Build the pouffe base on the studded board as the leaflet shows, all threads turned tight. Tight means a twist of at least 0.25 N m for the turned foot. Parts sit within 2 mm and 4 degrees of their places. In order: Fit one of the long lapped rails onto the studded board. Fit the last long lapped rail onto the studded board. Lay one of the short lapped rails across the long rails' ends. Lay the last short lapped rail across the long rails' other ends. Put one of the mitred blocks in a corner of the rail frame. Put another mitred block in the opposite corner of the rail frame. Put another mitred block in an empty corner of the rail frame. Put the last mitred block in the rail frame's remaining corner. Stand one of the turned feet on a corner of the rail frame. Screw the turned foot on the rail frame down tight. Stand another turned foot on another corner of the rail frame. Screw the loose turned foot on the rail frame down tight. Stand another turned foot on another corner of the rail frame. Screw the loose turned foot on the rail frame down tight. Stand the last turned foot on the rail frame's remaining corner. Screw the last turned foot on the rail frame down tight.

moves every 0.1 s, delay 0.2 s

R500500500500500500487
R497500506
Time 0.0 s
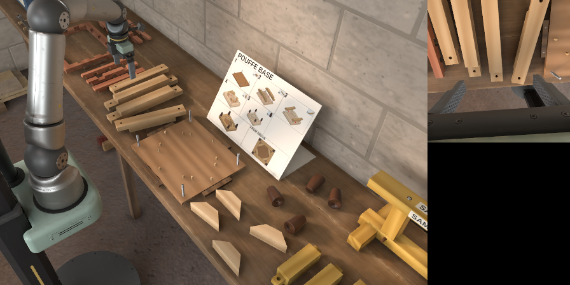C544 R419718573500600500560500420109e396623493

R493500516500500500475
R487501530
R482501541500500500486
R481508541
R485519534
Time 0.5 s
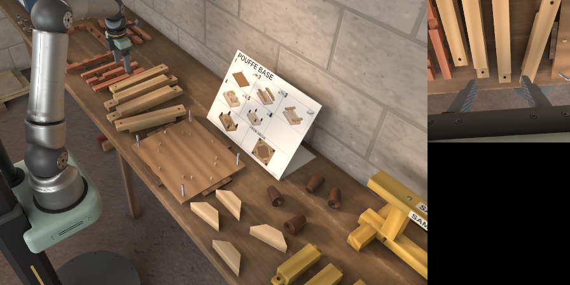C544 R414718585500600500560500420057e396628502

R491527521
R496530509
R499530502
R500531500
R500531500
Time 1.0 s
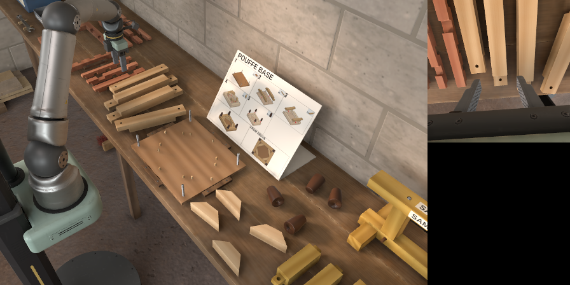C544 R410733595500600500560500420057e396636514

R500530500
R500530499
R500530499
R500528500
R500524500
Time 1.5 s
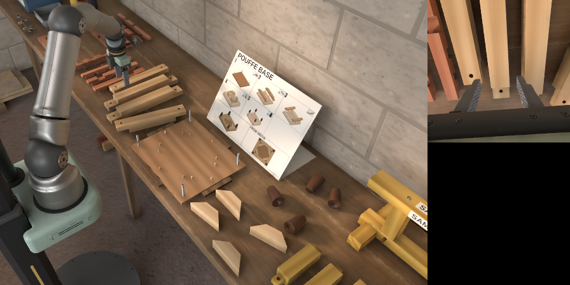C544 R410749595500600500560500420057e397642519

R500516500
hold
R500501500
hold
R500500500500500500497
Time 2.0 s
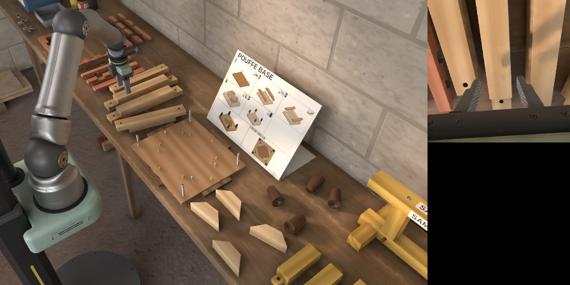C544 R410756595500600500560500420057e398645522

R503503502
R508509506
R509516507
R506520505
R504519503
R503517501
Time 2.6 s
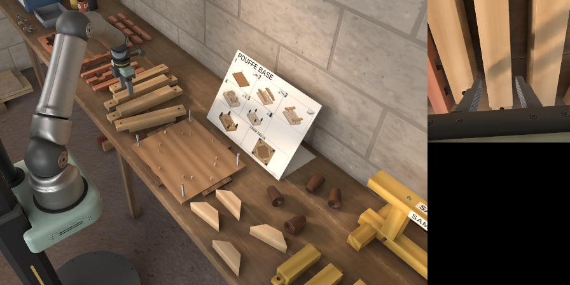C544 R412761597500600500560500420054e400649526

R501511500
R500505500
hold
R500500500500500500460
R500500500500500500460
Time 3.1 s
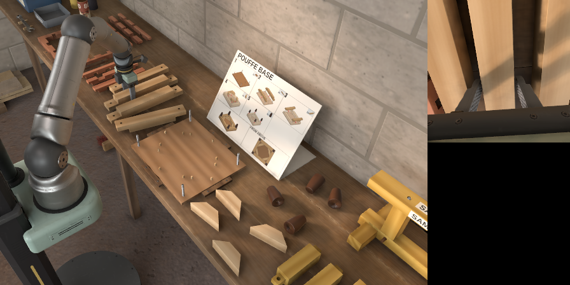C544 R413767598500600500560500420054e401652528

R500500500500500500460
R500500500500500500490
R500500500500500500490
R500500500500500500490
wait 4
R500489500
R500476500
R500463500
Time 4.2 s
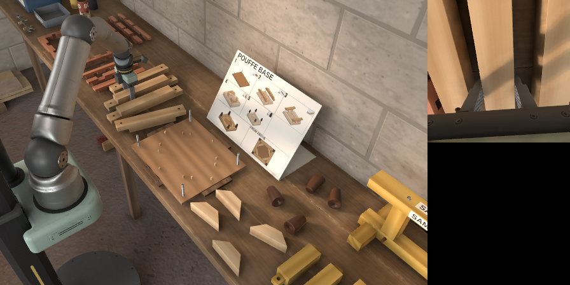C544 R413767597500600500560500420045e401652527

R501455500
R503451498500502500500
R509454494500505500500
R524467484500513499500
R539482473500522499500
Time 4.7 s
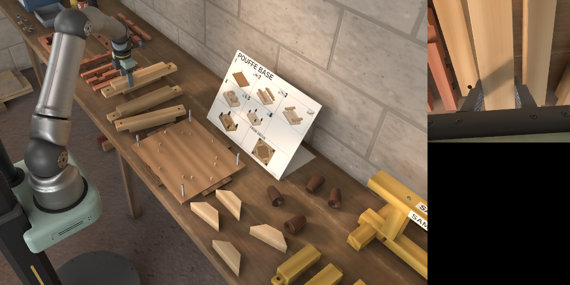C544 R414745597499600500558500418045e399641518

R548493467500527500500
R550498465500528500500
R550499465500528499500
R550499465500528499500
R550499465500527499500
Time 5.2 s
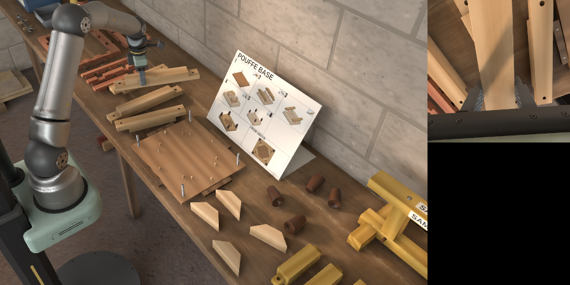C544 R440738578499600500511500401045e405634508

R550499465500527499500
R550499465500528499500
R550499465500528499500
R550500465500527499500
R550500465499527499500
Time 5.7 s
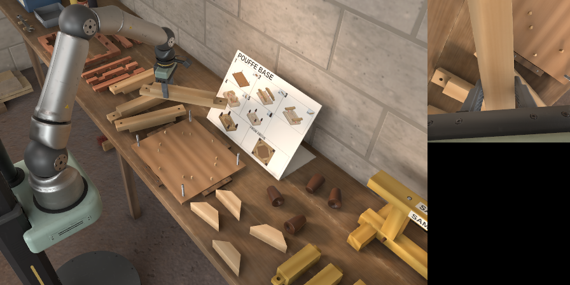C544 R464738561499600500463500407045e413633503

R547501467499526499500
R543505470500524499500
R531512478500517499500
R517518487500510499500
R507519495499504499500
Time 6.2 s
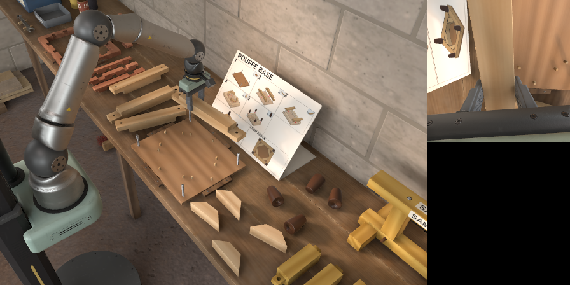C544 R490741541500600500422500437045e423637501

R502516498
R501508500
hold
hold
hold
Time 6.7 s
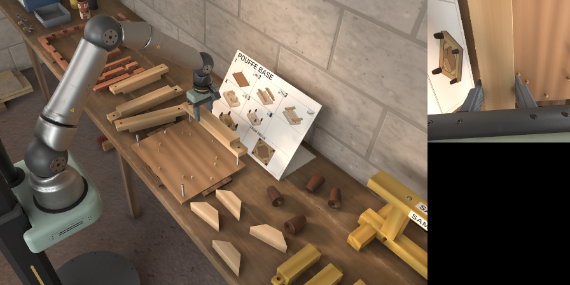C544 R492748540500600500420500440045e425640503

R500501500
R500504499499501500500
R499505499
R500504500
R500504500500500499500
R500505500
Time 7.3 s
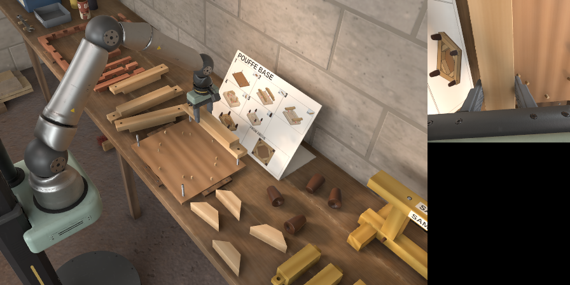C544 R492750540500600499419500441045e426641504

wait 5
R500500500501499501500
hold
hold
hold
R500500500501500501500
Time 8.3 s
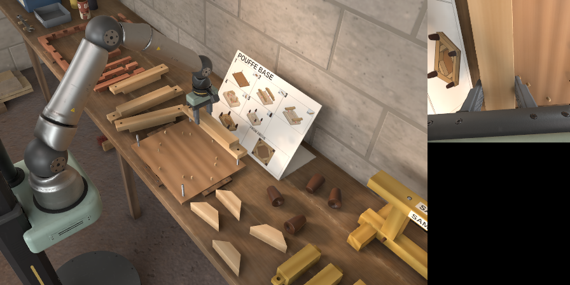C544 R492751540501600498419500441045e426642505

hold
hold
hold
R500500500501501501500
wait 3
R500500500501500501500
hold
hold
R500500499
hold
hold
R500507499
R501515499
R501522499
R502524499
R502521499
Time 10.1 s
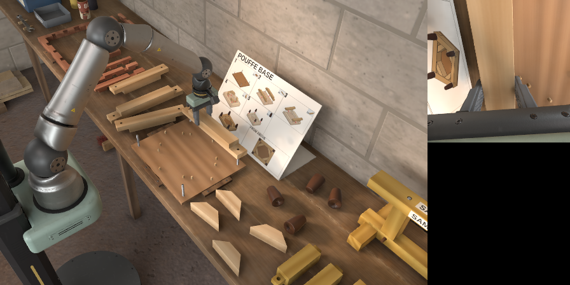C544 R492755540501600499419500441045e428644506

R502525499
R502527499
R501523500
R501516500499500500500
hold
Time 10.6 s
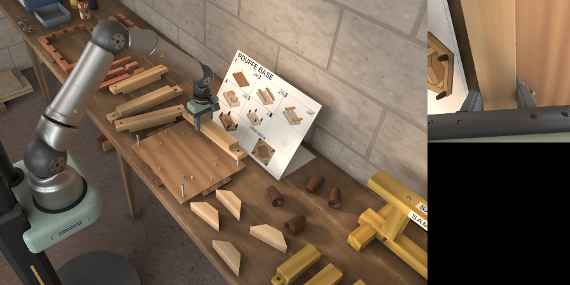C544 R492761540501600500420501441045e430646507

hold
R500507500
R500502500500500500515
R500500500
hold
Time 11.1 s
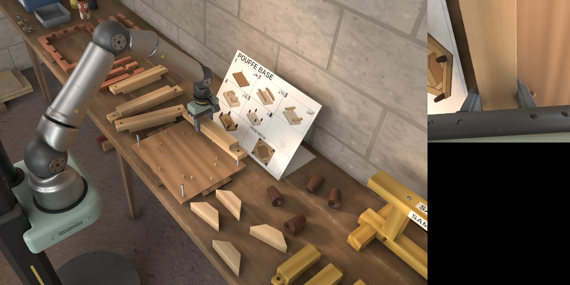C544 R492761540500600500419500441053e429646507

hold
R501499499
R507496492
R513492484
R519490475
R523489469499500499500
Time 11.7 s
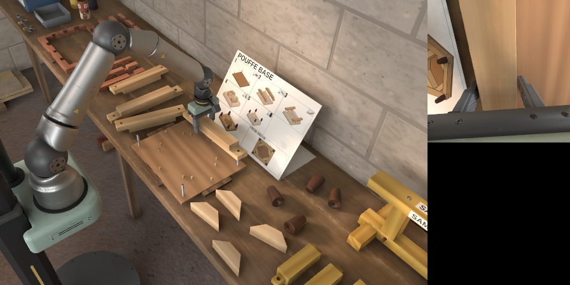C544 R494760538501600500420500441060e431645505

R526490466498500499500
R526492466498500498500
R527494465497500498500
R525495466497500498500
R520497472497501498500
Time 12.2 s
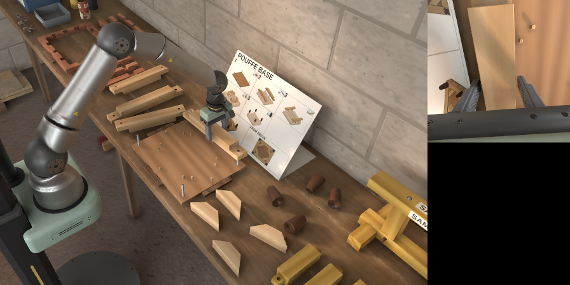C544 R509754518503600496420500440060e436644498

R514498481
R507499491499500499500
hold
R500500500
hold
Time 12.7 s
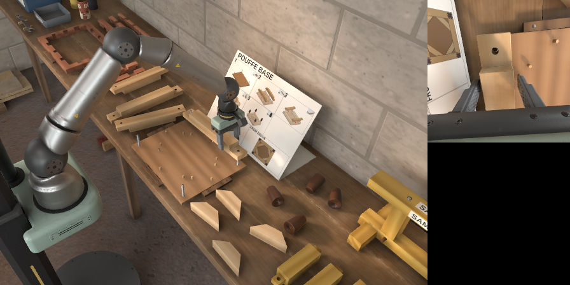C544 R515753509505600493419500441060e439645495

R500500500500500500460
R500500500500500500460
R500500500500500500460
R500500500500500500490
R500501500500500500490
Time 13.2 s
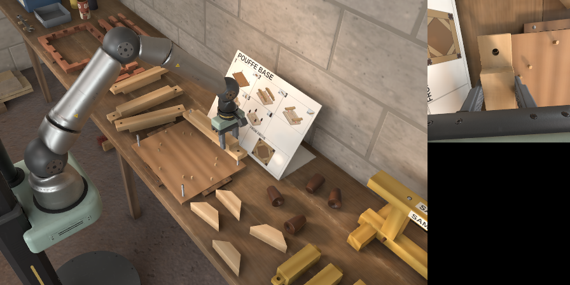C544 R515753509505600493419501441045e439645495

R500503500501500501490
R500506500502500502500
R500509500503500503500
R500511500503500503500
R501514499503500503500
R501516499503500503500
R501512500503500502500
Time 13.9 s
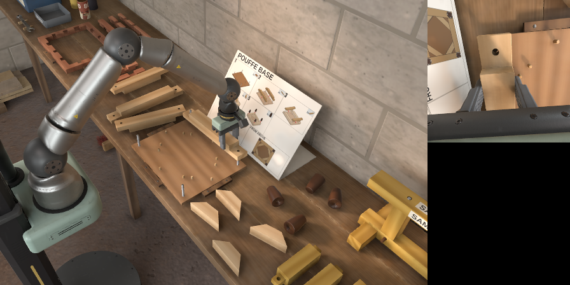C544 R515753509503600496420500441045e441646494

R500503500502500500500
hold
hold
hold
R500499500
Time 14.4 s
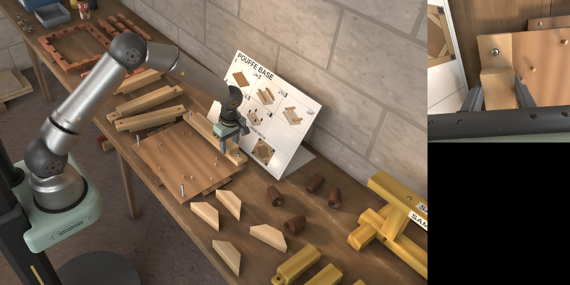C544 R515759509501600500419500441045e443647493

hold
R500502500501500501500
R500505500
R500507501502500502500
R500507501
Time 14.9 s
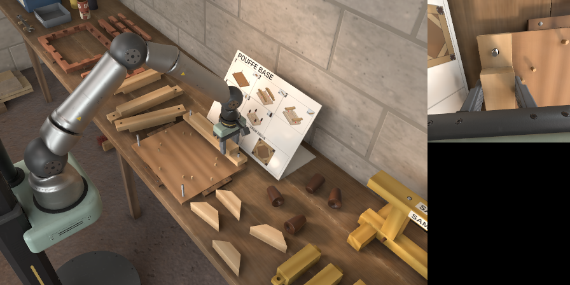C544 R515760509500600500419500441045e444648493

R501508500502500501500
R500508500502500501500
R500507500
R500505501
R501503500
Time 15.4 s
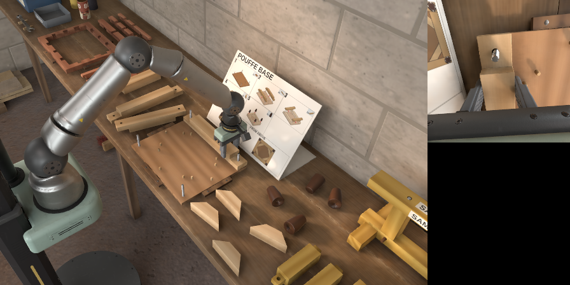C544 R516764509498600503420500441045e447650492

hold
hold
R500503500500500500512
hold
hold
R500500500
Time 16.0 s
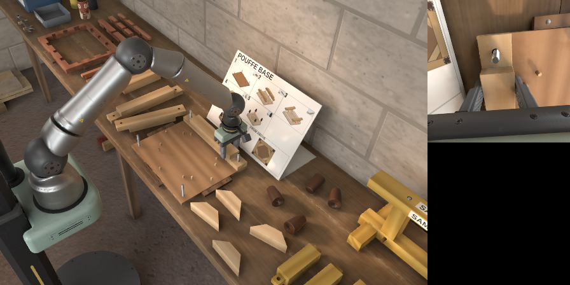C544 R516765509498600503420500441057e447651492

R500494500
R500484500
R497472502500499500500
R492462505500497500500
R480466513500491499500
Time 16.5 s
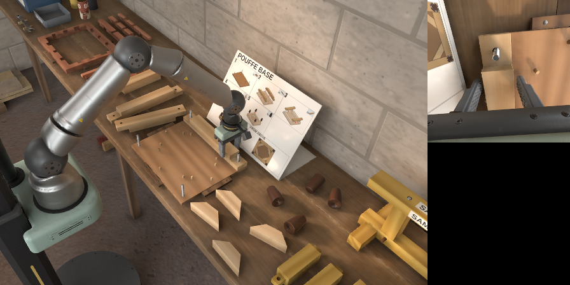C544 R515758509498600503420500440057e444648491

R465480522500484499500
R453492530499479500503
R450498532499478500500
R449500533500478500500
R449500532500477500500
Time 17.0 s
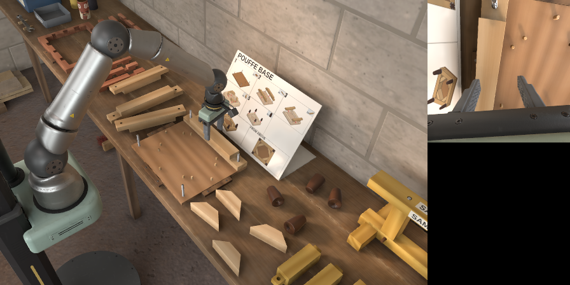C544 R496748522499600502441501419060e430636492

R450500532500477500500
R450500532500478500500
R449500532500478500500
R449500532500477500500
R450500532500477500503
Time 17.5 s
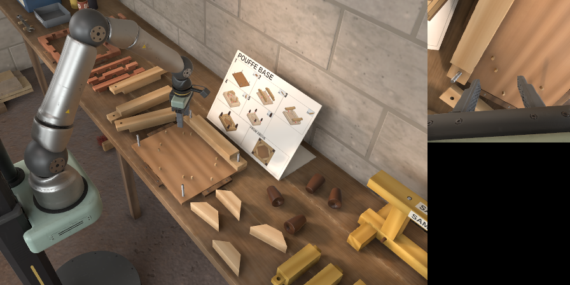C544 R465748542499600501486501401060e417630495

R450500532500478500500
R449500533500478499500
R449500532500477499500
R450500532500477500500
R450500532500478500500
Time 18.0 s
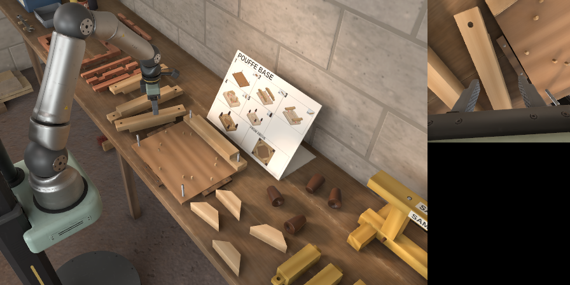C544 R440748558500600500525500403063e407629500

R453504530500479500503
R458509526500481500500
R470514519500487500500
R485518510500494500500
R496515503500498500500
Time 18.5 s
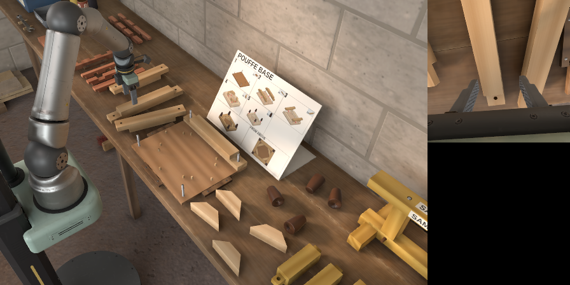C544 R416753574500600500558500419066e401633508

R500507501
hold
hold
hold
R505506504500500500496
R510513507500500500495
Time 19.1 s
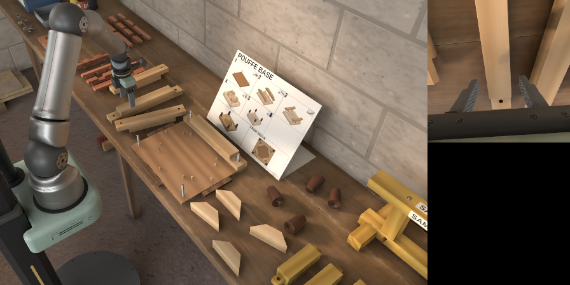C544 R416756575500600500559500419066e401635511

R509518507
R505519504
R503519502
R502516501
R500509500
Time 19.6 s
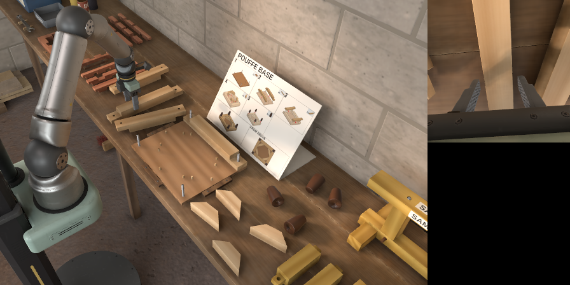C544 R420765577500600500559500419061e404641516

hold
hold
R500500500501500500460
R500500500500500500460
R500500500500500500460
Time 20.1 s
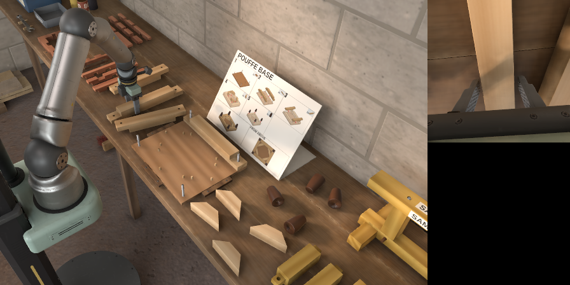C544 R420767577500600500559500419061e405642517

R500500500500501500490
R500500500500501500490
R500500500500500500490
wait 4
R500488501
R500476501
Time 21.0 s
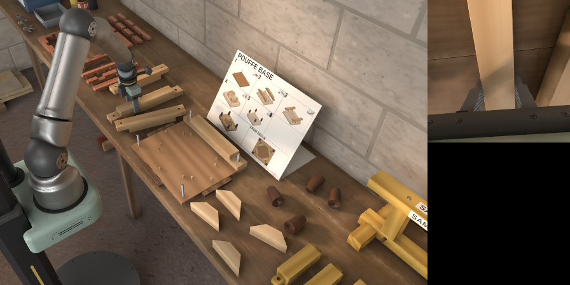C544 R420767577500600500559500419045e405642517

R501462500
R501455497500502500500
R506457484500510500500
R512466469500519500500
R517481455500527500500
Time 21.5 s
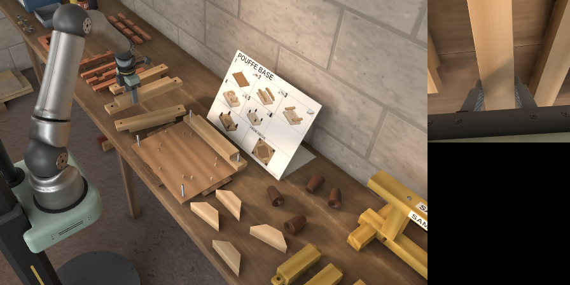C544 R420750576499600500556500417045e402632507

R520494447500533499500
R522499443500536499500
R523499441500536499500
R522499441500536500500
R522500442500536500500
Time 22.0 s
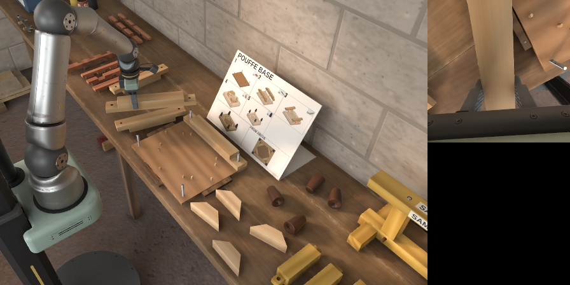C544 R430743549500600500501500400045e398622489

R522500442499536499500
R522499443499536499500
R520499447499533499500
R518502453499529500500
R512508469499518500500
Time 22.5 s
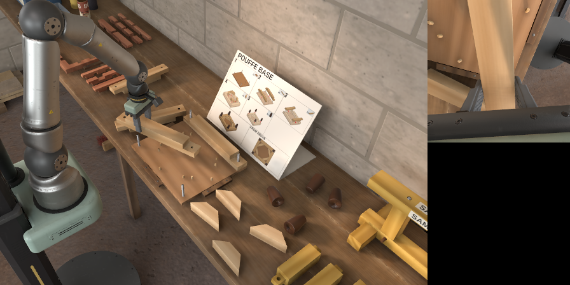C544 R441743517500600501436500423045e397617475

R506513485499509499500
R502509496
hold
hold
hold
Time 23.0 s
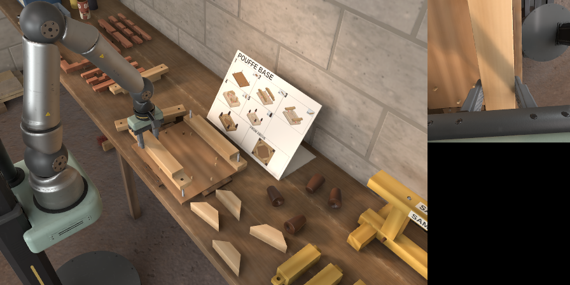C544 R445748505500600500419500441045e399617475

R500502500
R500504500499500499500
R500505500
R500505500
R501506500
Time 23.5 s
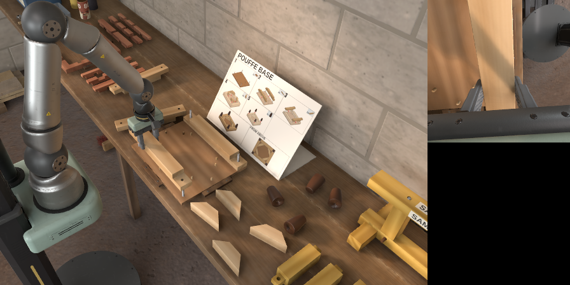C544 R445750505501600500419500441045e400618476

R501505500
R500503500
hold
hold
hold
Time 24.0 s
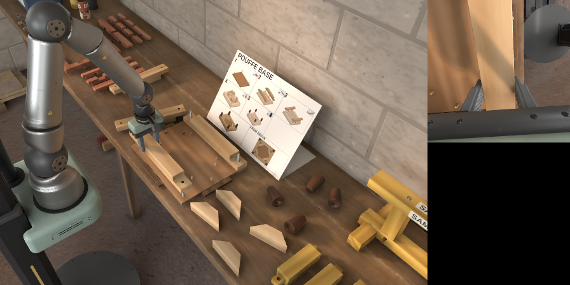C544 R445752505501600500419500441045e401619478

R500498500
R500498499500499500500
R499498499
R499499499
R500499499
R501500499
R501500500
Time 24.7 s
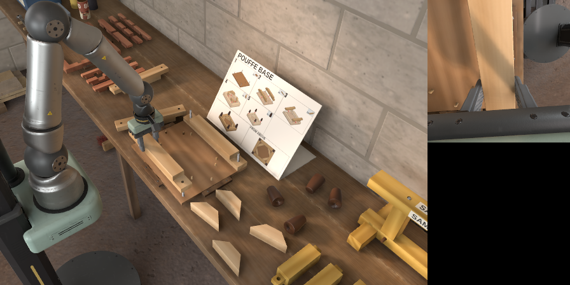C544 R445751505500600500420500440045e401618477

R502499500
R502499500
R502499500499501500500
R502500500
R502500501500501499500
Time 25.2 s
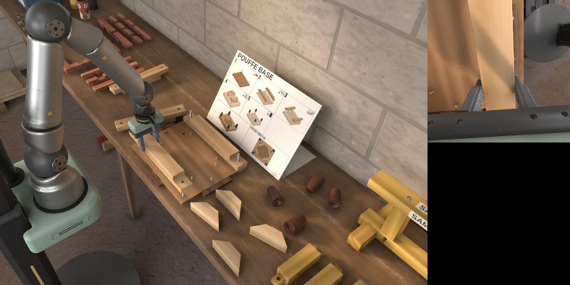C544 R445751505500600500420500441045e401619478

R501499501
R501499500500500499500
R500499500
hold
R500500500499500499500
R500501499
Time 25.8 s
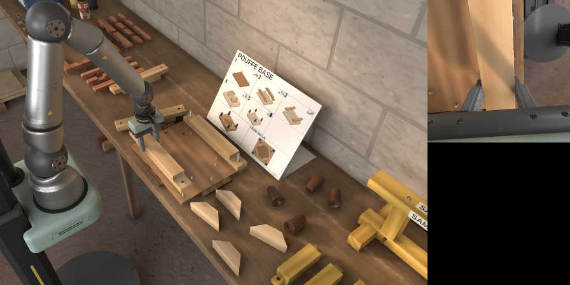C544 R445751505500600500420500441045e401619478

hold
hold
hold
R500506500
R500513499
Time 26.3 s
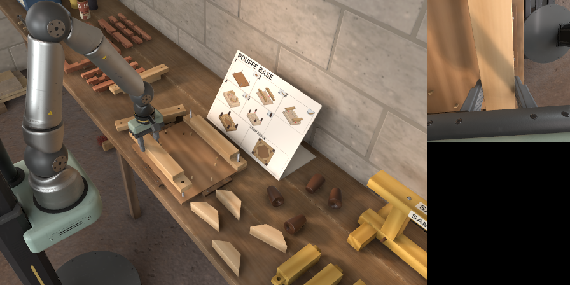C544 R445752505501600500420500441045e401619478

R500519499
R500522499
R500520499
R500515499
R500510499
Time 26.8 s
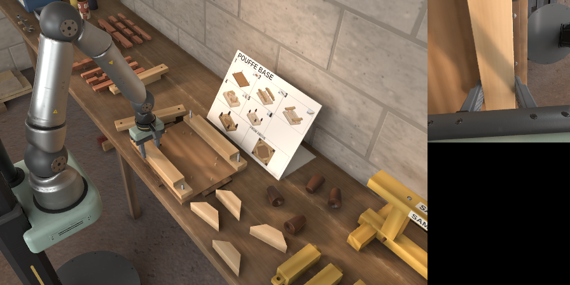C544 R445762505500600499420500441045e408623485

R500507499
hold
hold
R500503499500500500512
hold
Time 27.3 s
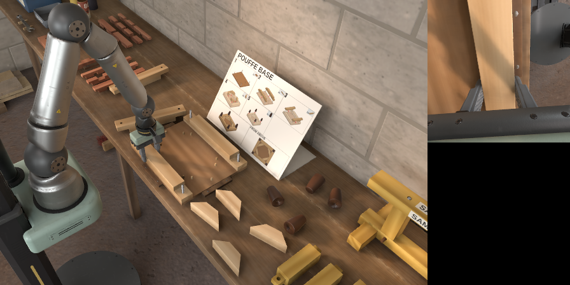C544 R445764505501600499420500441046e410624487

R500502500
hold
R500497500
R500488500
R499476502
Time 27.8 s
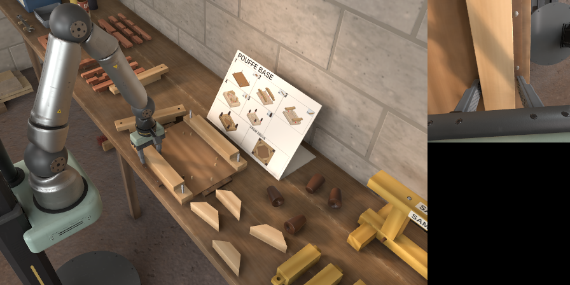C544 R445765505501600500420500441057e410624487

R497465509500497500500
R494462519500492500500
R487474536500484500500
R481489552500478500500
R479498560499475500500
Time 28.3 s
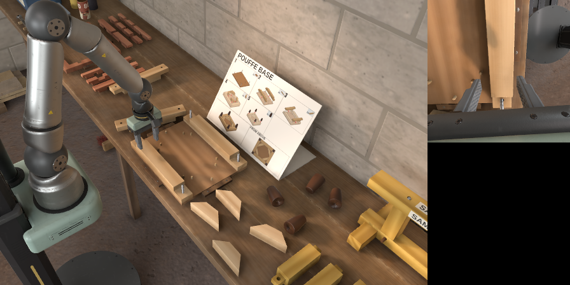C544 R441748517501600500431501427057e399618479

R478500560500474500500
R478501560500474501500
R478501560500475501500
R478500561501475500500
R478500560501475500500
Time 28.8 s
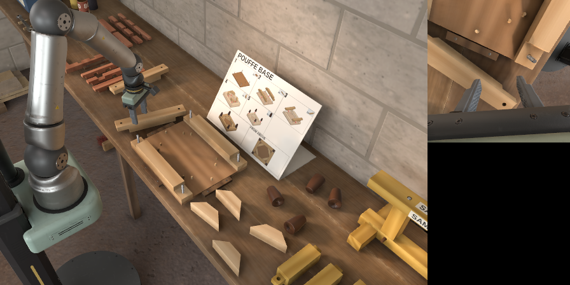C544 R430748550500600499474499404057e398624494

R478500560501474500500
R478501560501474501500
R478500559500475501500
R479500560500475500503
R478500561501475500500
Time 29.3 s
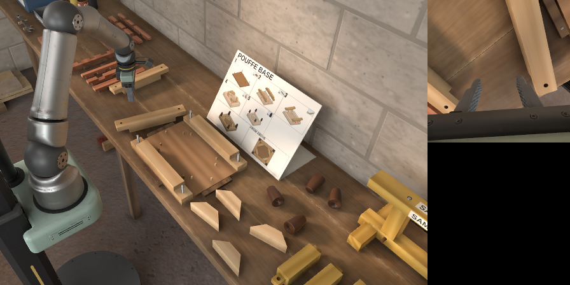C544 R418748584500600499522499402057e399635511

R479501559501475500500
R481505554501477500500
R483511547501480500500
R489516529501488500500
R496518512501495500500
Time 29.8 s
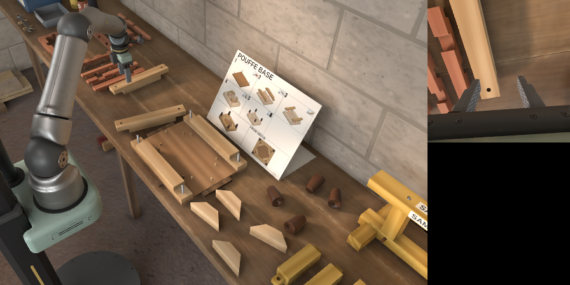C544 R408751611500600500559500419060e399654530

R500512503
hold
hold
hold
R505507503500501500497
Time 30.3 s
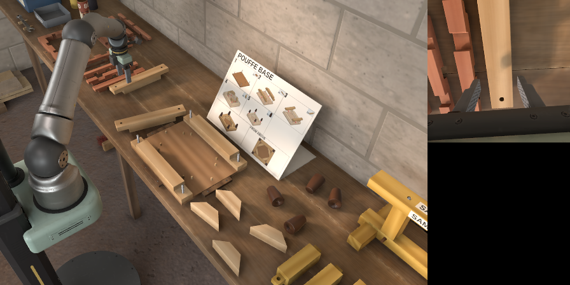C544 R407756614500600500562500422060e398659533

R509513505
R509519504499500501500
R505519503
R502519502
R501515501
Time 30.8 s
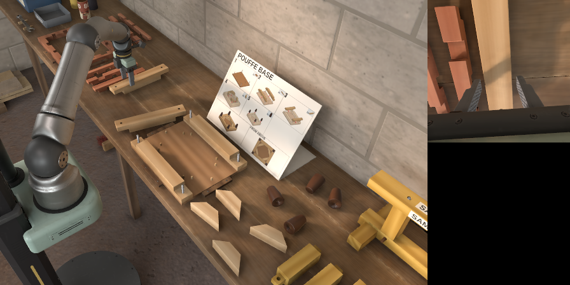C544 R411764616499600499562500421057e401665536

R500508500
hold
hold
R500500500500500500460
R500500500500500500460
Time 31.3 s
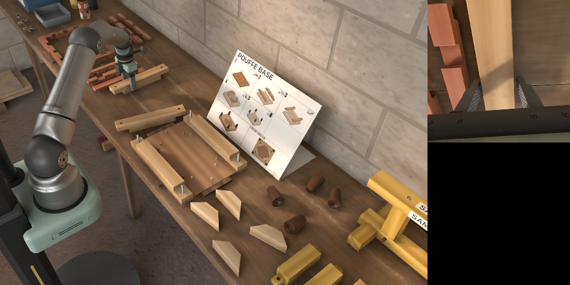C544 R411767616499600500562500421057e401667537

R500500500500500500460
R500500500500500500490
R500500500500500500490
R500500500500500500490
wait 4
R500490500
R500477500
R500463500
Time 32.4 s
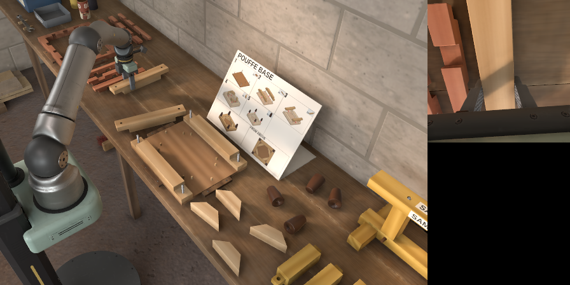C544 R411765616499600499562500421045e401666536

R501456498
R506457487
R512465473
R518479459500501500500
R522493449
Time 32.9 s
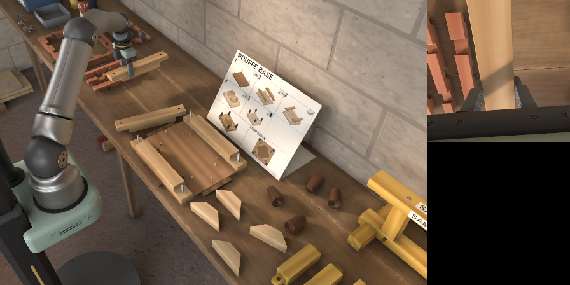C544 R413745610499600500562500421045e401652527

R524499445
R524499445
R524499444500501500500
R524499444
R525499445
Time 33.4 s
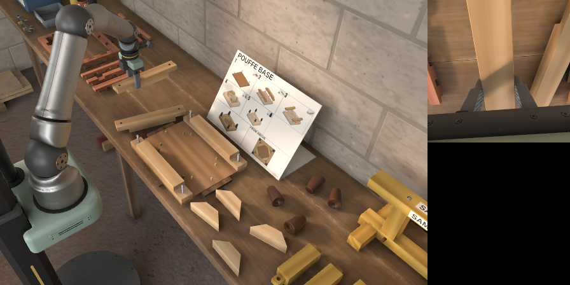C544 R425744580499600500561501421045e405634508

R524499445499501499500
R524499445
R524499445500501500500
R523501447
R521503451
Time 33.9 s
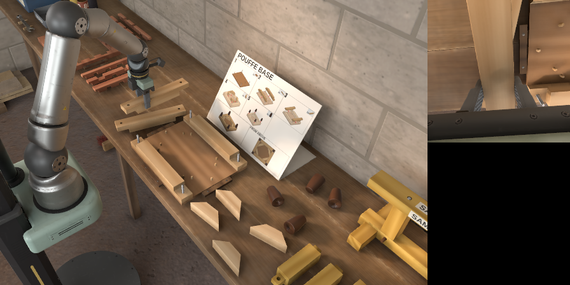C544 R438744549499600500560500420045e407624490

R515511464
R509518479
R505519491
R502515497
R500508499
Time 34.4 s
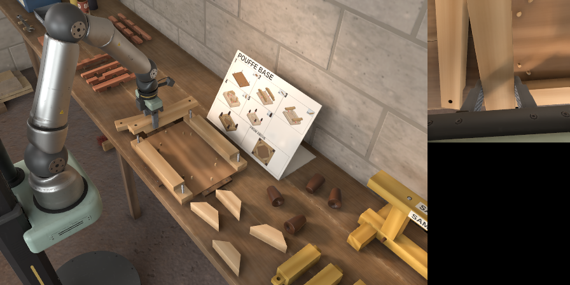C544 R445751532499600500559500420045e410623485

hold
hold
hold
R500501501
R500503501500501499500
R500505501
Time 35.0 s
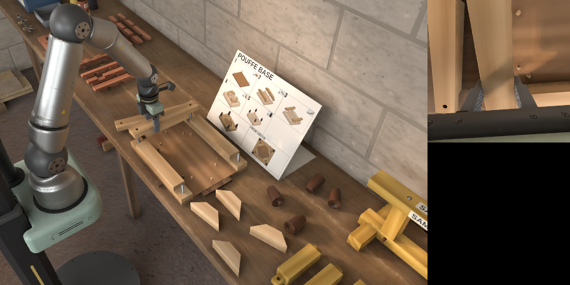C544 R445753532499600500559500420045e411624486

R499505500
R500505500
R500505500
hold
hold
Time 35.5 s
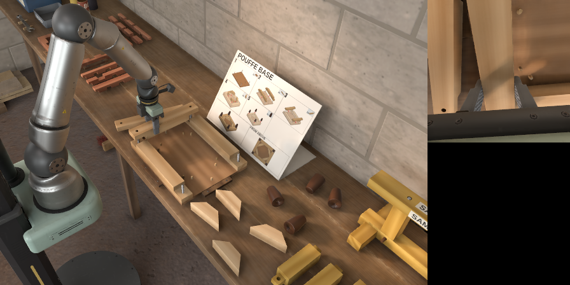C544 R445756532499600499559500419045e412626489

hold
R500503501
R500507501
R500509501
R500508500
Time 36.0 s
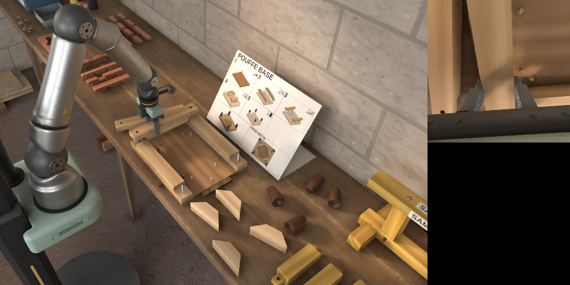C544 R445757532499600499559500419045e413626490

R500504500
hold
hold
R500505501
R500510501
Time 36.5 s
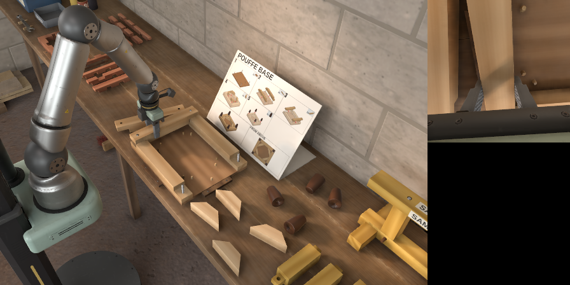C544 R445760532499600499559500419045e414627491

R500510500
R500507500
R500504500
hold
hold
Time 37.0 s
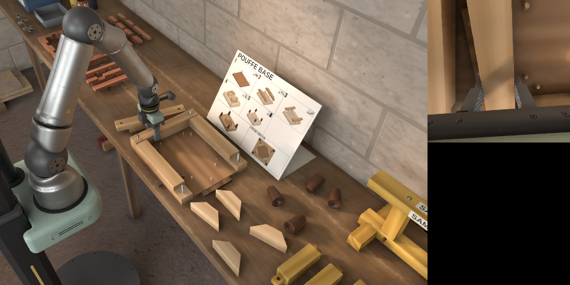C544 R445764532499600499559500419045e416629493

R500502501500500500512
hold
hold
hold
R500493499
R500483499
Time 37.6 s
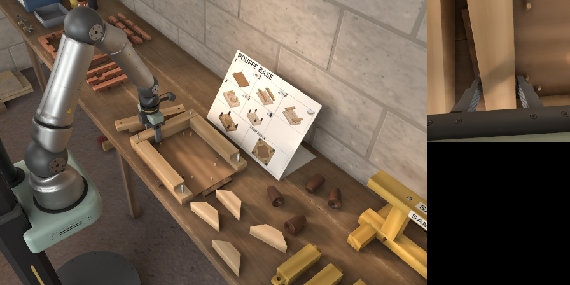C544 R445765533499600499559500419057e417630494

R496472503500501500500
R491462508500503500500
R480466518500507500505
R466482530500512500500
R460498536500514500503
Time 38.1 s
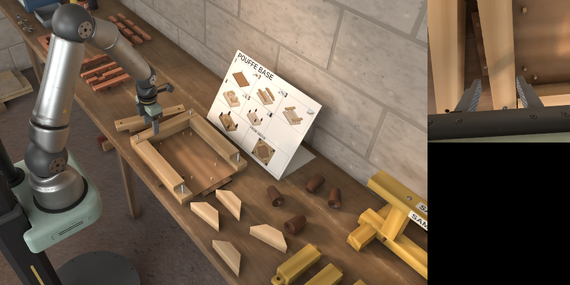C544 R440750537500600500554500416062e407623487

R461508534500513500500
R471514525500510500500
R485518513e502509517
R496515504e506507510
R500508500
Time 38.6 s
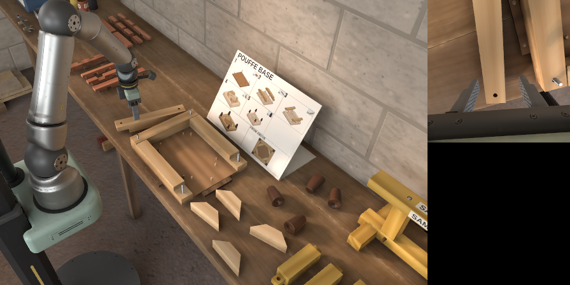C544 R424753552500600499537499407065e402627497

hold
R500500500500501500500
hold
hold
R506506502500500500497
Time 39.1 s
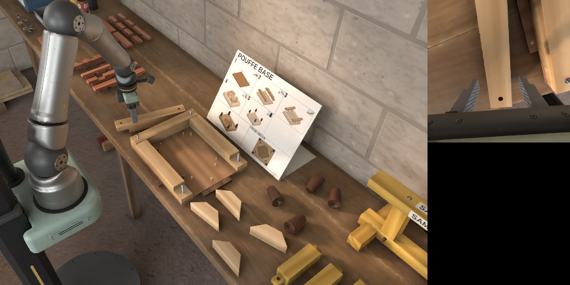C544 R424756552500600500536500407065e403627498

R510513504501499500496
R509518503
R504519502
R502518501
R501515500
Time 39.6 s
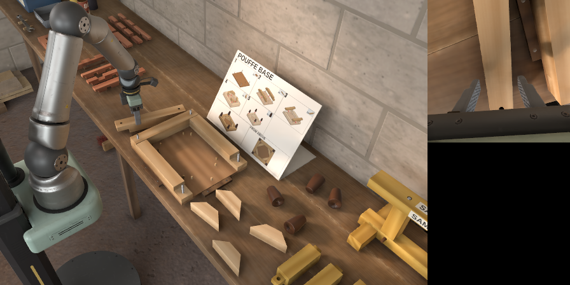C544 R427763553500600500537500407061e407631503

R501509500
R500503500
hold
R500500500500500500460
R500500500500500500460
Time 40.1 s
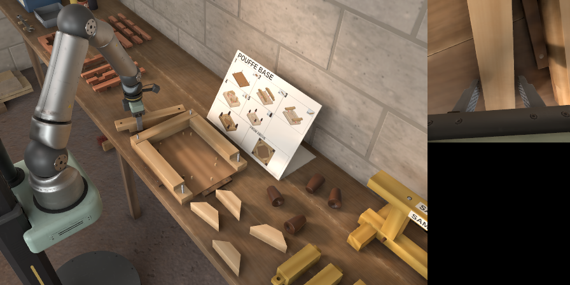C544 R427767553500600500537500407061e408634506

R500500500500500500460
R500500500500500500490
R500500500500500500490
R500500500500500500490
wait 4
R500489500
R500477500
R500465500
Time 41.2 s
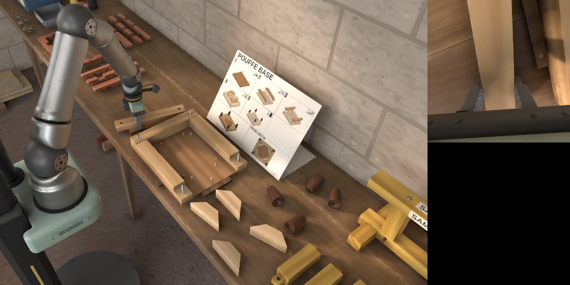C544 R427767553500600500537500407045e408633505

R502458499
R509458490
R517465478500498499500
R526479466500497500500
R533492458500496500500
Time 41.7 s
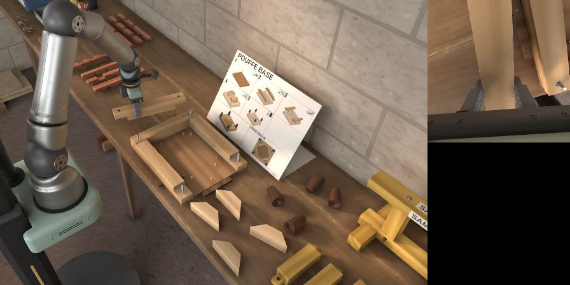C544 R431745548500600500538500407045e403623490

R537499454500496500500
R538500453500496499500
R537500454500495499500
R537500454500495499500
R537499453500496499500
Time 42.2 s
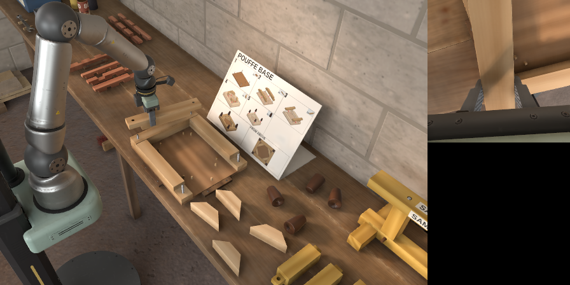C544 R450744523500600501546501411045e407620478

R536499453499496500500
R537499453499496500500
R537500454500496499500
R536500454500496499500
R537499454500496499500
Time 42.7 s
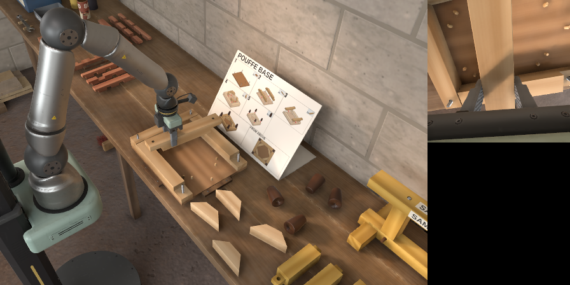C544 R468744500499600500552501415045e413620470

R535501456500496500500
R532504460500496500500
R524511471500497499500
R514517482
R506518492500499499500
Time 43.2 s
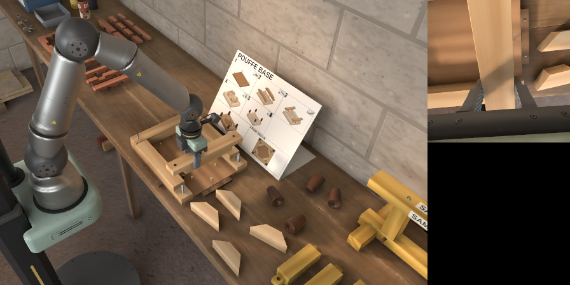C544 R487746475499600501559501419045e424624464

R502515498
R500508500
hold
hold
R499501501
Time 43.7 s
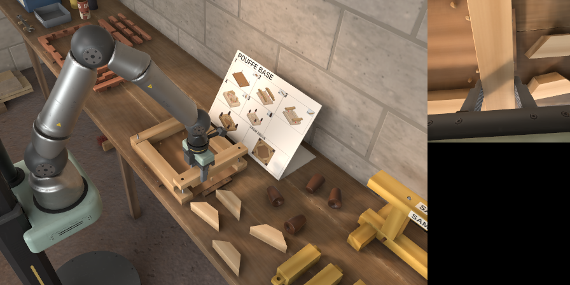C544 R489753473500600500560500420045e429627464

R499503501
R500505501
R500505501
R500505500
R500505500
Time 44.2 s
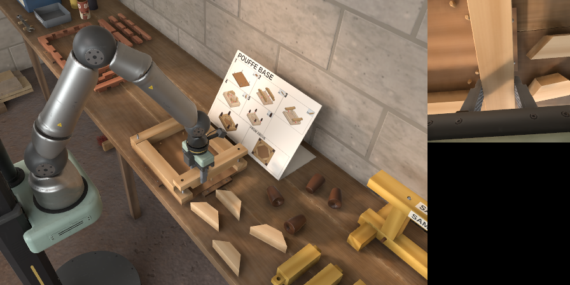C544 R489755473500600500559500420045e430627464

hold
hold
hold
R500503499
R501507499
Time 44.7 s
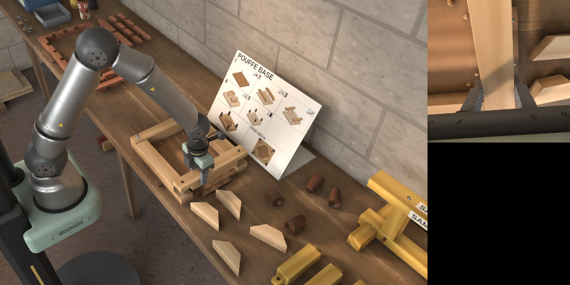C544 R489756473500600500560500420045e431628464

R501509499
R501508500
R500504500500500499500
R500501500
hold
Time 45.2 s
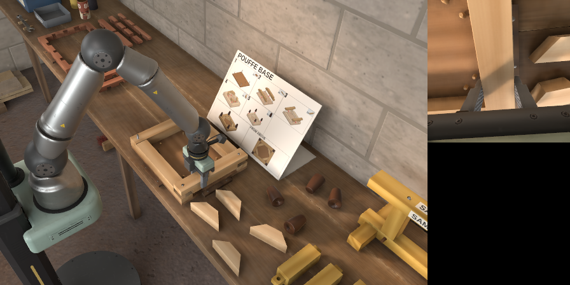C544 R489760473500600500559500420045e434630465

hold
R500504500
R500510500
R500510500
R500507499
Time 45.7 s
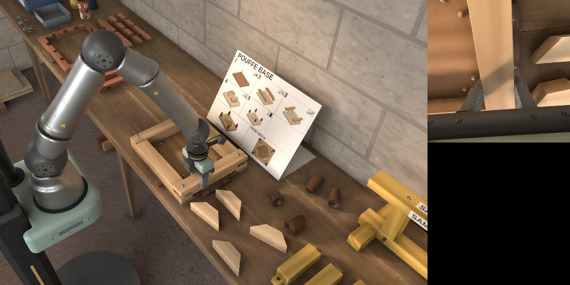C544 R489763473500600500560500420045e436631465

R501503500
hold
hold
R501502500500500500512
hold
hold
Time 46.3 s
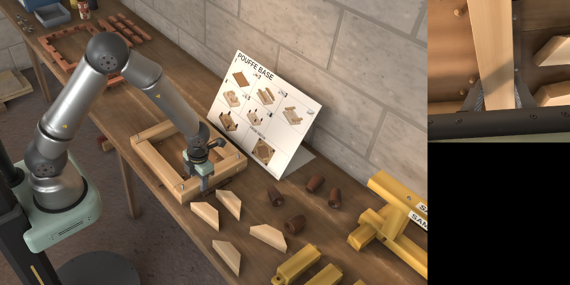C544 R489764473500600500559500420057e437632465

hold
R499493500
R500482500
R503471497500503500500
R510462492500507500500
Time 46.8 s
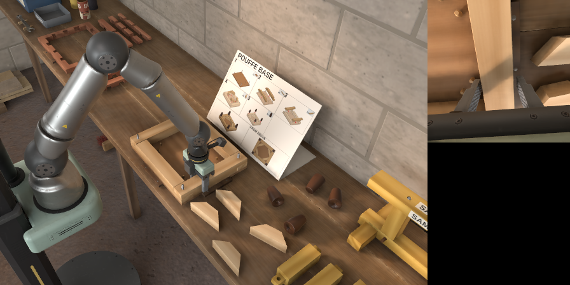C544 R489759472500600500559500419057e435630465

R522467481500514500500
R536482468500523500500
R546495460500529500500
R548500458500531500500
R548501458500531500500
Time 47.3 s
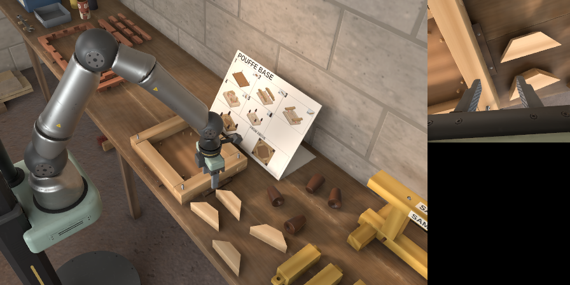C544 R504748459500600500530500404057e435630461

R549501458500531500500
R548500458500531500500
R548500459500530499500
R546503460499529499500
R541508464499527500500
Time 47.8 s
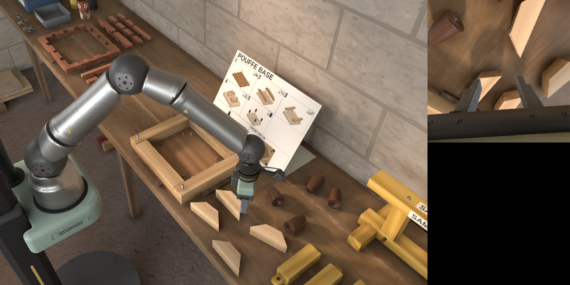C544 R530748436500600500471500404057e453646456

R530514474500519500500
R516519486500509499500
R506516495500503499500
R501507500500501499500
R500502500
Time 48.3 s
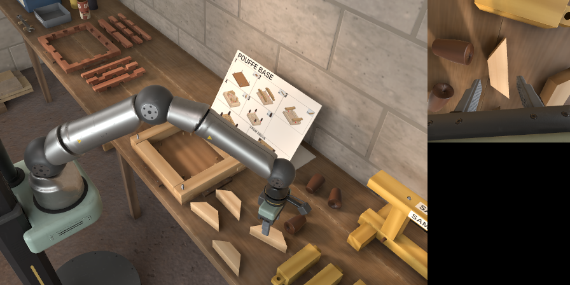C544 R543756424500600500444500417057e464661450

hold
hold
R501507499500499500495
R502514499
R502519499
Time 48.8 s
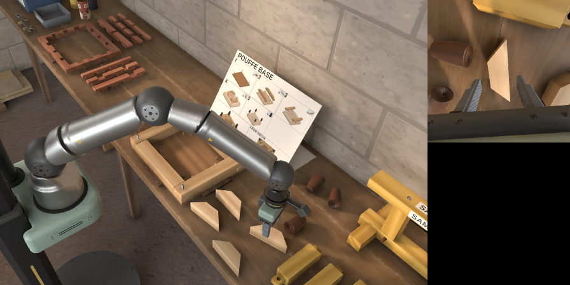C544 R543757424500600500444500417057e465662450

R501519499
R500518499
R500514500
R500507500
R500503500
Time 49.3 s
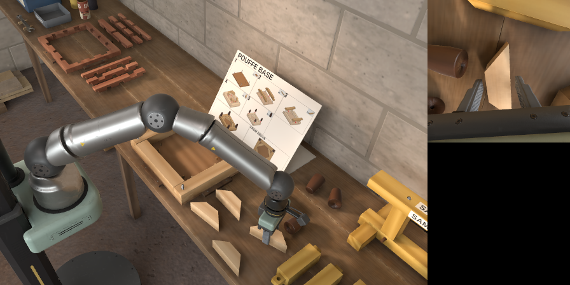C544 R544767423500600500444500417052e467667449

hold
R500500500500500500460
R500500500500500500460
R500500500500500500460
R500500500500500500490
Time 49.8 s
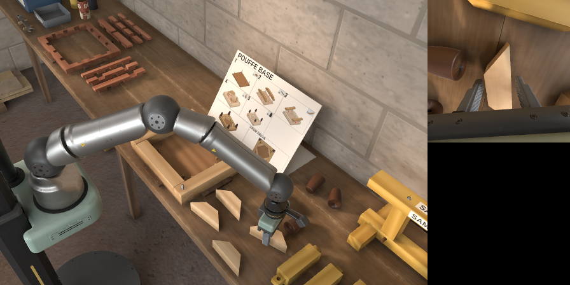C544 R544767423500600500444500417035e467667449

R500500500500500500490
R500500500500500500490
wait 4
R500488500
R500475500
R500462501
R498457505500502501500
R490461519500508501500
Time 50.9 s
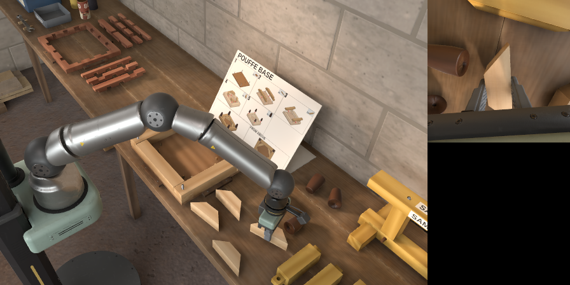C544 R544760423500600500444500417035e465662450

R481472535500515500500
R475485547499519500500
R472495553499522500500
R471500556500523500500
R470500556501523500500
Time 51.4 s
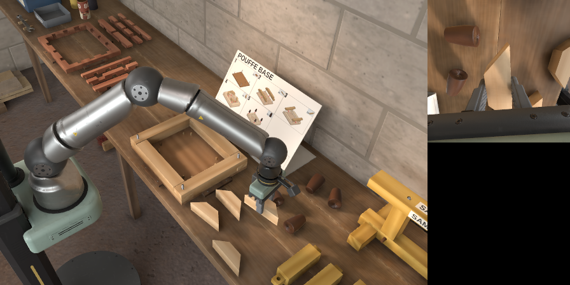C544 R534745443500600499423500436035e454648464

R470500555500523501500
R470500555500523501500
R471500556500524500500
R471499556500524500500
R471500555500523501500
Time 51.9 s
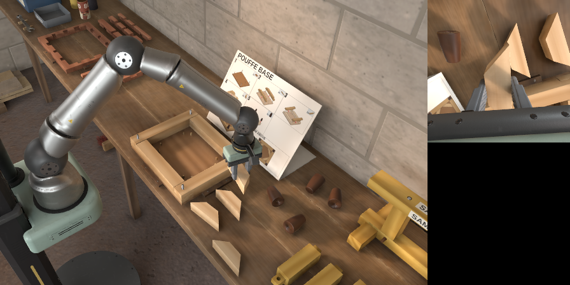C544 R519745471500600500404500471035e440639482

R472501552500522500500
R477507543500518500500
R483514532500513500500
R491517517500507500500
R497515506501503500500
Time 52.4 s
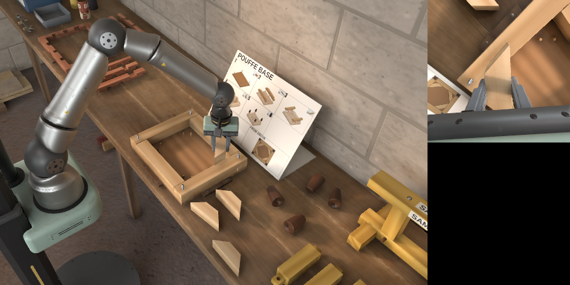C544 R505747499500600499401500510035e430638496

R499510501
R500504500500500500500
hold
hold
R500507499
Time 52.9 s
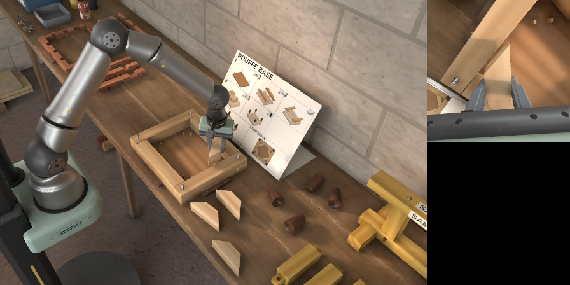C544 R504752502500600500401500515035e431640498

R499514499
R500516500
R502513500
R502510499
R502508499
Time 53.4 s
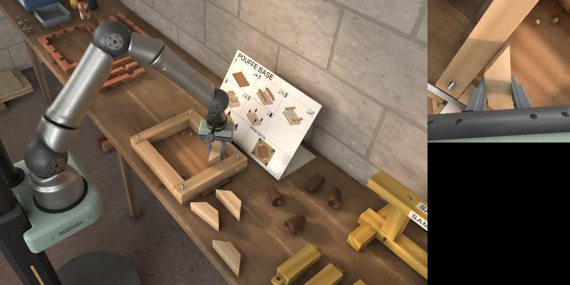C544 R504758501500600500401500515035e434643499

R501507500
R500507501
R499508500
R500509500
R500506500
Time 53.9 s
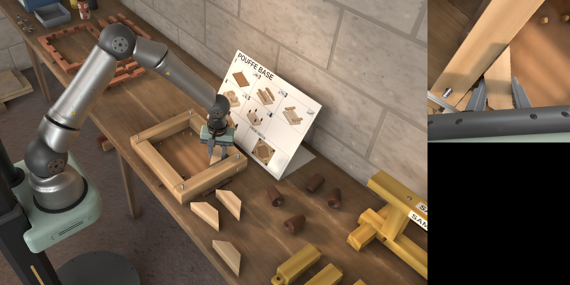C544 R504763501500600500401500515035e436645500

hold
hold
R500502500500500500510
R500502500500500500507
hold
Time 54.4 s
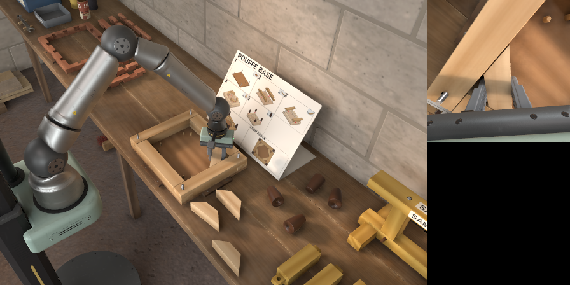C544 R504764501500600500401500515036e436646500

hold
R500493499
R500483500
R500472497500499500500
R501463491500498500500
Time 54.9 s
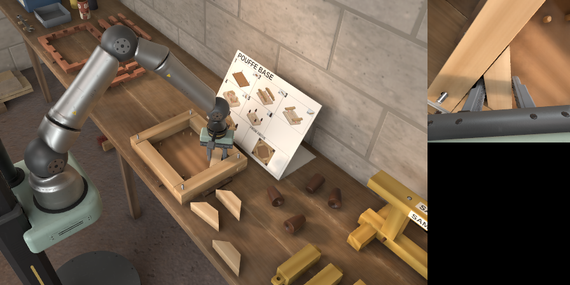C544 R504761501500600500401500515042e435644499

R503467475500494500503
R504481457500489501500
R505493445500487501500
R506498441500486500500
R506500440500486500503
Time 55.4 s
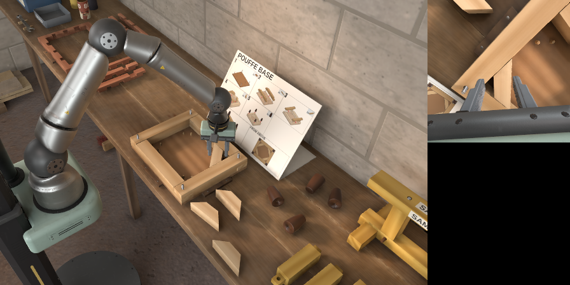C544 R506748487500600500400500503045e433636488

R506500439500486500500
R505500440500485500500
R505500441500485500500
R506500440500486500505
R506500440500486500500
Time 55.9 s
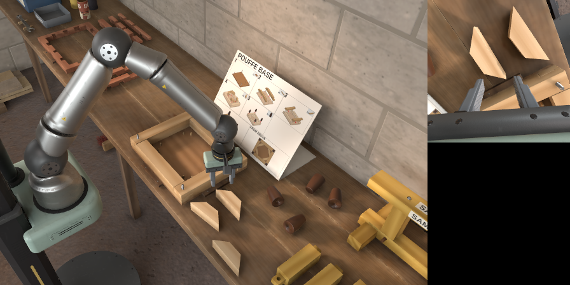C544 R508748451500600500404500472048e439635471

R506500440499486500500
R506500440499485500500
R505503445500486500503
R504509450500488500500
R503515465500492500500
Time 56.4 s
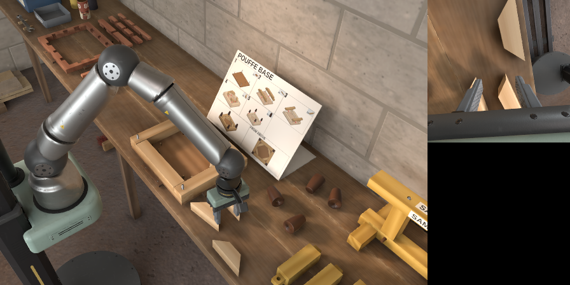C544 R511748421500600500414500450056e446638453

R502518482500496500500
R501515495
hold
R500501500
hold
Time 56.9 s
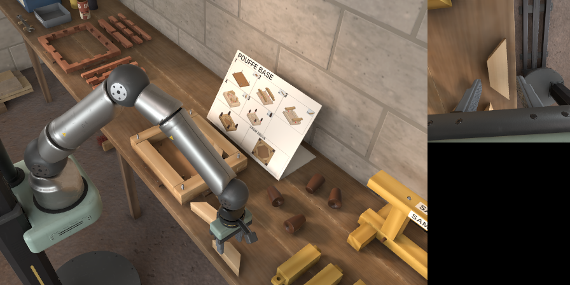C544 R512756408499600500419500441056e451643447

hold
R501507499500500499496
R502515498
R502519498
R501519499
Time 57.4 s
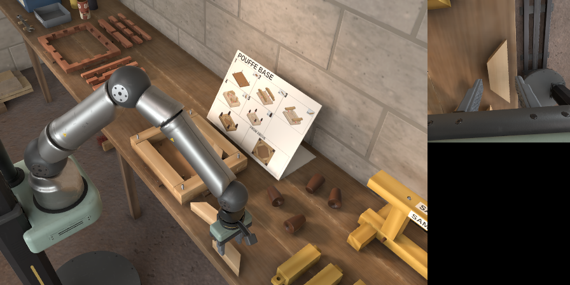C544 R512759407500600500419500441052e452644446

R500517500
R500515500
R500508500
hold
hold
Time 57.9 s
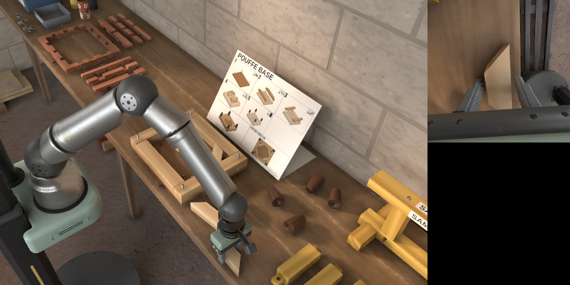C544 R512767407500600500419500441052e455649445

R500500500500500500460
R500500500500500500460
R500500500500500500460
R500500500500500500490
R500500500500500500490
R500500500500500500490
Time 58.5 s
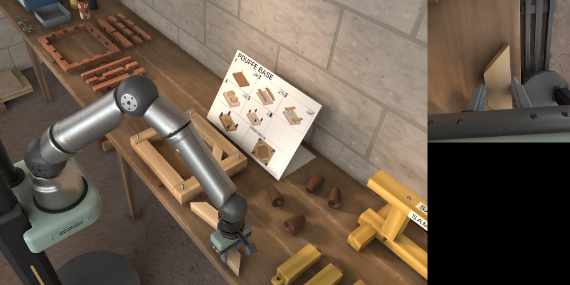C544 R512767407500600500419500441035e455649445

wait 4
R500489500
R500476500
R500463500
R498457504500498500500
R490461518500489500500
R481471533500480501500
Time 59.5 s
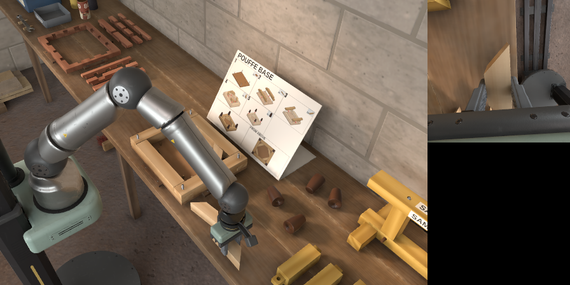C544 R512752408501600500420501440035e449641447

R475484545500473501500
R471495552500469500500
R470500555500467500500
R470500555500467500500
R470500554500467501500
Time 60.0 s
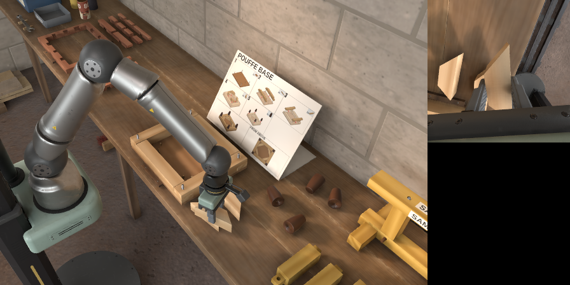C544 R499744432501600500460500408035e432628455

R469500554500467501500
R470500555501467500500
R470499554501467500500
R470499554500467501500
R470500555500467501500
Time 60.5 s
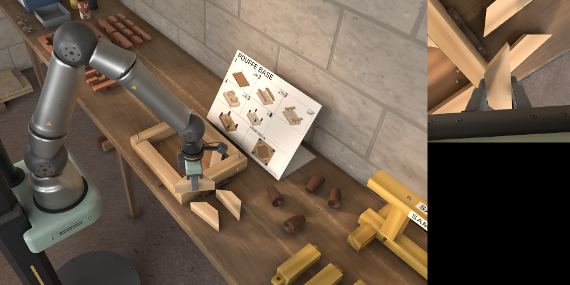C544 R483744463501600500523500403035e419621461

R469500555501467500500
R470500554501467500500
R470500554500467500500
R470500555500468500500
R470499554501468500500
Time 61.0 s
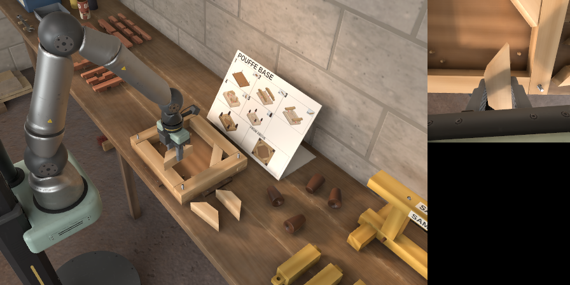C544 R466745493500600500577500436035e411619466

R472501552501469501500
R477507542500474501500
R483514530500481500500
R491517516501490500500
R496516506
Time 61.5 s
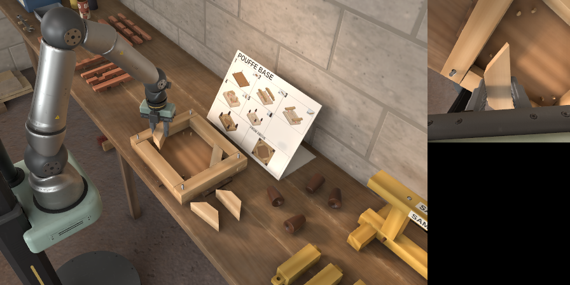C544 R452749519500600500599500484035e412621475

R499509501500500500500
R500503500
hold
hold
R501507499
R501514499
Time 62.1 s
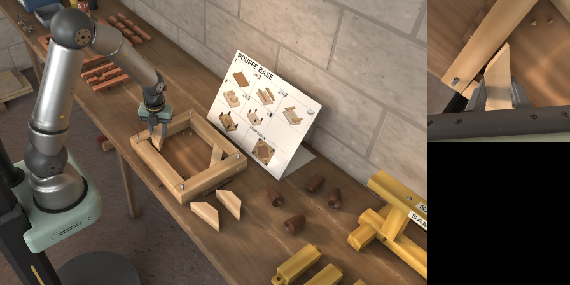C544 R452752520500600500599500485035e415623477

R500516500
R498513500
R498511500
R499508500
R499507500
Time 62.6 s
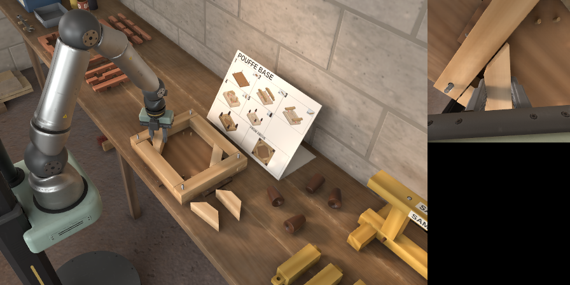C544 R452759520500600500599500485035e419626481

R499507500
R500508500
R500509500
R500506500
hold
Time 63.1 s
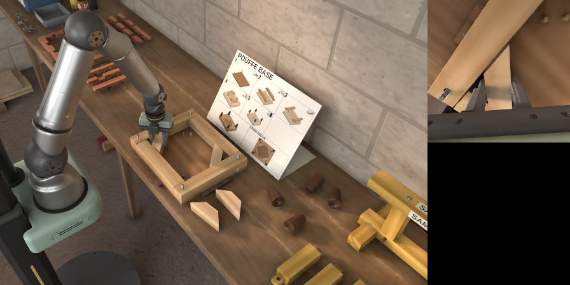C544 R451764520500600501599500485035e422628483

hold
R500502500501500500510
R500502500501500500507
R500502500500500500500
R500500500
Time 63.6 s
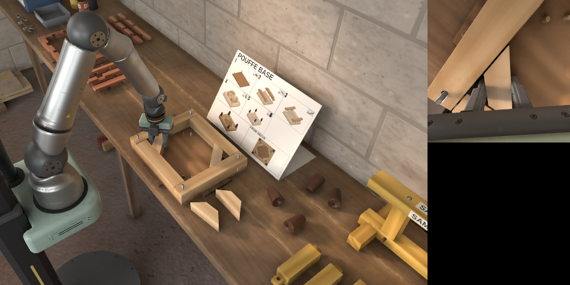C544 R451764520500600501599500485042e422628483

R500494500
R500484500
R502472497500499500500
R507462494500497500500
R518466484500494500503
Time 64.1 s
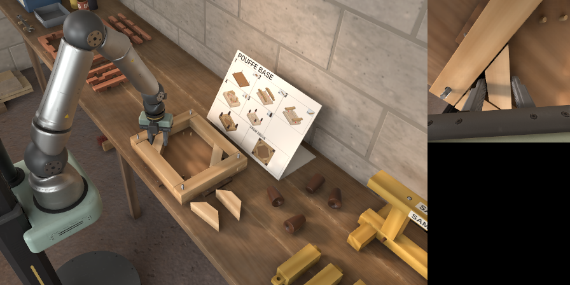C544 R452758519500600501599500486042e418625480

R531481471500490500500
R540494461500487500500
R542499458500486500500
R542500458499485500504
R543500458499485500500
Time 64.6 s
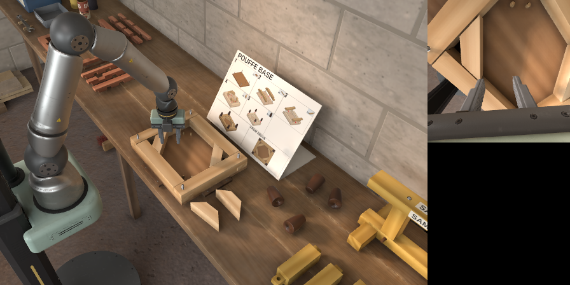C544 R468748503500600501600500505045e419622468

R543500458500485500500
R542500458500485500500
R543500459500485499504
R543500459500485499500
R543501458499486499500
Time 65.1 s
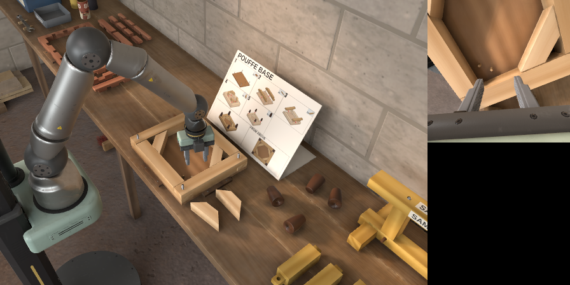C544 R494748477500600501593500536053e430627457

R543501458499486500500
R540503461500486500503
R535509465500488499500
R525514476500491499500
R512518489
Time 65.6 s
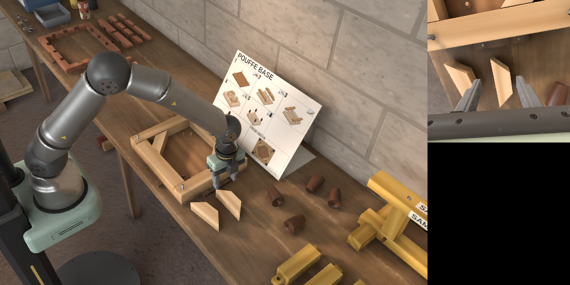C544 R513750457500600500583500556056e443636445

R504515497
hold
R500501500
hold
hold
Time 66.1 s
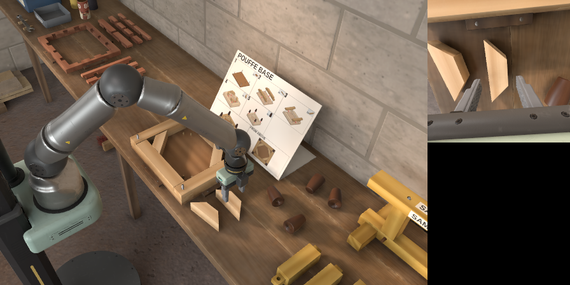C544 R517755454500600500580500560056e447640443

R498507502500500500496
R497515503
R498519502
R499519501
R499518500
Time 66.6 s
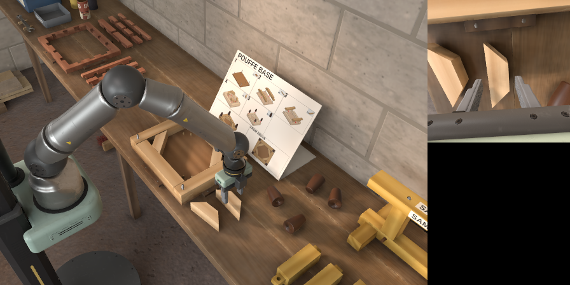C544 R516761455500600500580500560052e449642444

R500515500
R500508500
hold
hold
R500500500499500500460
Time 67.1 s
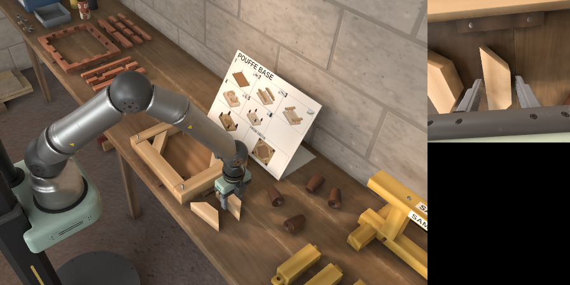C544 R516767455500600500580500560052e452645444

R500500500499500500460
R500500500500500500460
R500500500501500500490
R500500500500500500490
R500500500500500500490
hold
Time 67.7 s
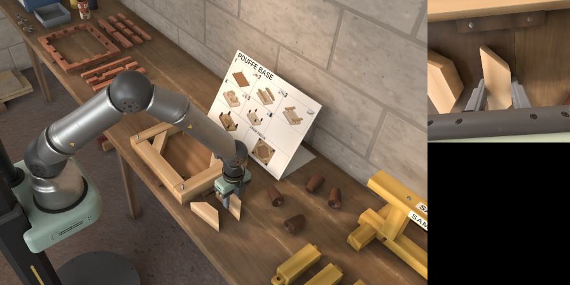C544 R516767455500600500580500559035e452645444

hold
hold
hold
R500489500
R500477500
R500465500
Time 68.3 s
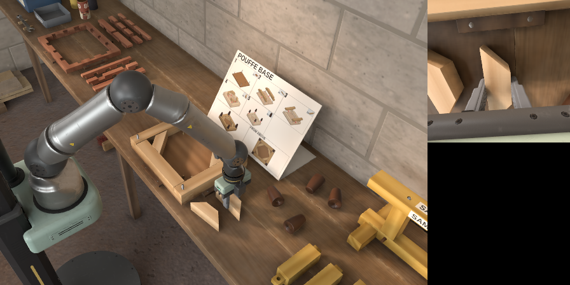C544 R516767455500600500580500560035e451644444

R499458501500502500500
R493460505500512500500
R487469510500523500500
R483484513500531501500
R481495514500535501500
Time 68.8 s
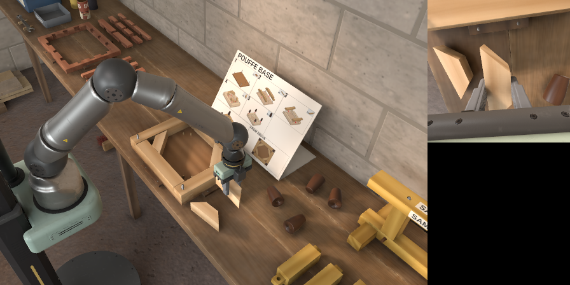C544 R513746457500600500590500544035e440634447

R480500515500536500500
R480500515500536500500
R480500515500537501500
R480500515500537501500
R480500515500537500500
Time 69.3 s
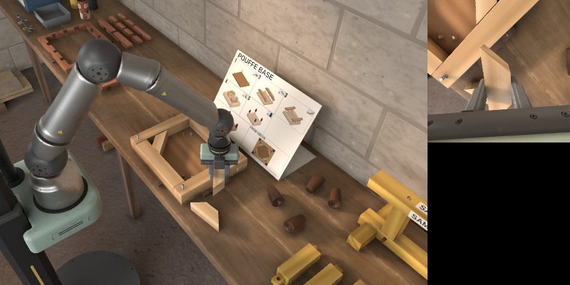C544 R503745465500600500599500484035e433628455

R480500515500537500500
R480499515500536501500
R480499515500536501500
R480500515500537500500
R480500515500537500500
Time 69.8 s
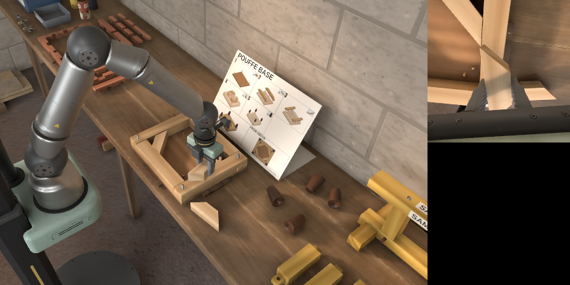C544 R491744474500600500559501419035e425625463

R480500514500536500500
R481501514500535500500
R484507512500530501500
R488514509500523501500
R493517505500513500500
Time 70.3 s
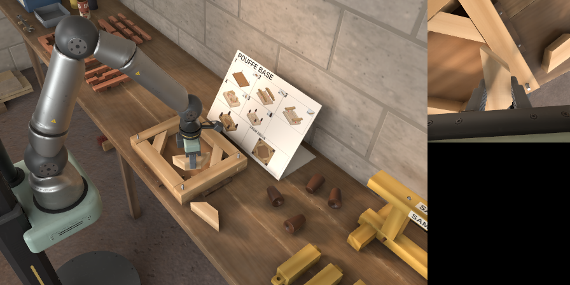C544 R482745481500600500502500400035e419622469

R497515502500505500500
R500509500
hold
hold
R500507500500500499500
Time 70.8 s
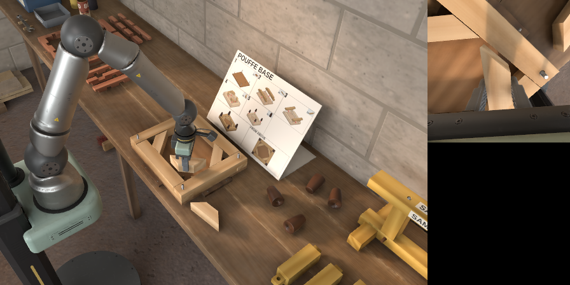C544 R479752483499600500485500401035e422624471

R500515500
R499516499
R499514499
R500511499500500499500
R500508499
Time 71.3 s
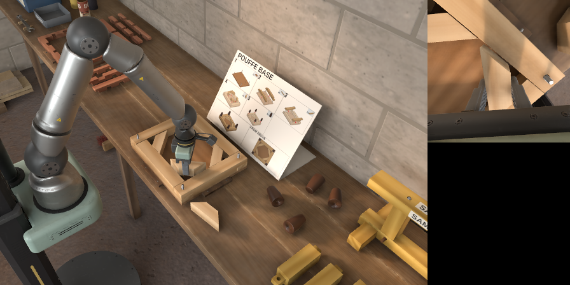C544 R479758483500600500485500401035e426627473

R500506499
R500507500
R500509500
R500509500
R500505500
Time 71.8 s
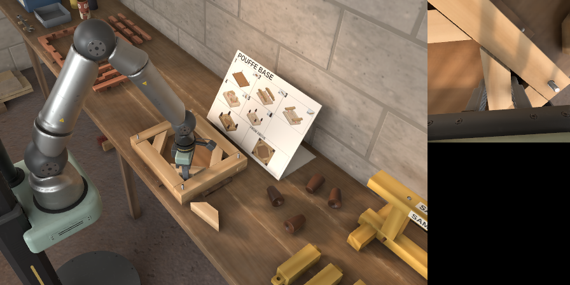C544 R479762483501600500485500401035e429629474

R500502500
hold
hold
R500502500500500500510
R500502500500500500507
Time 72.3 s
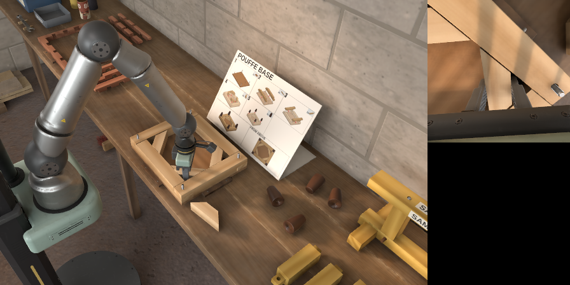C544 R479764483501600500485500401035e430629474

hold
hold
R500494500
R500483500
R501471496500502500500
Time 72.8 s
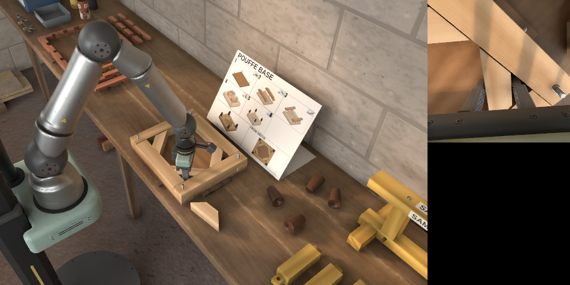C544 R479763483501600500485500401042e430629474

R504462491500505500500
R511467478500511500506
R519481460500518500500
R525494448500524501504
R526499445500526501500
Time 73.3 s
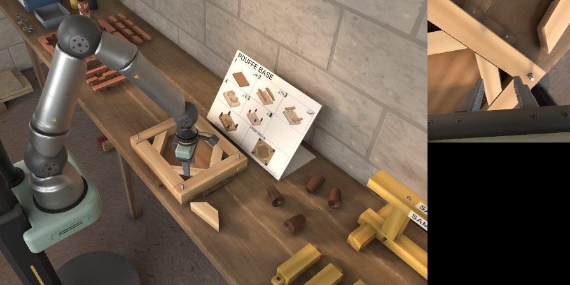C544 R483748472501600500469501405048e421623468

R524503448499525500504
R521509453499522500500
R515514467500516500500
R508518483500508500500
R502515495
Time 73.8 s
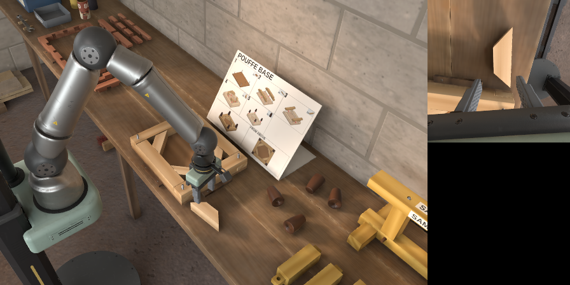C544 R495751446500600500432500426056e433629462

R501508499
R500502500
hold
hold
hold
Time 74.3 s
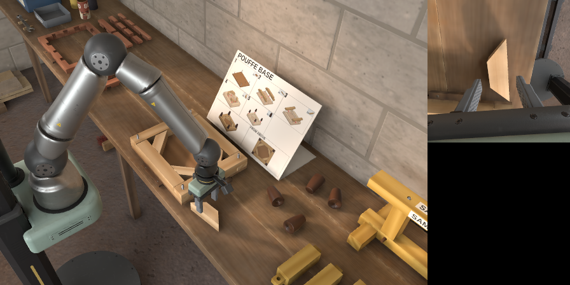C544 R496755445500600500431500428056e436631462

R501507499500501500496
R503515498
R503519498
R501519499
R500517499
R500514500
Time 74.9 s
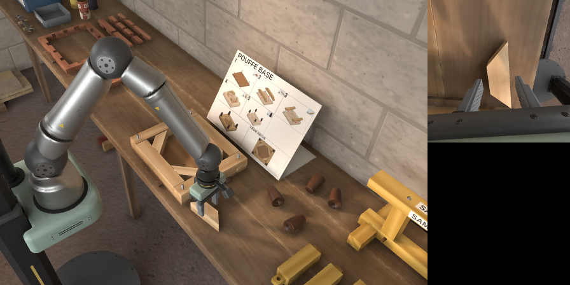C544 R496763444500600500430500428052e441635462

R500508500
hold
hold
R500500500500500500460
R500500500500500500460
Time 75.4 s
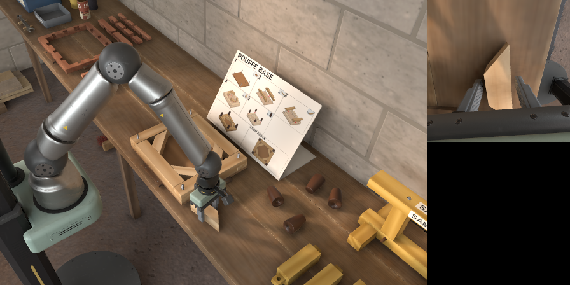C544 R496767444500600500431500428052e444637462

R500500500500500500460
hold
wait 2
R500489500
R500476500
R500464500
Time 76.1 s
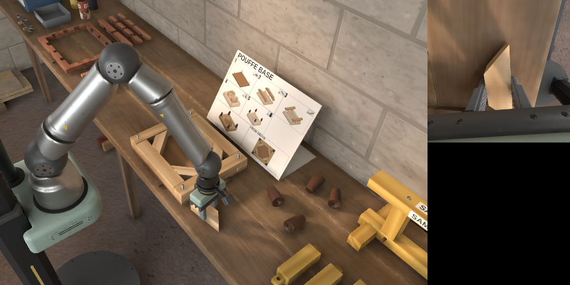C544 R497765444500600500431500428035e443636462

R499458504500499500500
R496461517500497500500
R493470534500494500500
R490484547500491500500
R487495555500489500500
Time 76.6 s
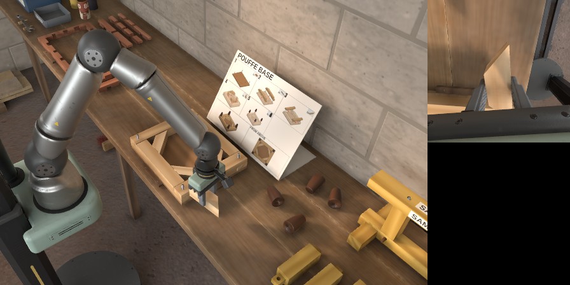C544 R495747449500600500433500426035e429626464

R486500559500489500500
R487500560500489500500
R486500559500489500500
R486500560501489501500
R487500559501489500500
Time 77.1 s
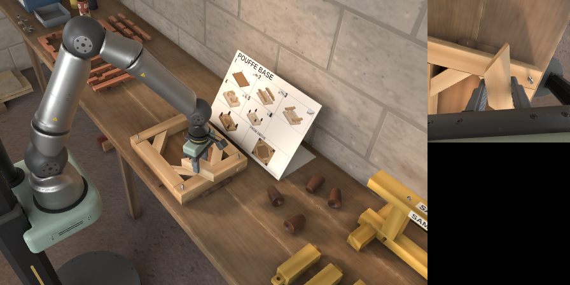C544 R489744480501600500449500414035e422625474

R487500559500489500500
R486500560500489500500
R487500559500489500500
R487500558500489500500
R487501555501489500500
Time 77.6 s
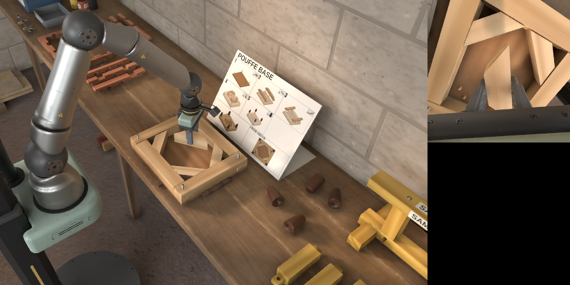C544 R482744513500600500469500405035e419627486

R489508545501491500500
R493514531500494500500
R497517517500497500500
R499515506
R500509500
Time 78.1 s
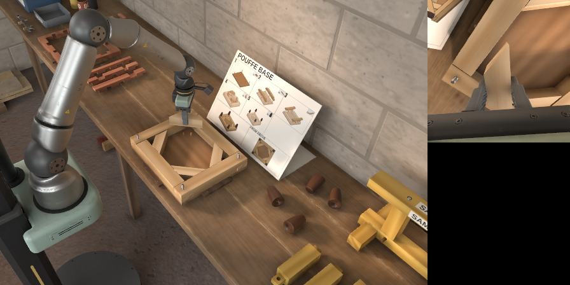C544 R477749538500600499484500401035e421633496

hold
hold
hold
R500505500
R500511500500499500500
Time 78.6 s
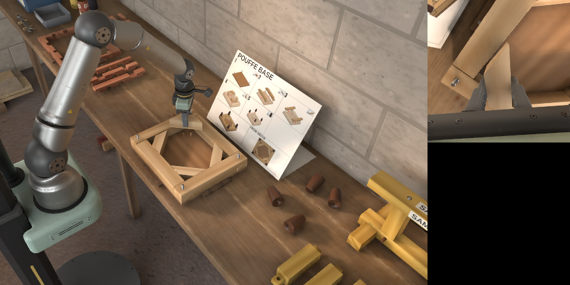C544 R477752538500600500484500401035e422634497

R500515500
R500515500
R500511501
R500508502
R500506502
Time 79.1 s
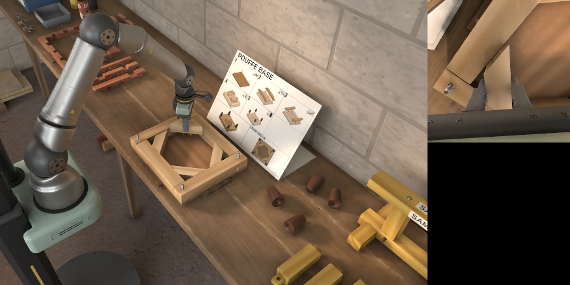C544 R477759538500600500485500401035e425637499

R500505501
R500506500
R500506500
R500507500
R500508500
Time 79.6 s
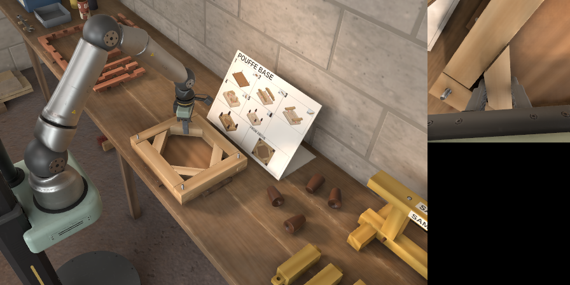C544 R477763539500600500485500401035e426639501

hold
hold
R500502500500500500510
R500502500500500500507
R500499500
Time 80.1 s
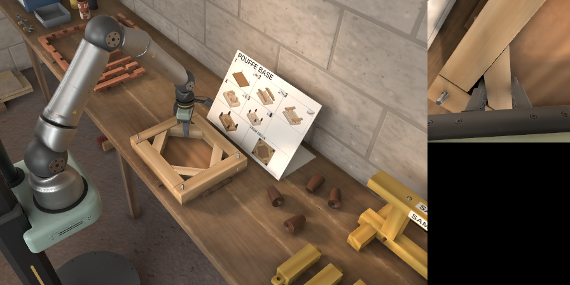C544 R477764539500600500485500401045e427640502

R500489499
R500477499
R500466500
R500460501
R500465500
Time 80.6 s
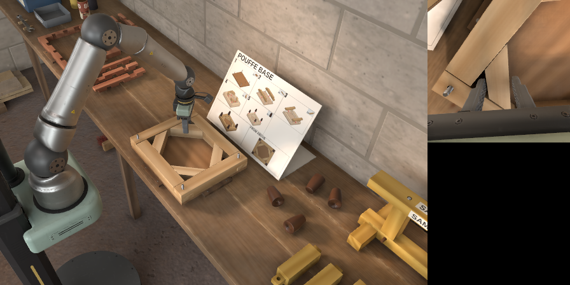C544 R477755539500600500485500401042e423636498

R500476500
R500488500
hold
hold
hold
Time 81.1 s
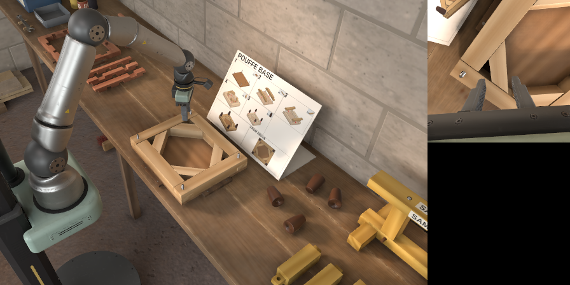C544 R477744539500600500485500401042e419631494

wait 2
B500494500
B500484500
B500472500
B500461500
B500452500
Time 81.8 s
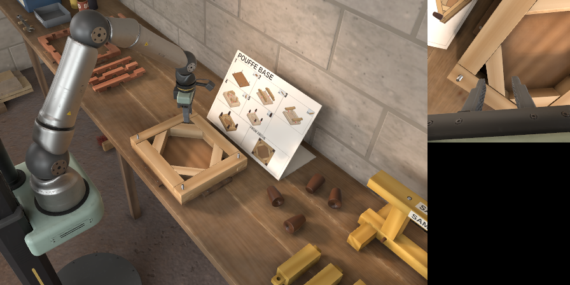C544 R482744532500600500485500401042e423631489

B500445500
B500440500
B500437500
B500435500
B501436500
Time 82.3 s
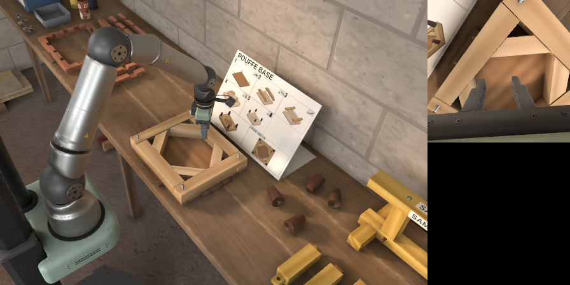C544 R501744506500600500485500401042e441631465

B501439500
B500443500
B500449500
B500458500
B500468500
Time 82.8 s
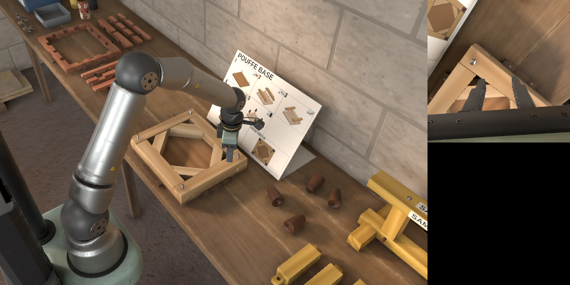C544 R520744481500600500485500401042e461631438

B500479500
B500490500
hold
hold
hold
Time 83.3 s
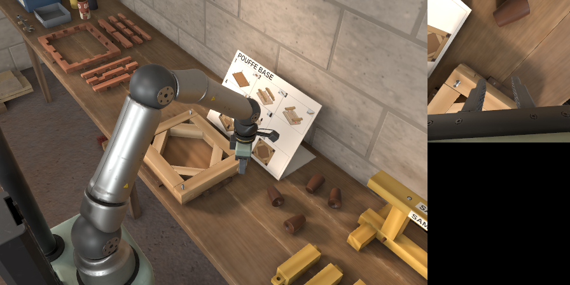C544 R525744474500600500485500401042e467631430

hold
R506500493499496504503
R514500484498491508506
R523500474496486513500
R527499468494482517505
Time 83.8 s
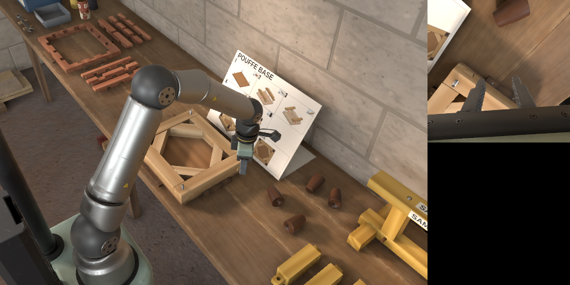C544 R528744470492600497495497400048e471633429

R533499462494479520500
R536499458494477522505
R538499456493476522500
R538499457493476522504
R537499457493477521500
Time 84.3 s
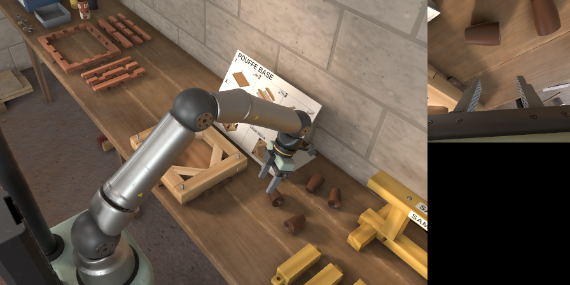C544 R545743450463590479534492406058e494650427

R535502460494478520500
R526512470495483515500
R517523481496490509500
R508524491498495504500
R503520497499498501503
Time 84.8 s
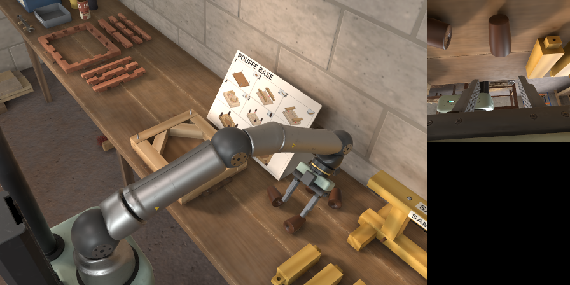C544 R561748431447573456564500424062e512677425

R500510500
R500503501
hold
hold
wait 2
R500511502500502500496
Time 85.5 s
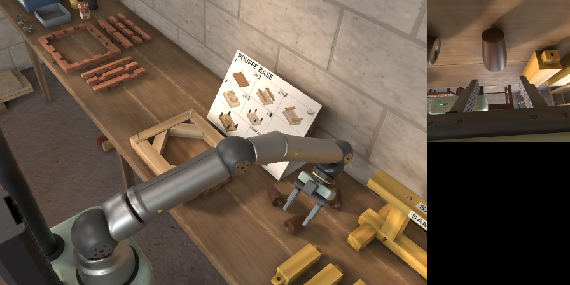C544 R561753431448572454566500425065e513681426

R499521503500503500495
R498525501500503500500
R498523500
R498522499
R498518499
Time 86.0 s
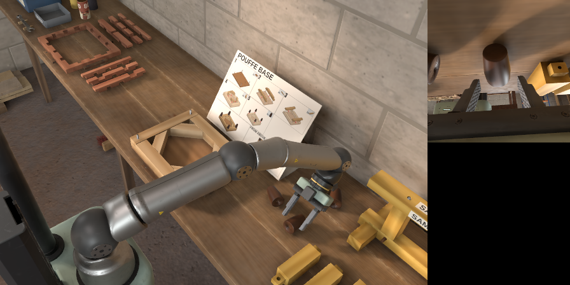C544 R561764431446572456563500422060e515687426

R499509499
R500503500
hold
R500500500500500500460
R500500500500500500460
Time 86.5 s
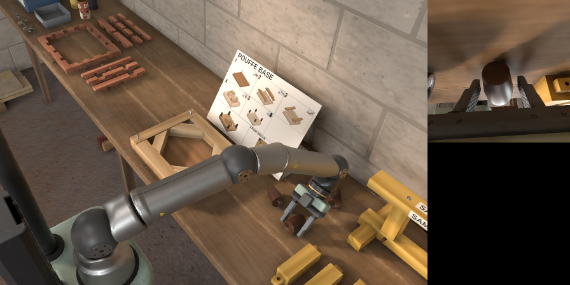C544 R560768431446572456563500422060e515689426

R500500500500500500460
R500500500500500500490
R500500500500500500490
R500500500500500500490
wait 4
R500489500
R500476500
R500463501
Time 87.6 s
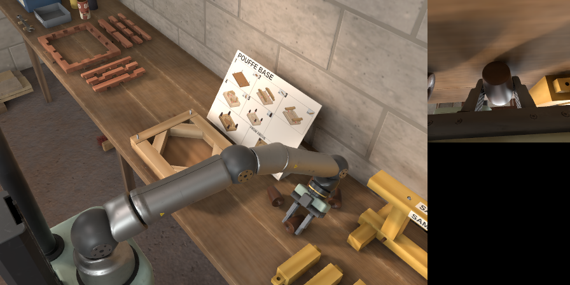C544 R560765431446572456563500422043e515688426

R497458502501499500500
R485462510506491499500
R473472520512483498500
R462485529516476497500
R456497533519472497500
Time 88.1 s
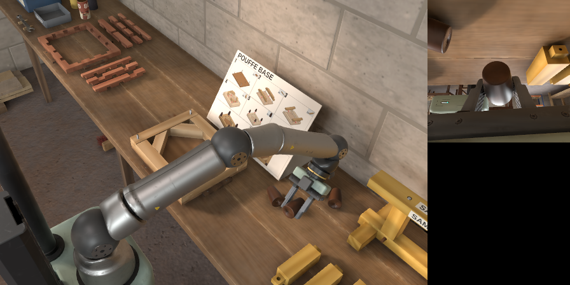C544 R554747436453577457573506432043e506666426

R453501536520471497500
R453502536521471497500
R452502537521471497500
R452501538521471497500
R452501538521471497500
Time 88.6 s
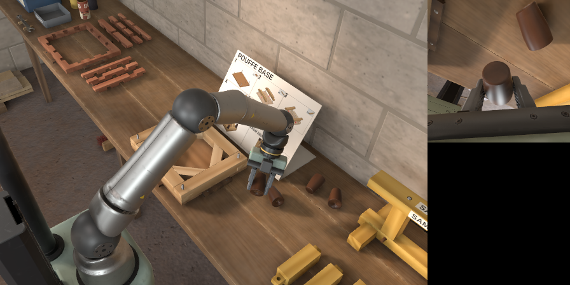C544 R529747455480594471598516485043e486640423

R452501538521471497500
R451500538520471498500
R450500538519471500500
R449500537516471506500
R446500536512471513500
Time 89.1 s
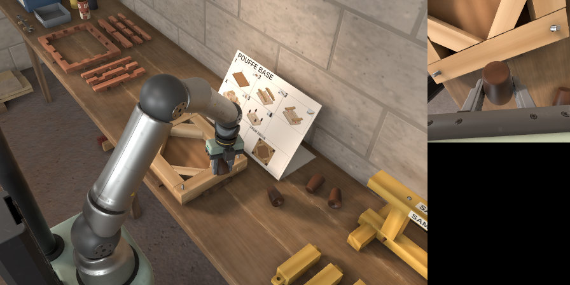C544 R502747477493600502589505544043e473629417

R445499535509471518500
R445498535508471520500
R444498534507471521500
R444498533506471521500
R445497533506471521500
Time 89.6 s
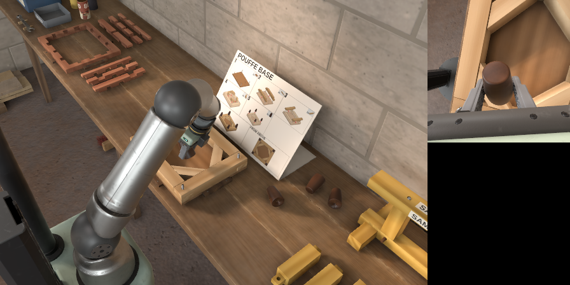C544 R472747496460591507548514586043e484638421

R446497532507470521500
R446497531507470521500
R447497530506472520500
R451498528506474518500
R459500523505477516500
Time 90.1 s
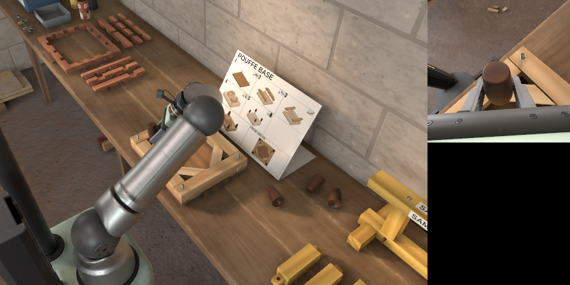C544 R439745516429568482483508598043e494664443

R473507515503485511500
R487512507502493505500
R495508502501497502500
hold
hold
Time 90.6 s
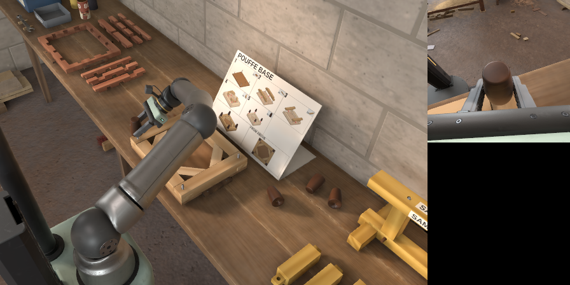C544 R429748522425558470463500593043e490680457

R501500500
hold
R501503500
R501505500500501500500
R500507500
R500507500
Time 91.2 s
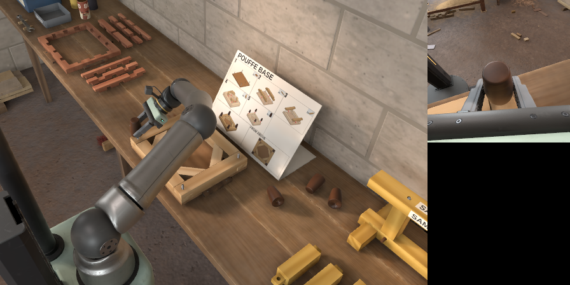C544 R429749522425559470463500593043e490681457

R500509500
R500510500
R500506500
hold
hold
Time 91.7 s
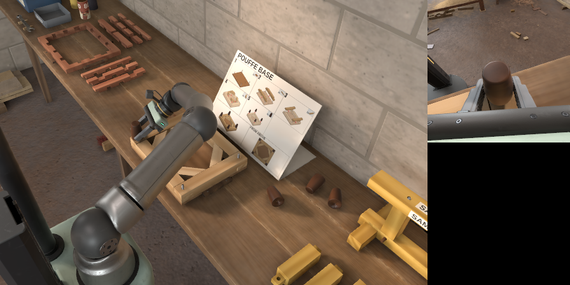C544 R429753522424558471464500593042e491683458

R500501500500500499515
R500501500501499499500
R500501499503493495500
R502501499505485490500
R503502499509476485500
R504502500513470482500
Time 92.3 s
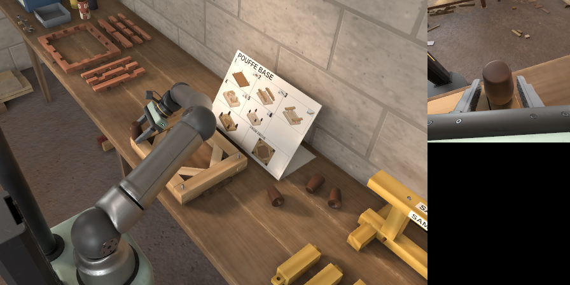C544 R430754522430564467457499590057e487681460

R504500500517468482500
R504500501519467484500
R504500501521467487500
R502500502522467489500
R502498502524467492500
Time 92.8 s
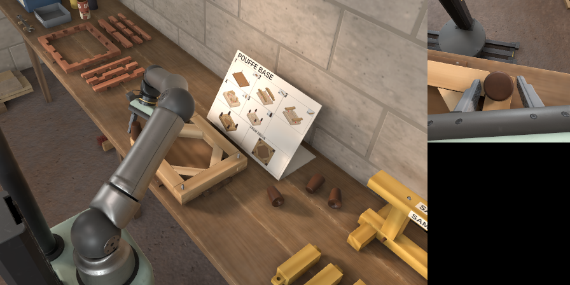C544 R432755522481592465411499546057e473668463

R501498503523468495500
R501499502519474498500
R500500501514482500460e510489485
R500499501508491501460
R501499500502497500460
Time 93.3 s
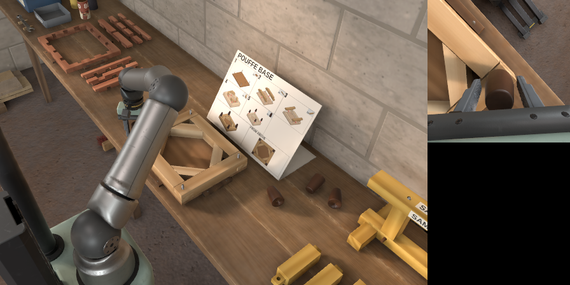C544 R432754523500600498400500494042e474655454

R501499500500500500490
R501499500500504500490
R501499500500523500490
R501500500500545500500
R501500500500556500500
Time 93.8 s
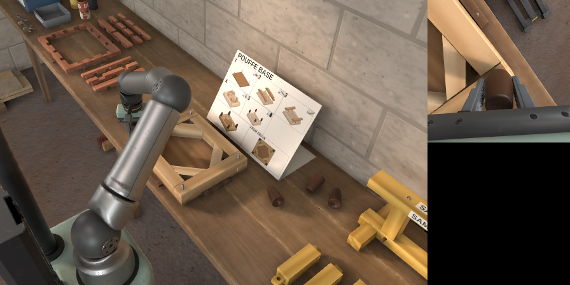C544 R432754523499600500400499506042e473653453

R501500500499557500500
R501500500499557500500
R501500500500557500500
R501500500500558500500
R502500500500558500500
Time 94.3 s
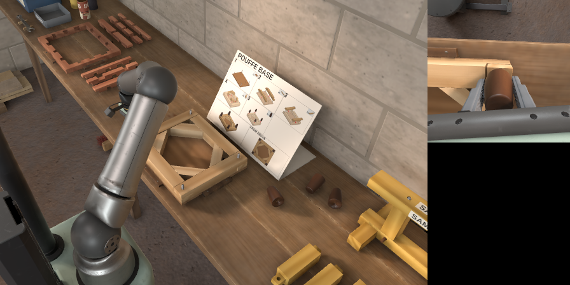C544 R432754523500600501457499590042e463646453

R502500500500557500500
R502500500499557500500
R502500500499558499500
R502500500499558499500
R502500499499557500500
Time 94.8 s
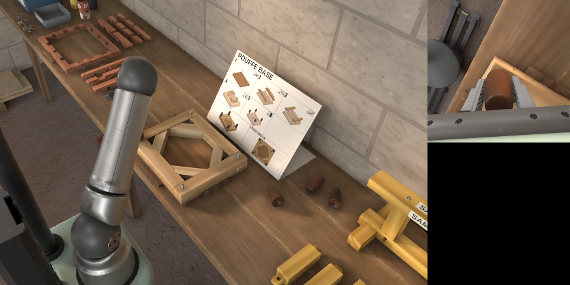C544 R432754523500600501550500587042e451641453

R502500499499557500500
R501500499499557500500
R501500499499557500500
R501500499499557500500
R501500499499557500500
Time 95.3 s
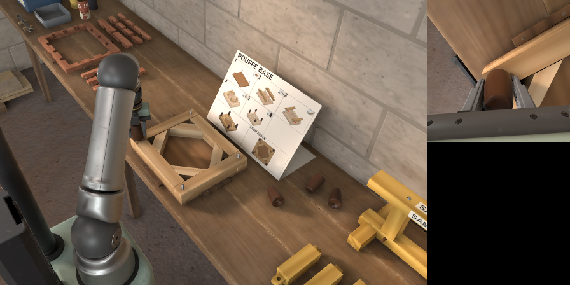C544 R432754523500600500599500486042e441639453

R501500499499558500500
R501500499499557500500
R501500499500557500500
R501500499500557500500
R501500500500557500500
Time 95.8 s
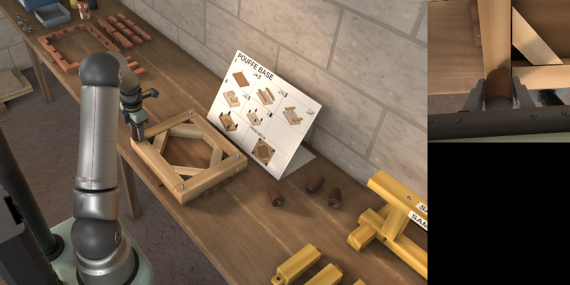C544 R432754523500600500535500406042e431638453

R501500500500557500500
R501500500500557500500
R501500500500557500500
R501500500500557500500
R501500500500557500500
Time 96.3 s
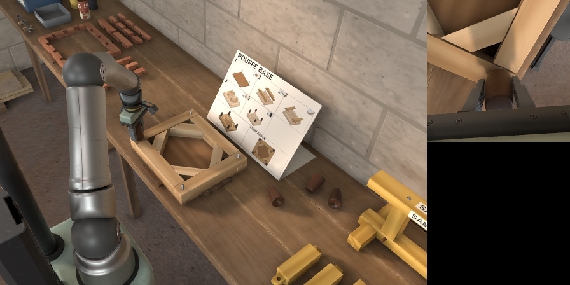C544 R432754523500600500443500418042e421639453

R501500500500557500500
R501500500500553500500
R501500500500533500500
R501500500500511500500
R501500500500502500500
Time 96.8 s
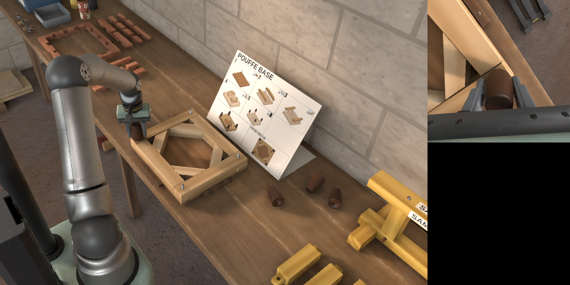C544 R432754523500600501400500507042e412641454

hold
R501500500500500500510
hold
hold
hold
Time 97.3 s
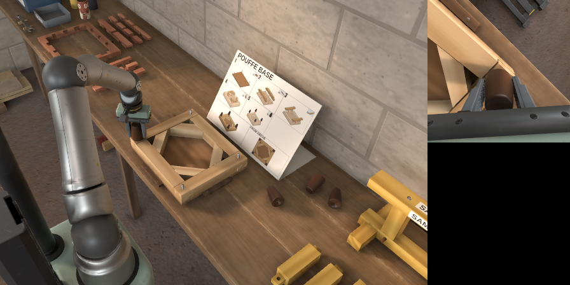C544 R433754523500600501400500510052e412641454

R499500500500496500500
R500500500500475500500
R500500500500453500500
R500500500500443500500
R500500500500441500500
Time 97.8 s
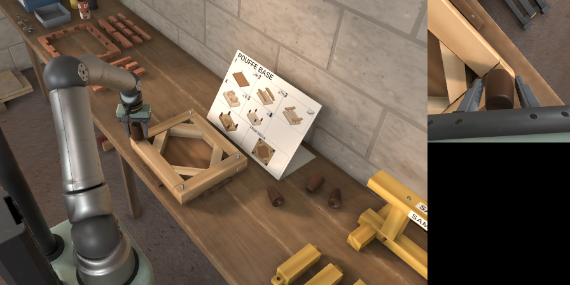C544 R433754523500600500404500473052e415640454

R500500500500442500500
R500499500500442500500
R500500500500441500500
R500500500500441500500
R500500500499442500500
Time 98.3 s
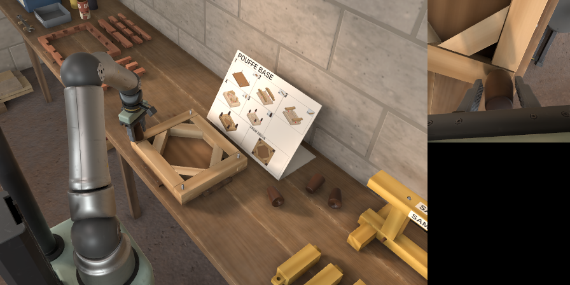C544 R433754523500600500472500404052e426638453

R500500500499442500500
R500501500500441500500
R500500500500441500500
R500500500500442500500
R500500500500442500500
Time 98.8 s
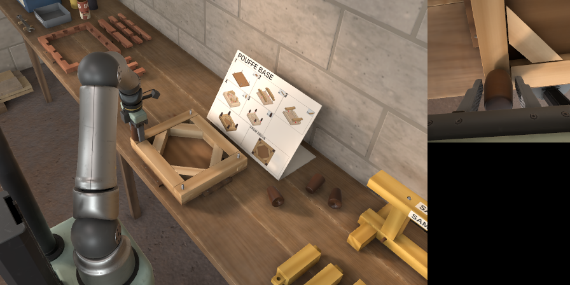C544 R433754523501600500581499442052e436638453

R500500500500441500500
R500500500499441500500
R500500500499442500500
R500500500500442501500
R500500500500441501500
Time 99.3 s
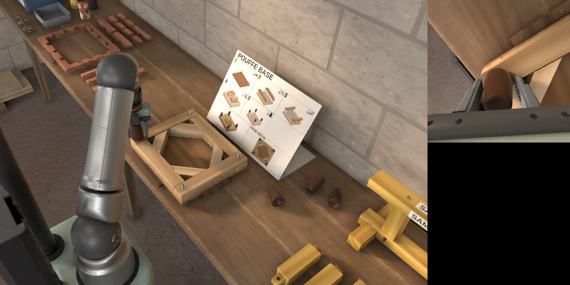C544 R433754523501600500588499547052e446640453

R500500500500442500500
R500500500500442500500
R500501500500442500500
R501500500500442500500
R500500499500442500500
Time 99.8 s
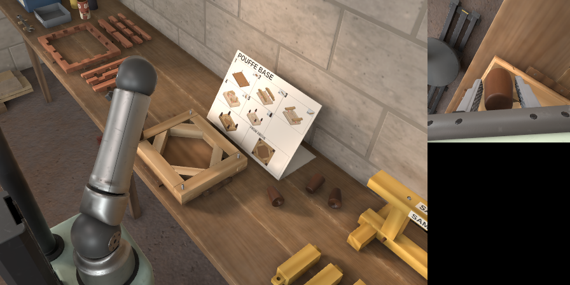C544 R433754523500600500507500600052e458644453

R500500500500441500500
R500501500500441500500
R500500500500442501500
R500500500500444501500
R500500500500458500500
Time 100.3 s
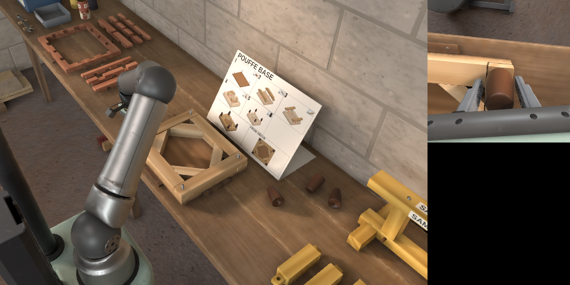C544 R433754523500600500408500540052e469650453

R499500500500473500500
R499500500500485500500
R500501500500493500460
R500500500500497500460
R500500500500500500460
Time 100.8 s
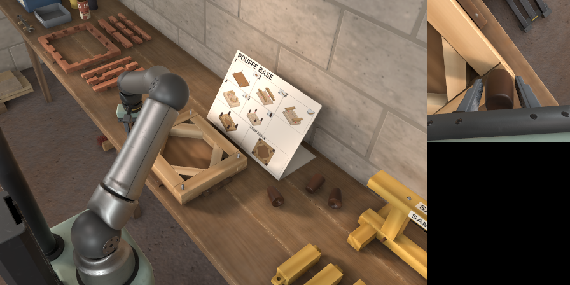C544 R433754523500600500400500493052e473654454

R501500500500501500490
R501500500500504500490
R501500500500524500490
R501500500500545500500
R501500500500555500500
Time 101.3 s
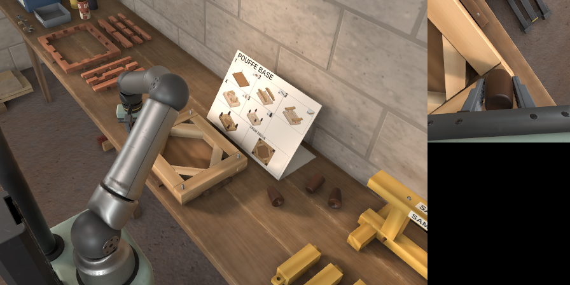C544 R432754523500600500400500499043e472652454

R501500500500558500500
R501500500500557500500
R501500500500557500500
R502500500500558500500
R502500500500558499500
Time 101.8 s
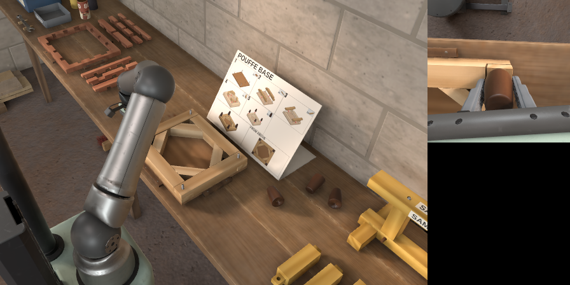C544 R432754523500600500447499585043e461646453

R502500500500557499500
R502500500500557500500
R502500500500557500500
R502500499499557499500
R502500499499557499500
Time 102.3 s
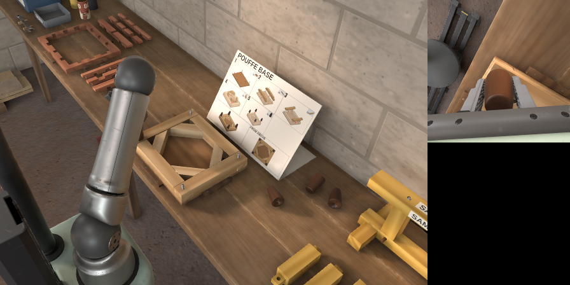C544 R432754523500600501550500587043e450641453

R502500499499558500500
R501500499500558500500
R501500499499557500500
R501500499499557500500
R501500499500557500500
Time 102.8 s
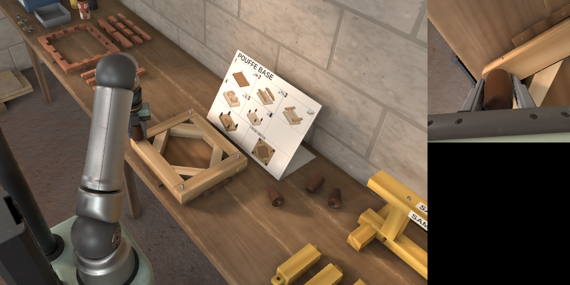C544 R432754523500600500600500497043e440639453

R501500499500557500500
R501500499500557500500
R501500499500557500500
R501500499500557500500
R501500499500557500500
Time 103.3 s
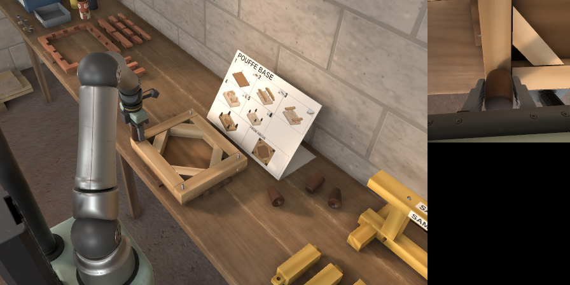C544 R432755523500600500535500406043e430638453

R500500500500557500500
R500500500500557500500
R501500500500557500500
R501500500500556500500
R501500500500557500500
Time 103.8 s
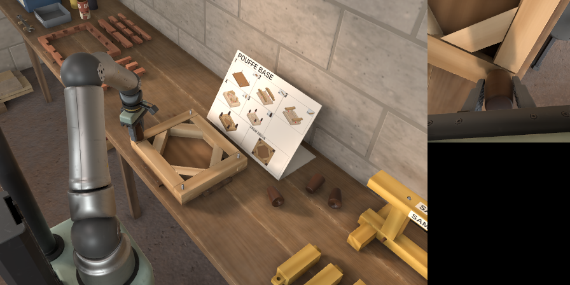C544 R432755523500600500434500425043e420639454

R501500500499557500500
R501500500499552500500
R501500500500532500500
R501500500500511500500
hold
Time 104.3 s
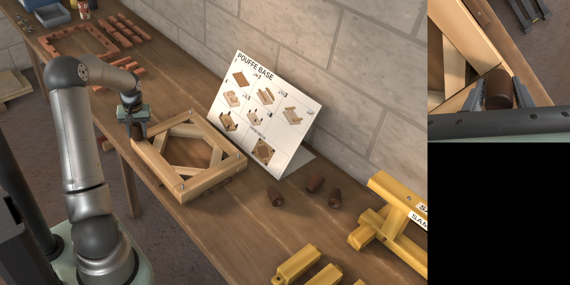C544 R432755523500600500400500505043e410641454

R501500500500500500500
hold
R501500500500499500510
R501500500500499500509
hold
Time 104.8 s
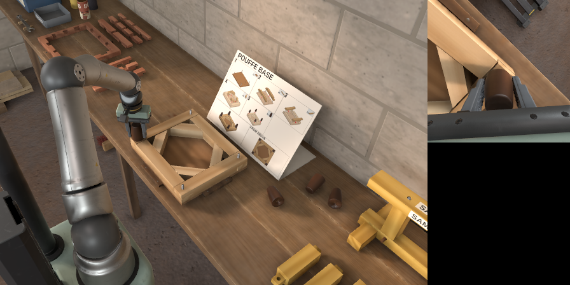C544 R432755523500600500401500510044e410642454

hold
R500500500500495500500
R500500500500475500500
R500500500500453500500
R500500500500443500500
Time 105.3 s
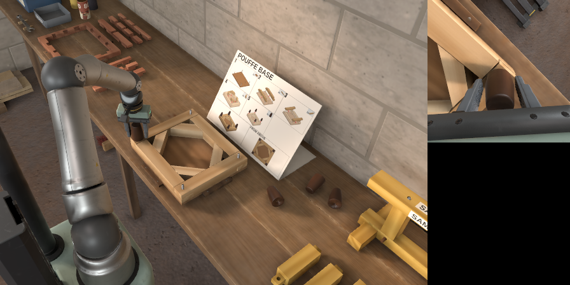C544 R433755523500600500400500501052e412641454

R500500500500442500500
R500500500500442500500
R500500500500441500500
R500500500500441500500
R500500500500442500500
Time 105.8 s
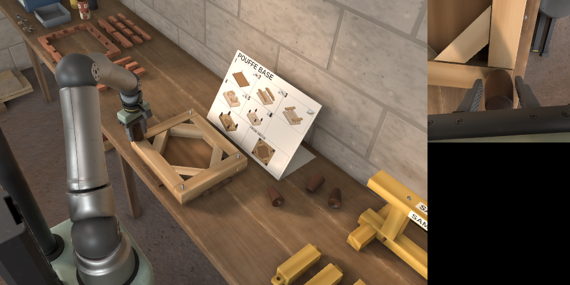C544 R433755523500600500451500413052e422639454

R500500500499442500500
R500500500499441500500
R500500500500441501500
R500500500500442501500
R500500500500442500500
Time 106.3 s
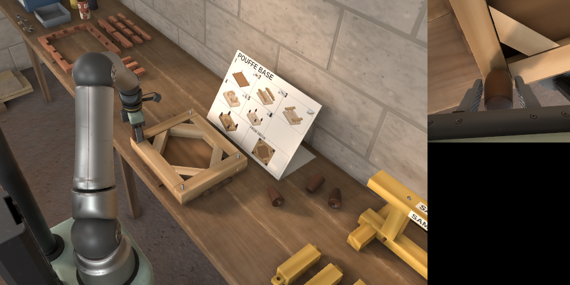C544 R433755523500600500558499418052e433638453

R500500500500442500500
R500500499500442500500
R500500500500441500500
R500500500500441500500
R501500500500442500500
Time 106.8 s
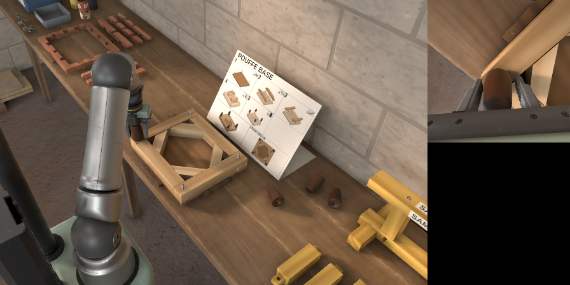C544 R433755523500600500599500515052e443639453

R500500500500442500500
R500501500500441500500
R500500500500441500500
R500500500500442500500
R500500500500442500500
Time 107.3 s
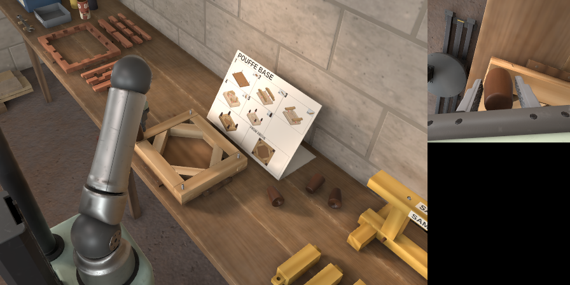C544 R433755523500600500518500598052e455643453

R500500500500441500500
R500500500500441500500
R500501500500442500500
R500500500500442500500
R499500500500444500500
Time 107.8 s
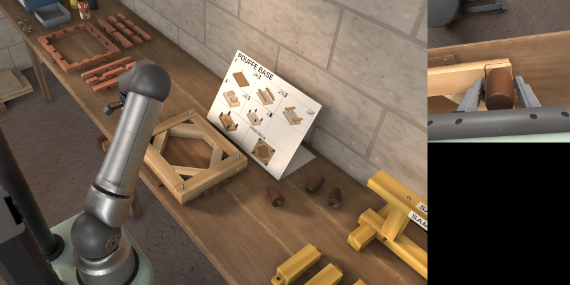C544 R433755523500600500426500568052e466648453

R500500500500457501500
R500500500500473500500
R500500500500486500500
R499500500500493500460
R501501500500497500460
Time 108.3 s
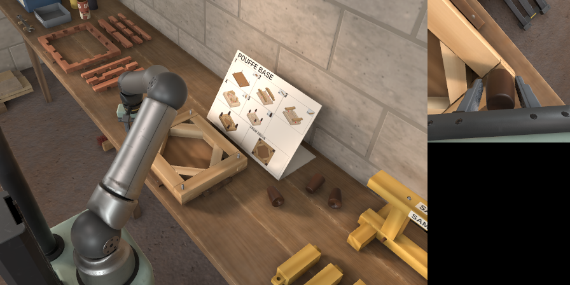C544 R432754523500600500400500494052e472653454

R500501500500499500460
hold
R501500500500501500460
R501500500500501500490
R501500500500504500490
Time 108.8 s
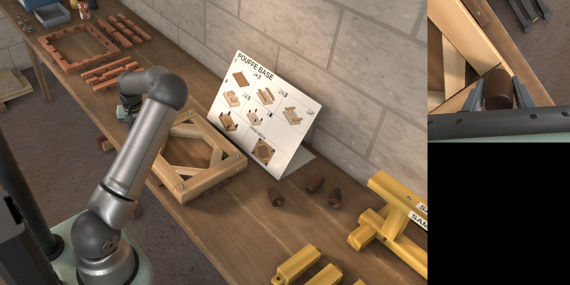C544 R432755523499600500400499491042e472653454

R501500500500524500490
R501500500500545500500
R501500500500555500500
R501500500500557500500
R501500500500558500500
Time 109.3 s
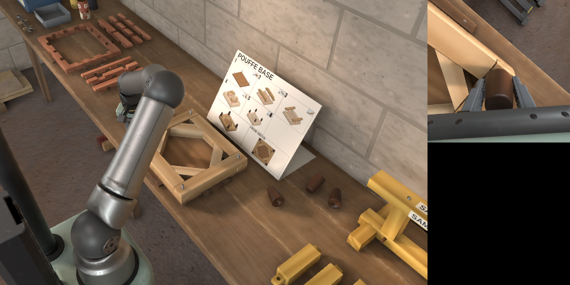C544 R432755523500600501407499536042e467649453

R501500500500558500500
R501500500500557500500
R501500500500557500500
R501500500500557499500
R501500500499556499500
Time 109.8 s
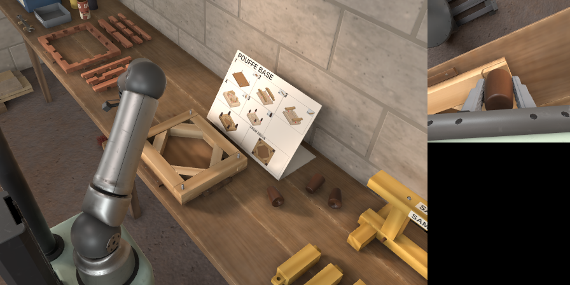C544 R432755523500600501488499599042e456643453

R501500500499557500500
R501500499500556500500
R501500499500556500500
R501500499499557500500
R501500499499557500500
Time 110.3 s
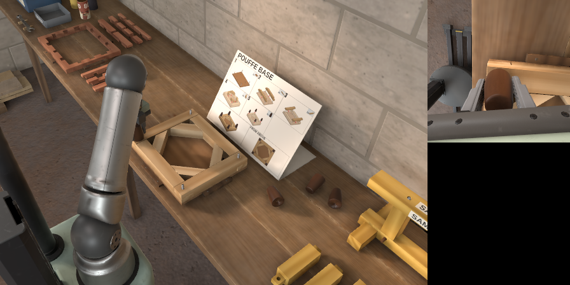C544 R432755523500600501582500557042e445640453

R501500499499556500500
R501500499499556500500
R501500499499557500500
R501500499500556500500
R501500499500557499500
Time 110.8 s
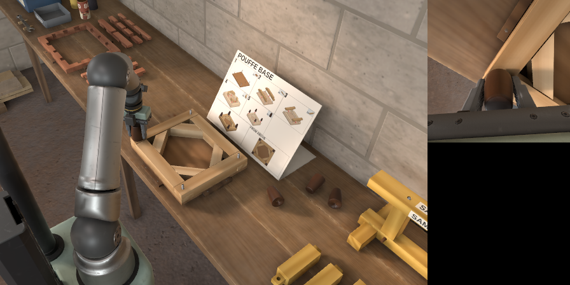C544 R432755523500600500589500455042e435639453

R501500499499557499500
R501500499499557500500
R501500499499556500500
R501500500499556500500
R501500500499556499500
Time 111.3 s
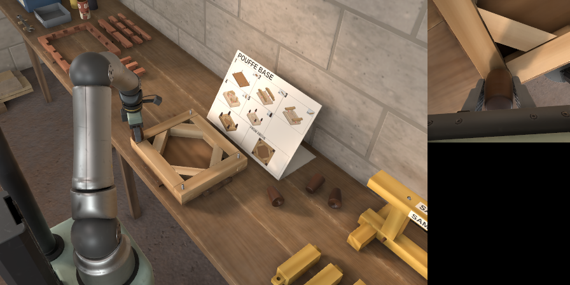C544 R432755523499600500502500400042e425639454

R501500500499557500500
R501500500499556500500
R501500500499556500500
R501500500499557500500
R501500500500553500500
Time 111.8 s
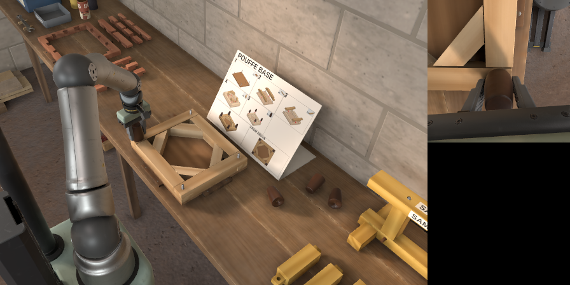C544 R432755523499600500409500460042e415640454

R501500500500532500500
R501500500500511500500
hold
hold
R501500500500500500510
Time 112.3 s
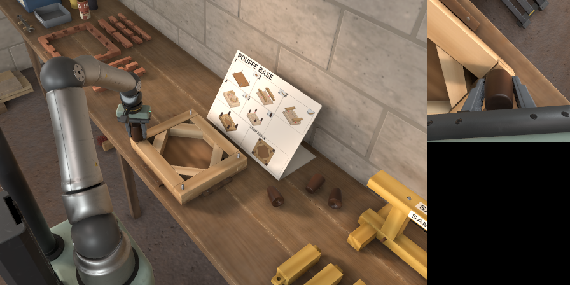C544 R432755523499600500400499510042e410642454

hold
hold
hold
R500500500500486500500
R500500500500462500500
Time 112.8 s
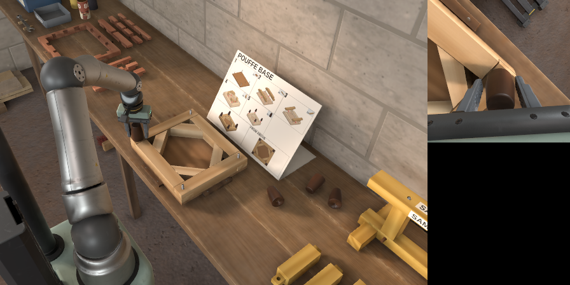C544 R433755523500600500400499510052e410642454

R500500500500446500500
R500500500500442500500
R499500500500441500500
R500500500500441500500
R500500500500442500500
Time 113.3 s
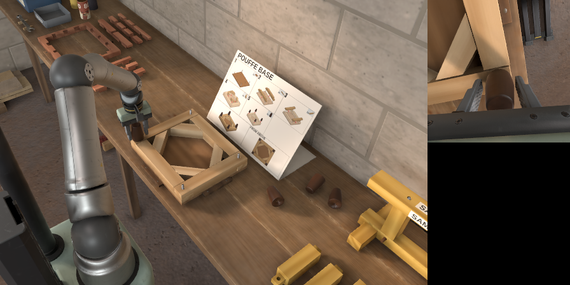C544 R433755523500600500433500426052e419640454

R500500500500442500500
R500500500500442500500
R500500500500441500500
R500500499499441500500
R500500499499442500500
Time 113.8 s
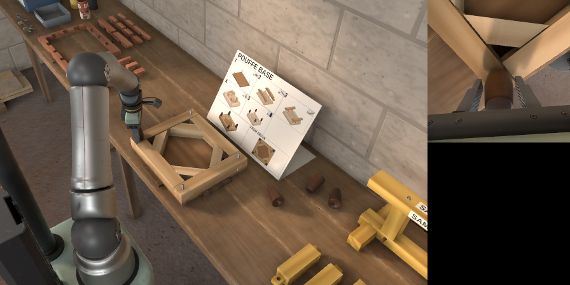C544 R433755523500600500538500407052e429638453

R500500500500442501500
R500500500500442501500
R500500500500442500500
R500500500500442500500
R500500500500441500500
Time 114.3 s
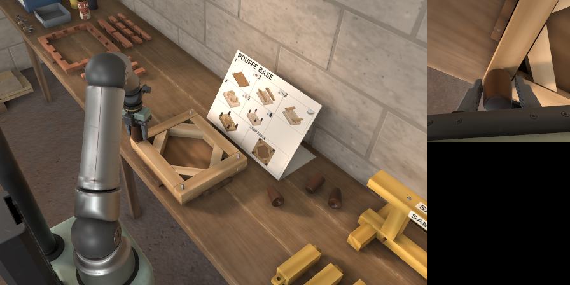C544 R433755523500600500598500482052e440639453

R500500500500441500500
R500500500500442500500
R500501500500442500500
R500501500500442500500
R500500500500441500500
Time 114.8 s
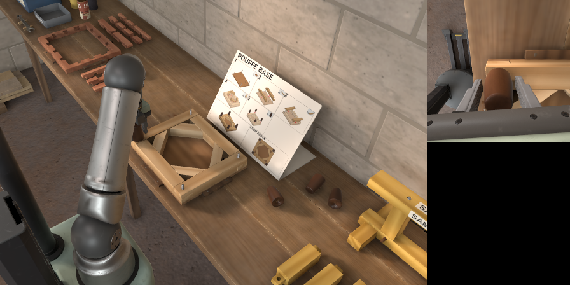C544 R433755523500600500550500587052e451641453

R500500500500442500500
R500500500500442500500
R500500500500441500500
R500500500500441500500
R500500500500442501500
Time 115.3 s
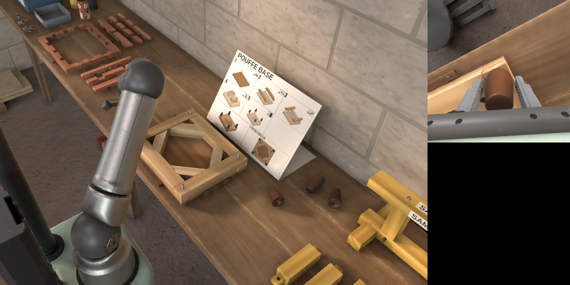C544 R433755523500600500443500582052e462646453

R500500500500442501500
R500500500500450500500
R500501500500466500500
R500500500500480500500
R501500500500490500500
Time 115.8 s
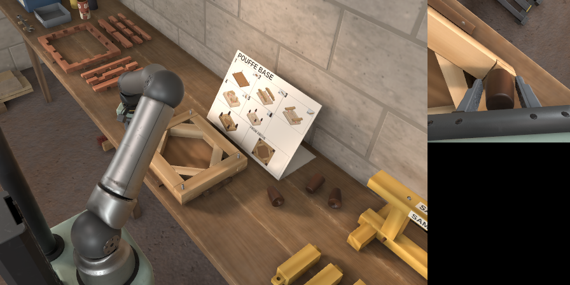C544 R432755523500600500400500506052e471652454

R499500500500495500460
R500500500500498500460
R501500500500500500460
R501500500500501500490
R501500500500513500490
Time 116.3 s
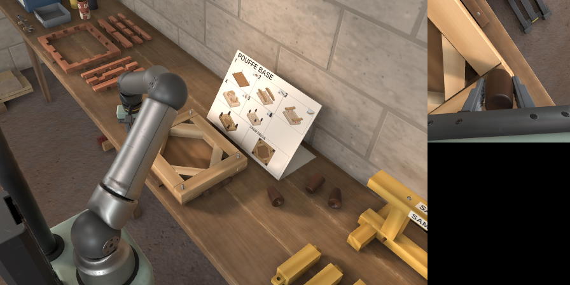C544 R432755523499600500400499491042e472653454

R501500500500535500490
R501500500500551500500
R501500500500556500500
R501500500500556500500
R501500500500555500500
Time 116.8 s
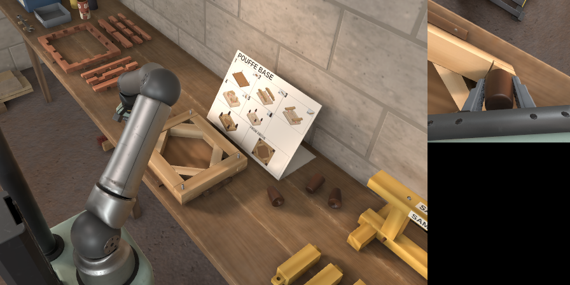C544 R432755523499600500416499554042e466648453

R501500500500556500500
R502500500500556499500
R502500500500555499500
R502500500499556500500
R502500500499556500500
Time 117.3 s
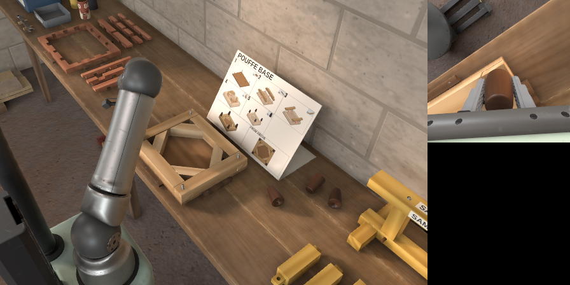C544 R432755523500600501505499600042e455643453

R502500499499555499500
R502500499499555499500
R502500499499556499500
R501500499499556500500
R501500499499555500500
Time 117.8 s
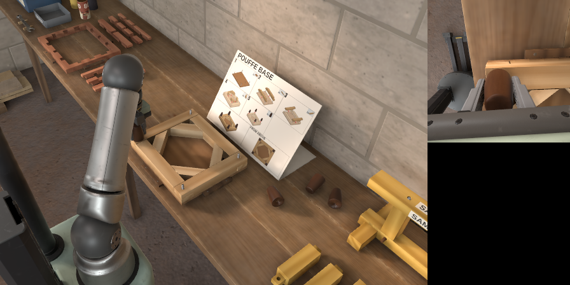C544 R432755523500600501589500545042e444640453

R501500499499555500500
R501500499499555500500
R501500499499555500500
R501500499499555500500
R501500499499556500500
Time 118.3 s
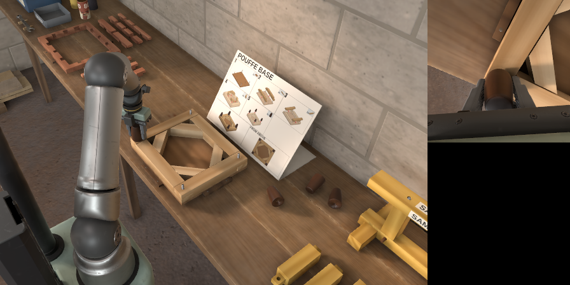C544 R432755523500600500584500445042e434639453

R501500499500556500500
R501500499500555500500
R501500499500554500500
R501500500500555500500
R501500500499555500500
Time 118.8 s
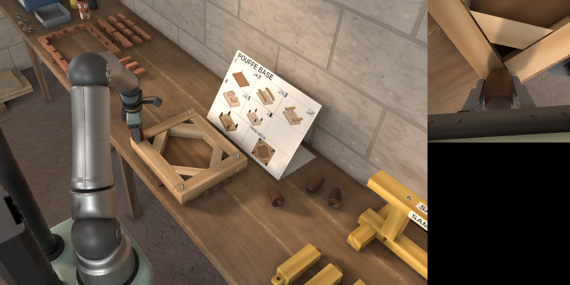C544 R432755523499600500483500401042e425639454

R501500500499555500500
R501500500499555500500
R501500500499550500500
R501500500499539500500
R501500500499528500500
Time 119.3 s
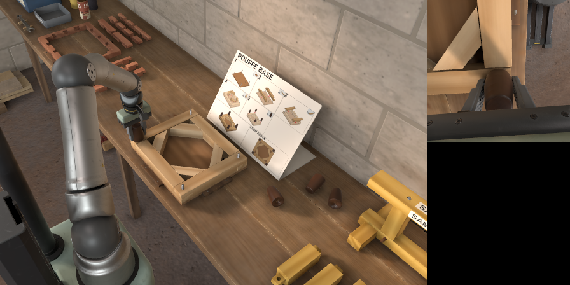C544 R432755523499600501412500453042e415640454

R501500500499520500500
R501500500499513500500
R501500500500507500500
hold
hold
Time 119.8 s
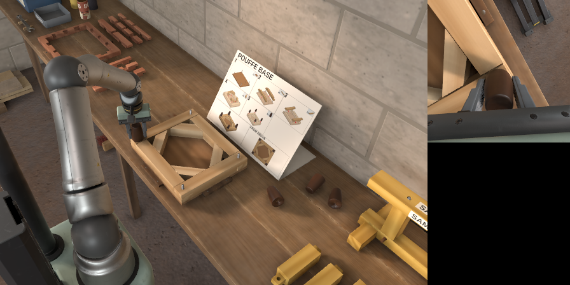C544 R432755523500600500401500484042e412641454

R501500500500509500500
R501500500500516500500
R501500500500512500500
hold
hold
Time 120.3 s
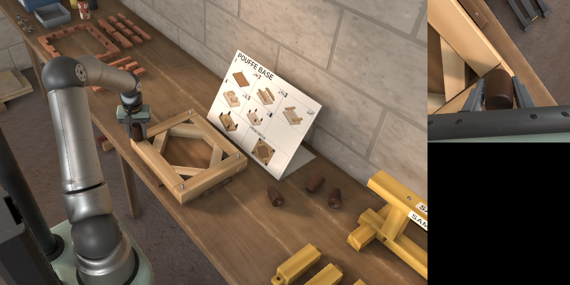C544 R432755523500600501400500496042e411642454

R501500500500503500518
hold
R500500500499501500500
hold
R500499500
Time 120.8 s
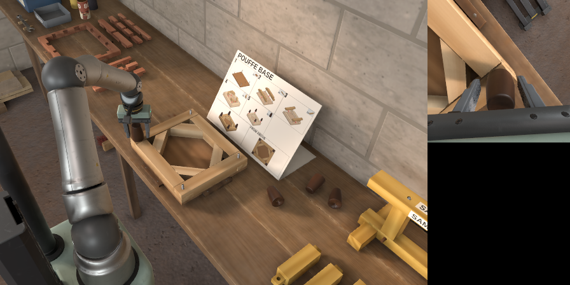C544 R433755523500600500400500499060e411642454

R500489500
R499477500
R499464500
R501456500
R510454495499500500500
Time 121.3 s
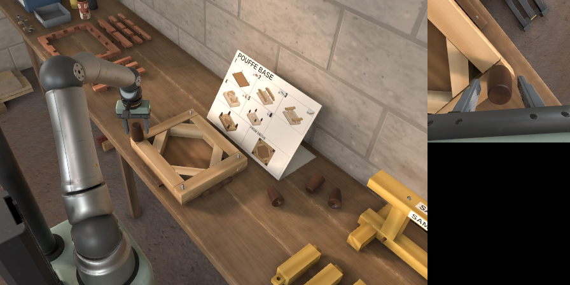C544 R433743523500600500400500499060e411638450

R520459489497499500500
R536475481494498499500
R549491474492497499500
R556499471492497499500
R557500470492498499500
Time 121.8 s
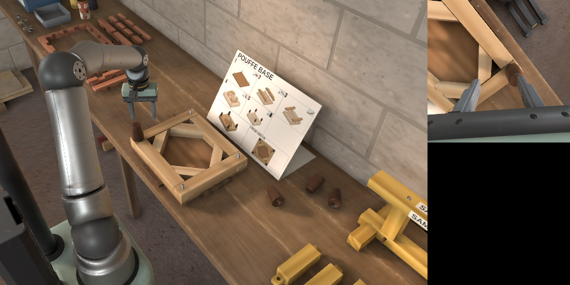C544 R451729513501600491400500495060e417631443

R556500470491497499500
R556500470491497499500
R557499470491497498500
R556499471491497498503
R556500471491497498500
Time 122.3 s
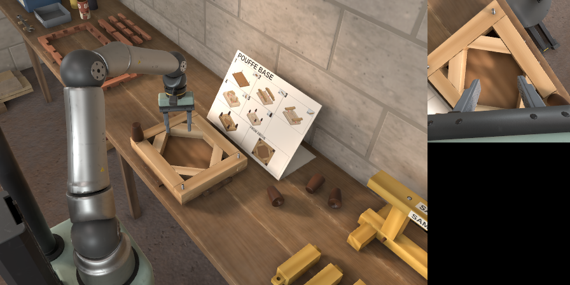C544 R482728496504597475401501490060e429632446

R557500470492497499500
R556499470492497499500
R556499471492497498500
R556499471491497498500
R557499471491498498500
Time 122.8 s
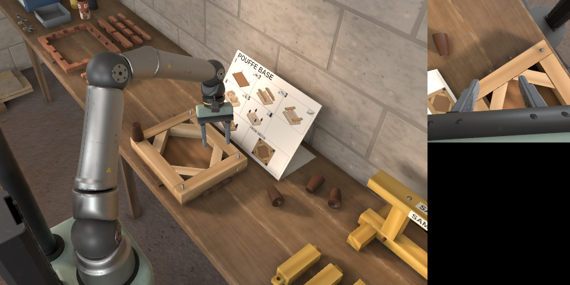C544 R509728481507592462401501484063e442637451

R556500471492497499500
R556499470492497499500
R555500471492497498500
R552504473492497498500
R539514480494498499500
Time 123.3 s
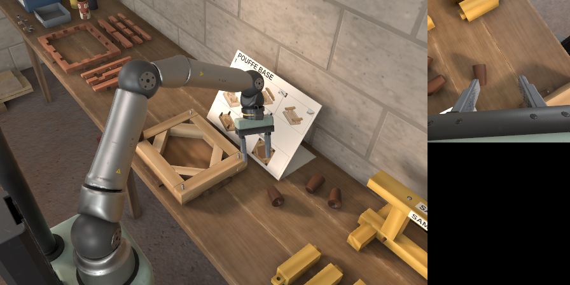C544 R540728464511585448402500479063e459647455

R524525488497499499500
R511530495
R503531498
R500531500
R499531501
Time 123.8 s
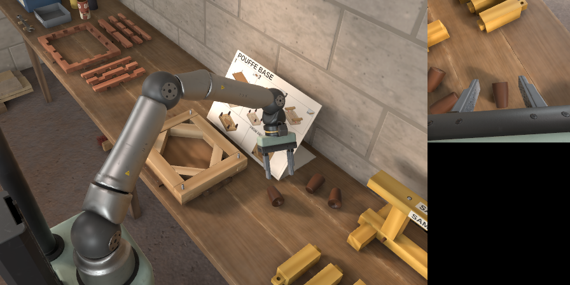C544 R552741457513581443403499478063e468657459

R500527500
R500521500
R500512500
hold
hold
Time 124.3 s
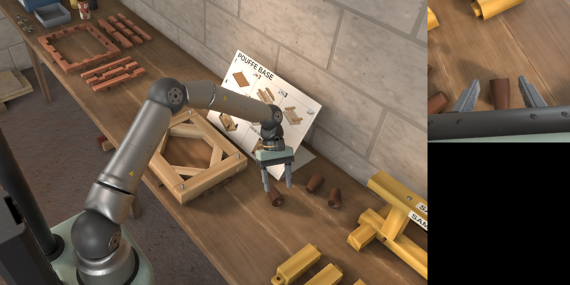C544 R552753457513581443403500478063e470663462

hold
R500500501499500500500
R500502501499500500497
R500511500500499500500
R500520499500498500500
R500524499
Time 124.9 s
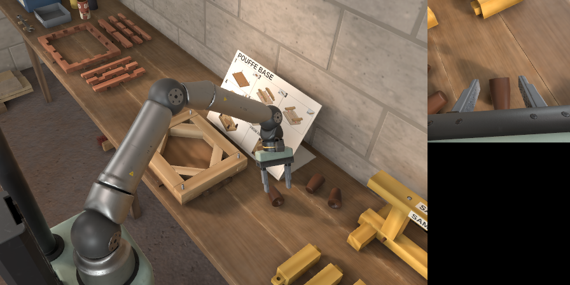C544 R552754458513581443403500477060e470664463

R500524499
R501521499
R501518499
R501510499
hold
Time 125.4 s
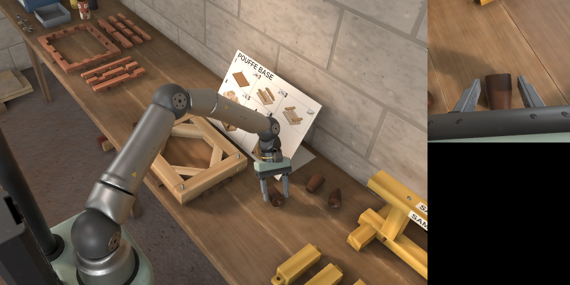C544 R553766457514581443403499476060e473671465

hold
R500499500500500500460
R500500500500500500460
R500500500500500500460
R500500500500500500490
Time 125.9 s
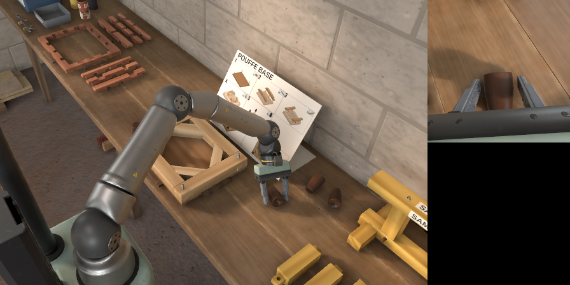C544 R553768457514581443403500476043e473671465

R500500500500500500490
R500500500500500500490
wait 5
R500488500
R500475500
R500462500
R499455501500499501500
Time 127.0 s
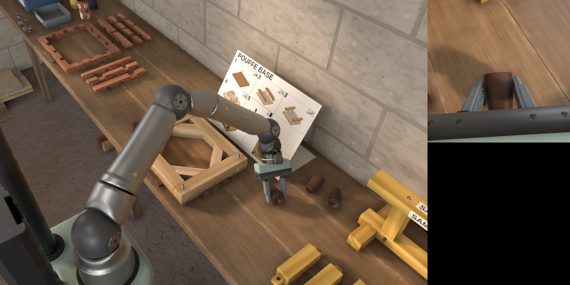C544 R553763457514581443403500476043e472668464

R495453507501492504500
R490458514501483508500
R483475524502472514500
R477492532503462519500
R474500536503458521500
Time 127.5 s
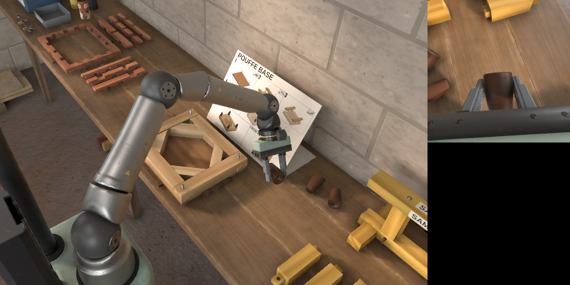C544 R548741463518584449413489452043e465652457

R472502537504457521500
R472502537504457521500
R472501536504457521500
R472501536504458521500
R471501535503457522500
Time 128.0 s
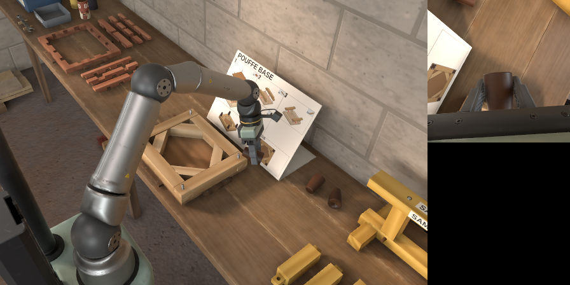C544 R534742483515594470485472405043e464643449

R470500535503457522500
R470501535504457521500
R470500534502457520500
R471500534499456518500
R473500532492456509500
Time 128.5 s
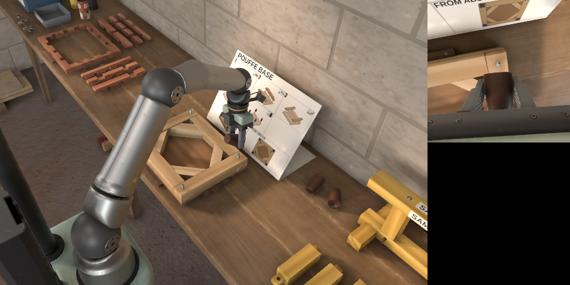C544 R517742503496598481567489427043e471646448

R476500530485456498500
R477499531482457491500
R480498531482457489500
R480497532482457488500
R480497533482457488500
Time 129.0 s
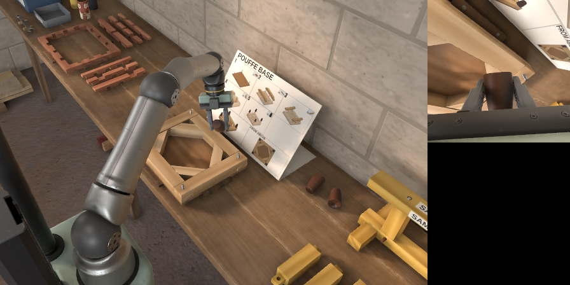C544 R505741520521589459598479505043e462660464

R480497535482457488500
R480496536482457488500
R479496537482457488500
R478497538482457489500
R478498538483457489500
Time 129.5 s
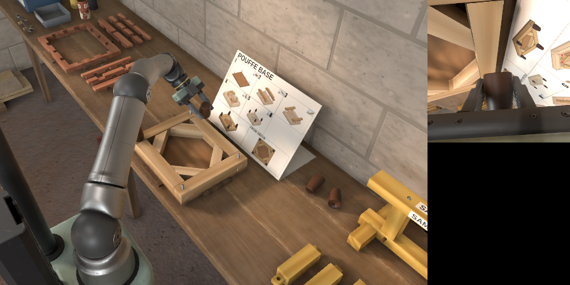C544 R494740540571564470555477581043e442668474

R478500537484460490500
R482510529487469492500
R488520519492479495500
R495522510496488497500
R498516503
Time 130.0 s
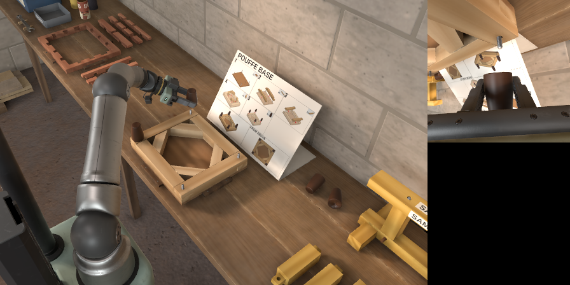C544 R483743557587548507492499600043e430668476

R500510500
hold
hold
hold
R500502499
R500505499
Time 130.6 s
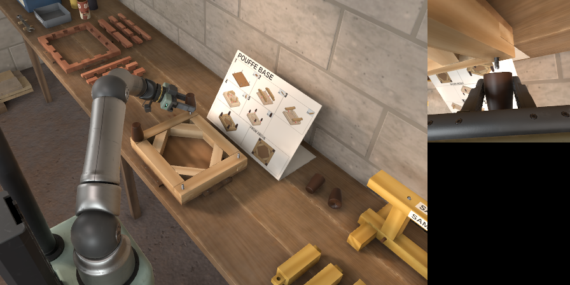C544 R483748558588547510488500599043e430671477

R500507499
R500507500
R500508500
R501510500
R500506500
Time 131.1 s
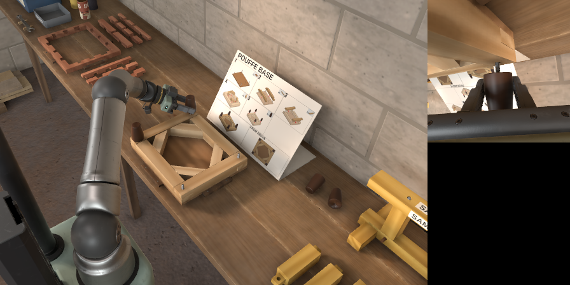C544 R483752558588547510489500599043e430673477

hold
hold
R501500499500500500515
R501500499500499501500
R500500501499493506500
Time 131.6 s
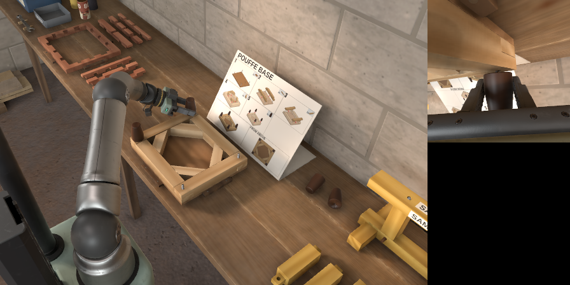C544 R483753558588547510488500599058e429674478

R498502502497486512500
R498502501493477519500
R496502501490470524500
R496501500488469525500
R496501501485470523500
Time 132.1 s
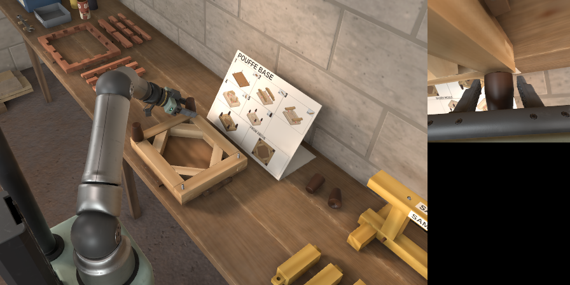C544 R482754558565570530457502590058e441658469

R497500501483470520500
R497499500482470518500
R497499499480470516500
R498499499477468514500
R499499499477470512500
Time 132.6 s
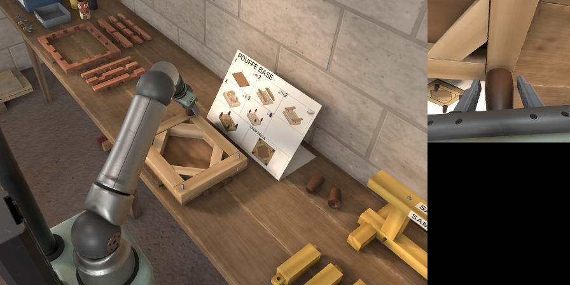C544 R480754558518595525415502552058e471662461

R499500498481477508500
R499501498488486504460
R500501499495494501460
R501500500499498500460
R500500500500500500490
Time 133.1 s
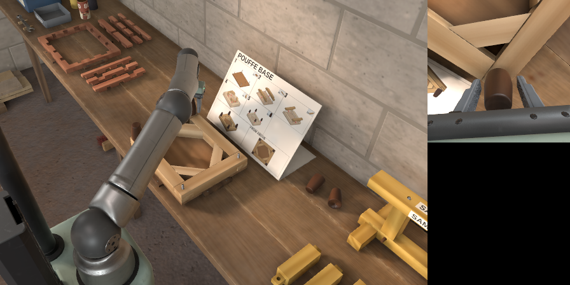C544 R480754558500600500402500519042e473679469

R500500500500513500490
R500500500500536500490
R500500500499551500500
R500500500499556500500
R500500500500557500500
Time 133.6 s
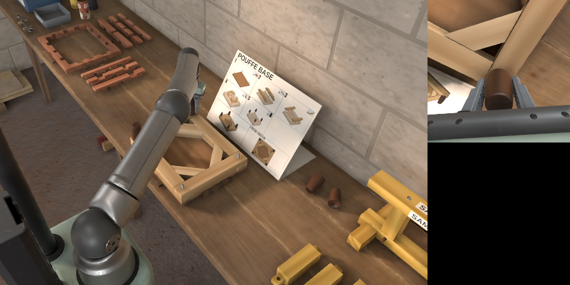C544 R480754558500600500414500551042e471678469

R500500500499556500500e495498501
R500500500499556500500
R500501500499557500500
R500501500499557500500
R500501500499557500500
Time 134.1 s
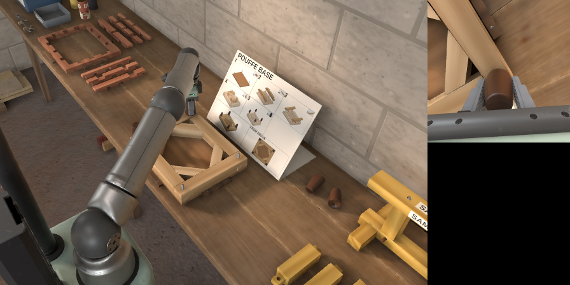C544 R480754558499600500504500600042e468676470

R500501500499557500500
R500501499499557500500
R500501499499556500500
R500501499499556500500
R500501499499556500500
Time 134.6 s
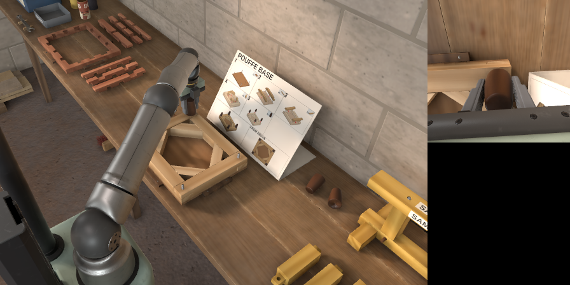C544 R480754558500600501594500534042e463674471

R500501499500557500500
R500501499500557501500
R500501499500556501500
R500501499500556501500
R500501499500557501500
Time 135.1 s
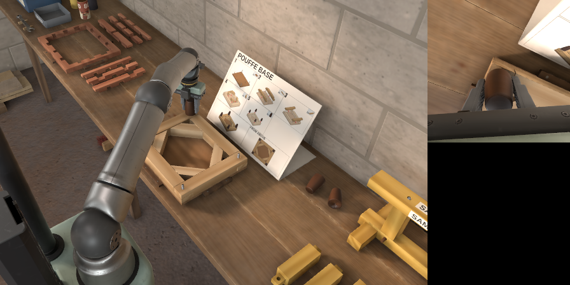C544 R480754558501600501581500441042e458672473

R500501500500557500500
R500501500500556500500
R500501500500556500500
R500501500500557500500
R500501500500557500500e495501501
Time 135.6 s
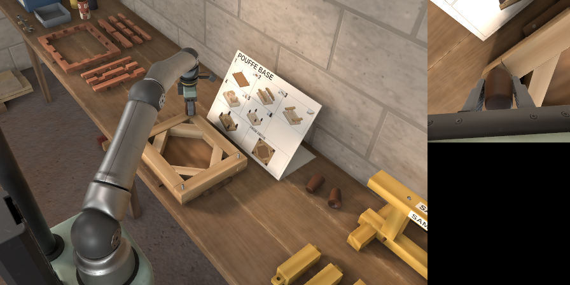C544 R480754558501600500487500401042e453673474

R500501500500557500500
R500501500500556500500
R500501500500556500500
R500501500500548500500
R500501500500532500500
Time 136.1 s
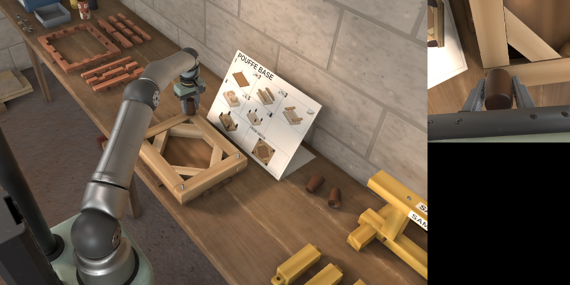C544 R480754558500600500407500464042e449673475

R500501500500520500500
R500501500500517500500
R500501500500517500500
R500501500500517500500e493502502
R500501500500516500500e482507506
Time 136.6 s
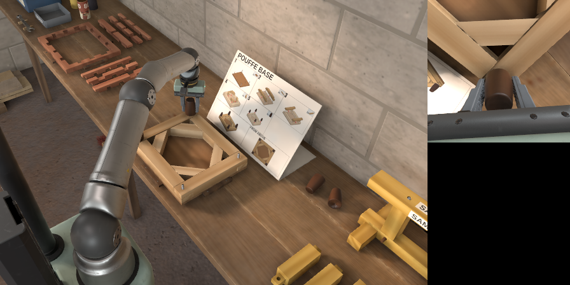C544 R480754558500600500402500520042e447674476

R500501500500510500500
Re492504502
hold
hold
R500501500500500500510
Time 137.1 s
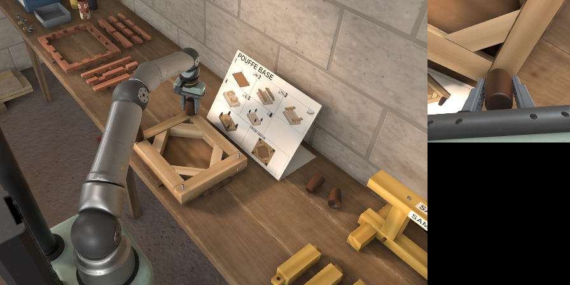C544 R480754558500600500406500535042e442676478

hold
hold
hold
R500499501500497500500
R500499500500477500500
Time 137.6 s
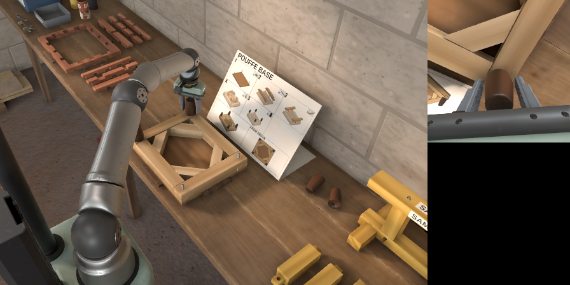C544 R480754558500600500406500535052e442676478

R500500500500454500500
R501500500500444500500
R501500500500442500500
R500500500500441500500
R500500500500441500500
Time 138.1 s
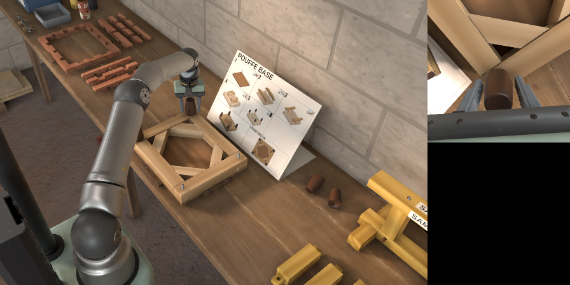C544 R480754558500600499405500469052e445675477

R500500500500441500500
R500500500500441501500
R500500500500442501500
R500500500500442500500
R499499500500441500500
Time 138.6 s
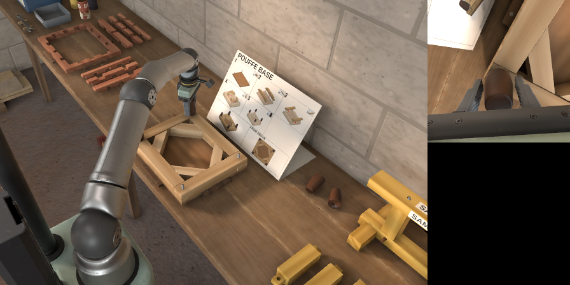C544 R480754558500600500498500400052e450673475

R500500500500441500500
R501501500500442500500
R500500500500442500500
R500500500500441500500
R500500500500441500500
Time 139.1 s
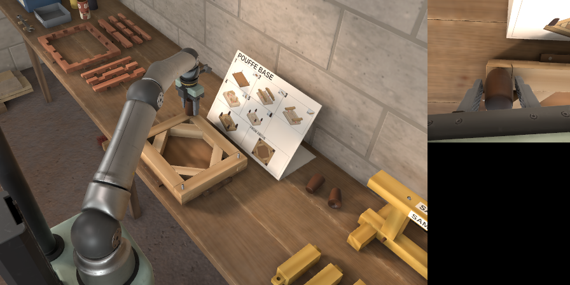C544 R480754558500600500589500455052e455673474

R500500500500442500500
R500500499500442500500
R500500499500441500500
R500500500500441500500
R500501500500441500500
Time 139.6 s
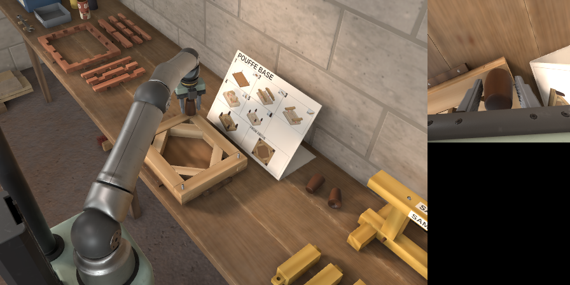C544 R480754558500600500586500551052e460673472

R500500500500441500500
R500500500500442500500
R500500500500442500500
R500500500500441500500
R500500500500441500500
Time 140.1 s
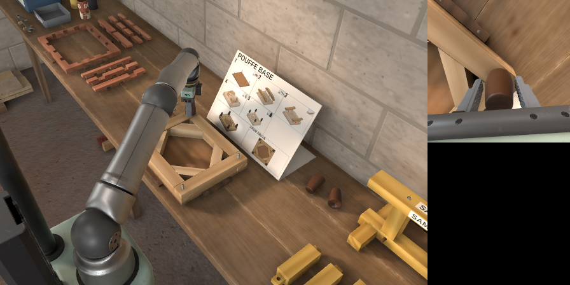C544 R480754558500600500491500600052e465675471

R500500500500442500500
R500500501500444500500
R500500500500456500500
R500500500500471500500
R500500500500484500500
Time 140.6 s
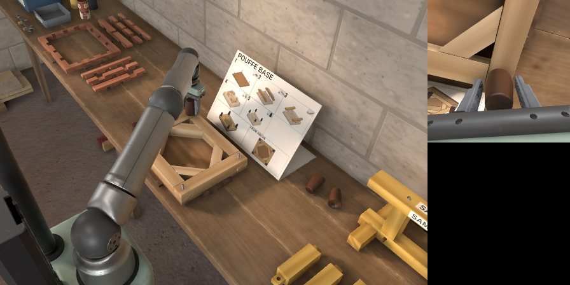C544 R480754558500600500408500540052e468677470

R500500500500493500460
R500500500500497500460
R500500500500499500460
R500500500500500500490
R500500500500503500490
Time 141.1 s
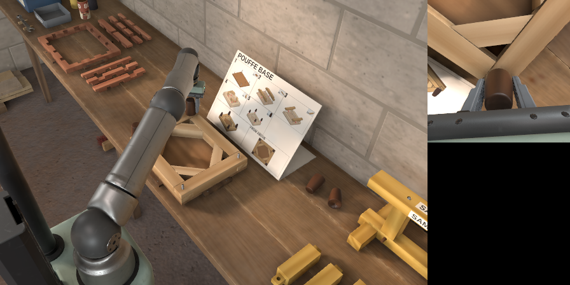C544 R480754558500600499402501518043e469677470

R500500500500522500490
R500500500500544500500
R500500500500554500500
R500500500500556500500
R500500500500557500500
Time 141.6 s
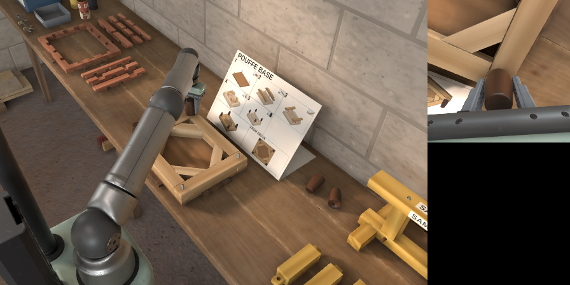C544 R480754558500600499419500558043e467676471

R500500500500557500500
R500500500500556500500
R500500500500556500500
R500500500500557500500
R500500500500557500500
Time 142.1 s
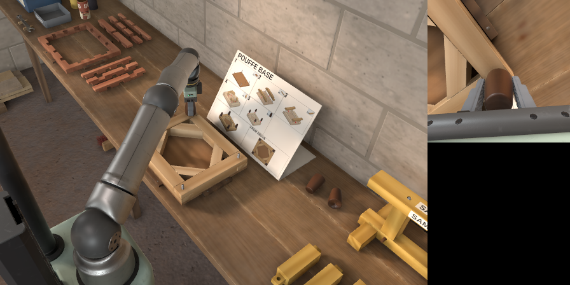C544 R480754558499600500513500599043e463675472

R500500500500556499500
R500500500500556499500
R500500500500557500500
R500500500500557500500
R500500500500556500500
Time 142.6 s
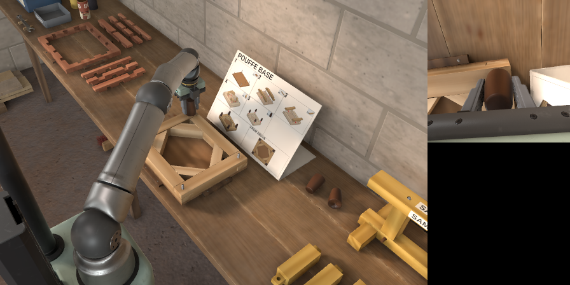C544 R480754558500600500593500536043e458673473

R500500500500556500500
R500500500500557500500
R500500500500557500500
R500500500500556500500
R500500500500556500500
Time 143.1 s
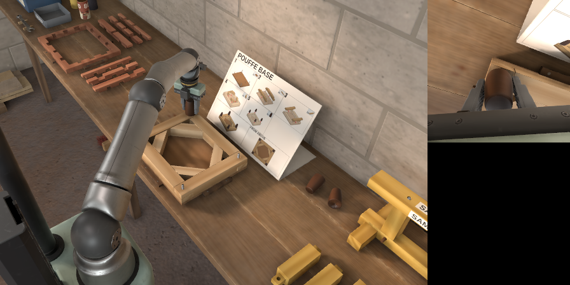C544 R480754558500600501568500427043e454673474

R500500500500557500500
R500500500500557500500
R500500500500557500500
R500500500500556500500
R500500500500556500500
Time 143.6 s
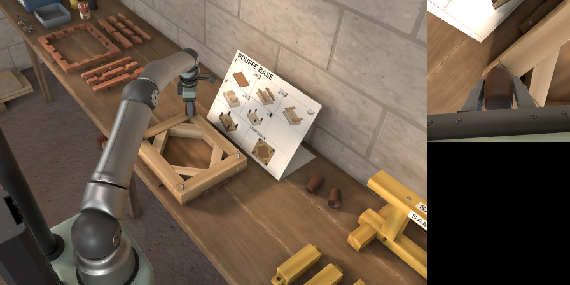C544 R480754558500600500478500402043e449673475

R500500500500557500500
R500500500500557500500
R500500500500556500500
R500500500500556500500
R500500500500554500500
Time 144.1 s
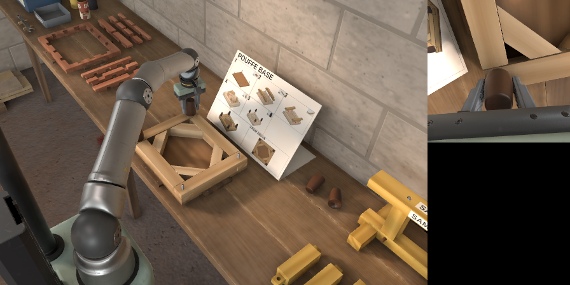C544 R480754558500600500404500472043e444675477

R500500500500535500500
R500500500500513500500
hold
hold
R500500500500500500510
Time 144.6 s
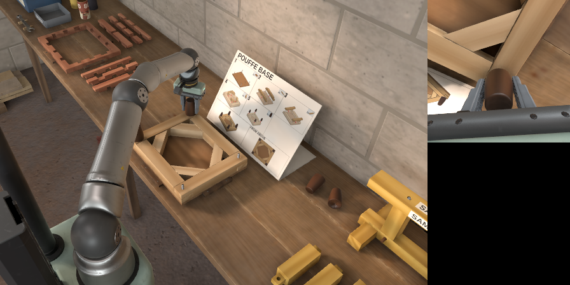C544 R480754558500600500406500535043e442676478

R500500500500500500509
hold
hold
R500500500500489500500
R500500500500465500500
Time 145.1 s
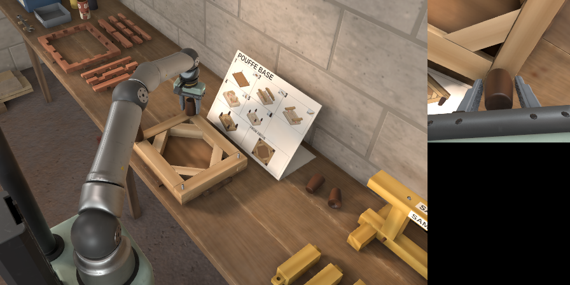C544 R480754558500600500406500535052e442676478

R500500500500448500500
R501500500500442500500
R500500500500441500500
R500500500500441500500
R500500500500442500500
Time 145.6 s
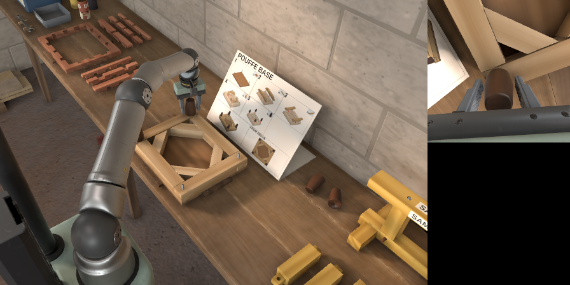C544 R480754558501600500421501439052e446674476

R500500500499442500500
R500500500499441500500
R500500500500441501500
R500500500500441501500
R500500500500441500500e505499498
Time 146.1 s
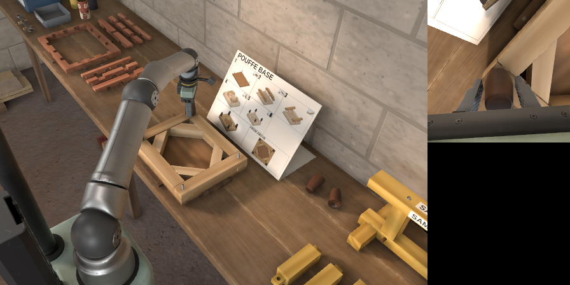C544 R480754558500600500509500400052e451673475

R500500500500442500500
R500500500500442500500
R501501500500442500500
R499500500500441500500
R500500499500441500500
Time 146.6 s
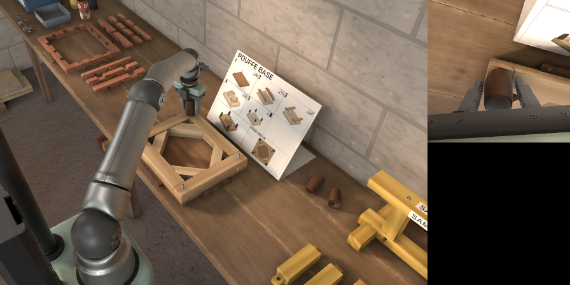C544 R480754558500600500597500476052e455673474

R500500500500441500500
R500500500500442500500
R500500500500442500500
R500500500500441500500
R500500500500441500500
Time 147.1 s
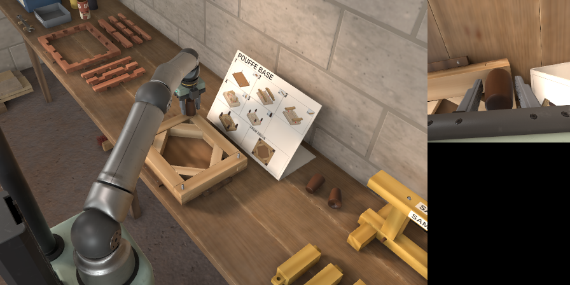C544 R480754558500600500564500577052e460673472

R500500500500442500500
R500500500500442500500
R500500500500441500500
R500500500500441500500
R500500500500441500500
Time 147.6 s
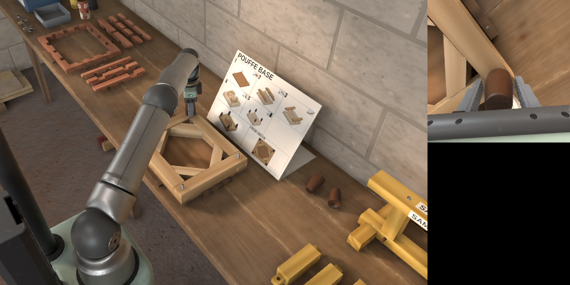C544 R480754558500600500459500591052e465675471

R500500500500442500500
R500500500500449500500
R500500500500464501500
R500500500500478501500
R500500500500489500500
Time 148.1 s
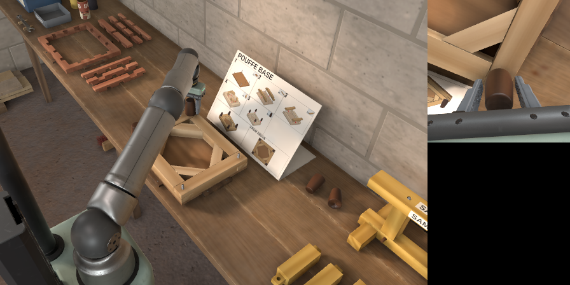C544 R480754558500600500404500529052e469677470

R500500500500495500460
R500500500500498500460
R500500500500500500460
R500500500500501500490
R500500500500511500490
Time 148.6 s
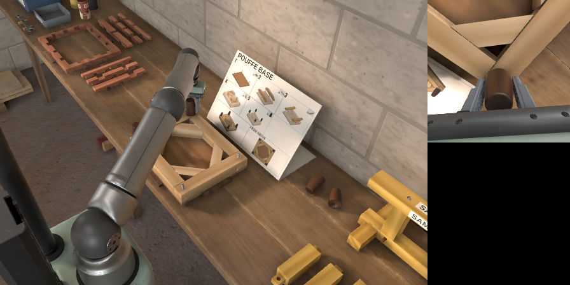C544 R480754558500600500402500518043e469677470

R500501500500533500490
R500501500500550500500
R500501500500556500500
R500501500500557500500
R500501500500557500500
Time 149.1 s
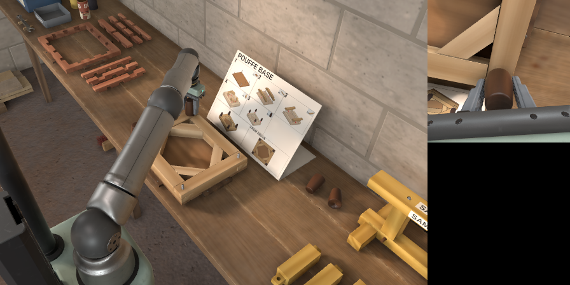C544 R480754558500600500433500574043e467676471

R500501500500556500500
R500501500500556500500e496498501
R500501500500556500500
R500501500500557500500
R500501500499557500500
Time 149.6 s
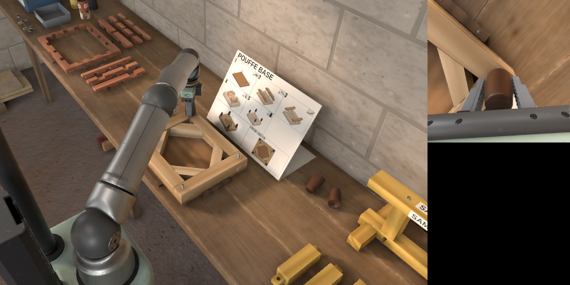C544 R480754558500600500533500594043e463674471

R500501500499557500500
R500501500499556500500
R500501500500556500500
R500501500500557500500
R500501500500557500500
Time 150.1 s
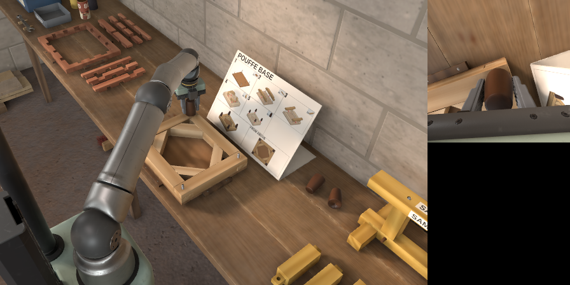C544 R480754558500600501600500504043e459673473

R500501500500556500500
R500501500500556500500
R500501500500557500500
R500501500500557500500
R500501500500556500500
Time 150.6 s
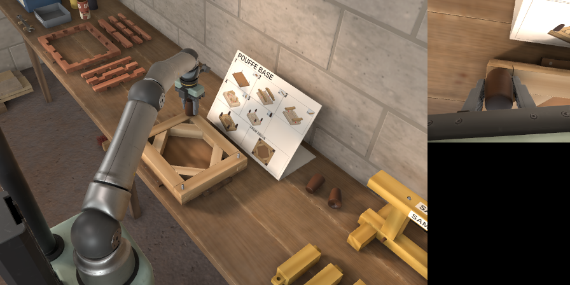C544 R480754558500600500560500420043e453673474

R500501500500556500500
R500500500500557500500
R500500500500556500500
R500500500500556500500
R500500500500557500500
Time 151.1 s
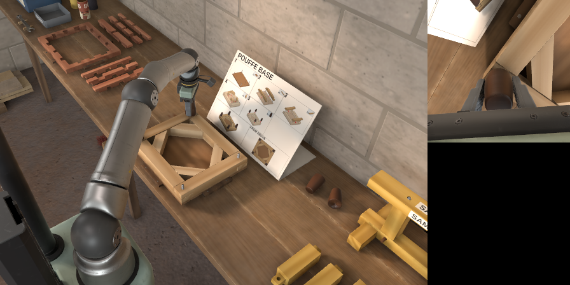C544 R480755558500600500449500414043e449673476

R500500500500557500500
R500500500500556500500
R500501500500556500500
R500501500500557500500
R500500500500546500500
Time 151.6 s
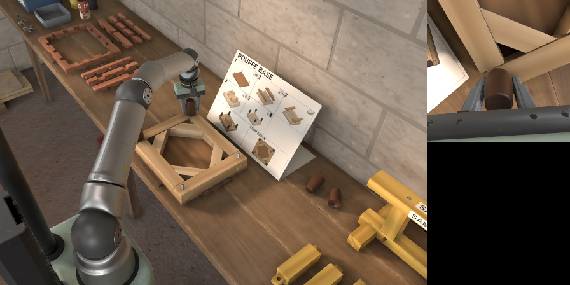C544 R480755558500600500400500494043e444675477

R500500500500523500500e493503502
hold
hold
hold
R500500500500500500510
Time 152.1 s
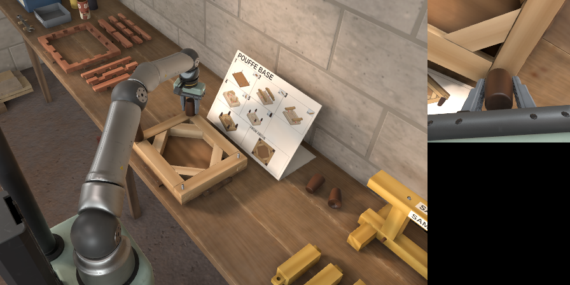C544 R480755558500600500406500535043e442676478

R500500500500500500509
hold
hold
R500500500500489500500
R500500500500465500500
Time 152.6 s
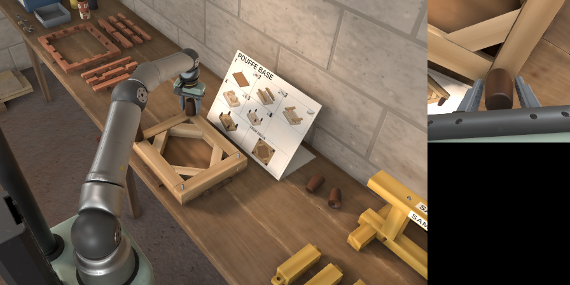C544 R480755558500600500406500535052e442676478

R501500500500447500500
R501500500500442500500
R500500500500442500500
R500500500500442500500
R500500500500441500500
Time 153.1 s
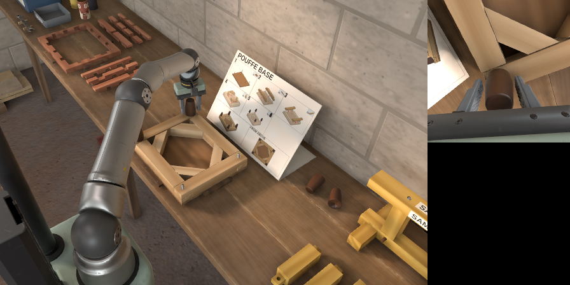C544 R480755558500600500415500448052e446674477

R500500500500441500500
R500500500500441500500
R500500500500441500500
R500500500500442500500
R500500500500442500500
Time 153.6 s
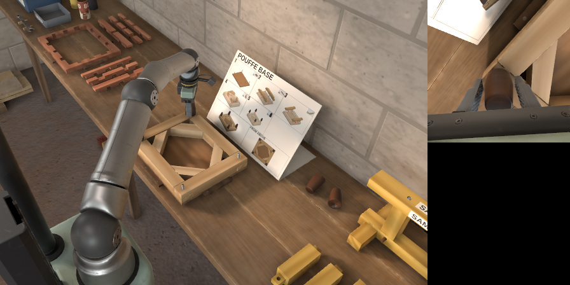C544 R480755558500600500510500400052e451673475

R500500500500441500500
R500500500500441500500
R500501500500441500500
R500501500500442500500
R500500500500442500500
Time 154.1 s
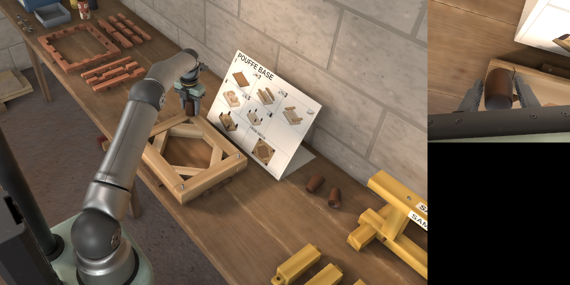C544 R480755558500600501594500465052e456673473

R500500499500442500500
R500500500500441500500
R500500500500441500500
R500500500500442500500
R500500500500441500500
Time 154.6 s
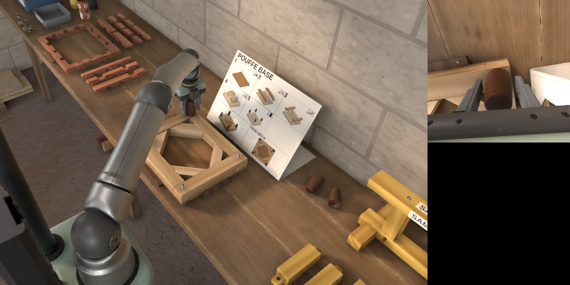C544 R480755558499600500572500569052e461674472

R500500500500441500500
R500500500500441500500
R500500500501441500500
R500500500501442500500
R500500500500442500500
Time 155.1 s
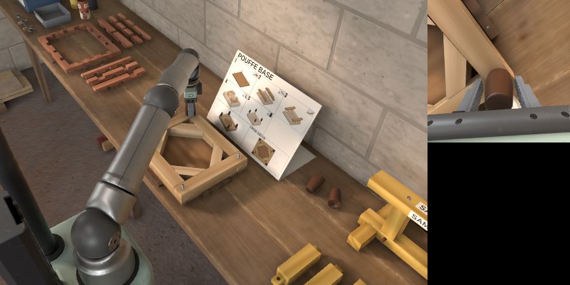C544 R480755558500600500469500595052e466675471

R500500500500442500500
R500500500500448500500
R500500500500463500500
R500501500500479500500
R501500500500489500500
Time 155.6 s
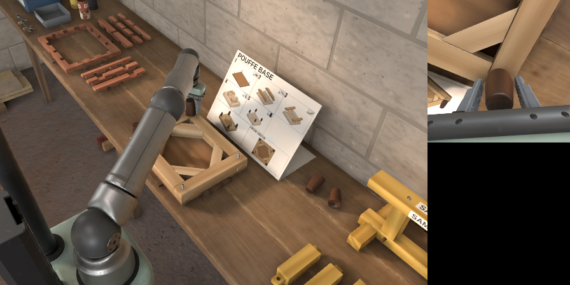C544 R480755558500600500404500529052e469677470

R500499500500495500460
R499500500500498500460
R500500500500500500460
R500500500500501500490
R500500500500511500490
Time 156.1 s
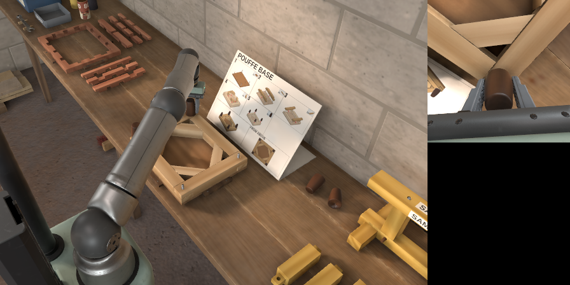C544 R480755558500600500402500518042e469678470

R500500500500532500490
R500500500500549500500
R500500500500555500500
R500500500500555500500
R500500500500555500500
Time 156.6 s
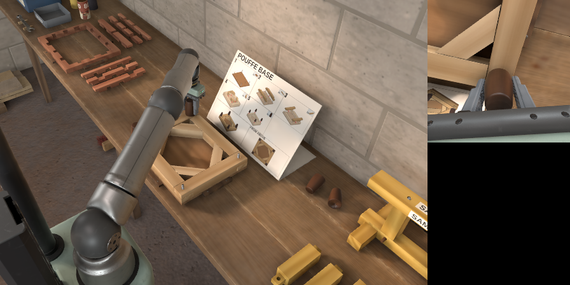C544 R480755558500600500440500580042e467676471

R500500500500555500500
R500500500500555500500
R500500500500555500500
R500500500500555500500
R500500500500555500500
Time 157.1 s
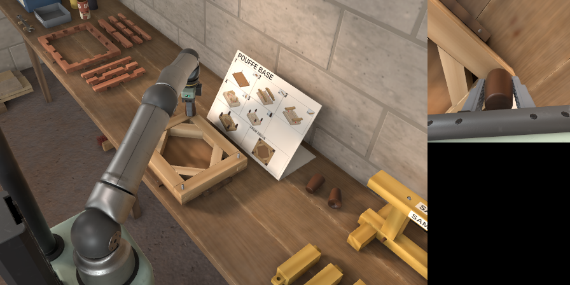C544 R480755558500600500540500592042e463674472

R500500500500555500500
R500500500500555500500
R500500500500555500500
R500500500500555500500
R500500500500555500500
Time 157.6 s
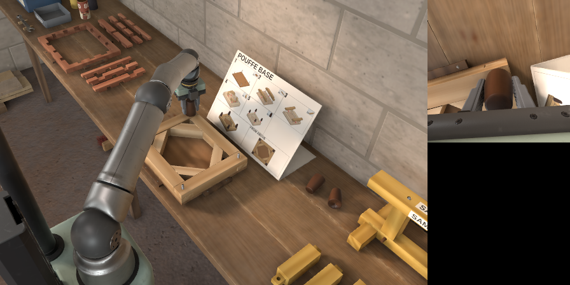C544 R480755558500600501598500522042e458673473

R500500500500555500500
R500500500500555500500
R500500500500555500500
R500500500500556500500
R500500500500556500500
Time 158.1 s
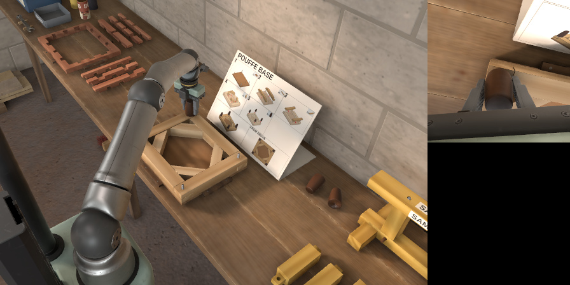C544 R480755558500600501560500420042e453673474

R500500500500555500500
R500500500500555500500
R500500500500555500500
R500500500500555500500
R500500500500556500500
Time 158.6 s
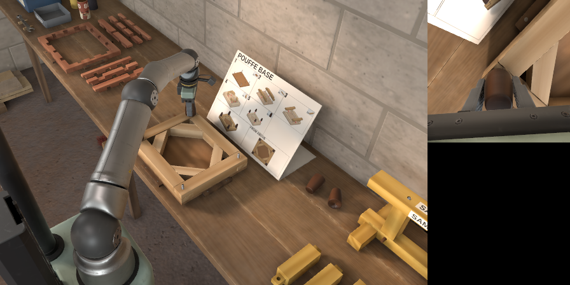C544 R480755558501600500470500405042e449674476

R500500500500556500500
R500500500500556500500
R500500500500551500500
R500500500500541500500
R500500500500530500500
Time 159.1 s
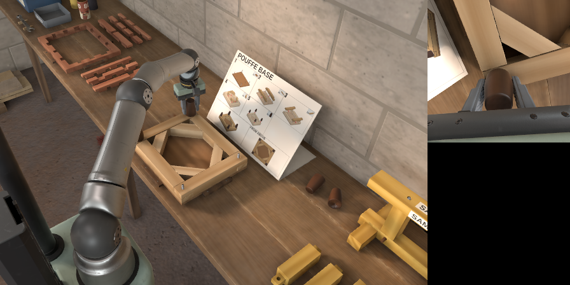C544 R480755558500600500403500476042e445675477

R500500500500522500500
R500500500500515500500
R500500499500509500500
hold
R500500500
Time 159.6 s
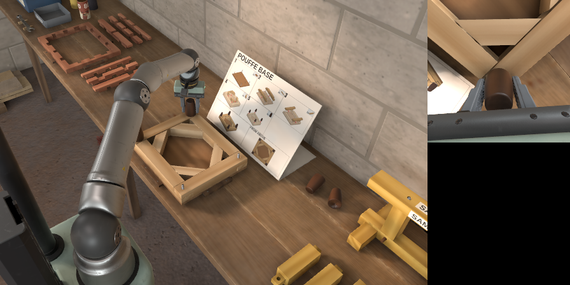C544 R480755558500600500400500509043e444676477

hold
hold
R500500500500502500517
hold
hold
hold
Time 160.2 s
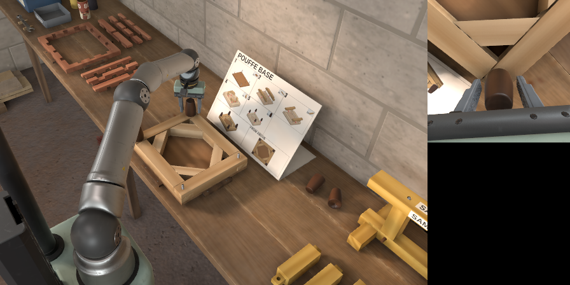C544 R480755558500600500401500511059e444676477

R500495500
R500484500
R500470500
R500459500
R505454496499497500500
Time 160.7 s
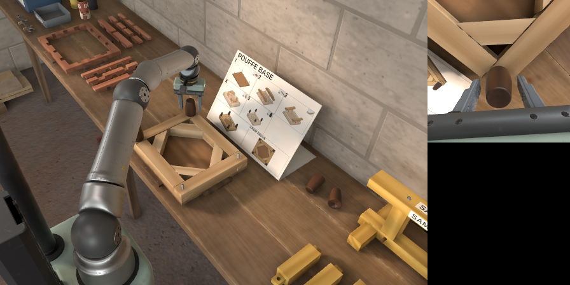C544 R480746558500600500401500512059e444673476

R513455490498491499500
R526466480495483497500
R540483469493474495500
R550496462491468495500
R552499459491466495500
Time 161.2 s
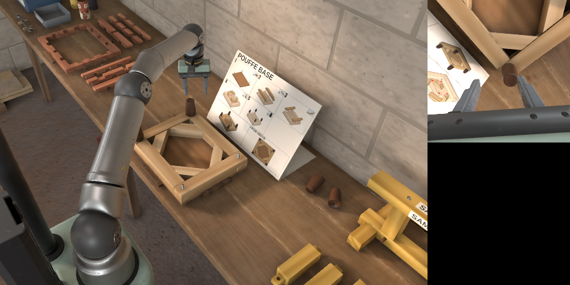C544 R491729549505600494401504486059e448664472

R552500460491466495500
R553499460491465494500
R553499461491465494500
R553499461491466494500
R553499462492466493500
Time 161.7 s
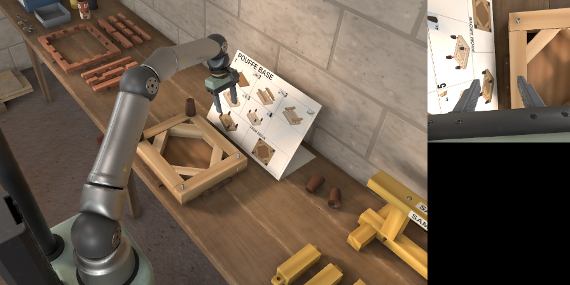C544 R519728526522596486431505428059e454654463

R553499463494465492500
R553499465497465491500
R553499466500466490500
R552498466503466490503
R550498467503466490500
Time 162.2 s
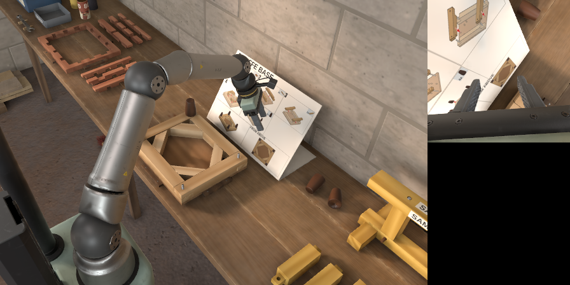C544 R549728506543590499490504401059e461642449

R548499469503468490500
R544499472503470491500
R541498473503472492500e540499453
R539499474502473492500e541505451
R538501475502473492500e544512447
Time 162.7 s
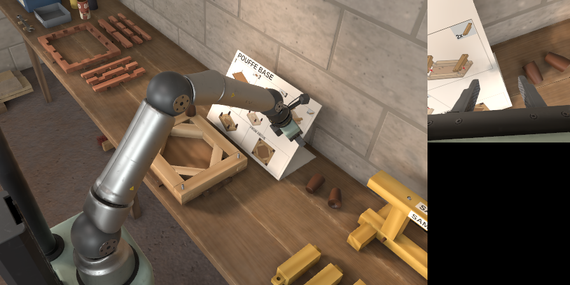C544 R574727489549581532548506413062e480636425

R535505475502476493500e543518448
R526517482502481494500e538524458
R516527489502488496500
R507531495501495499500
R502531499
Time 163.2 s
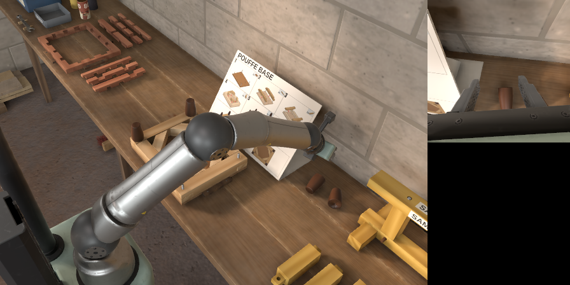C544 R589734478542574552578500437062e500646401

R499532501500499500500
R500531499
R500527499
R499520501
R499509500
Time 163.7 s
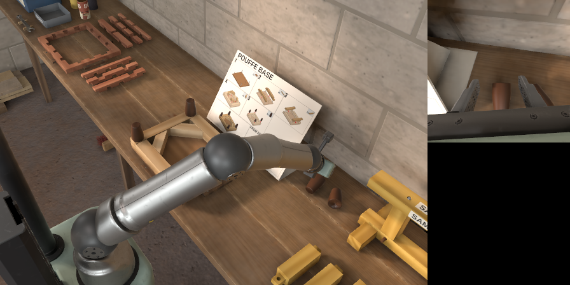C544 R590751477541574553579500439062e508655399

hold
R500500500
hold
hold
R501496499500503500500
R502494498500506500500
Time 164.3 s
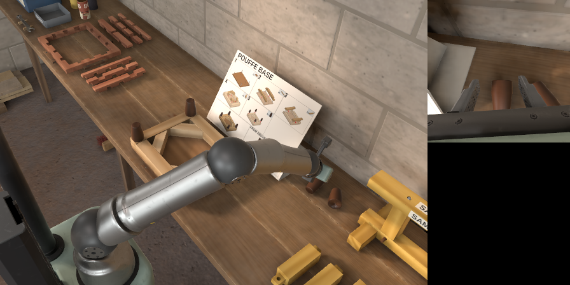C544 R590753477541574553579500439062e509657399

R501498499500506500500
R501504499500505500500
R501504499500503499500
hold
hold
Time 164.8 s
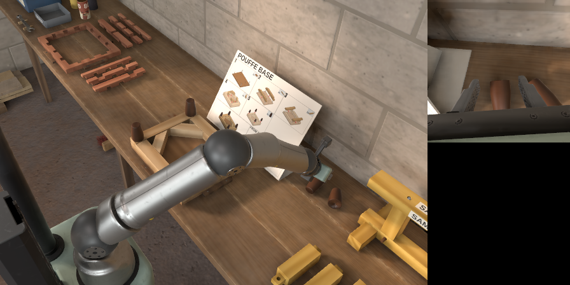C544 R590753476546574549573500432062e507655403

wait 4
R499501501
hold
hold
hold
R501510500500500501500
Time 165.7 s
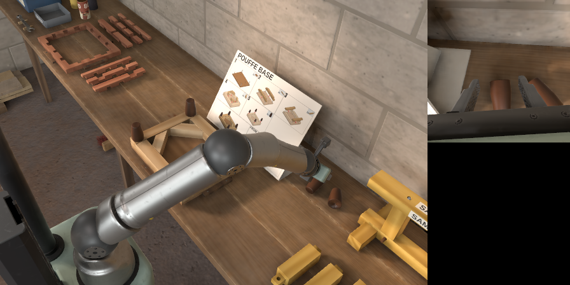C544 R590753477546574549573500432062e507655403

R502521501500500501497
R502525502
R502523502
R502521501
R501518501
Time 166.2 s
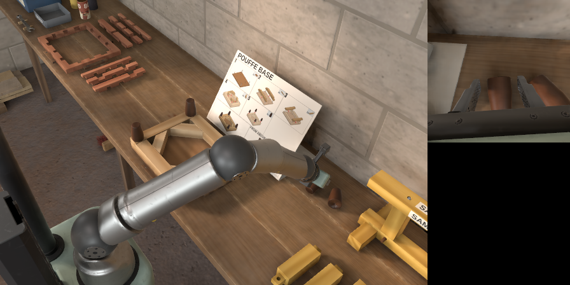C544 R591763477545574549573500432059e511661404

R500510501
hold
hold
R500499500499500500460
R500500500499500500460
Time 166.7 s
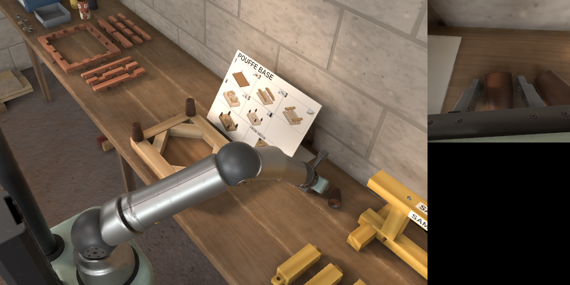C544 R591768478545574549573500432059e513665404

R500500500500500500460
R501500499501500500490
R500500499500500500490
R500500500500500500490
hold
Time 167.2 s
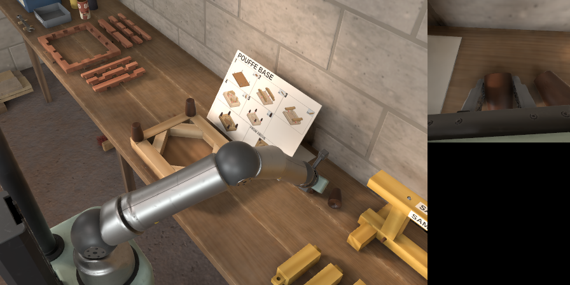C544 R591768477545575549573500432043e513664405

hold
hold
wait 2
R500489500
R500475500
R499462500
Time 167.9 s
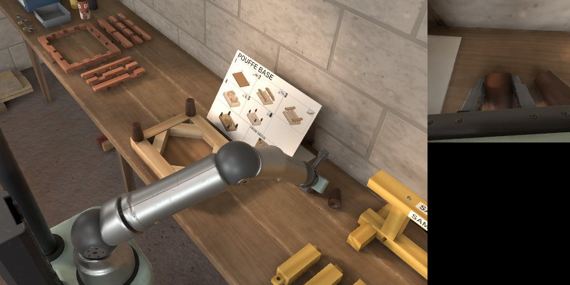C544 R591766478545574549573500432043e512663404

R494457499498500502500
R475464497491499507500
R455477494485499512500
R442490492481500516500
R435499489478500518500
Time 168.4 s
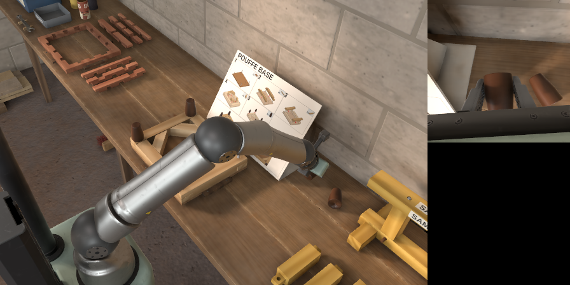C544 R581748477537584540574500433043e497646412

R432502488477499519500
R431502488477499519500
R431502488477499519500
R431502488477499519500
R431500488477499519500
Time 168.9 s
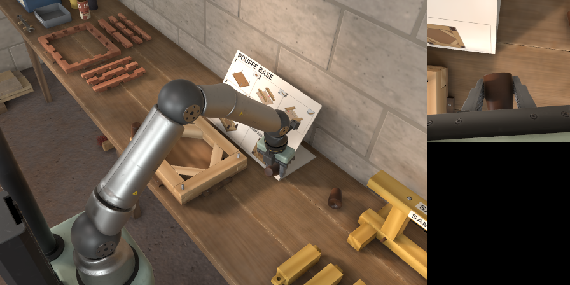C544 R544747471504600503575499434043e480637428

R431499488477499519500
R430499489477499519500
R431498489477499520500
R432497489477499520500
R433497489477499519500
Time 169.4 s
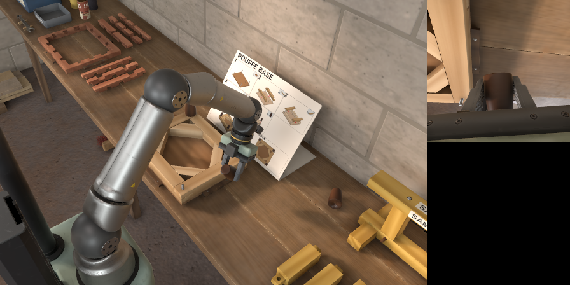C544 R506746465471588463577499436043e473639437

R436496490478499518500
R444498492481499516500
R463506495487499511500
R481512497493500506500
R492509499
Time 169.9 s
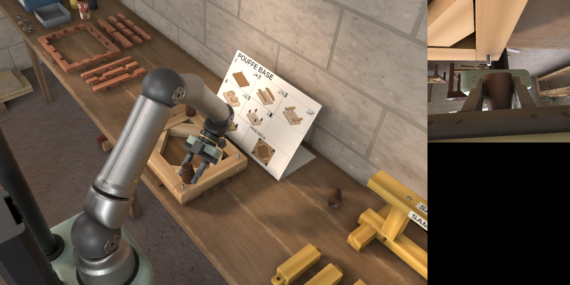C544 R476746461450558436578499438043e470646448

R497504500500500501500
hold
R501500500
hold
hold
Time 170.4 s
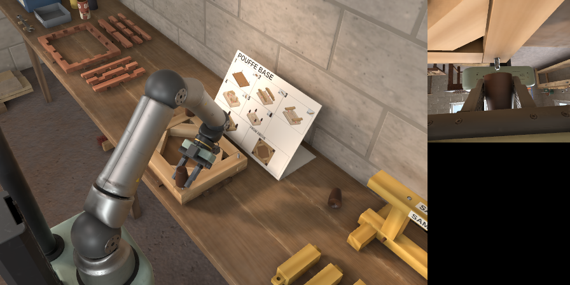C544 R474748461448555435578500438043e471648449

R500502501
R500504501
R500506501
R500506500
R500506500
R500506500
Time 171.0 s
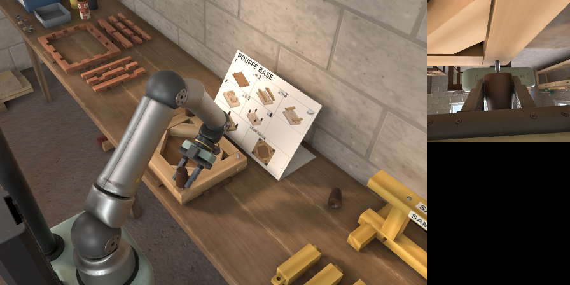C544 R474750461448555435578500438043e472649450

R500507500
R500508500
R500505500
hold
hold
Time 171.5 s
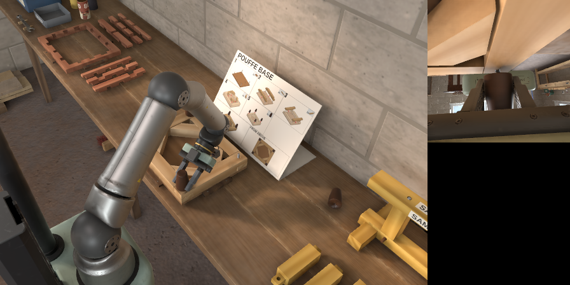C544 R474754461448555435578500438043e473651452

R500500500500500500515
R500499500500498500500
R501500500502490499500
R502501500505481497500
R503501500509469496500e473485502
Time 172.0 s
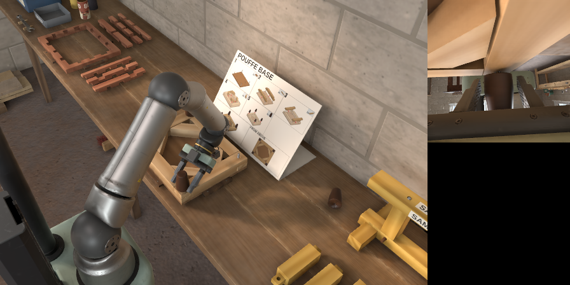C544 R474754461450556433580500440058e472651452

R504500500511460496500
R503500500512457498500
R504500501513456500500
R504500502513456502500
R502500503513456504500
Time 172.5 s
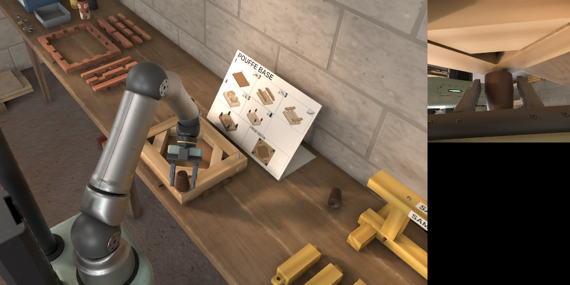C544 R476754461507573432599501511058e456640449

R502500503512457506500
R501500503510457507500
R501500503509457509500
R500499502507457511500
R500499502505456512500
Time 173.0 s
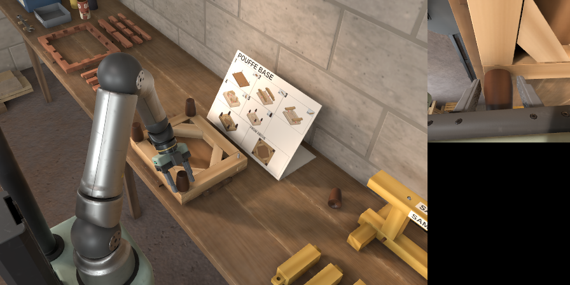C544 R477754463539586467564500576058e447626433

R499500502504457513500
R499500502502459512500
R499499501499461511500
R499500501497463511500
R499500501496464510500
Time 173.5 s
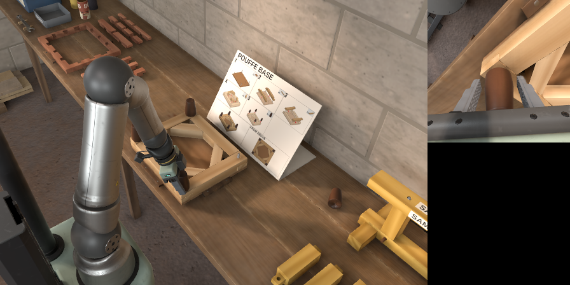C544 R477754464529596503489500599058e449620417

R499500500495464510500
R499500500493460510500
R500499500492460509500
R500499499493467506500
R500500499495477504460
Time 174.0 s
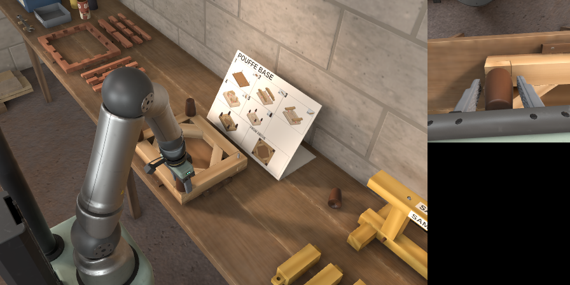C544 R476754464504600505421501562058e464622409

R500500500497488502460
R500500500499497501460
R500500500500500500490
R500500500500507500490
R500500500500529500490
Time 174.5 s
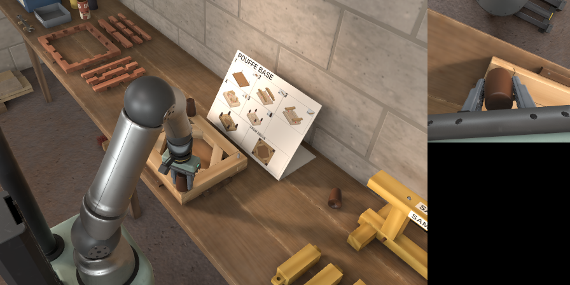C544 R476754464500600500410500544042e468624408

R500500500500548500500
R500500500500555500500
R500500500500556500500
R500500500500556500500
R500500500500557500500
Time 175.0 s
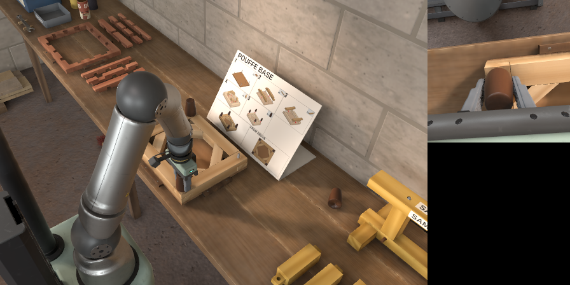C544 R476754464500600500461500592042e462622412

R500500500500557500500
R500500500500556500500
R500500501500556500500
R500500501500556500500
R500500501500556500500
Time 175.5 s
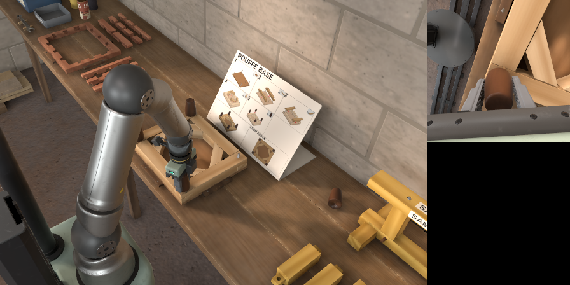C544 R476754463500600500571500571042e456621415

R500500501500557500500
R500501501500557500500
R500501501500556500500
R500501501500556500500
R500501501500557500500
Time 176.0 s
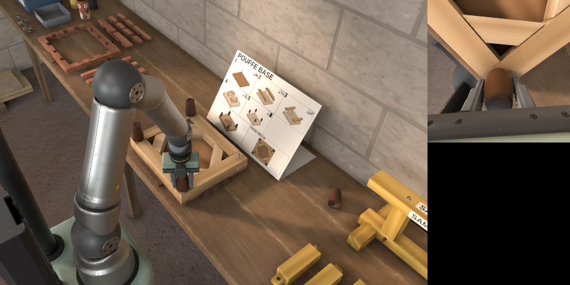C544 R476754463500600500598500482042e451621419

R501501501500557500500
R501501501500556500500
R501501501500556500500
R501501501500556500500
R501501501500556500500
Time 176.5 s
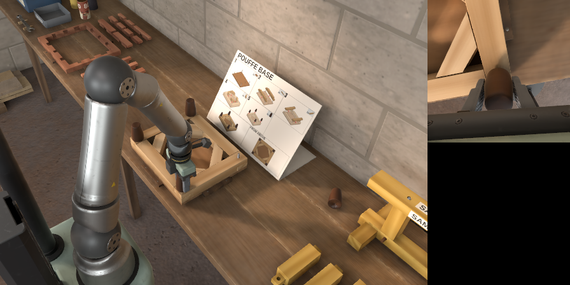C544 R476754464500600500530500405042e446621422

R501501500500556500500
R501501500500556500500
R501501500500557500500
R501501500500557500500
R501501500500556500500
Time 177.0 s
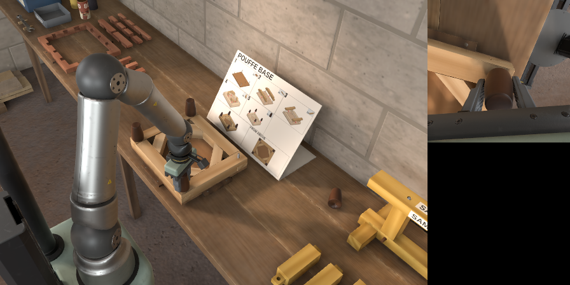C544 R476754464500600500431500428042e441621425

R501501500500556500500
R501501500500557500500
R500501500500557500500e484504511
R500501500500549500500
R500501500500527500500
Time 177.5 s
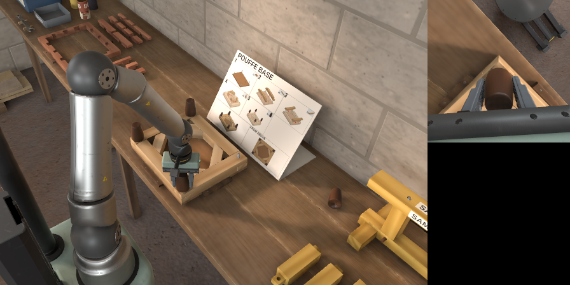C544 R476754464500600500407500537042e434623430

R500501500500508500500
hold
R500501500500500500500
hold
R500501500500499500510
hold
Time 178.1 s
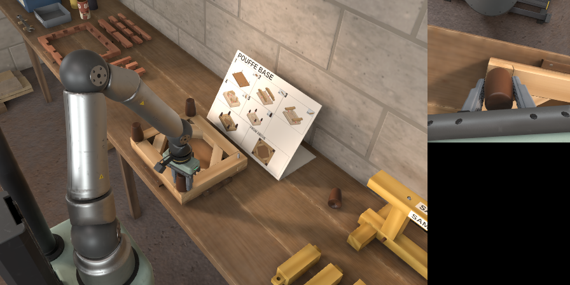C544 R476754464500600500419500559042e432623431

hold
hold
R500500500500493500500
R500500500500471500500
R500500500500450500500
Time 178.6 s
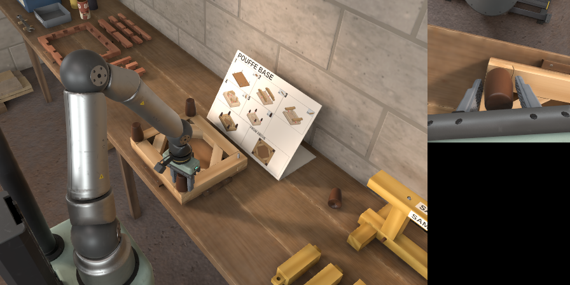C544 R476754464500600500417500555052e432623431

R500500500500442500500
R500500500500441500500
R500499500500441500500
R500499500500442500500
R500500500500442500500
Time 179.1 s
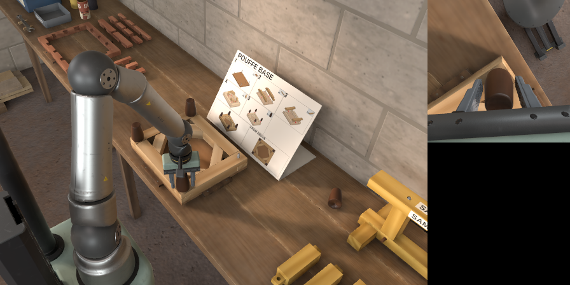C544 R476754464500600500406500466052e439622427

R500500500500442500500
R500500500500441500500
R500500500500441500500
R500500500500442500500
R500500500500442500500
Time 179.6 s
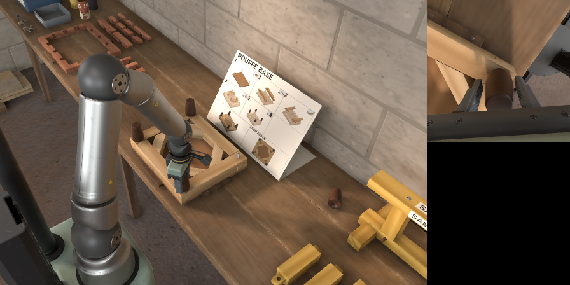C544 R476754464500600500501500400052e445621423

R500500500500442500500
R500500500499441500500
R500500499499441500500
R500501500500442501500
R500501500500442501500
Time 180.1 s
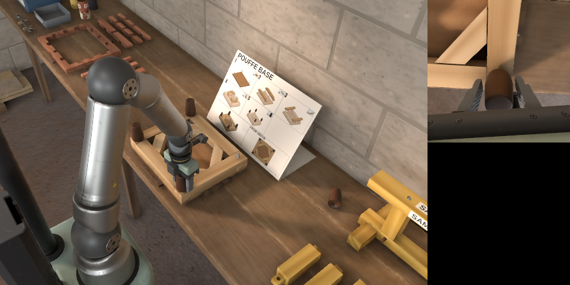C544 R476754464500600500585499447052e450621419

R500500500500441500500
R500500500500441500500
R500500500500442500500
R500500500500441500500
R500500500500441500500
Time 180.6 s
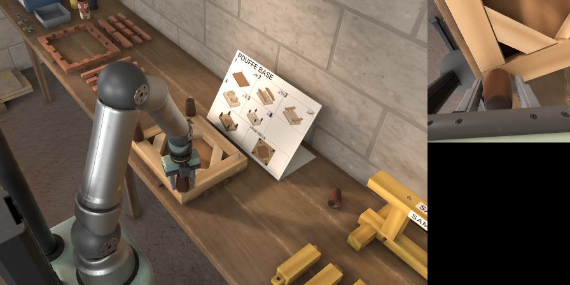C544 R476754464500600499585500553052e456621416

R500500500501442500500
R500500500501442500500
R500500500500442500500
R500500500500441500500
R500500500500441500500
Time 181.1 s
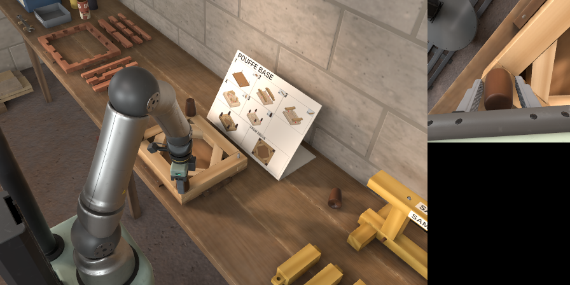C544 R476754464500600500489500599052e463622412

R500500500500446500500
R500500500500461500500e508502496
R500500499500476500500
R500500500500487500500
R500500500500494500460
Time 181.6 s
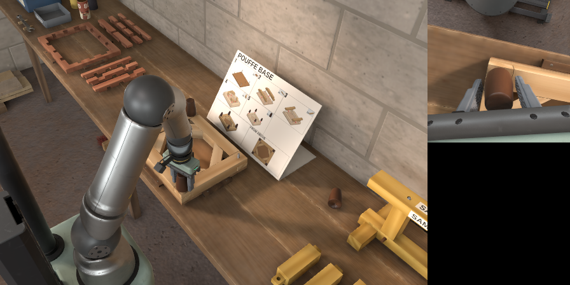C544 R476754464500600500414500551052e468624409

R500500500500498500460
R500500500500500500460
R500500500500501500490
R500500500500508500490
R500500500500529500490
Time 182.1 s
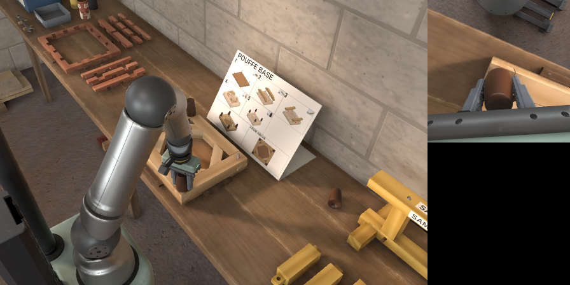C544 R476754464500600500410500544042e469624408

R500500500500548500500
R500500500500555500500
R500500500500556500500
R500500500500556500500
R500500500500556500500
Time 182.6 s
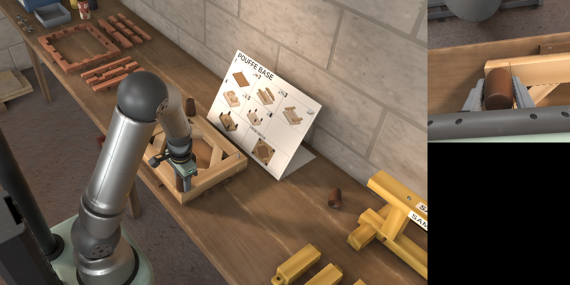C544 R476754464500600500472500596042e463622412

R500500500500556500500
R500500500500556500500
R500500500500557500500
R500500501500557500500
R500500501500556500500
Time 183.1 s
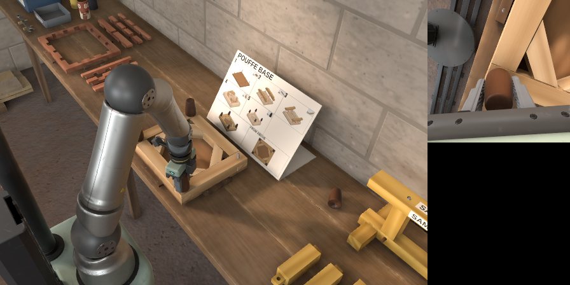C544 R476754464500600500571500571042e456621416

R500500501500556500500
R500500501500557500500
R500500501500557500500
R500500501500556500500
R500500501500556500500
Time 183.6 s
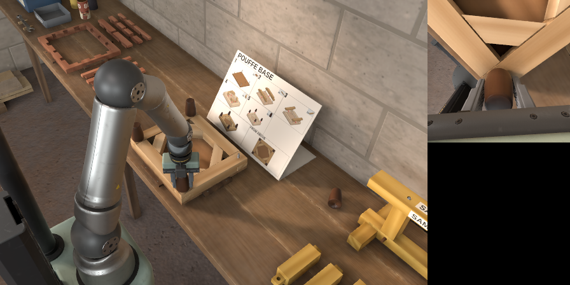C544 R476754464500600500598500481042e451621419

R500500501500556500500
R500500501500556500500
R501500501500556500500
R501500501500556500500
R501500500500557500500
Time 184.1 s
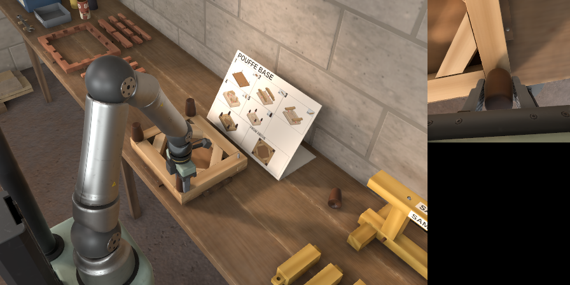C544 R476754464500600500531500405042e446621422

R501500500500557500500
R501500500500557500500
R500500500500556500500
R500500500500556500500
R500500500500556500500
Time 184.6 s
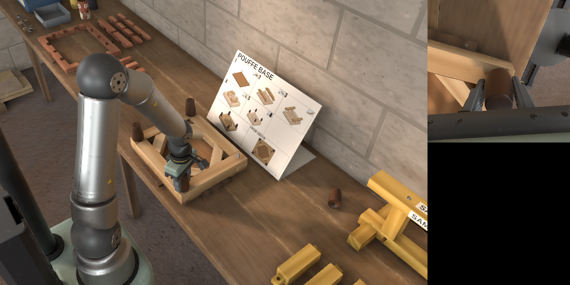C544 R476754464500600500423500436042e441621426

R500500500500557500500
R500500500500557500500
R500500500500556500500
R500500500500549500500
R500500500500528500500
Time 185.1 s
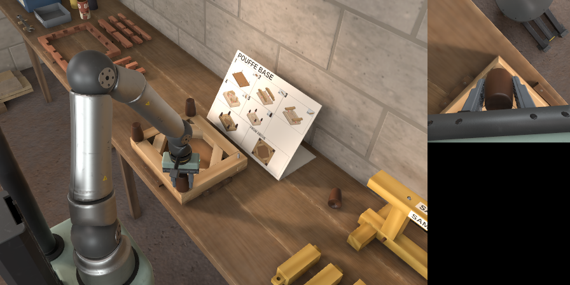C544 R476754464500600500404500527042e434623430

hold
hold
R500500500500500500510
hold
R500500500500499500500
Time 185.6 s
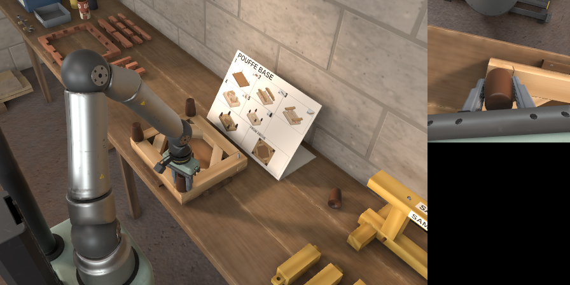C544 R476754464500600500419500559052e432623431

R500500500500482500500
R500500500500458500500
R500500500500445500500
R500500500500442500500
R500500500500441500500
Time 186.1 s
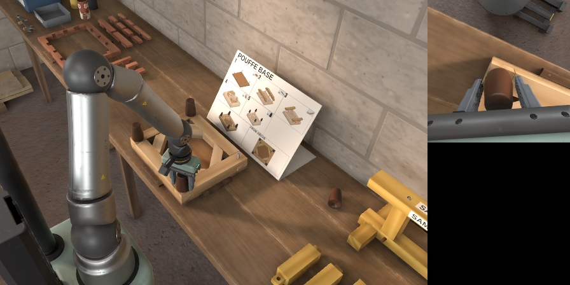C544 R476754464500600500401500510052e436622429

R500500500500441500500
R500500500500441500500
R500500500500442500500
R500500500500442500500
R500500500500442500500
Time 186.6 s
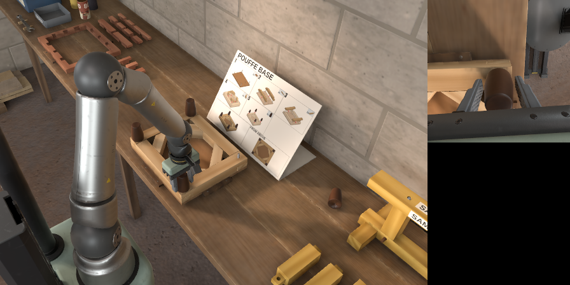C544 R476755464500600500439500421052e443621425

R500500500500442500500
R500500500499441500500
R500500500499441500500
R500500500500442501500
R500500500500442501500
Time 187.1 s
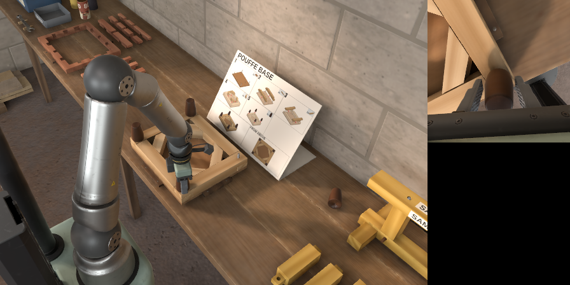C544 R476754464500600500544500410052e448621421

R500500500500441500500
R500500500500441500500
R500500499500442500500
R500500500500442500500e507501495
R500500500500441500500
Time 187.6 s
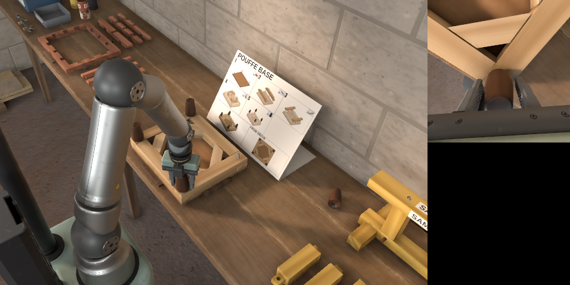C544 R476754464500600500599500511052e454621418

R500500500500441500500
R500500500500442500500
R500500500500442500500
R500500500500442500500
R500500500500442501500
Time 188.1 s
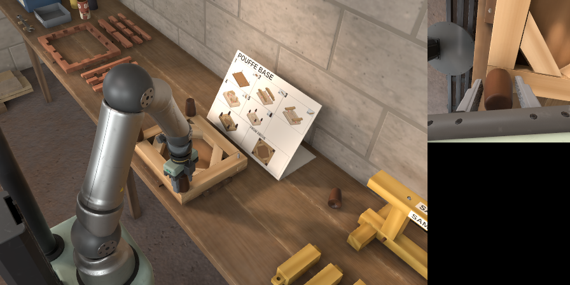C544 R476754464500600500543500590052e459622414

R500500500500442501500
R501500500500441500500
R500500500501442500500
R500500500501453500500
R500500500500469500500
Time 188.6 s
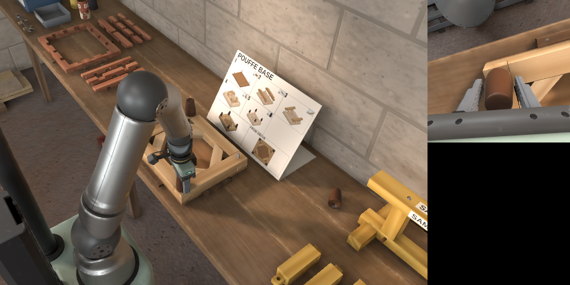C544 R476754464500600500430500571052e467624410

R499500500500482500500
R500500500500491500460
R500500500500496500460
R500501500500499500490
R500501500500500500490
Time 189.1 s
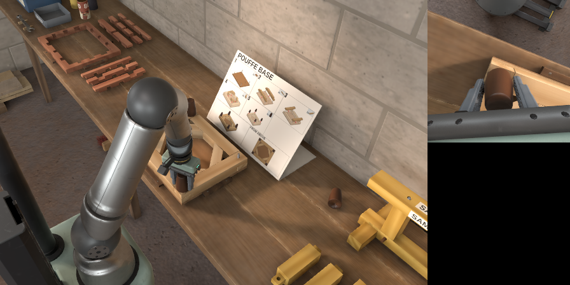C544 R476754464500600500410500544043e470624408

R500501500500501500490
R500501500500518500500
R500501500500541500500
R500501500500553500500
R500501500500557500500
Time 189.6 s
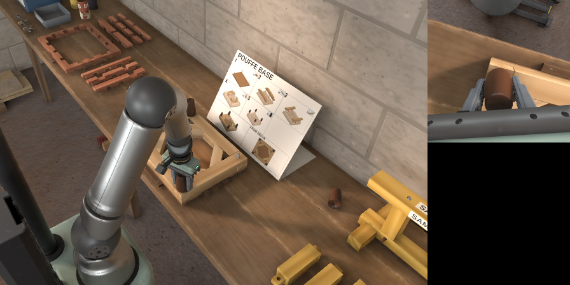C544 R476754464500600500434500575043e468624409

R500501500500557500500
R500501500500557500500
R500501500500557500500
R500501500500557500500
R500501500500556500500
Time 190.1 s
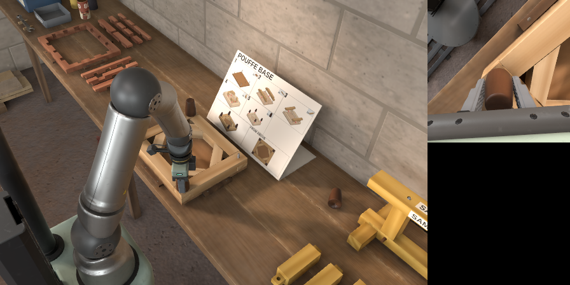C544 R476754464500600500525500597043e460622414

R500501500500556500500
R500501500500557500500
R500501500500557500500
R500501500500557500500
R500501500500556500500
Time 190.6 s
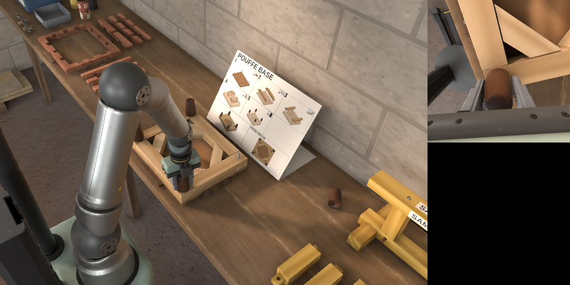C544 R476754464500600500597500524043e454621417

R500501500500556500500
R500501500500556500500
R500501500500557500500
R500501500500557500500
R500501500500556500500
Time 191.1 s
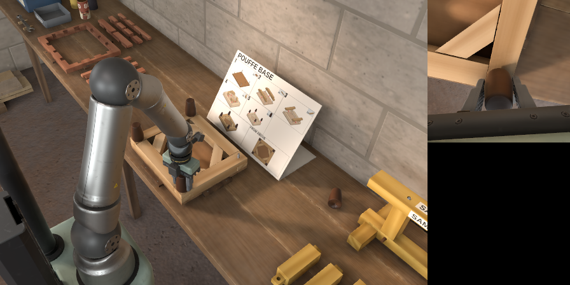C544 R476755464500600500567500426043e449621421

R500501500500556500500
R500501500500557500500
R500501500500557500500
R500501500500556500500e487502509
R500501500500556500500
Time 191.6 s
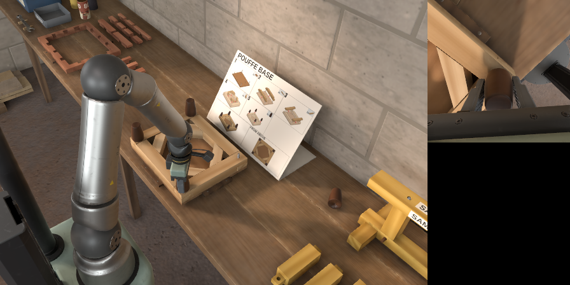C544 R476755464500600500467500406043e444621424

R500501500500556500500
R500501500500556500500
R500501500500557500500
R500501500500557500500
R500501500500556500500
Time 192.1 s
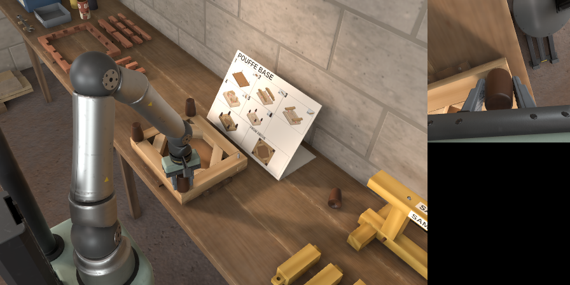C544 R476755464500600500401500484043e437622428

R500501500500555500500
R500501500500540500500
R500501500500517500500
hold
hold
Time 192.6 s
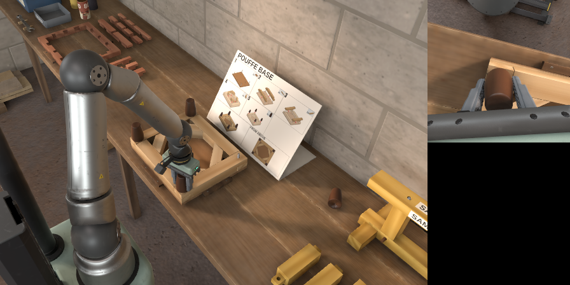C544 R476755464500600500419500559043e431624432

R500500500500500500510
R500500500500499500509
hold
hold
R500501500500493500500
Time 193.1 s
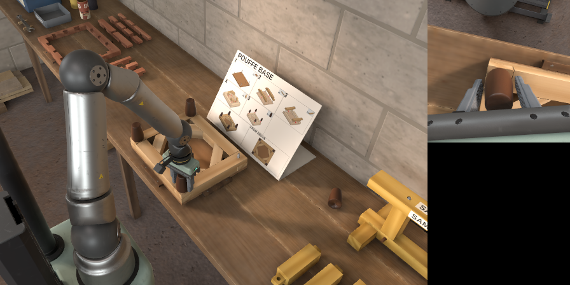C544 R476755464500600500419500558052e431624432

R500501500500471500500
R500500500500450500500
R500499500500442500500
R500500500500442500500
R500500500500441500500
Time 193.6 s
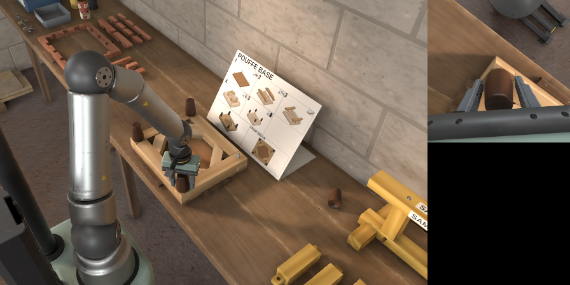C544 R476755464500600500401500488052e436622429

R500500500500441500500
R500500500500442500500
R500500500500442500500
R500500500500442500500
R500500500499441500500
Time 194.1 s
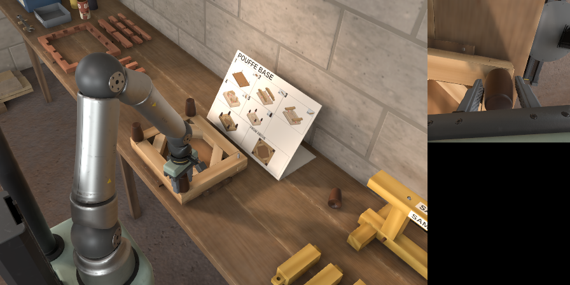C544 R476755464500600500468500405052e443621425

R500500500499441500500
R500500500500442500500
R500500500500442501500
R500500500500441501500
R501500500500442500500
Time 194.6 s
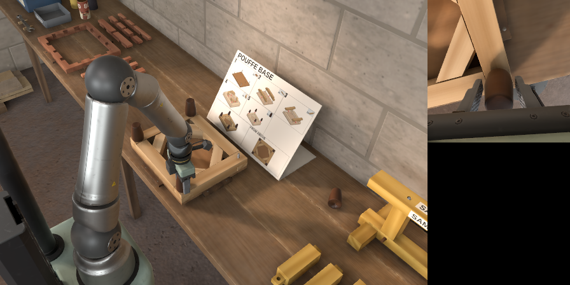C544 R476755464500600500563500422052e449621421

R500500500500442500500
R500500500500442500500
R500500500500442500500
R500500500500441500500
R500500500500441500500
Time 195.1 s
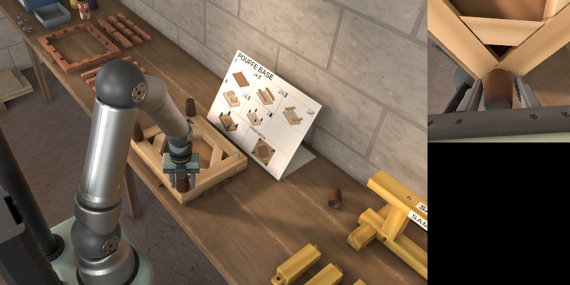C544 R476755464500600500597500522052e454621418

R500500500500442500500
R500500500500442500500
R500500500500442500500
R500500500500442500500
R500500500500442500500
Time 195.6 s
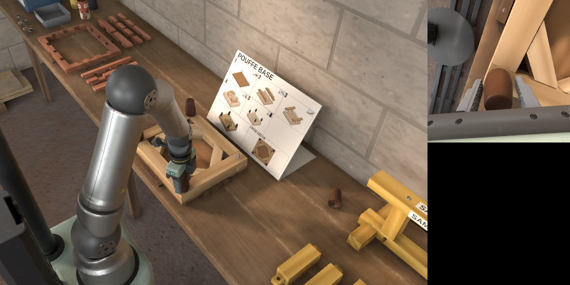C544 R476755464500600500522500597052e460622414

R500500500500441501500
R500500500500441501500
R500500500500446500500
R500500500500461500500e508502496
R500500500500476500500
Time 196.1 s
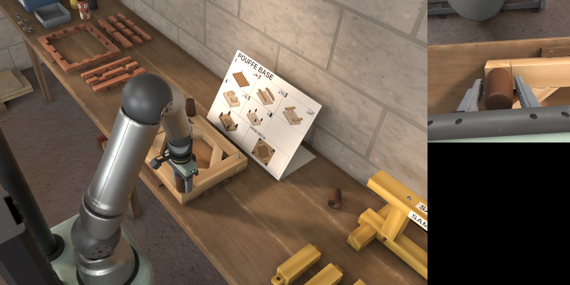C544 R476755464500600500424500564052e469624409

R500500500501487500500
R500501500500494500460
R500500500500498500460
R500500500500500500460
R500500500500501500490
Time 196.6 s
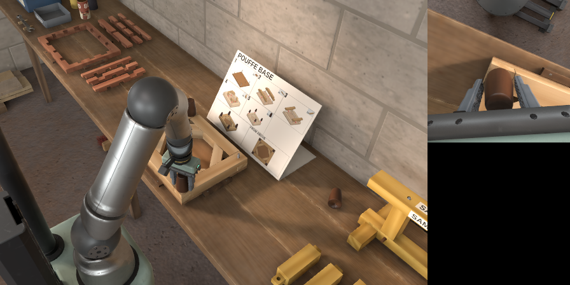C544 R476755464500600500410500543043e470625409

R500500500500508500490
R500500500500528500490
R500500500500547500500
R500500500500554500500
R500500500500555500500
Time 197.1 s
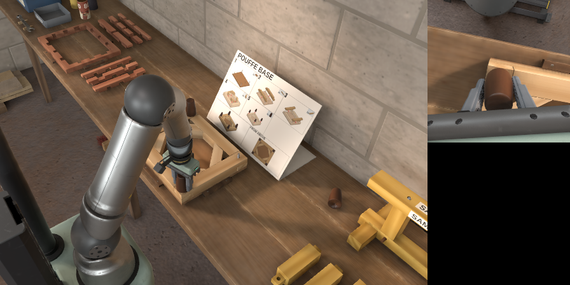C544 R476755464500600500433500575042e467623410

R500500500500555500500
R500500500500555500500
R500500500500555500500
R500500500500555500500
R500500500500555500500
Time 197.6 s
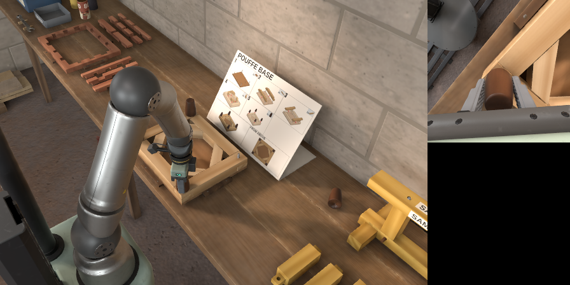C544 R476755464500600500542500591042e460622415

R500500501500555500500
R500500501500555500500
R500500501500554500500
R500500501500554500500
R500500501500555500500
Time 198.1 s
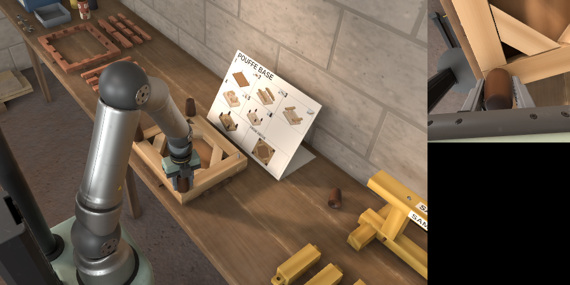C544 R476755463500600500600500510042e454621418

R500500501500555500500
R500500501500555500500
R500500501500555500500
R500500501500555500500
R501500501500555500500
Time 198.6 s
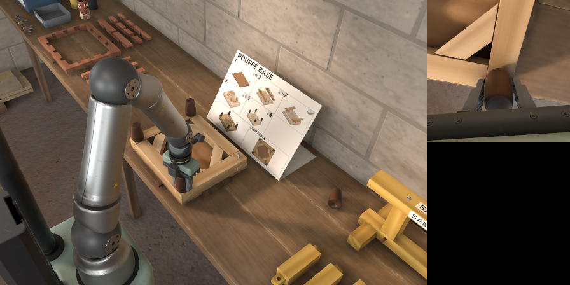C544 R476755464500600500558500418042e449621421

R501500501500555500500
R501500501500555500500
R501500500500555500500
R501500500500555500500
R501500500500555500500
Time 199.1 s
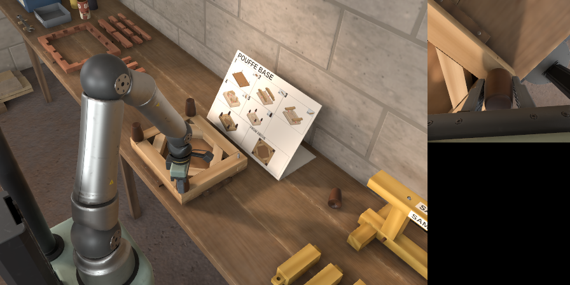C544 R476755464500600500467500405042e443621425

R501500500500555500500
R501500500500555500500
R500500500500555500500
R500500500500552500500
R500500500500542500500
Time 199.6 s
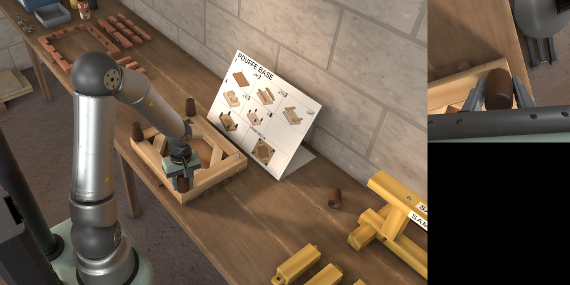C544 R476755464500600500402500481042e438622429

R500500500500531500500
R500500500500522500500
R500500500500515500500
R500500500500508500500
hold
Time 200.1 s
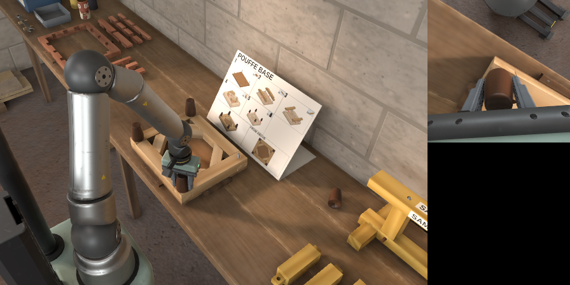C544 R476755464500600500406500534042e434623431

hold
R500500500500503500517
hold
hold
hold
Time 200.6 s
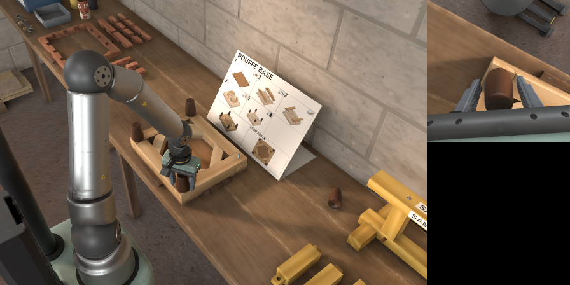C544 R476755464500600500407500537059e434623431

R500496500
R500486500
R500474500
R500462500
R504455500499498500500
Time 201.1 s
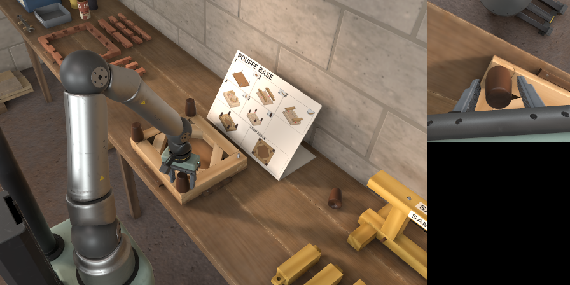C544 R476749464500600501407500538059e432621426

R514455499499495500500
R528463499498490500505
R545479498497483499500
R559494499496478498500
R564500499496476498500
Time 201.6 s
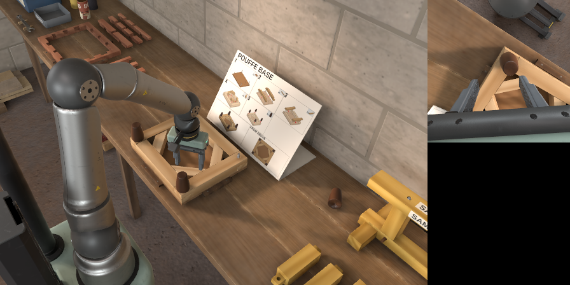C544 R488729463501600498403502522064e434617414

R565500498496476498505
R564500498496476498500
R565501498496476498503
R565500498497476497500
R564500498497476497503
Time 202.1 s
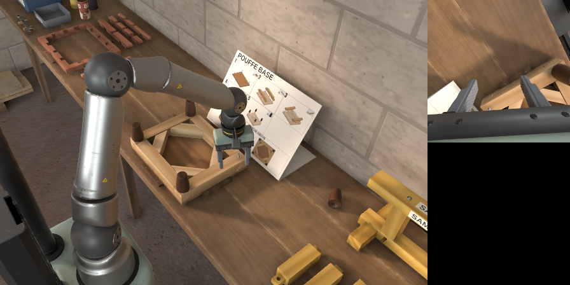C544 R527729461507599491404505473072e449626432

R564500499496476497500
R565500499496476498503
R564500499497476498500
R564500499497476497503
R564500500496476497500
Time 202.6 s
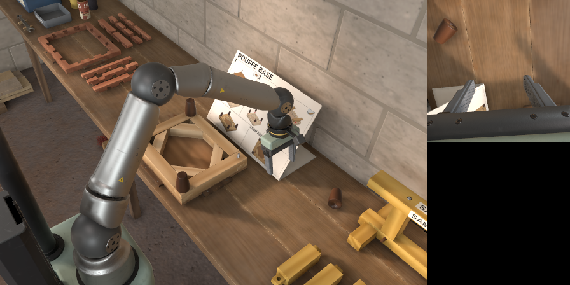C544 R563729460515598490426504433082e471638438

R564500500496476498503
R564500500497476498500
R559504500497478497500
R546514500498483497500
R530525501499488498500
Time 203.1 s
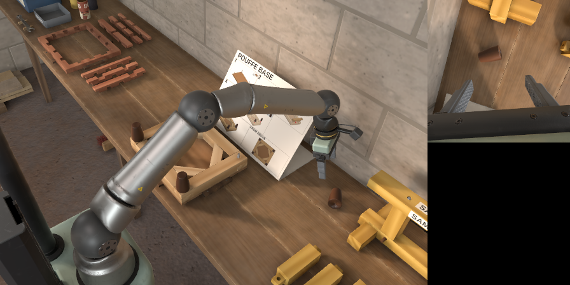C544 R596730459523597491461500408084e496659435

R514530502
R504531502500498499500
R500531501
R500530501
R499526501
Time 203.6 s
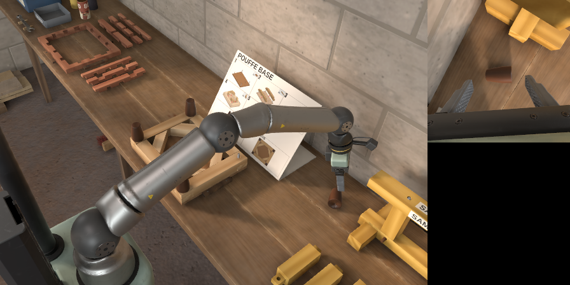C544 R602747459524597492469500405084e504670435

R499520501
R500511500
hold
hold
hold
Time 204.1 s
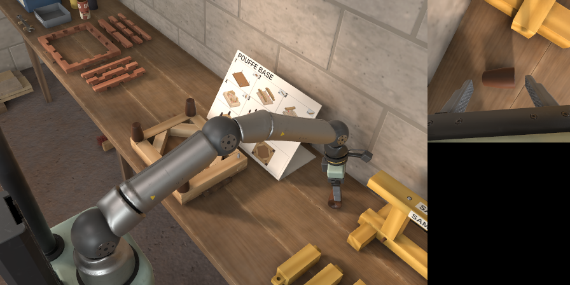C544 R602754459525597492469500405084e505674436

R500511500500501500497
R501521500500502500500
R502526500
R501524499500501500500
R501522499
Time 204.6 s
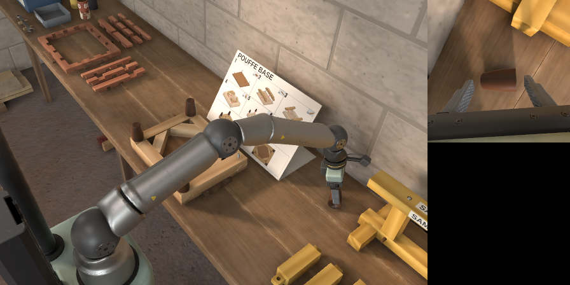C544 R602763459524597492467500406081e506678437

R501518500
R500510500
hold
hold
R501499500500500500460
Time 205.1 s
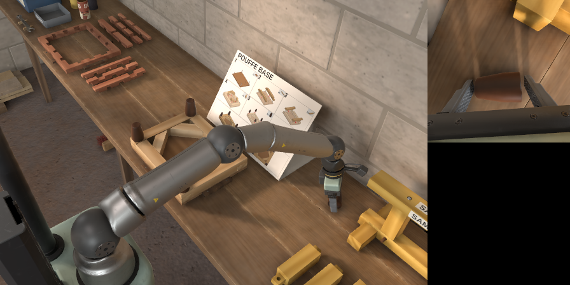C544 R603769459524597491466500406081e507682437

R501500500500500500460
R500501500500500500490
R500501500500500500490
R500501500500500500490
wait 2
R498492499
R493484497
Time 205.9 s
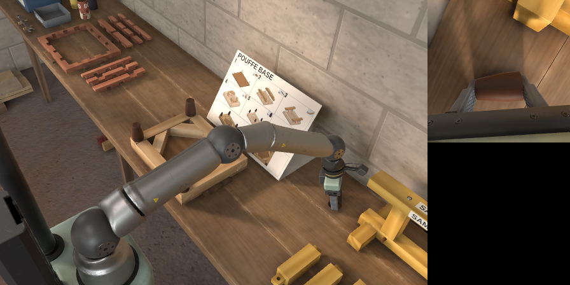C544 R603769459524597491466500406065e507682437

R480483492500501500500e483468505
R467489485500502500500e475458506
R457494481500503500500
R452498477
R450500478499502501500
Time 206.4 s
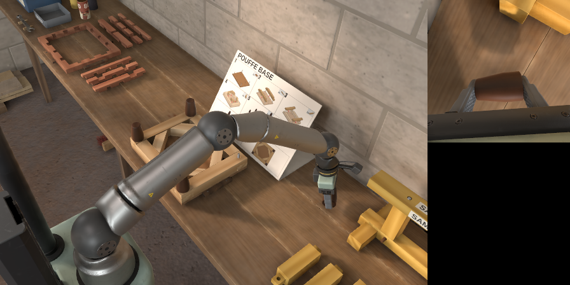C544 R592763454525597491465501406065e497664439

R453501479499503501500
R463507483500503501500
R474513487
R486515493
R494514498
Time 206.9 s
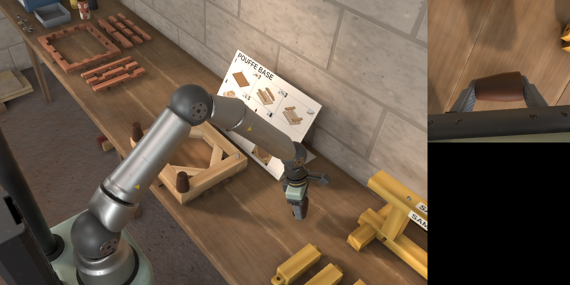C544 R568764444524597490460500408065e486649438

R499509499
hold
hold
R500502500500500500520
hold
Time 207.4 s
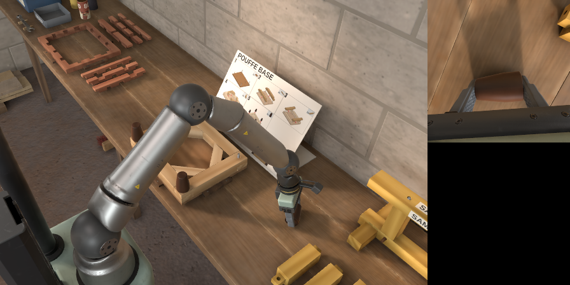C544 R566769443523597490460500408065e486650438

hold
hold
R500494500
R500483500
R500472500499498502500
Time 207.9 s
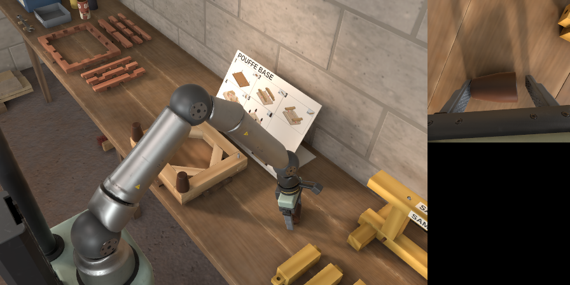C544 R566769443523597490460500408085e486650438

R499463500498494505500
R498467500496486510496
R497482499493478516500
R498496499491473520494
R497500498491471522500
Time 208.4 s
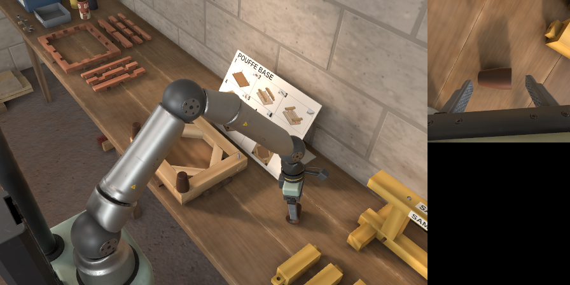C544 R565753442514598488476492403081e485645433

R496499498492471522497
R497500498492472521500
R498500497491472521496
R498499496491472521500
R498498497491472521497
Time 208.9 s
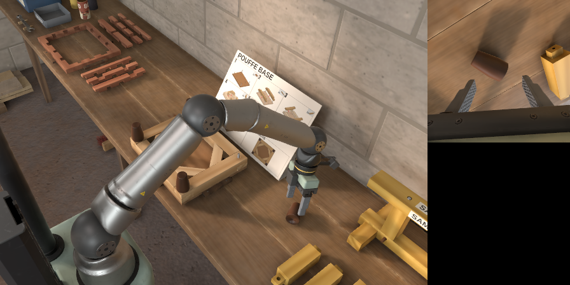C544 R563753441485595472536479409071e497658432

R499498497491471521500
R500498497491473520497
R500498497492475518500
R500500497494480515500
R500504498496487510500
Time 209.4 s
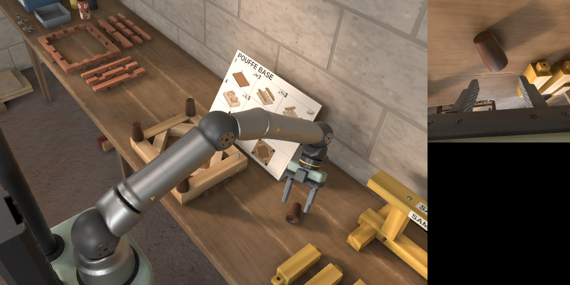C544 R563752440472579445583490444065e503673437

R500505499498492505500
R500503500499497502500
hold
hold
hold
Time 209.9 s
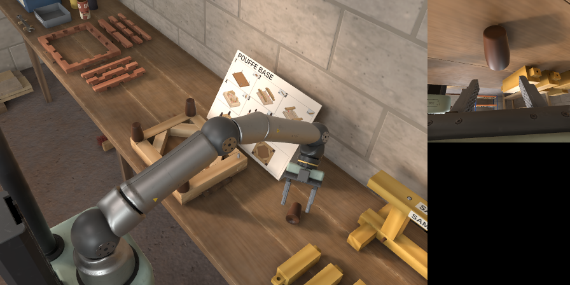C544 R563753439473572436592500461065e504677439

R501510502500500500496
R502521503500499500495
R502526502
R500524500
R500521498
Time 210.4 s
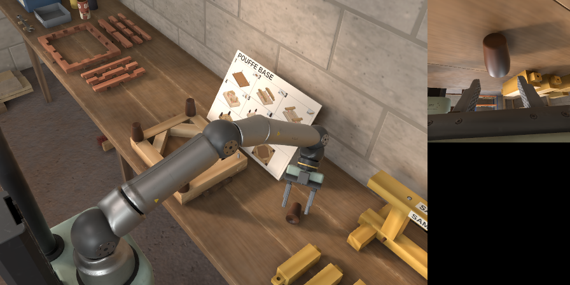C544 R564760440473572436592500461060e506682440

R500517498
R499510499
hold
R500500500
R500500500500500500460
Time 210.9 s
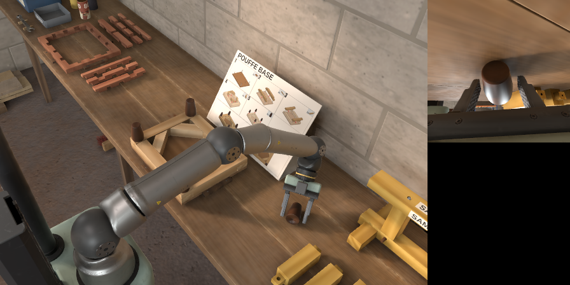C544 R563768439473572436592500461060e507686440

R500500500500500500460
R500500500500500500460
R500500500500500500490
R500500500500500500490
R500500500500500500490
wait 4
R500489500
R500477500
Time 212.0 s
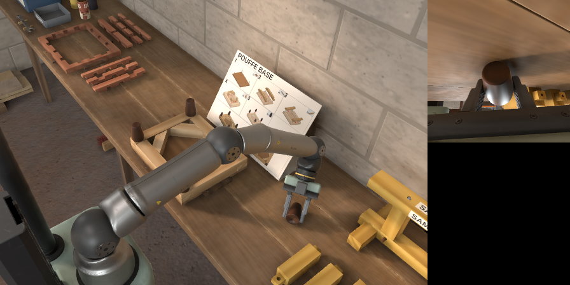C544 R563768439473572436592500461043e507686440

R500466500
R499460502502499500500
R492462512510497500500
R484471524519494500500
R478485533527491501500
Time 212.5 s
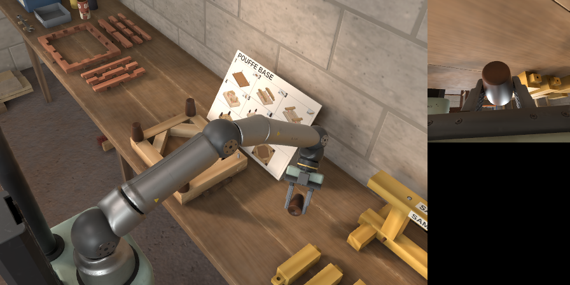C544 R562750441475576440593502463043e502671438

R475498539532490501500
R473502542535489500500
R472501544535489500500
R471500544535489501500
R472500544535489501500
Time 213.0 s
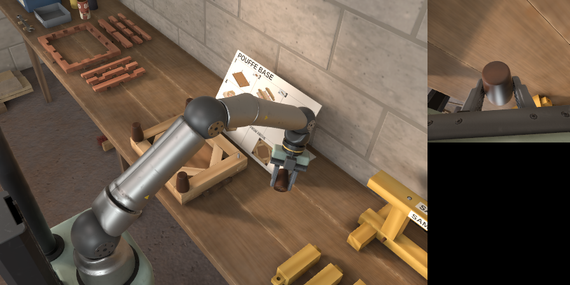C544 R548747463482598488598516489043e493647425

R472499543535489500500
R471498543536489500500e509495466
R471497542535489501500
R471496541534489501500
R473496538533490501500
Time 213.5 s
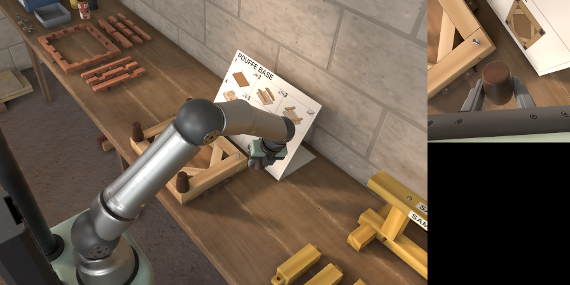C544 R532747487479586546597513521043e495642407

R477497532529492501500
R486503521520495500500
R493510511511497500500
R497509504
hold
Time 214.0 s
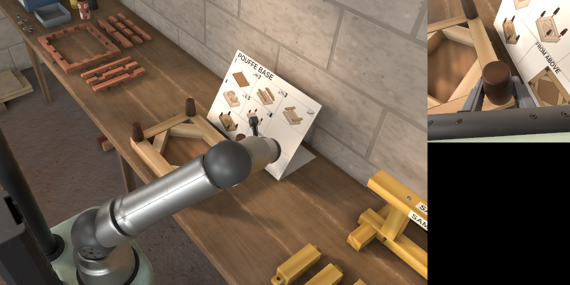C544 R522747501471560575593500536043e510658391

R500500500
hold
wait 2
R500502500
R500504500501499501500
R500505500
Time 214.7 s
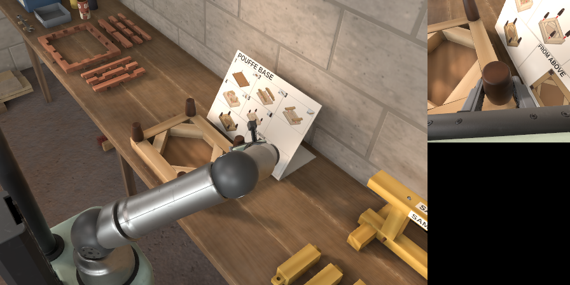C544 R522748501471559575593500536043e511659391

R501506500500500500500
R500506500
R500507500
R500508501
R500507500
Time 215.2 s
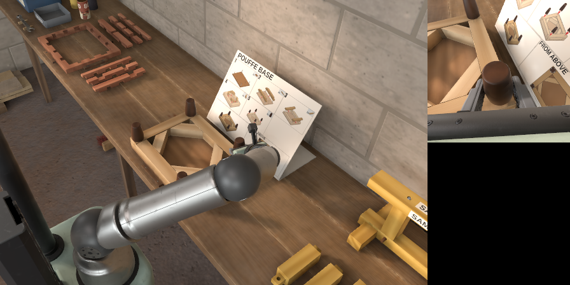C544 R522752501470559575593500537043e513662391

R500505500
R500502501
hold
hold
R500501501500500500515
R500501501499499500500
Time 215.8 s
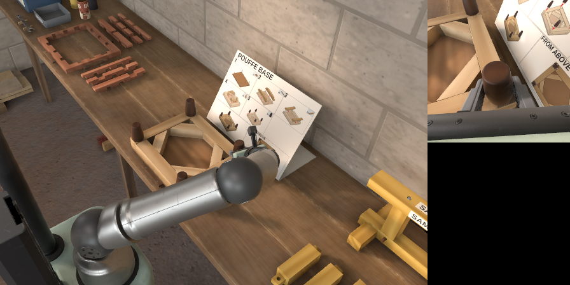C544 R522753501470558575593500537043e513663391

R499501500497492498500
R499501498494482496500
R498501498490472493500
R498501497487464490500
R499501496488460487500
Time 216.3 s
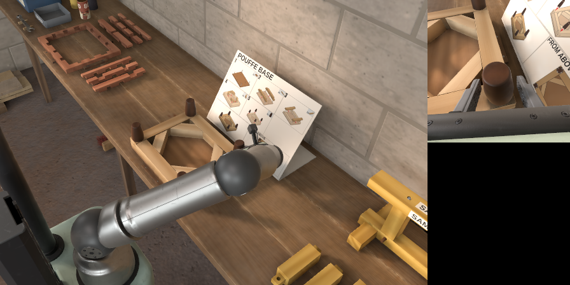C544 R522754501459565564584499554058e511661402

R501501495490459485500
R501500496492460483500
R501500497494460482500
R502500498497459482500
R502500499500459482500
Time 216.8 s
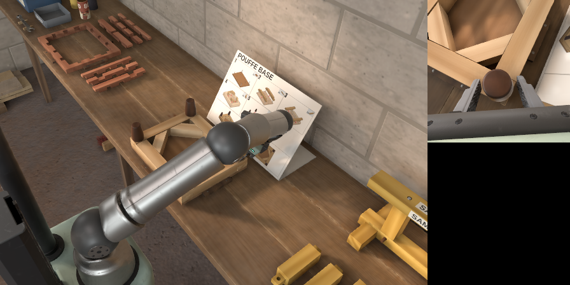C544 R522754499453588508517500599058e505664425

R502500499503460483500
R502500499506460483500
R502499500509460484500
R501498500510462486500
R501499500509469490500
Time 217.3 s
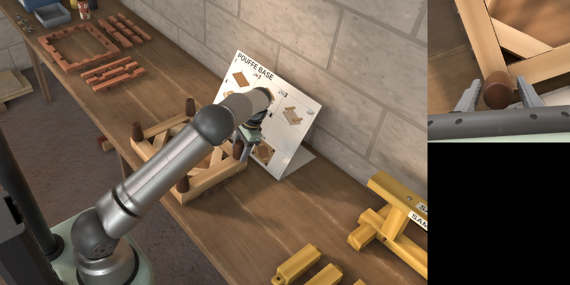C544 R523754498487599491443499582058e498656429

R500500501507478494460
R500500501504488497460
R500500500501496499460
R500500500500500500490
R500500500500505500490
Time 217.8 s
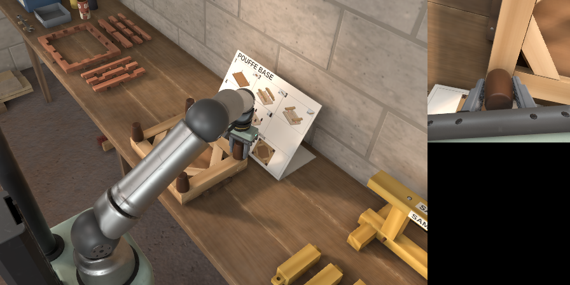C544 R523754498500600499417500556043e496651425

R500500500500524500490
R500500500500545500500
R500500500500555499500
R500500500500557499500
R500500500500557500500
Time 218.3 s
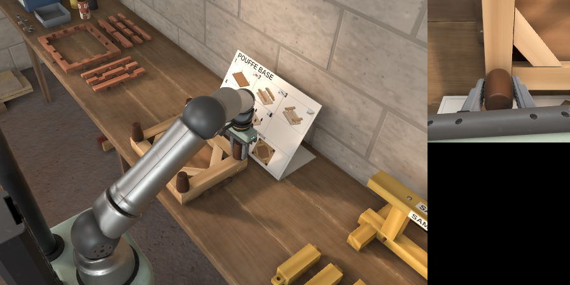C544 R523754498500600500451500587043e492648428

R500500500500556500500
R500500500500556500500
R500500500500557500500
R500500500499557500500e483496514
R500500500499556500500
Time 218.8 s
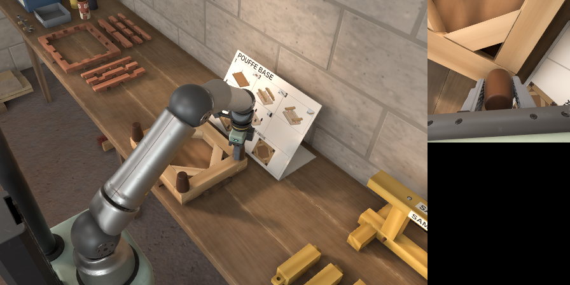C544 R523754498500600500563500578043e485645434

R500500500500556500500
R500500500500556500500
R500500500499556500500
R500500500500556500500
R500500500500556500500
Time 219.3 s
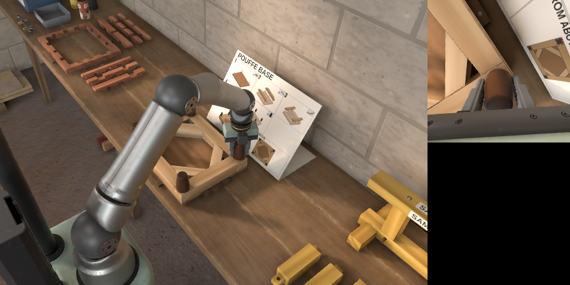C544 R523754499500600501600500492043e476644441

R500500500500557500500
R500500500500557500500
R500500500500556500500
R500500500500556500500
R500500500500556500500
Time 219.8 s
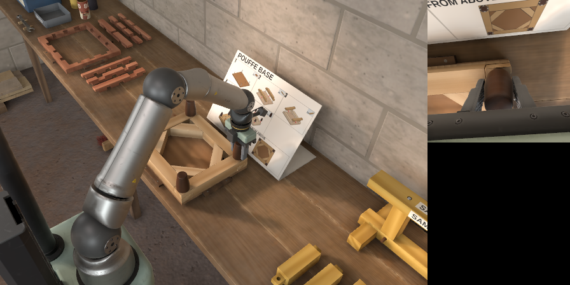C544 R523754498500600500540500409043e469644447

R500500500500556500500
R500500500500557500500
R500500500500556500500
R500500500500556500500
R500500500500557500500e484508515
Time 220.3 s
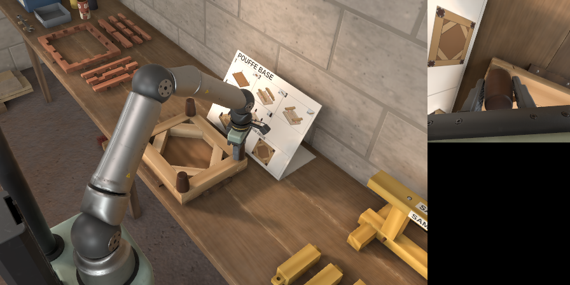C544 R523754498500600500439500421043e461647454

R500500500500557500500
R500500500500556500500
R500500500500556500500
R500500500500556500500
R500500500500552500500
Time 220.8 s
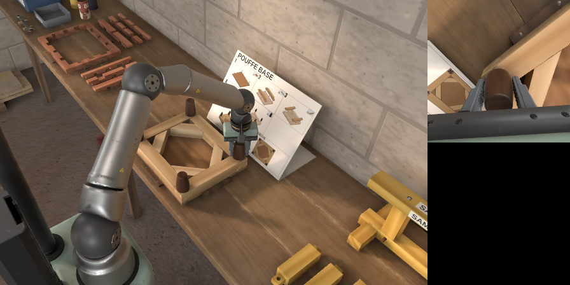C544 R523754498500600500404500527043e454651461

R500500500500533500500
hold
R500500500500502500500
hold
hold
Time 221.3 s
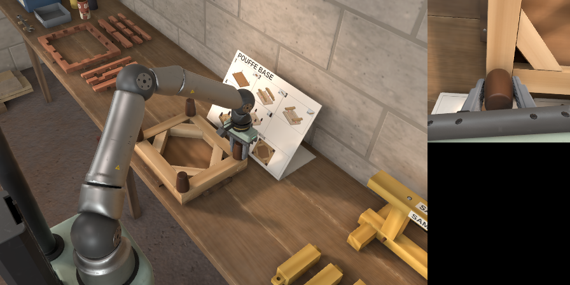C544 R523754498500600500429500570043e451654464

R500500500500500500510
R500500500500500500509
hold
hold
R500500500500496500500
R500500500500475500500
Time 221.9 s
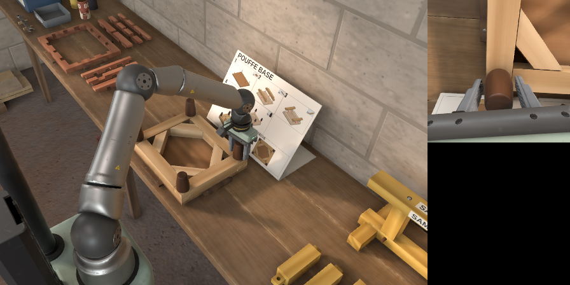C544 R523754498500600500429500570052e451654464

R500500500500453500500
R501500500500443500500
R500500500500441500500
R500499500500441500500
R500500500500442500500
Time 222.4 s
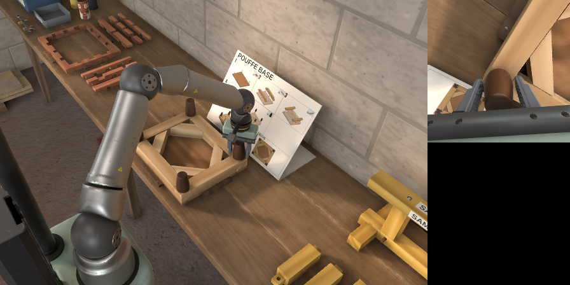C544 R523754499500600500400500507052e456649459

R500500500500442500500
R500500500500441500500e512495489
R500500500500442500500
R500500500500442501500
R500499500500441501500
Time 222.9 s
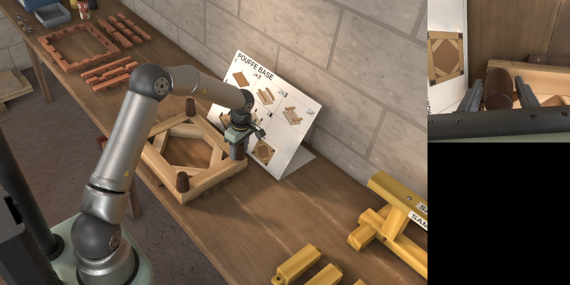C544 R523754498501600500450500413052e463646452

R500500500500441500500
R499501500500442500500
R500500500500442500500
R500500500500442500500
R500500500500442500500
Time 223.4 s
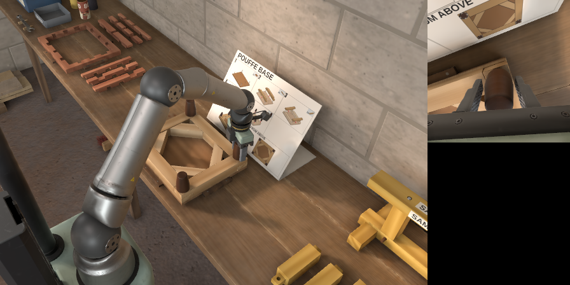C544 R523754499500600500556500417052e472644445

R500500500500441500500
R500499500500441500500
R500500500500441500500
R500500500500441500500
R500500500500442500500
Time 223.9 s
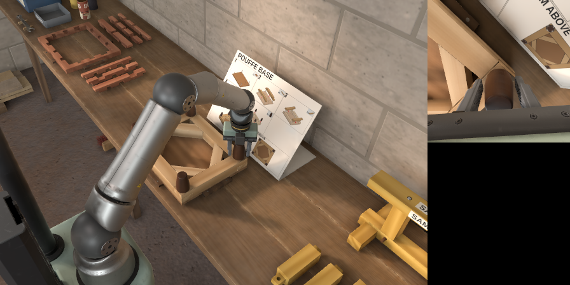C544 R523754499500600500599500514052e480644438

R500500500500442500500
R500501500500442501500
R500501500500442501500
R500500500500441500500
R500500499500441500500
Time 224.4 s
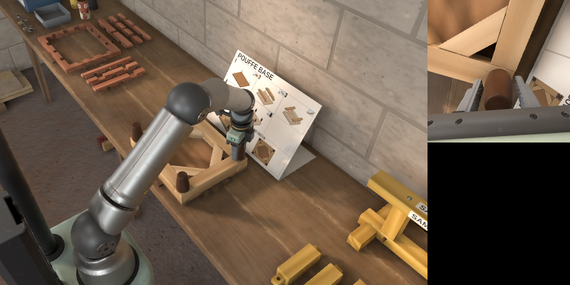C544 R523754499499600500520500598052e488647431

R500500500500442500500e512505490
R500500500500445500500
R500500500500457500500
R501500500501473500500
R499500500501485500500
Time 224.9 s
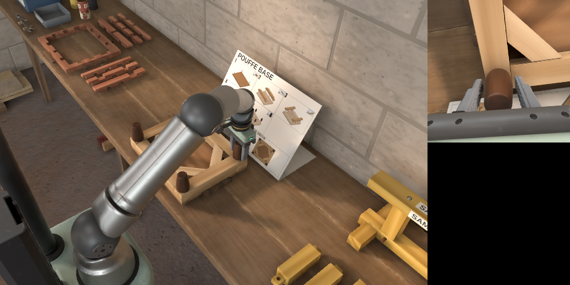C544 R523754499500600499431501572052e495650426

R500501500500493500460
R500500500500498500460
R500500500500500500490
R500500500500500500490
R500500500500504500490
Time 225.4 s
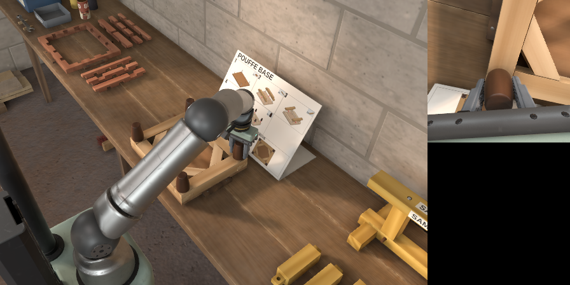C544 R523754498500600500418500557042e496650425

R500500500500524500500
R500500500500545500500
R500501500500555500500
R500501500500556500500
R500501500500556500500
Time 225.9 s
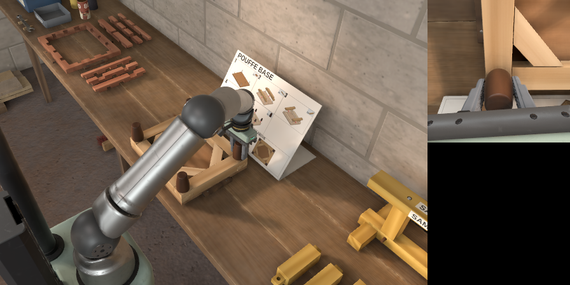C544 R523754498500600500452500587042e492648428

R500501500500556500500
R500500500500557500500
R500500500500557500500
R500500500500557500500
R500500500500556500500
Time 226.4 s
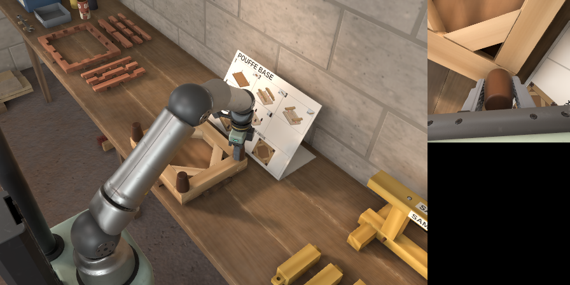C544 R523754498500600500554500584042e484645434

R500500500500556500500
R500500500500556500500
R500500500500556500500
R500500500500557500500
R500500500500556500500
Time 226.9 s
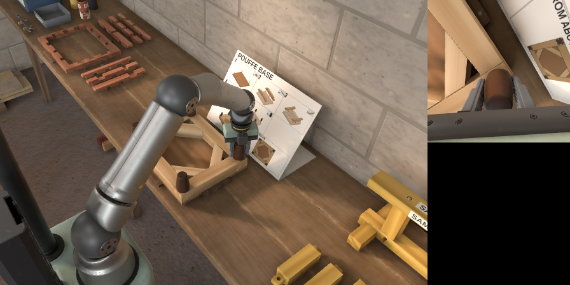C544 R523754498500600501600500492042e477644440

R500500500500556500500
R500500500500556500500
R500501500500557500500e484503515
R500501500500556500500
R500501500500556500500
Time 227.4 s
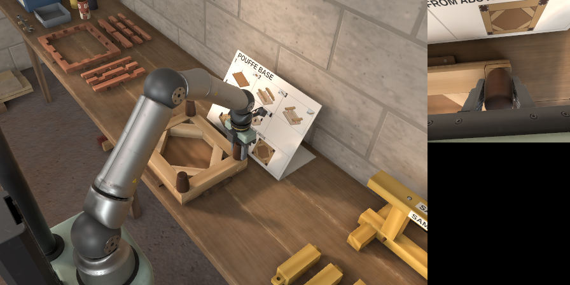C544 R523754498500600500541500409042e469644447

R500500500500557500500
R500500500500556500500
R500500500500556500500
R500500500500556500500
R500500500500557500500
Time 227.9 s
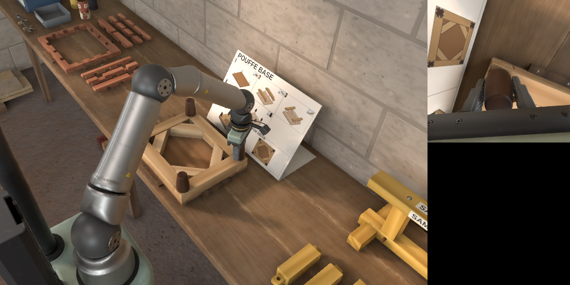C544 R523754498500600500439500421042e461647454

R500500500500557500500
R500500500500556500500
R500500500500556500500
R500500500500556500500
R500500500500552500500
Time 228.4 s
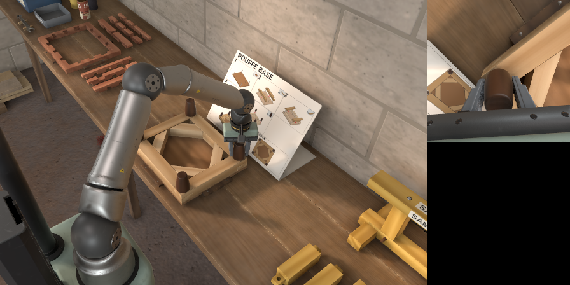C544 R523755498500600500404500527042e454651461

R500500500500533500500e491509509
hold
hold
R500500500500500500500
hold
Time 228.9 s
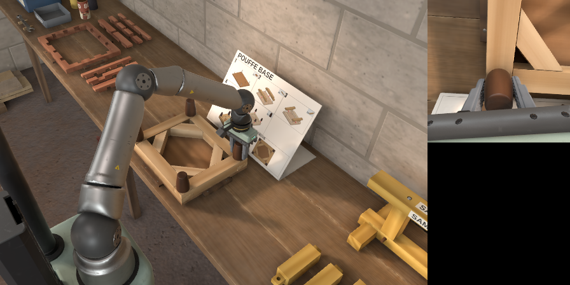C544 R523755498500600500429500570042e450654465

R500500500500500500510
hold
hold
hold
R500500500500496500500
R500500500500475500500
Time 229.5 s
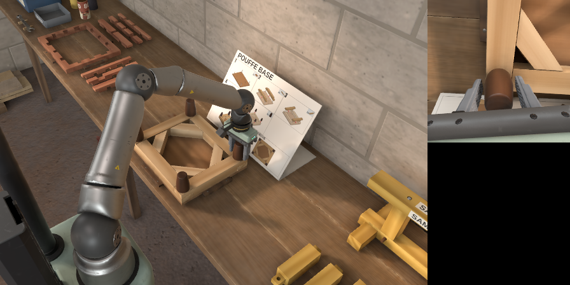C544 R523755498500600500428500570052e450654465

R500500500500453500500
R501500500500443500500
R500500500500442500500
R500500500500442500500
R500500500500441500500
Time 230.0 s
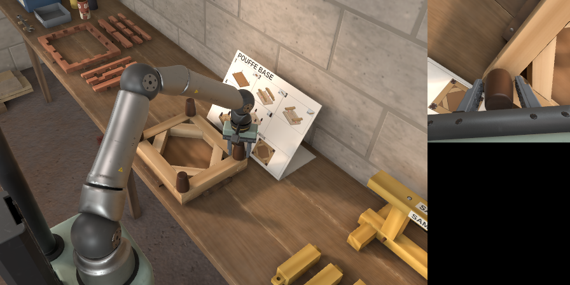C544 R523755499501600500401501485052e456650459

R500500500500441500500
R500500500500441500500
R500500500500442500500
R500500500500442500500
R500500500500441500500
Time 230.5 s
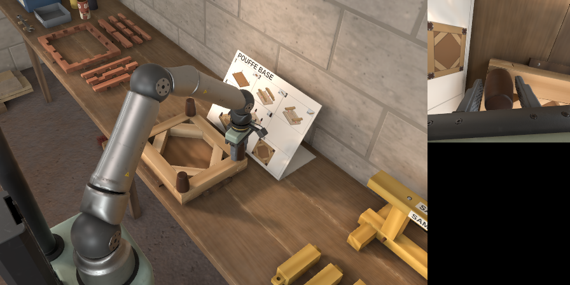C544 R524755499501600500460501408052e464646452

R500500500500442500500
R500500500499442500500
R500500500499442500500
R500500500500441501500
R500500500500441501500
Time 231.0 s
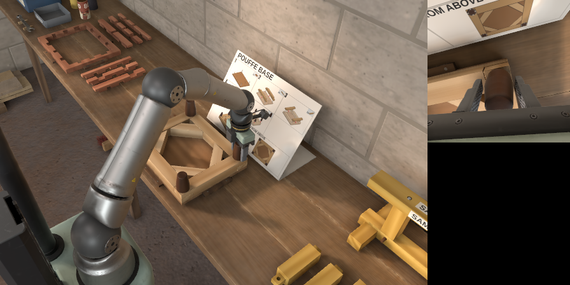C544 R523755499501600500565500424052e472644445

R500500500500442500500e511500490
R499500500500442500500
R500500500500442500500
R501500500500442500500
R500500500500442500500
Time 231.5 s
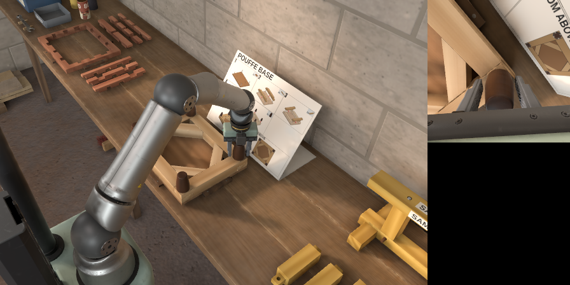C544 R523755499500600500597500525052e480644439

R499500500500441500500
R500500499500441501500
R500500500500442501500
R500500500501442500500
R500501500500441500500
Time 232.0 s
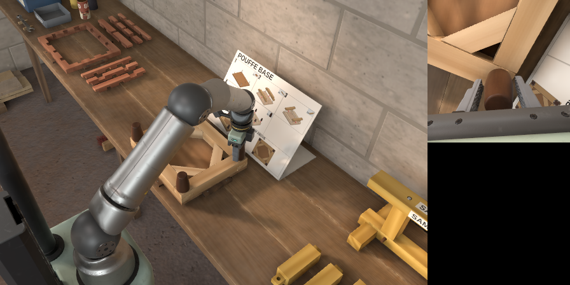C544 R523755499499600500520501598052e488647432

R500500500500441500500
R500500500500444500500
R500500499500458500500
R500500500500473500500
R500500500500485500500
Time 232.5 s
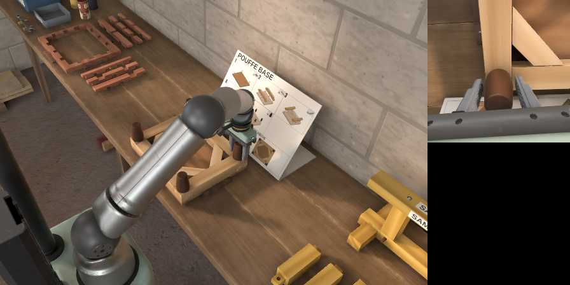C544 R523755498500600499424501565052e495650426

R500500500500493501460
R500500500500498501460
R500500500500500500460
R500500500500500500490
R500500500500504500490
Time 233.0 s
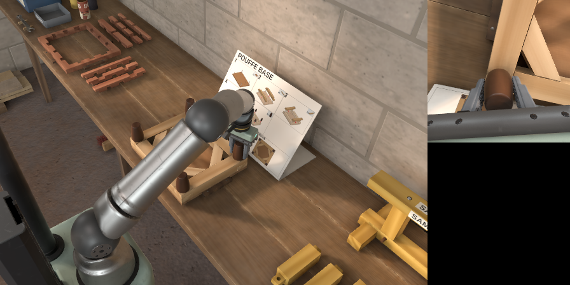C544 R523755498500600499418500557042e496651425

R500500500500524500490
R500501500500545500500
R500501500500555500500
R500501500500556499500
R500501500500556499500
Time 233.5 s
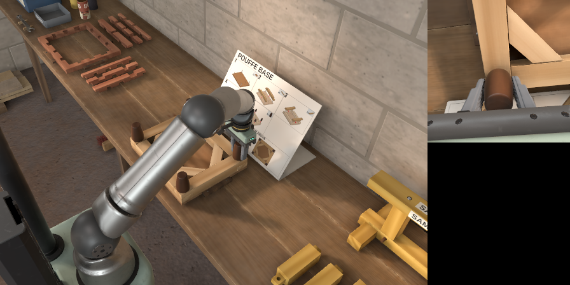C544 R523755498499600500471500596042e493649428

R500501500500557500500
R500501500500557500500
R500500500500556500500
R500500500500556500500
R500500500499556500500
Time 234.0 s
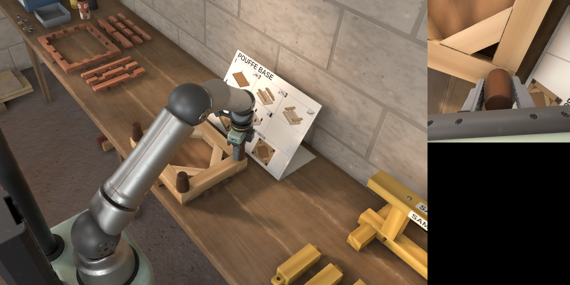C544 R523755498500600501571500571042e485645434

R500501500499556500500
R500501500500556500500
R500501500500557500500
R500501500500557500500e483500515
R500501500500556500500
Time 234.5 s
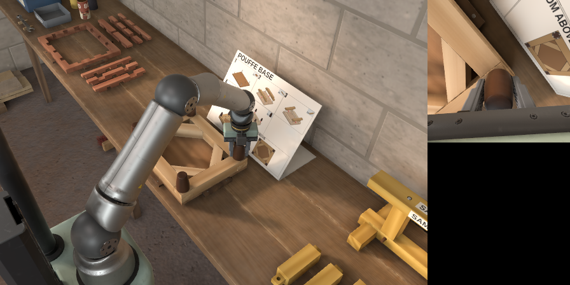C544 R523755499500600501598500481042e477644440

R500500500500556500500
R500500500500556500500
R500500500500556500500
R500501500500556500500
R500501500500556500500
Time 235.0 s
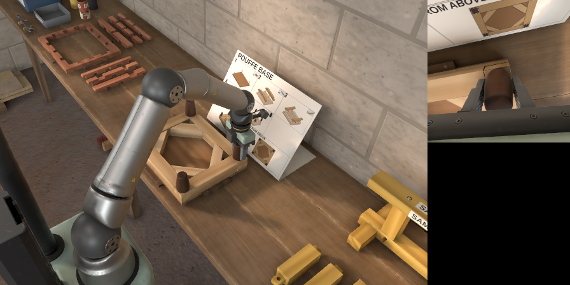C544 R523755498501600501531500405042e469644448

R500500500500556500500
R500500500500557500500
R500500500500557500500
R500500500500556500500
R500500500500556500500
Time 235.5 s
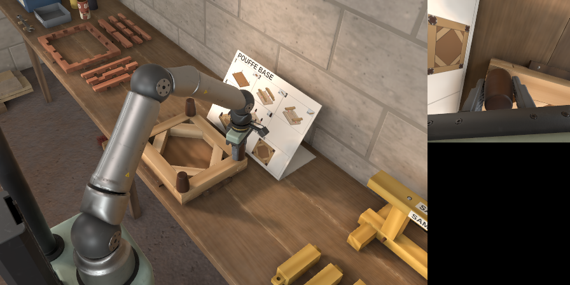C544 R523755498501600500423500436042e461647454

R500500500500556500500
R500500500500556500500
R500500500500557500500
R500500500500556500500
R500500500499552500500
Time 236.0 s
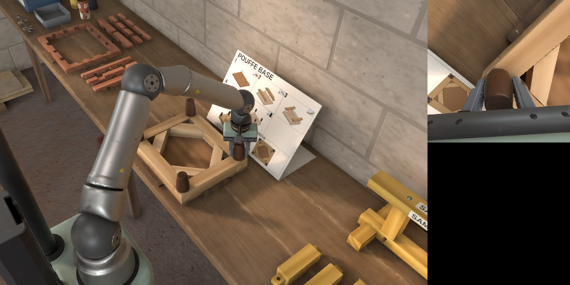C544 R523755498500600500404500527042e454651461

R500500500499532500500e491509510
R500500500500511500500
R500500500500502500500
hold
R500500500500500500510
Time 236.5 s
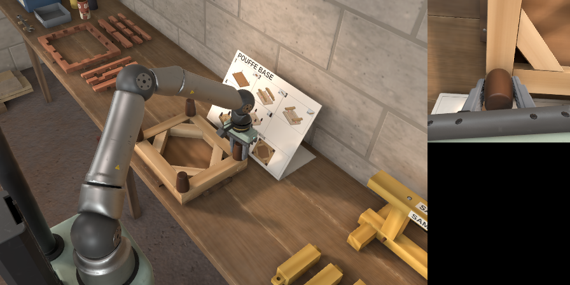C544 R523755498500600500429500570042e451654465

hold
hold
hold
R500500500500496500500
R500500500500475500500
R500500500500453500500
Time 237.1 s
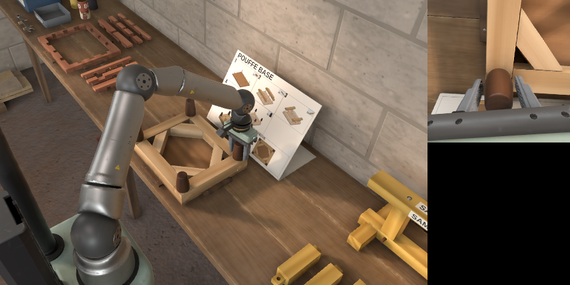C544 R523755498500600500427500568052e451654465

R501500499500443500500
R500500500500442500500
R500500500500442500500
R500500500500441500500
R500500500500441500500
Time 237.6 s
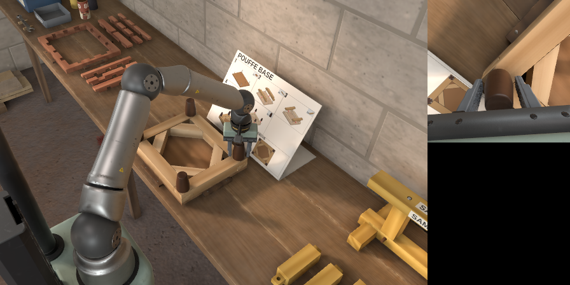C544 R523755498501600500403500474052e458649458

R500500500500442500500
R500500500500442501500
R500500500500441501500
R500500500500441500500
R500499500500442500500
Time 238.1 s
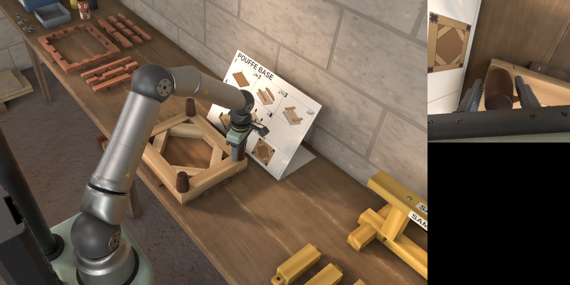C544 R523755498500600500481500402052e466645451

R500500500500442500500
R500500500500441500500e512499490
R499500500500442500500
R499500500500442500500
R501500500500441500500
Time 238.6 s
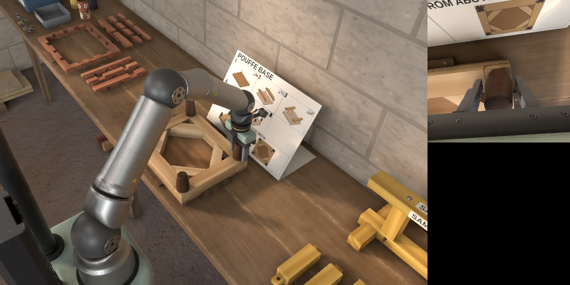C544 R523755498500600500573500432052e473644444

R500500500500441500500
R500500500500442500500
R500500500500442500500
R500500500500441500500
R500501500500441500500
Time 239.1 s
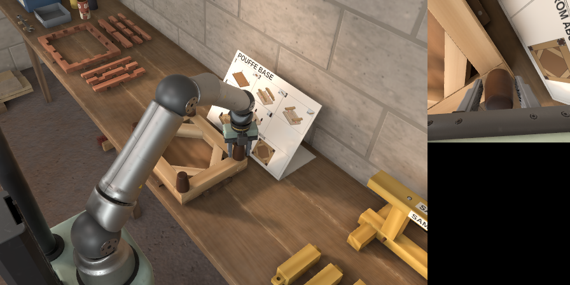C544 R523755498500600500593500536052e481645437

R500501500500442500500
R500500500500442500500
R500499500500442500500
R500500500500442500500
R500500500500441500500
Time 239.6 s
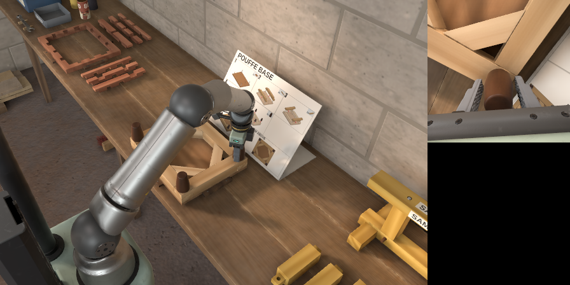C544 R523755499500600500497500600052e490647430

R500500500500444500500
R500501500500458500500
R500500500500473500500
R500500500500485500500
R500500500500493501460
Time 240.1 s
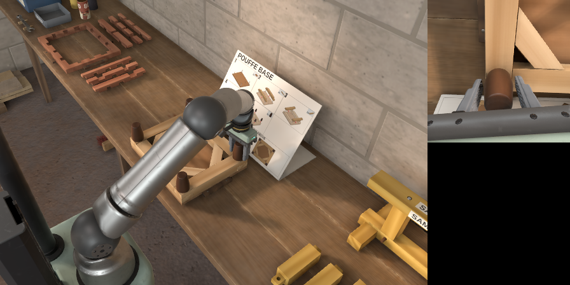C544 R523755499500600500424501565052e496651425

R500500500500498501460
R500500500500500500460
R500500500500500500490
R500500500500504500490
R500500500500523500490
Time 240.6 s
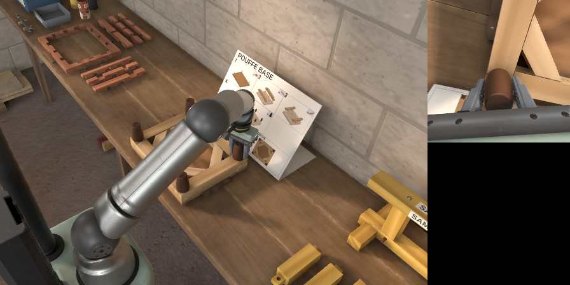C544 R523755499500600500418500557043e497651425

R500500500500544500500
R500500500500554500500
R500500500500555500500
R500500500500555500500
R500500500500555500500
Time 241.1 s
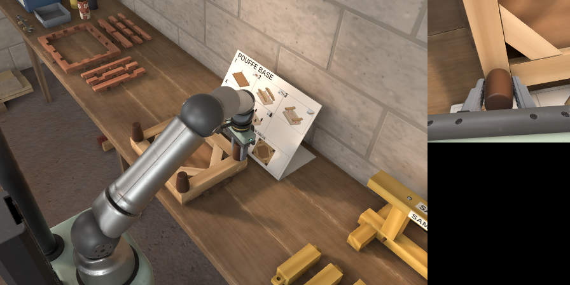C544 R523755499500600500470500595043e491648429

R500500500499555500500
R500500500499555500500
R500500500499555500500
R500500500499555500500e483496514
R500500500499555500500
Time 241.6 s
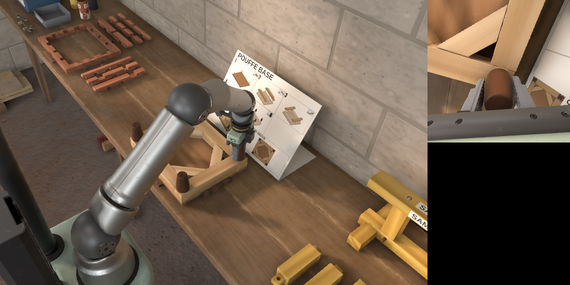C544 R523755498499600501568500574043e484645435

R500500500499555500500
R500500500499555500500
R500500500500555500500
R500500501500555500500
R500500500500555500500
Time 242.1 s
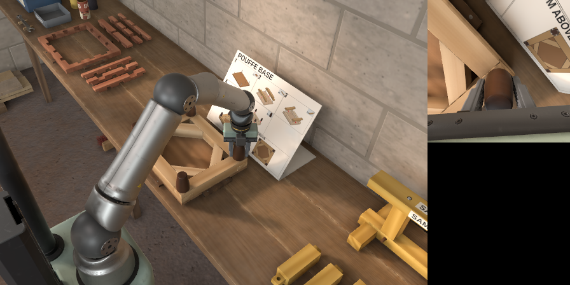C544 R523755498500600501595500468043e476644442

R500500500500555500500
R500500500500555500500
R500500500500555500500
R500500500500555500500
R500500500500555500500
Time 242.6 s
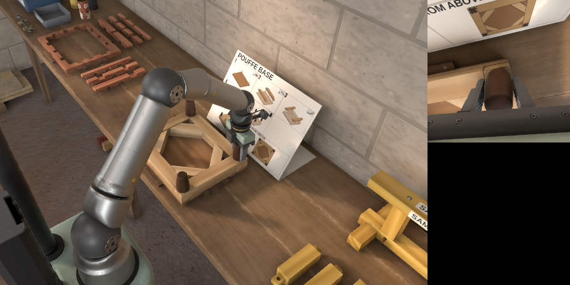C544 R523755498500600500519500402043e468645448

R500500500500555500500
R500500500500555500500
R500500500500555500500
R500500500500555500500
R500500500500556500500
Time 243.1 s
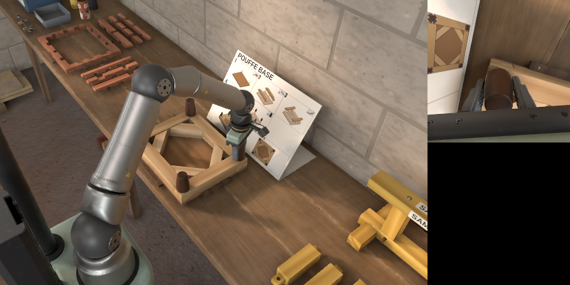C544 R523755499500600500432500427043e461647455

R500500500499556500500e484510515
R500500500499553500500
R500500500500544500500
R500500500500534500500
R500500500500525500500
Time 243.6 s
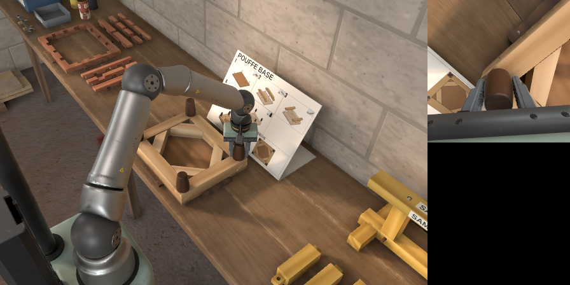C544 R523755499500600500402500519043e454652462

R500500500500517500500
R500500499500508500500
R500500500500504500500
hold
hold
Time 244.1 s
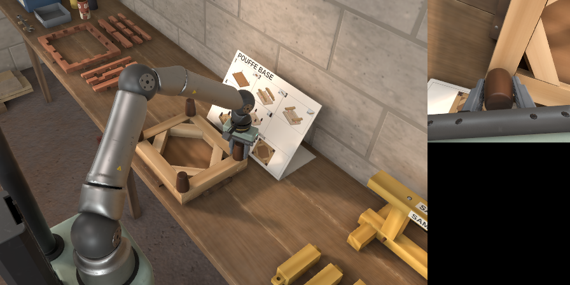C544 R523755499500600500413500549042e453653463

R500500500500502500518
hold
hold
hold
R500499500
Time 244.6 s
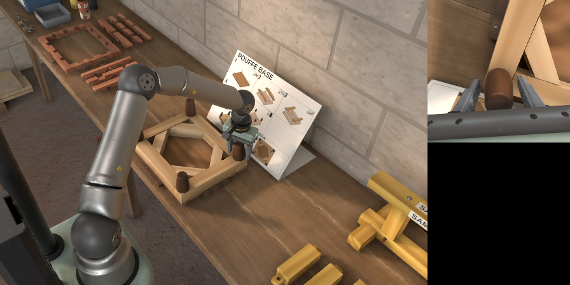C544 R523755499500600500414500551060e453653463

R500490500
R500479499
R499469499
R498463496500498500504
R494464483500492500500
R488468468500486500505
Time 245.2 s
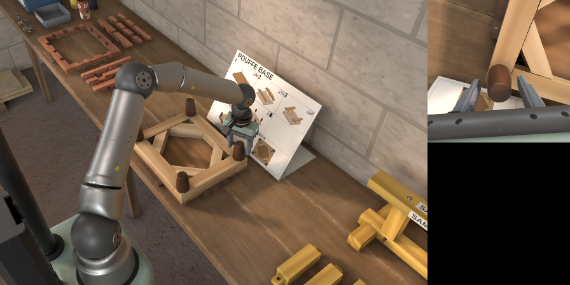C544 R523743498500600500413500550064e450647459

R483476457499480500500
R481483450499477500505
R480485448500476500500
R480485448500476500504
R481487452499478501500
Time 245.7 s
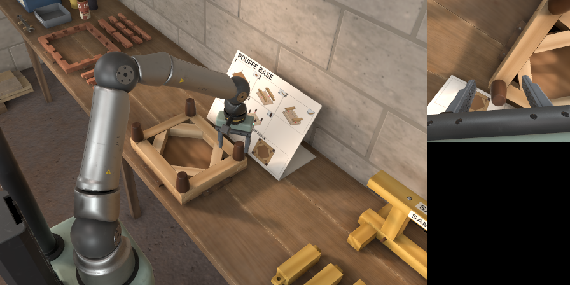C544 R515731478501600500402501520074e443628438

R483489458499481501500
R488492468499485500500
R493494479499490500500
R496497491
R498499497500499500503
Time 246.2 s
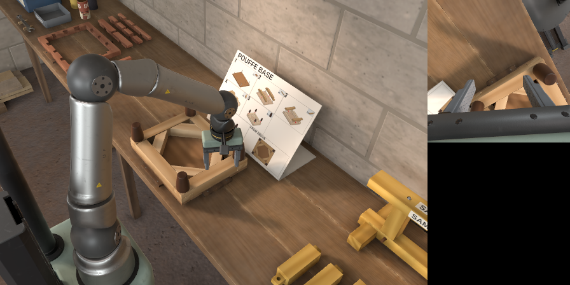C544 R506724455501600500401501484078e439618416

hold
hold
hold
hold
hold
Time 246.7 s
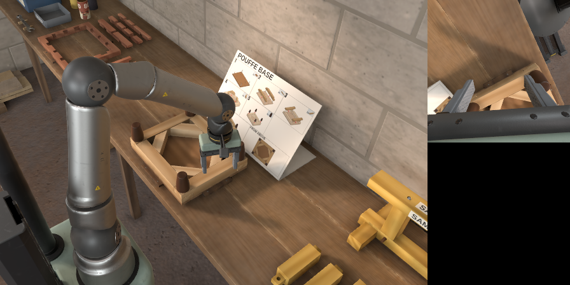C544 R505724454501600500402501482081e439617415

hold
hold
hold
hold
hold
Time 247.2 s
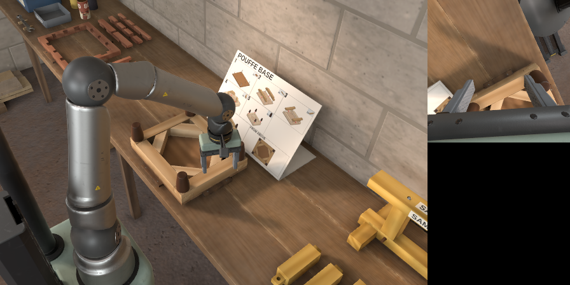C544 R505724454501600500402501482081e439617415

done
